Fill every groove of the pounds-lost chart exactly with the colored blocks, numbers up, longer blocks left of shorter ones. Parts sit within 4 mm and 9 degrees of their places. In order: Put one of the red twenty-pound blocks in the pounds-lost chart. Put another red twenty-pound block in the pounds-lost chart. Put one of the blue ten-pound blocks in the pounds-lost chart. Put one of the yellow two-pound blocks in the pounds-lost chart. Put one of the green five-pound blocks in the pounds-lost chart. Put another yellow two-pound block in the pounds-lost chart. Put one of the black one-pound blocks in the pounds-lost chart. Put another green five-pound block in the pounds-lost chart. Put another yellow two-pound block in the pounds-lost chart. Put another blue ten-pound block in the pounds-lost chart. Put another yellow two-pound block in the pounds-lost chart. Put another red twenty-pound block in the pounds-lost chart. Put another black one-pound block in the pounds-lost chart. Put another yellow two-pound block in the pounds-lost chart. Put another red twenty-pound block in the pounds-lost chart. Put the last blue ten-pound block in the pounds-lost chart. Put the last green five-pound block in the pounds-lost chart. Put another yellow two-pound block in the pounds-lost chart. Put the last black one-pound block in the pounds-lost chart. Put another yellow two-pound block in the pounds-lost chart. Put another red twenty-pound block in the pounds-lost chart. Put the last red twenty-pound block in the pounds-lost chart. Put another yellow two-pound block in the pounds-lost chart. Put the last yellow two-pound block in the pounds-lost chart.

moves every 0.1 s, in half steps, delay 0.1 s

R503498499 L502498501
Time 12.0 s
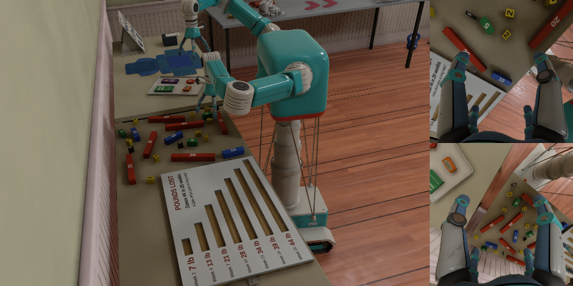C534 R464656685500600500507500400126t500427623i572500623m500572623r428500623e506605744 L488686591499600500493500600126t500573623i573500623m500427623r427500623e513642523

Ri502500499r498500499
Ri509500496r491500496
Ri512500494r488500494
R502496501i520500487r480500487
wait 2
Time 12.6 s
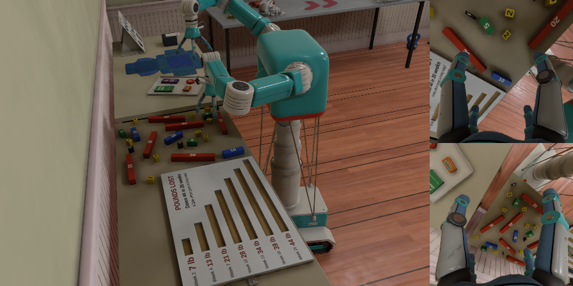C534 R464656685500600500507500400126t500427623i591500613m500572623r409500613e506605744 L488686591500600500493500600126t500573623i573500623m500427623r427500623e513642523

Ri506500496r494500496
hold
hold
R502504501e493516503 L501502498e498514499
R500520500e486542507 L501518498e494542501
R500536500e480564508 L502536501e492566502
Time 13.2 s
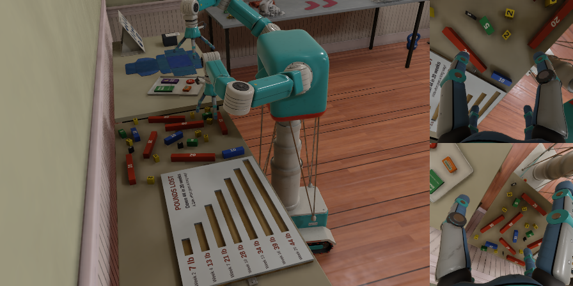C534 R464657685500600500507500400126t500427623i596500608m500572623r404500608e505606745 L488687590500600500493500600126t500573623i573500623m500427623r427500623e513643523

R500542500e480572508 L502544501e491572503
R503538499e481570506 L502538501e491566503
R504526501e485562504 L503526499e492554502
R504510501e488542504 L503510499e493534503
Re492518502
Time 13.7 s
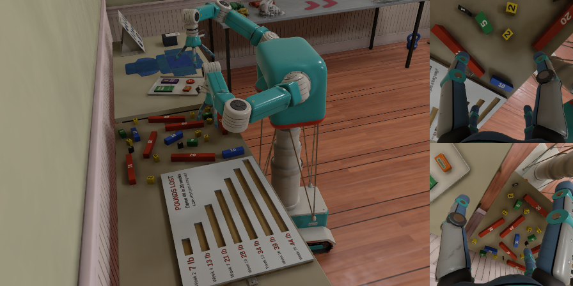C534 R464667685500600500506500400126t500427623i596500608m500572623r404500608e500624747 L488697590500600500492500600126t500573623i573500623m500427623r427500623e510660523

R503496499
hold
hold
hold
B495500505
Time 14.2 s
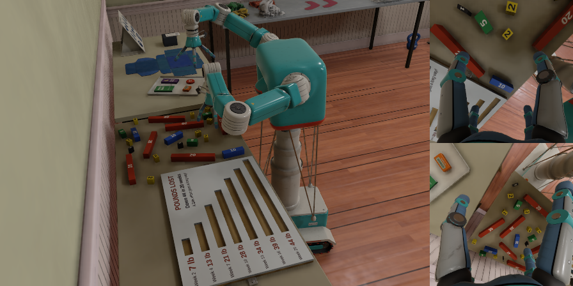C534 R464668685500600500506500400126t500427623i596500608m500572623r404500608e499627747 L488698591500600500493500600126t500573623i573500623m500427623r427500623e510662523

B486500516
B476500529
R508494498 B466500541
L506496499 B456500553
L504498498 B448500564
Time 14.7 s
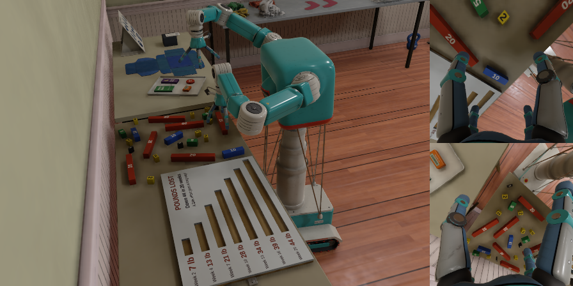C534 R471668679500600500513500401126t500427623i596500608m500572623r404500608e503627744 L502698587500600500486500599126t500573623i573500623m500427623r427500623e528662521

R503496499 B443501575
B438501585
B435501594
R501498498500498500500 L501498498 B434501600
L503496499 B435503601
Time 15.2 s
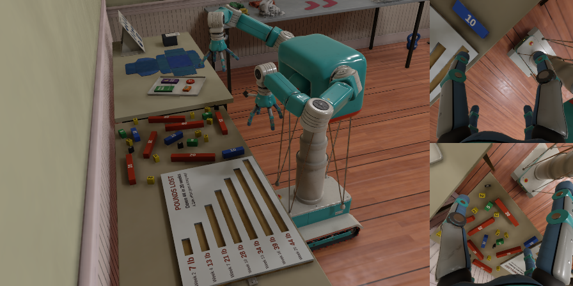C534 R501667662500600500536500407126t500427623i596500608m500572623r404500608e517627730 L552698579500600500463500593126t500573623i573500623m500427623r427500623e600662522

B438504599
B443505594
B449507588
B457508580
B467509569
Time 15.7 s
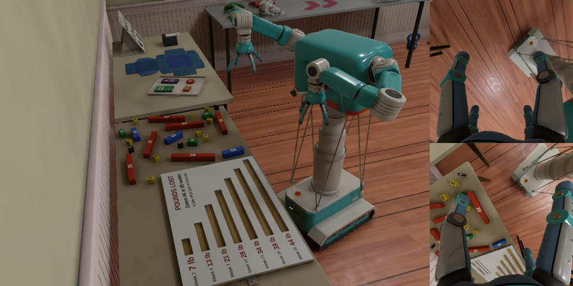C534 R527667650500600500556500417126t500427623i596500608m500572623r404500608e526627721 L596697581499600500444500583126t500573623i573500623m500427623r427500623e648662534

R497500501 L496500499 B477510558
L496500499 B488511547
R497500501
hold
R497498501500502500500 L497498501
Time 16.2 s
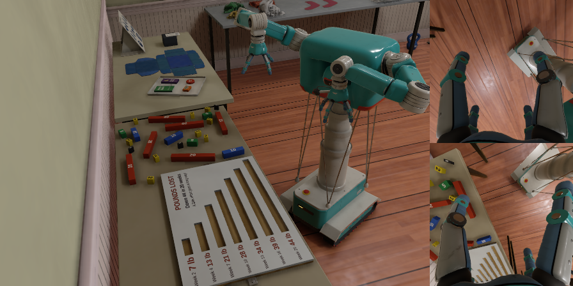C534 R540667643500600500567500425126t500427623i596500608m500572623r404500608e529627713 L617697583499600500433500574126t500573623i573500623m500427623r427500623e674662542

R500496507 L498496506
hold
hold
hold
hold
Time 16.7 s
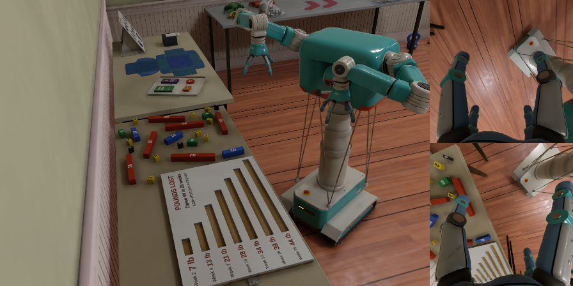C534 R539668641500600500567500426126t500427623i596500608m500572623r404500608e529627712 L617698582500600500432500574126t500573623i573500623m500427623r427500623e675662543

hold
B502500501
B507500503
B517500507
B527500507
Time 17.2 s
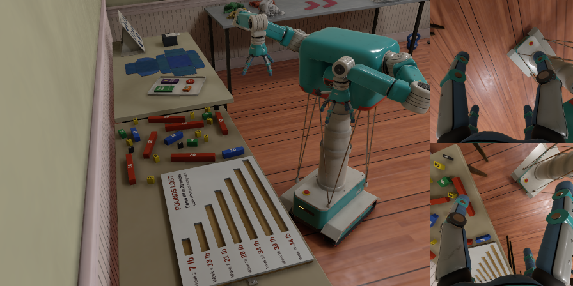C534 R539667641500600500567500426126t500427623i596500608m500572623r404500608e528627710 L617697582499600500432500573126t500573623i573500623m500427623r427500623e676662542

B535500504
B543500507
B550501510
B555501513
B559501514
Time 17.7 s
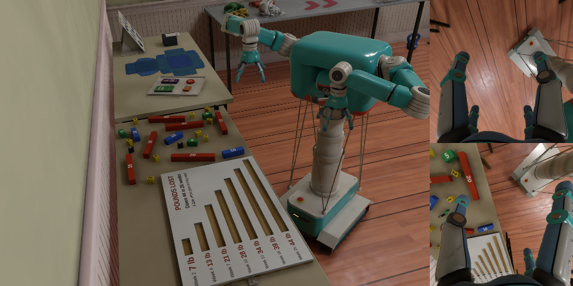C534 R526667615500600500573500432126t500427623i596500608m500572623r404500608e506627681 L608698563499600500426500568126t500573623i573500623m500427623r427500623e668662526

B564502516
B567503517
B569503516
B569503514
B569503513
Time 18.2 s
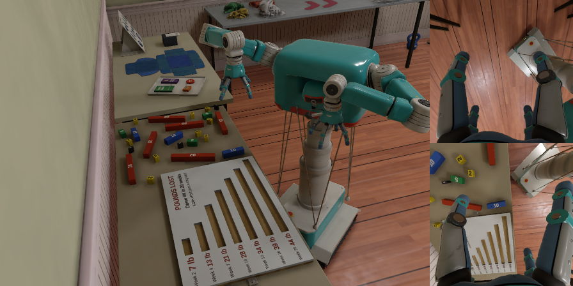C534 R507668577500600500580500440126t500427623i596500608m500572623r404500608e481627639 L595698533500600500419500559126t500573623i573500623m500427623r427500623e659662504

B567504511
B564504509
B561504504
B555504501
B549504498
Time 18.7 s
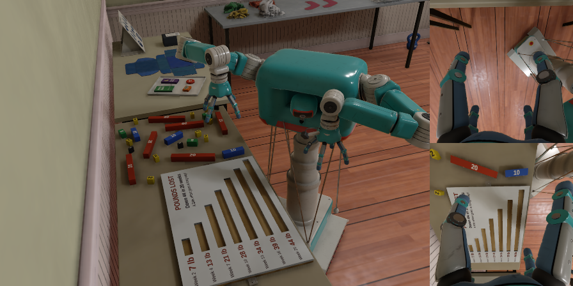C534 R494668537500600500586500449126t500427623i596500608m500572623r404500608e461627598 L585698504500600500414500550126t500573623i573500623m500427623r427500623e653662482

B542505494
B534505491
B526505487
B517505483
hold
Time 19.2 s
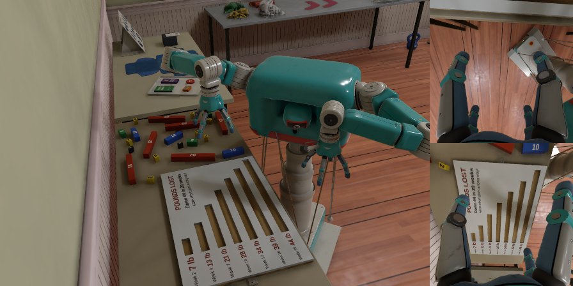C534 R488668518500600500588500453126t500427623i596500608m500572623r404500608e454627581 L581698489500600500411500546126t500573623i573500623m500427623r427500623e650662472

hold
hold
hold
hold
hold
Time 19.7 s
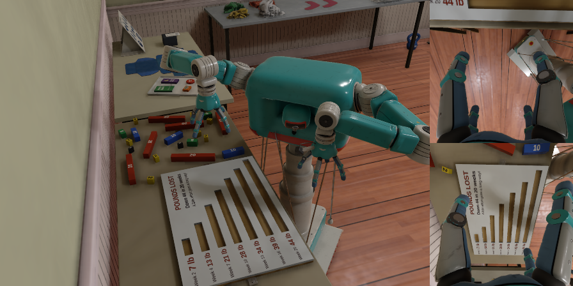C534 R486668519500600500587500450126t500427623i596500608m500572623r404500608e453627583 L578698487500600500413500549126t500573623i573500623m500427623r427500623e646662468

hold
hold
hold
R498500506t500504500m500496500 B500500500
R495502511500502500500t500512500m500488500 L504498501e506486502
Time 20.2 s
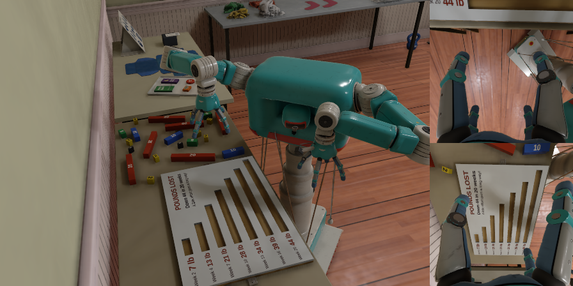C534 R485668519500600500587500450126t500427623i596500608m500572623r404500608e453627583 L578698487500600500413500549126t500573623i573500623m500427623r427500623e646662468

R486504524500506500500t500512500 L506498499e513480502
R476508542500508500500t500510499m500490499 L509496497e515482503
R466512561500510500500t500507500m500490500 L512496496
R457516574500514500500t500505500m500489500 L516496494
R451520583500516500500t500505500m500488500 L519498494
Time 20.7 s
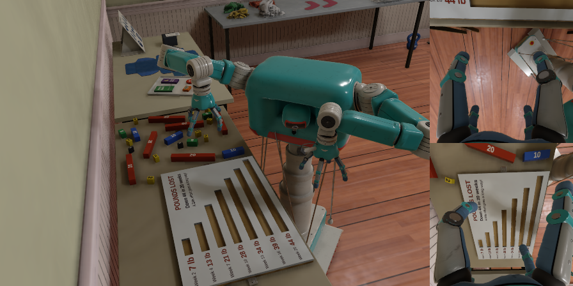C534 R480670528500600500584500445101t500443623i596500608m500557623r404500608e449628592 L579698486499600500413500549126t500573623i573500623m500427623r427500623e648658469

R451522586500516500500t500506500m500489500 L520498492
R452524588500516500500t500507500m500488500 L518498491
R452526588500516500500t500508500m500488500 L518498491
R452530588500516500500t500508500m500488500 L518498491
R452532588500516500500t500508500m500488500 L520496492
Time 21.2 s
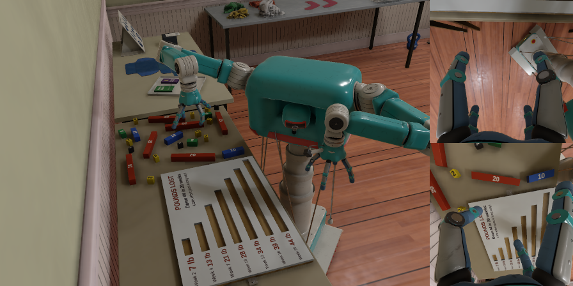C534 R465678554500600500573500432071t500454623i596500608m500538623r404500608e444634626 L585698483499600500413500549126t500573623i573500623m500427623r427500623e656658470

R455534588500516500500t500510500m500494500 L520496492
R456534589500516500500t500512500m500494500 L518498491
R456536589500518500500t500512500m500496500 L517498492
R456536589502518501500t500503499m500494498 L518498491
R458538590502516501500t500510496i497500503m500482493r503500503e549516584 L518498491
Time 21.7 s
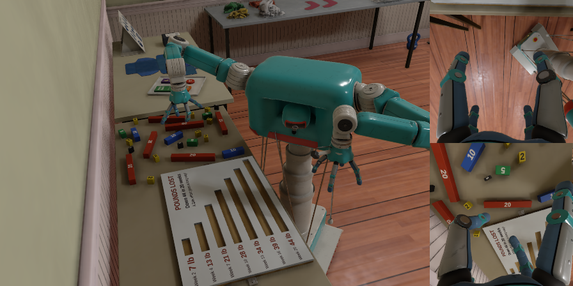C534 R454687576500600499563499422047t500468623i596500608m500528623r404500608e450637649 L589698481499600500413500549126t500573623i573500623m500427623r427500623e660658471

R458538590500516500500t500503499i500500501m500496499r500500501 L518498491
R458538590498516499500t500511497i497500502m500489496r503500502 L518496491
R460538591500516500500t500498502i501500499m500509503r499500499 L518496491
R462538591502516501500t500498502i503500498r497500498e554506552 L520498492
R462536591500516500500i503500497m500509503r497500497e553508546 L518498491
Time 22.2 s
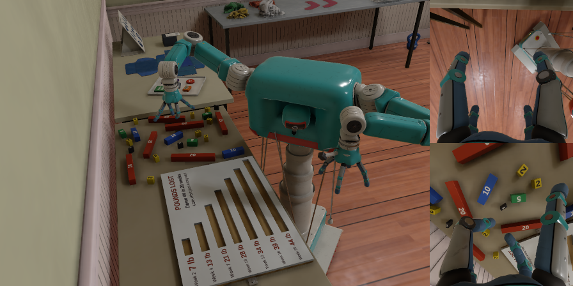C534 R442699604500600500549500413031t500476622i593500611m500520621r407500611e469640673 L595698478499600500413500549126t500573623i573500623m500427623r427500623e667657474

R462536591500518500500i502500498r498500498e551504539 L518498491
R463536593500518500500e546502532 L518498491
R464534592500516500500e542502526 L518498491
R466532593502516501500e536504522 L518498491
R467530591502516501500e528492512 L518498491
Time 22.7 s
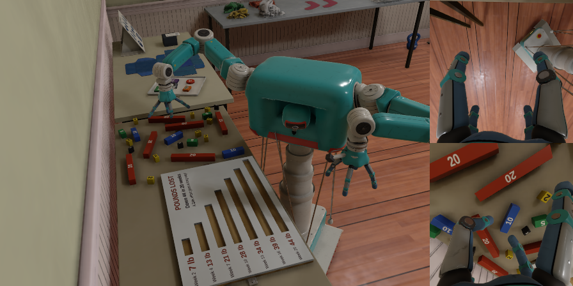C534 R432709627500600499535499406039t500474623i596500609m500526623r404500609e479641680 L599698475499600500413500549126t500573623i573500623m500427623r427500623e671656476

R468530590500516500500e519474501 L518498491
R471526582500514500500e508464491 L518498491
R476522571499512502500e502464487 L516498491
R482522555499510502500e496474485 L514498493
R485518540502508501500e490482486 L512498493
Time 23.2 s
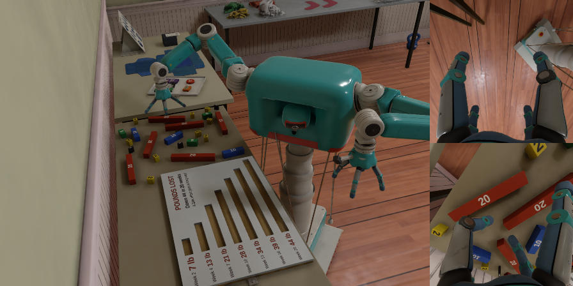C534 R424718652500600499521499402039t500474623i596500609m500526623r404500609e483633679 L604698472499600500413500549126t500573623i573500623m500427623r427500623e677655479

R490514525e489488488 L509498494
R495510514500502500500e491490492 L508496496
R499506504e493492493
R502504501e493492493 L502498501
hold
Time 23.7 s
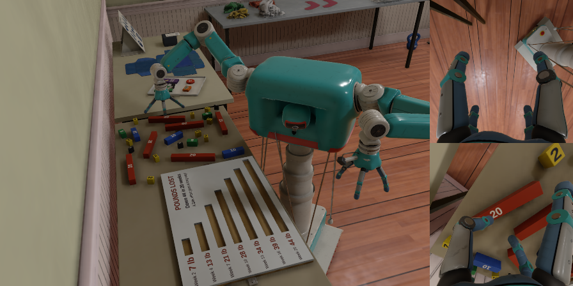C534 R422721656500600500518500402039t500474623i596500609m500526623r404500609e481631677 L606698471499600500413500549126t500573623i573500623m500427623r427500623e678655480

R500498500
hold
hold
hold
hold
R500496500 L502496501
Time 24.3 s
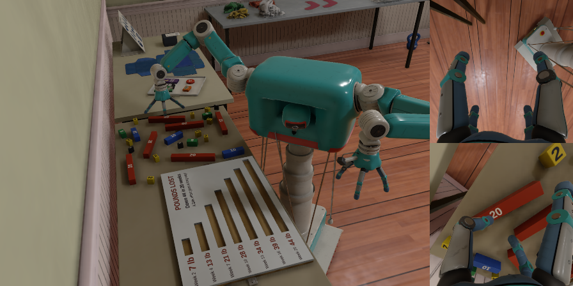C534 R422721656500600500519500402039t500474623i596500609m500526623r404500609e481631677 L606698471499600500413500549126t500573623i573500623m500427623r427500623e678655480

hold
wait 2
R501498503
R501500506
R502504511500502500500
R502508516502502501500
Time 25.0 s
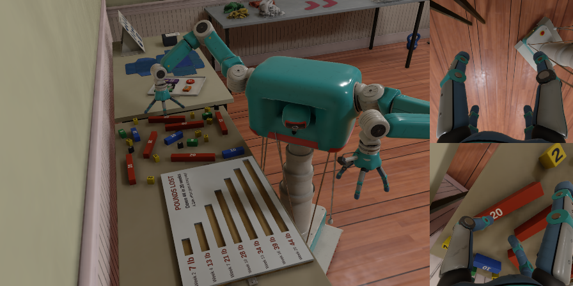C534 R422722657500600500518500402039t500474623i596500609m500526623r404500609e481631677 L606698471499600500413500549126t500573623i573500623m500427623r427500623e678654480

R500512517502502501500
R500514517e491496492
R499516512e488494489
R501514506e488496489 L500496500
R501510503500502500500
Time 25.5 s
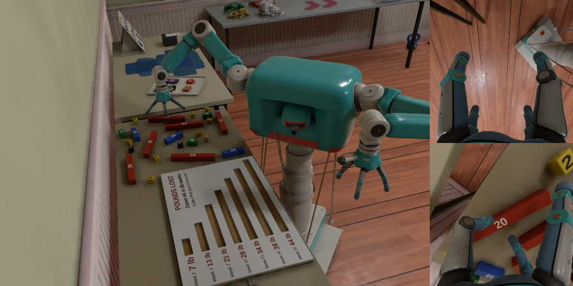C534 R422726661500600501517501401039t500474623i596500609m500526623r404500609e480630676 L606698471499600500413500549126t500573623i573500623m500427623r427500623e678655480

R501506503
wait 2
R500498500
hold
R500500500t500504500m500497500
R500512500502498501500t500511500m500489500
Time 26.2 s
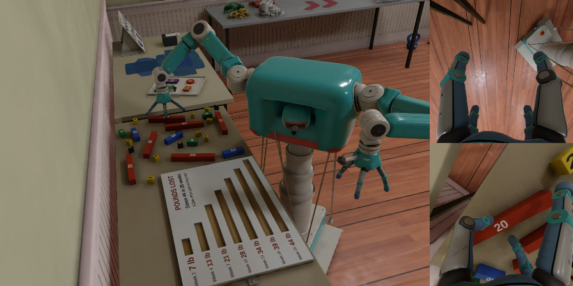C534 R422727661500600501516501401039t500474623i596500609m500526623r404500609e478630675 L606697471499600500413500549126t500573623i573500623m500427623r427500623e678655480

R500522500t500504499m500495499
R501522498t500502500m500498500
R502516501t500501500m500499500
R502508501t500507498i498500501m500491497r502500501
Rt500508497i495500504m500489496r505500504
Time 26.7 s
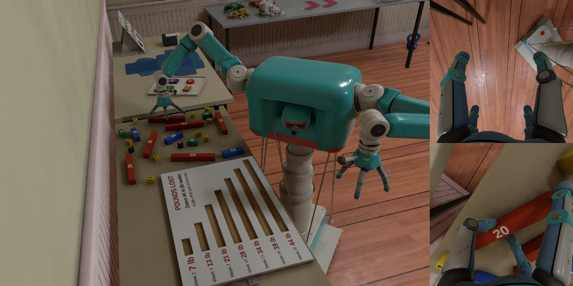C534 R423732661499600502517502402026t500481623i596500609m500520623r404500609e476631673 L606697471499600500413500549126t500573623i573500623m500427623r427500623e678655480

Rt500508496i495500504m500489495r505500504
Rt500509496i496500503m500488494r504500503
Rt500509496i495500504m500487494r505500504
R500498500t500510495i495500504m500486493r505500504
Rt500511495i494500504m500485493r506500504
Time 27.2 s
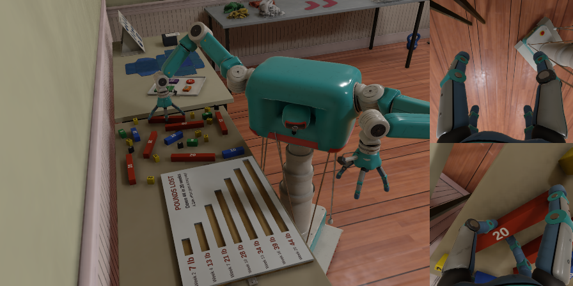C534 R423733661499600501517502402022t500482622i589500614m500518622r411500614e476631673 L606697471499600500413500549126t500573623i573500623m500427623r427500623e678655480

R502490497500498500500i494500504m500483492r506500504
R505482489500496500500t500512494i494500503m500482491r506500503
R512470475500492500500i494500503r506500503
R520462456501488498500i494500503r506500503e520486506
R529456435500482500500
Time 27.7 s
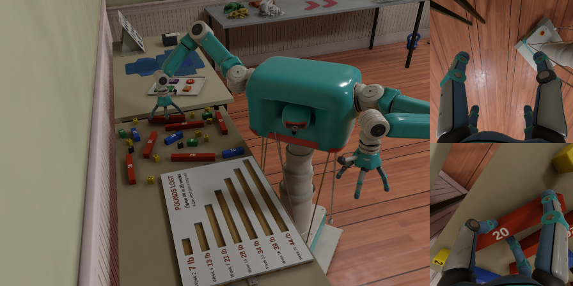C534 R424728657499600502522502402022t500483622i581500619m500517622r419500619e479629674 L606697471500600500413500549126t500573623i573500623m500427623r427500623e678654480

R535456420500476500500i496500502r504500502
R539464411500474500500i496500502r504500502
R540474406498472499500e493498493
R541484404499472497500e480506491
R543492406501472498500e467508485
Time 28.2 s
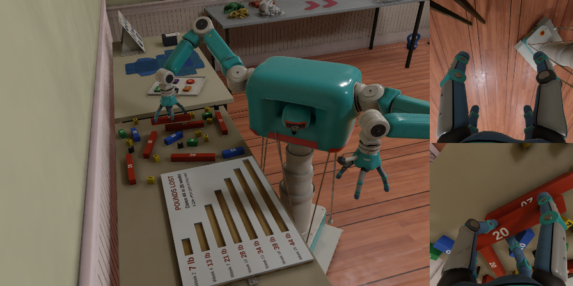C534 R434719633499600501544502410022t500483622i577500621m500518622r423500621e478626672 L606698471500600500413500549126t500573623i573500623m500427623r427500623e678654480

R541498404500472500500e459512479
R541498404498472499500
R540498406498472499500
R540496406500474500500
R543496406500472500500
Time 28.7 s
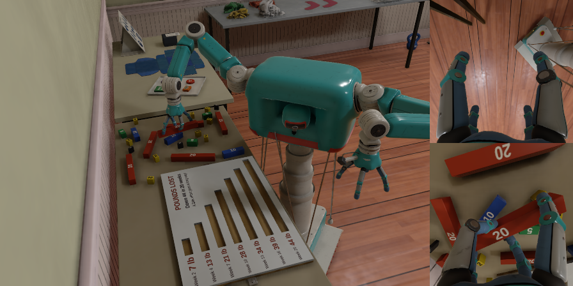C534 R445719606500600501566501425022t500483622i577500621m500518622r423500621e464631664 L606697471499600500413500549126t500573623i573500623m500427623r427500623e678654480

R541498404500472500500
R540498406498472499500
R541496404498472499500
R541496404500472500500
R540498406500472500500
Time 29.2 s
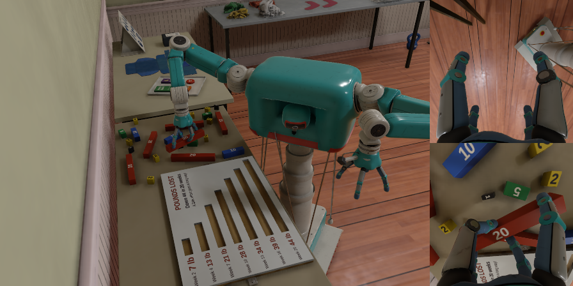C534 R456719580500600501583501445022t500483622i577500621m500518622r423500621e446643644 L606697471499600500413500549126t500573623i573500623m500427623r427500623e678654480

R540496406498472499500e459540397
R541496404498472499500
R540496406500472500500
R541496407500474500500
R541496404499474502500
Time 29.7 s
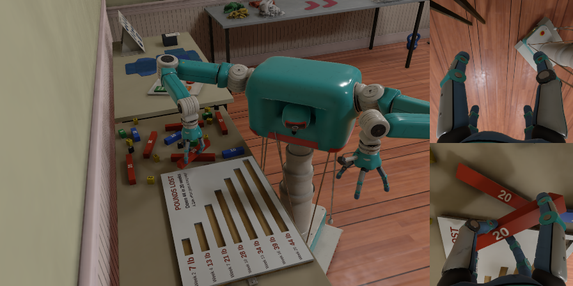C534 R466719556500600501594500466022t500483622i577500621m500518622r423500621e439652621 L606697471499600500413500549126t500573623i573500623m500427623r427500623e678654480

R541496404497472501500
R540496406498472499500
R540496406500472500500e525514396
R543496406500472500500e531506400
R543494406498472499500e539512403
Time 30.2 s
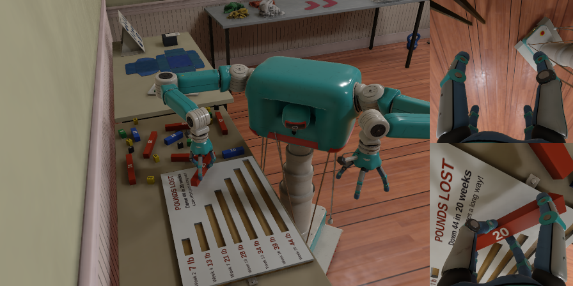C534 R478719526500600501600500495022t500483622i577500621m500518622r423500621e443658585 L606697471499600500413500549126t500573623i573500623m500427623r427500623e678654480

R540494406497472501500e544510411
R540496406497472501500
R541494404498472499500
R543496406500472500500
R540498406499474502500
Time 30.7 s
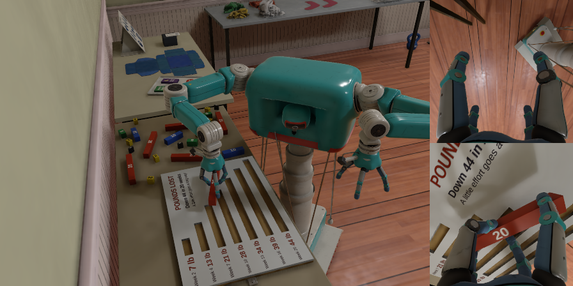C534 R488719502500600501598499519022t500483622i577500621m500518622r423500621e454661566 L606697471499600500413500549126t500573623i573500623m500427623r427500623e678654480

R539500411497474501500
R536506418498476499500
R530512428498480499500
R523516445497484501500
R517514461497488501500
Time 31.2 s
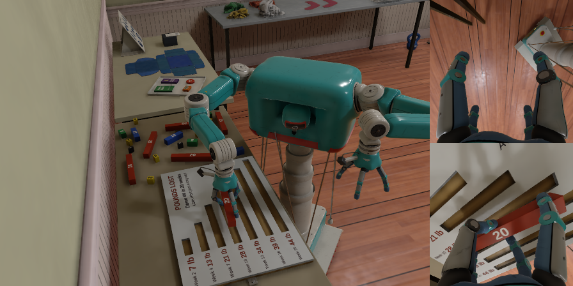C534 R498722477500600501590499543022t500483622i577500621m500518622r423500621e479664545 L606698471500600500413500549126t500573623i573500623m500427623r427500623e678654480

R509512477
R503510488500498500500
R502508497499498502500
hold
R499498502
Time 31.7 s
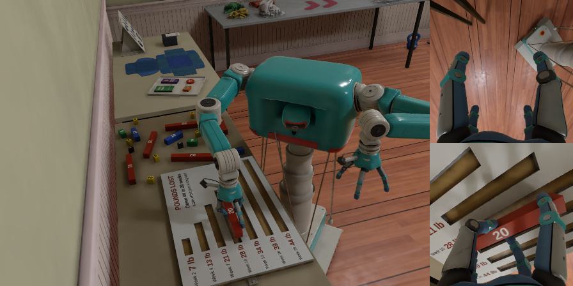C534 R500726472500600500588500547022t500483622i577500621m500518622r423500621e485666543 L606698471499600500413500549126t500573623i573500623m500427623r427500623e678654480

hold
hold
hold
hold
hold
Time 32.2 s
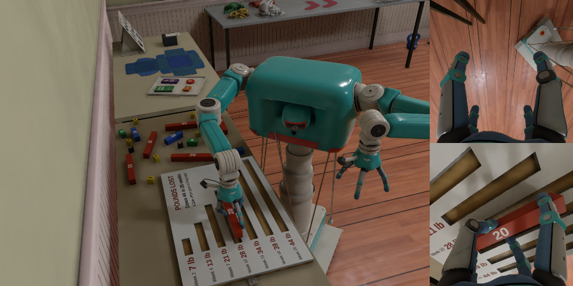C534 R500726472500600500588500547022t500483622i577500621m500518622r423500621e485666543 L606697471499600500413500549126t500573623i573500623m500427623r427500623e678654480

R502496504
hold
hold
R500496500501500498500
hold
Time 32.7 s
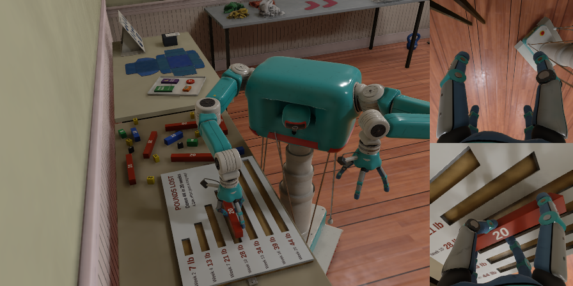C534 R500726472500600500588500547022t500483622i577500621m500518622r423500621e485666543 L606697471499600500413500549126t500573623i573500623m500427623r427500623e678654480

R502496501500500500500
R500498500
R495500497
R495502494497498501500
R496504495
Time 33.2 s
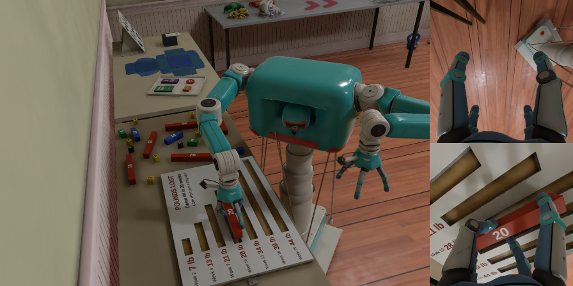C534 R500726472500600501588499547022t500483622i577500621m500518622r423500621e486666542 L606697471499600500413500549126t500573623i573500623m500427623r427500623e678654480

R497506498
R499508497
R501506498
R502504501
R500504500
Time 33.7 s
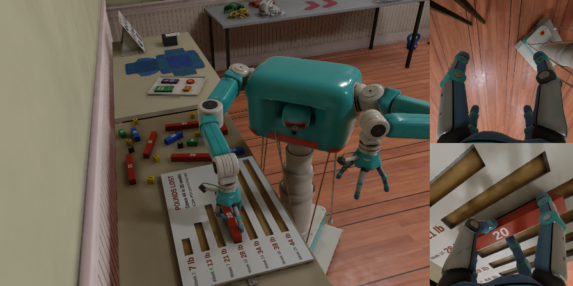C534 R499729470500600500588500548022t500483622i577500621m500518622r423500621e487668542 L606698471499600500413500549126t500573623i573500623m500427623r427500623e678654480

R501504498
R501504498
R503504499
hold
hold
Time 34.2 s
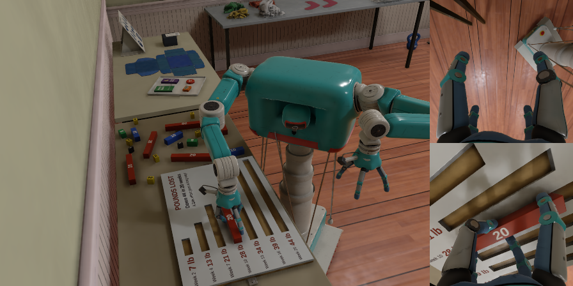C534 R499731470500600500588500548022t500483622i577500621m500518622r424500621e488669541 L606697471499600500413500549126t500573623i573500623m500427623r427500623e678654480

hold
R501498498t500506497m500491496
R501500498t500500499i501500500m500499500r499500500
Rt500498500i501500500m500501500r499500500
R502498501t500497500i499500500m500502500r501500500
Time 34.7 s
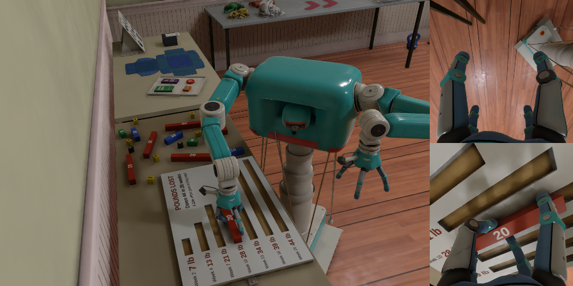C534 R499731470500600500588500548024t500481622i577500621m500519623r423500621e489669541 L606697471499600500413500549126t500573623i573500623m500427623r427500623e678654480

R502496501t500497500i499500500m500503500r501500500
R499492502t500495500i505500497m500506500r495500497
R501486503t500495500i511500494r490500495
R501480503i512500493m500504500r485500491
R495474507i510500493r487500491
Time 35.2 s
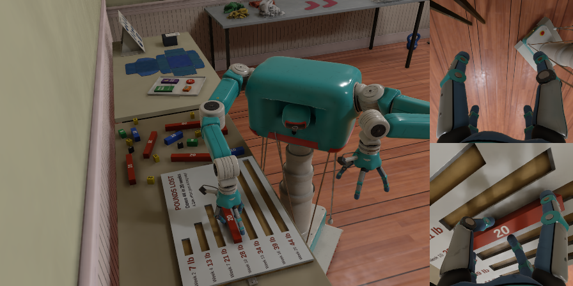C534 R499729470500600500588500548037t500475623i585500616m500525623r415500617e488668541 L606698471499600500413500549126t500573623i573500623m500427623r427500623e678654480

R487468513500502500500i509500494r490500493
R469468527500504500500i508500494m500501500r494500495
R453474541500506500500
R436484555500508500500
R423492566500510500500i502500498r499500499
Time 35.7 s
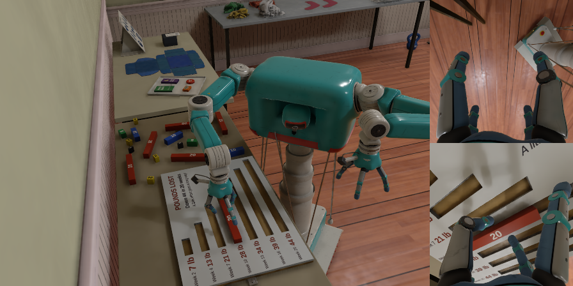C534 R489723478500600499590501544039t500474622i594500610m500526623r405500609e473664549 L606698471499600500413500549126t500573623i573500623m500427623r427500623e678654480

R416498571500510500500
R414498572501510498500
R414496572501512498500
R414496572502512501500
R416498571502510501500
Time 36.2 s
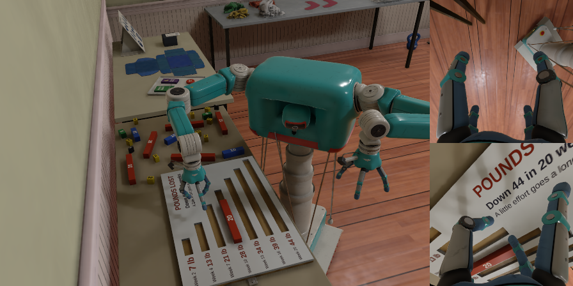C534 R465723498500600500594500534039t500474622i595500610m500526623r404500609e452663569 L606697471499600500413500549126t500573623i573500623m500427623r427500623e678654480

R416498571500510500500
R414496572500512500500
R413496574500512500500
R414496572500510500500
R416496571500510500500
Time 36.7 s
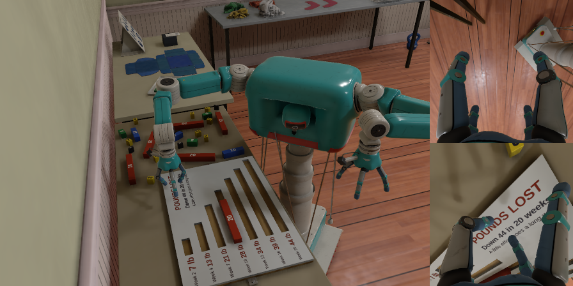C534 R441723518500600499597500524039t500474622i595500610m500526623r404500609e442661590 L606697471499600500413500549126t500573623i573500623m500427623r427500623e678654480

R416498571501510498500
R414498572500512500500
R414496572500512500500
R414496572502510501500
R416498571502510501500
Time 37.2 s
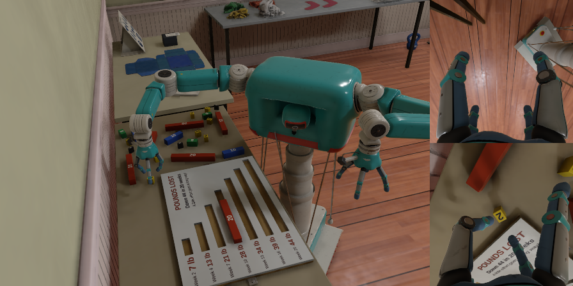C534 R418723538500600500599500514039t500474622i595500610m500526623r404500609e438659606 L606697471499600500413500549126t500573623i573500623m500427623r427500623e678654480

R418500567500510500500
R426504563500510500500
R436510555500508500500
R450514541500506500500
R463514530499506502500
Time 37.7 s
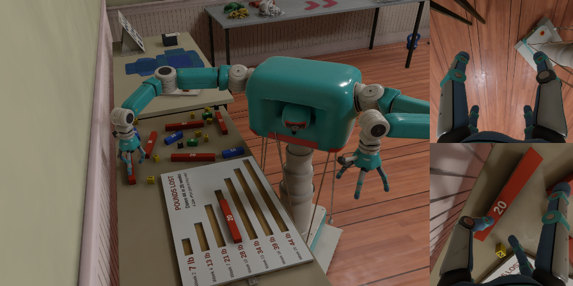C534 R400725553500600500600500507039t500474622i595500610m500526623r404500609e438660613 L606697471499600500413500549126t500573623i573500623m500427623r427500623e678654480

R478514519
R490510510
R498506503
R499502502
hold
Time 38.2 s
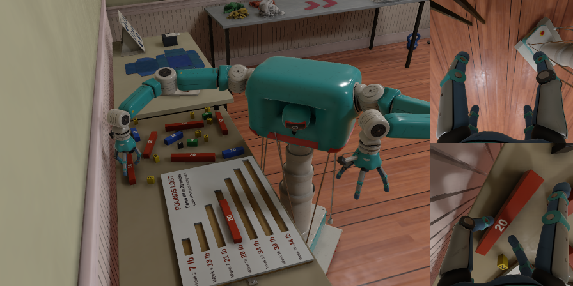C534 R395728556500600500600500504039t500474622i595500610m500526623r404500609e438661614 L606697471499600500413500549126t500573623i573500623m500427623r427500623e678654480

R502498501
hold
hold
R501510503t500503500i502500498m500496500
R501522503503500499500t500510500m500489500
R502522501t500502500i501500499m500495499
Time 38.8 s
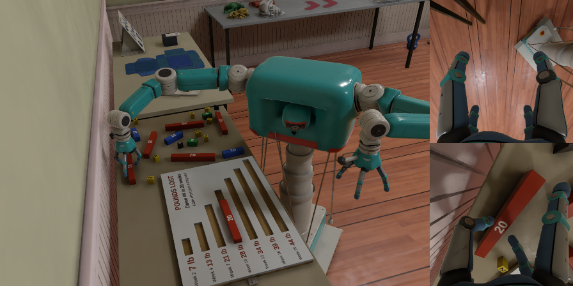C534 R396730556500600501600500504035t500476623i595500610m500525623r404500609e438662614 L606697471499600500413500549126t500573623i573500623m500427623r427500623e678654480

R500514500t500501501i502500498m500498500
R499506502t500501500i502500498m500499500
Rt500507498i501500499m500491497r501500501
R502498501t500503500i502500498m500497500r499500500
R502498501t500500501m500499500
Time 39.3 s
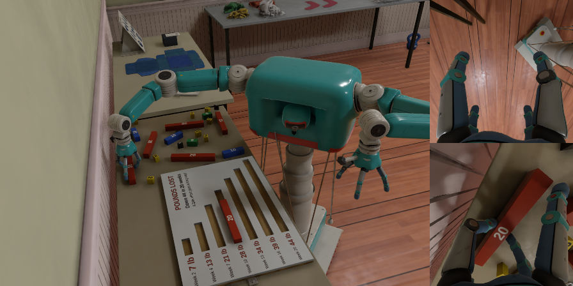C534 R395733556500600502600500505024t500481623i594500611m500518623r404500609e437664612 L606697471499600500413500549126t500573623i573500623m500427623r427500623e678654480

Rt500505498i502500498m500493497r502500501
Rt500511494i499500501m500485492r504500504
Rt500513493i496500503m500481490r506500505
Ri495500504m500482491r505500504
Rt500512494i495500504r506500504
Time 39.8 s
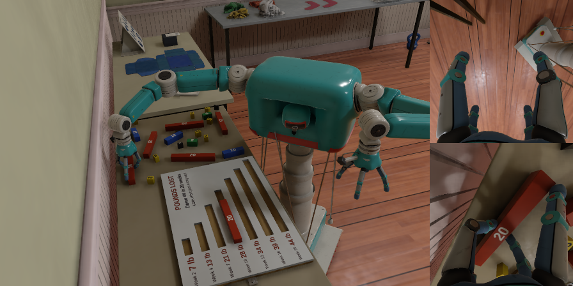C534 R396734556500600501600500505022t500482622i590500614m500517622r409500613e438664613 L606697471499600500413500549126t500573623i573500623m500427623r427500623e678654480

Ri494500504r505500504
Ri496500503r504500503
Rr505500503
Ri497500502r503500502
R502496501i499500501
R504488498r503500502
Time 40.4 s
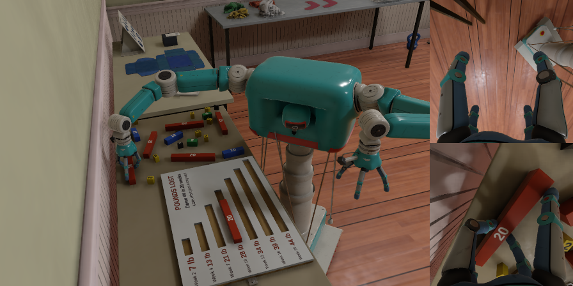C534 R396734556500600501600500505022t500482622i585500617m500517622r415500618e438664613 L606697471499600500413500549126t500573623i573500623m500427623r427500623e678654480

R511480495
R525470485r502500501
R540460474
R558454462500502500500
R571456452r502500501e501476488
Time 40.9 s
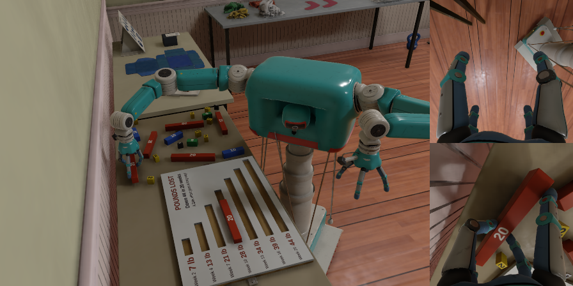C534 R402727552500600501600500504022t500482622i585500618m500517622r417500619e438660613 L606697471500600500413500549126t500573623i573500623m500427623r427500623e678654480

R579464448
R584472444r503500502
R584484444
R584492444
R584496444r501500500
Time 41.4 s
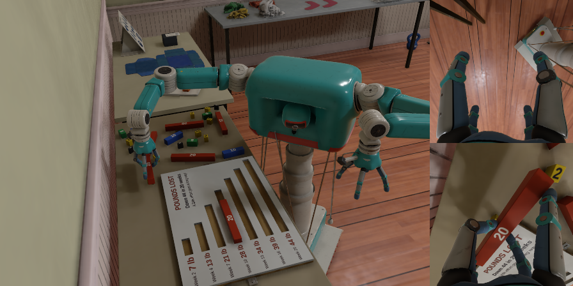C534 R424720536500600501600500503022t500482622i585500618m500517622r418500619e438658605 L606698471500600500413500549126t500573623i573500623m500427623r427500623e678654480

R584496444
R583496443
R584498444500502500500r503500501
R584498444r504500502
R584496444e522500435
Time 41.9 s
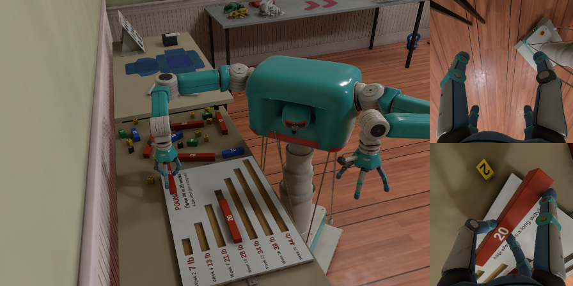C534 R447720520500600501600500503022t500483622i585500618m500517622r420500620e442660589 L606697471500600500413500549126t500573623i573500623m500427623r427500623e678654480

R583496443r505500502
R583496443
R583496443
R583496445
R584496444
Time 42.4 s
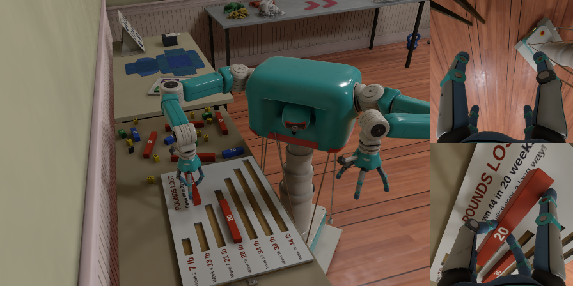C534 R468720505500600501600500502022t500483622i584500618m500518622r423500621e449661574 L606697471499600500413500549126t500573623i573500623m500427623r427500623e678654480

R583498443
R583496443497502501500
R584496444
R583500445
R580506446
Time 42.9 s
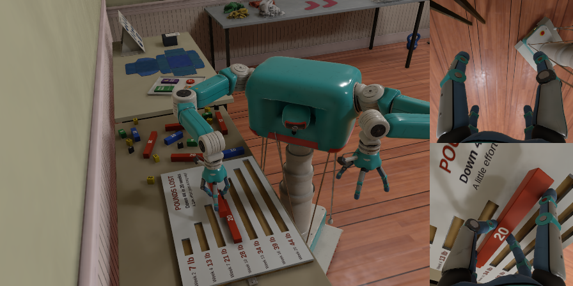C534 R490720489500600500600500502022t500483622i584500618m500518622r423500621e464662556 L606697471500600500413500549126t500573623i573500623m500427623r427500623e678654480

R573510450
R563516458
R547518467
R536520476
R522516486500502500500
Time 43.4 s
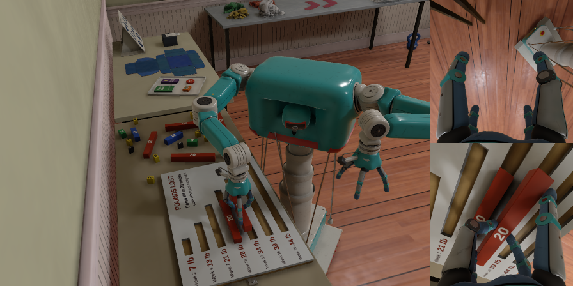C534 R509725476500600500600500502022t500483622i584500618m500518622r423500621e483665543 L606698471499600500413500549126t500573623i573500623m500427623r427500623e678655480

R512512493
R504506498
R502502501
hold
hold
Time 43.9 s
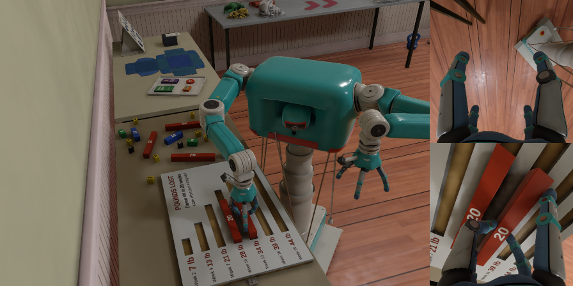C534 R512728473500600500600500501022t500483622i584500618m500518622r423500621e488667541 L606697471499600500413500549126t500573623i573500623m500427623r427500623e678655480

hold
R502496501498500499500
R503498502498500496500
R504498505
R502498504499500497500
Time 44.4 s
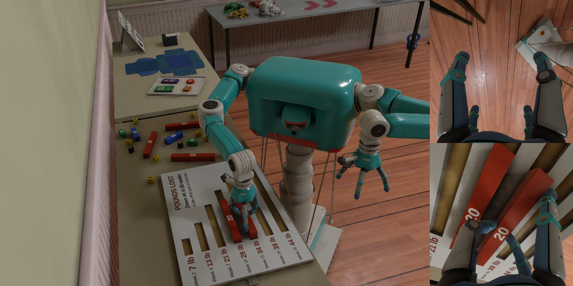C534 R512729474502600499600498501022t500483622i584500618m500518622r423500621e487667542 L606698471499600500413500549126t500573623i573500623m500427623r427500623e678655480

R501500503
R501502503
R500504500
R501506498
R501506498
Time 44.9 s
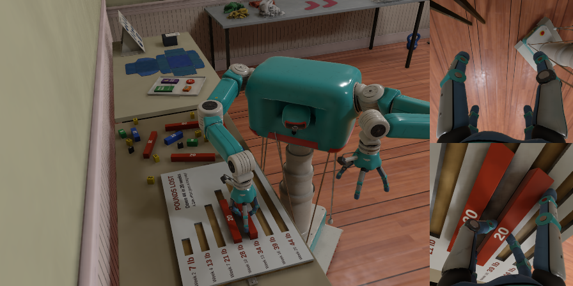C534 R512730474502600499600498501022t500483622i584500618m500518622r423500621e487668542 L606697471499600500413500549126t500573623i573500623m500427623r427500623e678655480

R503504499
R503500499
hold
hold
R502498501t500506498m500490496r501500500
Rt500501500m500499500r499500500
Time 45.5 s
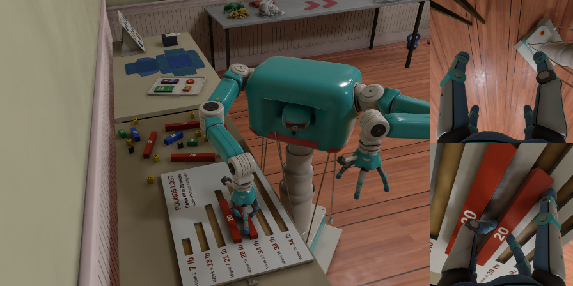C534 R512731473502600499600498501023t500482623i584500618m500518623r424500621e488669542 L606697471499600500413500549126t500573623i573500623m500427623r427500623e678655480

R500498500t500499500m500501500r499500500
Rt500497500m500503500r500500501
R502496501t500496499m500503499r501500500
R502494501t500494500i503500498m500506500r495500497
R501488503i507500494
R498482506r486500491
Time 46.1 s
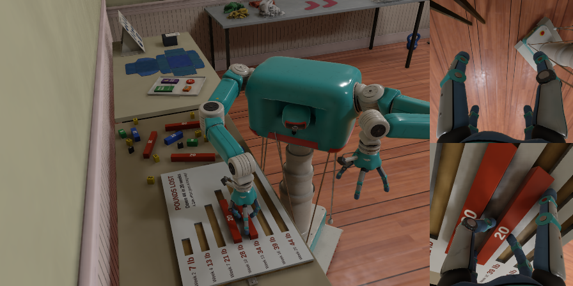C534 R512731473502600499600498501031t500478622i585500618m500522623r422500621e488669542 L606698471499600500413500549126t500573623i573500623m500427623r427500623e678655480

R490472515500498500500t500498500i505500497
R479468527i508500493r491500494
R464468546499496502500r494500496
R450474563499494502500i506500495r496500497
R438484576500494500500r496500497
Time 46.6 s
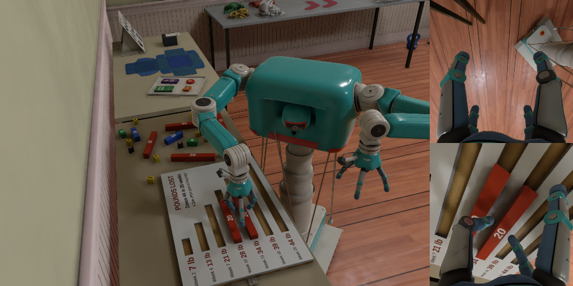C534 R506724481502600499600498503039t500474623i594500611m500526623r407500611e473664549 L606698471499600500413500549126t500573623i573500623m500427623r427500623e678655480

R434494583500494500500
R431498586500494500500
R431498586500494500500
R431498586500494500500
R431498586500494500500
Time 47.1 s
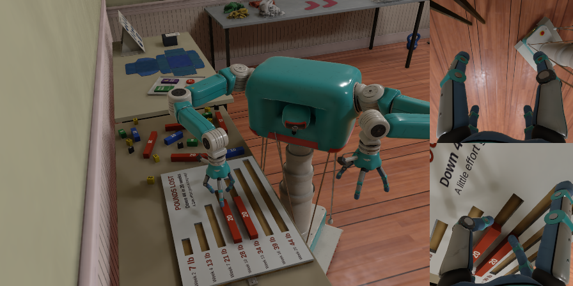C534 R488723503502600498600499509039t500474623i596500609m500526623r403500608e451663571 L606698471499600500413500549126t500573623i573500623m500427623r427500623e678655480

R431498586500494500500
R431498586498492499500
R431498586498492499500
R430496585499494502500
R431496584499494502500
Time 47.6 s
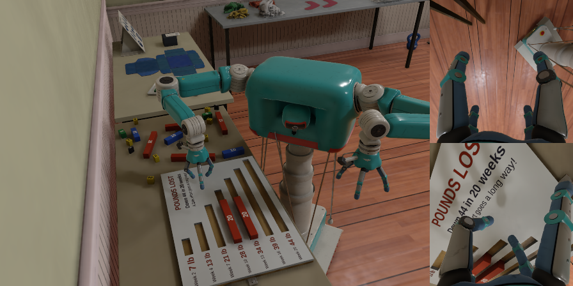C534 R471723525502600497599498515039t500474623i596500609m500526623r403500608e441661592 L606697471499600500413500549126t500573623i573500623m500427623r427500623e678655480

R433498585500494500500
R431498586500494500500
R430498585500494500500
R431498584498494499500
R431498584498494499500
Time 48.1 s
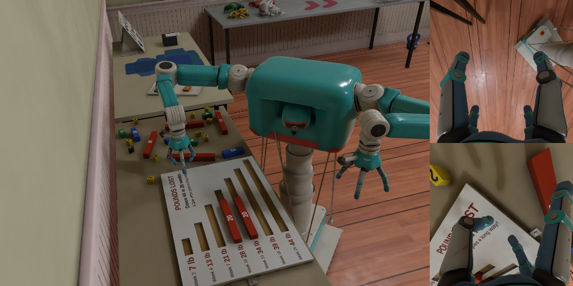C534 R449723550502600496598499521039t500474623i596500609m500526623r403500608e439653625 L606697471499600500413500549126t500573623i573500623m500427623r427500623e678655480

R430496585499494502500
R430496585499494502500
R431498584498494499500
R431498584498494499500
R431496584499492502500
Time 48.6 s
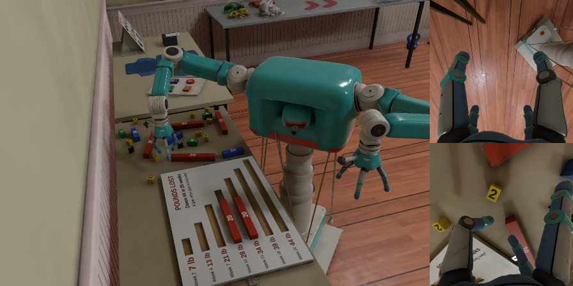C534 R430723574503600494596499526039t500474623i596500609m500526623r403500608e446644644 L606697471499600500413500549126t500573623i573500623m500427623r427500623e678655480

R430496585499492502500
R430498585498494499500
R430498585498494499500
R430496585499494502500
R431496584499492502500
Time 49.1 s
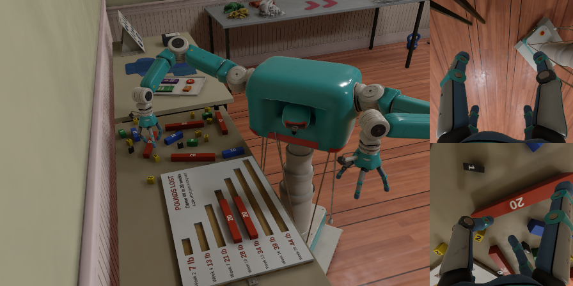C534 R411723597503600493595499532039t500474623i596500609m500526623r403500608e452639652 L606697471499600500413500549126t500573623i573500623m500427623r427500623e678655480

R431498584499492502500
R433502580497494501500
R440506573497494501500
R447510563500494500500
R459514550500496500500
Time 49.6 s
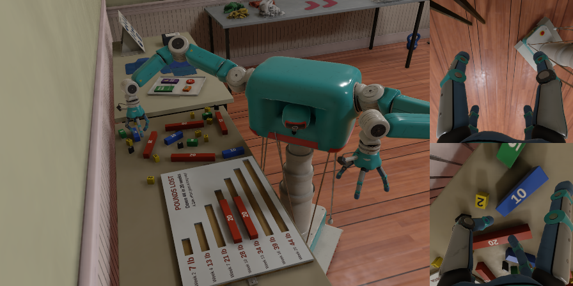C534 R394723617503600492593500538039t500474623i596500609m500526623r403500608e451640652 L606697471499600500413500549126t500573623i573500623m500427623r427500623e678655480

R471516536
R481514524
R490510510502498501500
R497506505
R499502502
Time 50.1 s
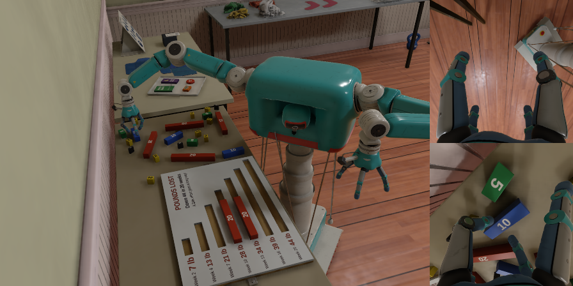C534 R387728626504600492592500540039t500474623i596500609m500526623r403500608e448645650 L606697471499600500413500549126t500573623i573500623m500427623r427500623e678655480

hold
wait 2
R502498501
R502504504t500507501m500492500
R503516507498502499500t500511501m500489500
R503522507t500501500m500496499
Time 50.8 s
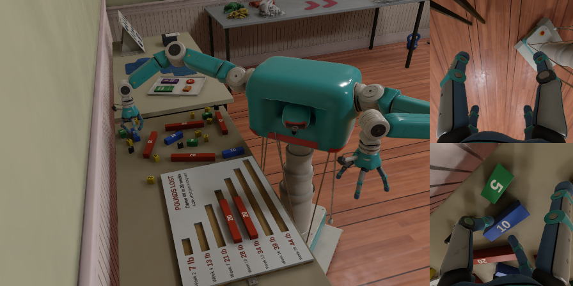C534 R387728626503600493592500540036t500475623i596500609m500525623r403500608e448645650 L606697471499600500413500549126t500573623i573500623m500427623r427500623e678655480

R502518504t500504498i498500502m500493498r502500502
R502510501t500503499i500500499m500498499r501500500
Rt500506499i499500501m500495499r501500501
Ri498500502r502500502
Ri498500502m500495498r502500501
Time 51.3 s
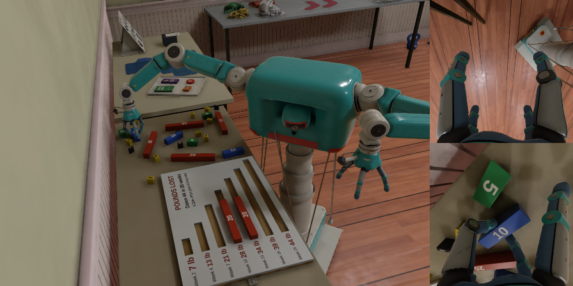C534 R387733627504600492592500539023t500482623i593500611m500518623r408500612e448646649 L606697471499600500413500549126t500573623i573500623m500427623r427500623e678655480

Rr502500502
Ri498500501
Rr504500503
Ri499500501r502500501
R500500500i496500503r501500501
Rr502500501
Ri498500501
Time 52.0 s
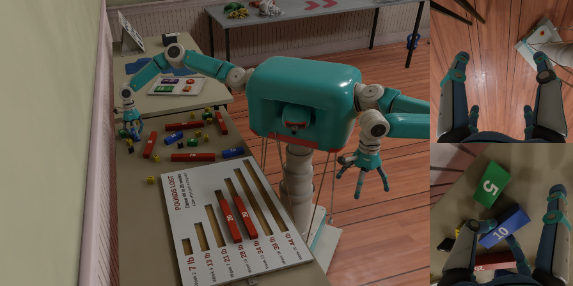C534 R387733627504600492592500539022t500482623i590500614m500518623r410500614e447646649 L606697471499600500413500549126t500573623i573500623m500427623r427500623e678655480

Ri499500500r501500501
Ri499500500r501500501
hold
Rr499500499
R504494498
R510484492r500500499
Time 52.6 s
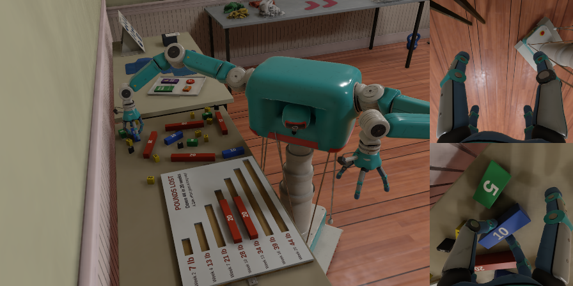C534 R388733627504600492592500539023t500482623i587500615m500518623r411500615e448646649 L606697471499600500413500549126t500573623i573500623m500427623r427500623e678655480

R522470479
R535460466
R554456449500502500500
R567456437
R573464429500502500500
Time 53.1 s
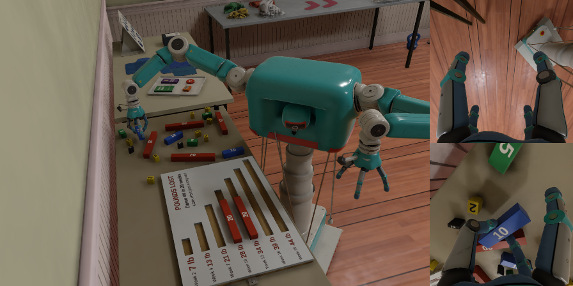C534 R399723615503600492592500538023t500482623i587500615m500518623r412500615e453638653 L606697471500600500413500549126t500573623i573500623m500427623r427500623e678655480

R577474426501504498500
R578484425501504498500
R578492425
R578498425498504499500
R578500425
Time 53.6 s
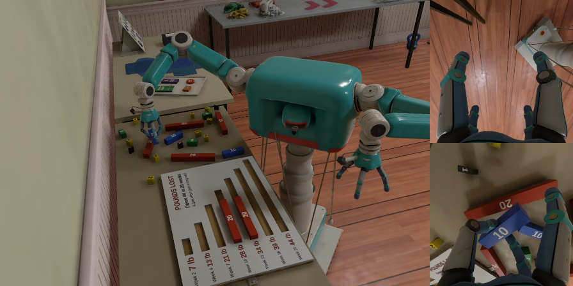C534 R420720594503600492593500536023t500482623i587500615m500518623r412500615e454636654 L606697471499600500413500549126t500573623i573500623m500427623r427500623e678655480

R578498425500504500500
R578498425
R578498425
R578498425498504499500
R575498425
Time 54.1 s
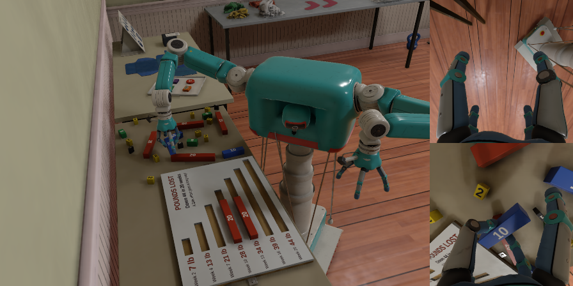C534 R441720573503600491594500533023t500482623i587500615m500518623r412500615e447644646 L606697471499600500413500549126t500573623i573500623m500427623r427500623e678655480

R575498425500504500500e465544435
R578498425
R578496425500502500500
R577498426501504498500
R577498426
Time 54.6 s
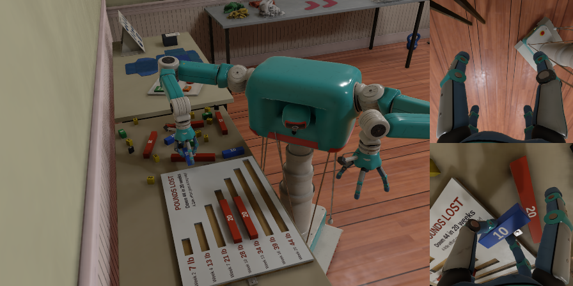C534 R462720551503600492595500530023t500482623i587500615m500518623r412500615e438657624 L606697471499600500413500549126t500573623i573500623m500427623r427500623e678654480

R578498425500502500500
R578498425499504502500e504530391
R578498425m500496499r500500501
R578498425498502499500
R577502426498502499500
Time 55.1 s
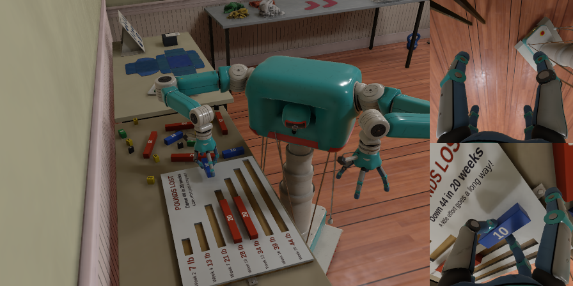C534 R484721530503600491596500528023t500482623i587500615m500518623r412500615e441666594 L606697471499600500413500549126t500573623i573500623m500427623r427500623e678654480

R573506429500504500500
R568512435
R560516444498502499500
R546518457
R533520469
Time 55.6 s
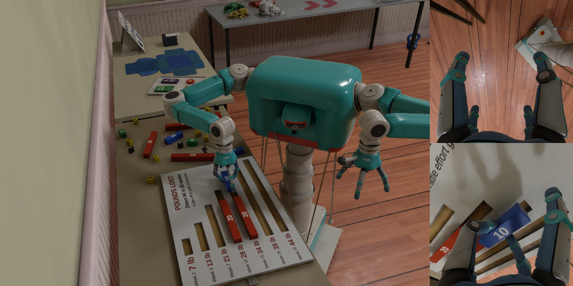C534 R500724514503600491597500526023t500482623i587500615m500518623r412500615e449671574 L606698471499600500413500549126t500573623i573500623m500427623r427500623e678654480

R520516482
R510512492499502502500
R504508498
R503502499500500500500
R500498500
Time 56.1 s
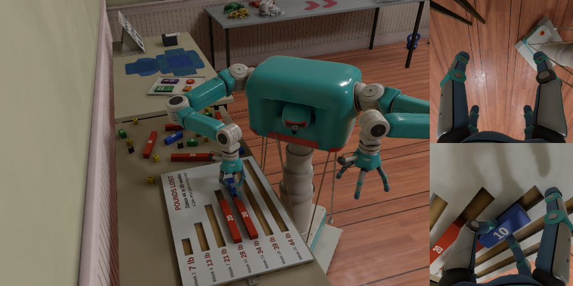C534 R504729510502600491597500525023t500482623i587500615m500518623r412500615e454674568 L606697471499600500413500549126t500573623i573500623m500427623r427500623e678654480

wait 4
R501496503
hold
hold
hold
R500496500501500498500
R501492496501500496500
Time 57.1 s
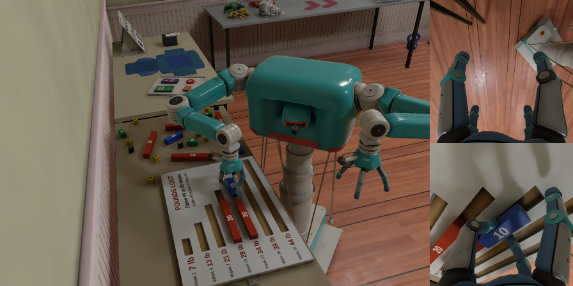C534 R504729510502600491597500525023t500482623i587500615m500518623r412500615e454674568 L606697471499600500413500549126t500573623i573500623m500427623r427500623e678654480

R500492493500500493500
R501498496
R500504500m500494498r499500499
R502506501
R502506501
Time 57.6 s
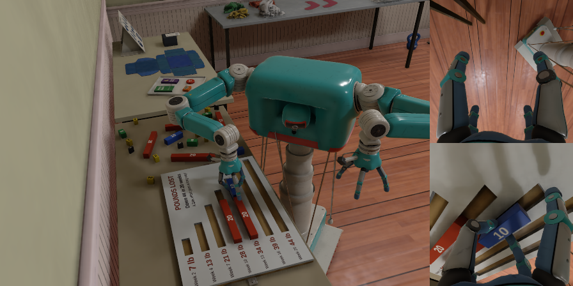C534 R503729509506599491597496525023t500482623i587500615m500518623r412500615e454675569 L606697471499600500413500549126t500573623i573500623m500427623r427500623e678654480

R501506498m500495498r501500501
hold
hold
R502500501r500500499
R502502501t500501499m500498499r499500499
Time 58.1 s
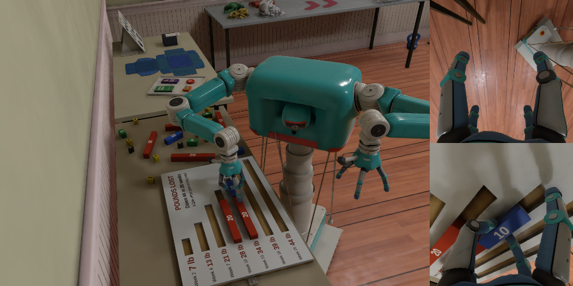C534 R504730509506599491597497525023t500482623i587500615m500518623r413500616e454676568 L606697471499600500413500549126t500573623i573500623m500427623r427500623e678654480

R502500501t500499500m500501500r499500499
R500494500t500498500m500502500
R499486502t500497500m500503500
R498480503t500496500m500504500
R490474510500494500500t500494500i504500498m500507500r497500498
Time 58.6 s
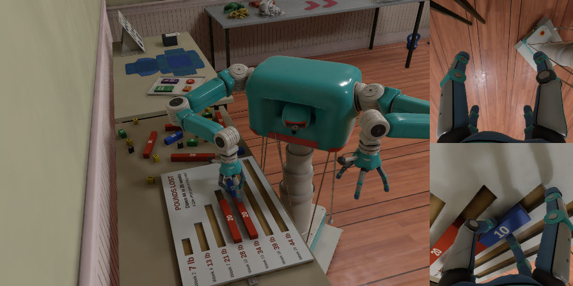C534 R503729509506599491597497525028t500479623i587500615m500521623r412500615e454675569 L606697471499600500413500549126t500573623i573500623m500427623r427500623e678654480

R479470520500488500500t500495500i506500496m500505500r494500496
R463472533500480500500i507500495r494500495
R450478546500474500500i505500496r495500496
R440488553500468500500i504500497
R432494558500464500500r498500498
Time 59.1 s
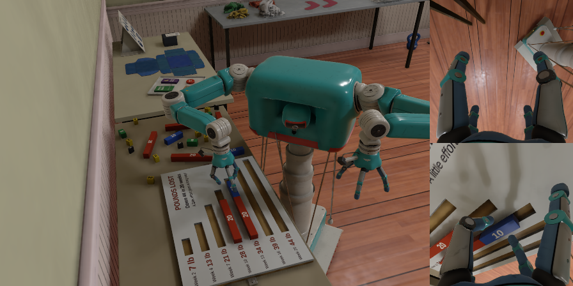C534 R496723515507599492592497538039t500474623i594500611m500526623r406500611e448671577 L606698471499600500413500549126t500573623i573500623m500427623r427500623e678654480

R430498561500462500500i501500499r499500499
R431498562499462502500e471478582
R431498559499462502500r497500498
R431498559502462501500i502500498
R430496561500462500500r499500499
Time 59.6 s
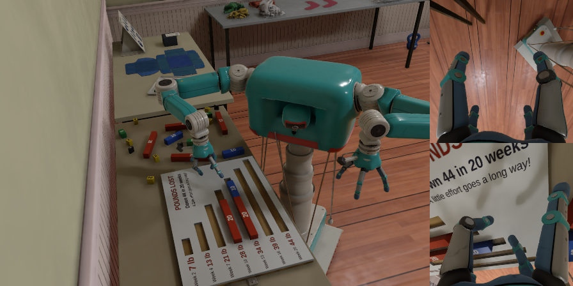C534 R475723533509599495571497571039t500474623i594500611m500526624r405500609e438665603 L606698471499600500413500549126t500573623i573500623m500427623r427500623e678654480

R430498561500462500500
R430498561500460500500
R429498558499460502500
R429498558499462502500
R431498559500462500500
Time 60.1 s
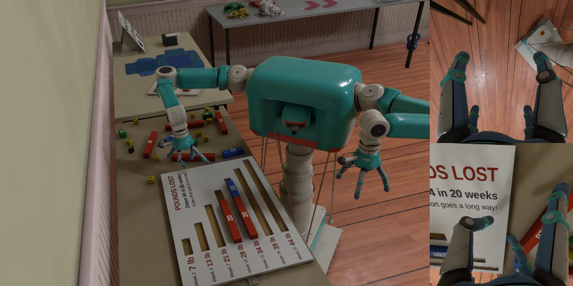C534 R455723550510600498541498591039t500474623i594500610m500526624r404500609e438659623 L606697471499600500413500549126t500573623i573500623m500427623r427500623e678654480

R431498559500462500500
R430498561499462502500
R430496561499460502500
R431496559500460500500
R429498558498462499500
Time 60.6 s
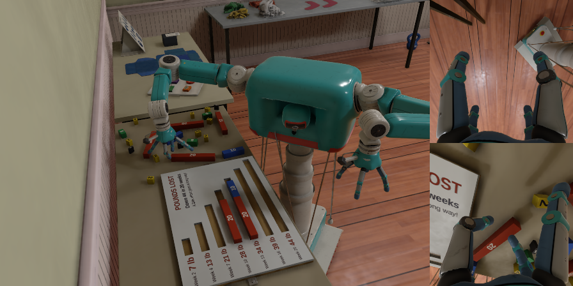C534 R437723565509600501509498600039t500474623i594500610m500526624r404500609e441654634 L606697471499600500413500549126t500573623i573500623m500427623r427500623e678654480

R429498558498462499500
R430498561499462502500
R430498561499460502500
R431498559500460500500
R429496558500462500500
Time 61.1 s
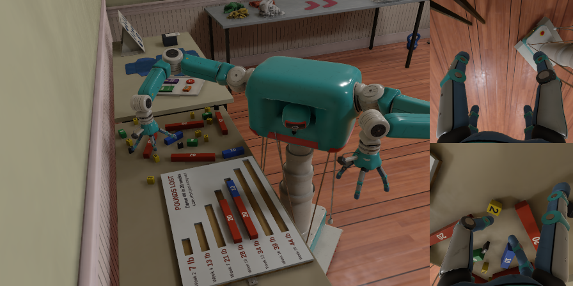C534 R416723583509600504470499595039t500474623i594500610m500526624r404500609e444649642 L606697471499600500413500549126t500573623i573500623m500427623r427500623e678654480

R428498560500462500500
R431498559499460502500
R432498558499462502500
R432500558500464500500
R438506552500466500500
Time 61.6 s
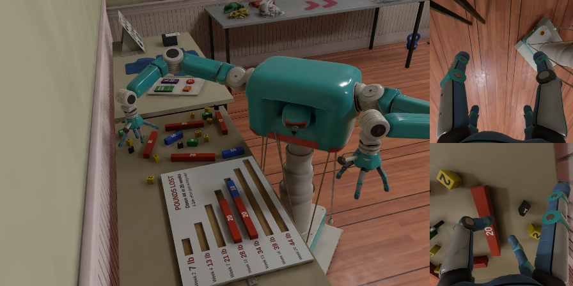C534 R396723599507599507439499579039t500474623i594500610m500526624r404500609e444651642 L606697471499600500413500549126t500573623i573500623m500427623r427500623e678654480

R446510543500470500500
R458514534499476502500e493514486
R470516526499482502500
R483512515502490501500
R492510509502494501500
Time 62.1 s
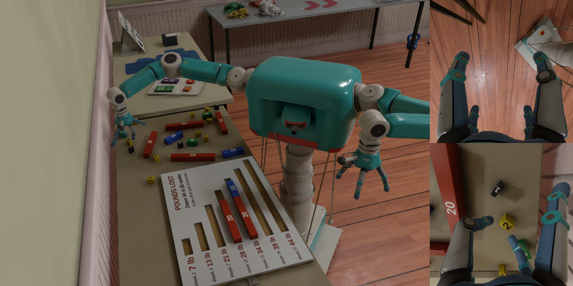C534 R384727609506599508422500563039t500474623i594500610m500526624r404500609e442655639 L606698471499600500413500549126t500573623i573500623m500427623r427500623e678655480

R497506505
R501504503
hold
hold
R500496500
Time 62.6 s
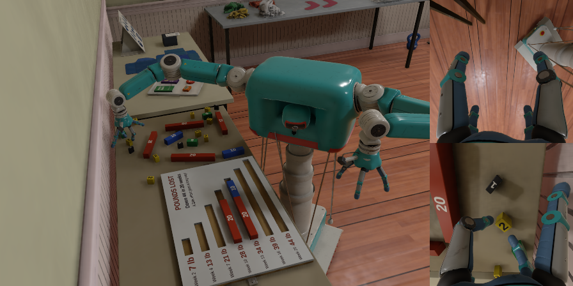C534 R384729610506599509421499562039t500474623i594500610m500526624r404500609e442656639 L606697471499600500413500549126t500573623i573500623m500427623r427500623e678655480

hold
hold
hold
R498508499t500509500i502500498m500494500
R495518497t500511500
R496520499t500506500m500494500
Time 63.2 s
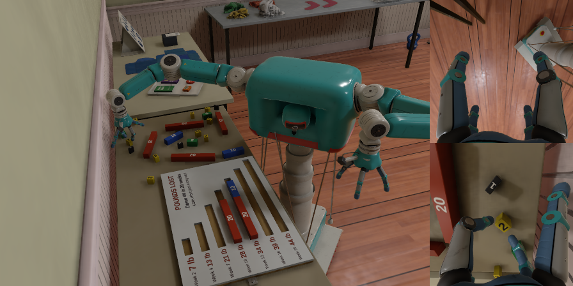C534 R383730609506599509421499562032t500478624i594500610m500524624r404500609e441657638 L606697471499600500413500549126t500573623i573500623m500427623r427500623e678655480

R499512502t500504500m500494500
R502506501t500502499m500497499
Rt500504499i501500499m500496498r502500502
Rt500505498i499500500m500495497r503500503
R499498502m500495498
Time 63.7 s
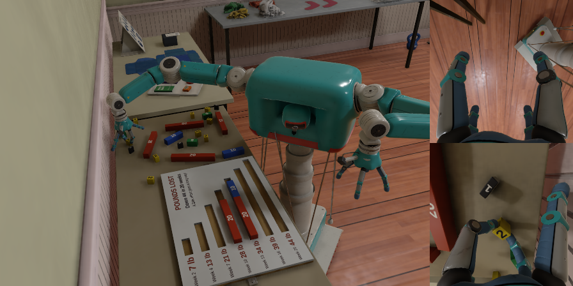C534 R383733609506599509421499562023t500483623i594500611m500520623r405500609e441659638 L606697471499600500413500549126t500573623i573500623m500427623r427500623e678655480

hold
Ri501500499
R502496501
R504490498500502500500
R508482496500504500500
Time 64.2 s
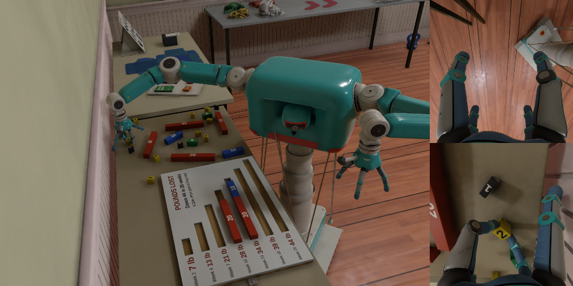C534 R383732609506599509422499562023t500484623i589500614m500520623r407500611e441658638 L606697471499600500413500549126t500573623i573500623m500427623r427500623e678655480

R519470486500510500500
R532462478500516500500
R547458469500524500500
R559458460500532500500
R564464456500536500500
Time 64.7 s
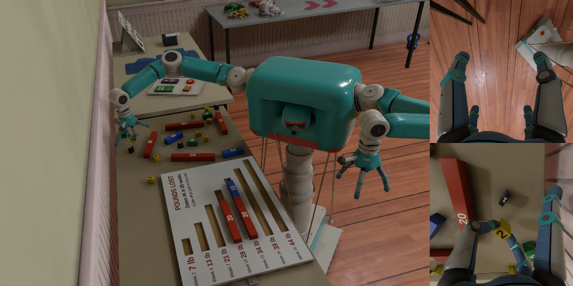C534 R393723602507599508435498576023t500484623i589500614m500520623r407500611e444651642 L606697471500600500413500549126t500573623i573500623m500427623r427500623e678655480

R568472454499536497500
R569484452499538497500
R569494452500538500500
R569498452500538500500
R568496454500538500500
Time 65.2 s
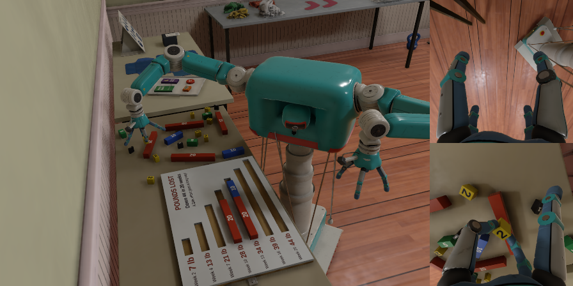C534 R410720590509599505461499592023t500484623i589500614m500520623r407500611e445647644 L606697471500600500413500549126t500573623i573500623m500427623r427500623e678655480

R568498454500538500500
R568498454498538499500
R569498452498538499500
R569498452501538498500
R569498452501538498500
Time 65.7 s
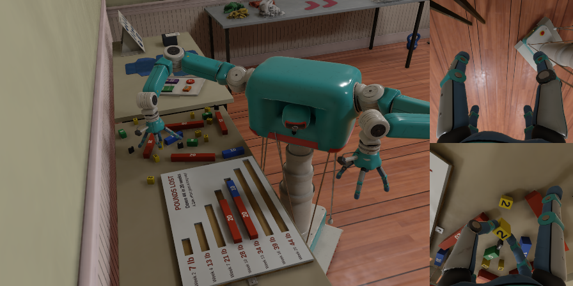C534 R430720575510600501499499600023t500484623i589500614m500520623r407500611e444648642 L606697471499600500413500549126t500573623i573500623m500427623r427500623e678655480

R566498453500538500500
R566496453500538500500
R569498452500538500500e487516469
R569498452500536500500e487514462
R568496454500536500500
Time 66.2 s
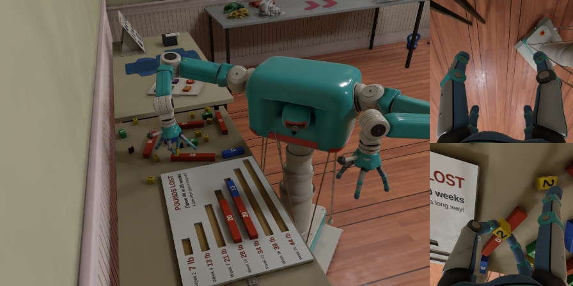C534 R449720561509600498534499594023t500484623i589500614m500520623r407500611e441653633 L606697471499600500413500549126t500573623i573500623m500427623r427500623e678655480

R568498454500538500500
R568498454500538500500
R569496452498538499500
R568496454498538499500
R568496454500538500500
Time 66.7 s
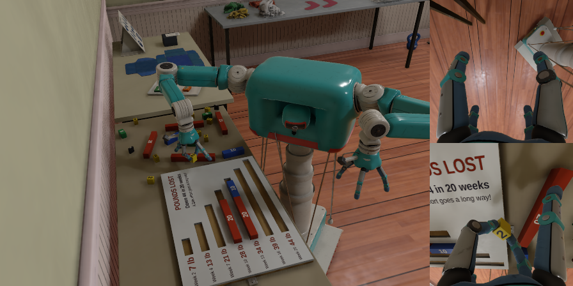C534 R467720548508599494564500577023t500484623i589500614m500520623r407500611e438660618 L606697471499600500413500549126t500573623i573500623m500427623r427500623e678655480

R569498452500538500500
R569498452500538500500
R568498454501538498500
R568500454500538500500
R565504455500536500500
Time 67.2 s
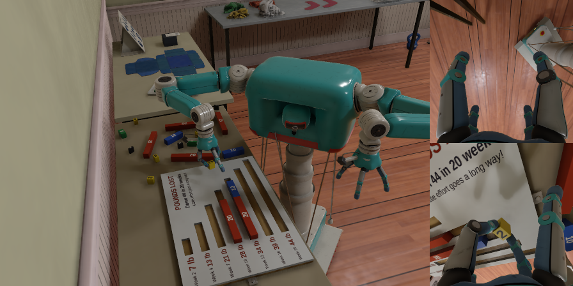C534 R486720534505600492587500549023t500484623i589500614m500520623r407500611e440666596 L606697471499600500413500549126t500573623i573500623m500427623r427500623e678655480

R560512458500532500500
R551518464500530500500
R540520474500524500500
R530518481498516499500
R520516489498510499500
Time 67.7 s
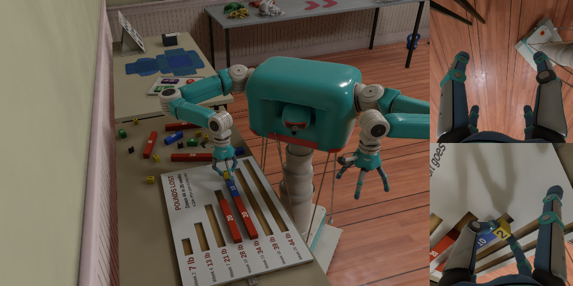C534 R498725526503600491596499528023t500484623i590500614m500520623r407500611e445671582 L606698471499600500413500549126t500573623i573500623m500427623r427500623e678655480

R511514495
R503508499
hold
hold
R502498501
hold
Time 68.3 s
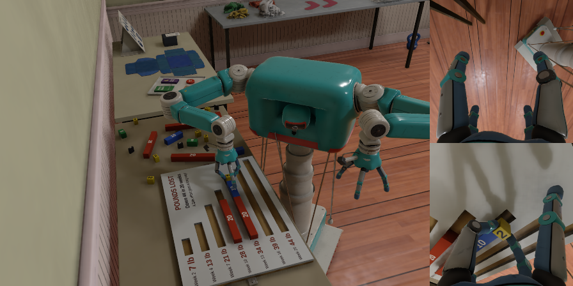C534 R500728524503599491597499525023t500484623i590500614m500520623r407500611e446674580 L606697471499600500413500549126t500573623i573500623m500427623r427500623e678655480

hold
R500498500
R499500497501500503500
R499502494
R499502494
R501504498
R502506501
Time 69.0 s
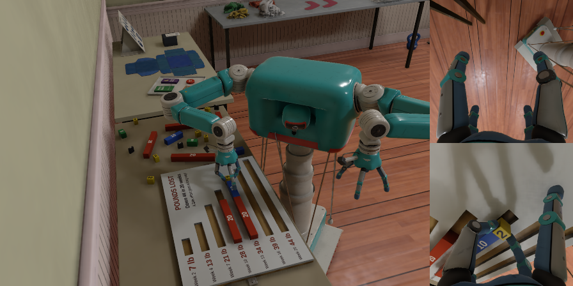C534 R500729523502600491597500525023t500484623i590500614m500520623r407500611e447675579 L606697471499600500413500549126t500573623i573500623m500427623r427500623e678655480

R501506498e501498498
R501506498
R501506498
R501504498
hold
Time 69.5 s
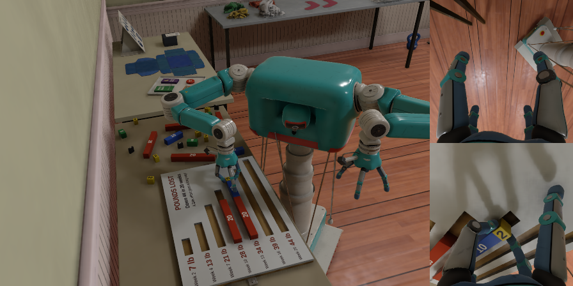C534 R500731523502600491597500525023t500484623i590500614m500520623r407500611e447675578 L606697471499600500413500549126t500573623i573500623m500427623r427500623e678654480

hold
Rm500496499r501500501
Rt500502499i501500499m500498499
R502500501t500499500i501500500m500500499r499500500
R502498501t500498500m500501500
R502494501t500497500i501500500m500503500
R499488502500502500500t500496500m500504500
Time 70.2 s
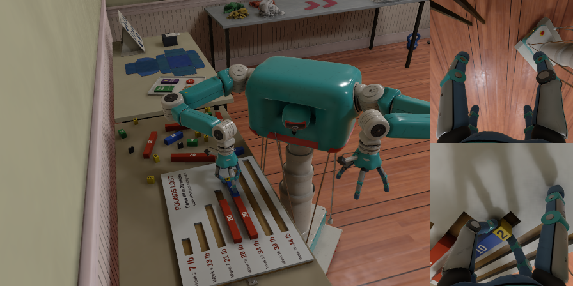C534 R500731522502600491597500525026t500482623i590500614m500521623r408500612e447675578 L606697471499600500413500549126t500573623i573500623m500427623r427500623e678654480

R498482503t500492500i502500499m500507500r498500498
R490474510500506500500i503500497m500504500r497500497
R479468520500512500500i504500496
R466468532502520501500i504500496
R453472541503526499500i503500497r495500495
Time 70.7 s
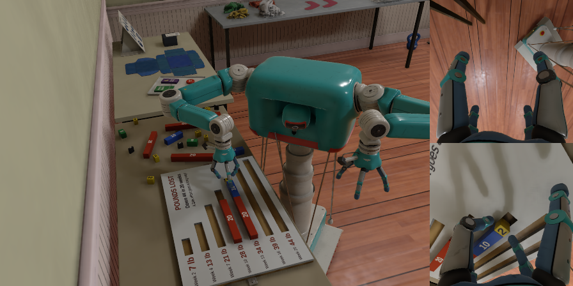C534 R496725525502600491598500518039t500474623i593500611m500526623r408500612e446672581 L606697471499600500413500549126t500573623i573500623m500427623r427500623e678654480

R442482550501532498500r494500495
R436492555501536498500
R433496559503538499500r497500497
R435498557504538498500
R435498557502538497500r499500499
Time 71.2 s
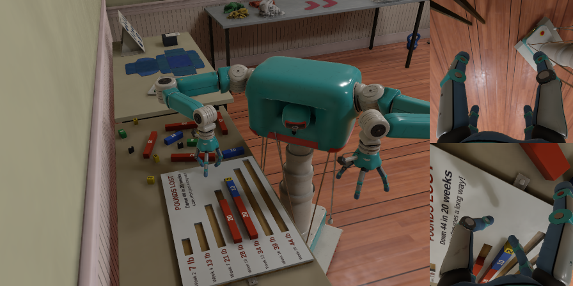C534 R478722541500600493598499482039t500474623i595500609m500526623r405500610e438666605 L606697471499600500413500549126t500573623i573500623m500427623r427500623e678654480

R432498558501538498500r497500497
R433498559501538498500r497500497
R435498557501538498500
R435498557501538498500
R433498556501538498500r497500497
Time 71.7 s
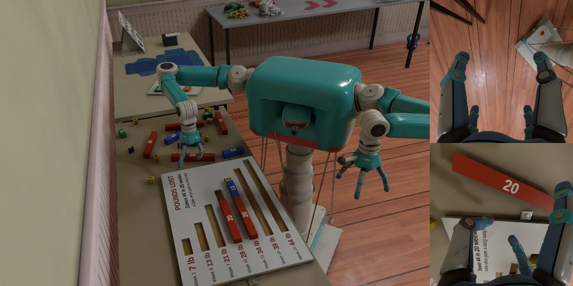C534 R461723555500600494587497451039t500474623i595500609m500526623r406500610e438659624 L606697471499600500413500549126t500573623i573500623m500427623r427500623e678654480

R433498556501538498500
R433498556501538498500
R435498557499538497500
R433498559499538497500
R432496558501538498500
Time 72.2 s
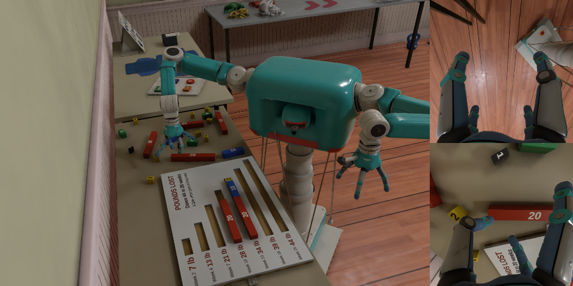C534 R440723573500600495561496421039t500474623i595500609m500526623r406500611e445646644 L606697471499600500413500549126t500573623i573500623m500427623r427500623e678654480

R433496556501538498500
R433498556499538497500
R433498556499538497500
R432496558498538499500
R433498559498538499500
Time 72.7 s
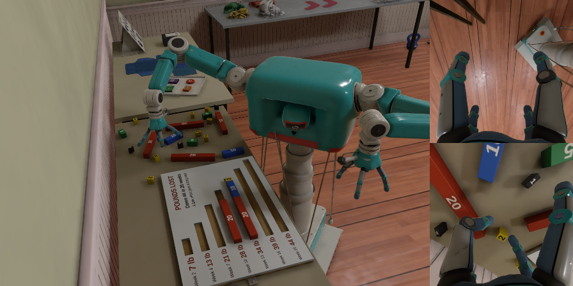C534 R424722587500600495532495405039t500474623i595500609m500526623r406500611e450640650 L606697471499600500413500549126t500573623i573500623m500427623r427500623e678654480

R435498557498538499500
R433496556498538499500
R433496556498538499500
R433496556498538499500
R433496556498538499500
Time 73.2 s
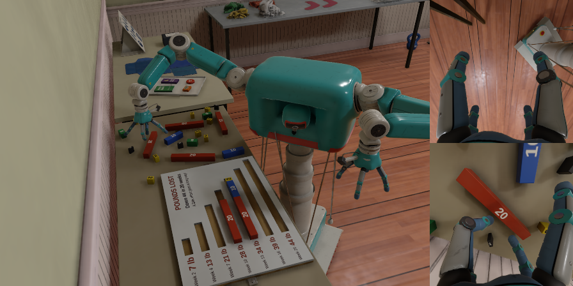C534 R405722602499600493496493400039t500474623i595500609m500526623r406500611e452637652 L606697471499600500413500549126t500573623i573500623m500427623r427500623e678654480

R432498558501538498500
R433498556500536500500
R433498556497536501500
R435498557498538499500
R437500554498536499500
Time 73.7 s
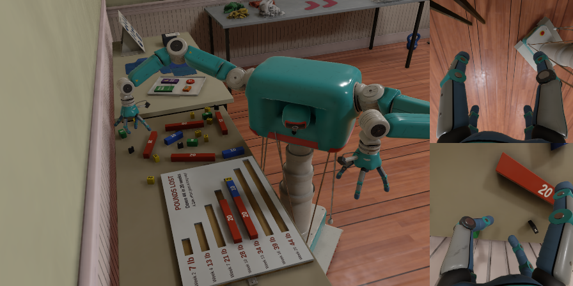C534 R384722620497600493457492410039t500474623i595500609m500526623r406500611e449643650 L606697471499600500413500549126t500573623i573500623m500427623r427500623e678654480

R443506548497532501500
R448510544499530502500
R459514535499524502500
R471516524499516502500e485528480
R483514515500508500500e491520482
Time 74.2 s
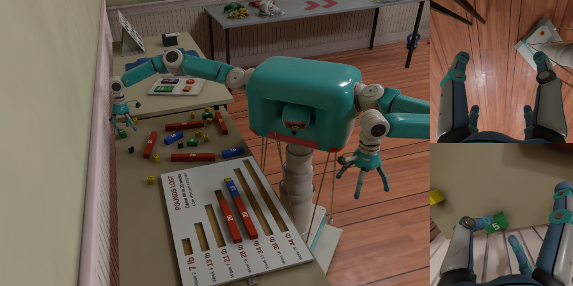C534 R372726630495600492437491423039t500474623i595500609m500526623r406500611e444653645 L606697471499600500413500549126t500573623i573500623m500427623r427500623e678654480

R490508508500504500500
R497506505
R501502503
hold
R500498500
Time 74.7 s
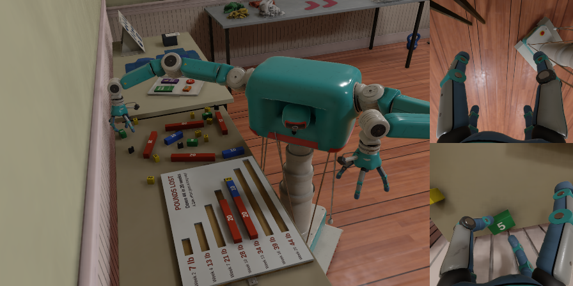C534 R371727631495600492435491424039t500474623i595500609m500526623r406500611e443655643 L606697471499600500413500549126t500573623i573500623m500427623r427500623e678654480

hold
hold
R498510499t500505500i501500500m500496500r498500498
R497524498t500509500m500491500
R497524498t500504499i498500502m500495499r499500499
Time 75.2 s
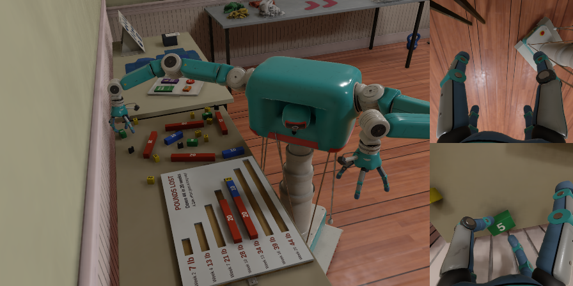C534 R370730631495600492435491424032t500478623i597500608m500523623r406500611e442658642 L606697471499600500413500549126t500573623i573500623m500427623r427500623e678654480

R498516499t500503500i499500501m500497500r497500498
R502506501t500504500m500495500
R501502503t500504499i499500501m500496499r498500498
Ri498500502m500495498r501500501
Rt500504498i497500503m500494497r504500503
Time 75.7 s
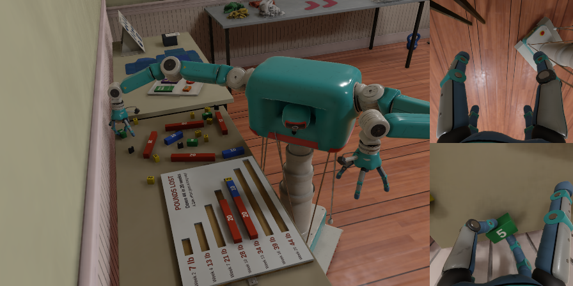C534 R370733631495600492435491424024t500482623i595500609m500519623r405500609e442659641 L606697471499600500413500549126t500573623i573500623m500427623r427500623e678654480

Rm500494498r504500504
Ri498500502
Rr503500502
R504490498500498500500
R507482493500496500500
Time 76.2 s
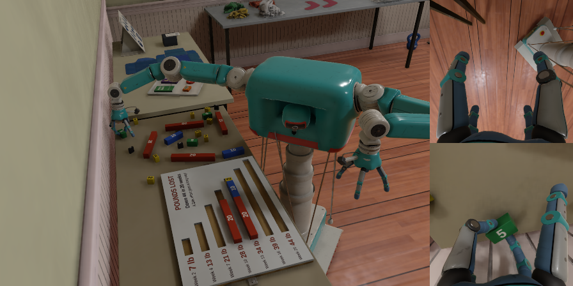C534 R370733631495600492435491424023t500482623i592500612m500519623r410500614e442659641 L606697471499600500413500549126t500573623i573500623m500427623r427500623e678654480

R516470484500490500500m500495498r502500501
R527460475500482500500
R540456459500474500500
R549458449500468500500
R554466445500466500500
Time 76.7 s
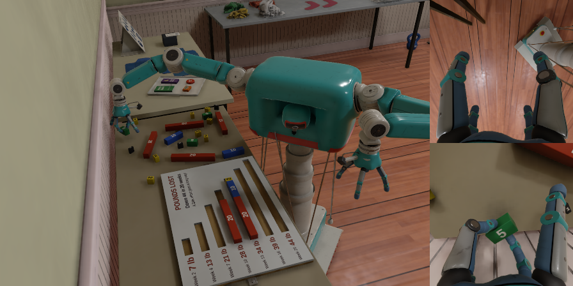C534 R377724623497600492449491415023t500482623i592500612m500519623r413500615e445650646 L606697471500600500413500549126t500573623i573500623m500427623r427500623e678654480

R555472443498464499500
R557484442498462499500
R557494442500462500500
R557498442501462498500
R557496442499464497500
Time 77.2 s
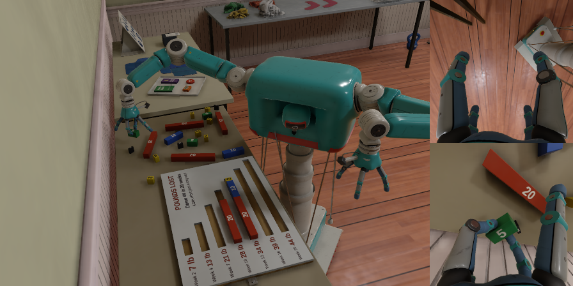C534 R392720607500600491481491402023t500482623i592500612m500519623r413500615e449642649 L606697471500600500413500549126t500573623i573500623m500427623r427500623e678654480

R557498442498464499500
R557498442500462500500
R557498442500462500500
R557498442498462499500
R557498442498464499500
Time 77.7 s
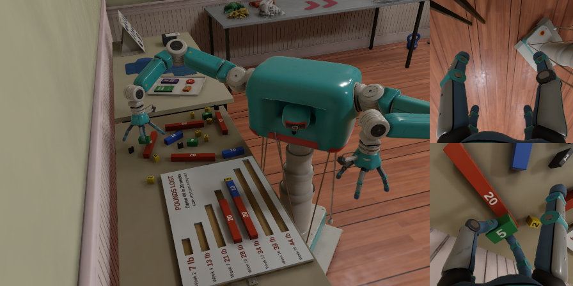C534 R408720590504600492517491402023t500482623i592500612m500519623r413500615e449642648 L606697471499600500413500549126t500573623i573500623m500427623r427500623e678654480

R557498442500464500500
R557498442500462500500
R557498442500462500500
R557498442500464500500
R557498442498464499500e483518464
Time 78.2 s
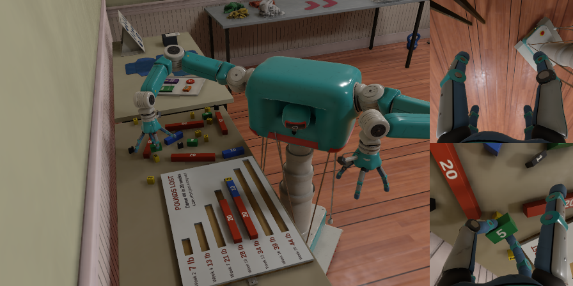C534 R423720574507600494550491414023t500482623i592500612m500519623r413500615e445647643 L606697471499600500413500549126t500573623i573500623m500427623r427500623e678654480

R555498443498462499500
R557496442500462500500
R557498442500462500500
R557498442500464500500
R557498442500464500500
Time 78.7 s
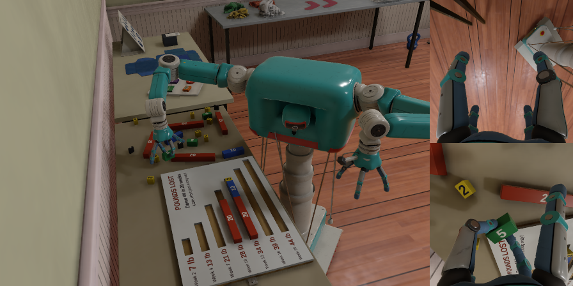C534 R440720556509600497579491440023t500482623i592500612m500519623r413500615e439655629 L606697471499600500413500549126t500573623i573500623m500427623r427500623e678655480

R557496442500462500500
R555496443500462500500
R557496442498464499500
R557496442498464499500
R557498442500462500500
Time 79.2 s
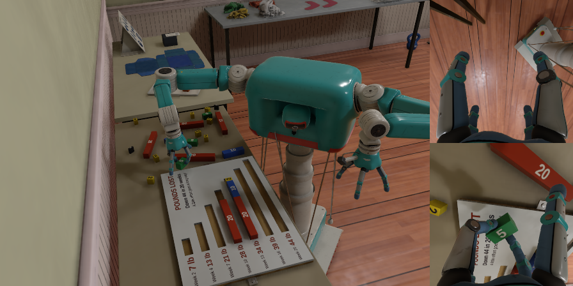C534 R454720541511599500594490468023t500482623i592500612m500519623r413500615e438661614 L606697471499600500413500549126t500573623i573500623m500427623r427500623e678655480

R557498442500462500500
R557496442499464502500
R557496442497464501500
R557496442498462499500
R557496442500462500500
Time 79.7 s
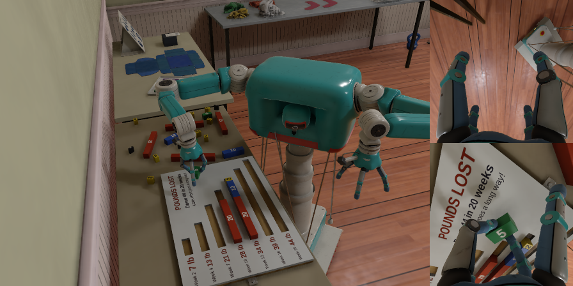C534 R471720522510599503599490507023t500482623i592500612m500519623r413500615e442667589 L606697471499600500413500549126t500573623i573500623m500427623r427500623e678655480

R557498442500464500500
R555502443500464500500
R554506445497464501500
R549510449497468501500
R544516457500472500500
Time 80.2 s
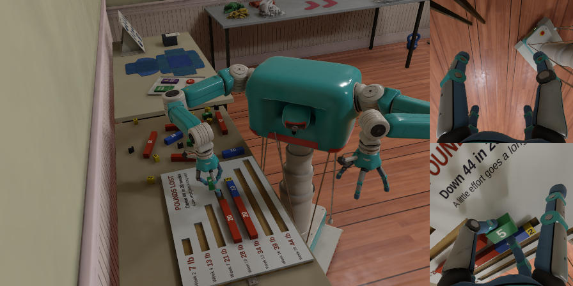C534 R486722507508599506591490540023t500482623i592500612m500519623r413500615e452669569 L606697471499600500413500549126t500573623i573500623m500427623r427500623e678655480

R534518468500478500500
R524520475497486501500
R515516486497492501500
R506512495500496500500
R503508499500498500500
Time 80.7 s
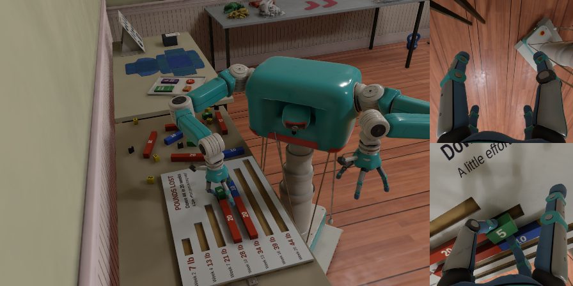C534 R492727500507599507585490551023t500482623i592500612m500519623r413500615e458672563 L606697471499600500413500549126t500573623i573500623m500427623r427500623e678655480

hold
hold
hold
R500498500498504499500
R499496502492510497500
R498496503488514497500
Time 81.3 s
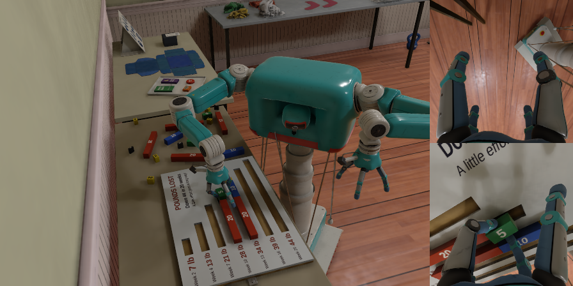C534 R492728500508600506586490550023t500482623i592500612m500519623r413500615e457673564 L606698471499600500413500549126t500573623i573500623m500427623r427500623e678655480

R499496504488514497500
R501498503491510499500
R502504501496506499500
R500508500
R501508503
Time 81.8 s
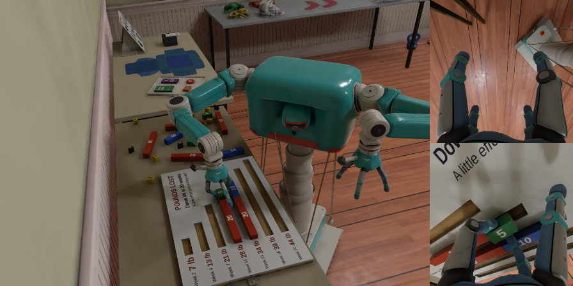C534 R491729500510599497590492542023t500482623i592500612m500519623r413500615e455674567 L606697471499600500413500549126t500573623i573500623m500427623r427500623e678655480

R502508501
R501504498
R502502497
R502500497
R502498497
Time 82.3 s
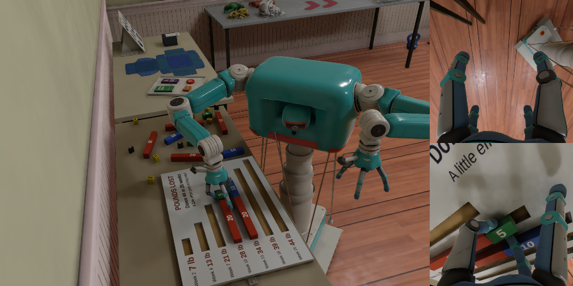C534 R492731500510599497590492542023t500482623i592500612m500519623r413500615e455675567 L606697471499600500413500549126t500573623i573500623m500427623r427500623e678655480

hold
hold
Rt500503499
R500498500t500501500m500498499
Rt500499500m500501500
R502494501t500498500m500502500
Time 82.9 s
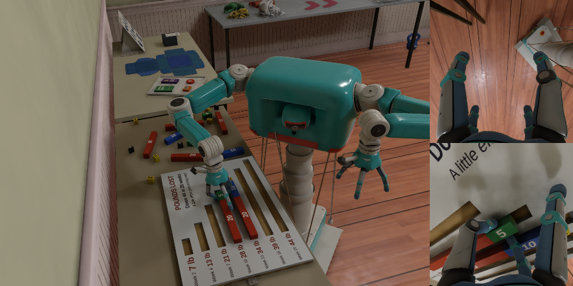C534 R492731499510599497590492542024t500482623i592500612m500519623r413500615e455675566 L606697471499600500413500549126t500573623i573500623m500427623r427500623e678655480

R501488503t500497500m500503500
R498480506500498500500t500496500m500504500
R492474516500496500500t500494500i502500499m500506500r497500498
R483468529500492500500i503500497r494500496
R467468548500486500500m500503500r494500496
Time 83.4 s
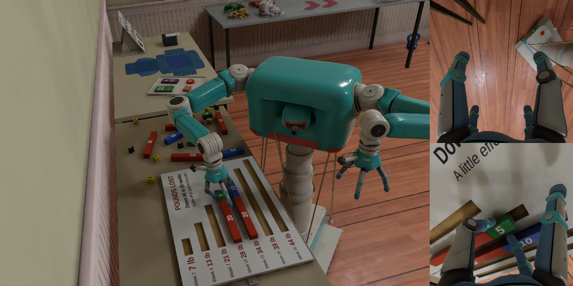C534 R490727502510599497589492544036t500476623i592500612m500524623r411500614e453672569 L606698471499600500413500549126t500573623i573500623m500427623r427500623e678655480

R456474564500482500500i503500497r495500496
R447484578500480500500r497500497
R441492586500476500500i502500499
R439498589501474498500
R438498591501474498500r499500499e469480595
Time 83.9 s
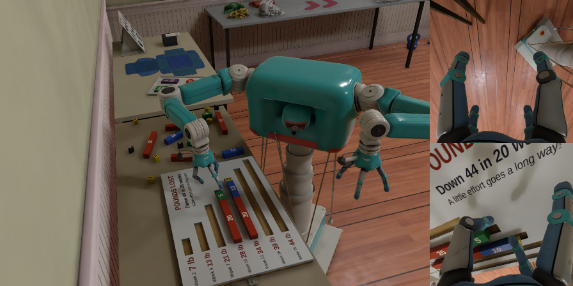C534 R478723519510599498581492559039t500474623i596500609m500526623r405500609e443669585 L606698471499600500413500549126t500573623i573500623m500427623r427500623e678655480

R439498589500476500500e475472597
R439498589500476500500
R439500589500474500500
R439498589500474500500
R439498589500474500500
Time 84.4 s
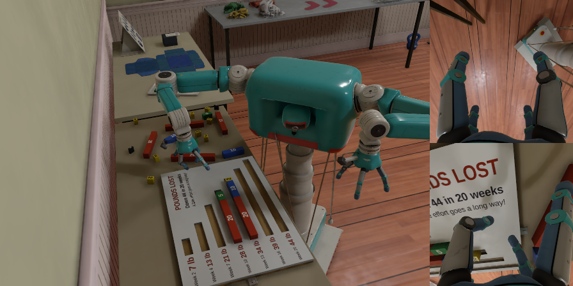C534 R460723546511599501562492578039t500474623i596500609m500526623r404500609e438661618 L606697471499600500413500549126t500573623i573500623m500427623r427500623e678655480

R439498589501476498500
R439498589501476498500
R440498588500474500500
R439498586500474500500
R438498588500474500500
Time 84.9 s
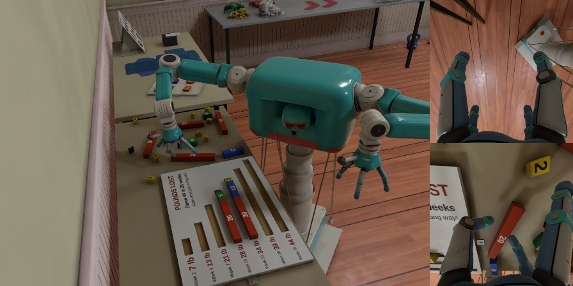C534 R445723568511599504544491589039t500474623i596500609m500526623r404500609e441652636 L606697471499600500413500549126t500573623i573500623m500427623r427500623e678655480

R439498589500474500500
R439498589500474500500
R439498589500474500500
R438496588500474500500
R438498588500474500500
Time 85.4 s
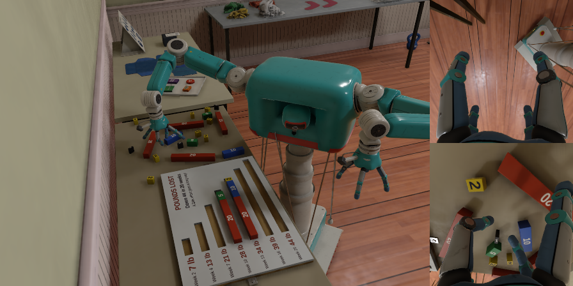C534 R426723595510599507519491598039t500474623i596500609m500526623r404500609e451639651 L606697471499600500413500549126t500573623i573500623m500427623r427500623e678655480

R438498588500474500500
R439498586500474500500
R439496589500474500500
R439498589500474500500
R438498588500474500500
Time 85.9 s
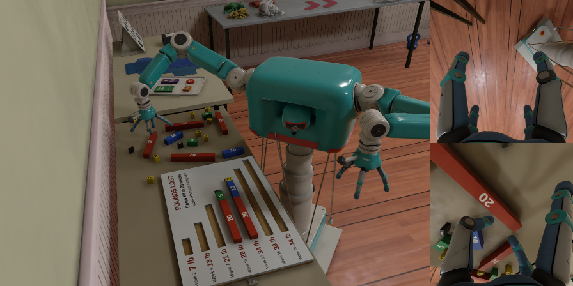C534 R409722620509599510495491599039t500474623i596500609m500526623r404500609e455635654 L606697471499600500413500549126t500573623i573500623m500427623r427500623e678655480

R438498588500474500500
R440498588500474500500
R440498588502474501500
R440500585502476501500
R445506577500478500500
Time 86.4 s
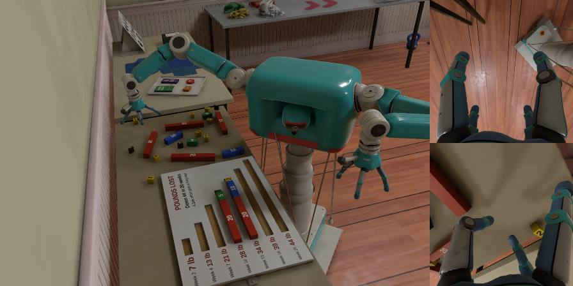C534 R392722644507599512472490596039t500474623i596500609m500526623r404500609e452640653 L606697471499600500413500549126t500573623i573500623m500427623r427500623e678655480

R454512568500480500500
R464514553501484503500
R472514537501488503500
R484514523502492501500
R492512512
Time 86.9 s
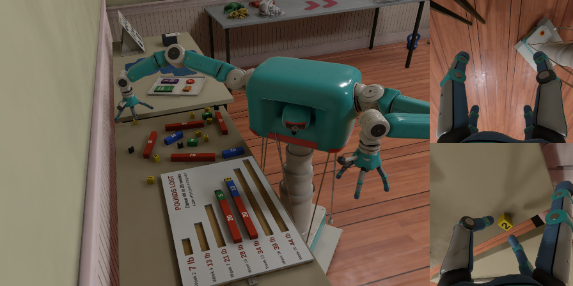C534 R382726658505599513459490591039t500474623i596500609m500526623r404500609e448648650 L606697471499600500413500549126t500573623i573500623m500427623r427500623e678655480

R497506505
R499502504
hold
hold
R501498498
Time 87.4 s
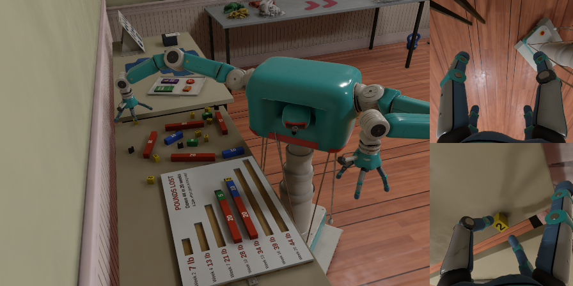C534 R381728660505599514457490590039t500474623i596500609m500526623r404500609e447651649 L606697471499600500413500549126t500573623i573500623m500427623r427500623e678655480

hold
R500500500t500504500m500495500
R502508501497500501500t500509500m500491500
R505516503496500502500t500503499i498500501m500495499r501500501
R503518502t500503500i500500499m500497500r499500500
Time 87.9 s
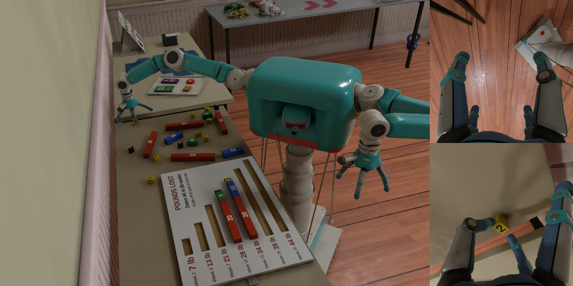C534 R381730660504599512457491590028t500480623i596500609m500521623r404500609e447651649 L606697471499600500413500549126t500573623i573500623m500427623r427500623e678655480

R501512503t500502499i501500499m500498499
R500508500t500503499i499500501m500496499r502500502
Rt500503500i501500500m500497500r501500500
Rt500501500i498500502m500497499r502500502
Ri497500503r503500502
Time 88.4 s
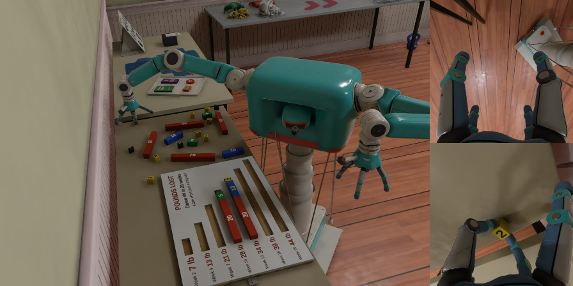C534 R381732660504599512457491590024t500482623i596500609m500519623r405500609e446652649 L606697471499600500413500549126t500573623i573500623m500427623r427500623e678655480

R501498503t500502499m500496498r504500503
Rt500503499i497500502r504500503
R502496501i499500501m500497499
R504490498
R508482491500504500500i498500501r502500501
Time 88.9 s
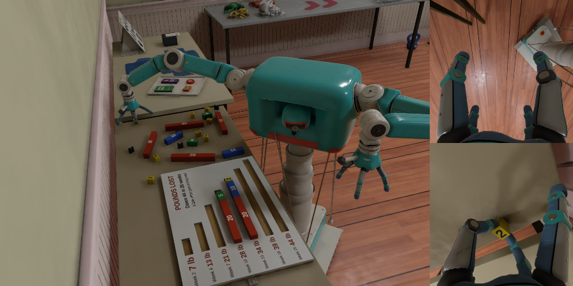C534 R382732660504599512458491590023t500482623i593500612m500518623r409500613e447651650 L606697471499600500413500549126t500573623i573500623m500427623r427500623e678655480

R519472476500508500500i499500500
R530462460498514499500
R544456443498520499500i499500501
R556458429501524498500
R561464421501528498500e528458519
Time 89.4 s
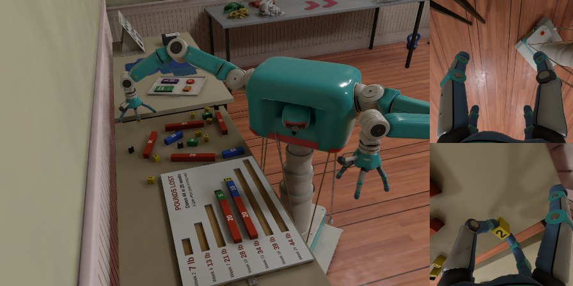C534 R391723647506599511471491595023t500482623i591500613m500518623r411500614e453639653 L606697471500600500413500549126t500573623i573500623m500427623r427500623e678655480

R563472415498530499500
R563484415498530499500
R565494416499530497500
R565498416499530497500
R565498416501530498500
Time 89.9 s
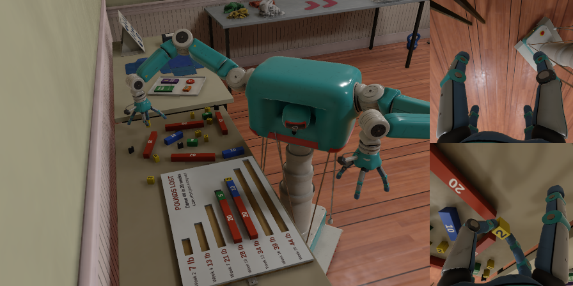C534 R408719623509599509499491600023t500482623i590500614m500518623r411500614e457633655 L606697471500600500413500549126t500573623i573500623m500427623r427500623e678655480

R563498415500530500500
R563498415498530499500
R563498415499530497500
R563498415499530497500
R563498415500530500500
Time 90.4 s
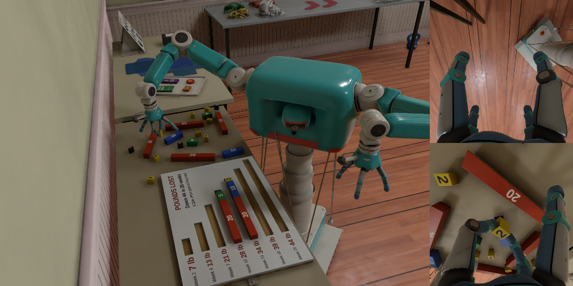C534 R424719602511599506523491597023t500482623i590500614m500518623r411500614e455634653 L606697471499600500413500549126t500573623i573500623m500427623r427500623e678655480

R563498415500530500500
R565498416498530499500
R563498417498530499500
R562498416501530498500
R563498415501530498500
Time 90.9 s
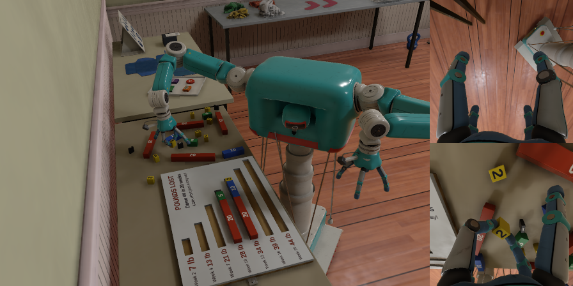C534 R443720575512599502551492585023t500482623i590500614m500518623r411500614e445647643 L606697471499600500413500549126t500573623i573500623m500427623r427500623e678655480

R563498415500530500500e468548433
R562496416500530500500e474542429
R563496415500530500500
R563498415500530500500
R563496415498530499500
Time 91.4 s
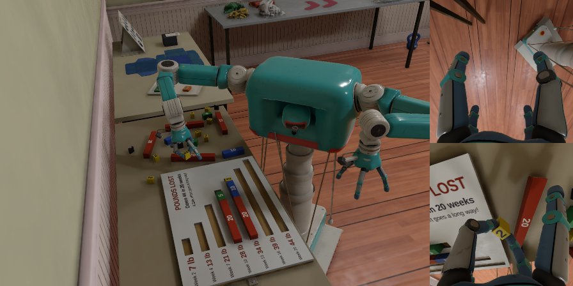C534 R458720553513599499571492570023t500482623i590500614m500518623r411500614e439658627 L606698471499600500413500549126t500573623i573500623m500427623r427500623e678655480

R562496416498530499500
R562498416500530500500
R563498415501530498500
R563502415500530500500
R560506420500530500500
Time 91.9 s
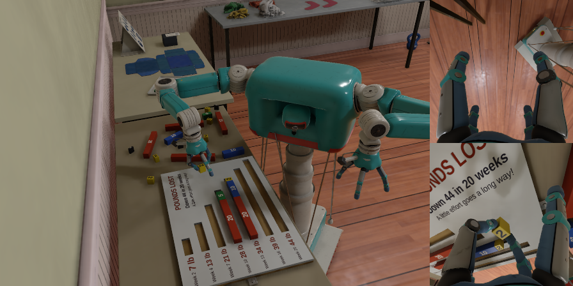C534 R477720527512599495589491545023t500482623i590500614m500518623r411500614e440669595 L606697471499600500413500549126t500573623i573500623m500427623r427500623e678655480

R555512426500526500500
R548516436498522499500
R538520451498518499500
R526518465500512500500
R515516479499508502500
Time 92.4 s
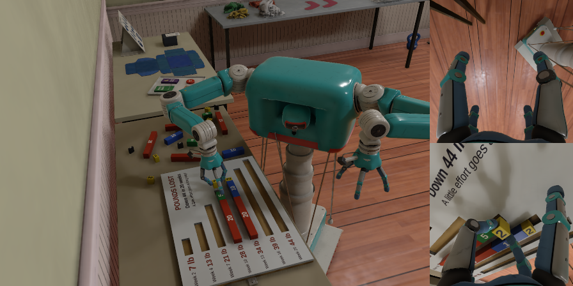C534 R488725512512599493596490528023t500482623i590500614m500518623r411500614e446673579 L606697471499600500413500549126t500573623i573500623m500427623r427500623e678655480

R507512490
R504508498
hold
hold
hold
R500500500502500501500
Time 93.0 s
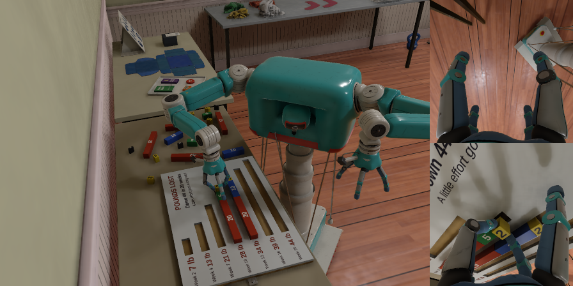C534 R490728509511599492596491525023t500482623i590500614m500518623r411500614e449675576 L606697471499600500413500549126t500573623i573500623m500427623r427500623e678655480

R501502496501500506500
R503502492502500508500
R502502497
R500504500
R502506501
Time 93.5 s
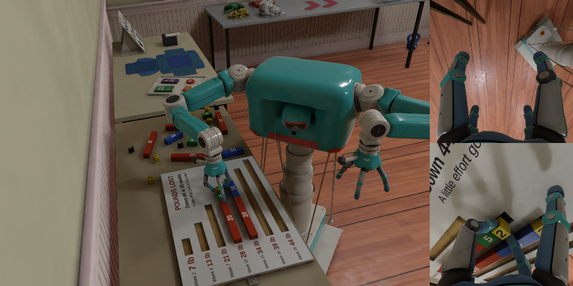C534 R490729508507600494597495525023t500482623i590500614m500518623r411500614e450675574 L606698471499600500413500549126t500573623i573500623m500427623r427500623e678655480

R502506501
R503506499
hold
R500500500
hold
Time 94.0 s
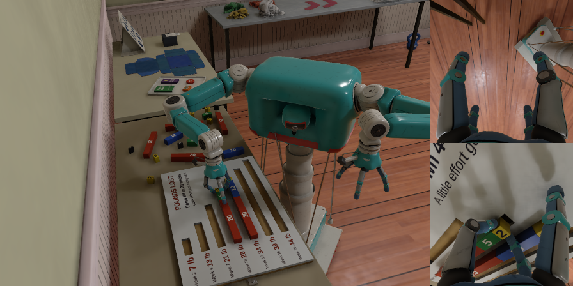C534 R490731508507600494597495525023t500482623i590500614m500518623r411500614e450676574 L606697471499600500413500549126t500573623i573500623m500427623r427500623e678655480

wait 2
R502498501t500502500m500499500
R502500501t500501500m500499500
R502498501t500499500m500501500
R502494501t500497500m500503500
R502488501t500496500m500504500
R501482503t500494500i502500499m500506500r498500499
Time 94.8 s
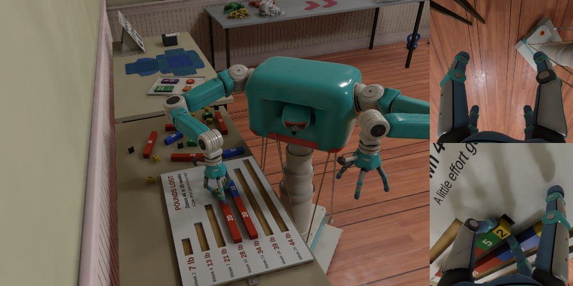C534 R490730508507600494597495525029t500479623i590500614m500521623r411500614e450676574 L606697471499600500413500549126t500573623i573500623m500427623r427500623e678655480

R501476503t500495500i504500497r496500497
R500474500i505500496r496500497
R500480500t500498500m500502500r496500497
R499486502i503500497r497500498
R501492503r497500498
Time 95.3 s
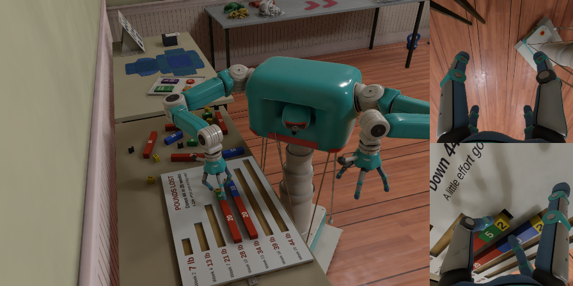C534 R490726508507600494597495525039t500474623i595500610m500526623r406500610e450674574 L606697471499600500413500549126t500573623i573500623m500427623r427500623e678655480

hold
Ri503500497
hold
Ri503500497
Ri503500497
Rt500505500m500496500
R498492503500502500500m500495500
R492486509t500506500i503500497m500495500
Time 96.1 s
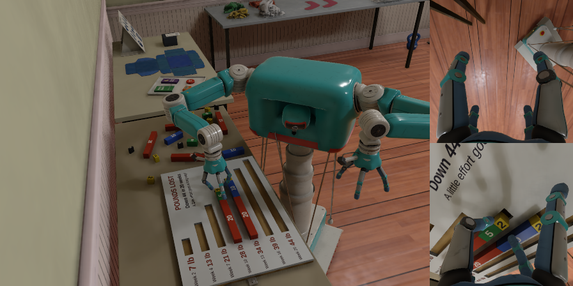C534 R490725508507600494597495525035t500476623i593500611m500525623r404500609e450673574 L606697471499600500413500549126t500573623i573500623m500427623r427500623e678655480

R477484520500506500500t500505500m500495500
R462486535502510501500t500503499i502500498m500496499
R443492551502514501500t500503499i501500499m500495499r502500502
R428496563502518501500i503500497m500498499r500500499
R419498569502520501500t500502499i502500498m500497499r501500501e467478584
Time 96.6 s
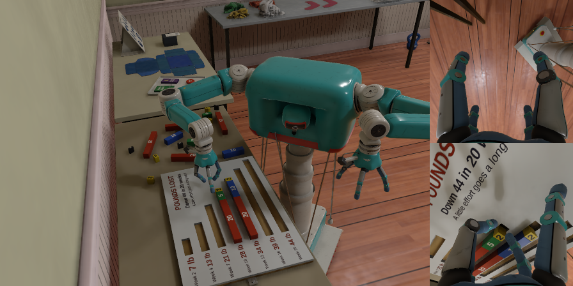C534 R477723519506600494599495514022t500483622i592500612m500518622r405500609e443671587 L606698471499600500413500549126t500573623i573500623m500427623r427500623e678655480

R417498572502520501500t500499501i502500498m500501501r499500499
R416498574502520501500m500501501r497500497
R414498572504520501500i502500498r498500498
R416498571503520502500r498500498
R417498572503522502500i503500497
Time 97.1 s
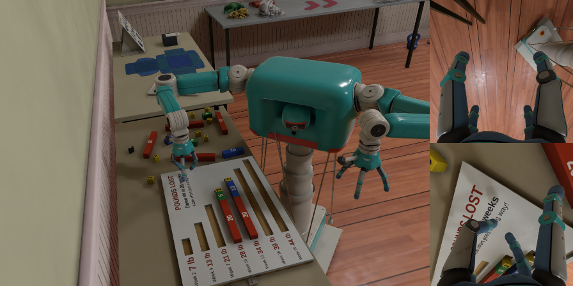C534 R454723538503600496600496494023t500482623i590500614m500518623r406500610e438664611 L606697471499600500413500549126t500573623i573500623m500427623r427500623e678655480

R416498574502522501500r497500497
R414498572502520501500
R416498571502520501500
R416498571504520501500r498500498
R414496572504522501500
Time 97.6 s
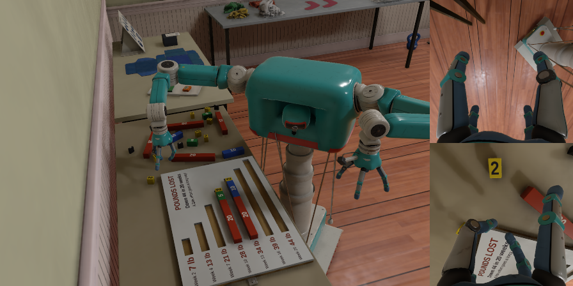C534 R432723556502600497597498477023t500482623i590500614m500518623r406500610e439658627 L606697471499600500413500549126t500573623i573500623m500427623r427500623e678655480

R414496572502522501500
R416496571502520501500
R416498571503520502500
R416498571503520502500
R419500569502520501500
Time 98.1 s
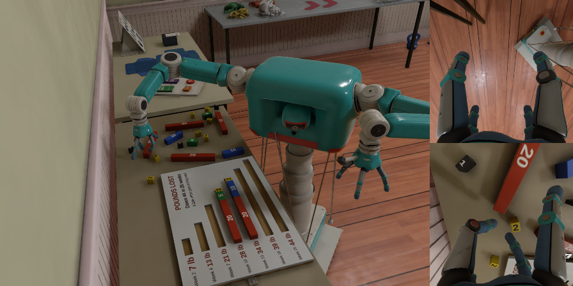C534 R409723576501600500591499458023t500482623i590500614m500518623r406500611e442653638 L606697471499600500413500549126t500573623i573500623m500427623r427500623e678655480

R427506561502518501500
R434510554502516501500
R449514543502512501500
R464516531502510501500
R479514520
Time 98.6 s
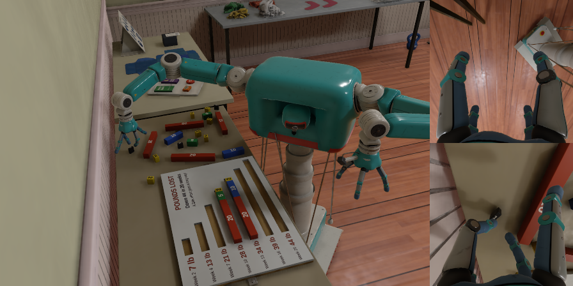C534 R390726592500600501583501444023t500482623i590500614m500518623r406500611e442655639 L606697471499600500413500549126t500573623i573500623m500427623r427500623e678655480

R490510510500502500500
R497506505
R499502502
R500500500
hold
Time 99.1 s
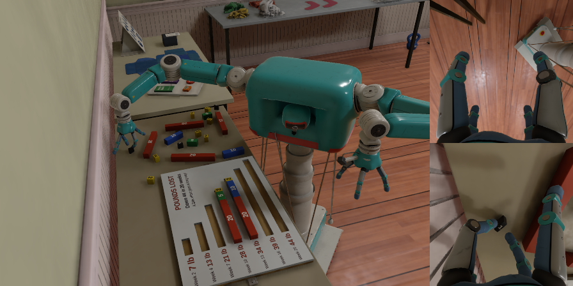C534 R389728593500600501582501443023t500482623i590500614m500518623r406500611e441656638 L606697471499600500413500549126t500573623i573500623m500427623r427500623e678655480

hold
hold
R501508498t500506500i507500494m500495500
R499520497501502503500
R498520499t500506500i506500495m500495500
R500514500t500506500m500495500
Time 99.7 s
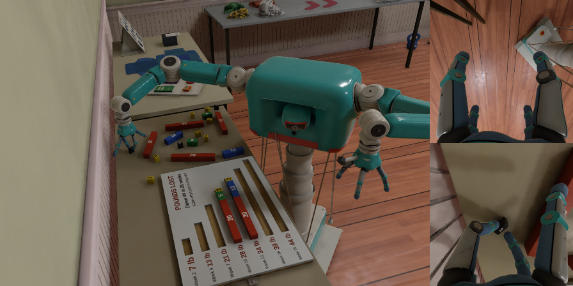C534 R389732593499600502582502443015t500487624i594500611m500515623r406500611e441657638 L606697471499600500413500549126t500573623i573500623m500427623r427500623e678655480

Rt500506500m500495500
R502502501t500506500m500495500
Rt500502499m500497499
Rt500503498i499500501m500495497r499500499
Ri497500502r501500500
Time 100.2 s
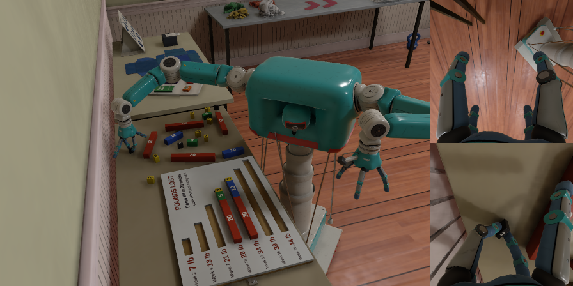C534 R389733593499600502582502443007t500491624i596500609m500512624r406500611e441658638 L606697471499600500413500549126t500573623i573500623m500427623r427500623e678655480

Rt500503498i497500503
R500496500
R501490498i496500503r498500499
R504480498i498500502
R507470493
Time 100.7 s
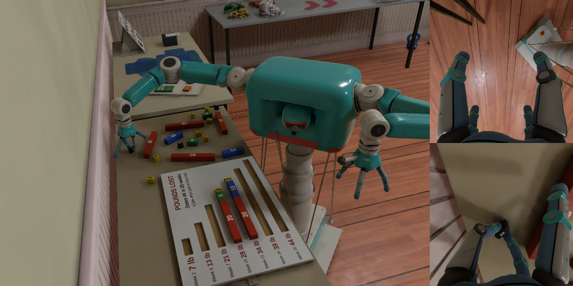C534 R389732592499600502582502443007t500491624i592500612m500511623r409500613e441658638 L606697471499600500413500549126t500573623i573500623m500427623r427500623e678655480

R510460485i499500501r499500499
R515456479i500500499r501500500
R521458473
R523464470r503500502
R523472470e496490488
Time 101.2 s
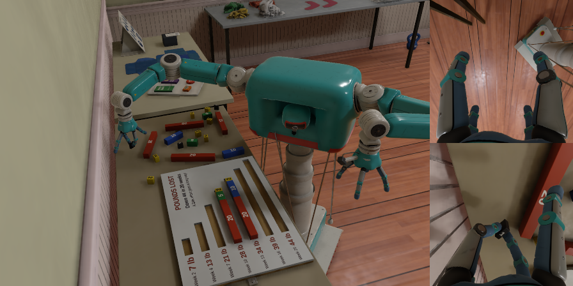C534 R393722587499600502582502443007t500491624i589500614m500511623r409500613e442655638 L606697471499600500413500549126t500573623i573500623m500427623r427500623e678655480

R523484467
R523494467
R524504468
R521508469
R523514467
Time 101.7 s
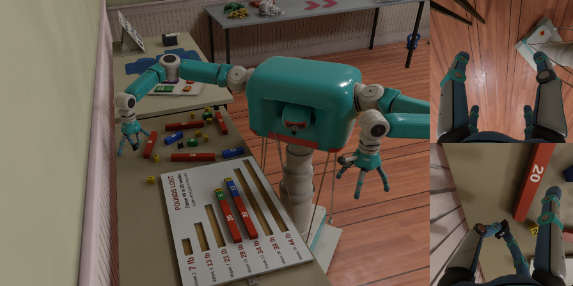C534 R399721576499600502582502443007t500491624i588500615m500511623r411500614e440655634 L606697471499600500413500549126t500573623i573500623m500427623r427500623e678655480

R521522469
R520528475
R517532478
R514530483
R510526485
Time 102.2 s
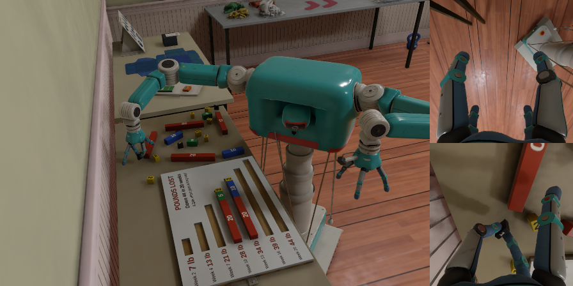C534 R404729569499600502582502443007t500491624i588500615m500511623r411500614e439659630 L606697471499600500413500549126t500573623i573500623m500427623r427500623e678655480

R506520492
R504516498
R502508501
R500502500
R500502500
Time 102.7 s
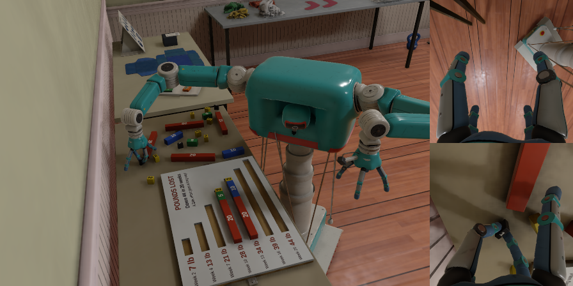C534 R405733568499600501582502443007t500491624i588500615m500511623r411500614e439661629 L606697471499600500413500549126t500573623i573500623m500427623r427500623e678654480

hold
R501500503
hold
hold
hold
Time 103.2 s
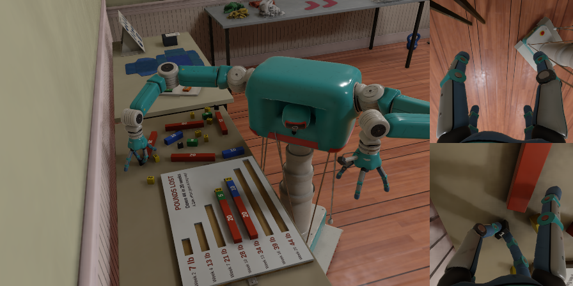C534 R405734568499600501582502443006t500491624i588500615m500511623r411500614e439661629 L606697471499600500413500549126t500573623i573500623m500427623r427500623e678654480

Rt500502499i502500499m500498499
R502500501t500499500i501500500m500499500
Rt500498500m500501500
R500494500t500497500m500503500
R500486500500498500500t500496500m500504500
R500480500500496500500t500492500i503500498m500508500r498500499
R502472501501490498500t500486500i505500496m500514500r495500497
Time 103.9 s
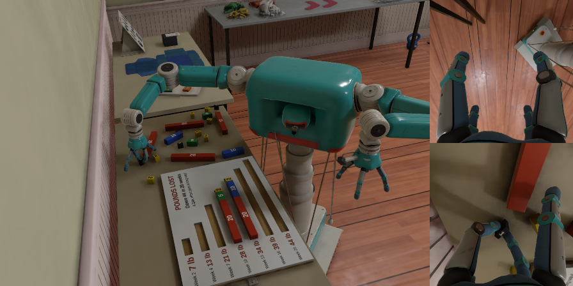C534 R405733568499600502582502443012t500488624i588500616m500513623r411500614e439661629 L606697471499600500413500549126t500573623i573500623m500427623r427500623e678655480

R502464501501482498500m500511500r495500496
R500462500500474500500i505500496r496500496
R500464500501468498500i505500496r497500497
R502474501501464498500
R502484501501462498500r497500497
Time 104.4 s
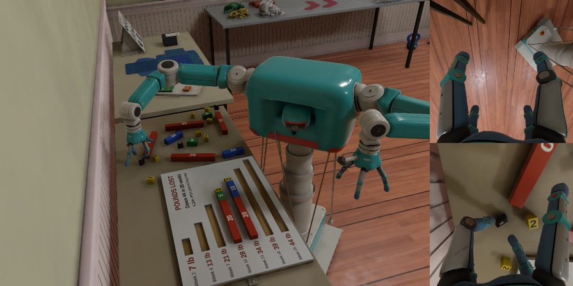C534 R405724568500600503593501463039t500474624i595500610m500526623r408500612e439658629 L606697471499600500413500549126t500573623i573500623m500427623r427500623e678654480

R500492500503462499500i501500499r497500497
R500496500503462499500
R502498501503462499500
R502498501502462501500
R502498501502462501500i502500498
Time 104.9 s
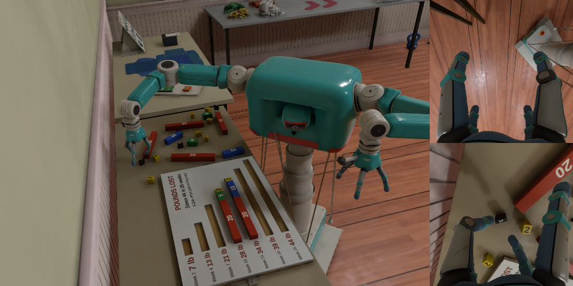C534 R405723568500600505600500495039t500474624i595500610m500526623r408500612e439658628 L606697471499600500413500549126t500573623i573500623m500427623r427500623e678655480

R500498500503462499500
R500498500503460499500
R502498501502462501500
R501498503502462501500
R501496503502462501500
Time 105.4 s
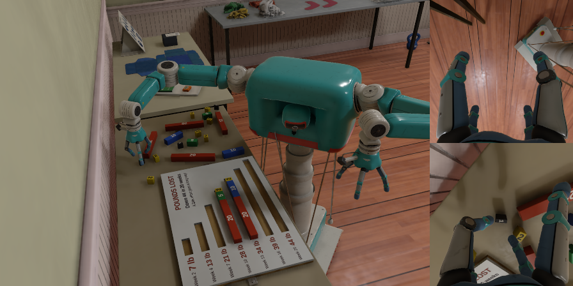C534 R405723567498600507595500532039t500474624i595500610m500526623r408500612e439659628 L606697471499600500413500549126t500573623i573500623m500427623r427500623e678655480

R502496501503462499500
R502498501503462499500
R502500501502462501500
R502500501501464503500
R500504500500468500500
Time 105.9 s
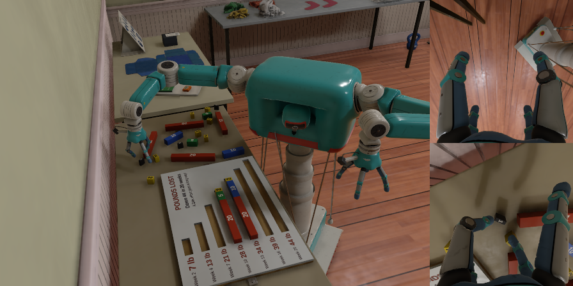C534 R405723568495600508575499567039t500474624i595500610m500526623r408500612e439659628 L606697471499600500413500549126t500573623i573500623m500427623r427500623e678655480

R500510500500472500500
R502514501502478501500
R502514501502484501500
R502514501500490500500
R501512503500494500500
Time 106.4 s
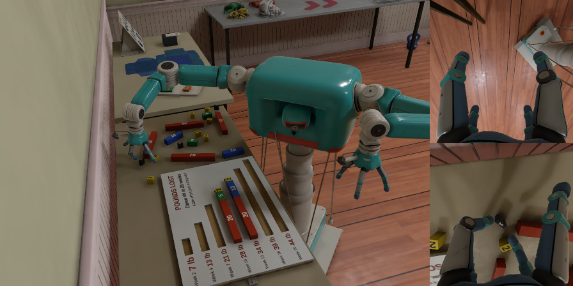C534 R405726567493599508559498581039t500474624i595500610m500526623r408500612e439660628 L606697471499600500413500549126t500573623i573500623m500427623r427500623e678655480

R501506503
R500502500
Re500492500
hold
hold
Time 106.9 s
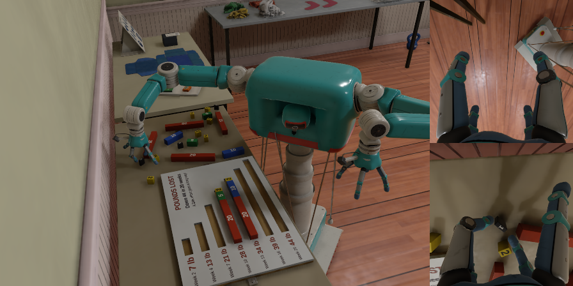C534 R405729567493599507557498582039t500474624i595500610m500526623r408500612e439660628 L606697471499600500413500549126t500573623i573500623m500427623r427500623e678654480

hold
R501508503499502502500t500506500m500491500r496500496
R501518503496504502500m500489500
R501518503t500506500m500494500
R501512503t500506499m500495499
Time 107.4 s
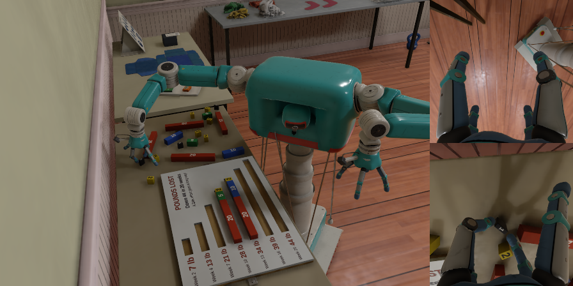C534 R405731568492599506558500581029t500478624i595500610m500520624r408500612e439661629 L606697471499600500413500549126t500573623i573500623m500427623r427500623e678655480

Rt500504498i501500499m500495498r496500497
R500502500i499500500r498500498
Rt500503499i499500501m500494498r499500499
Ri499500501m500495498
Rr503500502
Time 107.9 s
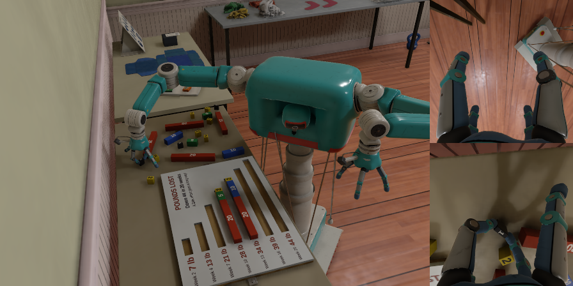C534 R405733568492599506558500581023t500481623i592500612m500517623r407500611e439662628 L606697471499600500413500549126t500573623i573500623m500427623r427500623e678655480

hold
R502496501r503500503
R504490501
R506482499500496500500
R512470493500490500500r500500499
R521460487500482500500r498500498
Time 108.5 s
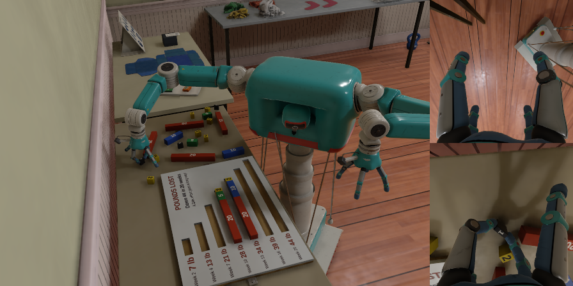C534 R406732567492599506557500582023t500481624i592500612m500517623r410500614e439661629 L606697471499600500413500549126t500573623i573500623m500427623r427500623e678655480

R532456481500474500500r499500499
R540458477500468500500r501500501
R544464474500464500500
R545472473500462500500
R546484471500462500500
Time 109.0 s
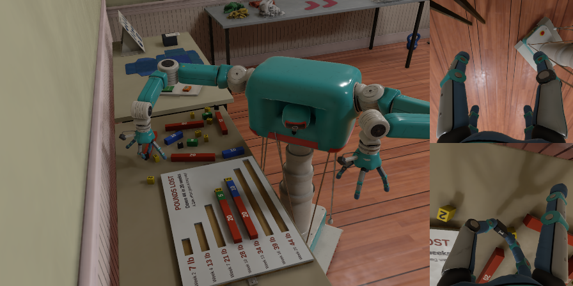C534 R416721561490599503531500595023t500481624i592500612m500517623r410500614e439657628 L606697471499600500413500549126t500573623i573500623m500427623r427500623e678655480

R546492471500462500500
R546498471500462500500
R545498473500462500500
R545498473500462500500
R545498473500462500500e498502482
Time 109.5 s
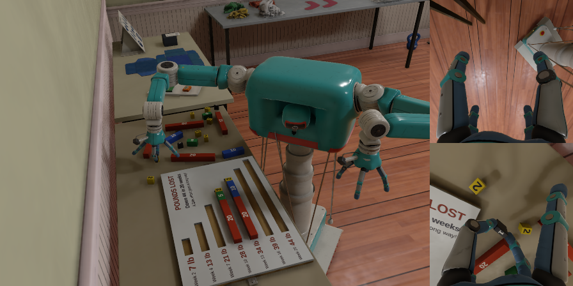C534 R428720552490599500495500600023t500481624i592500612m500517623r411500614e438659624 L606697471499600500413500549126t500573623i573500623m500427623r427500623e678655480

R545498473500462500500e499500477
R546496471500462500500
R546498471500462500500
R545498473498462499500
R545498473500462500500
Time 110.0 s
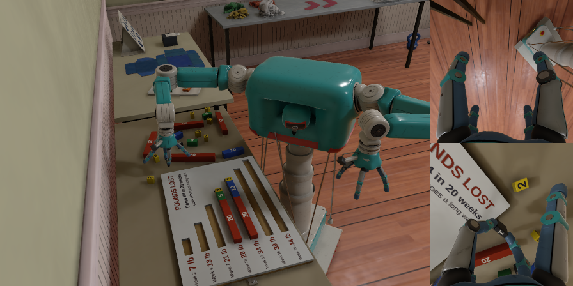C534 R440720545490599497463499593023t500481624i592500612m500517623r411500614e438660618 L606698471499600500413500549126t500573623i573500623m500427623r427500623e678655480

R545496473500462500500
R546496471500462500500
R546498471500462500500
R545498473500462500500
R545498473500462500500
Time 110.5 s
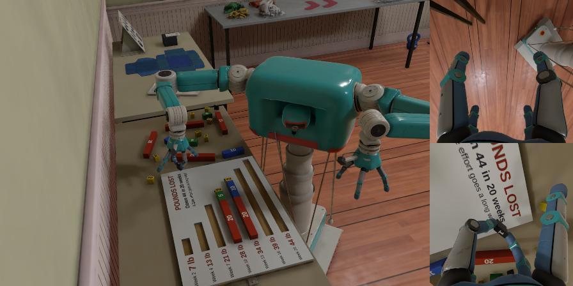C534 R452720537492600494432499573023t500481624i592500612m500517623r411500614e438663610 L606697471499600500413500549126t500573623i573500623m500427623r427500623e678654480

R545498473500464500500
R545498473500464500500
R546496471498462499500
R546496471498462499500
R545498473500462500500
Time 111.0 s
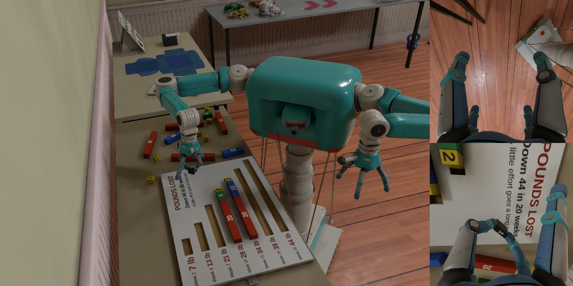C534 R466720528496600491409500541023t500481624i592500612m500517623r411500614e439666598 L606697471499600500413500549126t500573623i573500623m500427623r427500623e678654480

R544498472500462500500
R544496472500462500500
R545496473500462500500
R545500473500462500500
R544508472500464500500
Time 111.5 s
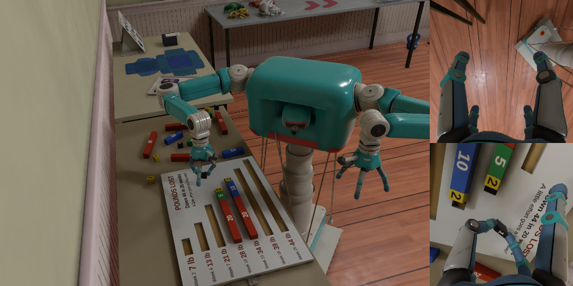C534 R478720519499600490400500506023t500481624i592500612m500517623r411500614e443669586 L606697471499600500413500549126t500573623i573500623m500427623r427500623e678654480

R540514474500468500500
R535516478500472500500
R527518485498478499500
R520520489498484499500
R512518493500490500500
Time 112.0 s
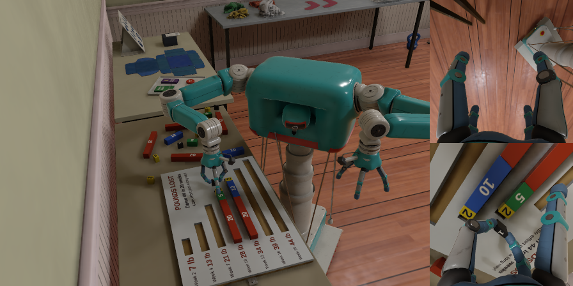C534 R487725513502600491402500479023t500481624i592500612m500517623r411500614e447672578 L606698471499600500413500549126t500573623i573500623m500427623r427500623e678654480

R507512497500494500500
R503506499
R501502503
R501500503
hold
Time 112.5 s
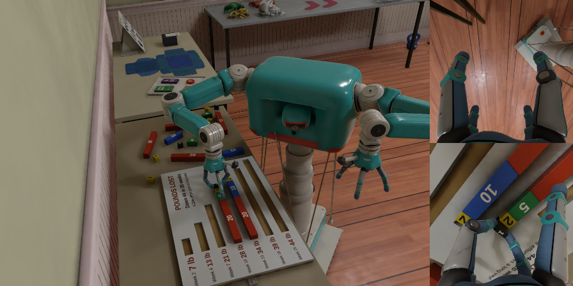C534 R489728512503600491403500475023t500481624i592500612m500517623r411500614e448674578 L606697471499600500413500549126t500573623i573500623m500427623r427500623e678654480

hold
hold
R501498498501500503500
R502500494501498503500
R501502496
R500504500
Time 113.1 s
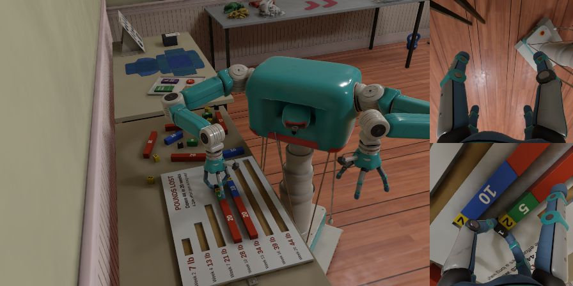C534 R489728512502600491403499475023t500481624i592500612m500517623r411500614e448674577 L606698471499600500413500549126t500573623i573500623m500427623r427500623e678654480

R499506502
R500508500
R502506501
R502504501
hold
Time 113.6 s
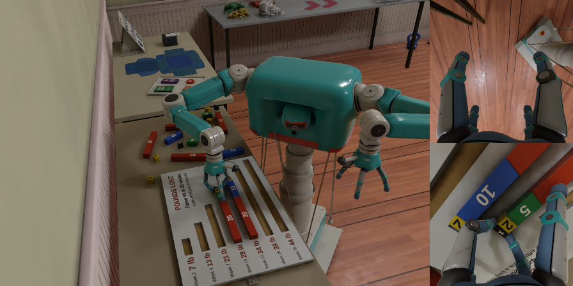C534 R489731511501600491403499475023t500481624i592500612m500517623r411500614e448675577 L606697471499600500413500549126t500573623i573500623m500427623r427500623e678654480

hold
hold
Rt500502499m500498499
R501498503t500501500m500499500
Rt500498500m500501500
R500494500t500497500m500503500
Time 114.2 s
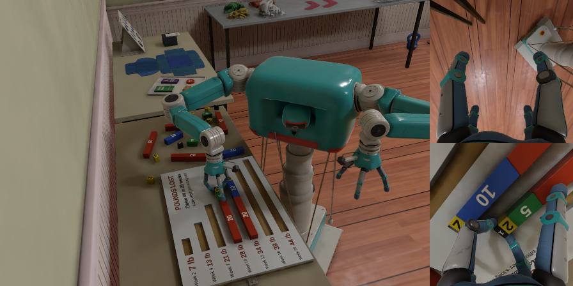C534 R489731512502600491403499475024t500481624i592500612m500518623r411500614e448675577 L606697471499600500413500549126t500573623i573500623m500427623r427500623e678654480

R500488500t500496500m500504500
R502480501t500493500i501500499m500508500r498500498
R501470503t500495500i502500498r496500496
R502460501i503500497r494500496
R502454501r495500496
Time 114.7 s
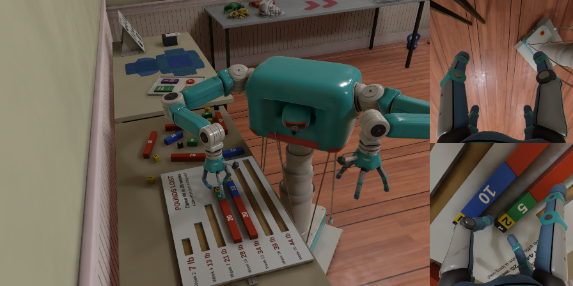C534 R488726511502600491403499475038t500473624i592500612m500525623r409500612e448673577 L606697471499600500413500549126t500573623i573500623m500427623r427500623e678654480

R502454501
R502460501r498500498
R502468501
R499480502
Ri505500495
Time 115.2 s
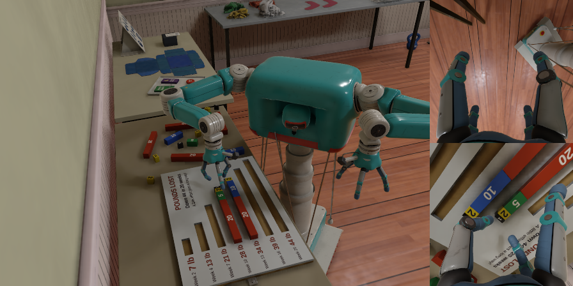C534 R489716511502600491403499475040t500473624i592500612m500526623r404500609e448668576 L606697471499600500413500549126t500573623i573500623m500427623r427500623e678654480

hold
R502498501i503500497
Ri503500497
hold
B500500503
Ri505500495 B500500511
B500500523
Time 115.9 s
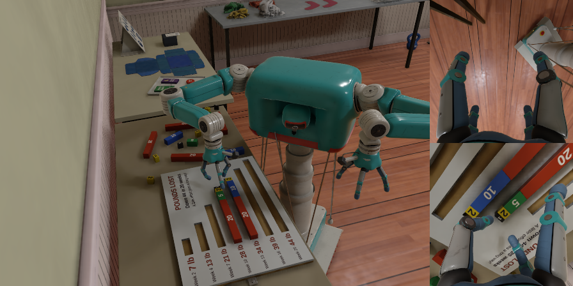C534 R489716510502600491403499474040t500473624i592500612m500526623r404500608e448668575 L607698471500600500412500548126t500573623i573500623m500427623r427500623e679654481

B500501536
R503496499i503500497 L503498502 B500502546
Ri503500497 B500503555
B500505562
L502498501 B500507568
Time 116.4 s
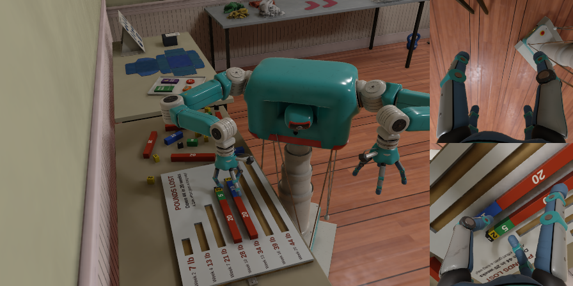C534 R502716497503600491409499459040t500473624i593500612m500526623r404500608e450668558 L625698478500600500406500534126t500573623i573500623m500427623r427500623e691654495

R502498501 B500509571
L502498501 B500512573
R501498498 B500514571
B499517568
R500498500 B499520563
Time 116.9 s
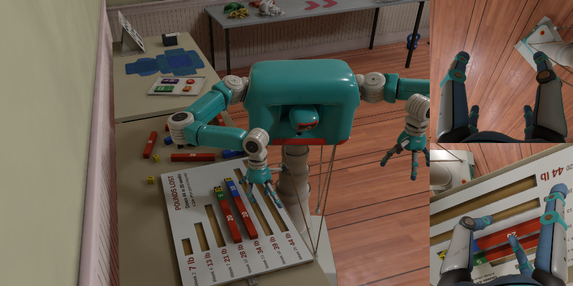C534 R532716477505600493426499433040t500473624i593500612m500526623r404500608e465668515 L654698496500600499400500503126t500573623i573500623m500427623r427500623e714654537

B498522559
B498525552
B497527546
B497529535
L498498499 B496531525
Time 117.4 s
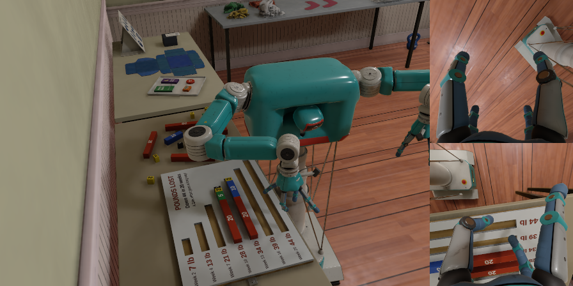C534 R551716468507600494439499421040t500473624i593500612m500526623r404500608e478668495 L669698510500600499401500485126t500573623i573500623m500427623r427500623e719654559

L500496500 B496532514
R496496502
hold
hold
hold
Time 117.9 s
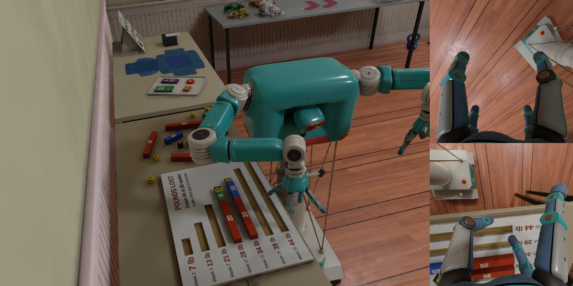C534 R554716467507600494442499419040t500473624i593500612m500526623r404500608e482668491 L671697512500600499402500482126t500573623i573500623m500427623r427500623e720654565

L498498499
hold
hold
hold
hold
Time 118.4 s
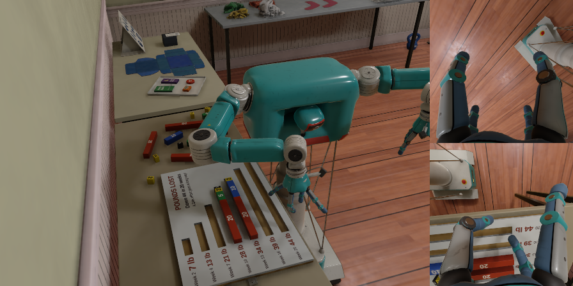C534 R555716467507600494443499418040t500473624i593500612m500526623r404500608e482668490 L671698513500600499402500481126t500573623i573500623m500427623r427500623e720654566

R499498502
B502500500
B510500500
B520500504
B532500501
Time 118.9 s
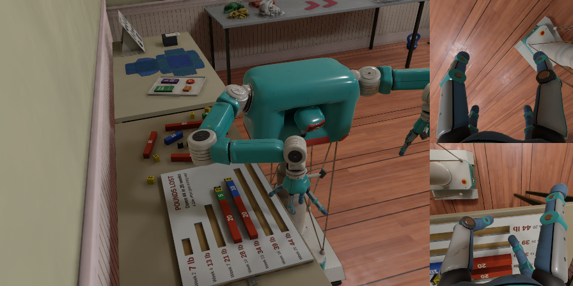C534 R557716464507600494444499417040t500473624i593500612m500526623r404500608e482668488 L672697511500600499402500480126t500573623i573500623m500427623r427500623e720655563

B543499487
B551499487
R501498498 B557498489
B561498490
B562497493
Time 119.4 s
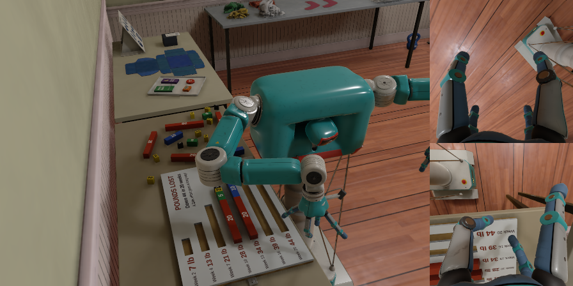C534 R563716437507600494444499417040t500473624i593500612m500526623r404500608e489668462 L678698484500600499402500480126t500573623i573500623m500427623r427500623e726655542

B560497495
B554497498
B546497501
B535497504
B523497505
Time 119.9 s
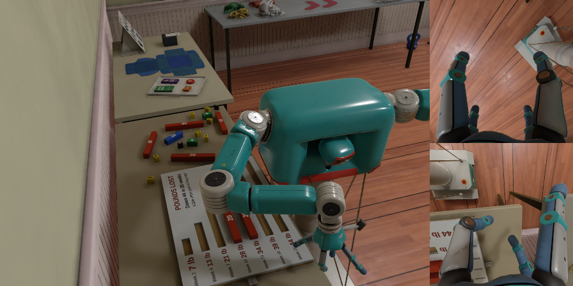C534 R567717407507600495442499419040t500473624i593500612m500526623r404500608e494668431 L683698452500600500402500482126t500573623i573500623m500427623r427500623e732654506

B511497506
hold
R499496504
hold
hold
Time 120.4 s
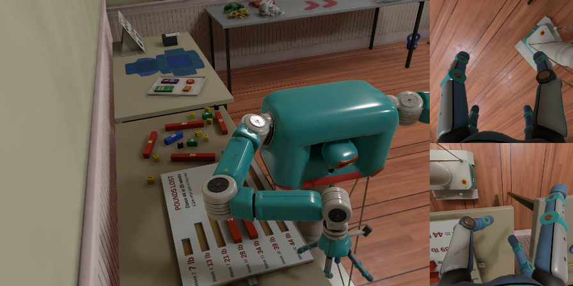C534 R568716405507600494443499418040t500473624i593500612m500526623r404500608e495668427 L684697451500600499402500481126t500573623i573500623m500427623r427500623e732654504

hold
hold
hold
hold
B500500500
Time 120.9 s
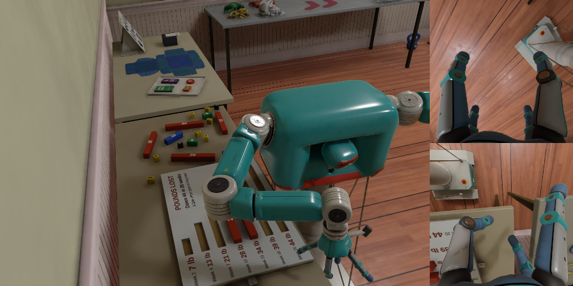C534 R568716405507600494443499418040t500473624i593500612m500526623r404500608e495668427 L684698451500600499402500481126t500573623i573500623m500427623r427500623e732654505

B500500496
B500500487
B500500475
B500499464
R496498502 B500498455
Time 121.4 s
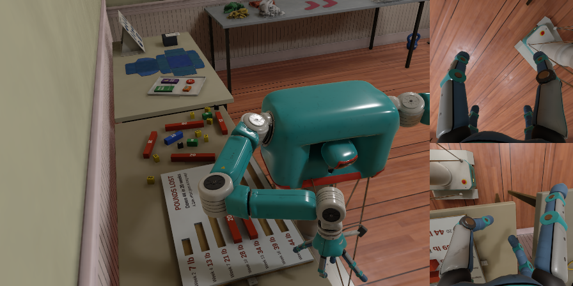C534 R562716407507600494438499421040t500473624i593500612m500526623r404500608e490668433 L680697446500600499401500487126t500573623i573500623m500427623r427500623e732654496

R497498501 L498498499 B500497448
B499495442
L498498499 B499494436
B500491430
R497498501 B500489426
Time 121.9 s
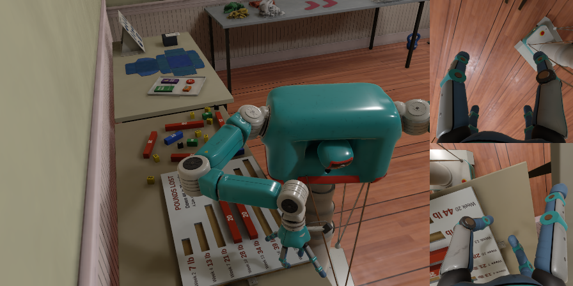C534 R541716415505600492424499435040t500473624i593500612m500526623r404500608e477668452 L664697429500600499400500506126t500573623i573500623m500427623r427500623e726655472

B501487424
B501484422
R498500499 B502482423
L500498500 B503480422
B503477427
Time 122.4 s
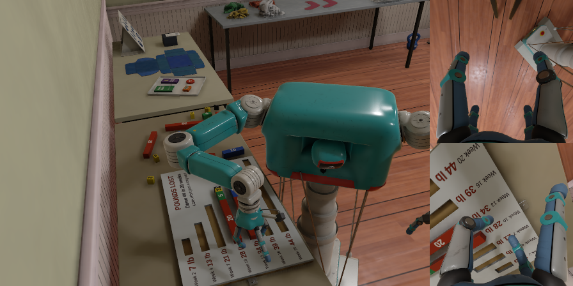C534 R509716436502600491407499464040t500473624i593500612m500526623r404500608e461668495 L630697409499600500408500539126t500573623i573500623m500427623r427500623e700655426

B503474437
B503472443
B502469450
B502468457
B501466459
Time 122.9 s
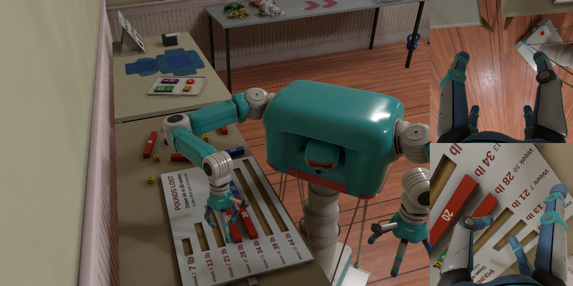C534 R492716455500600491401499487040t500473624i593500612m500526623r404500608e459668524 L603698400499600500419500559126t500573623i573500623m500427623r427500623e675655400

B501464471
B501463477
R502494501 L503496502 B500461486
L502498501
R504496501
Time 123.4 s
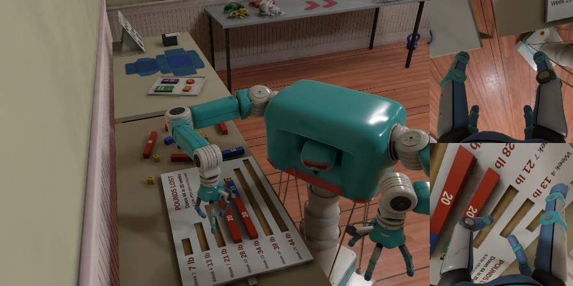C534 R486716461500600491400499494040t500473624i593500612m500526623r404500608e459668532 L594698398500600500424500565126t500573623i573500623m500427623r427500623e666655393

hold
hold
L502498501
hold
R502496501
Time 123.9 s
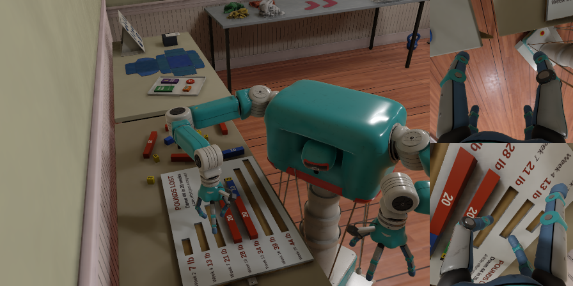C534 R486716461500600491400499494040t500473624i593500612m500526623r404500608e459668532 L594698398499600500424500565126t500573623i573500623m500427623r427500623e666655393

hold
hold
hold
R501498506500502500500 B500500500
R499498512500504500500
R494498527500510500500
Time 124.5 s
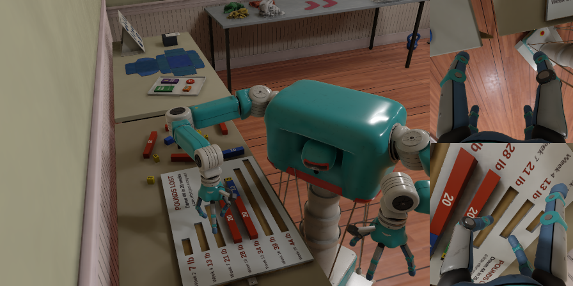C534 R487716460500600491400499494040t500473624i593500612m500526623r404500608e459668531 L595698398499600500424500565126t500573623i573500623m500427623r427500623e667655393

R492498550500516500500 L501496503
R488498574502524501500
R485500586503530499500
R482502594503534499500
R481502599503536499500
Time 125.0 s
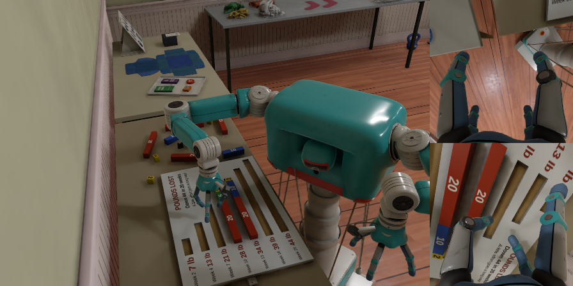C534 R483717476498600492401499513040t500473624i593500612m500526623r404500608e456667546 L594698398499600500424500565126t500573623i573500623m500427623r427500623e666655393

R483502600504538498500
R482502597504536498500 L503498502
R481502599504536498500 L502498501
R483502600503536499500
R483502600503536499500
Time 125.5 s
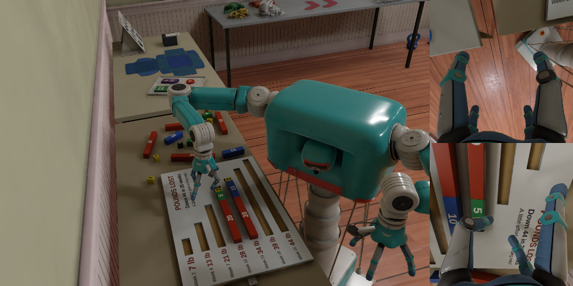C534 R478718503497600496411500546040t500473624i593500612m500526623r404500608e457660574 L594698398499600500424500565126t500573623i573500623m500427623r427500623e666655393

R481502599504536498500
R481504599502536497500
R481504599502536497500
R480502600502536497500
R480502600501536498500
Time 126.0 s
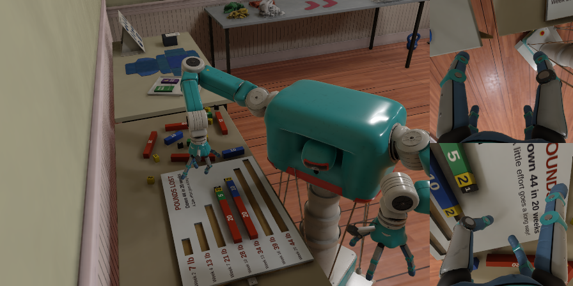C534 R473719533498600499435500576040t500473624i593500612m500526623r404500608e476639604 L594698398499600500424500565126t500573623i573500623m500427623r427500623e666655393

R481504599501536498500e580432542
R481504599502536497500
R478502599502538497500
R480502600502536497500
R480504600501536498500
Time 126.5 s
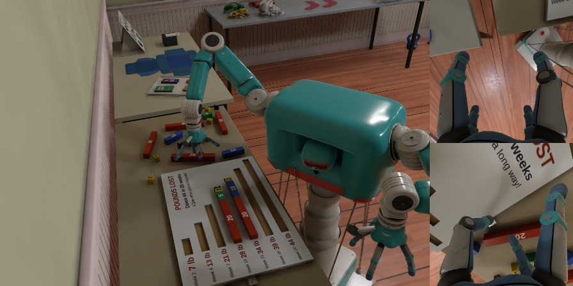C534 R468721558501600501461500592040t500473624i593500612m500526623r404500608e493625611 L594698398499600500424500565126t500573623i573500623m500427623r427500623e666655393

R481504599499536497500
R481504599499536497500
R482504594501534498500
R482510587502532497500e515502510
R485514575499528497500
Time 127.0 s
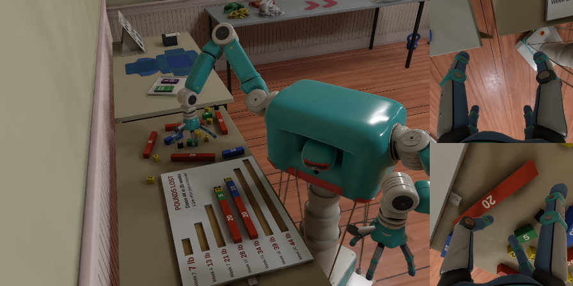C534 R463722587503600500497500600040t500473624i593500612m500526623r404500608e506618614 L594698398499600500424500565126t500573623i573500623m500427623r427500623e666655393

R489518558499520497500
R492518543501514498500
R495516525500510500500
R495514514
R499508504
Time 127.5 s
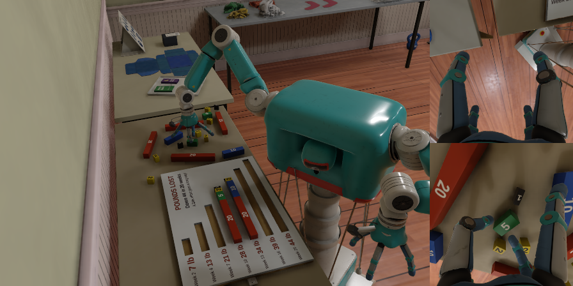C534 R460727600505600499513500599040t500473624i593500612m500526623r404500608e504621615 L594698398499600500424500565126t500573623i573500623m500427623r427500623e666655393

hold
R500500500
hold
hold
hold
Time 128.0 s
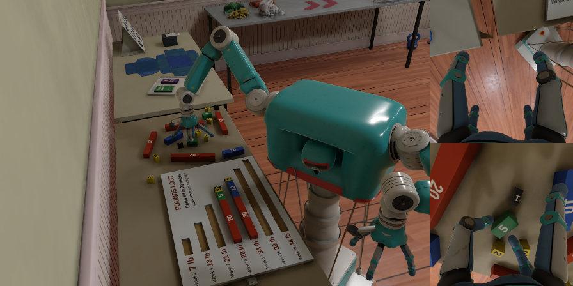C534 R460729600505600499513500599040t500473624i593500612m500526623r404500608e503621615 L594698398499600500424500565126t500573623i573500623m500427623r427500623e666655393

R499506504503500499500t500510500m500491500
R499514509504500498500t500504499i503500497m500496499r500500501
R498516506t500505498i502500499m500494498r502500502
R499512504t500506500i504500497m500494500r500500501
R502506501t500504500m500496500
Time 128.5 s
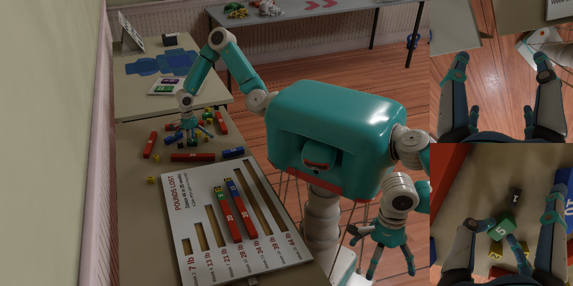C534 R460731601506600501513498599029t500479623i593500612m500521623r404500609e501622614 L594698398499600500424500565126t500573623i573500623m500427623r427500623e666655393

Rt500504501m500496501
Rt500502498i501500499m500497498
Rt500503498i499500501m500495497r501500501
Rt500505498i498500502m500493497r502500501
Ri498500502m500494498r502500502
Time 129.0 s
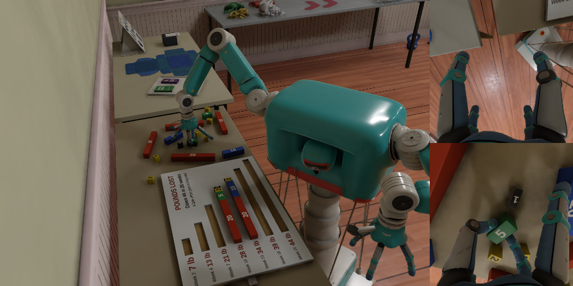C534 R460732601506600501513498599023t500482623i595500610m500518623r406500610e500623614 L594698398499600500424500565126t500573623i573500623m500427623r427500623e666655393

hold
R499490497i498500501r503500503
R500482490500502500500t500504499r501500501
R502472472500506500500
R504462452500510500500i497500502
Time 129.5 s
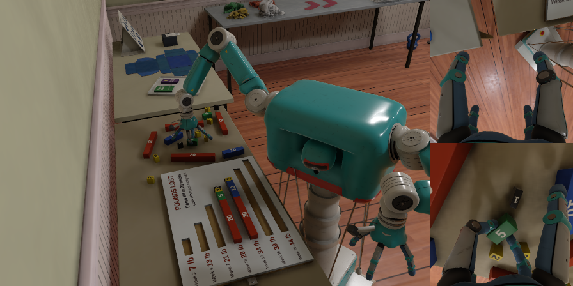C534 R460730599506600501514498599023t500483624i591500613m500519623r409500613e502621614 L594698398499600500424500565126t500573623i573500623m500427623r427500623e666655393

R502456429500516500500
R505458411500520500500
R506466402500520500500e486502493
R504474399500522500500
R503484396500524500500
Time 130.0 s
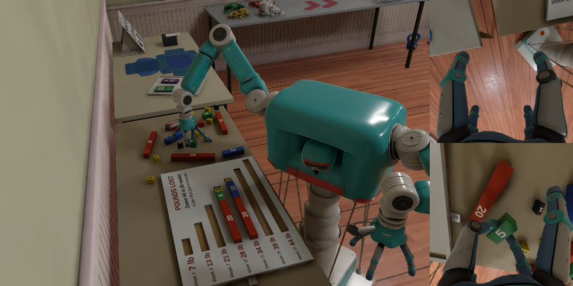C534 R460720577505600500530498595023t500483624i588500614m500519623r408500612e499620611 L594698398499600500424500565126t500573623i573500623m500427623r427500623e666655393

R505494397500524500500
R505498397500524500500
R504498399499524502500
R505498397497522501500
R505498397498522499500
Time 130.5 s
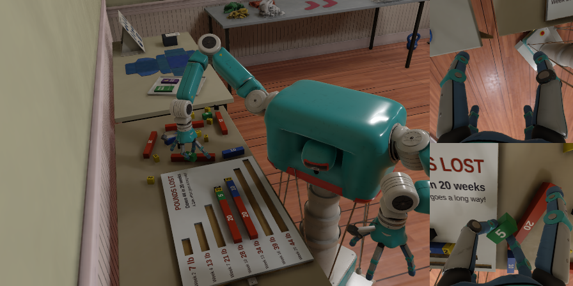C534 R461719551505600499548498587022t500483624i588500615m500519623r408500612e486629608 L594698398499600500424500565126t500573623i573500623m500427623r427500623e666655393

R505498397500524500500
R505498397500524500500
R505498397499524502500e434586431
R505498397499524502500e443574417
R505498397500522500500
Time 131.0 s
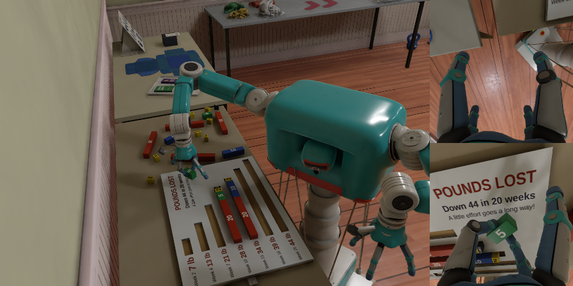C534 R462720522504600498566499575022t500483624i588500615m500519623r408500612e465652594 L594698398499600500424500565126t500573623i573500623m500427623r427500623e666655393

R505498397500522500500
R505498397499522502500
R507498398499522502500
R507496398500524500500
R505496397500524500500
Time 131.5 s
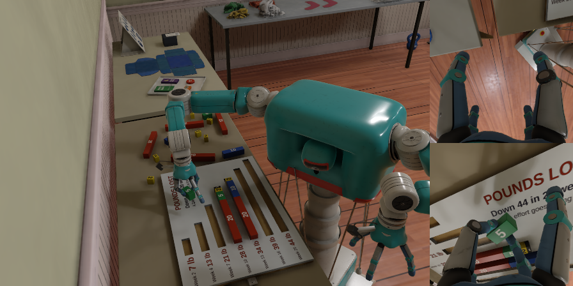C534 R463720490503600497582499557022t500483624i588500615m500519623r408500612e455669561 L594698398499600500424500565126t500573623i573500623m500427623r427500623e666655393

R505496397499522502500
R505496397497522501500
R505498400497522501500
R504502401499522502500
R505508411500520500500
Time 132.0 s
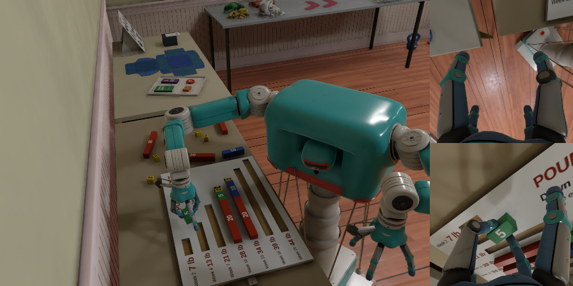C534 R464720462502600496593500538022t500483624i588500615m500519623r408500612e459673533 L594698398499600500424500565126t500573623i573500623m500427623r427500623e666655393

R505514421499516502500
R504516440499512502500
R502516458497510501500
R501514474
R501510488500504500500
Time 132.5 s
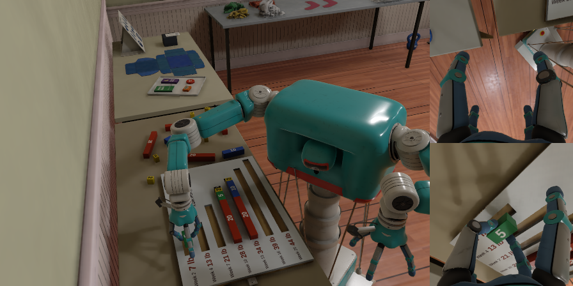C534 R465725445501600496597500526022t500483624i588500615m500519623r408500612e465674519 L594698398499600500424500565126t500573623i573500623m500427623r427500623e666655393

R501506496
R500502500499500502500
hold
hold
hold
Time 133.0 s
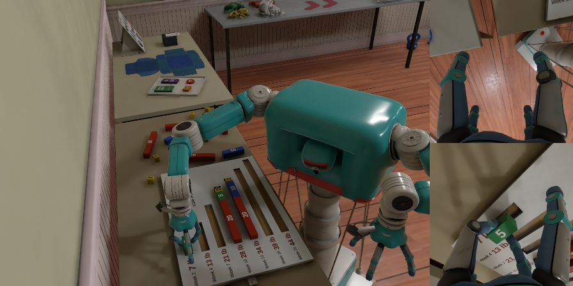C534 R465727443501600495597501525022t500483624i588500615m500519623r408500612e466675518 L594698398499600500424500565126t500573623i573500623m500427623r427500623e666655393

R502498501499500502500
R501502503495500504500
R501504503495500504500
R501504503t500505498m500495499
R501504503
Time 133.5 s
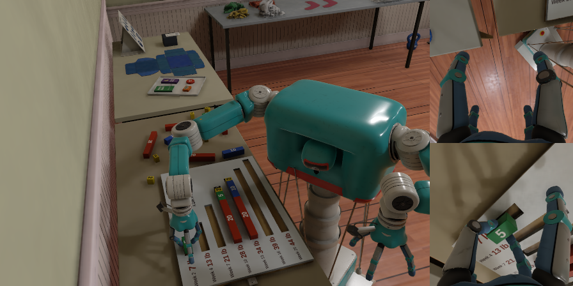C534 R464728443499600493597503525022t500483624i588500615m500519623r408500612e466676519 L594698398499600500424500565126t500573623i573500623m500427623r427500623e666655393

R502506501
R500506500
R501506498
R501504498
R503504499
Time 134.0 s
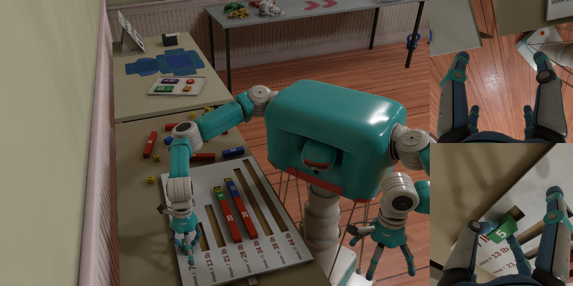C534 R464730443499600493597503525023t500484624i588500615m500519624r408500612e466677519 L594698398499600500424500565126t500573623i573500623m500427623r427500623e666655393

R503502499
hold
hold
R500498500t500502499m500497499
Rt500500501m500499500
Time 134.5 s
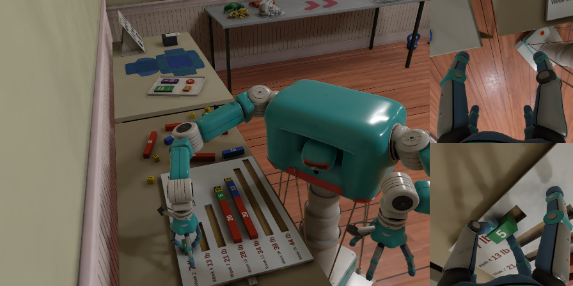C534 R465731443499600493597503525023t500484624i588500615m500519624r408500612e466677519 L594698398499600500424500565126t500573623i573500623m500427623r427500623e666655393

Rt500498500m500502500
R502494501t500497500m500503500
R501488506500502500500t500496499m500504500
R498480513500504500500t500492499i502500498m500507499r499500499
R491474530500508500500i505500496m500505499r497500498
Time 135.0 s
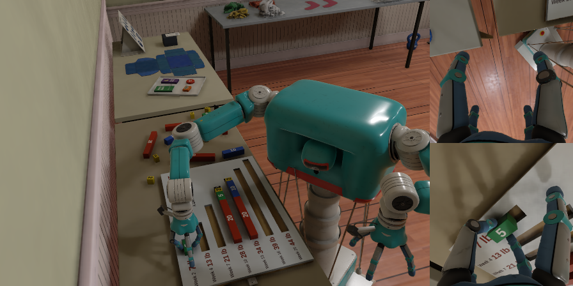C534 R465730443499600493597503524029t500480624i588500615m500522624r408500612e466677519 L594698398499600500424500565126t500573623i573500623m500427623r427500623e666655393

R485468548500512500500i506500496r497500497
R477470569502518501500m500501500r496500497
R472476587503524499500i503500497
R470486598501526498500
R469492600501526498500i501500499r499500499
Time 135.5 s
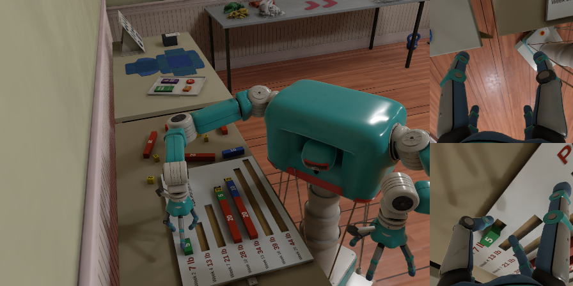C534 R459723460497600494600503507040t500474623i594500610m500527623r405500609e458673539 L594698398499600500424500565126t500573623i573500623m500427623r427500623e666655393

R467496601503526499500
R467498601503528499500i502500498
R467498601501528498500i503500497
R467498601501528498500
R466496600503528499500i502500498
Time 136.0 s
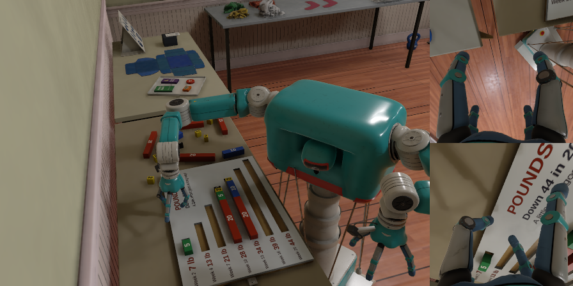C534 R450723488497600496598502482040t500474623i593500611m500527623r404500609e456670565 L594698398499600500424500565126t500573623i573500623m500427623r427500623e666655393

R467498601503526499500
R467498601501526498500
R467496601501528498500i502500498
R467496598501528498500
R467498598501526498500i502500498
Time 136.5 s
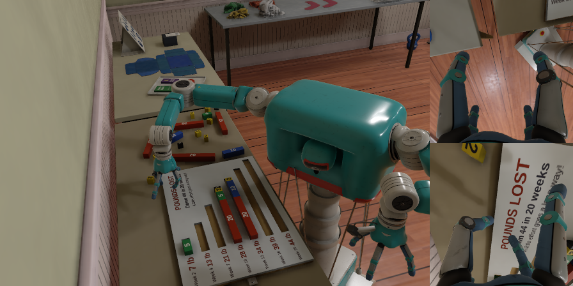C534 R440723516497600498590502457040t500474623i592500612m500527623r404500609e462659588 L594698398499600500424500565126t500573623i573500623m500427623r427500623e666655393

R466498600501526498500i502500498
R467496601501528498500
R467496601501528498500
R466496600501526498500
R466498600501526498500i504500497
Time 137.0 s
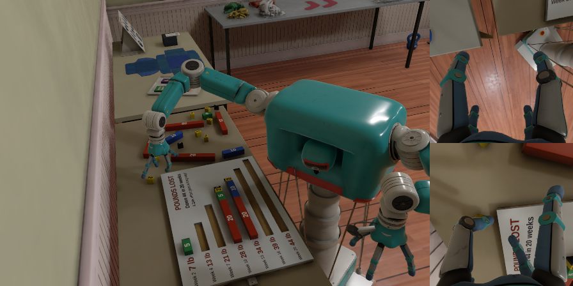C534 R431723544498600500576501435040t500474623i590500614m500527623r404500609e472645602 L594698398499600500424500565126t500573623i573500623m500427623r427500623e666655393

R468500597501528498500
R472504587501524498500
R475510575500520500500i503500497
R479514559500516500500i503500497
R484516545500512500500i503500497
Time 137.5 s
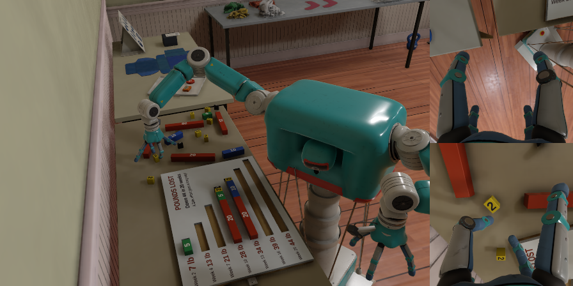C534 R423724568499600501560501420040t500474623i593500611m500527623r404500609e477638604 L594698398499600500424500565126t500573623i573500623m500427623r427500623e666655393

R491514528500508500500
R497512515
R501508506
hold
hold
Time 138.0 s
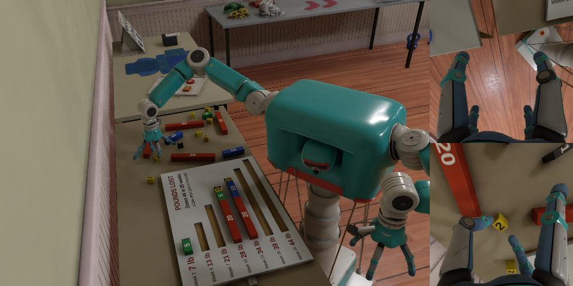C534 R422728573500600501556501417040t500474623i593500611m500527623r404500609e477639605 L594698398499600500424500565126t500573623i573500623m500427623r427500623e666655393

R500498500
hold
hold
R498510499501500498500t500504500i503500497m500495500
R496522499t500511500m500489500
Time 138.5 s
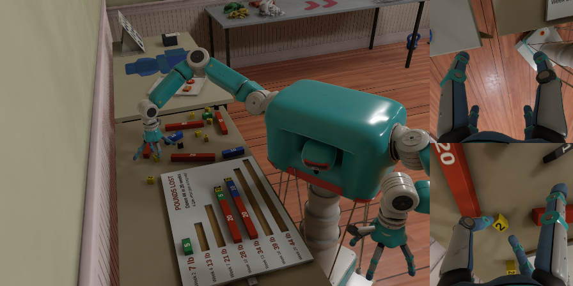C534 R421728573500600501556501417040t500474623i593500611m500527623r404500609e477639605 L594698398499600500424500565126t500573623i573500623m500427623r427500623e666655393

R497522501t500503499i502500498m500495498r502500501
R501514503t500502500i503500497m500497500r499500500
R502506501t500501500m500498500
Rt500504499i502500498m500496499r501500501
Rt500503500i504500497m500497500r499500500
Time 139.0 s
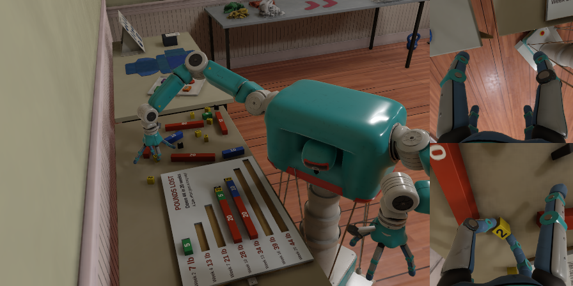C534 R421733573500600501556501417026t500481623i592500612m500519623r404500608e475643604 L594698398499600500424500565126t500573623i573500623m500427623r427500623e666655393

Rm500497499r500500501
R502498501t500501499i502500498m500496498r502500502
Rt500503499m500495498r504500503
Ri499500500
Rm500497499
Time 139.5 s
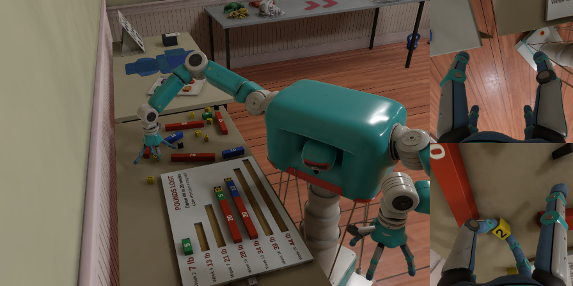C534 R421733573500600501556501417023t500481623i592500613m500518623r408500612e475643604 L594698398499600500424500565126t500573623i573500623m500427623r427500623e666655393

R501494498m500496499
R503486495500498500500
R508476481500494500500
R513466463500488500500
R521460441500482500500
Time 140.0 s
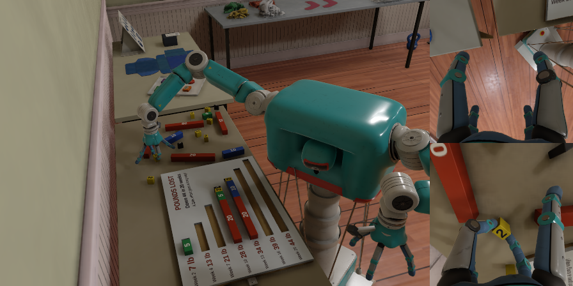C534 R422730570500600501558501419023t500482623i589500615m500518623r411500615e475641604 L594698398499600500424500565126t500573623i573500623m500427623r427500623e666655393

R528456423500476500500
R533460409500474500500
R535470403500472500500
R536480401500470500500
R537490399500470500500e465544466
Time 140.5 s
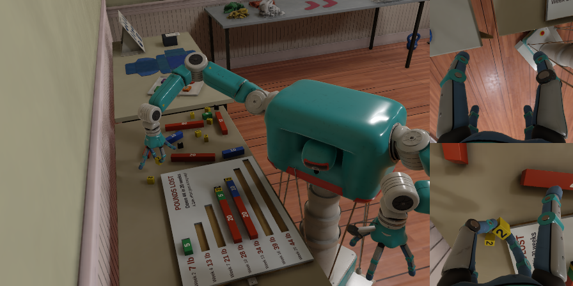C534 R429721549500600501574501433023t500482623i589500615m500518623r411500615e472644602 L594698398499600500424500565126t500573623i573500623m500427623r427500623e666655393

R537496399498470499500
R537498397498470499500
R537498399500470500500
R537498399499470502500
R537498399499470502500
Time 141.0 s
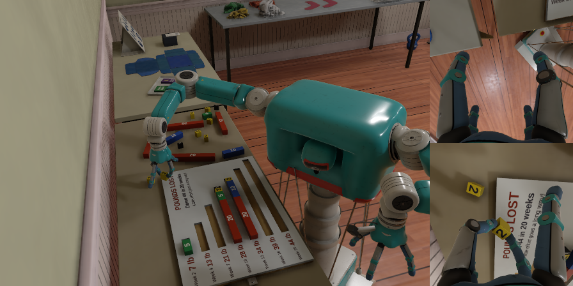C534 R440720518500600501591501459023t500482623i589500615m500518623r411500615e460661584 L594698398499600500424500565126t500573623i573500623m500427623r427500623e666655393

R536498401500470500500
R536498401500470500500
R537498399498470499500
R537498399498470499500
R536498401499470502500
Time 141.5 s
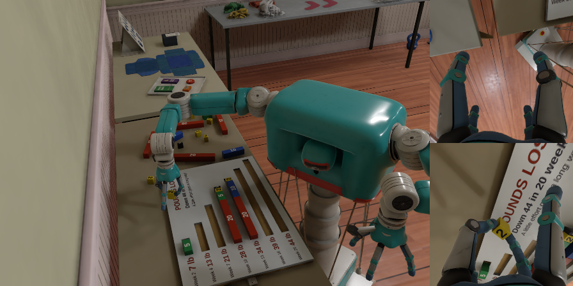C534 R450720490500600501599500487023t500482623i589500615m500518623r411500615e455670558 L594698398499600500424500565126t500573623i573500623m500427623r427500623e666655393

R536498401499470502500
R536502401499470502500
R534510407500474500500
R532516418500476500500
R525518435497480501500
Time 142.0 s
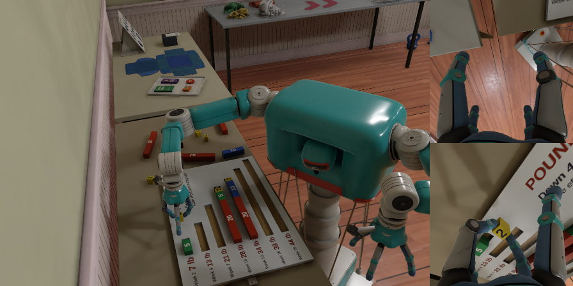C534 R459723463500600501599500514023t500482623i589500615m500518623r411500615e460674532 L594698398499600500424500565126t500573623i573500623m500427623r427500623e666655393

R519518450497484501500
R513518467499490502500
R508514481499494502500
R503510492
hold
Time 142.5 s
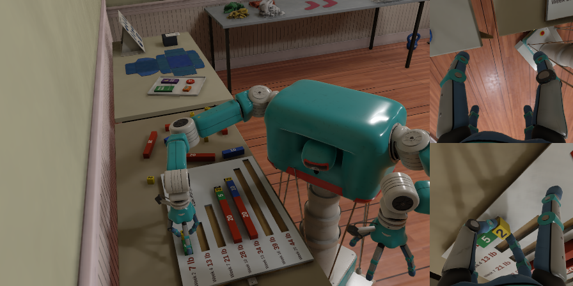C534 R463728452499600500597501525023t500482623i589500615m500518623r411500615e463676524 L594698398499600500424500565126t500573623i573500623m500427623r427500623e666655393

R502502501
hold
hold
R501496503
hold
R501496498501500498500
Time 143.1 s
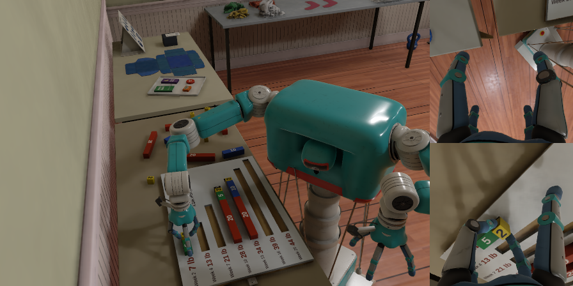C534 R463729452499600500597501525023t500482623i589500615m500518623r411500615e463676524 L594698398499600500424500565126t500573623i573500623m500427623r427500623e666655393

R502498494501502498500
R502500494503502499500
R501502498
R502504501
R502506501
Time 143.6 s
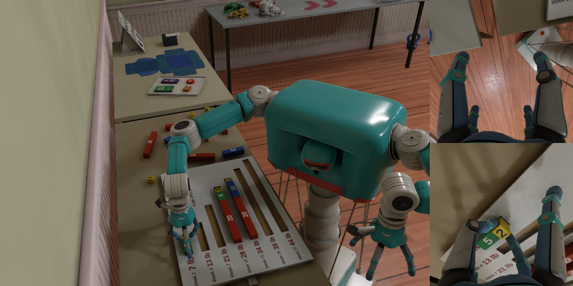C534 R463730451500600501597500524023t500482623i589500615m500518623r411500615e464677522 L594698398499600500424500565126t500573623i573500623m500427623r427500623e666655393

R502506501
R502504501
R502502501
hold
hold
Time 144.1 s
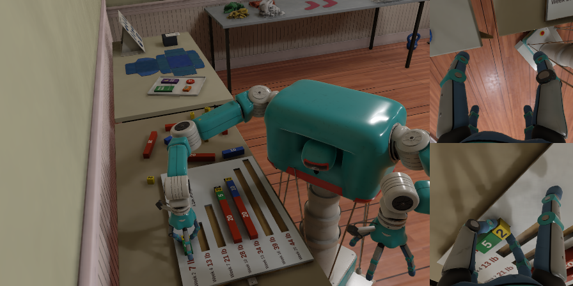C534 R463731451500600501597500524023t500482623i589500615m500518623r411500615e464677522 L594698398499600500424500565126t500573623i573500623m500427623r427500623e666655393

hold
R501498503t500502499i502500499m500498499r498500499
Rt500501500i501500500m500499500r499500500
Rt500498500m500502500
R502494501t500497500m500503500
R499488504500502500500t500496500m500504500
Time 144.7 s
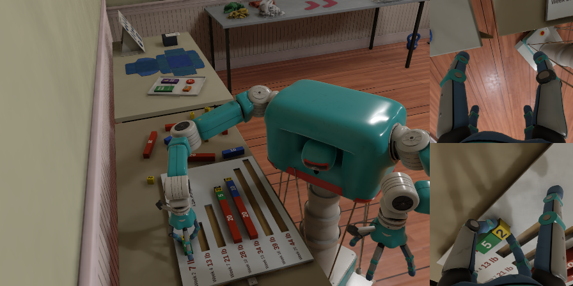C534 R463731451500600501597500524025t500480623i589500615m500519623r411500615e464677523 L594698398499600500424500565126t500573623i573500623m500427623r427500623e666655393

R498480513t500494500i503500498m500507500r497500498
R496474531500506500500t500495500i505500496r495500496
R494470552500510500500i506500495
R490470575500512500500i505500496r495500496
R486476592500516500500i504500497r496500496
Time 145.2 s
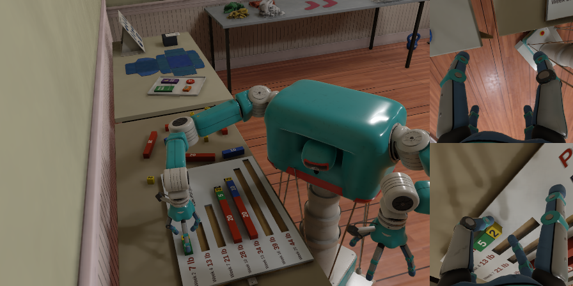C534 R462726459500600501598500519039t500474623i593500612m500526623r408500612e459675533 L594698398499600500424500565126t500573623i573500623m500427623r427500623e666655393

R485486604500518500500
R483494607500520500500i501500499r498500498
R483498610501520498500
R483498610501520498500i502500498
R485498608500520500500
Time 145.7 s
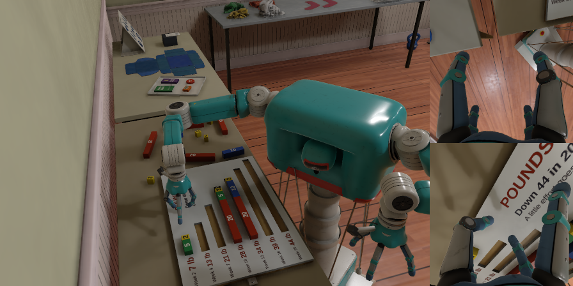C534 R457724488500600501600500501039t500474623i595500610m500526623r406500611e455671563 L594698398499600500424500565126t500573623i573500623m500427623r427500623e666655393

R483498607500520500500r497500497
R483498607501518498500r497500497
R483498610501518498500
R483498610500520500500r498500498
R483498607500520500500
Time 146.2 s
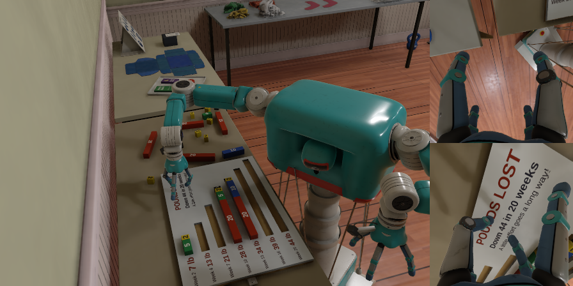C534 R452724518500600501598500482039t500474623i595500610m500526623r406500611e463658591 L594698398499600500424500565126t500573623i573500623m500427623r427500623e666655393

R484498605500520500500
R483498607500520500500r498500498
R482498609500520500500
R482498609500520500500
R483498607500520500500r498500498e556432521
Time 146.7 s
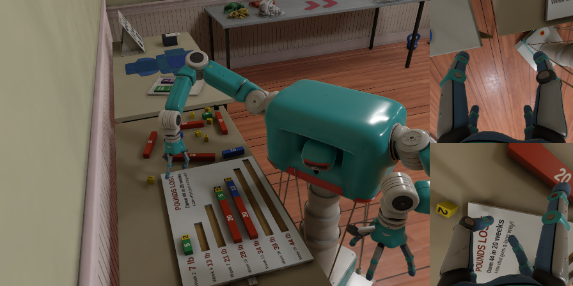C534 R448724547500600501593500464039t500474623i595500610m500526623r407500612e479635605 L594698398499600500424500565126t500573623i573500623m500427623r427500623e666655393

R483496607500520500500
R483496607500520500500r498500498
R482498609500520500500r496500496
R482498609500518500500
R483498607500518500500
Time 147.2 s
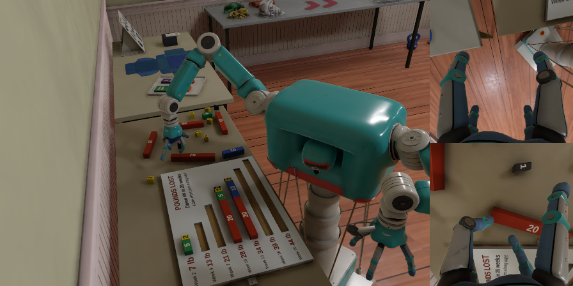C534 R443723574500600500586500449039t500474623i595500610m500526623r409500613e489624607 L594698398499600500424500565126t500573623i573500623m500427623r427500623e666655393

R482500604502520501500
R483500602502520501500
R485504594500516500500
R487510583500514500500
R489516563500512500500
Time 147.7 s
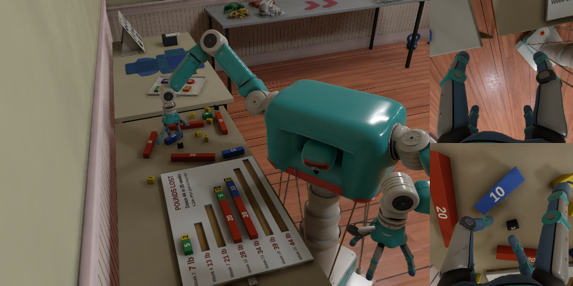C534 R439724605500600500575500434039t500474623i595500610m500526623r408500612e493623610 L594698398499600500424500565126t500573623i573500623m500427623r427500623e666655393

R493516546500508500500
R495514528502504501500
R498510513502502501500
R501506506500502500500
R501504503
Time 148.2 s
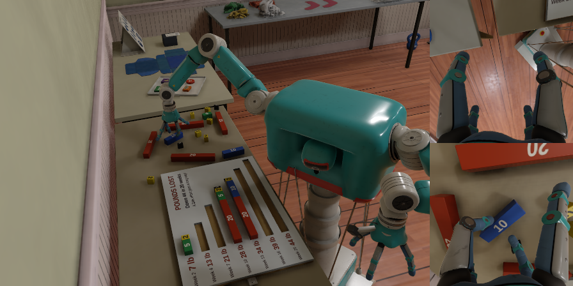C534 R437728614500600501571501429039t500474623i595500610m500526623r408500612e491626610 L594698398499600500424500565126t500573623i573500623m500427623r427500623e666655393

hold
hold
hold
R500506500500498500500t500509500m500491500
R498514499t500503499i501500499m500496499
R500514500t500504499i499500500m500494498r498500498
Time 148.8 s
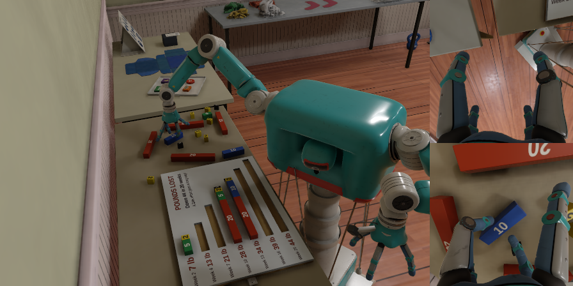C534 R437729614500600501571500430036t500476623i595500610m500525624r408500612e490627610 L594698398499600500424500565126t500573623i573500623m500427623r427500623e666655393

R500512500t500505500i502500498m500494500r496500496
R500506500502500501500t500504501m500496501
R499502502t500504501m500497501
Rt500502499m500497498
Rt500502498i500500499m500495497r498500498
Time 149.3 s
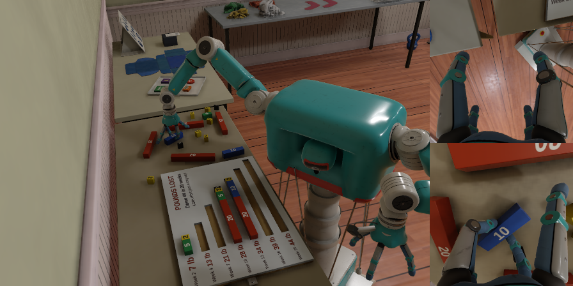C534 R437732614500600501571501430024t500482624i594500611m500519624r408500612e488628610 L594698398499600500424500565126t500573623i573500623m500427623r427500623e666655393

R502498501t500505498i499500501m500492497r499500499
Ri499500501m500493498
Rr499500499
R502490497i499500500r499500499
R503482488500498500500e511494505
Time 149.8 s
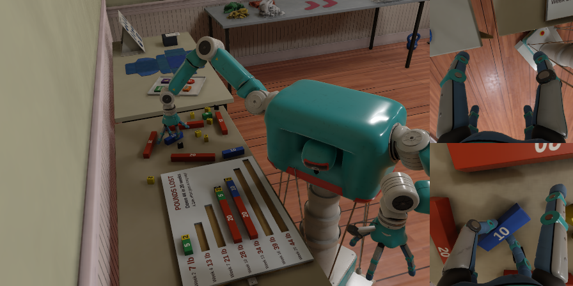C534 R437732614500600501571501430022t500482624i592500612m500518623r410500614e489628610 L594698398499600500424500565126t500573623i573500623m500427623r427500623e666655393

R509470470500494500500
R514462451498490499500i497500502
R521458430501486498500
R525458410500484500500
R527464400500482500500
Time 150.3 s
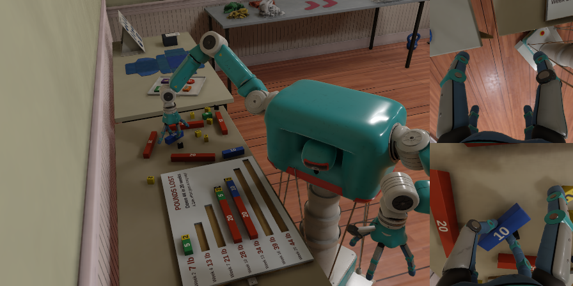C534 R440724600500600502577501436022t500482624i588500615m500518624r411500615e494621609 L594698398499600500424500565126t500573623i573500623m500427623r427500623e666655393

R527472397498480499500
R528484395498480499500
R529494394500480500500e482512495
R529498394500480500500e471524497
R528498395498480499500
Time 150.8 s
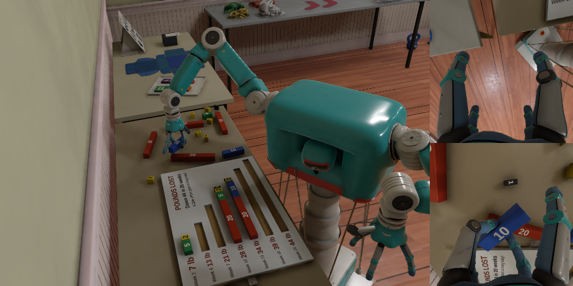C534 R447719574500600502587501450022t500482624i588500615m500518624r411500615e493621607 L594698398499600500424500565126t500573623i573500623m500427623r427500623e666655393

R528498395498482499500
R529500394500482500500
R528498395500480500500
R528498395498480499500
R528498395498480499500
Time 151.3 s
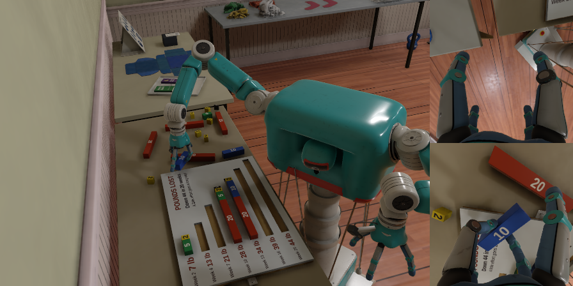C534 R455720542500600501595500469022t500482624i587500615m500518624r412500615e475640603 L594698398499600500424500565126t500573623i573500623m500427623r427500623e666655393

R526498394500480500500
R526496394500480500500e436600423
R528496395500480500500
R529498394499480502500
R529498394497480501500
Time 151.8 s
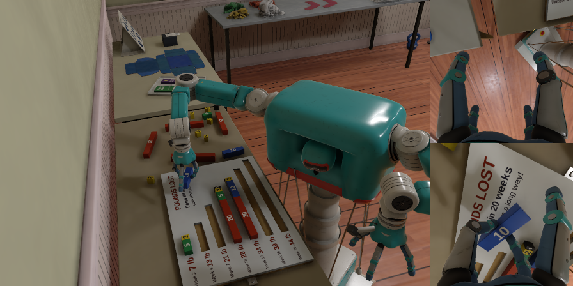C534 R462720512500600501599500487022t500482624i587500615m500518624r412500615e459666581 L594698398499600500424500565126t500573623i573500623m500427623r427500623e666655393

R528498395498480499500
R528496395500480500500
R528496395500480500500
R528498395497480501500
R528502395497482501500
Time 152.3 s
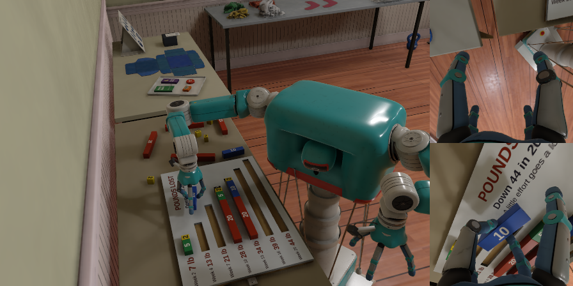C534 R469720483500600501600500506022t500482624i587500615m500518624r411500615e456676550 L594698398499600500424500565126t500573623i573500623m500427623r427500623e666655393

R527506400500482500500
R524510408500482500500
R521516420497484501500
R516518441497488501500
R512518457499492502500
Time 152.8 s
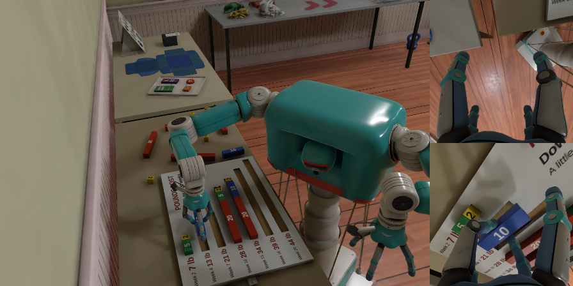C534 R475724458500600500598500522022t500482624i587500615m500518624r411500615e462678527 L594698398499600500424500565126t500573623i573500623m500427623r427500623e666655393

R508516474
R505514486498498499500
R502508497
R502502501
hold
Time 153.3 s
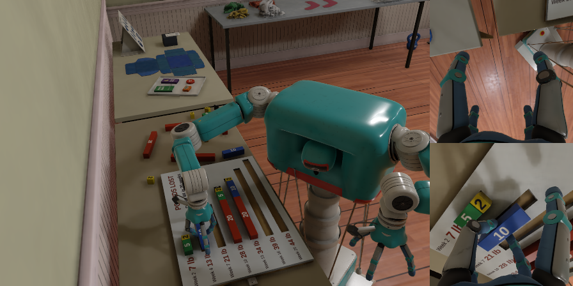C534 R476728452501600500597500525022t500482624i587500615m500518624r411500615e464680523 L594698398499600500424500565126t500573623i573500623m500427623r427500623e666655393

hold
hold
R501498503501500503500
R501500503
R500502500
R500506500
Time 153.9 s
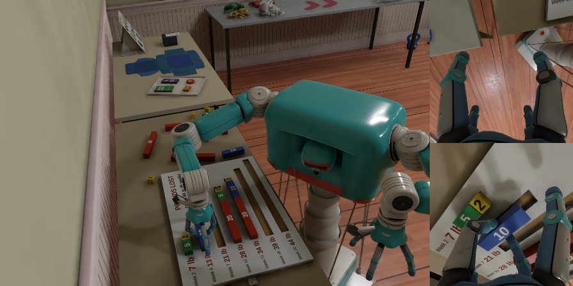C534 R476728452499600500597501525022t500482624i587500615m500518624r411500615e464680523 L594698398499600500424500565126t500573623i573500623m500427623r427500623e666655393

R503506499
R503506499
R502504497
R501502498
hold
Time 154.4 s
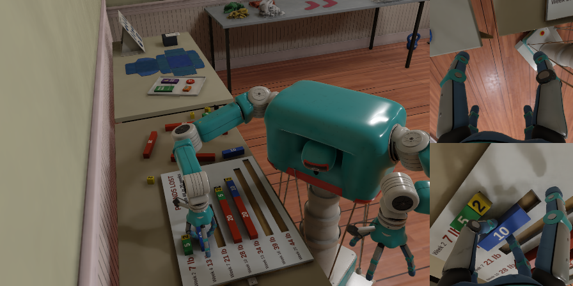C534 R476731452499600500597501525022t500482624i587500615m500518623r411500615e465681523 L594698398499600500424500565126t500573623i573500623m500427623r427500623e666655393

hold
hold
R502498501t500502499m500497499r499500499
R502500501t500499500m500499500r499500500
R502498501t500498500m500501500
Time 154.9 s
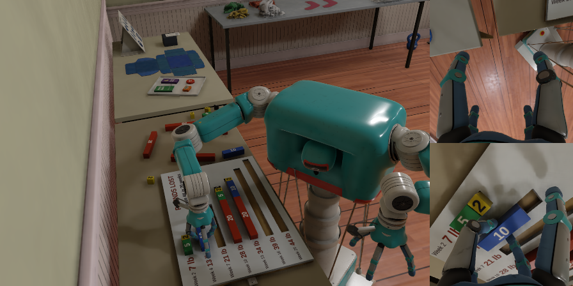C534 R477731452499600500597501525023t500482624i587500615m500518624r411500615e465681523 L594698398499600500424500565126t500573623i573500623m500427623r427500623e666655393

R500494500t500498500m500503500r499500499
R499488502t500497500m500504500r499500500
R498480506500502500500t500493500i502500498m500508500r498500499
R492472516t500494499i505500496m500506499r496500497
R484468528500504500500i506500495r496500496
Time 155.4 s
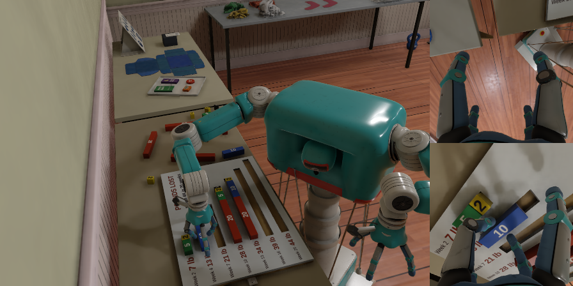C534 R475728453499600500597501524037t500475624i589500614m500525624r409500613e464680524 L594698398499600500424500565126t500573623i573500623m500427623r427500623e666655393

R470470547503506499500i506500496r496500496
R458476566503506499500i505500497r497500497
R449486579503508499500r498500498
R443494587504510501500r496500496
R441498590504510501500
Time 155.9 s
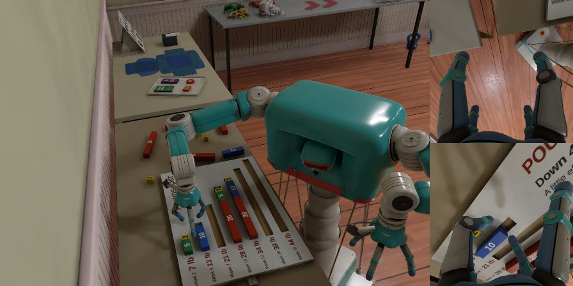C534 R463723471499600503599500517040t500473623i595500609m500526623r409500613e457676541 L594698398499600500424500565126t500573623i573500623m500427623r427500623e666655393

R441498590502510501500i501500499
R441496590503512499500
R441498590504512501500
R441498590504510501500
R441498590503510499500i502500498
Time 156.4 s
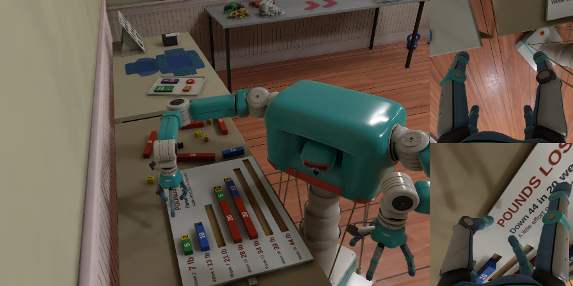C534 R447723496499600506600500507040t500473623i595500610m500526623r408500612e456672565 L594698398499600500424500565126t500573623i573500623m500427623r427500623e666655393

R439496589503512499500
R441496590504512501500
R440498588504510501500
R441500586503510499500
R449504579502508501500
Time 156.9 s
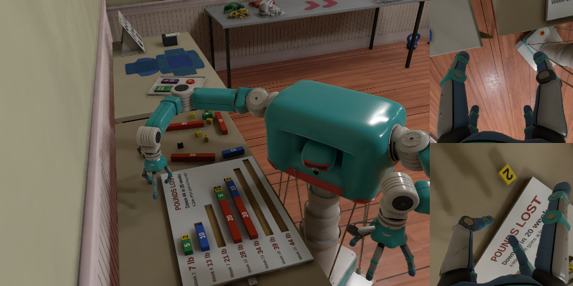C534 R432723518500600509600500497040t500473623i595500610m500526623r408500612e458666579 L594698398499600500424500565126t500573623i573500623m500427623r427500623e666655393

R455510569502508501500
R464514553503506499500
R473516540503504499500
R484514523
R494510513500502500500
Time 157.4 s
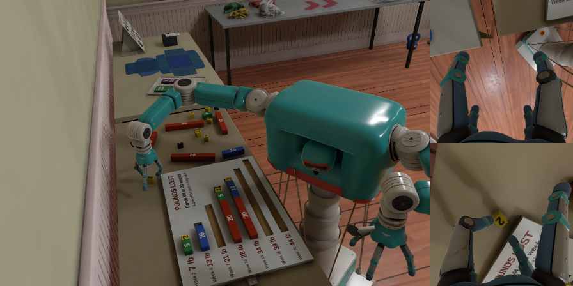C534 R421727534501599511600500492040t500473623i595500610m500526623r408500612e461664588 L594698398499600500424500565126t500573623i573500623m500427623r427500623e666655393

R498506506
hold
R500500500
hold
hold
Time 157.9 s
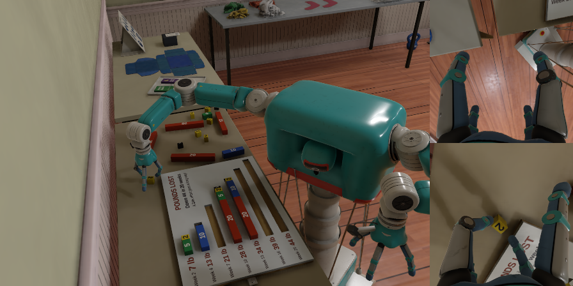C534 R421729535501599511600500491040t500473623i595500610m500526623r408500612e461664588 L594698398499600500424500565126t500573623i573500623m500427623r427500623e666655393

hold
R501508498499502502500t500508500i501500499m500492500
R499518497t500503500m500498500
R500520500t500502499i499500500m500496499r497500498
R500514500t500505500i502500498m500495500r496500496
R500506500t500504500m500496500
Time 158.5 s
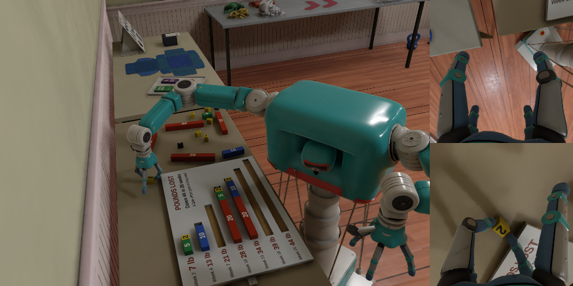C534 R421733534501599510600500490031t500478623i593500612m500522623r407500611e461666587 L594698398499600500424500565126t500573623i573500623m500427623r427500623e666655393

Rt500504501m500496501
Rt500504500m500496500
Rt500502499i502500498m500497499r500500501
Ri500500499m500497498r501500502
Rt500503499m500495498r503500503
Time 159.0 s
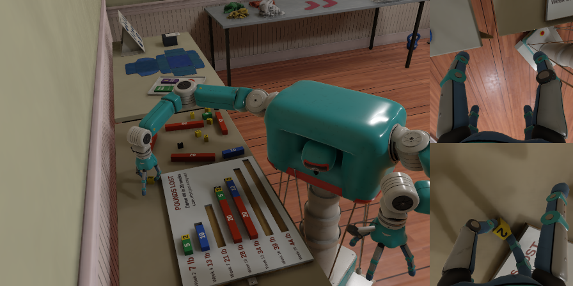C534 R421733534501599510600500490024t500482623i593500611m500519623r404500609e461666587 L594698398499600500424500565126t500573623i573500623m500427623r427500623e666655393

Rt500504499i500500499r504500503
R502490501500498500500i501500499r502500502
R504482498500496500500
R507470493499490502500
R511460488499482502500
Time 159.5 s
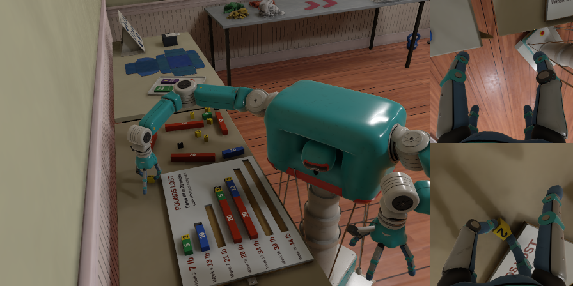C534 R421730533500600510600501494023t500483623i590500614m500519623r408500612e461665587 L594698398499600500424500565126t500573623i573500623m500427623r427500623e666655393

R516456484500474500500
R518458481501466498500
R520464477500464500500
R521472476500462500500
R521484476500462500500
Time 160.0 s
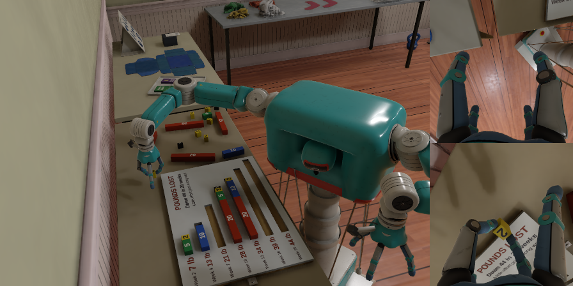C534 R426720527497599510597500525023t500483623i590500614m500519623r407500612e461662586 L594698398499600500424500565126t500573623i573500623m500427623r427500623e666655393

R521494476500462500500
R521498476500462500500
R521498476500462500500
R521498476500462500500
R521498476500462500500
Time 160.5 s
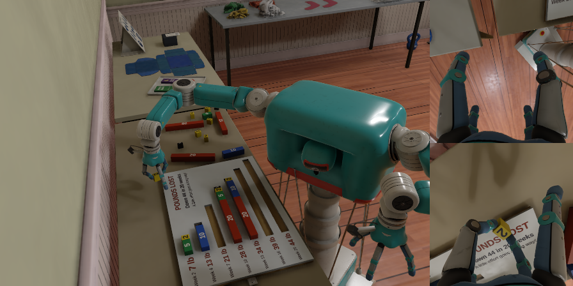C534 R432720520494599508582500558023t500483623i590500614m500519623r407500612e460663584 L594698398499600500424500565126t500573623i573500623m500427623r427500623e666655393

R521498476500462500500
R521496476500462500500
R519496476500462500500
R520498475500462500500
R521498476500462500500
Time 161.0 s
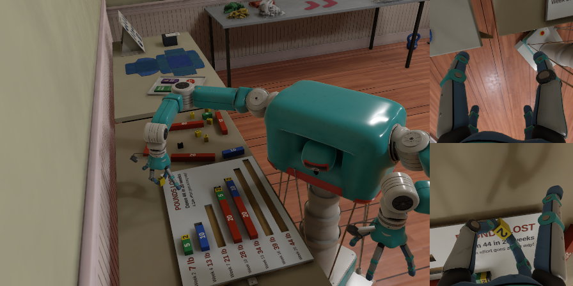C534 R436720514492599506558500581023t500483623i590500614m500519623r407500612e459664581 L594698398499600500424500565126t500573623i573500623m500427623r427500623e666655393

R520498477500462500500
R521498476500462500500
R521498476500462500500
R521496476500462500500
R521498476500462500500e497500483
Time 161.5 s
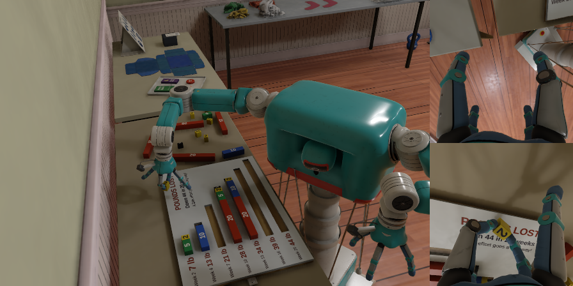C534 R442720506490599503522499598023t500483623i590500614m500519623r407500612e457667576 L594698398499600500424500565126t500573623i573500623m500427623r427500623e666655393

R519498476500462500500
R519498476500460500500
R521498476500462500500
R521496476500462500500
R521498476500462500500 L502496501
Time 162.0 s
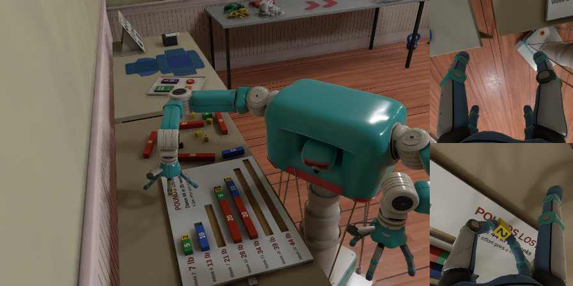C534 R448720499490599500485499599023t500483623i590500614m500519623r407500612e456668571 L594698398499600500424500565126t500573623i573500623m500427623r427500623e666654393

R521498476500462500500
R521496476498462499500
R520496477500462500500
R520498477500462500500
R521498476500462500500
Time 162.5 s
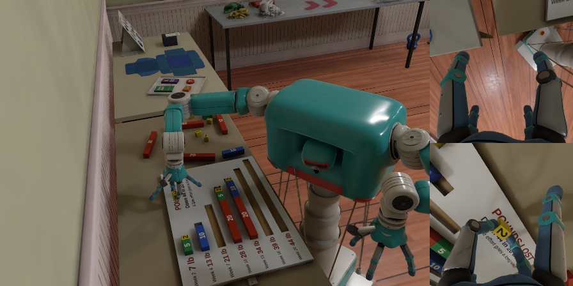C534 R453720492491600496450499587023t500483623i590500614m500519623r407500612e456670566 L594698398499600500424500565126t500573623i573500623m500427623r427500623e666654393

R520496475500462500500
R521496476500462500500
R520498477500462500500
R520498477500462500500
R519498476500462500500
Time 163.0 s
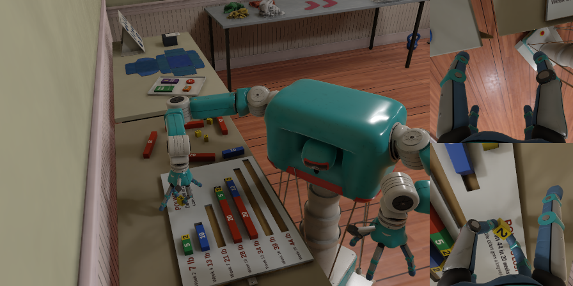C534 R458720486493600494425499566023t500483623i590500614m500519623r407500612e455671561 L594698398499600500424500565126t500573623i573500623m500427623r427500623e666654393

R520498475500462500500
R521496476500462500500
R521496476498462499500
R521498476498462499500
R521498476500462500500
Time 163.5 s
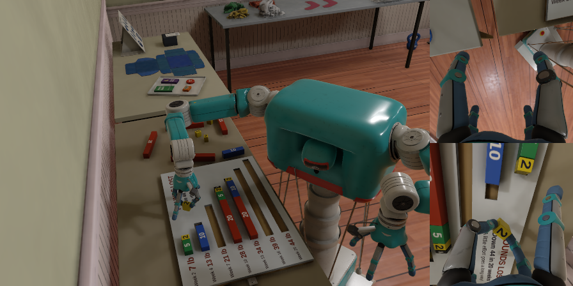C534 R464720478497600491405500531023t500483623i590500614m500519623r407500612e456672554 L594698398499600500424500565126t500573623i573500623m500427623r427500623e666654393

R519496476500462500500
R519498476500462500500
R520502477500462500500
R521506476500464500500
R517512478500468500500
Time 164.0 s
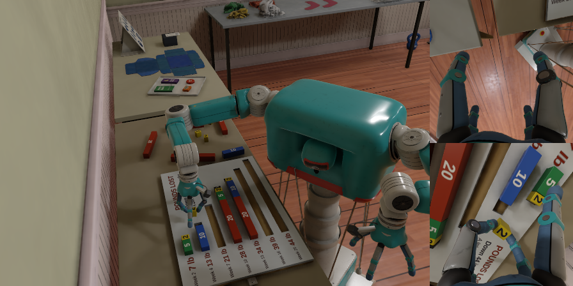C534 R470721471500600491400500495023t500483623i590500614m500519623r407500612e456674546 L594698398499600500424500565126t500573623i573500623m500427623r427500623e666654393

R515518481500470500500
R512520486500476500500
R508520491500484500500
R508518496500492500500
R504512498500496500500
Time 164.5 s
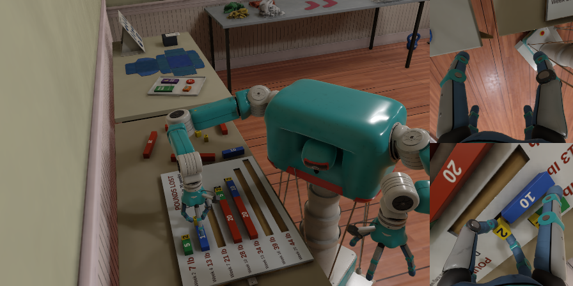C534 R472727467502600492403500476023t500483623i590500614m500519623r407500612e458677542 L594698398499600500424500565126t500573623i573500623m500427623r427500623e666654393

R500506500
R502502501
hold
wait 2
R500496500499500502500
R502496497
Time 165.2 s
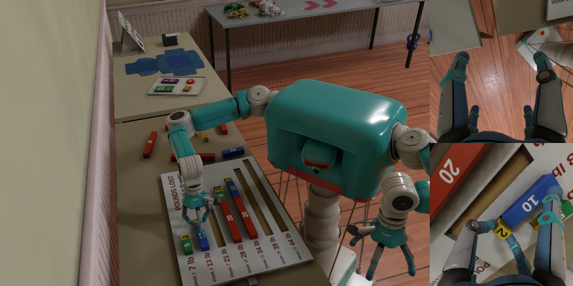C534 R473728467502600492403500475023t500483623i590500614m500519623r407500612e458678542 L594698398499600500424500565126t500573623i573500623m500427623r427500623e666654393

R503498495499500502500
R503502499
R502506501
R502506501
R501506498
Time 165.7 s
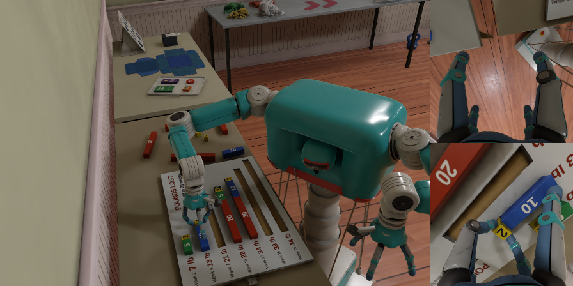C534 R473729466501600491403499475023t500483623i590500614m500519623r407500612e458678542 L594698398499600500424500565126t500573623i573500623m500427623r427500623e666654393

R501506498
hold
hold
R502498501
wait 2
R502500501t500502499i501500499m500498499
Rt500501500i501500500m500499500
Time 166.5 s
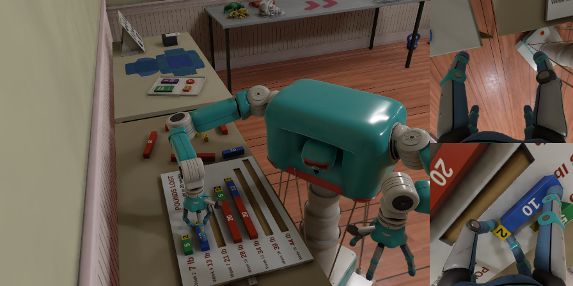C534 R473731466501600491403499475023t500483623i589500614m500519623r407500612e458679542 L594698398499600500424500565126t500573623i573500623m500427623r427500623e666654393

Rt500498500m500502500
R500494500t500497500i501500499m500503500
R499488504t500496500m500504500
R497480512501502503500t500493500i502500499m500506500r499500499
R488474528502504501500i504500497r498500498
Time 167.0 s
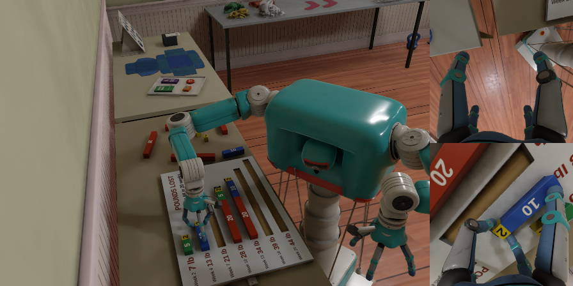C534 R473730467501600491403498475030t500479623i589500614m500522623r407500612e458678542 L594698398499600500424500565126t500573623i573500623m500427623r427500623e666654393

R481468545500506500500i505500496r497500497
R471470567500506500500i504500496
R464474585503508499500i503500497
R459484593503510499500r498500498
R456494596503512499500i502500498
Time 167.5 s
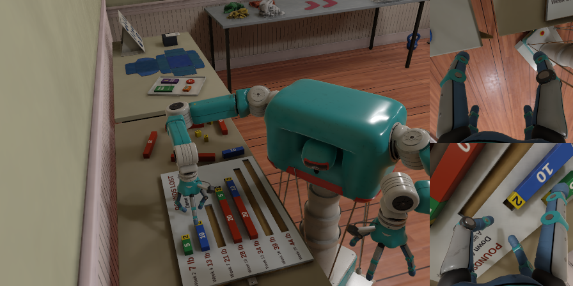C534 R465723483500600492402498482039t500474623i593500611m500526623r408500612e456671562 L594698398499600500424500565126t500573623i573500623m500427623r427500623e666654393

R455496598502512501500i502500498r496500496
R457496599502510501500
R457498599503510499500i502500498
R456498596503512499500i504500496
R456498596503512499500
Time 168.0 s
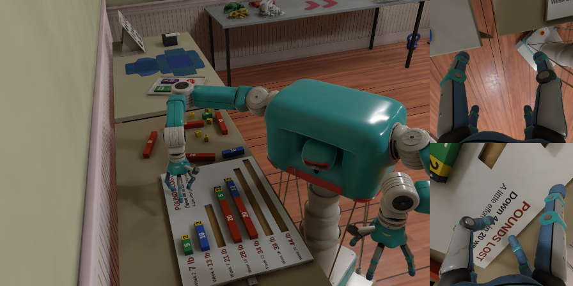C534 R454723508499600494400498491039t500474623i592500613m500526623r408500612e459663583 L594698398499600500424500565126t500573623i573500623m500427623r427500623e666654393

R456496596501512498500
R455496598501512498500
R455496598502512501500
R455498598502510501500
R455498598503510499500
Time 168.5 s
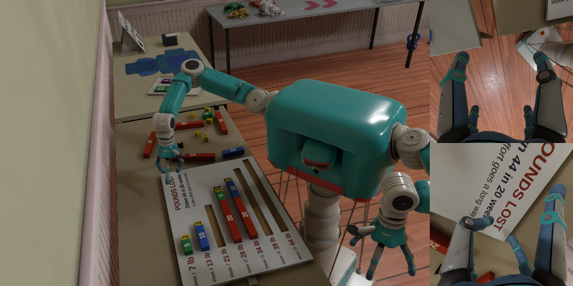C534 R442723534499600496400499502039t500474623i592500612m500526623r408500612e470647600 L594698398499600500424500565126t500573623i573500623m500427623r427500623e666654393

R456498596503512499500
R456498596503512499500
R455496598503510499500
R454496597502510501500
R454498597502512501500e513494509
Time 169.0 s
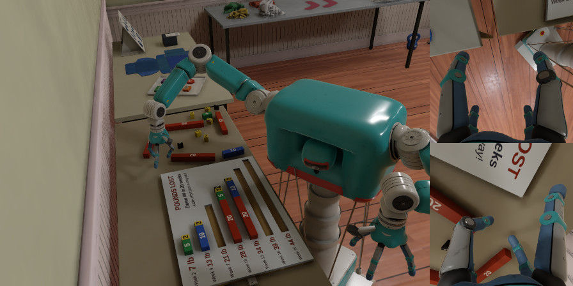C534 R428722564499600499401499513039t500474623i592500612m500526623r408500612e479634605 L594698398499600500424500565126t500573623i573500623m500427623r427500623e666654393

R455498598503512499500
R456498593501510498500
R456500593501510498500
R461506585503510499500
R467510574502508501500
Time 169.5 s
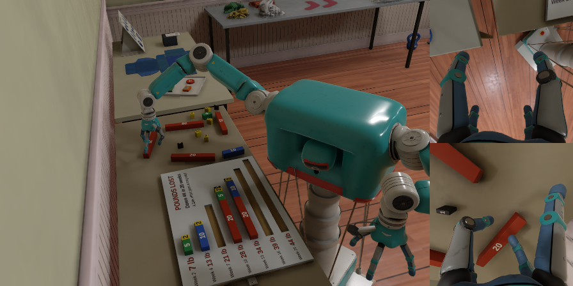C534 R416723590500600500403500524039t500474623i592500612m500526623r408500612e479637606 L594697398499600500424500565126t500573623i573500623m500427623r427500623e666654393

R473514557502506501500
R482516541502504501500
R490516525500504500500
R495510514
R498506506
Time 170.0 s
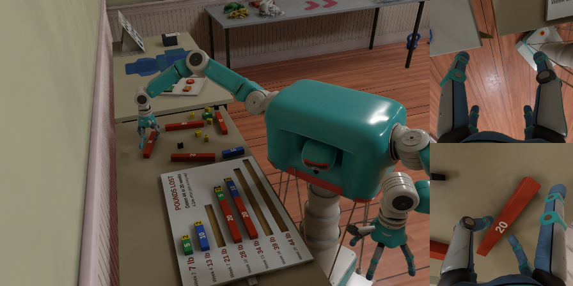C534 R411727602500600501404499528039t500474623i592500612m500526623r408500612e476642605 L594698398499600500424500565126t500573623i573500623m500427623r427500623e666655393

R499502502
hold
R500498500
hold
hold
R499510502503500499500t500509500m500491500
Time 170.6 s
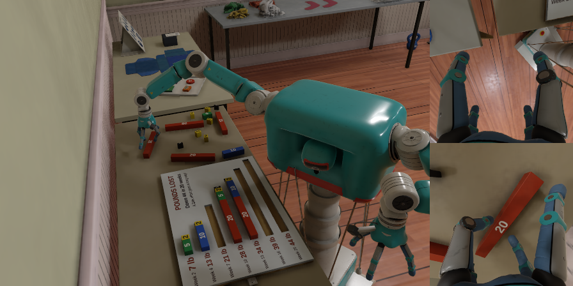C534 R410728603499600501404499528039t500474623i592500612m500526623r408500612e476642605 L594698398499600500424500565126t500573623i573500623m500427623r427500623e666655393

R499522502504500498500t500503499m500495499
R499522502t500508497i503500498m500488496r498500498
R499516502t500505500i504500496m500494500r496500496
Rt500503501m500497501
R502502501t500501499i502500498m500497499r496500496
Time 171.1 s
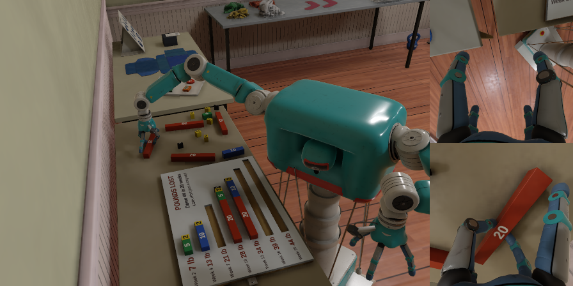C534 R410732603500600503404500528024t500481623i594500610m500518623r408500612e474645605 L594698398499600500424500565126t500573623i573500623m500427623r427500623e666655393

Rt500506495i497500502m500489493r498500499
Rt500512493i495500504m500482489r501500501
R500498500i495500504m500484491r504500503
Ri495500504r506500504
R500496500i495500504r506500504
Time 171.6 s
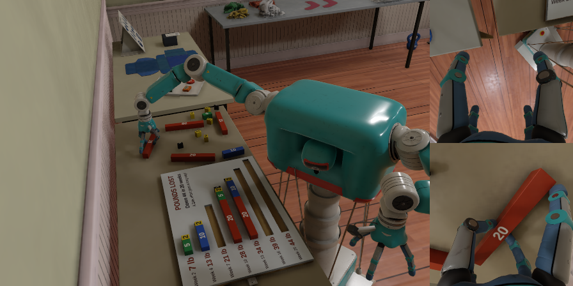C534 R410733603500600503404500528022t500481622i590500613m500516621r410500614e474646605 L594698398499600500424500565126t500573623i573500623m500427623r427500623e666655393

R502490497i494500504r506500504
R505480493500504500500i494500504r506500504
R511470483500510500500i494500503r506500504
R517460471500518500500i494500503r505500503
R525456459500526500500i494500503r504500502
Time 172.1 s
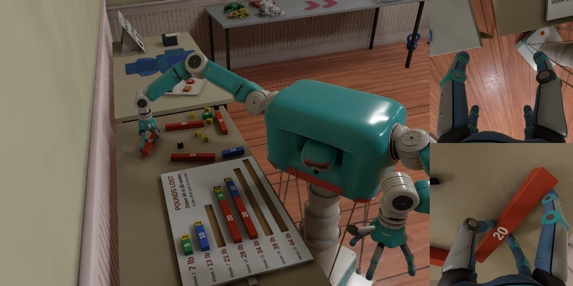C534 R412727599501600503407500536022t500481622i582500618m500516621r417500619e476641605 L594698398499600500424500565126t500573623i573500623m500427623r427500623e666655393

R532456449500532500500
R535464442500536500500i496500502r503500501
R536472440499536502500i496500502r504500502
R536484440497538501500
R536494440498538499500m500485493r504500502
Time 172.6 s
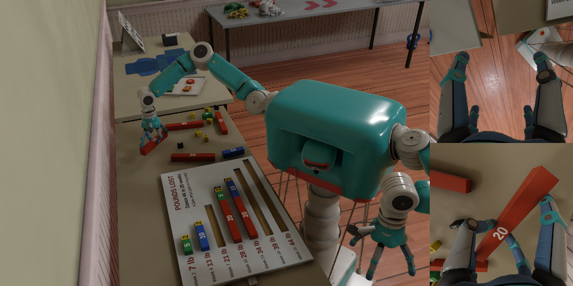C534 R421720583500600502423499564022t500481622i577500621m500516621r421500620e481633606 L594698398499600500424500565126t500573623i573500623m500427623r427500623e666655393

R537498438500538500500
R537498438500538500500
R536496440498538499500
R536498440498538499500
R534498439500538500500
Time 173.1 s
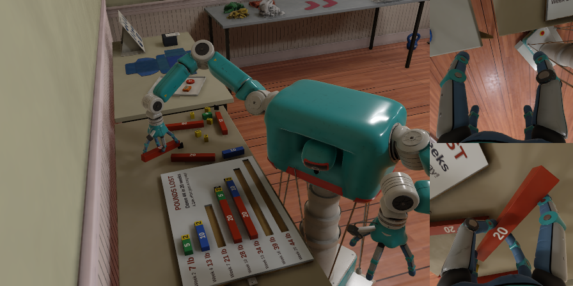C534 R431720566500600501450499587022t500481622i577500621m500516622r423500621e481632605 L594698398499600500424500565126t500573623i573500623m500427623r427500623e666655393

R536498440500538500500
R537498438500540500500
R537496438500540500500
R536496440500538500500
R536496440500538500500
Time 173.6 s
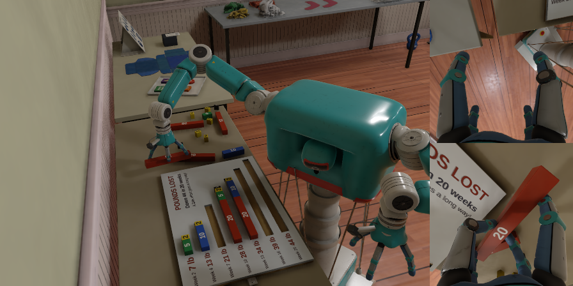C534 R441720549500600502485498599022t500481622i577500621m500516622r423500621e477637604 L594698398499600500424500565126t500573623i573500623m500427623r427500623e666655393

R536498440500538500500
R534498439500538500500
R534496439500538500500
R536496440500538500500
R536496440499538502500e471540468
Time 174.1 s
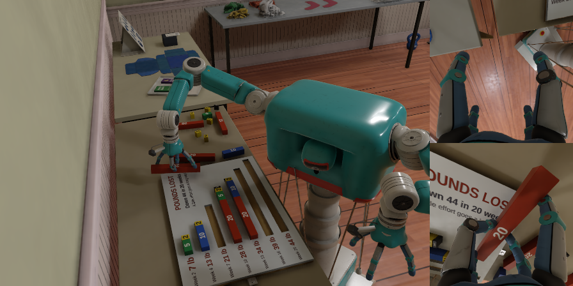C534 R450720532501600501520498598022t500481622i577500621m500516622r423500621e469650599 L594698398499600500424500565126t500573623i573500623m500427623r427500623e666655393

R537498438499538502500
R537496438500538500500
R536496440498538499500
R536496440500538500500
R538498441500538500500
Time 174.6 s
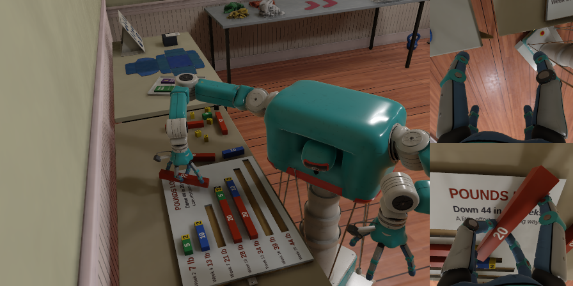C534 R460720514500600501553499585022t500481622i577500621m500516622r423500621e461662586 L594697398499600500424500565126t500573623i573500623m500427623r427500623e666655393

R536498440500540500500
R536496440500538500500
R536496440500538500500
R536496440500538500500
R536496440499538502500
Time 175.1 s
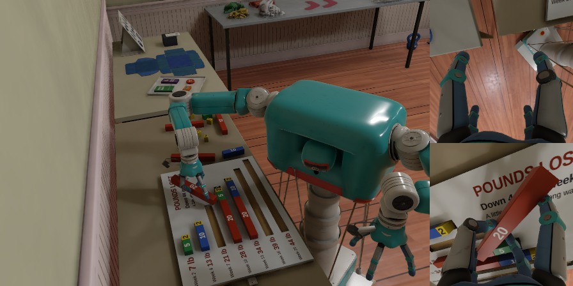C534 R470720497500600501580499560022t500481622i577500621m500516622r423500621e456671568 L594698398499600500424500565126t500573623i573500623m500427623r427500623e666655393

R537496438499538502500
R537494438498538499500
R536496440498538499500
R535500442500538500500
R534504443500536500500
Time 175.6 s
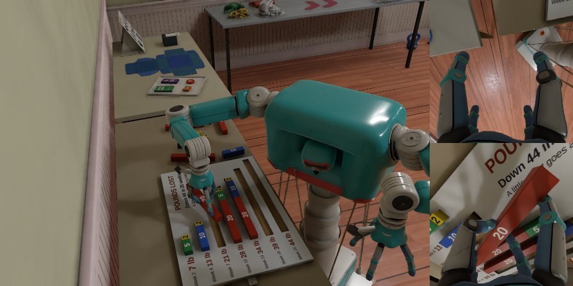C534 R479720480500600500596500528022t500481622i577500621m500516622r423500621e456676548 L594698398499600500424500565126t500573623i573500623m500427623r427500623e666655393

R532510447500532500500
R527516453499528502500
R522518464499522502500
R517518475498516499500
R510516485498510499500
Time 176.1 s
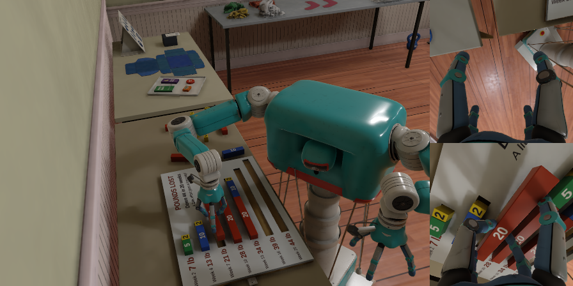C534 R486724469500600500600500505022t500481622i577500621m500516622r423500621e459680536 L594698398499600500424500565126t500573623i573500623m500427623r427500623e666655393

R505514493
R503508499500502500500
hold
hold
hold
R503498499501500503500
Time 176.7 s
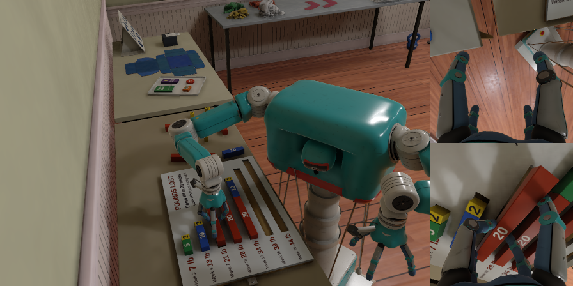C534 R487727467500600500600500501022t500481622i576500621m500516622r423500621e460682534 L594698398499600500424500565126t500573623i573500623m500427623r427500623e666655393

R504496498499500509500
R505496496498500511500
R503502499
R502508501
R501510503
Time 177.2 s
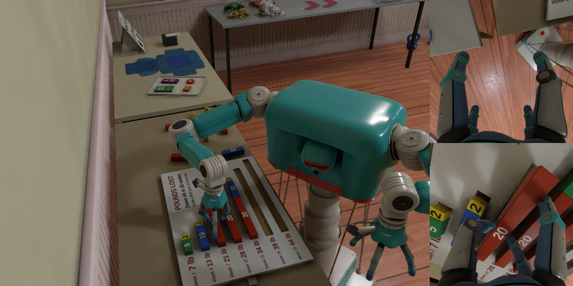C534 R487728467495600499600505501022t500481622i576500621m500516622r423500621e461682533 L594698398499600500424500565126t500573623i573500623m500427623r427500623e666655393

R502508501
R502508501
R502506501
R503502499
R502500497
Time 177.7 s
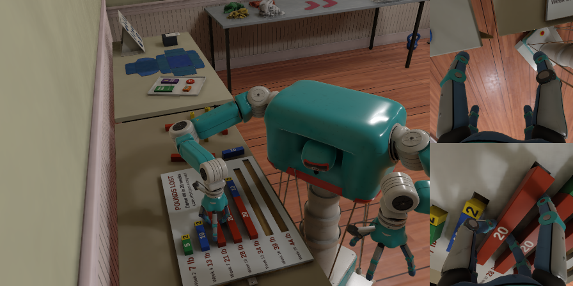C534 R487731467495600499600505501022t500482622i576500621m500517622r423500621e461684534 L594698398499600500424500565126t500573623i573500623m500427623r427500623e666655393

hold
hold
hold
R502498501t500506497m500492496r501500500
R502500501t500500499m500499500r500500501
Rt500498500m500501500r500500501
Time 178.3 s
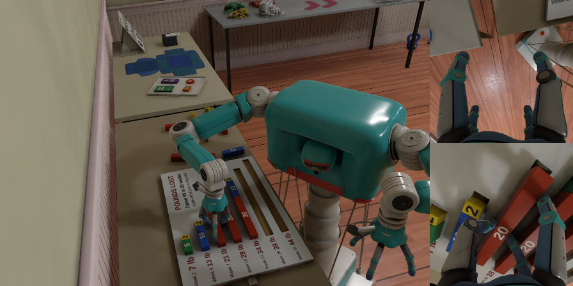C534 R487731467495600498600505501023t500481622i576500621m500517622r422500621e461684533 L594698398499600500424500565126t500573623i573500623m500427623r427500623e666655393

Rt500497500m500502500r501500500
R502496501t500497500m500503499r503500501
R502494501t500495501i504500498m500506500r496500497
R501488506t500497501i510500495m500506501r487500492
R497482512500498500500t500498501i512500493m500506501r486500491
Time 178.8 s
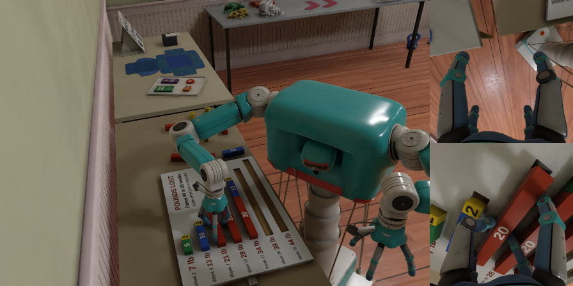C534 R487731467495600499600505501033t500476622i578500621m500522622r420500620e461683533 L594698398499600500424500565126t500573623i573500623m500427623r427500623e666655393

R490472529500496500500t500499501i516500490r489500492
R483466546500496500500t500499500i511500492r492500493
R475468568498494499500t500499500i508500494
R469474585499492497500
R464484596501492498500
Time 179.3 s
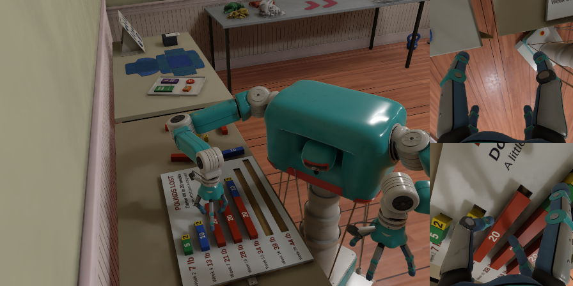C534 R482724479496600498600504505039t500474623i595500609m500526623r405500609e457678549 L594698398499600500424500565126t500573623i573500623m500427623r427500623e666655393

R464492599500492500500
R466496600500492500500
R466498600499492497500
R464498599499494497500
R466498600501492498500
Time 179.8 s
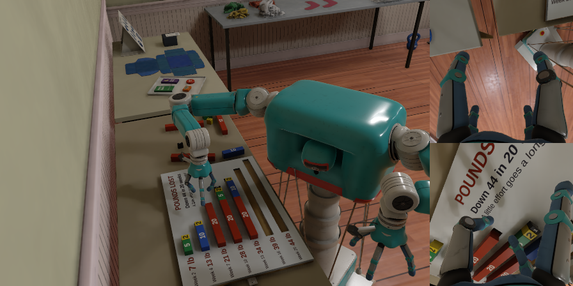C534 R472723506498600497599503512039t500474623i596500609m500526623r404500608e459667581 L594698398499600500424500565126t500573623i573500623m500427623r427500623e666655393

R467498598500492500500
R466498600498492499500
R467498601499492497500
R467498601501492498500
R469496600500494500500
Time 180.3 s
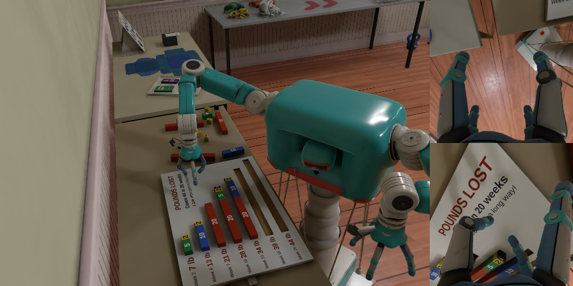C534 R464723531499600497598501520039t500474623i596500609m500526623r404500608e471646601 L594698398499600500424500565126t500573623i573500623m500427623r427500623e666655393

R467496601500494500500e568406517
R467496601498492499500e560432512
R467496601498490499500e552450509
R470498601500490500500e543464508
R470496601500492500500e534478511
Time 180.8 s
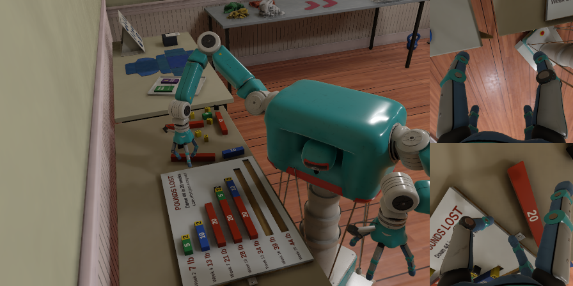C534 R455722561500600496596501527039t500474623i596500609m500526623r404500608e491621606 L594698398499600500424500565126t500573623i573500623m500427623r427500623e666655393

R472498602500492500500
R474500598500490500500
R476506588501492498500
R479510577501494498500
R484516562500494500500
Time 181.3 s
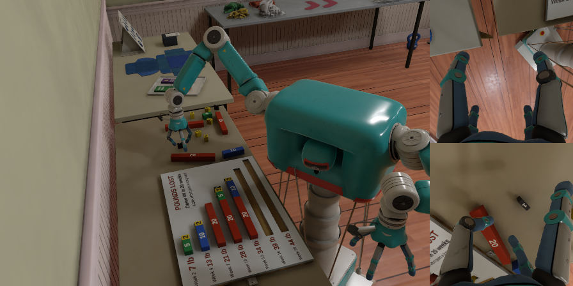C534 R448723585501600496594500533039t500474623i596500609m500526623r404500608e496620609 L594698398499600500424500565126t500573623i573500623m500427623r427500623e666654393

R490516544500496500500
R495514525
R495512514500498500500
R498506506
R502502501
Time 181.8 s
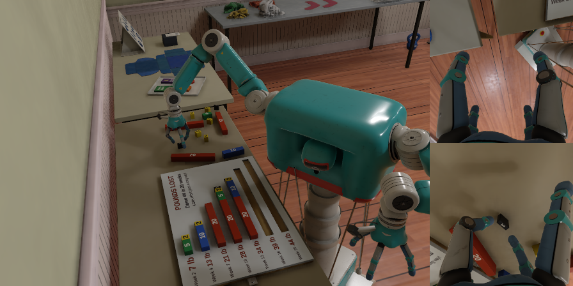C534 R445727596502600496593499536039t500474623i596500609m500526623r404500608e494623610 L594698398499600500424500565126t500573623i573500623m500427623r427500623e666654393

hold
R500498500
hold
hold
R502510501t500504500m500496500
R503522502t500511500m500489500
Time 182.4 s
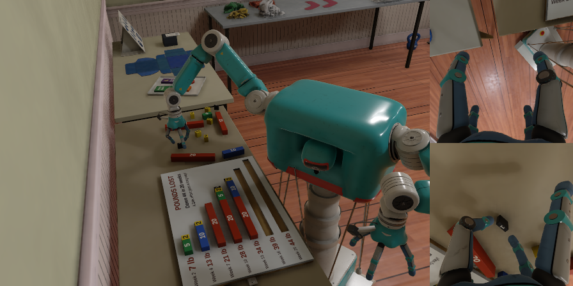C534 R445728596502600496593499537039t500474623i596500609m500526623r404500608e494623610 L594698398499600500424500565126t500573623i573500623m500427623r427500623e666654393

R503522502501502498500t500502499i499500501m500496499r500500501
R502514501t500502500i500500499m500498500
R502506501t500501500m500499500
Rt500504499i499500500m500496499r502500502
Rt500502500i502500498m500497500r500500499
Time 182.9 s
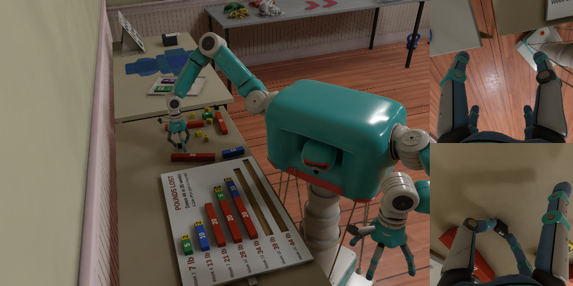C534 R446733597503600497593499536026t500481623i594500611m500520623r404500609e491625610 L594698398499600500424500565126t500573623i573500623m500427623r427500623e666654393

Rt500502500
Rt500502499i503500498m500497499r501500500
Ri501500499r501500500
Rt500503499m500496498
R501490498500498500500i499500501r499500499
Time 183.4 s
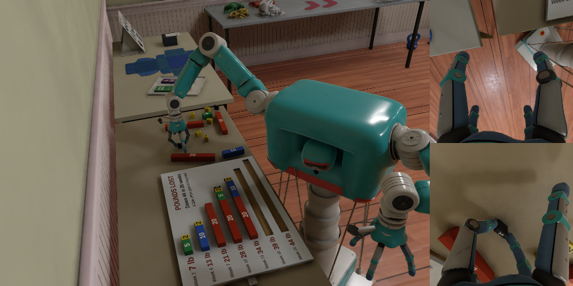C534 R446733597503600497593499536024t500482623i594500611m500519623r409500613e491625610 L594698398499600500424500565126t500573623i573500623m500427623r427500623e666654393

R502482494500494500500i497500502m500497499
R503470485499488502500r498500498
R505462475499482502500
R510458463500476500500t500502499i498500501
R513458453500468500500
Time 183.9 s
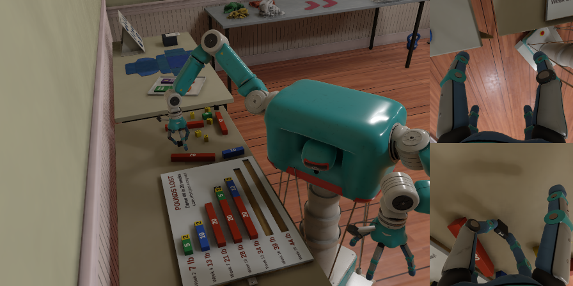C534 R447727593502600497590499544023t500482623i591500613m500519623r411500614e494622610 L594698398499600500424500565126t500573623i573500623m500427623r427500623e666654393

R512464447500464500500
R513474446500462500500e502504504
R513486446498462499500
R513494446498462499500
R513498446500462500500
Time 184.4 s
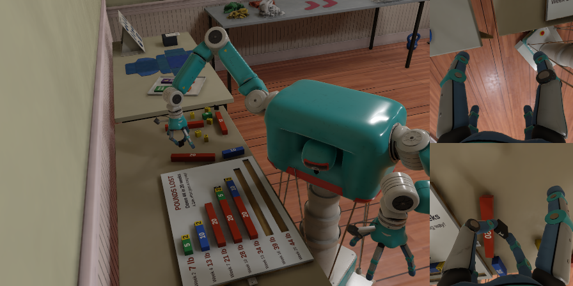C534 R450719579504600497571499571023t500482623i589500614m500519623r411500615e496621610 L594698398499600500424500565126t500573623i573500623m500427623r427500623e666655393

R513498446500462500500
R513498446500462500500
R513498446500462500500
R513498446498462499500
R511498445498462499500
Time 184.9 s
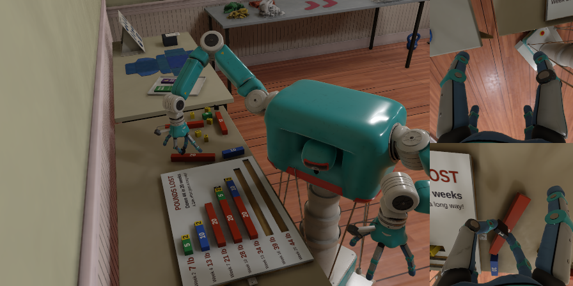C534 R453720562505600499537499593023t500482623i589500614m500519623r411500615e489626609 L594698398499600500424500565126t500573623i573500623m500427623r427500623e666655393

R513498446500462500500
R513498446500462500500
R513498446500462500500
R513498446500464500500
R513498446500462500500
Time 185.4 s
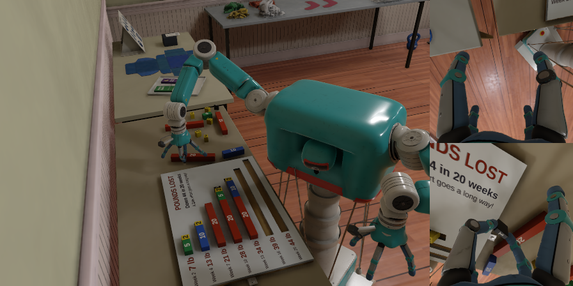C534 R456720547505600501501499600023t500482623i589500614m500519623r411500615e479635605 L594698398499600500424500565126t500573623i573500623m500427623r427500623e666655393

R513498446500462500500
R513498446500462500500
R512498447500462500500
R512498447498462499500
R513496446498462499500
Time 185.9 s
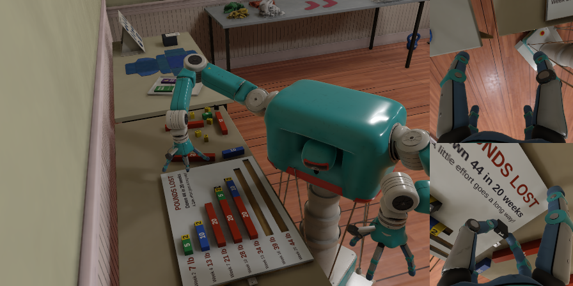C534 R459720532505600503466499594023t500482623i589500614m500519623r411500615e469648598 L594698398499600500424500565126t500573623i573500623m500427623r427500623e666655393

R513496446499462502500
R513498446499462502500
R513498446500462500500
R513498446500462500500e474532449
R513498446500462500500e478526444
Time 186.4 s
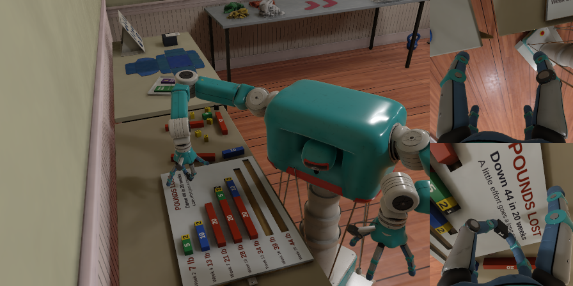C534 R463720516504600504434499575023t500482623i589500614m500519623r411500615e460659585 L594698398499600500424500565126t500573623i573500623m500427623r427500623e666655393

R513498446500462500500
R512498447500464500500
R513498449500464500500
R513496446499462502500
R513496446499462502500
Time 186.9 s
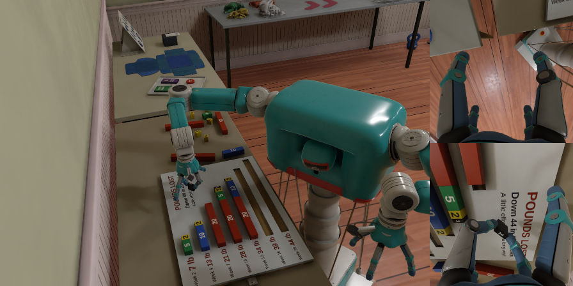C534 R466720501502600506412499547023t500482623i589500614m500519623r411500615e456666569 L594698398499600500424500565126t500573623i573500623m500427623r427500623e666655393

R513498446500462500500
R513498446500462500500
R513498446500462500500
R513498446500462500500
R513500449500462500500
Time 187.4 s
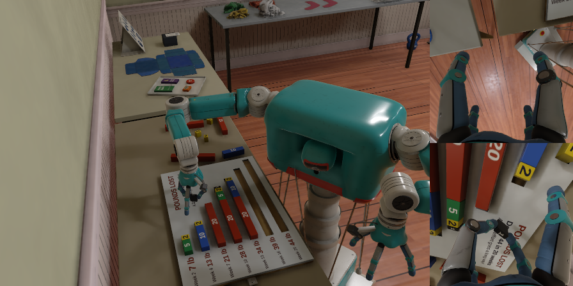C534 R469720486500600506401499513023t500482623i589500614m500519623r411500615e455670552 L594698398499600500424500565126t500573623i573500623m500427623r427500623e666655393

R513506449500464500500
R511512452499468502500
R508518460497472501500
R506520470498478499500
R506520480500484500500
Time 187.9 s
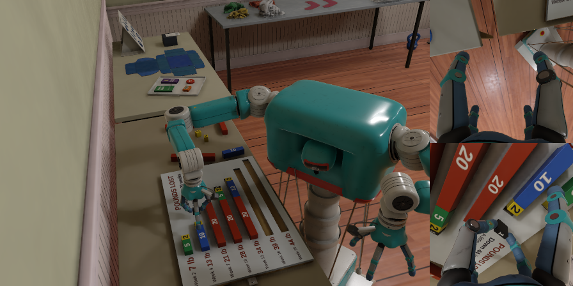C534 R471724473498600505402499482023t500482623i589500614m500519623r411500615e457673540 L594698398499600500424500565126t500573623i573500623m500427623r427500623e666655393

R505516486500490500500
R503512492
R501508498500498500500
hold
hold
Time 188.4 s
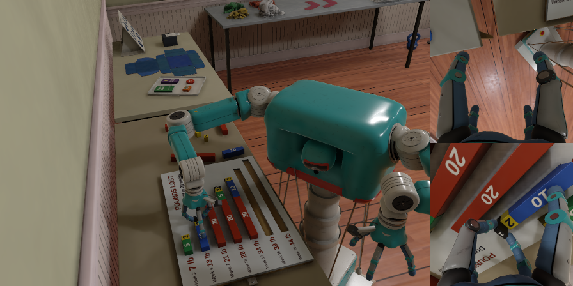C534 R472728470498600506403500475023t500482623i589500614m500519623r411500615e458675538 L594698398499600500424500565126t500573623i573500623m500427623r427500623e666655393

hold
R502498501499500502500
R501498498498500503500
R499500497
R501502498
R502506501
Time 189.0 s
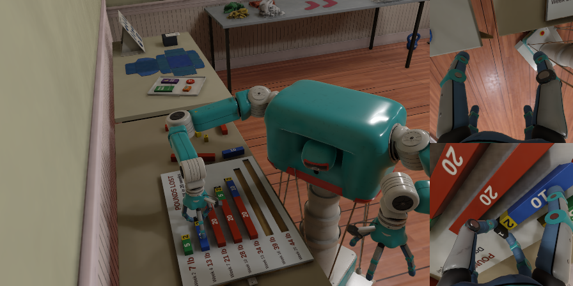C534 R472729470497600505403498475023t500482623i589500614m500519623r411500615e458675537 L594698398499600500424500565126t500573623i573500623m500427623r427500623e666655393

R502508501
R502506501502500501500
R502506501
R500506500
R500498500500500500500
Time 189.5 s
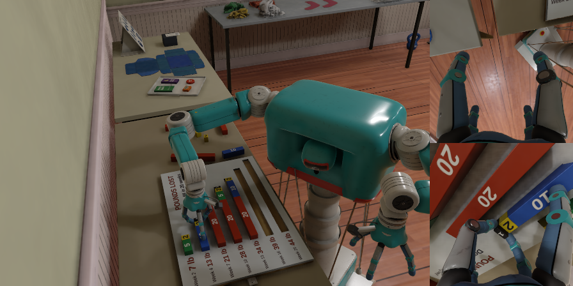C534 R472730470496600504403498475023t500482623i591500612m500519623r411500615e458676538 L594698398499600500424500565126t500573623i573500623m500427623r427500623e666655393

Ri499500501
hold
hold
hold
hold
R501494503
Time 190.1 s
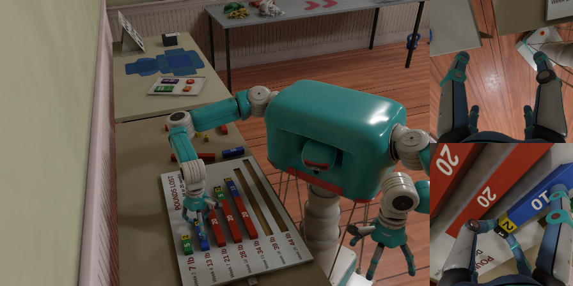C534 R472730469497600504403498475023t500482623i592500612m500519623r411500615e458676538 L594698398499600500424500565126t500573623i573500623m500427623r427500623e666655393

R501490506503500499500
R501488506i498500502
R499488504502500501500
hold
hold
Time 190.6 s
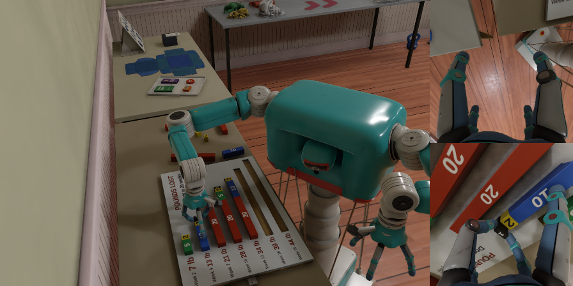C534 R472728470496600506403498475023t500482623i590500614m500519623r411500615e458675538 L594698398499600500424500565126t500573623i573500623m500427623r427500623e666655393

hold
R501500498
R501502496
R502504494502500501500
R502506497
R503506499
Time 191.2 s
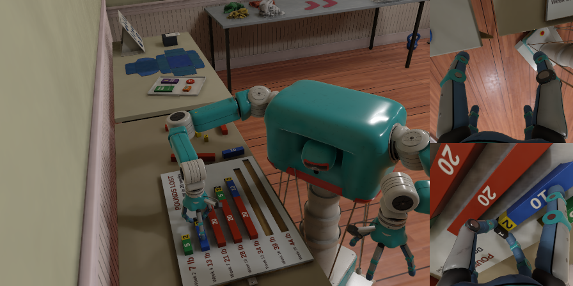C534 R472729469496600506403497475023t500482623i590500613m500519623r411500615e458675536 L594698398499600500424500565126t500573623i573500623m500427623r427500623e666655393

R502508501
R501510503
R500498500500500500500
R500496500502500501500
hold
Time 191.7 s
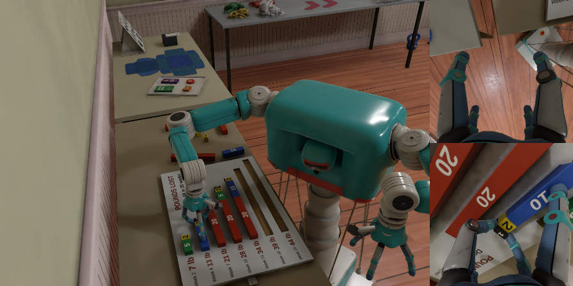C534 R472730469496600505403497475023t500482623i592500612m500518623r411500615e458676537 L594698398499600500424500565126t500573623i573500623m500427623r427500623e666655393

hold
hold
hold
R501494506
R502492508
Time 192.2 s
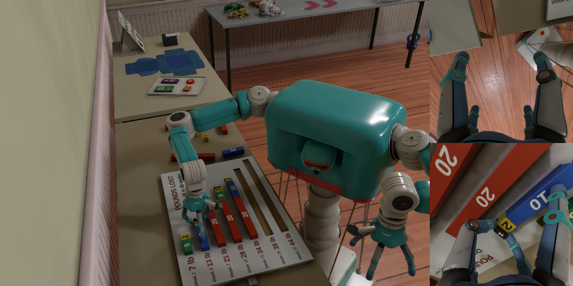C534 R472729469496600505403497475023t500482623i592500612m500518623r411500615e458675537 L594698398499600500424500565126t500573623i573500623m500427623r427500623e666655393

R500490507
R501490506
hold
hold
hold
R500498500499500497500
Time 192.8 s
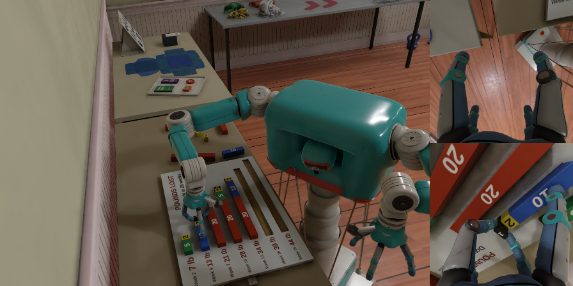C534 R472728470496600506403497475023t500482623i590500614m500518623r411500615e458675538 L594698398499600500424500565126t500573623i573500623m500427623r427500623e666655393

R499498497495498494500
R499502497490498490500
R500504500486500493500
R501504503486500495500
R501506506488500497500
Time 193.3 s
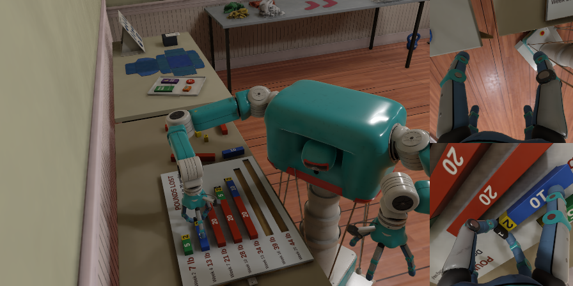C534 R472729470501600498403501474023t500482623i590500614m500518623r411500615e457676542 L594698398499600500424500565126t500573623i573500623m500427623r427500623e666655393

R501506503489500498500
R502506501491500499500
R502502501
R502500501498500499500
hold
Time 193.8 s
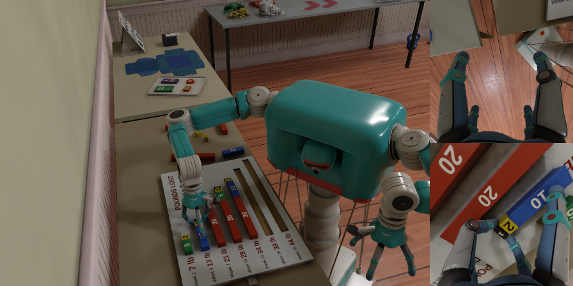C534 R472731470503600490403500474023t500482623i590500614m500518623r411500615e457678546 L594698398499600500424500565126t500573623i573500623m500427623r427500623e666655393

hold
hold
R500498500503500502500
R500498500508500503500
R501498498512500503500
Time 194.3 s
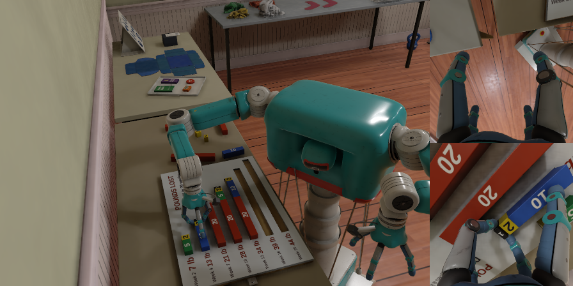C534 R472731470502600493403500474023t500482623i590500614m500518623r411500615e457678544 L594698398499600500424500565126t500573623i573500623m500427623r427500623e666655393

R501500498514498505500
R501500498509498504500
R501500503506500502500
hold
hold
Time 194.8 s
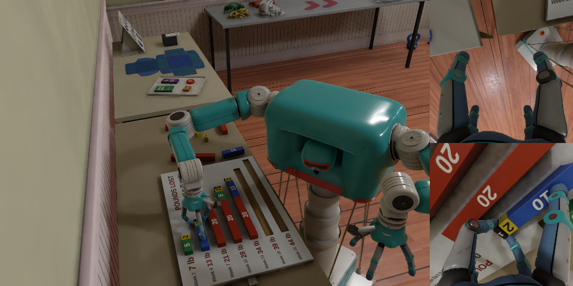C534 R472731470500600500404500474023t500482623i592500612m500518623r411500615e458677541 L594698398499600500424500565126t500573623i573500623m500427623r427500623e666655393

R500502500i498500502m500498499r497500498
R500504500t500501500i499500501m500499500r499500499
Rt500499500i499500500m500501500r499500500
R502498501t500498500m500502500
R502492501t500496500i497500502m500504500r501500501
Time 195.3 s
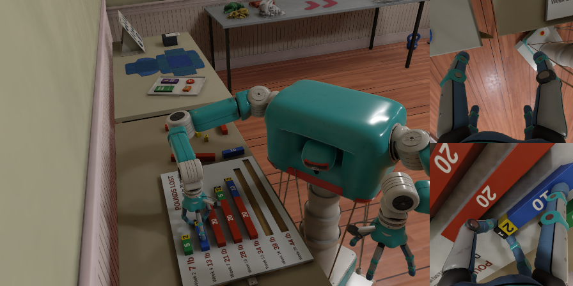C534 R472731470500600500404500474026t500481623i593500612m500519623r410500614e458677540 L594698398499600500424500565126t500573623i573500623m500427623r427500623e666655393

R502484501t500495500i496500503m500505500
R501470503t500495500i503500497m500506500r496500497
R500460500t500496500i506500495r495500496
R500456500
R502454501r496500497
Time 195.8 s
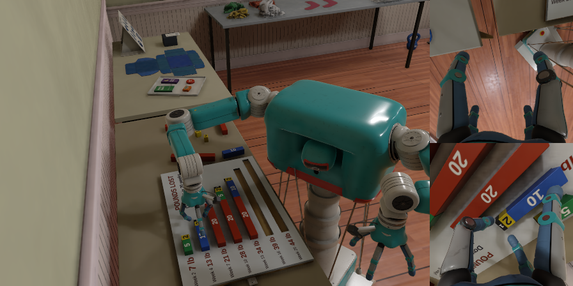C534 R472725469500600501404500474038t500474623i591500613m500526623r408500612e457674540 L594698398499600500424500565126t500573623i573500623m500427623r427500623e666655393

R502458501i505500496r496500497
R502466501i503500497
R502480501i503500497
hold
Rr499500499
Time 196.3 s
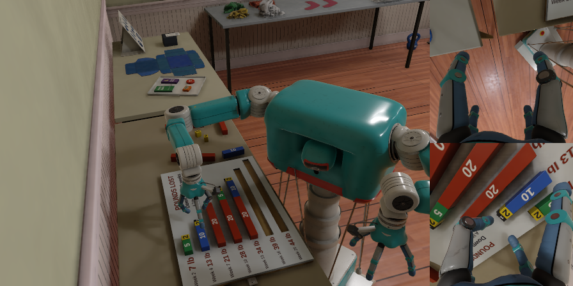C534 R472717469500600501403500474039t500474623i595500610m500526623r404500609e457670539 L594698398499600500424500565126t500573623i573500623m500427623r427500623e666655393

hold
B499500500
B492500496
B480500490
B467501481
B455501474
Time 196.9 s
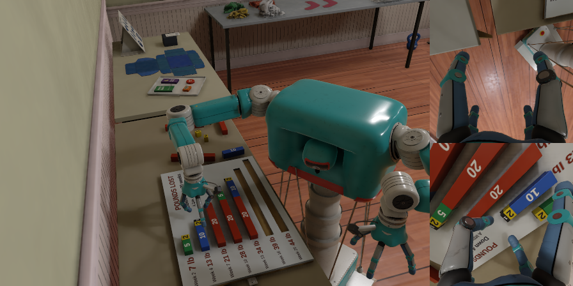C534 R475717475500600501403501475039t500474623i596500609m500526623r404500608e463670549 L597698402500600500425500566126t500573623i573500623m500427623r427500623e669655398

R502496504 B446500471
B442500467
R502496504 L501496503 B443500464
B447499464
R498500499 B454499465
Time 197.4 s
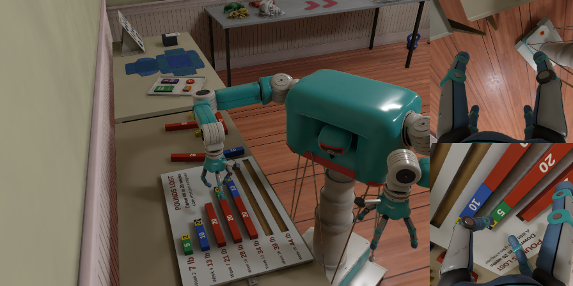C534 R493717507500600501401500483039t500474623i596500609m500526623r404500608e487670580 L608697424499600500431500572126t500573623i573500623m500427623r427500623e680655413

B466498467
B479498472
hold
hold
R499500497 L501500498
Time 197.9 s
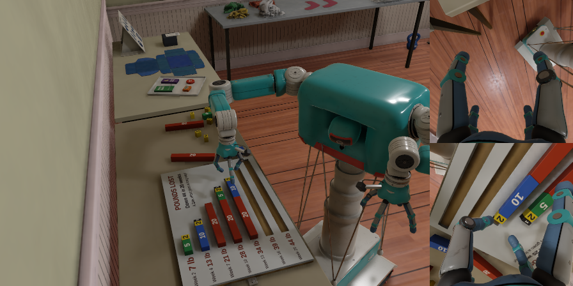C534 R500717523500600501401500489039t500474623i596500609m500526623r404500608e496670594 L610697433499600500435500576126t500573623i573500623m500427623r427500623e680655417

hold
hold
R500496500
hold
hold
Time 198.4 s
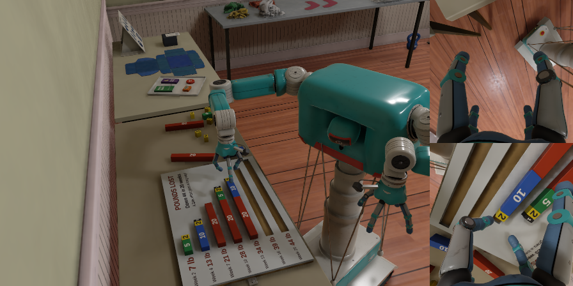C534 R500717523500600501401500490039t500474623i596500609m500526623r404500608e497670595 L609698433499600500436500577126t500573623i573500623m500427623r427500623e679655416

L502496501
R502498501
L502498501 B500500500
R499498504500502500500
R497498512500506500500
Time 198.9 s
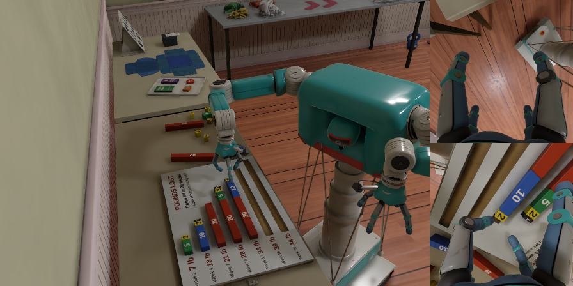C534 R499717523500600501401500490039t500474623i596500609m500526623r404500608e496670595 L609698433499600500436500577126t500573623i573500623m500427623r427500623e679655416

R496498524500512500500
R492498536497518501500
R486500549497526501500
R484500559497532501500
R484500566497534501500
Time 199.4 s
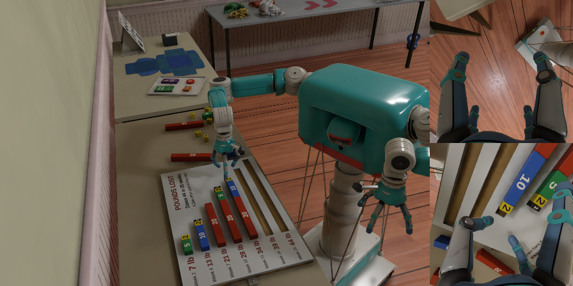C534 R497718532500600499400500507039t500474623i596500609m500526623r404500608e497669607 L609698433499600500436500577126t500573623i573500623m500427623r427500623e679655416

R484500566497534501500
R482500565497534501500
R481502567500536500500
R481502567500536500500
R484502566497534501500
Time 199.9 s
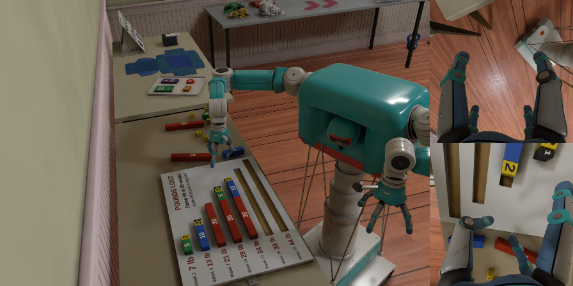C534 R492718549499600498407500537039t500474623i596500609m500526623r404500608e500666622 L609698433499600500436500577126t500573623i573500623m500427623r427500623e679655416

R484502566497536501500
R482502565499536502500
R481504567499534502500
R481502567499534502500
R482502565499536502500
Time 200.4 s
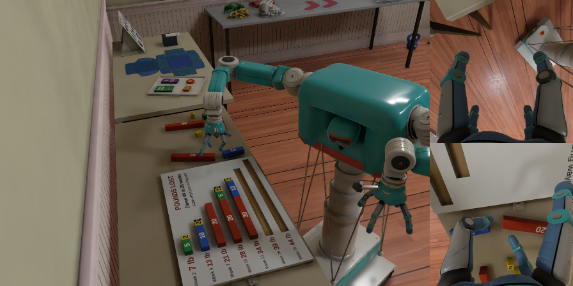C534 R487720567497600497424500565039t500474623i596500609m500526623r404500608e507660639 L609698433499600500436500577126t500573623i573500623m500427623r427500623e679655416

R484504566499536502500
R484504566498536503500
R482502565498536503500
R482502565499534502500
R482502565499534502500
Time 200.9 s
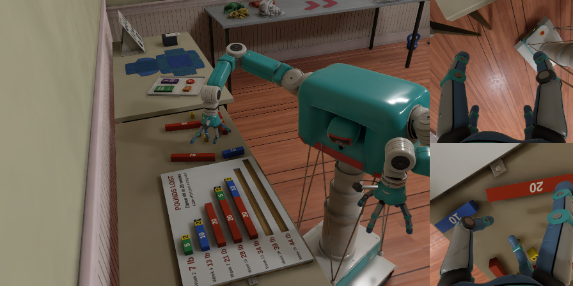C534 R482721587493600497454500589039t500474623i596500609m500526623r404500608e518648651 L609698433499600500436500577126t500573623i573500623m500427623r427500623e679655416

R482504565499534502500
R482506563499534502500
R484510555499530502500
R487514547501524503500
R491518538502520501500
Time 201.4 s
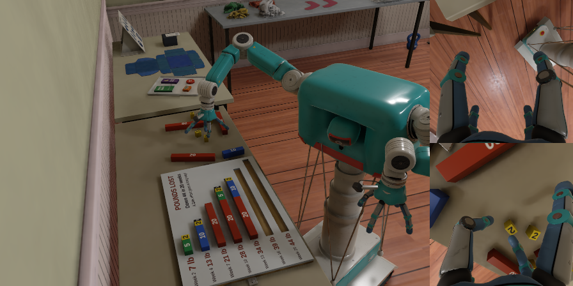C534 R477724603491600498482500598039t500474623i596500609m500526623r404500608e525640655 L609698433499600500436500577126t500573623i573500623m500427623r427500623e679655416

R493518524500514500500
R497516515500508500500
R500512507
R501506503
R500502500
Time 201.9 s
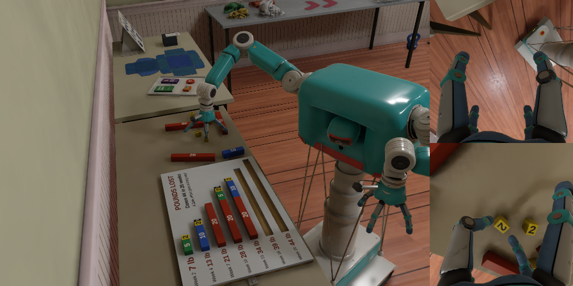C534 R476728608490600499491500600039t500474623i596500609m500526623r404500608e525641655 L609698433499600500436500577126t500573623i573500623m500427623r427500623e679655416

hold
hold
R501508503t500502500m500498500
R499518504t500511500m500490500
R499520504501498498500t500503499i499500501m500496499r501500501
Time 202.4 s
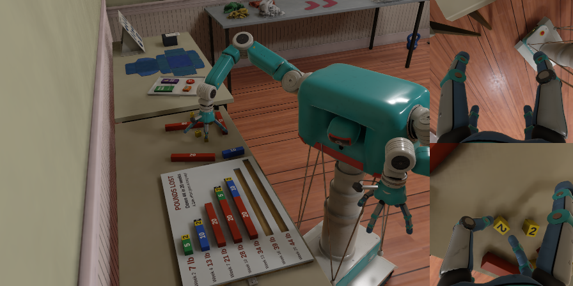C534 R476730609490600500491499600037t500475623i596500609m500525623r404500608e524642655 L609698433499600500436500577126t500573623i573500623m500427623r427500623e679655416

R501514503t500503499i497500503m500496499r504500503
R502506501t500504500i501500500m500495500r500500499
R500500500t500503501m500497501r499500499
Rt500504501m500497501
R500498500t500502499m500497499r499500500
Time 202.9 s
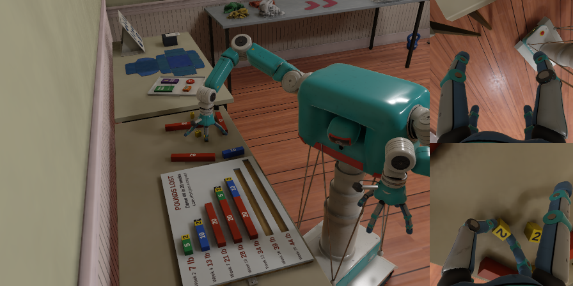C534 R475733609491600500490499600024t500482623i595500609m500519623r405500609e523643655 L609698433499600500436500577126t500573623i573500623m500427623r427500623e679655416

Ri499500501m500496498r502500502
Rt500504498m500493497r505500504
Ri498500501m500494498r504500503
R501490498i498500501r504500503
R503482495500496500500i499500501r503500502
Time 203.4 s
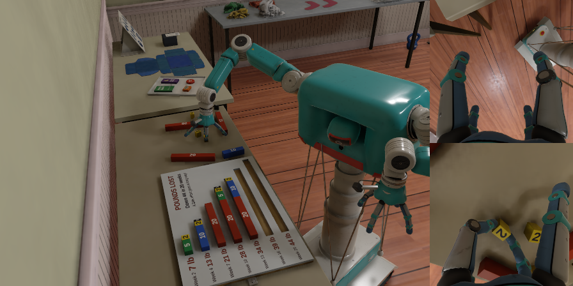C534 R475733609491600500490499600023t500482623i593500611m500518623r408500612e523643655 L609698433499600500436500577126t500573623i573500623m500427623r427500623e679655416

R507470483499490502500i497500502
R509460472500482500500
R514456461502474501500
R518458449500468500500
R519464443500464500500
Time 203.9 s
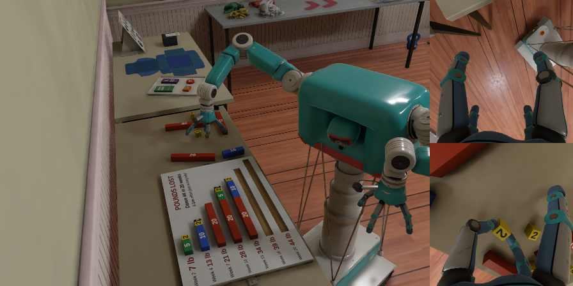C534 R478724601490600499474499597023t500483623i589500614m500518623r410500613e523642654 L609698433499600500436500577126t500573623i573500623m500427623r427500623e679655416

R519472440500462500500
R519484440500462500500
R519494440500462500500
R518498437500462500500
R519498440500462500500e469532474
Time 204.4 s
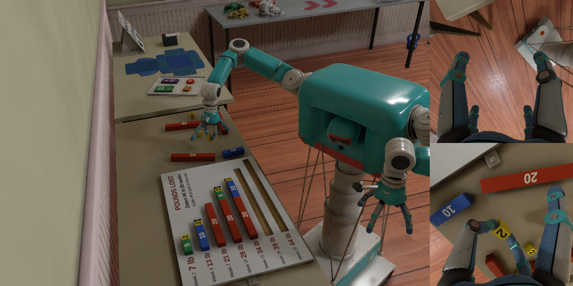C534 R483720585492600496442499581023t500483623i589500614m500518623r410500614e516651650 L609698433499600500436500577126t500573623i573500623m500427623r427500623e679655416

R519498440498462499500e470528470
R519498440500462500500
R519498440500462500500
R519498440500460500500
R517498439500462500500
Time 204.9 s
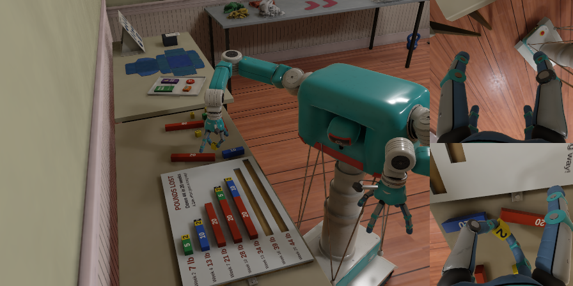C534 R487720567494600493416499555023t500483623i589500614m500518623r411500614e508659640 L609698433499600500436500577126t500573623i573500623m500427623r427500623e679655416

R517498439500462500500
R519498440500462500500
R519496440500462500500
R519496440499462502500
R519498440499462502500
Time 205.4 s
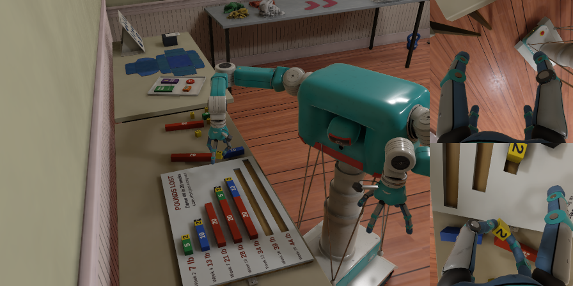C534 R492720550497600492402499521023t500483623i589500614m500518623r411500614e501667625 L609698433499600500436500577126t500573623i573500623m500427623r427500623e679655416

R518500442500462500500
R516502441500464500500
R516508445500466500500
R514514454500470500500
R511518466500478500500
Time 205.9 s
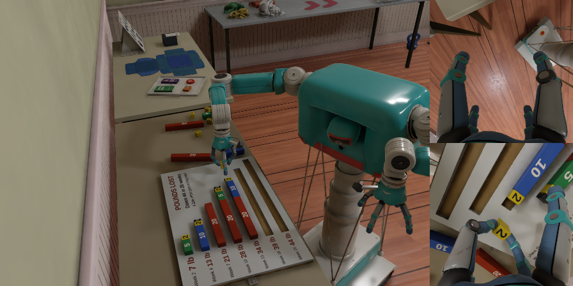C534 R497722535500600492401499487023t500483623i589500614m500518623r411500614e498672610 L609698433499600500436500577126t500573623i573500623m500427623r427500623e679655416

R507518476500484500500
R505514486498490499500
R503510492497496501500
R502506497
R502502501
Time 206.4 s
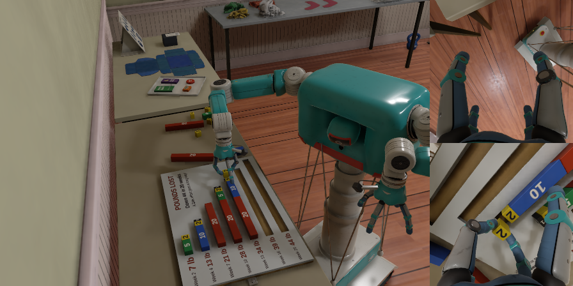C534 R498727529501600491403499476023t500483623i589500614m500518623r411500614e497675606 L609698433499600500436500577126t500573623i573500623m500427623r427500623e679655416

R502500501
hold
hold
hold
R503498499502498501500
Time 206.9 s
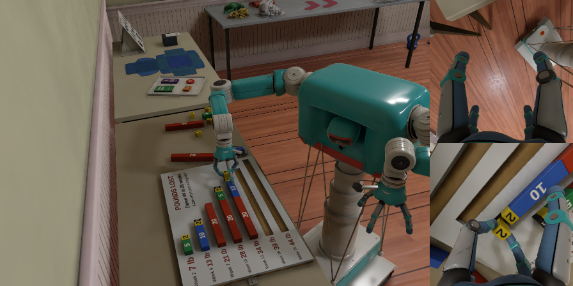C534 R498727529501600491403499476023t500483623i589500614m500518623r411500614e497675606 L609698433499600500436500577126t500573623i573500623m500427623r427500623e679655416

R505500496
R506502495502498504500
R505504496501498503500
R504504498
R503506499
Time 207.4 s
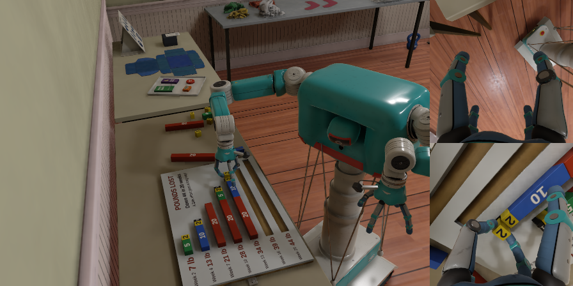C534 R499728528500600492403498474023t500483623i589500614m500518623r411500614e497676605 L609698433499600500436500577126t500573623i573500623m500427623r427500623e679655416

R500506500
R500506500
R502506501
R502504501
R502502501
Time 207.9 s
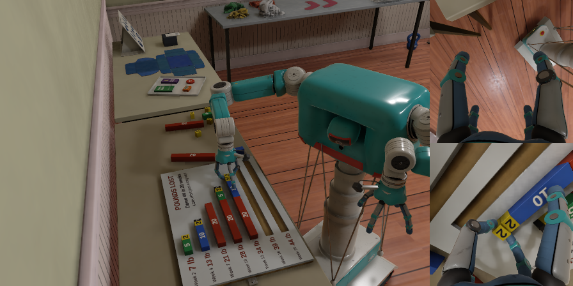C534 R499731528500600492403498474023t500483623i589500614m500518623r411500614e498677604 L609698433499600500436500577126t500573623i573500623m500427623r427500623e679655416

hold
R502500501
hold
hold
Rt500502499m500496498
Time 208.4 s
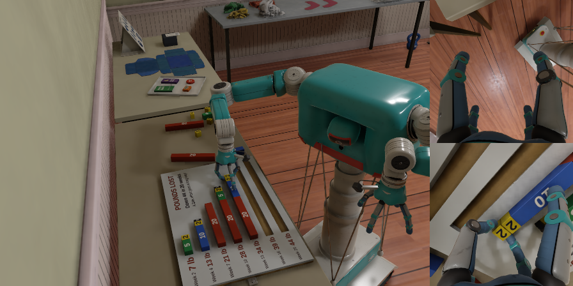C534 R499731528500600492403498474023t500483623i589500614m500518623r411500614e498678605 L609698433499600500436500577126t500573623i573500623m500427623r427500623e679655416

Rt500501500m500499500
Rt500499500m500501500
R500494500t500498500m500502500
R499488502500502500500t500496500m500503500
R498482506500504500500t500495500m500504500
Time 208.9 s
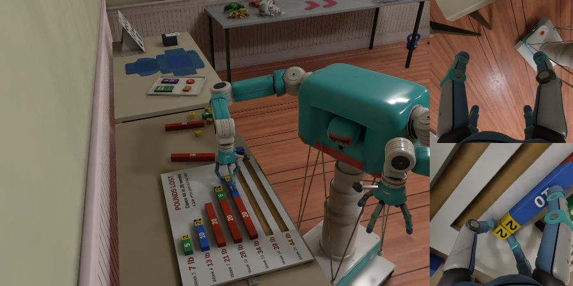C534 R499731528500600492403498474025t500481623i589500614m500520624r411500614e498677605 L609698433499600500436500577126t500573623i573500623m500427623r427500623e679655416

R495472511502510501500t500494500i504500498m500506500r497500498
R489466517502516501500i505500496r495500496
R481468524500524500500i505500496r495500496
R476474528501532498500r496500497
R473482532503536499500
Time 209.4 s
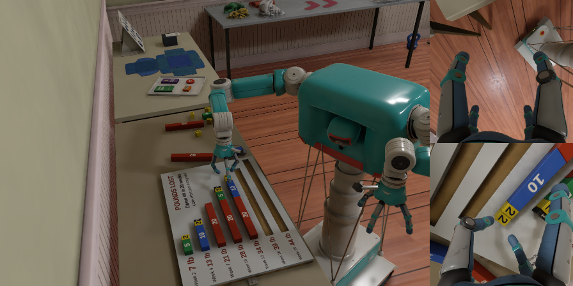C534 R495724532499600493401498490038t500474623i594500610m500526624r406500610e497673609 L609698433499600500436500577126t500573623i573500623m500427623r427500623e679655416

R473490532503536499500i502500499
R473496532503538499500
R472498534502538501500
R472498534500536500500
R472498534501536498500i501500499
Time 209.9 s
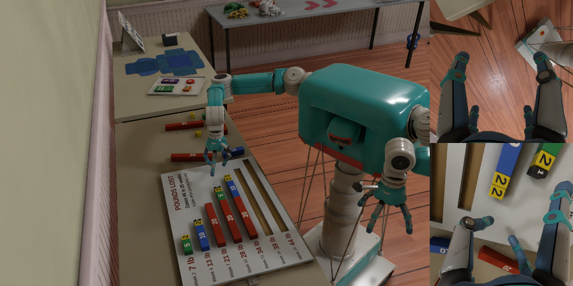C534 R488723540497600496402498522039t500474623i596500609m500526624r404500609e498671614 L609698433499600500436500577126t500573623i573500623m500427623r427500623e679655416

R473496532501538498500
R473496532503538499500
R472498534503536499500
R472498534501536498500
R472498534500538500500
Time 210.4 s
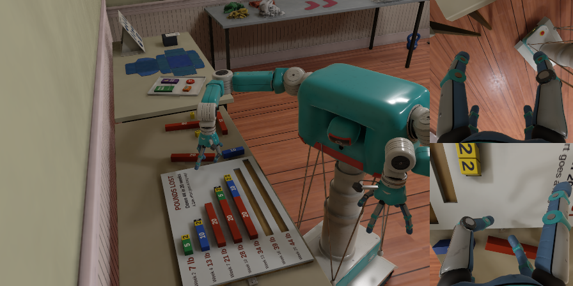C534 R480723549497600498416498554039t500474623i595500610m500526624r404500609e499669621 L609698433499600500436500577126t500573623i573500623m500427623r427500623e679655416

R472496534500538500500
R473496532501536498500
R473496532501536498500
R473498532501536498500
R472498534501536498500
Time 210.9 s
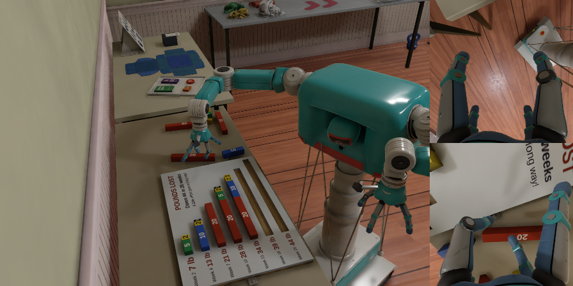C534 R473722558498600500440499580039t500474623i595500610m500526624r404500609e501668626 L609698433499600500436500577126t500573623i573500623m500427623r427500623e679655416

R472498534501536498500
R473500532501536498500
R475504529500532500500
R479510524500528500500
R484514520500522500500
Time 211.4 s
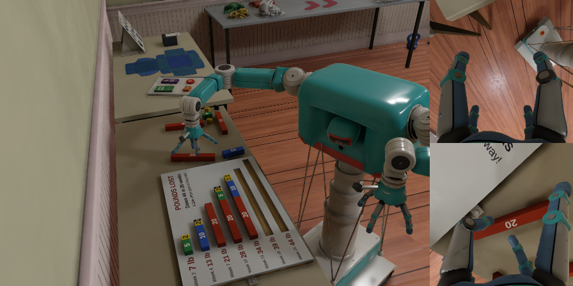C534 R464724568499600501473499596039t500474623i595500610m500526624r404500609e502667629 L609698433499600500436500577126t500573623i573500623m500427623r427500623e679655416

R488516514500516500500
R493514510500510500500
R498510503
R499506502500502500500
R502502501
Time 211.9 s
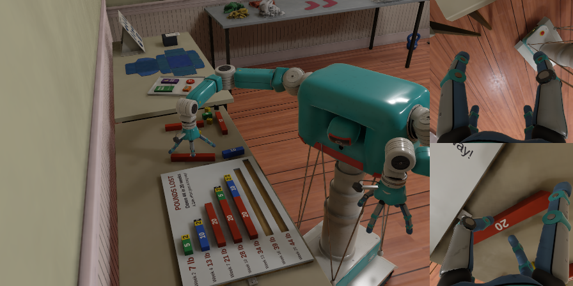C534 R462728571500600501483499599039t500474623i595500610m500526624r404500609e502668630 L609698433499600500436500577126t500573623i573500623m500427623r427500623e679655416

hold
hold
hold
R501510503t500506500i501500499m500494500
R501522503
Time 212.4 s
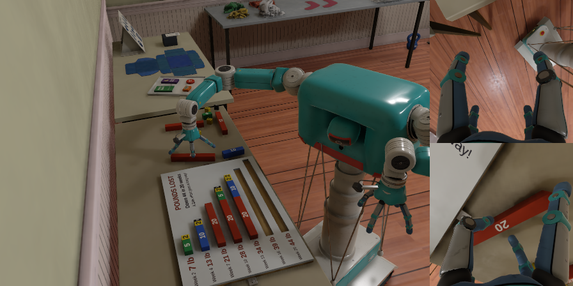C534 R462729571500600501484499599037t500475623i595500610m500525624r404500609e503669630 L609698433499600500436500577126t500573623i573500623m500427623r427500623e679655416

R501522503t500506500m500494500
R502514501498500499500t500506499m500493499
R502508501t500502499m500496498
R502502501t500505497i500500499m500491496r502500501
Rt500510495i498500502m500485492r505500504
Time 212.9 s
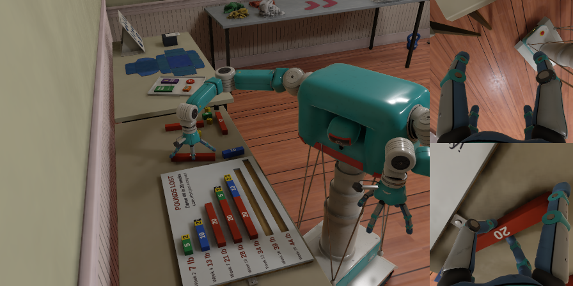C534 R462733571500600501484499599024t500481623i595500610m500519623r404500609e503671630 L609698433499600500436500577126t500573623i573500623m500427623r427500623e679655416

Rt500513493i495500504m500482490r505500504
Rt500512494i495500504m500483491r505500504
Rt500512494i495500504m500483491r505500504
Ri495500504r506500504
R504490498500498500500r506500504
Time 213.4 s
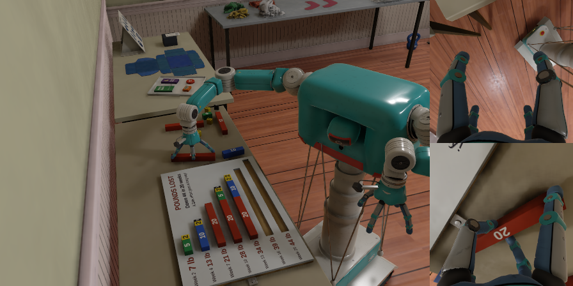C534 R462734571500600501484499599022t500483622i588500615m500518622r412500615e503671630 L609698433499600500436500577126t500573623i573500623m500427623r427500623e679655416

R506480495500496500500i497500502r506500504
R511468483500490500500r506500503
R521460473500482500500r506500503
R531454458500476500500i498500501r506500503
R538456448500470500500r506500503
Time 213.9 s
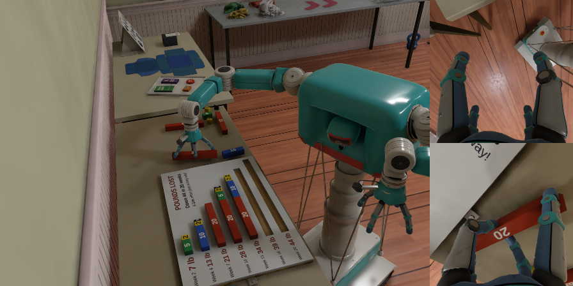C534 R465727566500600501474499596022t500483622i585500617m500517622r419500619e502669629 L609698433499600500436500577126t500573623i573500623m500427623r427500623e679655416

R542462442500466500500i497500502
R542472442500464500500i497500502
R543484440500464500500
R543492440500464500500
R543496440500464500500
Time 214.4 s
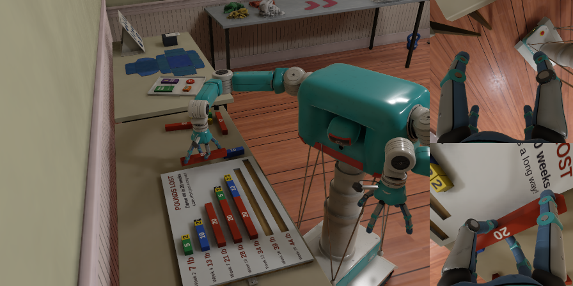C534 R476720550500600501444499583022t500483622i582500619m500517622r422500621e499669619 L609698433499600500436500577126t500573623i573500623m500427623r427500623e679655416

R543496440500464500500
R543496440500464500500
R543496440500464500500
R543498440498464499500
R543498440498464499500
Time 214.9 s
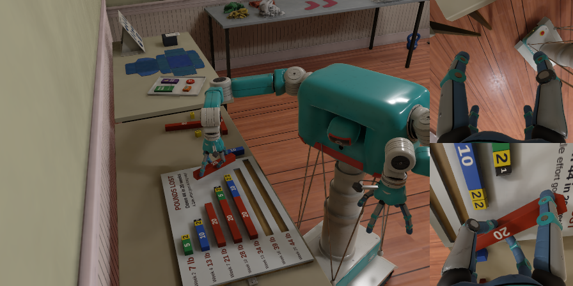C534 R489720531500600501417500556022t500483622i582500619m500517622r422500621e497672602 L609698433499600500436500577126t500573623i573500623m500427623r427500623e679655416

R543496440499464502500
R543496440499466502500
R543496440500466500500
R543496440500464500500
R543496440500464500500
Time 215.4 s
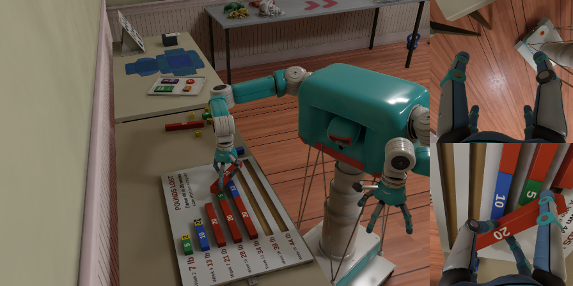C534 R501720514500600501403499525022t500483622i582500619m500517622r423500621e498673585 L609698433499600500436500577126t500573623i573500623m500427623r427500623e679655416

R543496440500464500500
R543498440498464499500
R543496440498464499500
R543496440499464502500
R544498438499464502500
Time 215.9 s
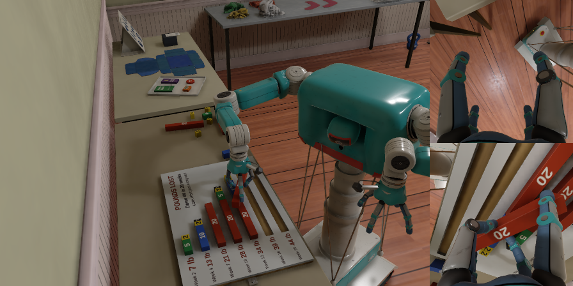C534 R512720497500600501400500490022t500483622i582500619m500517622r423500621e503673568 L609698433499600500436500577126t500573623i573500623m500427623r427500623e679655416

R543502440500466500500
R541504443500466500500
R538510448500468500500
R533516455499474502500
R526520465497480501500
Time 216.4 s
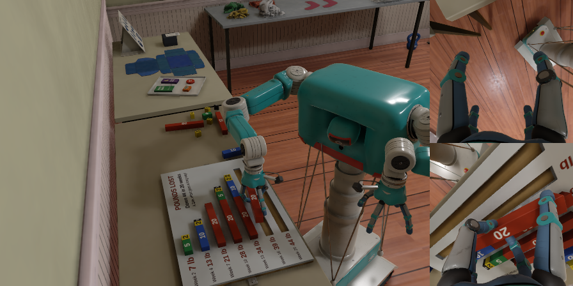C534 R523723482499600501408500461022t500483622i582500619m500517622r423500621e512673553 L609698433499600500436500577126t500573623i573500623m500427623r427500623e679655416

R519520476498484499500
R512516486500490500500
R507512493
R504506498
hold
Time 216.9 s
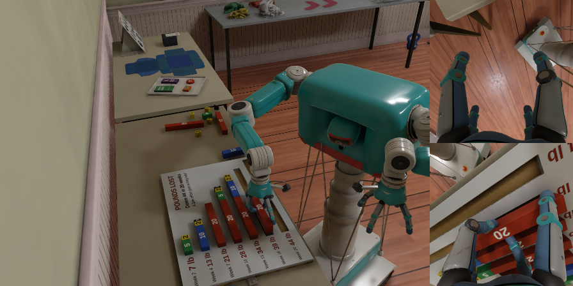C534 R526728478499600501411500454022t500483622i582500619m500517622r423500621e515674549 L609698433499600500436500577126t500573623i573500623m500427623r427500623e679655416

hold
hold
R500498500500498500500
R500498500502498501500
R500498500502498504500
R502500501
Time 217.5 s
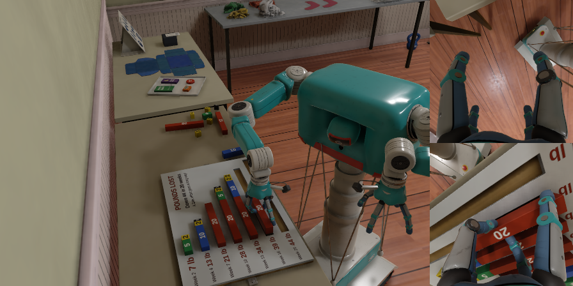C534 R525728478499600501412499453022t500483622i582500619m500517622r423500621e516675549 L609698433499600500436500577126t500573623i573500623m500427623r427500623e679655416

R503504499
R501506498
R501506498
R501504498
R501502498t500513493i500500499m500484492
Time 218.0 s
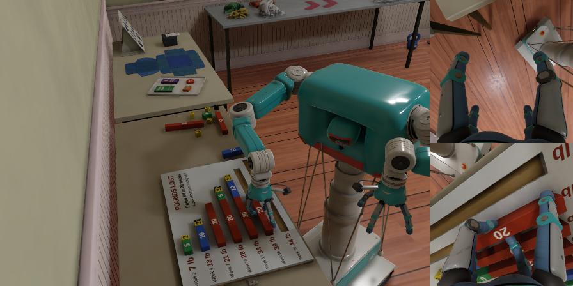C534 R525731477498600502412499452022t500483622i582500620m500517622r423500621e517675548 L609698433499600500436500577126t500573623i573500623m500427623r427500623e679655416

hold
Ri499500500
Ri496500502
Rt500513494i495500503
R502498501t500507497i498500501m500491496
R502500501t500500499i502500499m500499500r501500500
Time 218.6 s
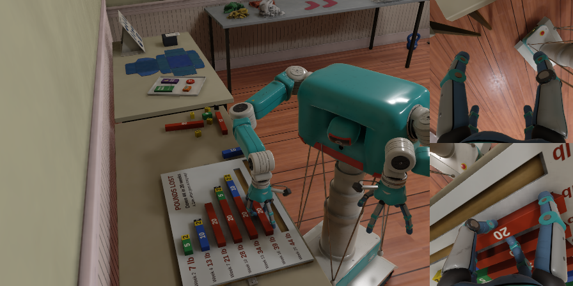C534 R526731477498600502412499452022t500483622i579500621m500518622r423500621e517675548 L609698433499600500436500577126t500573623i573500623m500427623r427500623e679655416

Rt500499500m500501500r499500500
Rt500498500m500503500r499500500
Rt500497500m500504500
R502496501t500495500i505500497m500505500r495500497
R501490503500502500500t500495500i510500493m500505500r489500494
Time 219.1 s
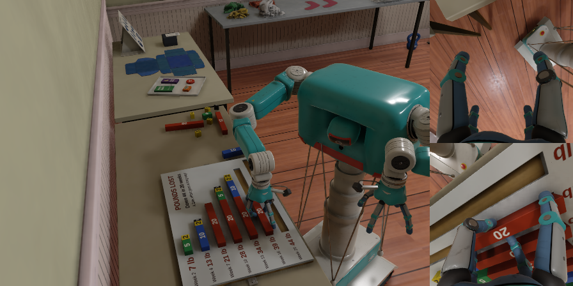C534 R526731477498600501412499452029t500479622i580500620m500521623r422500621e517676548 L609698433499600500436500577126t500573623i573500623m500427623r427500623e679655416

R501484506i511500493r489500493
R497478515500506500500i510500493r489500493
R496470527498514499500t500499501i507500494r495500496
R493466542498520499500i504500496
R491470556498528499500i503500497r496500497
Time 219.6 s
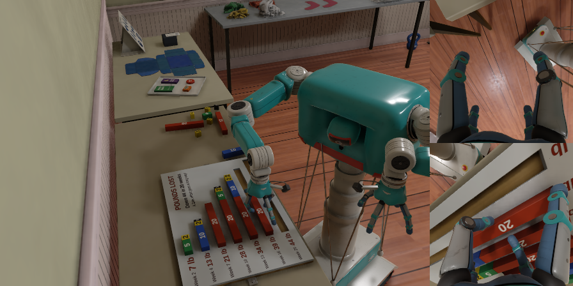C534 R525726481498600501409499459038t500474623i593500611m500525623r410500614e512673553 L609698433499600500436500577126t500573623i573500623m500427623r427500623e679655416

R489478565498532499500m500501501
R488490571498534499500r497500497
R487496573498536499500r497500497
R488498571498536499500r497500497
R489498573498536499500
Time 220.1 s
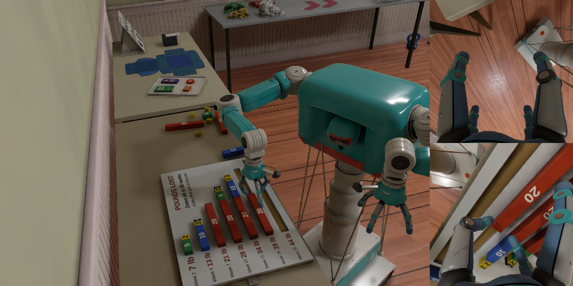C534 R521723499499600499401499490039t500474623i596500609m500527624r406500610e502674571 L609698433499600500436500577126t500573623i573500623m500427623r427500623e679655416

R488498571498536499500
R488498571498536499500
R488498571499536502500
R488498571499536502500
R487498573497536501500e494506573
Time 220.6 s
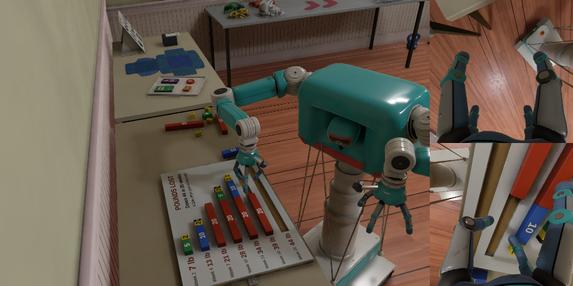C534 R518723519498600497403499524039t500474623i596500609m500527624r404500609e498675591 L609698433499600500436500577126t500573623i573500623m500427623r427500623e679655416

R487498573498536499500
R487498573500536500500
R488496571499536502500
R489498570499536502500
R486498570499534502500
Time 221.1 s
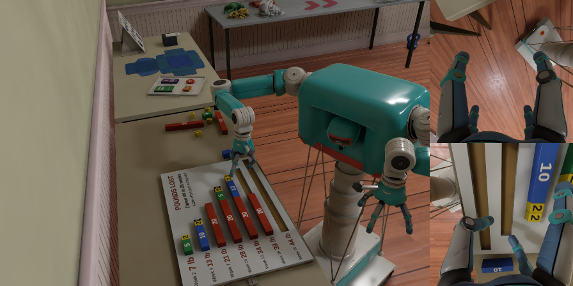C534 R514723539496600496417499556039t500474623i596500609m500527624r404500609e498674612 L609698433499600500436500577126t500573623i573500623m500427623r427500623e679655416

R486498570499534502500
R488498571497536501500
R488498571497536501500
R488498571499536502500
R487500569501536503500
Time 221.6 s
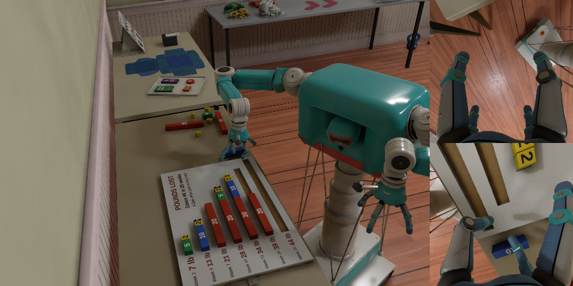C534 R510723556494600496438500578039t500474623i596500609m500527624r404500609e502668630 L609698433499600500436500577126t500573623i573500623m500427623r427500623e679655416

R488502564499532502500
R489508558499528502500
R493512549499524502500
R494514537500518500500
R495514525500512500500
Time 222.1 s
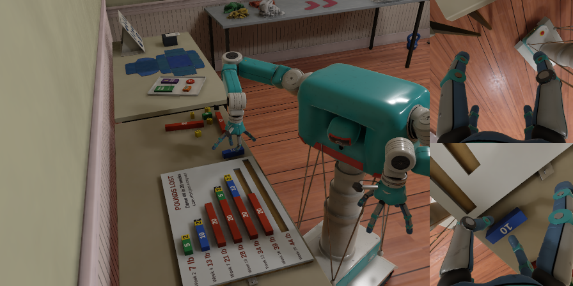C534 R507725573491600497463500593039t500474623i596500609m500527624r404500609e511658645 L609698433499600500436500577126t500573623i573500623m500427623r427500623e679655416

R497514515500508500500
R498510506
R501504503
R502500501
hold
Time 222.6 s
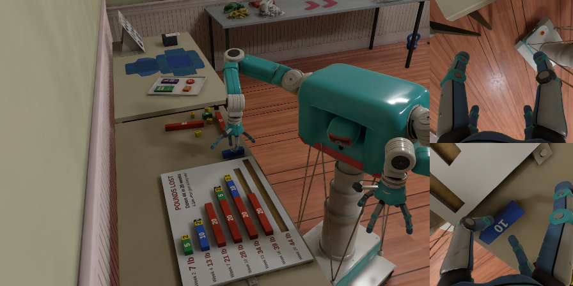C534 R506728577492600498469500595039t500474623i596500609m500527624r404500609e513657648 L609698433499600500436500577126t500573623i573500623m500427623r427500623e679655416

hold
R501508498501500503500t500506500m500491500
R499518497m500489500
R500520500t500506500m500494500
R500514500t500506499m500494499
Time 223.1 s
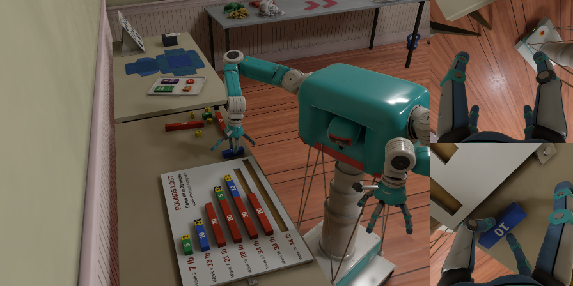C534 R506731576490600498469499595027t500479624i596500609m500519624r404500609e513659647 L609698433499600500436500577126t500573623i573500623m500427623r427500623e679655416

Rt500503499m500495498
R500500500t500503498i499500501m500493497r503500503
Rt500503498i498500502m500493497r504500503
R502500501i497500503m500494498r505500504
Ri496500503r505500504
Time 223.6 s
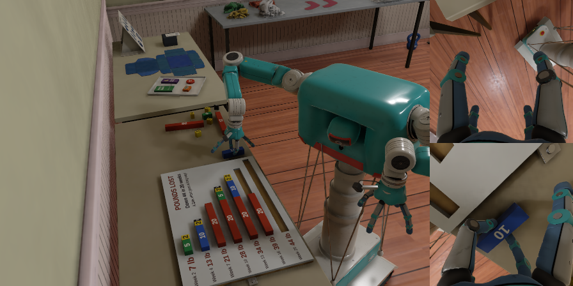C534 R506733576490600498469499595023t500481623i594500610m500517623r408500612e512660647 L609698433499600500436500577126t500573623i573500623m500427623r427500623e679655416

R502498501i495500504r504500503
R502496501500498500500
R501490498i497500503r503500502
R502482494500496500500i497500502
R505470486500490500500
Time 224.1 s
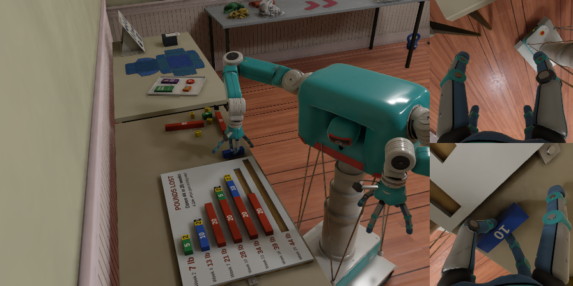C534 R506732576490600498468499595023t500481623i590500614m500517623r412500615e512660647 L609698433499600500436500577126t500573623i573500623m500427623r427500623e679655416

R506462477500482500500i499500500
R506458466500476500500i499500500
R509456455500470500500
R509462451500466500500
R509472448500464500500
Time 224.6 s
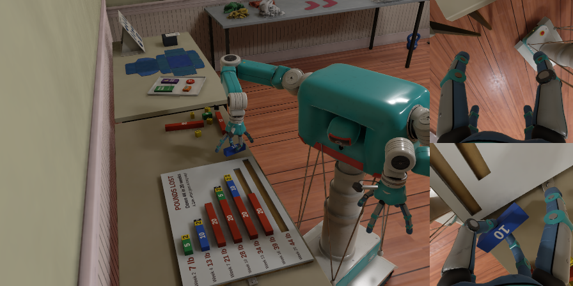C534 R508721565491600496446499584023t500481623i586500615m500517623r413500615e507662639 L609698433499600500436500577126t500573623i573500623m500427623r427500623e679655416

R509484448500462500500
R509494448500462500500e476520447
R509498448500464500500
R510498449500464500500
R510498449498464499500
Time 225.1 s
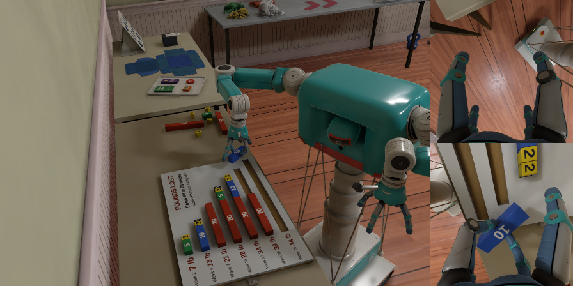C534 R510720552493600494422499563023t500481623i586500615m500517623r413500615e502667628 L609698433499600500436500577126t500573623i573500623m500427623r427500623e679655416

R510496449498464499500
R509496448499462502500
R509498448499462502500
R509498448500464500500
R510496449500464500500
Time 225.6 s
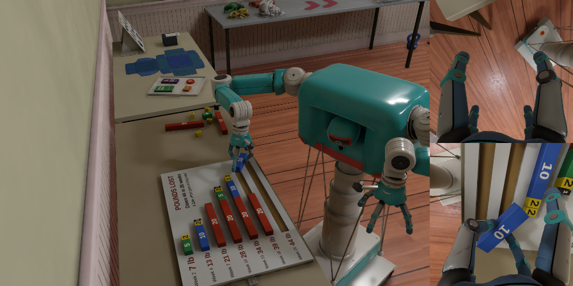C534 R513720536497600491404499528023t500481623i586500615m500517623r413500615e498673610 L609698433499600500436500577126t500573623i573500623m500427623r427500623e679655416

R510496449500464500500
R509496448500464500500
R509502448500464500500
R509508451500466500500
R509512455497468501500
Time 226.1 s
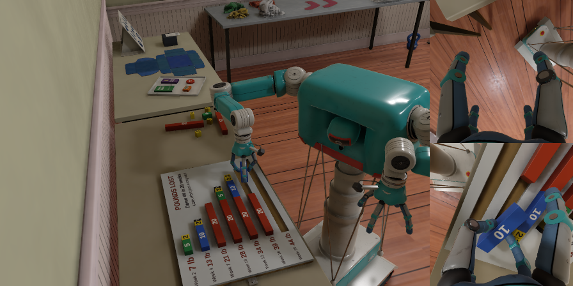C534 R515721521500600491400500494023t500481623i586500615m500517623r413500615e497675596 L609698433499600500436500577126t500573623i573500623m500427623r427500623e679655416

R507516461497472501500
R506518470500478500500
R506518477500484500500
R505516486500492500500
R502512494500496500500
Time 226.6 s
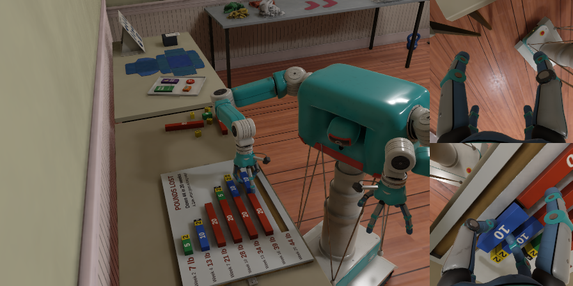C534 R517726514502600491403500476023t500481623i586500615m500517623r413500615e498678589 L609698433499600500436500577126t500573623i573500623m500427623r427500623e679655416

R501508498
hold
hold
hold
R500498500499502502500
R499498497498502506500
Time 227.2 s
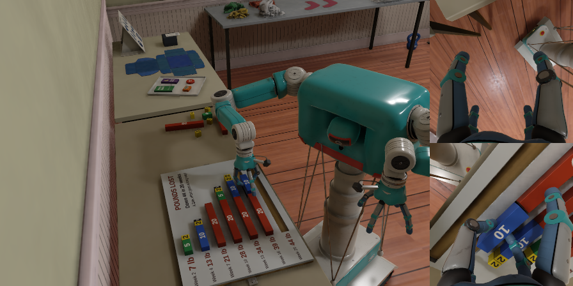C534 R517728513502600491403500475023t500481623i586500615m500517623r413500615e499679588 L609698433499600500436500577126t500573623i573500623m500427623r427500623e679655416

R502500497498502506500
R501502498
R502506501
R502506501
R501506498
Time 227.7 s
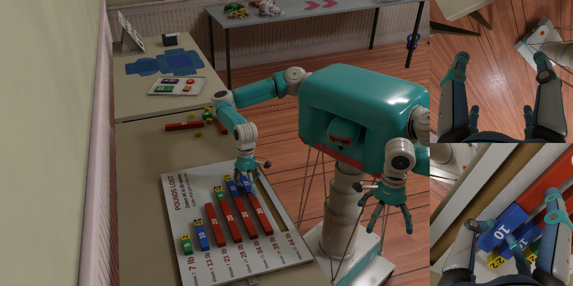C534 R517730513499599490403496476023t500481623i586500615m500517623r413500615e499680588 L609698433499600500436500577126t500573623i573500623m500427623r427500623e679655416

R501504498t500503499m500493497
R500502500
hold
R502498501
hold
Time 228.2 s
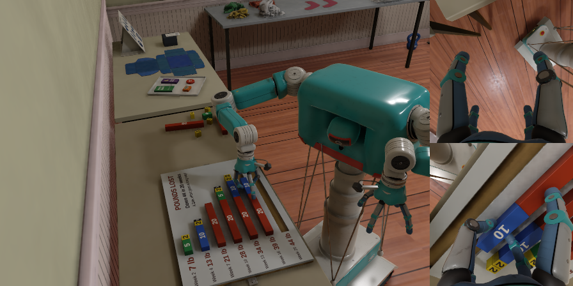C534 R517731512499599490403496476023t500481623i586500615m500517623r413500615e499681587 L609698433499600500436500577126t500573623i573500623m500427623r427500623e679655416

hold
R502498501t500502500m500497499
Rt500499500m500499500
Rt500498500m500502500
R502494501t500497500m500503500
R499488504500502500500t500496500m500504500
R497480512500504500500t500494500i503500498m500508500r497500498
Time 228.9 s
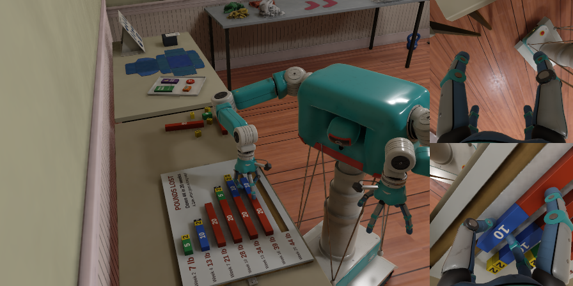C534 R517731512499599490403496476028t500478623i586500615m500519623r413500615e499680588 L609698433499600500436500577126t500573623i573500623m500427623r427500623e679655416

R493474532500508500500t500496500i506500496r494500496
R490468551500512500500r493500495
R483470575500518500500i505500497r495500496
R477476594500524500500i504500497r497500497
R473484603501526498500i503500497
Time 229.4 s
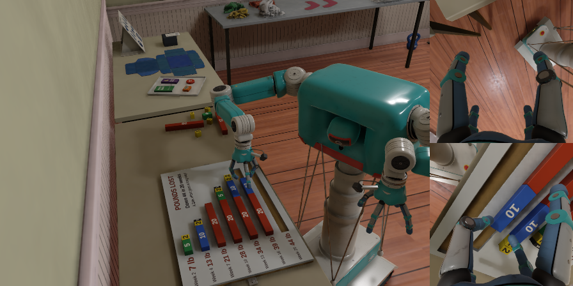C534 R513724526497599490401496488039t500474623i594500611m500526624r406500610e497675604 L609698433499600500436500577126t500573623i573500623m500427623r427500623e679655416

R473492607501528498500r497500497
R472498609500528500500i503500497r497500497
R472498609500528500500i503500497
R473498607501528498500
R473498607501528498500
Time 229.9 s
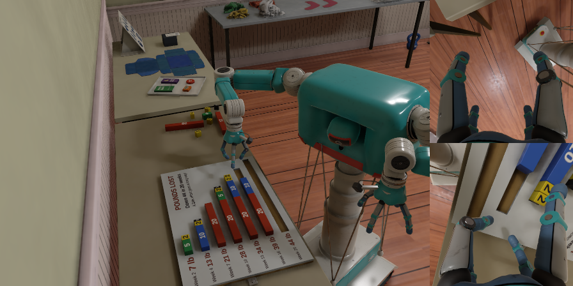C534 R506723552496599491401497512040t500474623i593500612m500526624r407500611e502668629 L609698433499600500436500577126t500573623i573500623m500427623r427500623e679655416

R472498609500528500500
R472498609498530499500
R470498608498530499500
R470496608500528500500
R470496608500528500500
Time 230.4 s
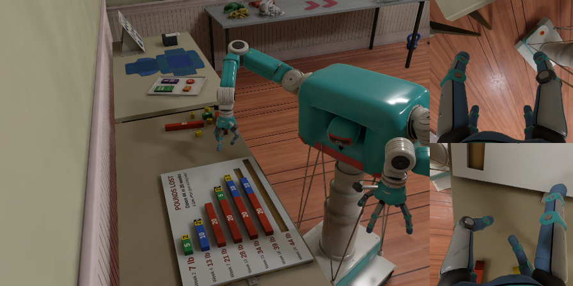C534 R498723582495599492408498539040t500474623i592500612m500526624r407500611e520646653 L609698433499600500436500577126t500573623i573500623m500427623r427500623e679655416

R470498608501528498500
R470498608501528498500
R470498608500528500500e544458506
R470498608500528500500e536472508
R470498608500528500500
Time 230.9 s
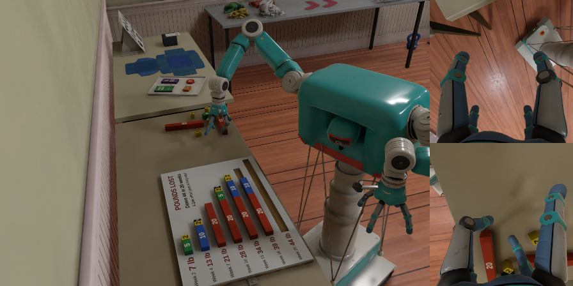C534 R490723612493600494421499562040t500474623i592500612m500526624r407500611e536627656 L609698433499600500436500577126t500573623i573500623m500427623r427500623e679655416

R470498608500528500500
R470498608500528500500
R471500606500528500500
R473502603500528500500
R475506594500524500500
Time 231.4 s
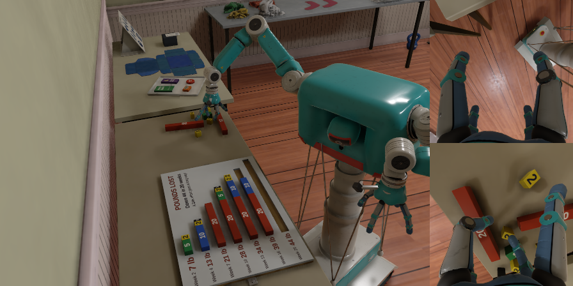C534 R481723645492600496443499582040t500474623i592500612m500526624r407500611e541625658 L609698433499600500436500577126t500573623i573500623m500427623r427500623e679655416

R478510582500522500500
R482514563500518500500
R486516546500512500500
R493516529500506500500
R497512515
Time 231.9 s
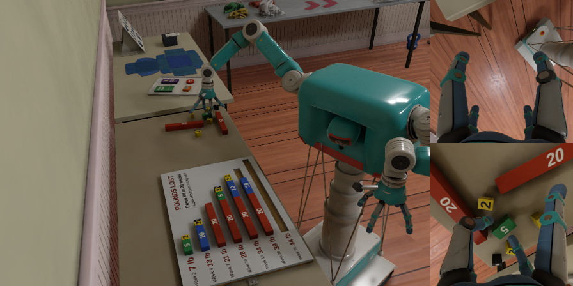C534 R476727663491600497457499590040t500474623i592500612m500526624r407500611e538630659 L609698433499600500436500577126t500573623i573500623m500427623r427500623e679655416

R499506504500502500500
R499502502
hold
R502498501
hold
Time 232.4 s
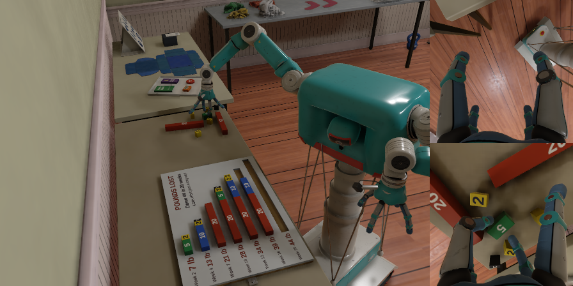C534 R476728664491600497458500591040t500474623i592500612m500526624r407500611e537630659 L609698433499600500436500577126t500573623i573500623m500427623r427500623e679655416

hold
R502508501502498501500t500505500m500495500
R502516504503498499500t500510500m500491500
R502518504t500504499i503500497m500494498r498500498
R501514503t500503499i504500496m500496499r497500497
R502506501t500502499m500497499
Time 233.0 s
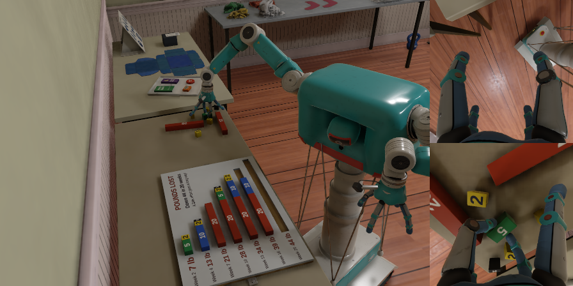C534 R476732665492600498457499590026t500480623i592500612m500520623r408500612e536632659 L609698433499600500436500577126t500573623i573500623m500427623r427500623e679655416

R502502501t500504499i503500498m500496499r498500498
Rt500504501i504500496m500496501r496500496
Rt500501499i503500497m500497499r496500497
Rt500501499i499500500r498500498
Rt500503498i496500503m500494497r500500499
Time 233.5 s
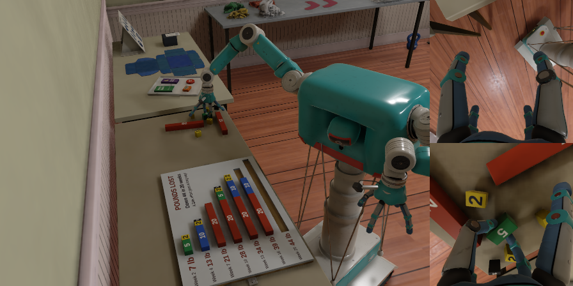C534 R476733665492600498457498590024t500481623i594500610m500518623r406500611e535632659 L609698433499600500436500577126t500573623i573500623m500427623r427500623e679655416

R500496500t500505499m500495498r502500501
R501490498m500495499r504500503
R502480497500498500500i498500502r502500502
R506470485500494500500i497500502r502500502
R510462468500490500500i497500502r503500502
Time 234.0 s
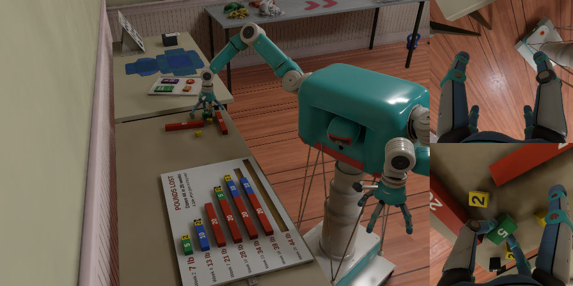C534 R476730664492600498456499590023t500482623i591500613m500518624r409500613e536631659 L609698433499600500436500577126t500573623i573500623m500427623r427500623e679655416

R517458444500484500500
R523458424500478500500
R528466410500472500500
R530474399500470500500
R530484395500470500500
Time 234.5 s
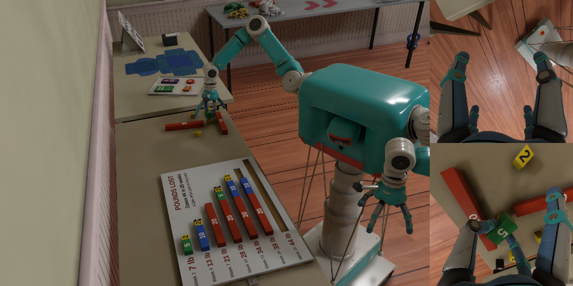C534 R482720642492600496437498578023t500482623i588500615m500518624r413500615e543623657 L609698433499600500436500577126t500573623i573500623m500427623r427500623e679655416

R532494393498468499500e494504501
R530500395498468499500
R529500394498468499500
R530498395500468500500
R530498395500468500500
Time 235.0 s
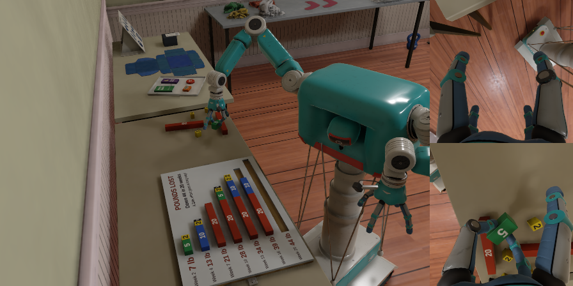C534 R490720612494600494417499555023t500482623i588500615m500518624r413500615e537626656 L609698433499600500436500577126t500573623i573500623m500427623r427500623e679655416

R530498395498468499500
R530498395498468499500
R530498395500468500500
R530498395499468502500
R528498395497468501500
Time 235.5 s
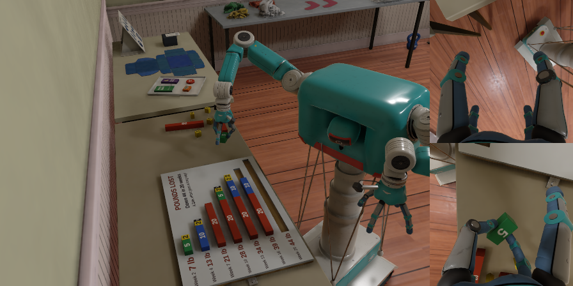C534 R499720582497600492404499528023t500482623i588500615m500518624r413500615e521645653 L609698433499600500436500577126t500573623i573500623m500427623r427500623e679655416

R529498394498468499500
R529496394500468500500e428588417
R529498394500468500500e437572404
R530502395500470500500
R530506399500470500500
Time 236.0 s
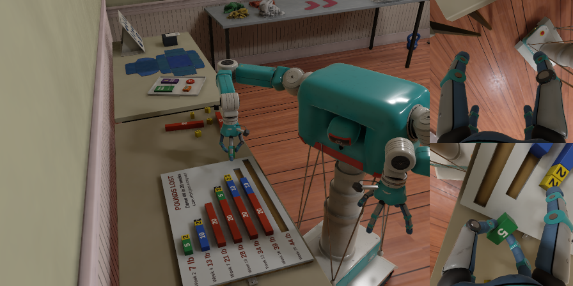C534 R505720556500600491400500501023t500482623i588500615m500518624r413500615e505664636 L609698433499600500436500577126t500573623i573500623m500427623r427500623e679655416

R527512407499472502500
R522518421497476501500
R517520439498480499500
R513520456500486500500
R509516472500492500500
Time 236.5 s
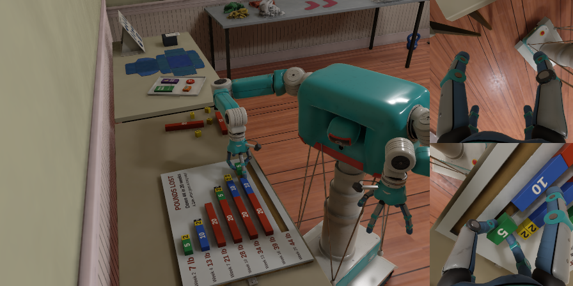C534 R511725534502600491402500478023t500482623i588500615m500518624r413500615e498676611 L609698433499600500436500577126t500573623i573500623m500427623r427500623e679655416

R505512486
R502506497
R502502501
hold
hold
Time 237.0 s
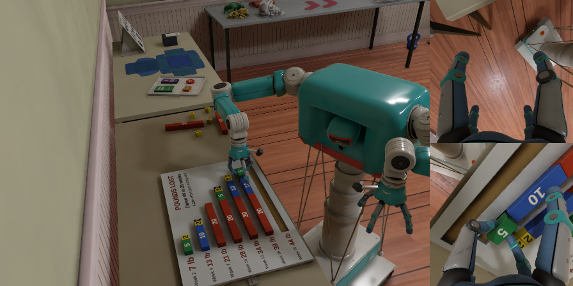C534 R512728531502600491403500476023t500482623i588500615m500518624r413500615e498679606 L609698433499600500436500577126t500573623i573500623m500427623r427500623e679655416

R502498501499498502500
R503498499498498506500t500503499m500493497
R504498498497498508500
R504500498
R502504501
R500506500
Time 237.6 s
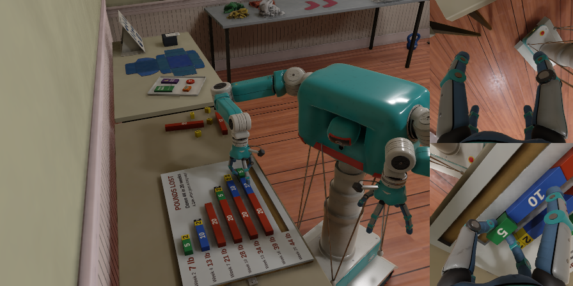C534 R512729530498599490403496474023t500482624i588500615m500518623r413500615e498679606 L609698433499600500436500577126t500573623i573500623m500427623r427500623e679655416

R501508498
R501506498
R501504498
hold
hold
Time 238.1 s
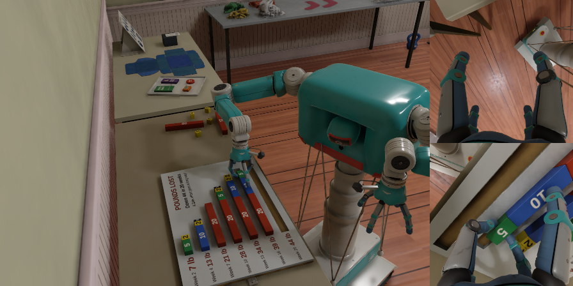C534 R512731530498599490403496474022t500482624i588500615m500518623r413500615e498680606 L609698433499600500436500577126t500573623i573500623m500427623r427500623e679655416

Rt500503499m500496499
R502500501t500501500m500499500
R502498501t500499500m500501500
R502494501t500498500m500502500
R499488504500502500500t500496500m500503500
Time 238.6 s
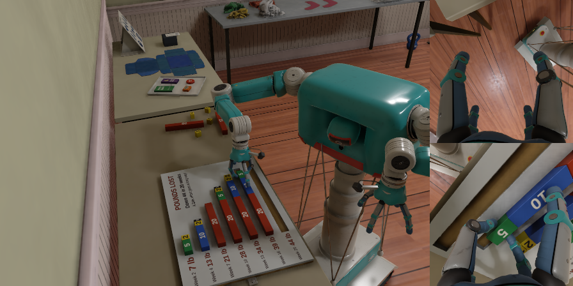C534 R512731530498599490403496474025t500481624i588500615m500519624r413500615e498680606 L609698433499600500436500577126t500573623i573500623m500427623r427500623e679655416

R497482512500504500500t500495500m500504500
R491474528500510500500t500493500i504500497m500506500r496500497
R483468546500516500500t500495499i506500496r494500495
R475470568500522500500t500498499i506500496r494500495
R469474585500528500500i504500497
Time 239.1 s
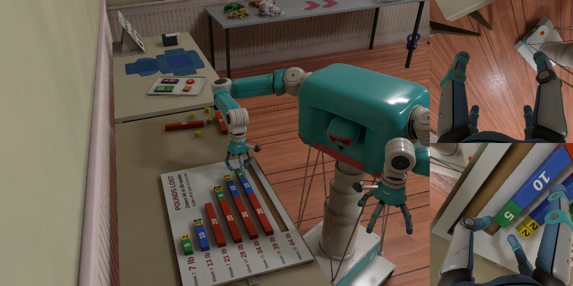C534 R508725540497599490401496486039t500473623i594500611m500525624r408500611e499675617 L609698433499600500436500577126t500573623i573500623m500427623r427500623e679655416

R465484595501530498500i502500498
R462492598501532498500
R461496597500534500500i502500498
R461498599500534500500i502500498
R461498599501532498500
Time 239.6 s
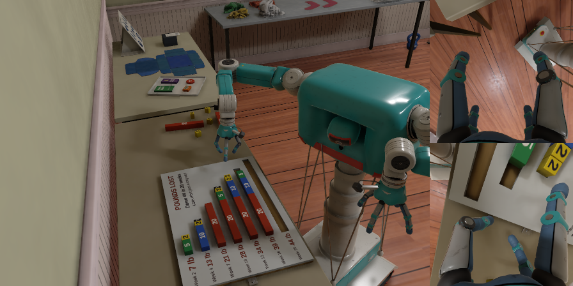C534 R498723567495599491402496517039t500474623i594500611m500526624r406500610e509661643 L609698433499600500436500577126t500573623i573500623m500427623r427500623e679655416

R461498597500532500500
R461498597500534500500
R461498597498534499500i502500498
R460498598498532499500
R461498599501532498500
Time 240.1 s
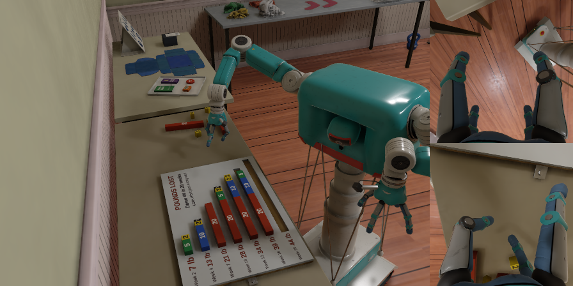C534 R487723594493599493412497547039t500474623i592500612m500526624r406500610e525640655 L609698433499600500436500577126t500573623i573500623m500427623r427500623e679655416

R461498597501534498500i502500498
R461498597500534500500
R460498598500532500500i502500498
R460496598500532500500i502500498e518486505
R460496598500534500500
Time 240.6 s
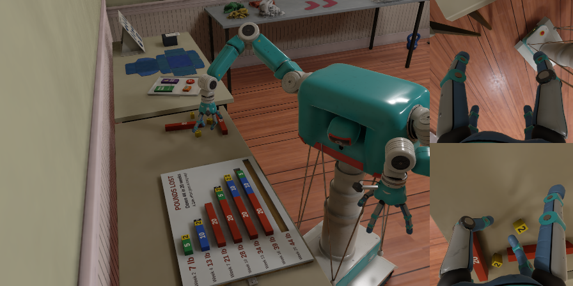C534 R476723621492600495431498572039t500474623i591500613m500526624r406500610e532630656 L609698433499600500436500577126t500573623i573500623m500427623r427500623e679655416

R461498597500534500500
R462498598500532500500i504500497
R461498597500532500500
R461498597500532500500
R462502595500532500500i503500497
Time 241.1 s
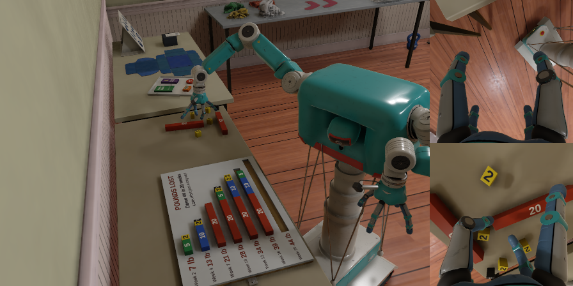C534 R465722648491600498456498590039t500474623i593500611m500526624r406500610e532632656 L609698433499600500436500577126t500573623i573500623m500427623r427500623e679655416

R466506586500528500500i503500497
R469510573500524500500i503500497
R475514558500520500500
R483516542500514500500
R490514525500508500500
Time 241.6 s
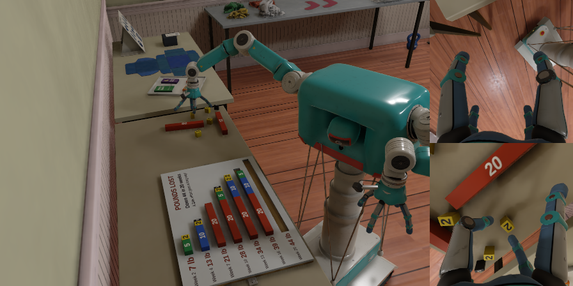C534 R457726666491600499476499597039t500474623i593500611m500526624r406500610e527641657 L609698433499600500436500577126t500573623i573500623m500427623r427500623e679655416

R495510514502504501500
R498506506502502501500
R501502503
hold
hold
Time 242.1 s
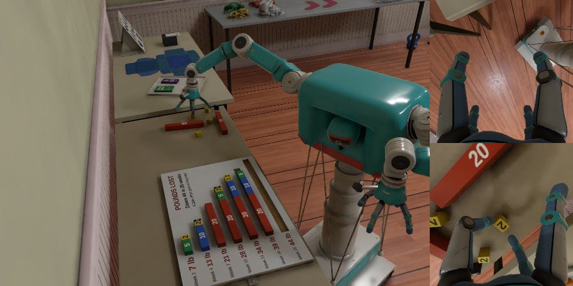C534 R457728668491600500479498598039t500474623i593500611m500526624r406500610e526643657 L609698433499600500436500577126t500573623i573500623m500427623r427500623e679655416

R500498500
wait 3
R498510499t500508500m500494499r498500499
R496520499498500499500t500511500
R497520501t500507500m500494499
R500514500t500505500m500495500
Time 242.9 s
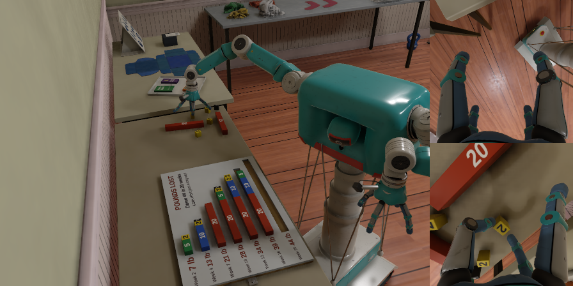C534 R456731668491600499479499598027t500482623i593500611m500522623r404500608e524645657 L609698433499600500436500577126t500573623i573500623m500427623r427500623e679655416

R502506501t500502500m500495500
R502502501t500502499i502500498m500497499r501500501
Ri501500499m500497498r503500503
Rr504500503
Ri501500500
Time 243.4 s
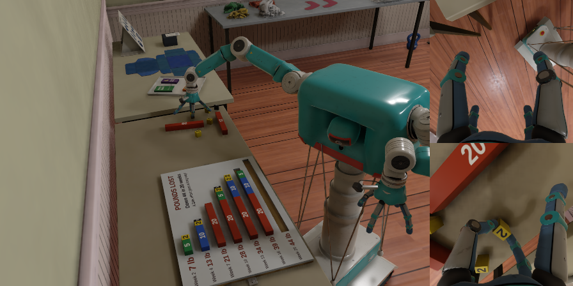C534 R456733668491600499479499598023t500483623i592500612m500520623r405500609e524646657 L609698433499600500436500577126t500573623i573500623m500427623r427500623e679655416

hold
Rr503500502
R502490497500498500500i499500501
R505482489500496500500i497500502
R512470472499490502500
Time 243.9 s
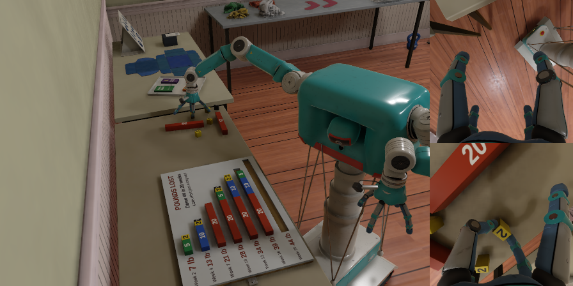C534 R456732667491600499478499597023t500483623i592500612m500520623r410500613e525645657 L609698433499600500436500577126t500573623i573500623m500427623r427500623e679655416

R520460456499484502500t500502499i499500501
R531456434500476500500i499500500
R537458417500470500500
R540464406500466500500
R542472403500464500500
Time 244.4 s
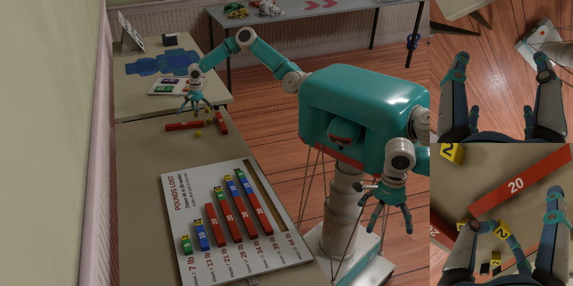C534 R462723653491600497461499592023t500483623i589500614m500520623r411500614e531634656 L609698433499600500436500577126t500573623i573500623m500427623r427500623e679655416

R545484402500464500500
R544494404498466499500
R542498403498464499500e498504503
R543500401500464500500
R543498401500464500500
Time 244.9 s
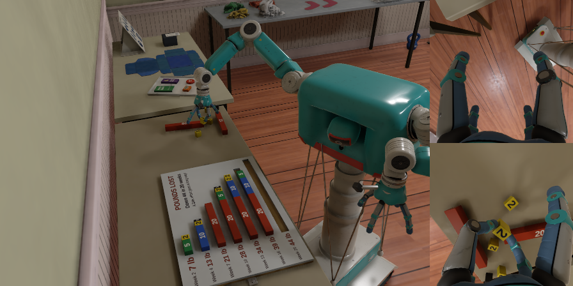C534 R474720626493600495432499573023t500483623i589500614m500520623r411500614e534629656 L609698433499600500436500577126t500573623i573500623m500427623r427500623e679655416

R545498402499464497500
R543498401498464499500
R542498403500464500500
R542498403500464500500
R542498403500464500500
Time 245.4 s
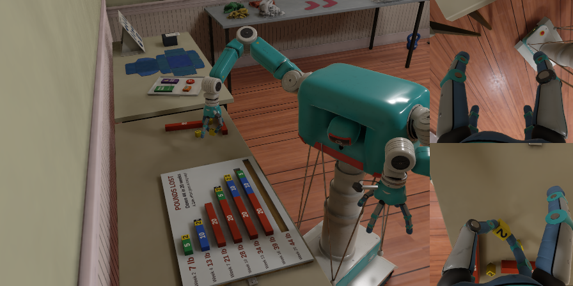C534 R487720595496600493410499543023t500483623i589500614m500520623r411500614e525640654 L609698433499600500436500577126t500573623i573500623m500427623r427500623e679655416

R543498401498464499500
R543498401498464499500
R543498401500464500500
R544498404499466502500
R543502406499466502500e448564416
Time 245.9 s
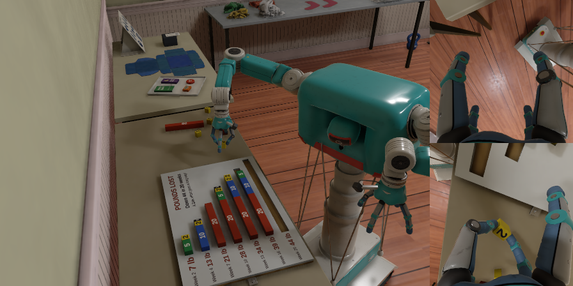C534 R497720570499600491401500513023t500483623i589500614m500520623r411500614e512657646 L609698433499600500436500577126t500573623i573500623m500427623r427500623e679654416

R541506407500466500500e453556412
R537512414500468500500e463550412
R533518426500472500500
R527520443498478499500
R518520459498486499500
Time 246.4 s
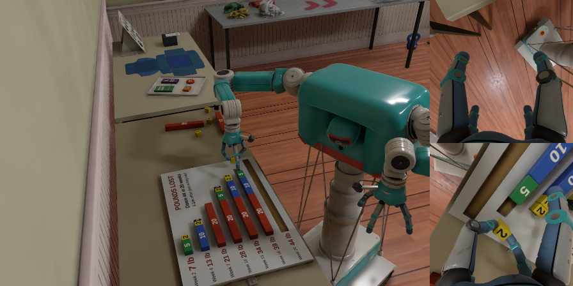C534 R508724544501600491402499481023t500483623i589500614m500520623r411500614e500674620 L609698433499600500436500577126t500573623i573500623m500427623r427500623e679655416

R511518473500492500500
R506512487499496502500
R504506498
R502502501
R502500501500500500500
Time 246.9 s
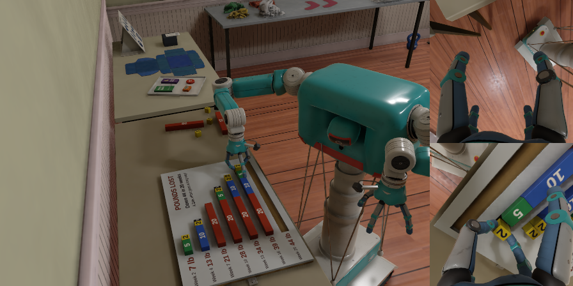C534 R510728539502600491403499475023t500483623i589500614m500520623r411500614e499677616 L609698433499600500436500577126t500573623i573500623m500427623r427500623e679655416

hold
hold
R500498500
R502498497
R505500493503500499500
R503502495
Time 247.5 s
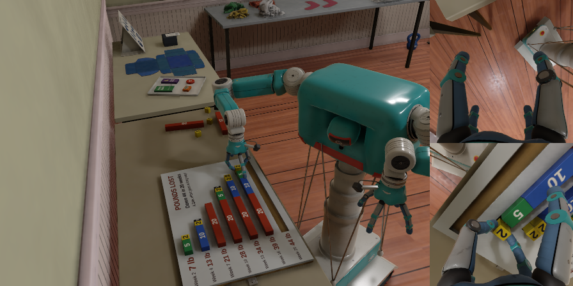C534 R510728539502600491403499475023t500483623i589500614m500520623r411500614e499678614 L609698433499600500436500577126t500573623i573500623m500427623r427500623e679655416

R501504498
R500506500
R501506498
R501506498
R503504499
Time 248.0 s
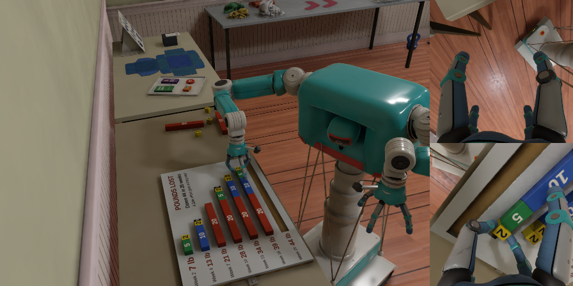C534 R510730538502600492403500475023t500483623i589500614m500520623r411500614e499679614 L609698433499600500436500577126t500573623i573500623m500427623r427500623e679655416

hold
hold
R500498500
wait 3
R502498501t500501500m500498500
R502500501t500501500m500500501
R500498500t500498500m500502500
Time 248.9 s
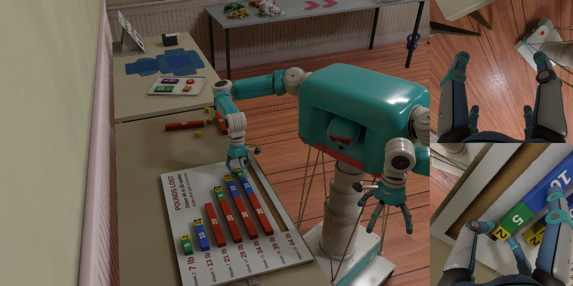C534 R511731538502600492403500475024t500483623i589500614m500520623r411500614e499679614 L609698433499600500436500577126t500573623i573500623m500427623r427500623e679655416

R502494501t500497500m500503500
R501488503t500496500m500504499
R500482507500504500500t500493500i502500499m500505500r498500499
R499474516500510500500t500494500i504500497m500503500r496500497
R498468525500518500500i505500497m500502500r495500496
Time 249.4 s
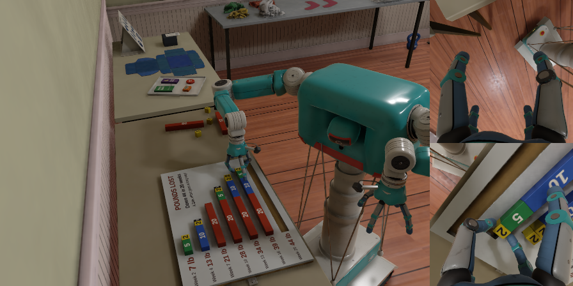C534 R510729538502600492403500477033t500478623i589500614m500524623r410500613e499678614 L609698433499600500436500577126t500573623i573500623m500427623r427500623e679655416

R497468537502526501500t500498500i504500497
R496476545503532499500i503500497r497500497
R494486552503536499500
R493494553503538499500i503500497
R493496553500538500500i503500497
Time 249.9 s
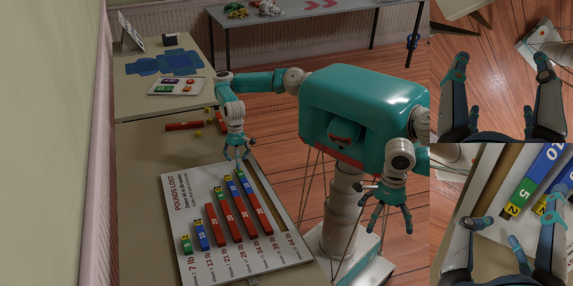C534 R509723550500600493400500506039t500474623i592500612m500526623r405500609e502671627 L609698433499600500436500577126t500573623i573500623m500427623r427500623e679655416

R493498553500538500500
R493498553503538499500
R494498552503538499500
R494498552503538499500
R493498553501538498500
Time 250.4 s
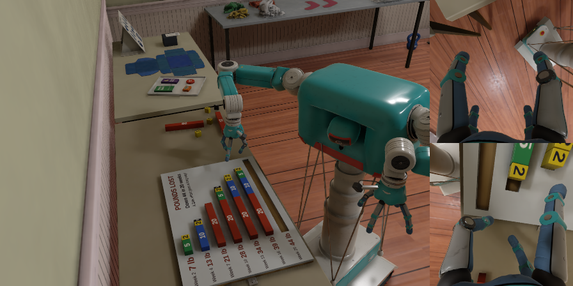C534 R507723564498600495409500541039t500474623i592500612m500526623r404500608e508663640 L609698433499600500436500577126t500573623i573500623m500427623r427500623e679655416

R493498553501538498500
R493498553503538499500
R493498553503538499500
R493498553501538498500
R493498553501538498500
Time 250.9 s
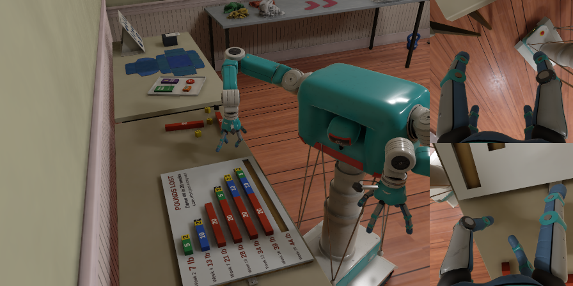C534 R504723579497600498430500571039t500474623i592500612m500526623r404500608e517651651 L609698433499600500436500577126t500573623i573500623m500427623r427500623e679655416

R494498552501538498500
R492498550501538498500
R491498552501538498500
R493498553501538498500
R493498553501538498500
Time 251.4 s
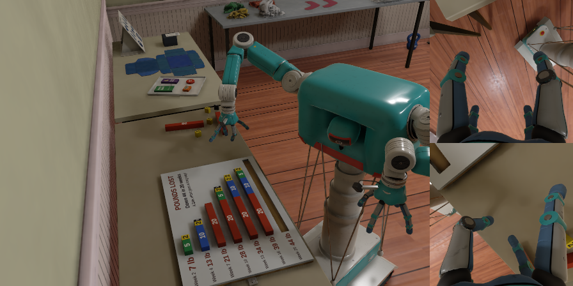C534 R502723592498600500456500590039t500474623i592500612m500526623r404500608e525639655 L609698433499600500436500577126t500573623i573500623m500427623r427500623e679655416

R491498552501538498500
R491498552501538498500
R493498553500538500500
R493496553498538499500
R493496553499538497500e525480502
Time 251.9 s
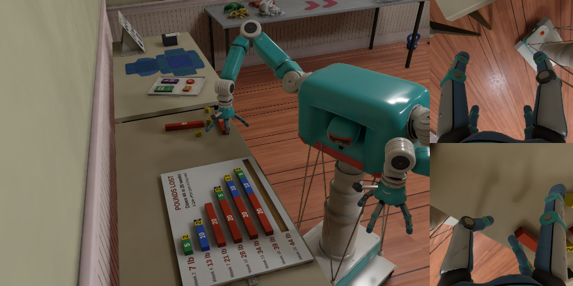C534 R500723607499600501492499600039t500474623i592500612m500526623r404500608e534627655 L609698433499600500436500577126t500573623i573500623m500427623r427500623e679655416

R491498552501538498500
R491498552501538498500
R493498553499538497500
R493498553498538499500
R493498553500538500500
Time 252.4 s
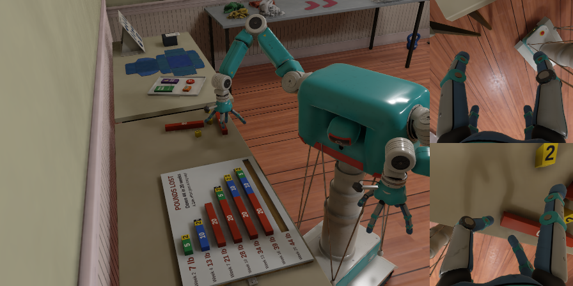C534 R498723623502600500531499595039t500474623i592500612m500526623r404500608e541621655 L609698433499600500436500577126t500573623i573500623m500427623r427500623e679655416

R493498553501538498500
R491498552499538497500
R491498552498538499500
R493498553498538499500
R493498553498538499500
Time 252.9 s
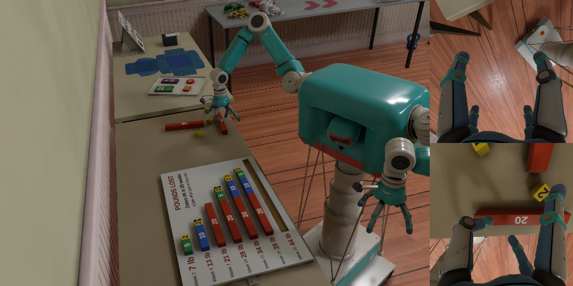C534 R496723637503600499563499577039t500474623i592500612m500526623r404500608e544619655 L609698433499600500436500577126t500573623i573500623m500427623r427500623e679655416

R491498552498538499500
R491498552498538499500
R491496552498536499500
R493496553498536499500
R493498553500538500500
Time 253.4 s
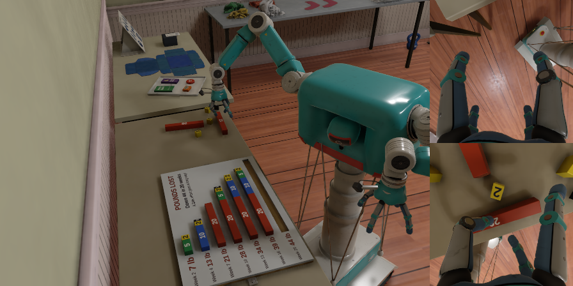C534 R493723652503600496587500550039t500474623i592500612m500526623r404500608e545620656 L609698433499600500436500577126t500573623i573500623m500427623r427500623e679655416

R491498552500538500500
R491498552498538499500
R493498553498538499500
R493498553498538499500
R491498552497538501500
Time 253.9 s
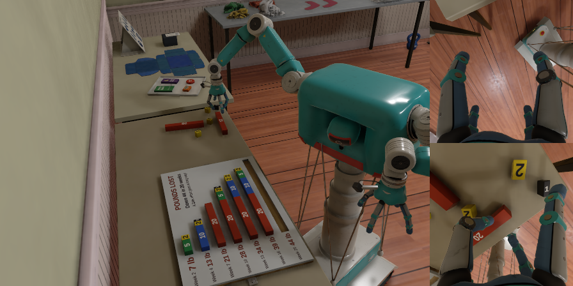C534 R491723665502600494598499519039t500474623i592500612m500526623r404500608e544621657 L609698433499600500436500577126t500573623i573500623m500427623r427500623e679655416

R491498552497538501500
R494498552500536500500
R492500550500536500500
R493506546499534502500
R495512540499528502500
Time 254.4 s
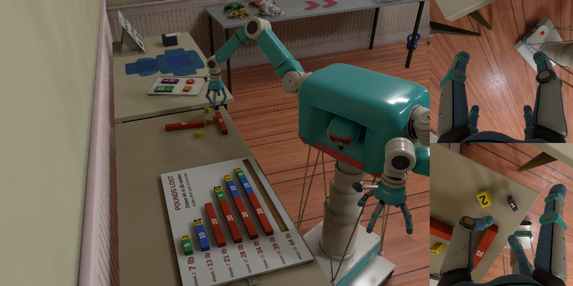C534 R489723680499600493598500480039t500474623i592500612m500526623r404500608e541626658 L609698433499600500436500577126t500573623i573500623m500427623r427500623e679655416

R496514531500522500500
R497514522500516500500
R500514514500510500500
R500512507
R499506504
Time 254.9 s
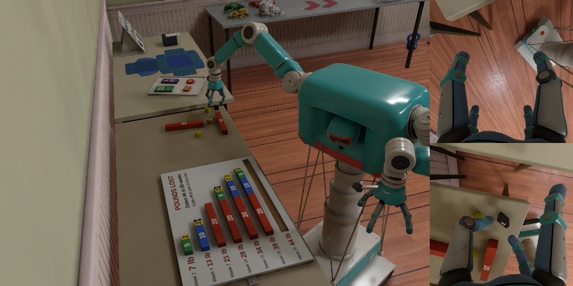C534 R488727687497600492593500464039t500474623i592500612m500526623r404500608e538630659 L609698433499600500436500577126t500573623i573500623m500427623r427500623e679655416

R499502502
hold
hold
hold
hold
R504508501t500504500i504500496m500496500
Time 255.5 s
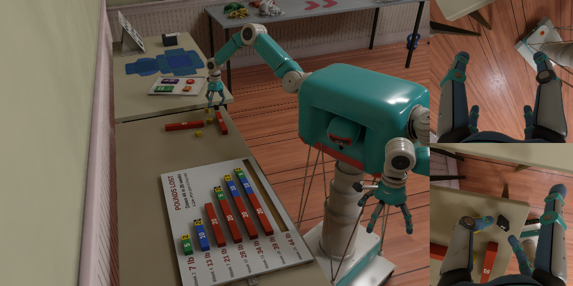C534 R488728687497600493593500464039t500474623i592500612m500526623r404500608e537630659 L609698433499600500436500577126t500573623i573500623m500427623r427500623e679655416

R506518502498498499500t500511500m500489500
R504518501t500502499i503500497m500496499r500500501
R502514501t500502500i504500496m500498500r499500500
R502506501t500501500m500499500
Rt500504499i503500497m500496499r503500502
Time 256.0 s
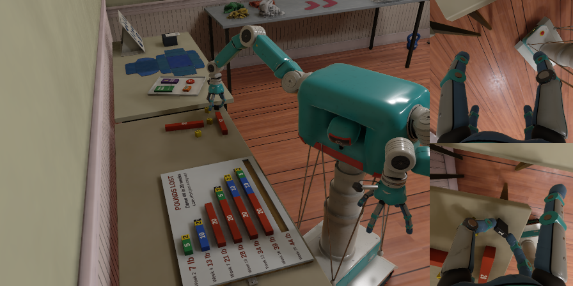C534 R489732687498600492594499465028t500479623i592500612m500520623r403500608e536632660 L609698433499600500436500577126t500573623i573500623m500427623r427500623e679655416

R500500500t500502500i504500496m500497500r501500500
Rm500498499r501500500
Rt500502499i503500498m500497499r501500501
Ri502500499r501500501
Rt500503499
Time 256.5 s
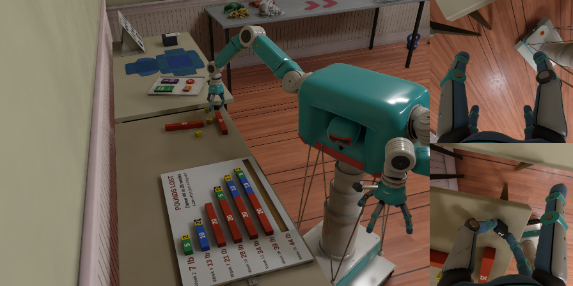C534 R489733687498600492594499465024t500482623i593500612m500518623r405500610e536633660 L609698433499600500436500577126t500573623i573500623m500427623r427500623e679655416

Ri499500500r503500502
R501494498
R502486494m500497499r502500502
R501474481500498500500
R499464463500496500500
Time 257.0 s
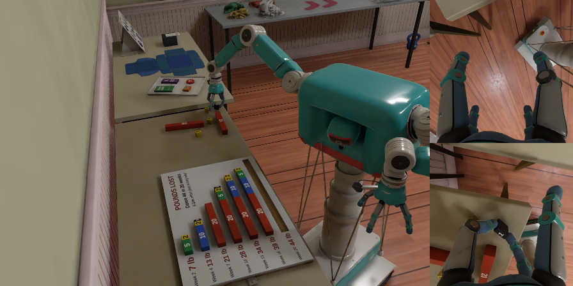C534 R489730685498600492594499466023t500482623i589500615m500519623r408500612e537631659 L609698433499600500436500577126t500573623i573500623m500427623r427500623e679655416

R497460440500494500500t500502499r503500502
R499458420500492500500e530460489
R499460405500492500500
R498466397500492500500
R498478397500492500500
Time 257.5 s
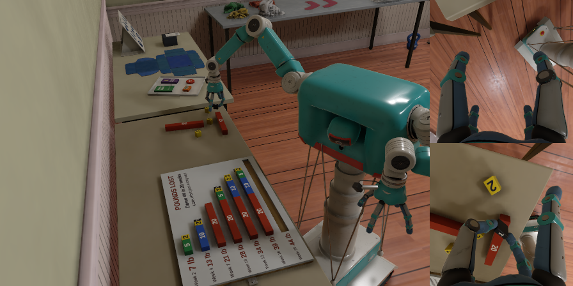C534 R488720662498600492596500472023t500482623i589500615m500519623r411500614e543620655 L609698433499600500436500577126t500573623i573500623m500427623r427500623e679655416

R496490396498490499500
R496496396498490499500
R498498397500490500500
R498498397499490502500
R498498397497492501500
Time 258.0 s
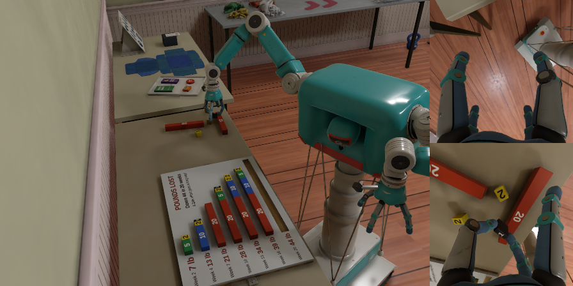C534 R486719636499600492598500480023t500482623i589500615m500519623r411500614e541617651 L609698433499600500436500577126t500573623i573500623m500427623r427500623e679655416

R496498396498492499500
R496498396500490500500e467526499
R498498397500490500500
R498498397500490500500
R497498401498490499500
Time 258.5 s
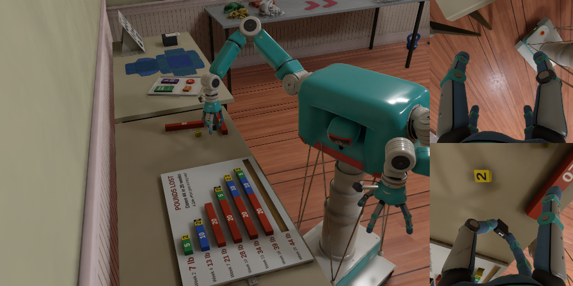C534 R485720605500600492600500490023t500482623i589500615m500519623r411500614e530626650 L609698433499600500436500577126t500573623i573500623m500427623r427500623e679655416

R498496414498492499500
R497494426499494502500e450656527
R495496419499494502500e443664495
R494496402499492502500
R496498393500490500500
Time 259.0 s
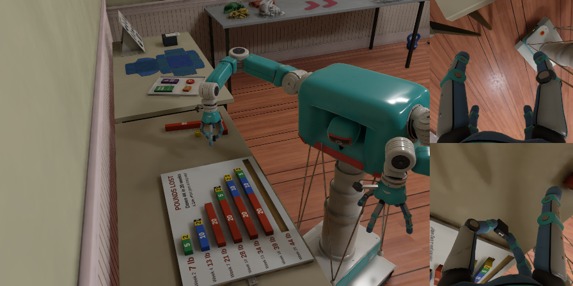C534 R484719580500600491600500497023t500482623i589500615m500519623r411500614e515664650 L609697433499600500436500577126t500573623i573500623m500427623r427500623e679654416

R497498394500490500500e442566412
R499496395499490502500
R498494397499490502500
R496496396500490500500
R496498396500490500500
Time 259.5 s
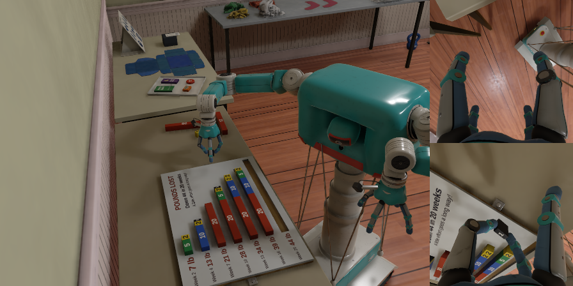C534 R483719554500600491600500505023t500482623i589500615m500519623r411500614e503677630 L609698433499600500436500577126t500573623i573500623m500427623r427500623e679655416

R499496395499490502500
R498496397499490502500
R496496396499490502500
R496496396499492502500
R497500398497492501500
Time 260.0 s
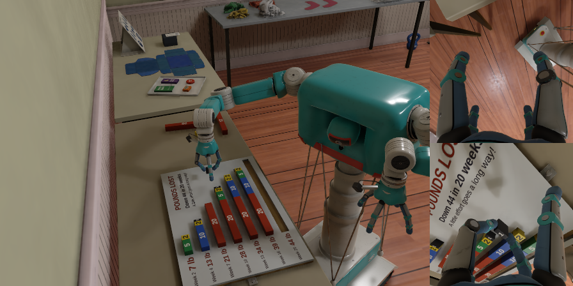C534 R481720525501600491599500515023t500482623i589500615m500519623r411500614e498681601 L609698433499600500436500577126t500573623i573500623m500427623r427500623e679655416

R497504401498490499500
R497510408500492500500
R497514416499492502500
R497518433499494502500
R498520453499496502500
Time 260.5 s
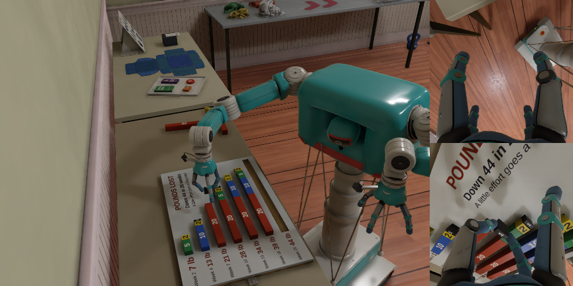C534 R480724498502600491597500523023t500482623i589500615m500519623r411500614e503678570 L609698433499600500436500577126t500573623i573500623m500427623r427500623e679655416

R499518470
R500512483
R502508494
hold
R501500503
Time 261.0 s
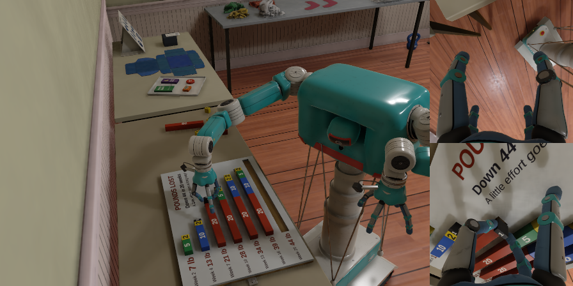C534 R480727493502600491597501524023t500482623i589500615m500519623r411500614e506679565 L609698433499600500436500577126t500573623i573500623m500427623r427500623e679655416

hold
hold
hold
R501500498499498497500
R502502494499496494500
R503504495
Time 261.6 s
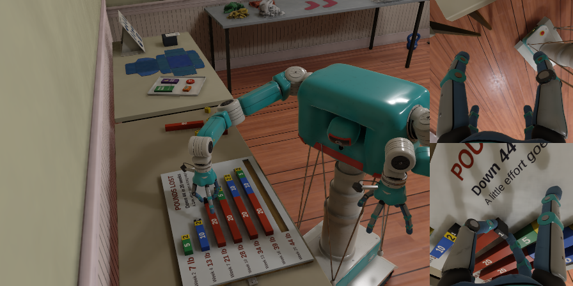C534 R479728493503600491597499525023t500482623i589500615m500519623r411500614e506679564 L609698433499600500436500577126t500573623i573500623m500427623r427500623e679655416

R502504497
R503504499
R502504501
R502506501
R500506500
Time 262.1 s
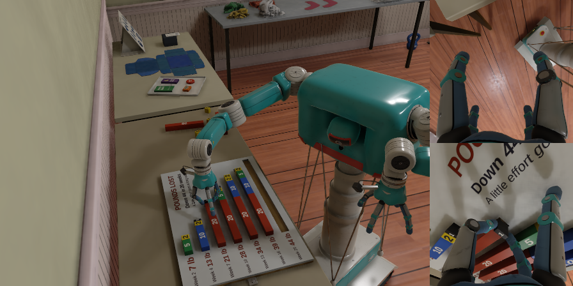C534 R480730492504599491597498526023t500482623i589500615m500519623r411500614e507680563 L609698433499600500436500577126t500573623i573500623m500427623r427500623e679655416

R500506500
R501504503
hold
R502498501
hold
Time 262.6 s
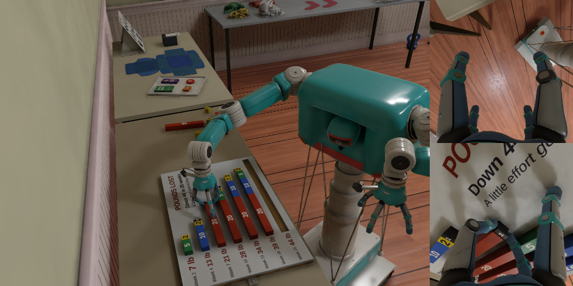C534 R480732492504599491597498526023t500482623i589500615m500519623r411500614e507680563 L609698433499600500436500577126t500573623i573500623m500427623r427500623e679655416

hold
Rt500501500
R502498501i502500499m500499500
Rt500499500i501500500m500501500
R501494503t500498500m500502500
R499488504498498499500t500497500m500503500
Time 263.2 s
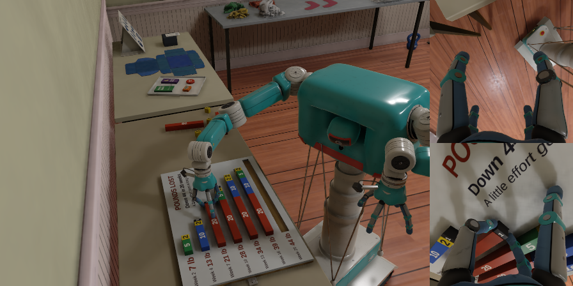C534 R480732492504599491597498526025t500481623i589500614m500519623r411500614e507681563 L609698433499600500436500577126t500573623i573500623m500427623r427500623e679655416

R500480510498496499500t500496500m500504500
R502472526500490500500t500495500i504500497m500506500r497500498
R502468540502482501500t500496500r495500496
R501468559500474500500t500497500i507500494r495500496
R501474573500468500500i504500497r496500497
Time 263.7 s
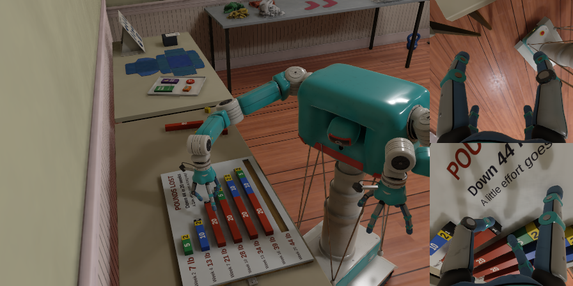C534 R480727497505599491594498533036t500476623i590500614m500525623r409500613e504679569 L609698433499600500436500577126t500573623i573500623m500427623r427500623e679655416

R500484582500466500500i503500497r497500498
R500492585500464500500i503500497r498500498
R502496586500462500500i503500497r499500499
R501498588500462500500e493508578
R501498588500464500500
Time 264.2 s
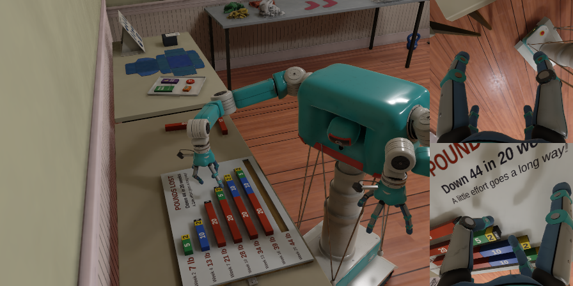C534 R480723519507599493579499562039t500474623i595500610m500526623r405500609e498680591 L609698433499600500436500577126t500573623i573500623m500427623r427500623e679655416

R500498585500464500500
R500498585501462498500
R500498585501462498500
R499498587500464500500
R502498586500464500500
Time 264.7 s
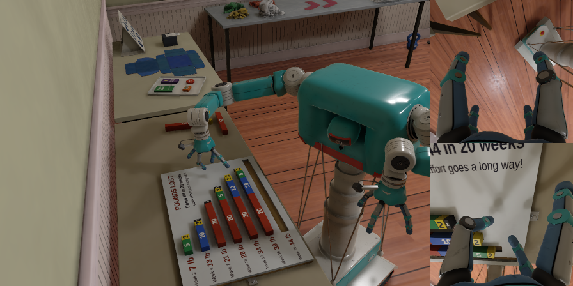C534 R480724545510599496549498587039t500474623i596500608m500526623r404500608e499678616 L609698433499600500436500577126t500573623i573500623m500427623r427500623e679655416

R500496585500462500500
R500496585500462500500
R500498585500464500500
R500498585500464500500
R500498585500462500500
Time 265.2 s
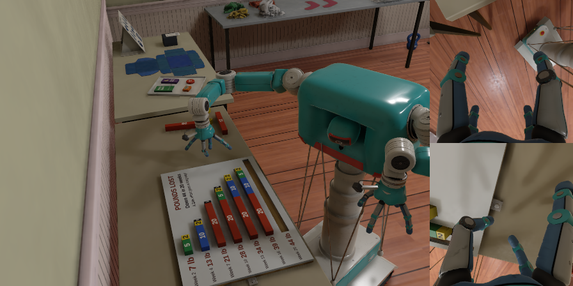C534 R480723569510599500516498599039t500474623i596500608m500526623r404500608e506671636 L609698433499600500436500577126t500573623i573500623m500427623r427500623e679655416

R500498585500462500500
R500498585500464500500
R500498585498464499500
R500496585498462499500
R500496585500462500500
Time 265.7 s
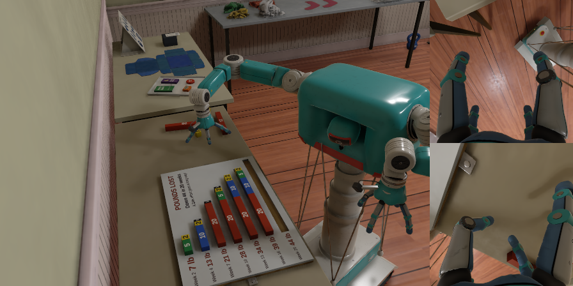C534 R480723592510599503480499598039t500474623i596500608m500526623r404500608e516658651 L609698433499600500436500577126t500573623i573500623m500427623r427500623e679655416

R501498583500462500500
R500498585500464500500
R500498585500464500500
R500498585500462500500
R500496585500462500500
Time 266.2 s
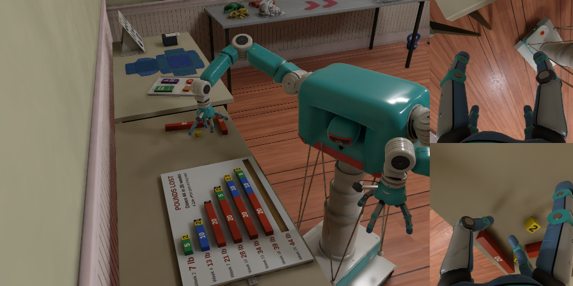C534 R480723615509599507448499585039t500474623i596500608m500526623r404500608e526637654 L609698433499600500436500577126t500573623i573500623m500427623r427500623e679655416

R499496587500462500500
R500498585500462500500
R500502582500464500500
R498506574498468499500
R499510565498470499500
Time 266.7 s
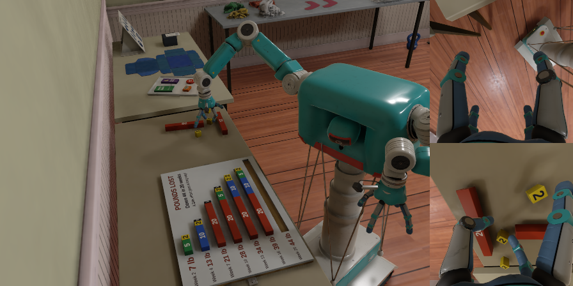C534 R480723636507599509424499565039t500474623i596500608m500526623r404500608e531627652 L609698433499600500436500577126t500573623i573500623m500427623r427500623e679655416

R501514552500476500500
R500514536502484501500
R500514522500490500500
R502512511
R502508504500498500500
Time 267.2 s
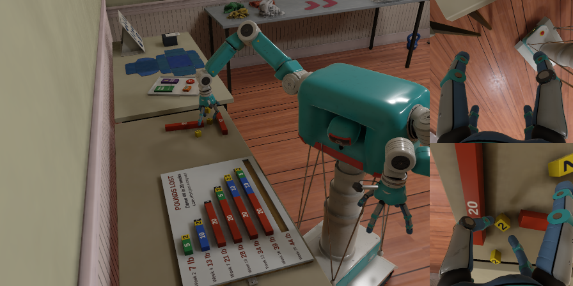C534 R480728649506599509412500548039t500474623i596500608m500526623r404500608e532628653 L609698433499600500436500577126t500573623i573500623m500427623r427500623e679655416

hold
R500500500
hold
hold
hold
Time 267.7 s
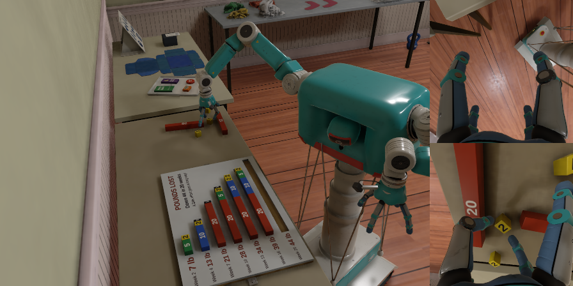C534 R480729649506599510412500548039t500474623i596500608m500526623r404500608e531629654 L609698433499600500436500577126t500573623i573500623m500427623r427500623e679655416

R499506502t500508500m500492500
R497514501501500503500t500502500m500498500
R497516501t500502499i497500503m500496499r502500502
R500512500t500505500i501500500m500495500r499500500
R500506500t500504500m500496500
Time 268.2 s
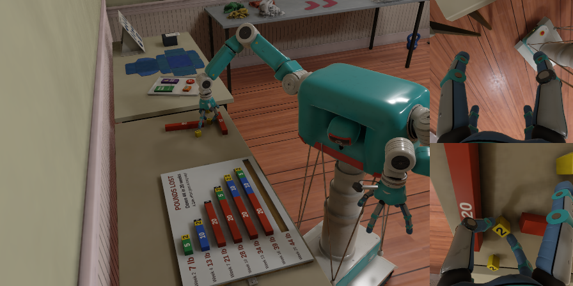C534 R479732649504599510412499548031t500478623i595500609m500522623r405500609e530630654 L609698433499600500436500577126t500573623i573500623m500427623r427500623e679655416

Rt500504500m500496500
Rt500501500m500499500
Rt500502499i499500500m500497499r501500501
Ri499500501r502500501
Rt500503499i499500501m500496498r502500502
hold
R501492498500502500500i499500500r504500503
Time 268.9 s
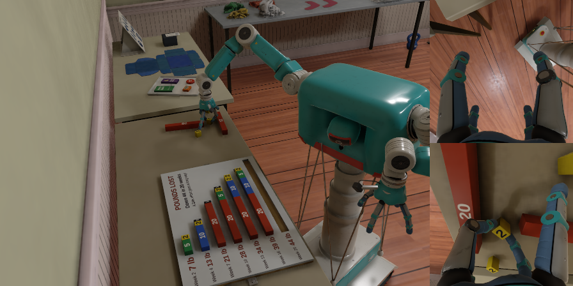C534 R479732649504599510412499548023t500482623i593500611m500518623r406500611e530631654 L609698433499600500436500577126t500573623i573500623m500427623r427500623e679655416

R503482495500504500500t500502499i499500501m500497499r501500501
R506470485500510500500r501500501
R509462472500518500500i497500502r501500501
R513458460500526500500i499500501r501500500
R515458452500532500500
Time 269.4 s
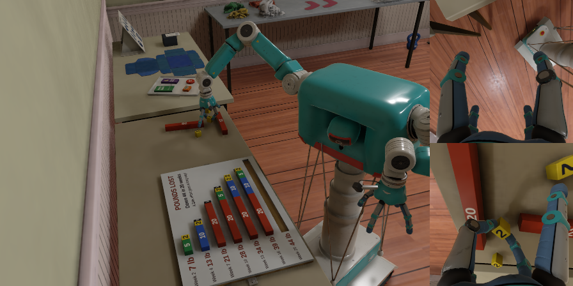C534 R480726645505599510418499557023t500482623i591500613m500519623r408500613e532626652 L609698433499600500436500577126t500573623i573500623m500427623r427500623e679655416

R516464448500534500500i499500500r499500499
R517474444500536500500i500500499
R517486444498538499500i500500499
R518494445498538499500i499500501
R518498445500538500500
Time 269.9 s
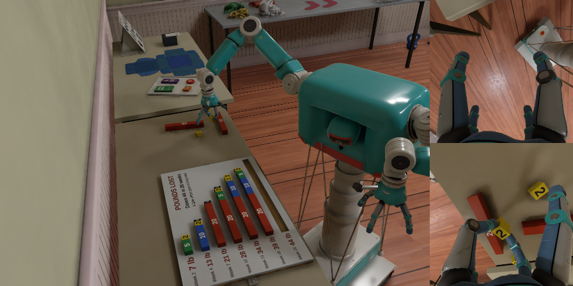C534 R484719631507599508439499579023t500482623i590500613m500519623r411500615e533623650 L609698433499600500436500577126t500573623i573500623m500427623r427500623e679655416

R517498444500538500500
R517498444498538499500
R517498446500536500500
R517500446500536500500
R518500445500538500500
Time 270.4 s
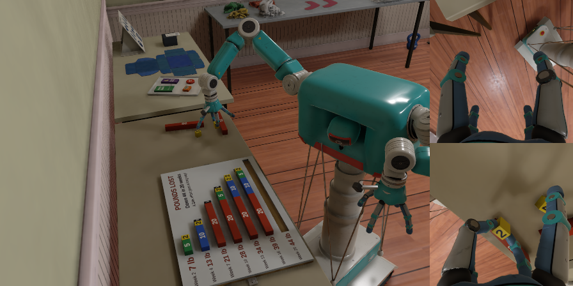C534 R489720615509599505470498595023t500482623i589500614m500519623r411500614e531625649 L609698433499600500436500577126t500573623i573500623m500427623r427500623e679655416

R517498444499538502500e484532509
R517498444499538502500
R517498444500538500500
R520498446501538498500
R517498446498538499500
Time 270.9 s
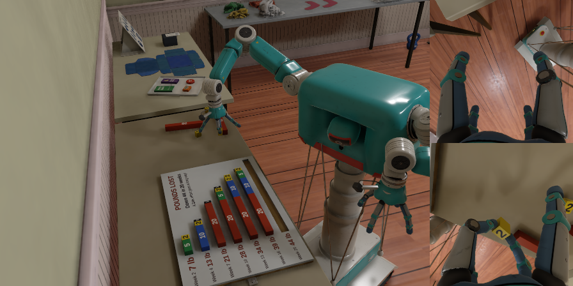C534 R493720599509600501505498600023t500482623i589500614m500519623r411500614e526635652 L609698433499600500436500577126t500573623i573500623m500427623r427500623e679655416

R514498447499538502500
R517498444500538500500
R518498442500538500500
R518498445500538500500
R518498445500538500500
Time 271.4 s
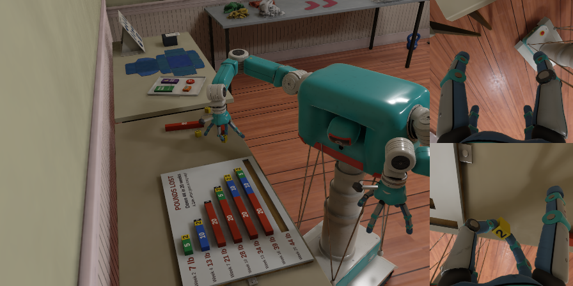C534 R498720582509600497543499590023t500482623i589500614m500519623r411500614e516664651 L609698433499600500436500577126t500573623i573500623m500427623r427500623e679655416

R518498445500538500500
R517498444500538500500
R516498445500538500500
R518498445500538500500
R518498445500538500500
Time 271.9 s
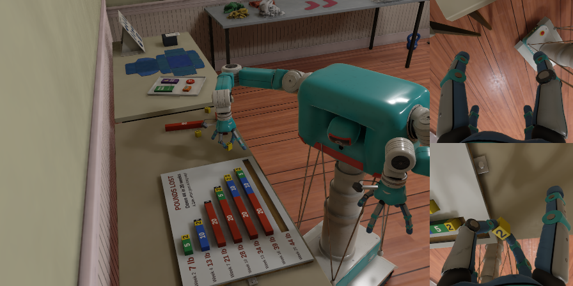C534 R502720566507600494572499569023t500482623i589500614m500519623r411500614e508675639 L609698433499600500436500577126t500573623i573500623m500427623r427500623e679655416

R517498446500536500500
R517502446500536500500
R517508446499536502500
R514514451499534502500
R512518457500530500500
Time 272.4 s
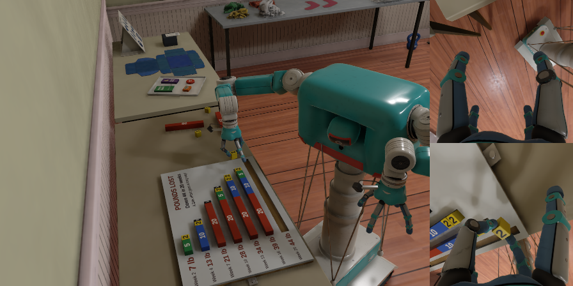C534 R507722551504600492591500541023t500482623i589500614m500519623r411500614e503683625 L609698433499600500436500577126t500573623i573500623m500427623r427500623e679655416

R510520468500522500500
R509520477500516500500
R506516487498510499500
R503512495
R501508498500502500500
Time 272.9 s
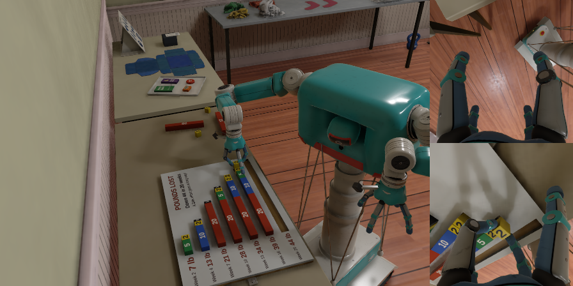C534 R508727544503600491597499525023t500482623i589500614m500519623r411500614e502688620 L609698433499600500436500577126t500573623i573500623m500427623r427500623e679655416

hold
hold
R502498501
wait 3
R502496497499500502500
R505494493
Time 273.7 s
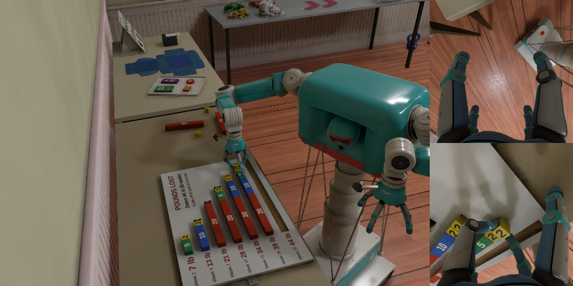C534 R509729544502600491597500525023t500482623i589500614m500519623r411500614e502688619 L609698433499600500436500577126t500573623i573500623m500427623r427500623e679655416

R503498495499498502500
R501504498
R502506501
R502506501
R502506501
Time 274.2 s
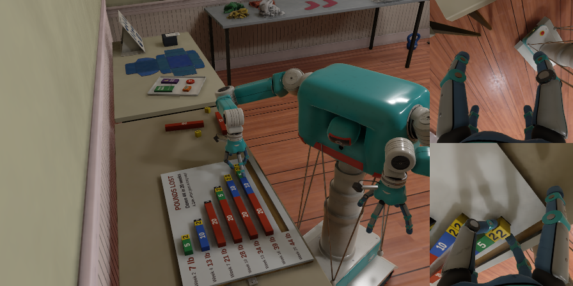C534 R509730543502600491597501525023t500482623i589500614m500519623r411500614e503689619 L609698433499600500436500577126t500573623i573500623m500427623r427500623e679655416

R500504500
R500502500
hold
R502498501
hold
Rm500498499r498500498
Rt500501500m500499500r499500499
Rt500499500m500501500r499500500
Rt500498500m500502500
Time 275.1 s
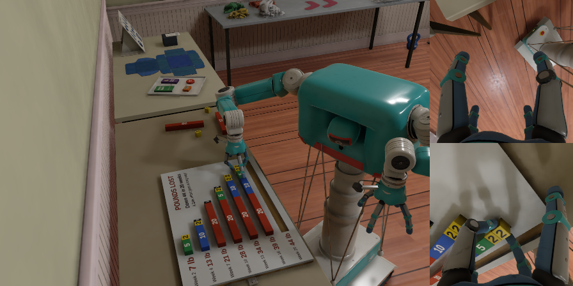C534 R509731543502600491597501525024t500482623i589500614m500519623r412500615e503689619 L609698433499600500436500577126t500573623i573500623m500427623r427500623e679655416

R502494501t500496500m500504500
R501488503t500495500m500505500r499500500
R498482506t500495500i503500497m500505500r496500497
R493474514500496500500t500496500i505500496m500504500r495500496
R485468526500490500500i506500495
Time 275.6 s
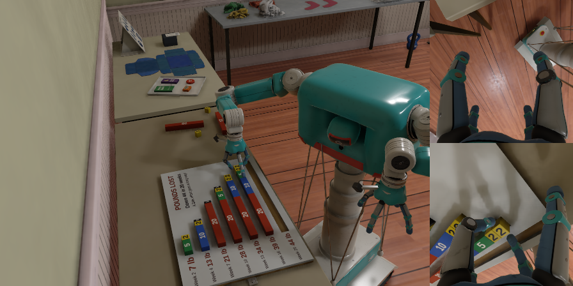C534 R509729544502600491597501526035t500476623i590500613m500524623r409500613e502687620 L609698433499600500436500577126t500573623i573500623m500427623r427500623e679655416

R472470544502484501500r496500497
R463476562503480499500i503500498
R455486576503474499500r498500498
R450494584502470501500r498500498
R448498588502470501500
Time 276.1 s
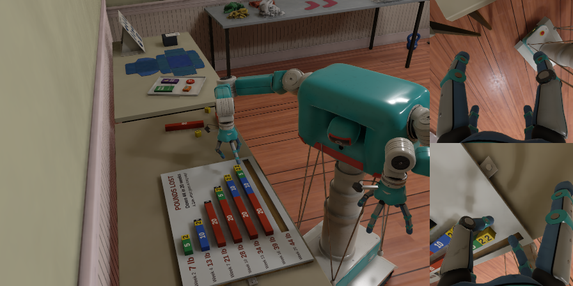C534 R500723557503600493591500541039t500474623i596500609m500526623r406500610e505679632 L609698433499600500436500577126t500573623i573500623m500427623r427500623e679655416

R446498587502470501500r497500497
R447498585502470501500
R447498585502470501500
R448498588503468502500r498500498
R448496588502468504500
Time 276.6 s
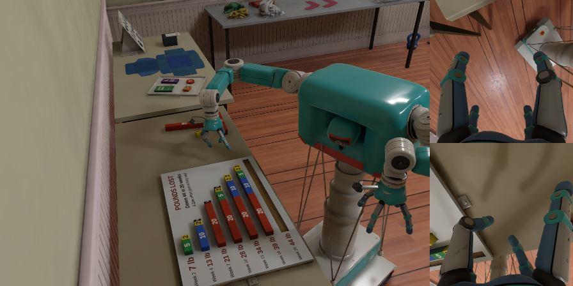C534 R486723581504600496576500565039t500474623i596500609m500526623r406500610e514666649 L609698433499600500436500577126t500573623i573500623m500427623r427500623e679655416

R447496585501470503500
R446498587502470501500
R446498587503468502500
R446496587502468504500
R447496585501470503500
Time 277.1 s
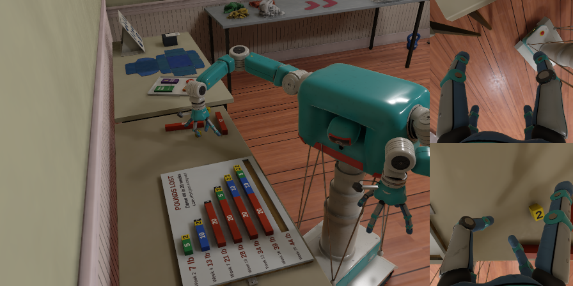C534 R469723607503600499551499586039t500474623i596500609m500526623r406500611e521654655 L609698433499600500436500577126t500573623i573500623m500427623r427500623e679655416

R446498587501470503500
R449500586501468503500
R450500584503470502500
R454504575503472502500
R459510564501476503500
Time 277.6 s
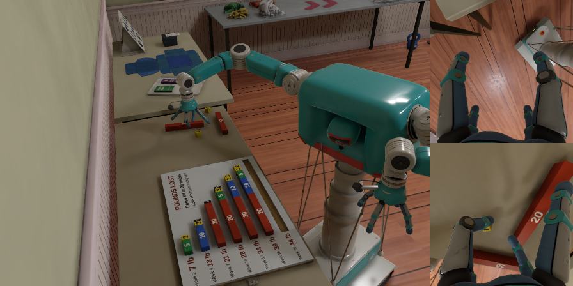C534 R456723629502600501528499596039t500474623i596500609m500526623r406500611e521655656 L609698433499600500436500577126t500573623i573500623m500427623r427500623e679655416

R468514551501482503500
R479516539502486501500
R487514523502490501500
R492512512
hold
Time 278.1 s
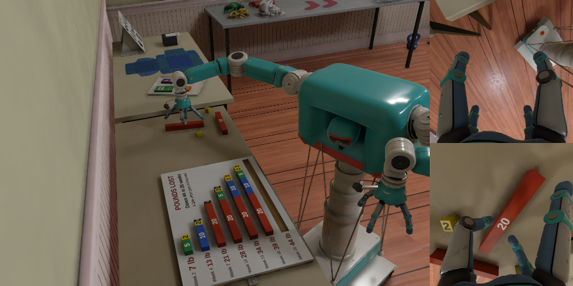C534 R448727641501600501512498599039t500474623i596500609m500526623r406500611e518663654 L609698433499600500436500577126t500573623i573500623m500427623r427500623e679655416

R501502503
hold
hold
hold
R500508500t500508500m500492500
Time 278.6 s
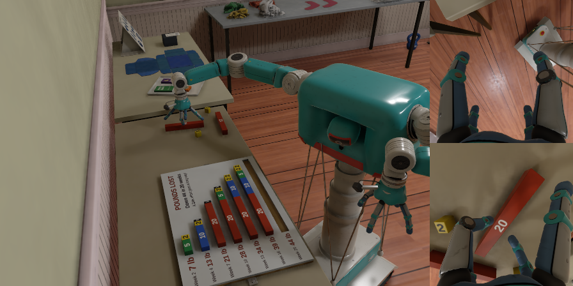C534 R448728642501600502512498599039t500474623i596500609m500526623r406500611e518664654 L609698433499600500436500577126t500573623i573500623m500427623r427500623e679655416

R499518497t500502500m500498500
R499520497t500506498i499500501m500491497r499500499
R500514500t500505500i500500499m500495500r497500498
R502506501t500504501m500497501
R502502501t500498501m500502501
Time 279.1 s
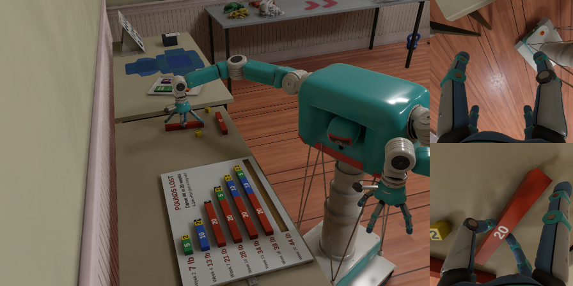C534 R448733642501600502512498599025t500481623i595500610m500519622r406500610e517667654 L609698433499600500436500577126t500573623i573500623m500427623r427500623e679655416

Rt500503497i501500499m500493496r501500500
Rt500509495i499500501m500486493r505500504
Rt500515493i497500503m500480490r505500504
R500496500i495500504m500482492r505500504
R500494500i495500504m500483492r505500504
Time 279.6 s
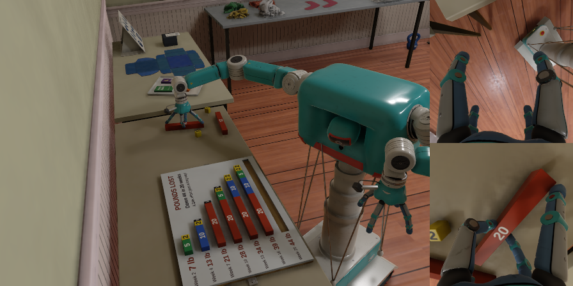C534 R448733642501600502512498599021t500482622i591500613m500517622r409500612e518667654 L609698433499600500436500577126t500573623i573500623m500427623r427500623e679655416

R502488497t500512494i495500503r506500504
R507480490499502502500i496500503r506500504
R517470475499506502500i497500502r506500504
R526462458500512500500i496500502r506500503
R537456438500516500500i498500501m500482490r506500503
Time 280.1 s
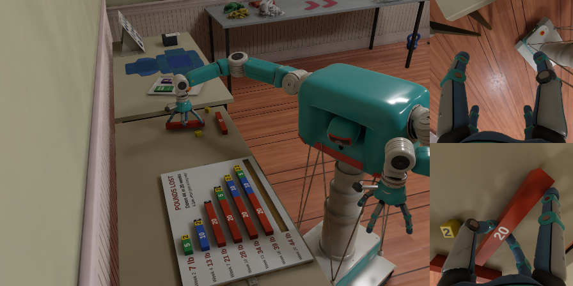C534 R450729638500600501515499599022t500482622i586500617m500517622r416500617e519663655 L609698433499600500436500577126t500573623i573500623m500427623r427500623e679655416

R546456422500520500500i497500502r506500503
R554462413498522499500i496500502r505500503
R555472409498524499500
R555484409500524500500e495506497
R555492409500524500500i497500501r504500502e489526495
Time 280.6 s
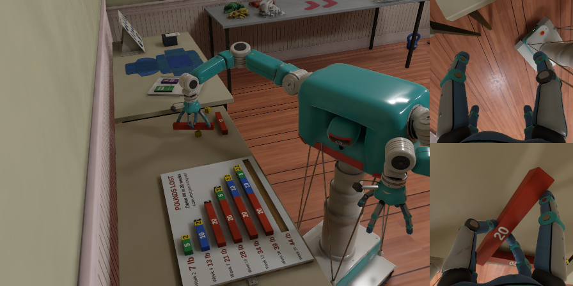C534 R463720615500600501535499594022t500482622i580500620m500517622r421500621e521652655 L609698433499600500436500577126t500573623i573500623m500427623r427500623e679655416

R554498411498524499500e482532488
R552498410498524499500i496500502r502500501e476540481
R555496409500526500500e470548473
R555496409500526500500
R555498409498524499500
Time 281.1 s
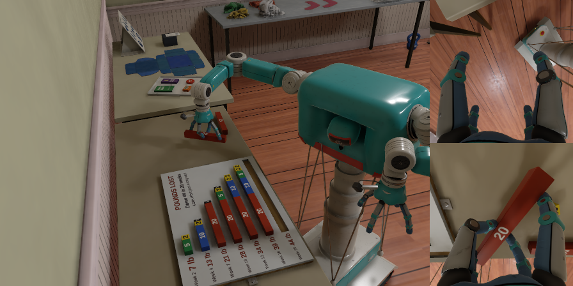C534 R477720589499600501555499583022t500482622i577500621m500517622r423500621e516662652 L609698433499600500436500577126t500573623i573500623m500427623r427500623e679655416

R554498411498524499500
R554498411500524500500
R555496409500524500500
R553496408500524500500e465534423
R553496408498524499500e467516417
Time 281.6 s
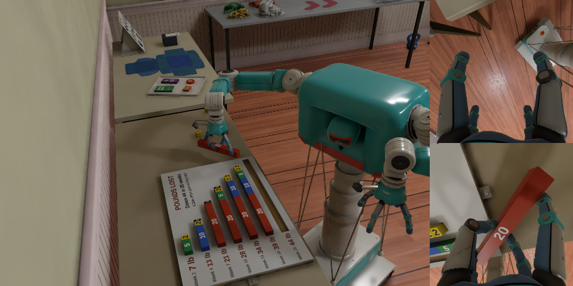C534 R492720564500600501572500569022t500482622i577500621m500517622r423500621e506675636 L609698433499600500436500577126t500573623i573500623m500427623r427500623e679655416

R555496409498524499500e470502419
R555496412500524500500e475502408
R554496411500526500500e479498406
R555496409499526502500e485494405
R555496409499524502500e492490402
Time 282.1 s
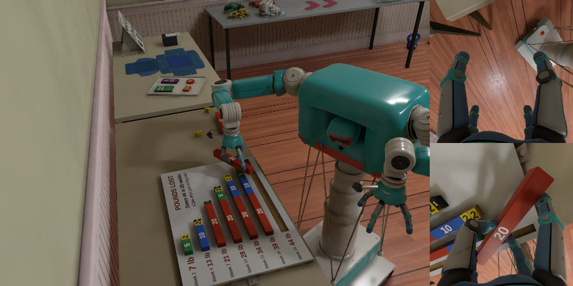C534 R508720536499600501588500548022t500482622i577500621m500517622r423500621e498677606 L609698433499600500436500577126t500573623i573500623m500427623r427500623e679655416

R555496409498524499500e499494398
R552496410498524499500
R555496409498524499500e514494398
R555494409499524502500e520482400
R555496409499524502500e528488403
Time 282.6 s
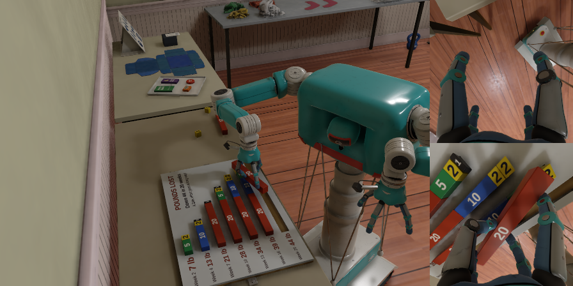C534 R521720513500600500596500530022t500482622i577500621m500517622r423500621e499676584 L609698433499600500436500577126t500573623i573500623m500427623r427500623e679655416

R554500411498524499500
R551504414498522499500
R547510421499520502500
R542516432499518502500
R533518448498514499500
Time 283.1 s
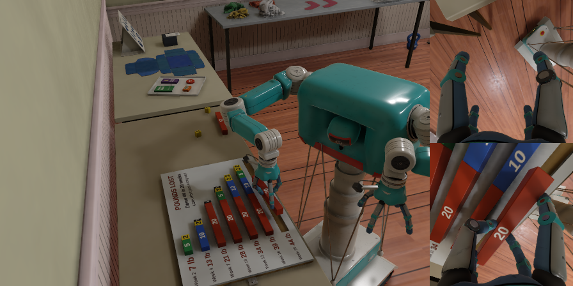C534 R536722487499600500600501507022t500482622i577500621m500517622r423500621e511675555 L609698433499600500436500577126t500573623i573500623m500427623r427500623e679655416

R523518463498510499500
R513516477497506501500
R508512488499504502500
R504506498
R502502501
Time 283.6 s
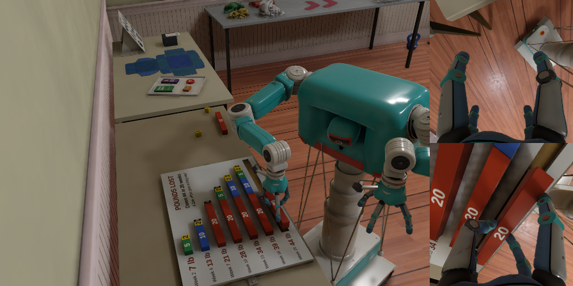C534 R539727481499600500600501501022t500482622i577500621m500517622r423500621e516677549 L609698433499600500436500577126t500573623i573500623m500427623r427500623e679655416

hold
hold
hold
R501498498498500499500
R501502496498502496500
R499504494498502496500
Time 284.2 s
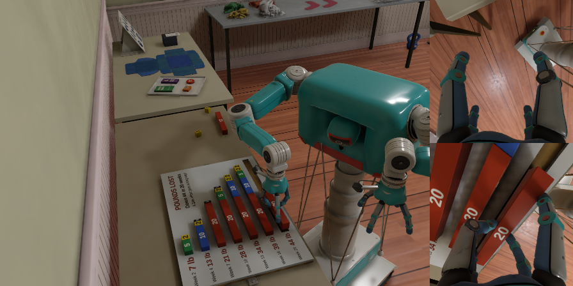C534 R539728481500600499600500501022t500482622i577500621m500517622r423500621e516678550 L609698433499600500436500577126t500573623i573500623m500427623r427500623e679655416

R499504497
R500504500
R503506499
R503506499
R501504498
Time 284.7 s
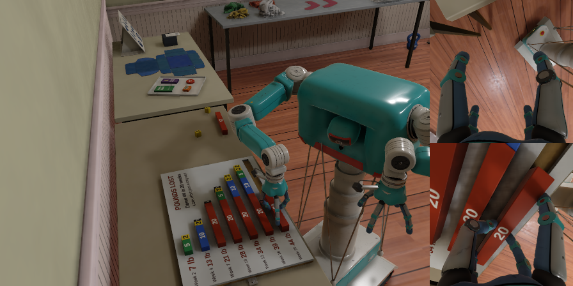C534 R539730480501600498600499501022t500482622i577500622m500517622r423500621e516679550 L609698433499600500436500577126t500573623i573500623m500427623r427500623e679655416

R501504498
R501500498
hold
hold
R501498498t500506497m500489495
Rt500501500i499500500m500499500r501500500
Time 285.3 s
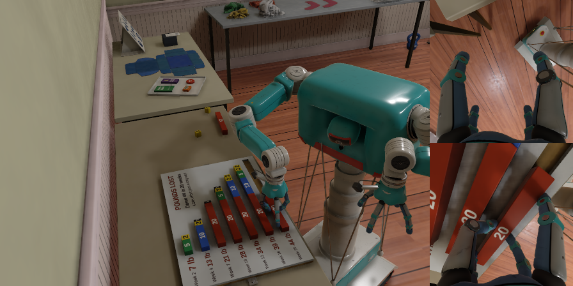C534 R539731480501600498600499501022t500482622i577500622m500517622r423500621e516679549 L609698433499600500436500577126t500573623i573500623m500427623r427500623e679655416

Rt500499500i499500500m500501500r499500500
Rt500498500i501500500m500502500r499500500
R502496501500500500500t500496500i500500501m500503500
R502494501t500494500i504500498m500506500r498500499
R499488504i506500496m500506500r492500495
R497480512i513500491r485500490
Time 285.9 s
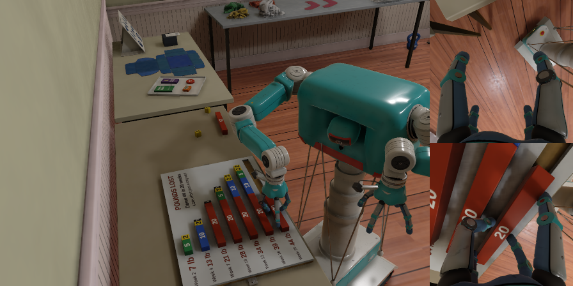C534 R539730480501600498600499500035t500475623i580500620m500524623r420500620e516679549 L609698433499600500436500577126t500573623i573500623m500427623r427500623e679655416

R490474529500498500500i513500491r486500491
R485470548500496500500i512500492r490500492
R475470568500494500500r495500495
R469474585500494500500i504500497r497500497
R466486596503494499500r498500498
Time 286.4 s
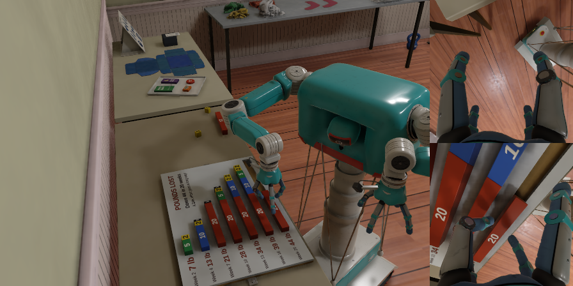C534 R533724494501600498600499504038t500474623i595500609m500526623r408500612e507677563 L609698433499600500436500577126t500573623i573500623m500427623r427500623e679655416

R465494597503492499500i501500499r496500496
R466498600500492500500
R466500600500492500500
R467498601502492501500
R469498600502492501500
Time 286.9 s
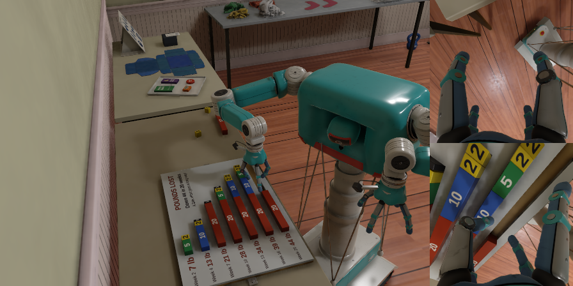C534 R524723522501600499599499511038t500474623i595500610m500526623r408500612e498676590 L609698433499600500436500577126t500573623i573500623m500427623r427500623e679655416

R469498600501492498500
R469498600501494498500i502500498
R470498601502494501500
R473498600502492501500
R473498600500492500500
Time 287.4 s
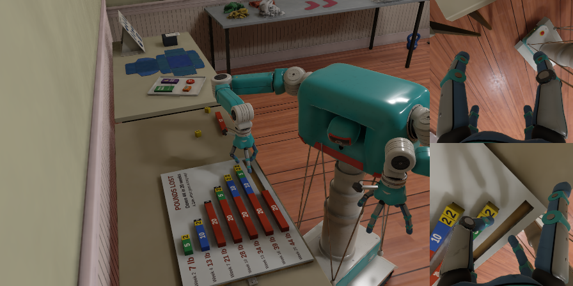C534 R515723549501600499598499518038t500474623i595500610m500526623r408500612e499670620 L609698433499600500436500577126t500573623i573500623m500427623r427500623e679655416

R472498602501492498500
R473498600500492500500
R476498600500494500500
R476498602502494501500
R476496602502492501500
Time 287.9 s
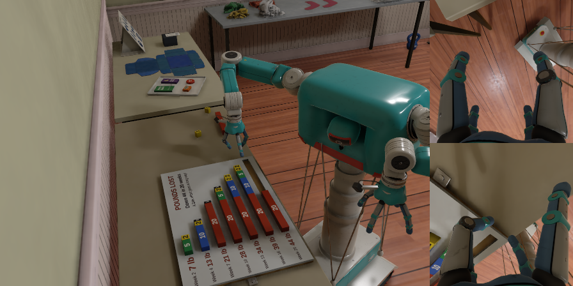C534 R509723574501600500597499524038t500474623i595500610m500526623r408500612e510658643 L609698433499600500436500577126t500573623i573500623m500427623r427500623e679655416

R475496601500492500500
R475498601500494500500
R476498602500494500500
R478496604500492500500
R478496604502492501500e559448509
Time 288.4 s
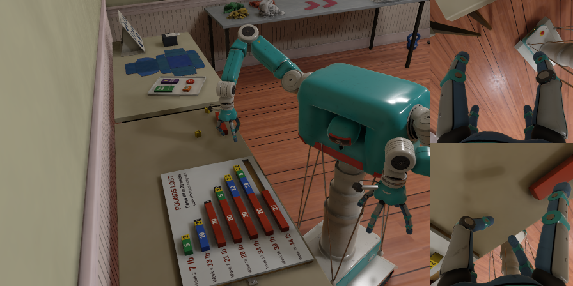C534 R501723605501600500595499532038t500474623i595500610m500526623r408500612e534629656 L609698433499600500436500577126t500573623i573500623m500427623r427500623e679655416

R481496603502492501500
R482498601500492500500
R481500599500492500500
R484506591500492500500
R488510579502494501500
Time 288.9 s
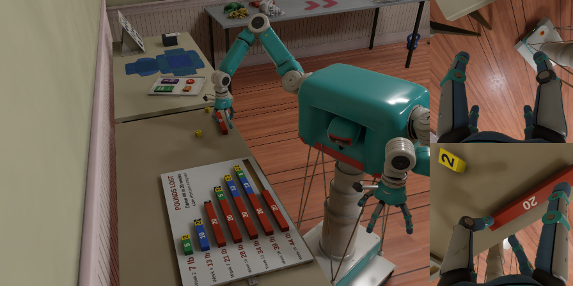C534 R496724633501600500592499538038t500474623i595500610m500526623r408500612e544622658 L609698433499600500436500577126t500573623i573500623m500427623r427500623e679655416

R490512561502494501500
R494514544
R496514527
R498512513
R499508504
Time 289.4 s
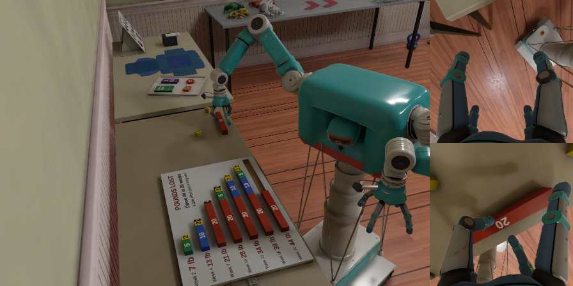C534 R495727643501600501591499541038t500474623i595500610m500526623r408500612e544623658 L609698433499600500436500577126t500573623i573500623m500427623r427500623e679655416

hold
hold
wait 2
R499508502500498500500t500503500i501500499m500497500
R496518502t500510500m500489500
R496520502t500503500m500495499r497500497
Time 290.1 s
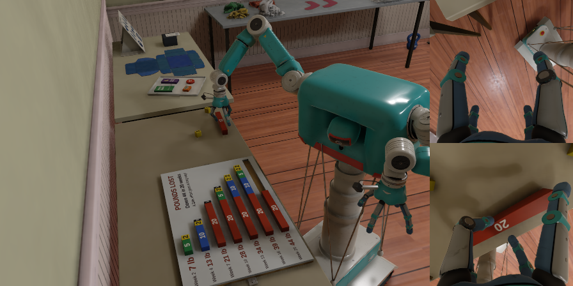C534 R494730644501600501591499542035t500476623i594500610m500525623r408500612e542625658 L609698433499600500436500577126t500573623i573500623m500427623r427500623e679655416

R499514502t500501500i502500498m500498500r496500496
R502506501m500498500
Rt500505499i501500499m500493498r497500497
R500498500t500511496i499500501m500486494r499500499
R500498500t500500501i502500498m500501500r496500496
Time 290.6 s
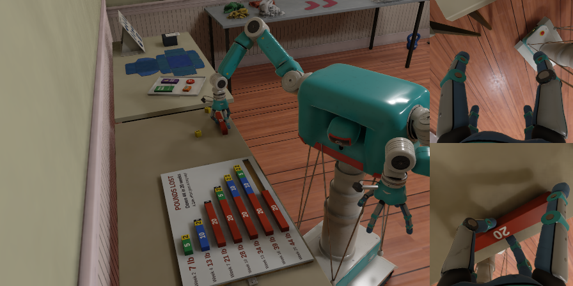C534 R494733644501600501591499542024t500481623i594500611m500518622r408500612e541626658 L609698433499600500436500577126t500573623i573500623m500427623r427500623e679655416

Rt500503498i502500498m500494497r496500497
Rt500508496i499500500m500486494r499500499
Rt500512494i497500503m500481491r503500502
Ri495500503r506500504
Rt500512494i496500503r505500504
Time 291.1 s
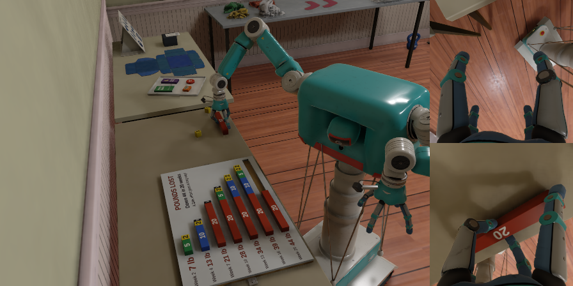C534 R494733644501600501591499542022t500482622i591500613m500517622r409500613e541626658 L609698433499600500436500577126t500573623i573500623m500427623r427500623e679655416

Ri495500504r506500504
Ri494500504r506500504
Ri495500503
Ri498500501r505500503
hold
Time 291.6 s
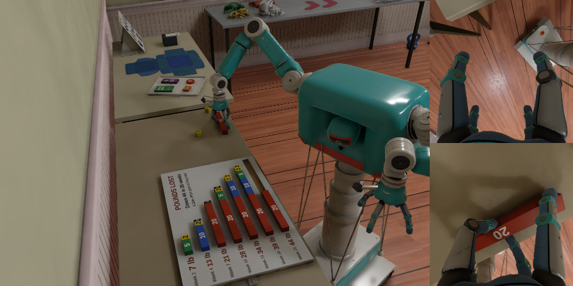C534 R494733644501600501591499542022t500482622i583500619m500517622r417500618e541626658 L609698433499600500436500577126t500573623i573500623m500427623r427500623e679655416

R501490498500498500500
R502480494500494500500r503500501
R502470487499488502500
R501462477499482502500
R502456465500474500500r504500502
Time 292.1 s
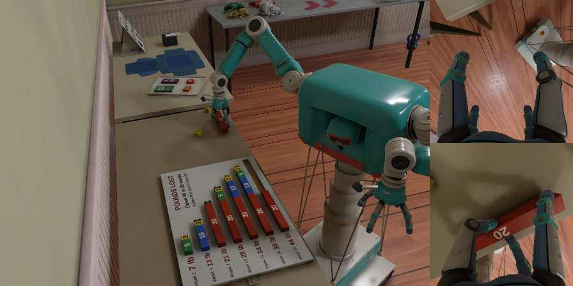C534 R494728642500600501588499548022t500482622i582500619m500517622r421500620e543623658 L609698433499600500436500577126t500573623i573500623m500427623r427500623e679655416

R505456457498468499500
R505464453500464500500
R505472450500462500500e501506506
R506484448500462500500
R506494448500462500500
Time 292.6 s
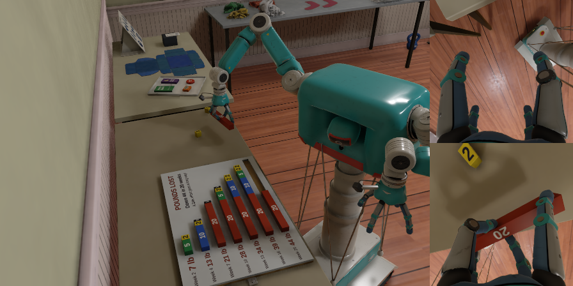C534 R495719629500600501568499573022t500482622i582500619m500517622r424500622e545623659 L609698433499600500436500577126t500573623i573500623m500427623r427500623e679655416

R508498450498462499500
R507496451498462499500
R508496452500462500500
R509498451500462500500
R509498451500462500500
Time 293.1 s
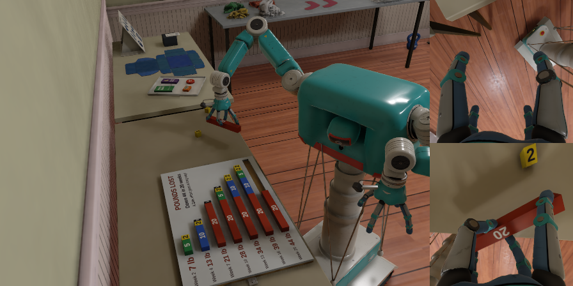C534 R496719617500600501541499591022t500482622i582500619m500517622r424500622e540626658 L609698433499600500436500577126t500573623i573500623m500427623r427500623e679655416

R509498451499462502500
R511498452497462501500
R511496452500462500500
R511496452500462500500
R511498452500462500500
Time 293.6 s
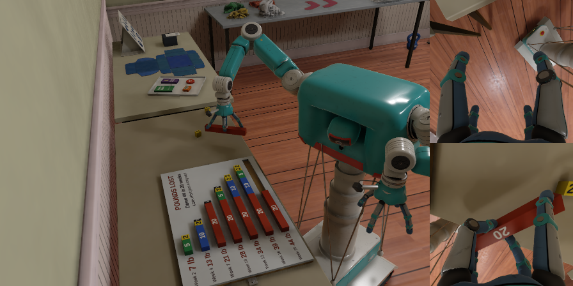C534 R499719601500600501502499600022t500482622i582500619m500517622r424500622e531634657 L609698433499600500436500577126t500573623i573500623m500427623r427500623e679655416

R513498453500462500500
R513496453500462500500
R513496453500462500500
R514496451500462500500
R515498452500462500500
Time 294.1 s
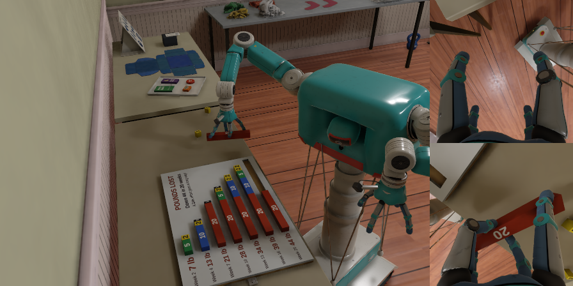C534 R502719588500600501466499594022t500482622i582500619m500517622r424500622e521643653 L609698433499600500436500577126t500573623i573500623m500427623r427500623e679655416

R514498454500462500500
R515496452497462501500
R517496454497462501500
R517496454500462500500e465530462
R517498454500462500500
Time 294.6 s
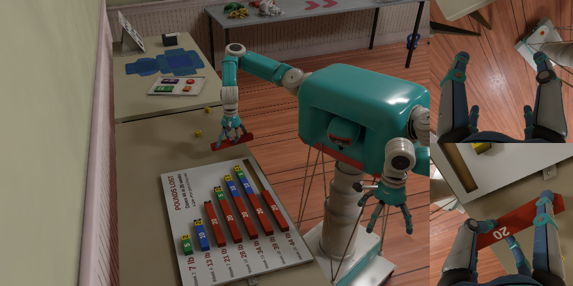C534 R506719575500600500434500575022t500482622i582500619m500517622r424500622e512653644 L609698433499600500436500577126t500573623i573500623m500427623r427500623e679655416

R517498454500462500500
R519496455500462500500
R519496455500462500500
R519496455500462500500
R519498455500462500500
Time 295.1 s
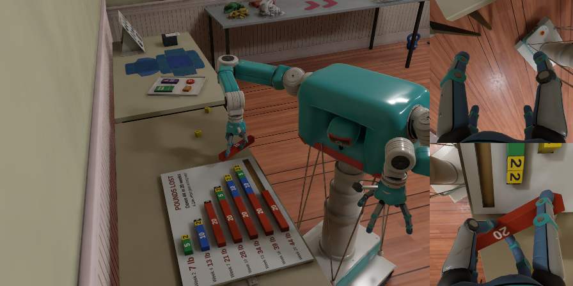C534 R511719562500600500412500547022t500482622i582500619m500517622r424500622e503661632 L609698433499600500436500577126t500573623i573500623m500427623r427500623e679655416

R520498456499462502500
R520496456499462502500
R522496454500462500500
R522496454500462500500
R523496455500462500500
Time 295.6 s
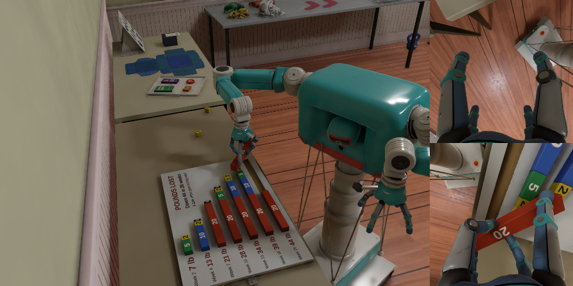C534 R516719549500600500401500512022t500482622i582500619m500517622r424500622e498667617 L609698433499600500436500577126t500573623i573500623m500427623r427500623e679655416

R523496455500462500500
R525498456500462500500
R525502456499462502500
R524506458499464502500
R521512461500466500500
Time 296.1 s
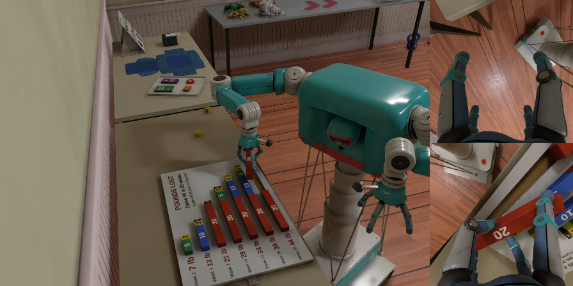C534 R523720536499600500403499476022t500482622i582500619m500517622r424500622e497671602 L609698433499600500436500577126t500573623i573500623m500427623r427500623e679655416

R520516467500470500500
R514518476500478500500
R510518482500484500500
R508516488
R505512496500496500500
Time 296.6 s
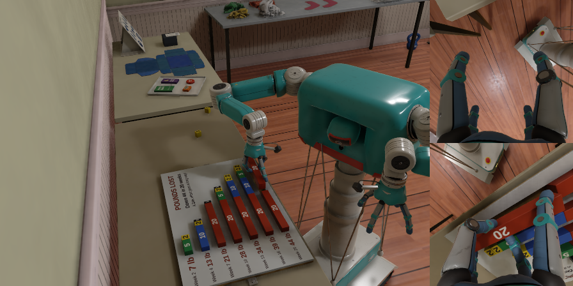C534 R526725529499600500411500455022t500482622i582500619m500517622r424500622e497675595 L609698433499600500436500577126t500573623i573500623m500427623r427500623e679655416

R503508499
hold
hold
hold
R501498498497500501500
R501502496495498504500
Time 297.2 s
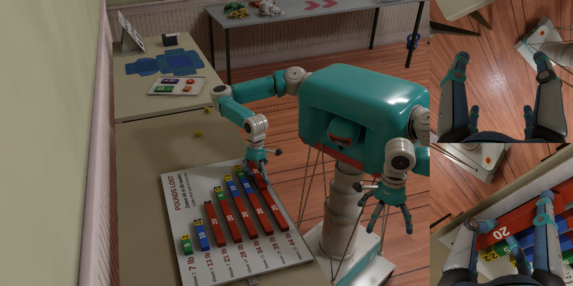C534 R527727528500600500411500454022t500482622i582500619m500517622r424500622e497676594 L609698433499600500436500577126t500573623i573500623m500427623r427500623e679655416

R499504494497498505500
R501504498
R500504500499500502500
R502506501
R503506499
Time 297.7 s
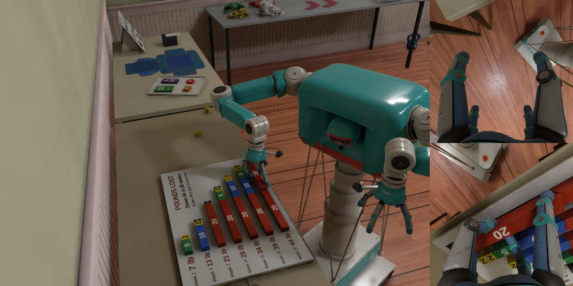C534 R526729527497600498412496453022t500482622i582500619m500517622r424500622e498677594 L609698433499600500436500577126t500573623i573500623m500427623r427500623e679655416

R501506498
R501504498
R500500500
hold
hold
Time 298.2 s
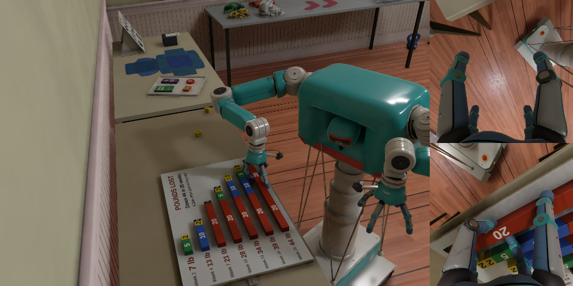C534 R527731527497600498412496453022t500482622i582500619m500517622r424500622e498678594 L609698433499600500436500577126t500573623i573500623m500427623r427500623e679655416

R500498500t500507497i499500500m500489495
Rt500501499i501500500m500498499
Rt500499500m500501500
Rt500498500i501500499m500502500
R502496501t500497500i499500501m500503500
R502494501t500495500i501500500m500506500r496500498
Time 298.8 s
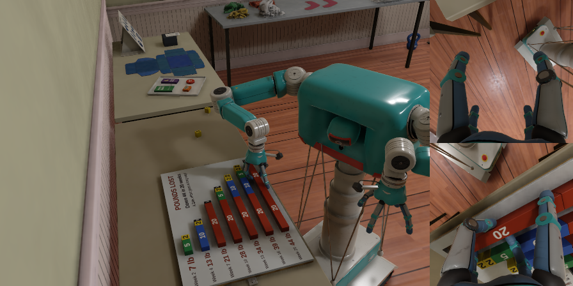C534 R527731527497600498412496453026t500479623i581500620m500518623r424500622e498678594 L609698433499600500436500577126t500573623i573500623m500427623r427500623e679655416

R502488501t500495500i508500495m500506500r488500493
R501482503500502500500i509500494m500505500r484500490
R497474508500506500500i510500492
R493468514500512500500i506500496m500502501r491500493
R487468523500520500500t500500501r494500495
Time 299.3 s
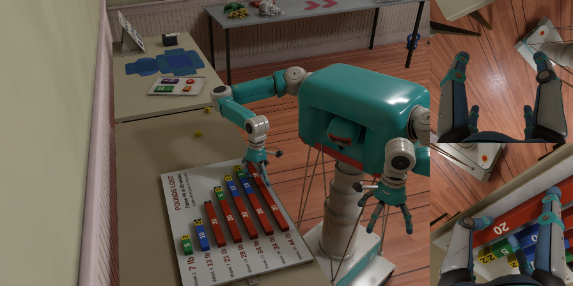C534 R526727528497600498410496456038t500474623i590500614m500525623r410500613e497675595 L609698433499600500436500577126t500573623i573500623m500427623r427500623e679655416

R481474531503526499500i503500497r495500496
R477484537503532499500i505500495r497500498e497480539
R475492541500538500500
R474496542500538500500
R474498542503538499500i502500499
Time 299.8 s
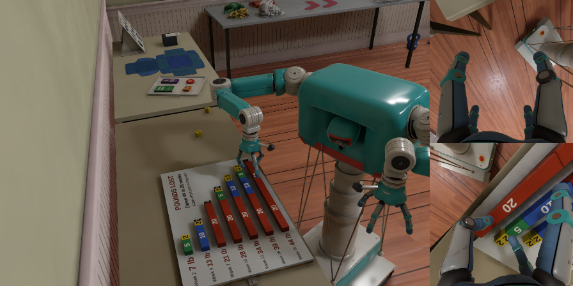C534 R520722537497600499401497483039t500474623i595500609m500526623r404500608e497671606 L609698433499600500436500577126t500573623i573500623m500427623r427500623e679655416

R475498541503538499500
R475498541500538500500
R474498542500538500500
R474498542503538499500
R474496542503538499500
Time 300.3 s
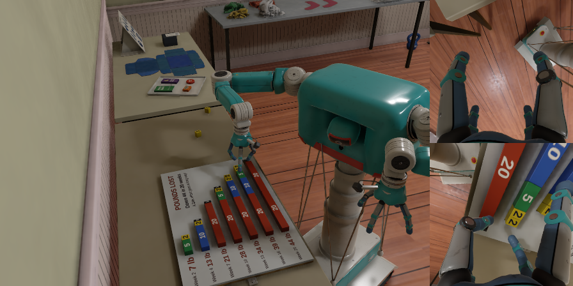C534 R512723549497600502402497519039t500474624i596500608m500526623r404500609e499668619 L609698433499600500436500577126t500573623i573500623m500427623r427500623e679655416

R474498542501538498500
R474498542501538498500
R475498541501538498500
R475496541500538500500
R474498542500538500500
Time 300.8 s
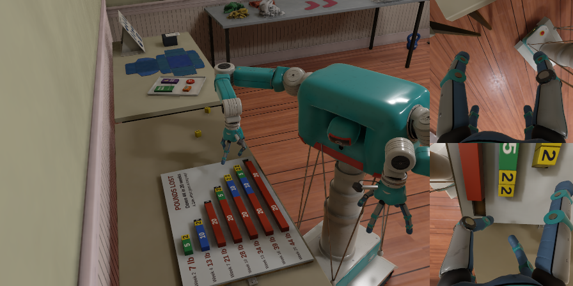C534 R505723560500600504416498553039t500474624i596500608m500526623r404500609e503663631 L609698433499600500436500577126t500573623i573500623m500427623r427500623e679655416

R474498542501538498500
R474498542501538498500
R472496541501538498500
R474496542501538498500
R474498542500538500500
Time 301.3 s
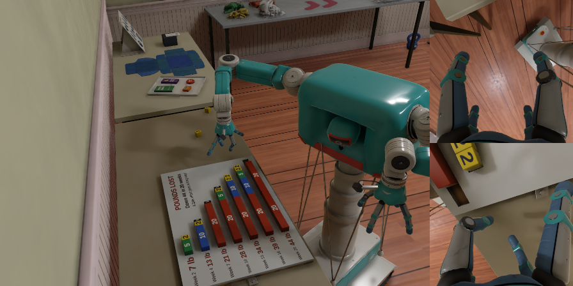C534 R498722570502600504437498578039t500474624i596500608m500526623r404500609e507659639 L609698433499600500436500577126t500573623i573500623m500427623r427500623e679655416

R474498542500538500500
R474498542501538498500
R475498541501538498500
R472498541501538498500
R474496542500538500500
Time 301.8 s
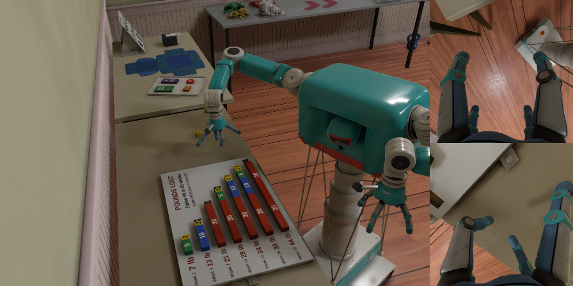C534 R490723583505600504473498596039t500474624i596500608m500526623r404500609e514652647 L609698433499600500436500577126t500573623i573500623m500427623r427500623e679655416

R474498542500538500500
R474498542499538497500
R474498542499538497500
R474496542500538500500
R475496541500538500500
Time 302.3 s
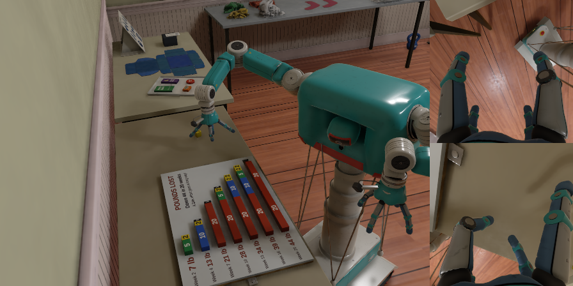C534 R483722594507600501506498600039t500474624i596500608m500526623r404500609e518648651 L609698433499600500436500577126t500573623i573500623m500427623r427500623e679655416

R472498541500538500500
R472498541498538499500
R474498542498538499500
R474498542500538500500
R474498542500538500500
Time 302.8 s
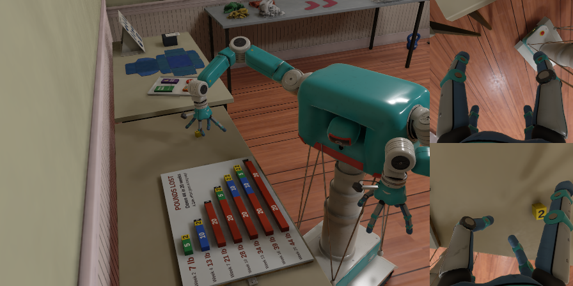C534 R475722606508600498545499590039t500474624i596500608m500526623r404500609e522645653 L609698433499600500436500577126t500573623i573500623m500427623r427500623e679655416

R475498541498536499500
R475500541498536499500
R477504537500534500500
R479510531500528500500
R484514523500522500500
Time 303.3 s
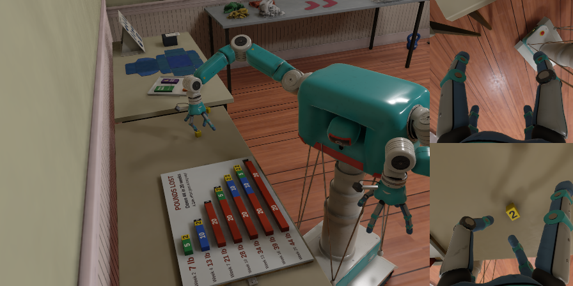C534 R468723616507600495570499571039t500474624i596500608m500526623r404500609e522644654 L609698433499600500436500577126t500573623i573500623m500427623r427500623e679655416

R490516518500516500500
R494514513500510500500
R498512506
R499508502500502500500
hold
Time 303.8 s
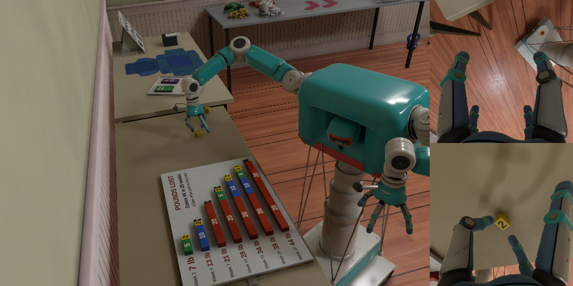C534 R465728621506600494579499561039t500474624i596500608m500526623r404500609e521646654 L609698433499600500436500577126t500573623i573500623m500427623r427500623e679655416

hold
hold
R502508501499500502500t500509500m500491500
R502520501t500503499m500495499
R502520501t500504498i498500502m500494498r502500501
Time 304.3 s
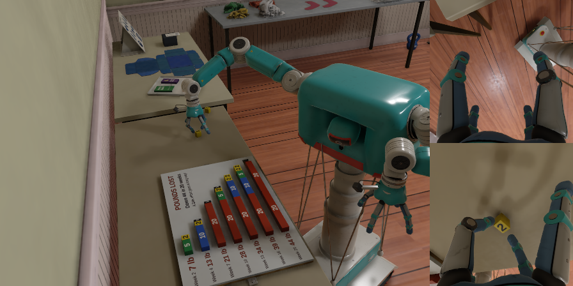C534 R465730620506600493579499561029t500479623i596500608m500521623r404500609e521647654 L609698433499600500436500577126t500573623i573500623m500427623r427500623e679655416

R500514500t500506500i500500499m500494500r500500499
R502508501t500504501m500496501r499500499
Rt500503501i501500499m500496501
Rt500501499i501500499m500496498r500500501
R500498500i501500500r503500503
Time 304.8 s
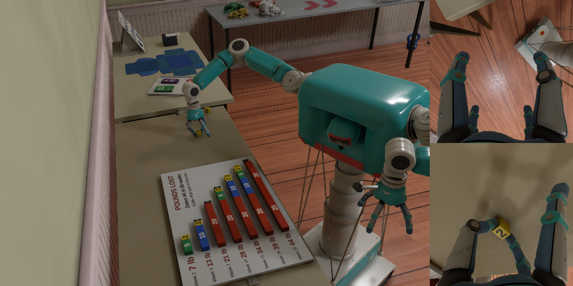C534 R465733621506600493579499561024t500481624i594500611m500518624r403500608e521648654 L609698433499600500436500577126t500573623i573500623m500427623r427500623e679655416

Rt500505498m500494497r504500504
Ri499500500m500495498
R500496500i498500502
R504490498i496500503
R507482493500502500500
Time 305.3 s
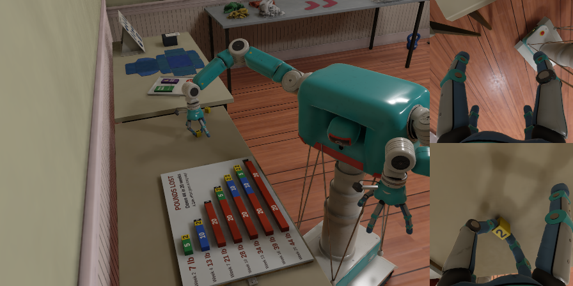C534 R466732620506600493579499561022t500482623i592500612m500518623r407500612e521648654 L609698433499600500436500577126t500573623i573500623m500427623r427500623e679655416

R519470479500504500500
R531460465500506500500
R545456448500510500500
R556458436500512500500
R563464429500512500500
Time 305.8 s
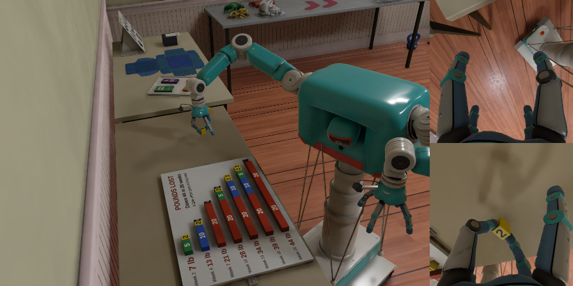C534 R475723609505600493583500555022t500482623i589500614m500518623r407500612e524641655 L609698433499600500436500577126t500573623i573500623m500427623r427500623e679655416

R565474426500514500500
R566484424498514499500
R567494422498514499500
R565498423498514499500
R565498423500514500500
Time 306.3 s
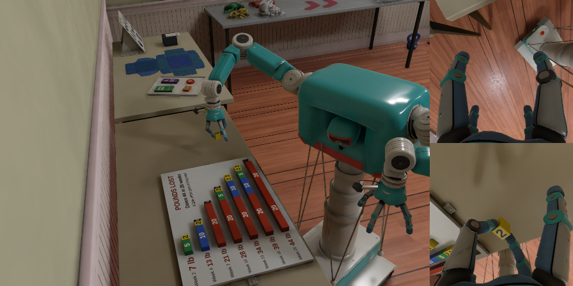C534 R491720590504600492589500545022t500482623i589500614m500518623r407500612e523642654 L609698433499600500436500577126t500573623i573500623m500427623r427500623e679655416

R566498424501514498500e462534474
R565498426498514499500e458540462
R563502425498514499500e454546457
R563508429500514500500
R555512433500512500500
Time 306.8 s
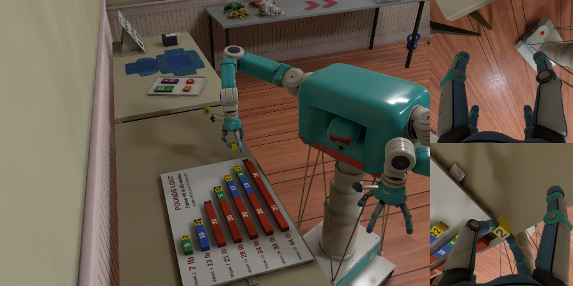C534 R508720568503600491594500533022t500482623i589500614m500518623r407500612e513653646 L609698433499600500436500577126t500573623i573500623m500427623r427500623e679655416

R549518442498512499500
R540522455498510499500
R530520467500506500500
R518516481500504500500
R508512491
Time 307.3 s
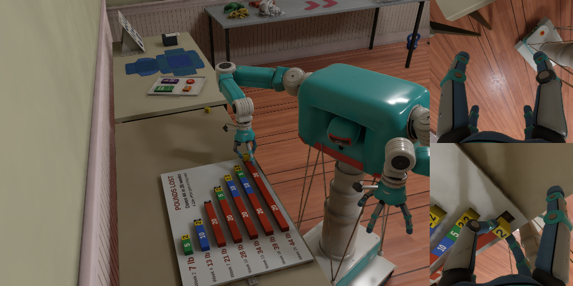C534 R520726555502600490597500525022t500482623i589500614m500518623r407500612e503667630 L609698433499600500436500577126t500573623i573500623m500427623r427500623e679655416

R504508498
hold
R500500500
hold
hold
hold
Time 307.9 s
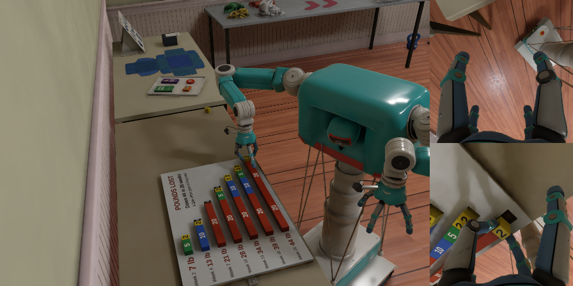C534 R520728554503599490597500525022t500482623i589500614m500518623r407500612e502668629 L609698433499600500436500577126t500573623i573500623m500427623r427500623e679655416

R503498499
R503500495501500503500
R503502495
R503504499
R502506501
R501506498
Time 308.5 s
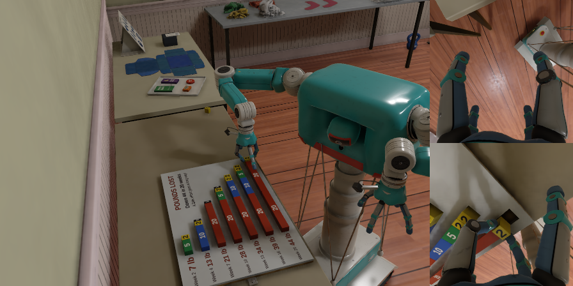C534 R520729553501600490597501525022t500482623i589500614m500518623r407500612e502669628 L609698433499600500436500577126t500573623i573500623m500427623r427500623e679655416

R501506498
R501506498
hold
hold
R503498499499500502500
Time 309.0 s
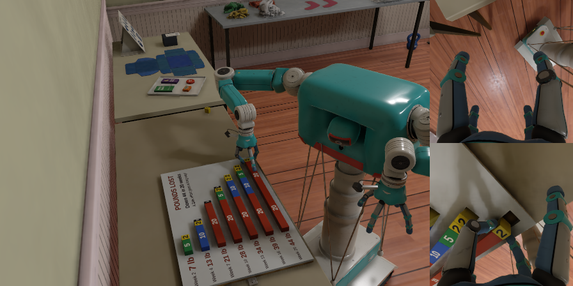C534 R520731553501600491597501525022t500482623i589500614m500518623r407500612e502670628 L609698433499600500436500577126t500573623i573500623m500427623r427500623e679655416

hold
hold
R500500500t500502499m500497499
Rt500501500m500499500
R500498500t500498500m500502500
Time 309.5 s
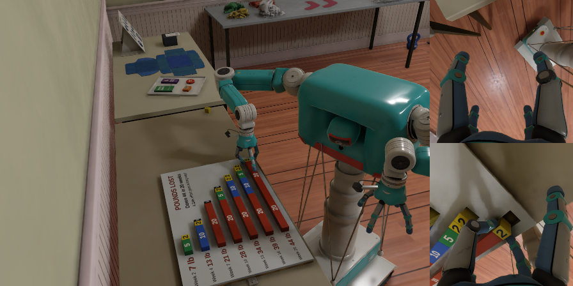C534 R520731553501600490597502525024t500482624i589500614m500518624r407500612e502670628 L609698433499600500436500577126t500573623i573500623m500427623r427500623e679655416

R500494500t500497500m500503500
R501488503t500496500m500504500
R499482504t500493500i502500499m500507500r499500499
R497474512500494500500i504500497r498500498
R491468520500488500500i505500496r497500497
R484470535500480500500i504500496
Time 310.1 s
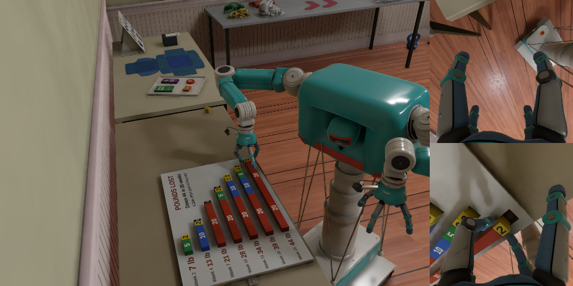C534 R520728554501600490596502527037t500475624i591500613m500525624r407500611e502668629 L609698433499600500436500577126t500573623i573500623m500427623r427500623e679655416

R478476550500474500500i503500497r498500498
R473486561501468498500i502500498
R471494565501464498500
R468498568500464500500
R468498568500462500500
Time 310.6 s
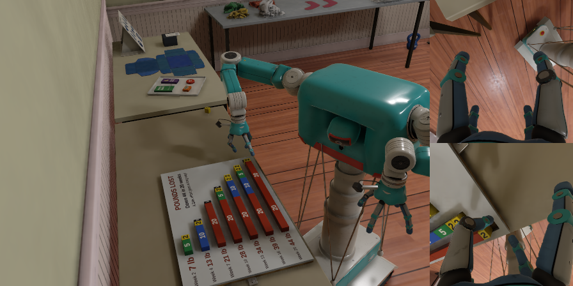C534 R512723569504600491585501553040t500473624i595500609m500527624r404500609e513653646 L609698433499600500436500577126t500573623i573500623m500427623r427500623e679655416

R468498568500462500500
R471498567500462500500
R470498569500462500500
R470498569500462500500
R473498569500462500500
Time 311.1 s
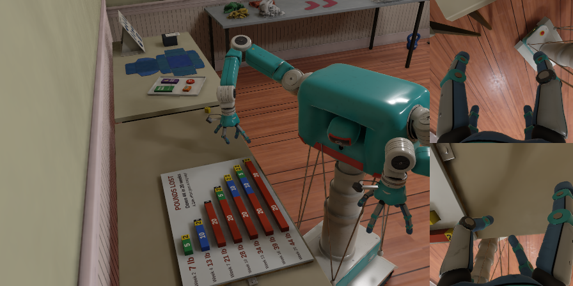C534 R504723588507600494561501579040t500473624i595500609m500527624r404500608e525640655 L609698433499600500436500577126t500573623i573500623m500427623r427500623e679655416

R473498569500462500500
R474498570500462500500
R474498570500462500500
R474498570500462500500
R474498570500462500500
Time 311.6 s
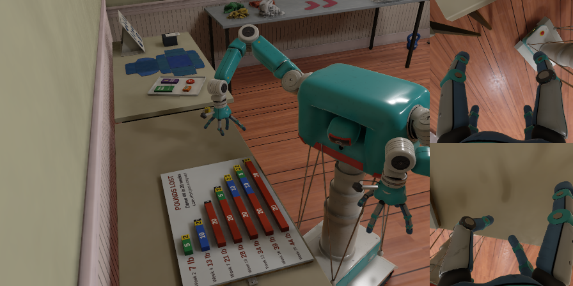C534 R496723608510599497529500596040t500473624i595500609m500527624r404500608e533632657 L609698433499600500436500577126t500573623i573500623m500427623r427500623e679655416

R476498571502462501500e517490507
R476498571502462501500e516494508
R476498571500460500500
R478498572500460500500
R479498570500462500500
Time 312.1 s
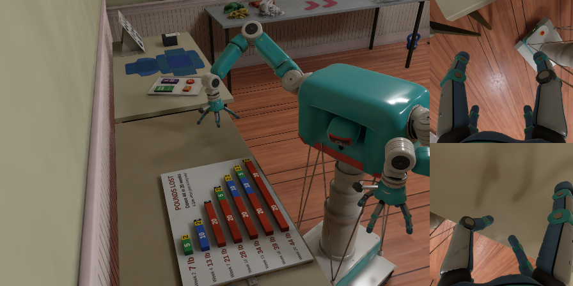C534 R490723627510599501494500600040t500473624i595500609m500527624r404500608e537630658 L609698433499600500436500577126t500573623i573500623m500427623r427500623e679655416

R479498570500462500500
R480498571502462501500
R480496571501462503500
R480496571499462502500
R481498574500462500500
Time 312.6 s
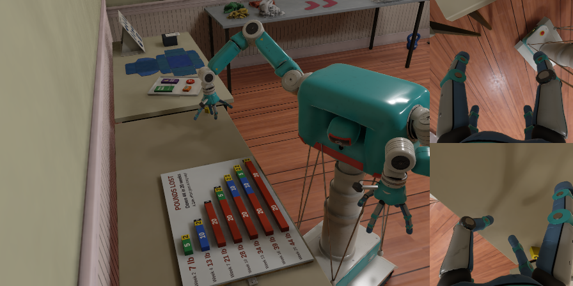C534 R484723647509599504459500591040t500473624i595500609m500527624r404500608e538629659 L609698433499600500436500577126t500573623i573500623m500427623r427500623e679655416

R482498572502462501500
R482498572502462501500
R483498571500462500500
R484500569500464500500
R486506563502468501500
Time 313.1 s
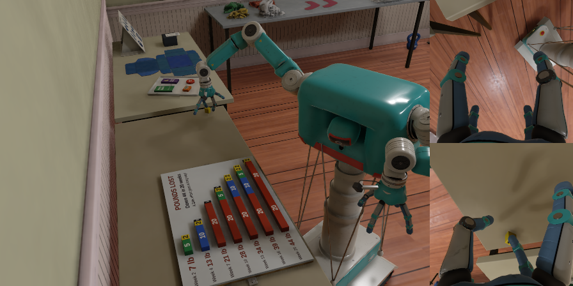C534 R480723665508599507432500574040t500473624i595500609m500527624r404500608e537631659 L609698433499600500436500577126t500573623i573500623m500427623r427500623e679655416

R489510555502470501500
R491514545500476500500
R493516532500484500500
R496514519502490501500
R499510512
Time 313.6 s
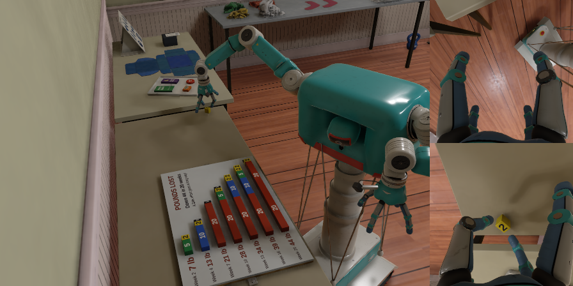C534 R476727680506599509416500554040t500473624i595500609m500527624r404500608e533636659 L609698433499600500436500577126t500573623i573500623m500427623r427500623e679655416

R501506506
R501502503500500500500
R500500500
hold
hold
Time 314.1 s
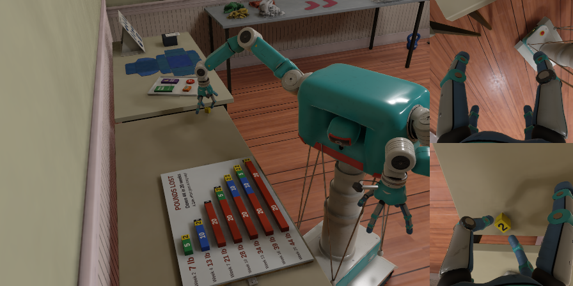C534 R476728681505599510415499553040t500473624i595500609m500527624r404500608e533636659 L609698433499600500436500577126t500573623i573500623m500427623r427500623e679655416

hold
R500508500t500510500m500491500
R498516499t500504499m500495499r500500501
R498518499t500504498i498500502m500494498r502500502
R500514500t500506500i501500500m500494500r500500501
R501506503t500504500m500496500
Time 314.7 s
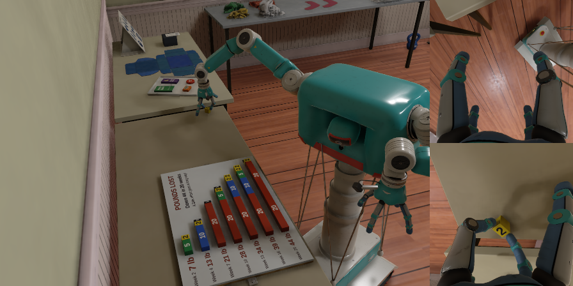C534 R476732680506599510415500553028t500479622i595500609m500520622r405500610e531638659 L609698433499600500436500577126t500573623i573500623m500427623r427500623e679655416

R501502503t500504501m500496501
Rt500501499i499500501m500496498
Ri497500502r502500502
R501498498i497500503r504500503
Rt500502499i496500503m500498499r505500504
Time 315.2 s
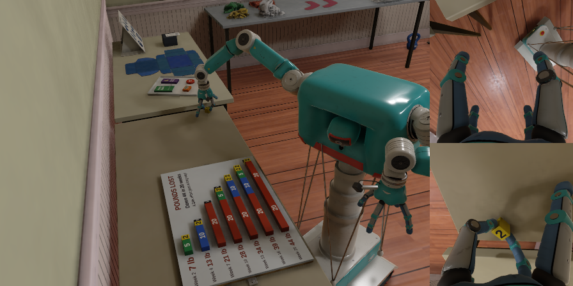C534 R476733681505599510415499553023t500481623i594500610m500518623r405500610e531639659 L609698433499600500436500577126t500573623i573500623m500427623r427500623e679655416

R500496500i496500503
R501490498500502500500t500503499i497500502m500497499r502500502
R503480492500504500500
R506470480500510500500i499500501r502500501
R508462467500518500500r500500499
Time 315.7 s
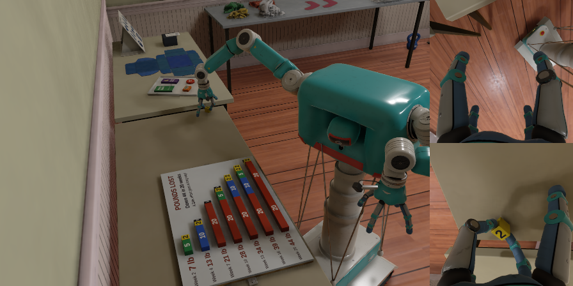C534 R476731679506599510416500555023t500482623i590500613m500518623r409500613e532637659 L609698433499600500436500577126t500573623i573500623m500427623r427500623e679655416

R511458452498526499500r500500499
R513458439498532499500r500500501
R517464432500536500500
R518474430500538500500e519484504
R520484429500540500500
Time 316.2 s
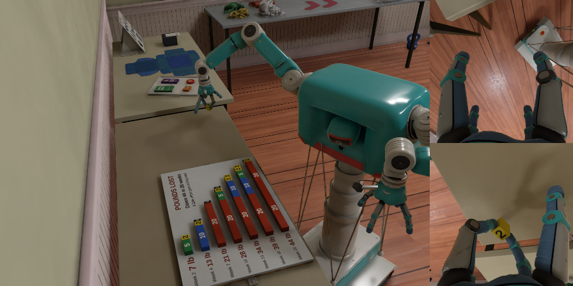C534 R480720663508599508435499576023t500482623i589500614m500518623r410500614e538630660 L609698433499600500436500577126t500573623i573500623m500427623r427500623e679655416

R520494429498540499500r499500499
R520498429498540499500
R520498429500540500500
R521498430500540500500r501500500
R523498431498538499500
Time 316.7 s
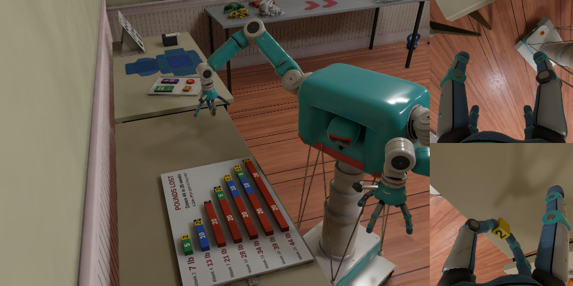C534 R485719643510599504468499595023t500482623i589500614m500518623r410500614e539628659 L609698433499600500436500577126t500573623i573500623m500427623r427500623e679655416

R523498431498538499500
R523498431500540500500
R523498431500540500500
R525498432500538500500
R527498431500540500500
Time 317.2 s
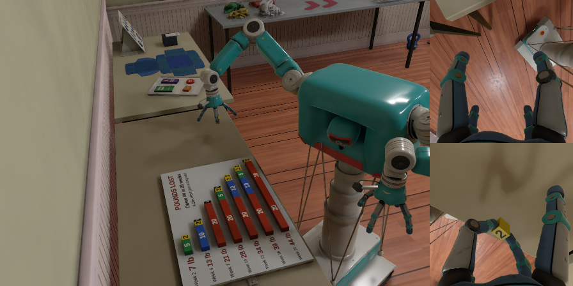C534 R491720624510599500504499600023t500482623i589500614m500518623r411500614e537628658 L609698433499600500436500577126t500573623i573500623m500427623r427500623e679655416

R526498433500540500500
R526496433498540499500
R527496431498540499500
R529498433500540500500
R529498433500540500500
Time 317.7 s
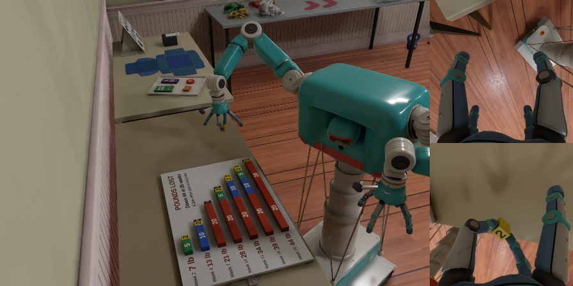C534 R498719605509599496540500592023t500482623i589500614m500518623r411500614e532632656 L609698433499600500436500577126t500573623i573500623m500427623r427500623e679655416

R529498433500538500500
R531496434500538500500
R531496434500540500500
R531498434498540499500
R532498435498540499500
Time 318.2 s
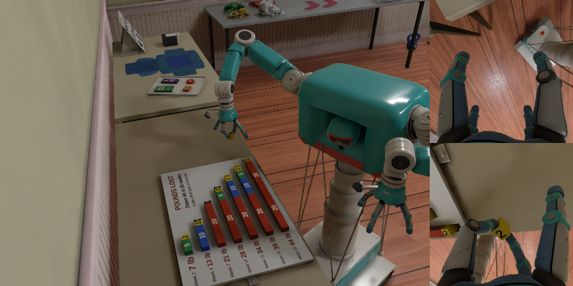C534 R505719588507600494568500574023t500482623i589500614m500518623r411500614e525640654 L609698433499600500436500577126t500573623i573500623m500427623r427500623e679655416

R532498435500540500500
R534500436500538500500e452554460
R533506438500538500500e453552456
R531512444500536500500e457554454
R527518450500530500500e463552448
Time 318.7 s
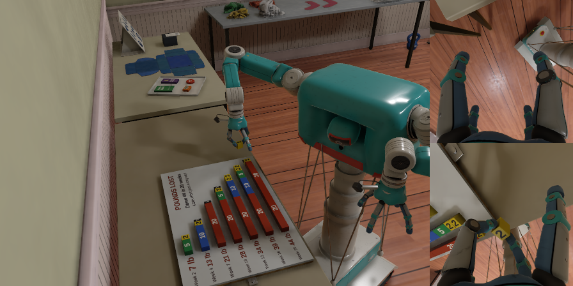C534 R514720569504599491589500545023t500482623i589500614m500518623r411500614e512654645 L609698433499600500436500577126t500573623i573500623m500427623r427500623e679655416

R521520461500524500500
R516520472500518500500
R510516485500510500500
R506512492500504500500
R502508497
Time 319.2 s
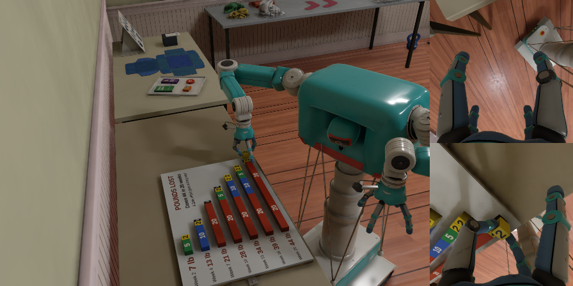C534 R519726559503600491597500526023t500482623i589500614m500518623r411500614e505666635 L609698433499600500436500577126t500573623i573500623m500427623r427500623e679655416

hold
hold
R502498501
hold
hold
R500498500500502500500
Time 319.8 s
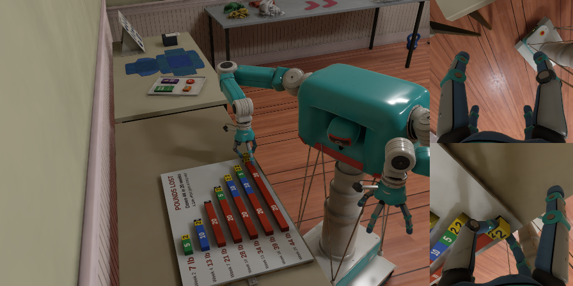C534 R519727559502600490597500525023t500482623i589500614m500518623r411500614e505666635 L609698433499600500436500577126t500573623i573500623m500427623r427500623e679655416

R501500498
R503504495499502502500
R503506495
R501506498
R500506500
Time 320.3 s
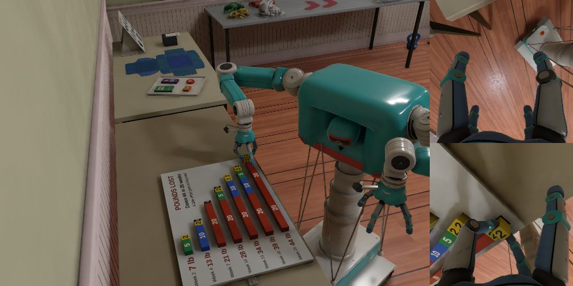C534 R519729558502599490597501524023t500482623i589500614m500518623r411500614e504668634 L609698433499600500436500577126t500573623i573500623m500427623r427500623e679655416

R500506500
R502506501
R502506501
hold
R500500500
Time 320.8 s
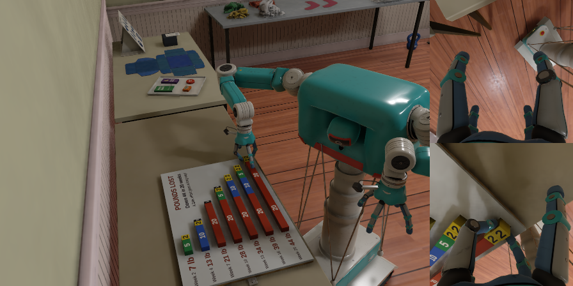C534 R519731558502599490597501524023t500482623i589500614m500518623r411500614e504669634 L609698433499600500436500577126t500573623i573500623m500427623r427500623e679655416

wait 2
Rm500498499
R502500501t500501500m500499500
R502498501t500499500m500501500
R502494501t500498500m500502500
R499486504t500496500m500503500
R498480511t500496500m500504500
R496468524t500494500i503500498m500506500r497500498
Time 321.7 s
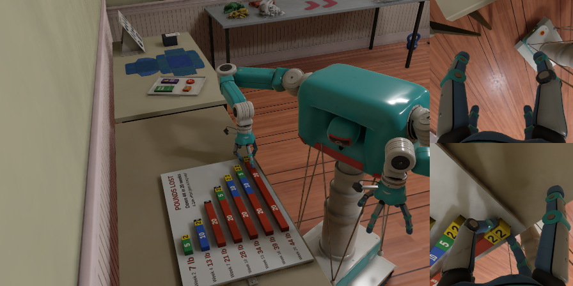C534 R519730559502599490597501524029t500479623i589500614m500521623r411500614e505667635 L609698433499600500436500577126t500573623i573500623m500427623r427500623e679655416

R492454540i505500496r495500497
R487444559i505500496r495500496
R483440571i503500497r496500497
R480436579498500499500i503500497r498500498
R480436583r497500497
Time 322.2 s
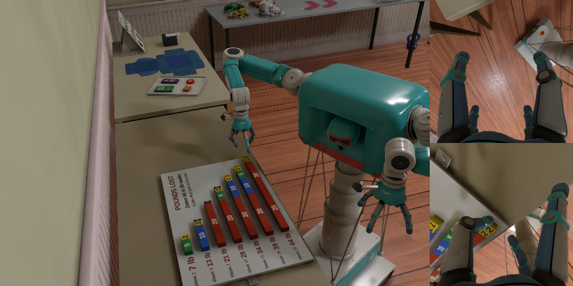C534 R516718571501599490597501524039t500474623i594500611m500526623r406500611e514652647 L609698433499600500436500577126t500573623i573500623m500427623r427500623e679655416

R481440584i503500497
R480446583r497500497
R480458576e589440522
R483470564
R487482551
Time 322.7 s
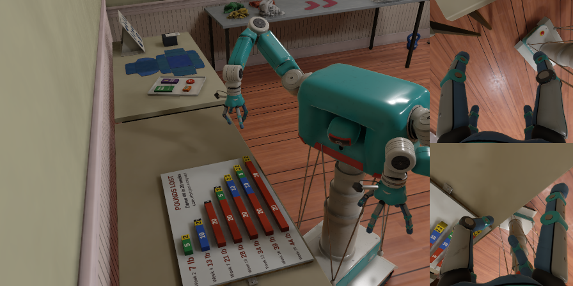C534 R510703595502599489597501524039t500474623i593500611m500526623r406500611e545624659 L609698433499600500436500577126t500573623i573500623m500427623r427500623e679655416

R491492538500500500500
R494498523
R497498512
R499498504
hold
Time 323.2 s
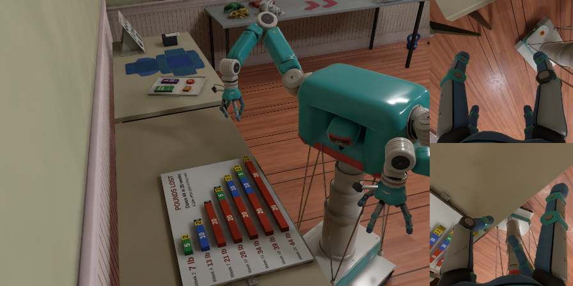C534 R508701602502599489597501524039t500474623i593500611m500526623r406500611e550622660 L609698433499600500436500577126t500573623i573500623m500427623r427500623e679655416

hold
hold
hold
hold
hold
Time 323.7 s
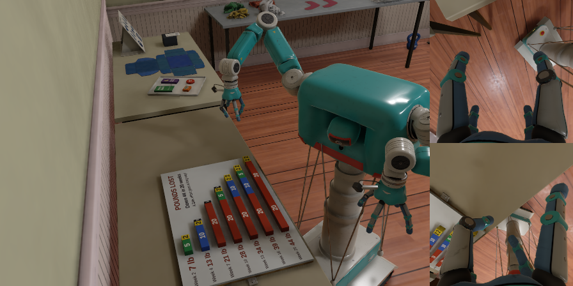C534 R508701602502599490597501524039t500474623i593500611m500526623r406500611e550622660 L609698433499600500436500577126t500573623i573500623m500427623r427500623e679655416

hold
hold
hold
hold
hold
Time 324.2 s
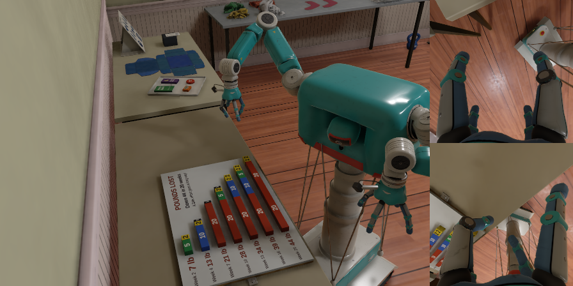C534 R508701602502599490597501524039t500474623i593500611m500526623r406500611e550622660 L609698433499600500436500577126t500573623i573500623m500427623r427500623e679655416

done
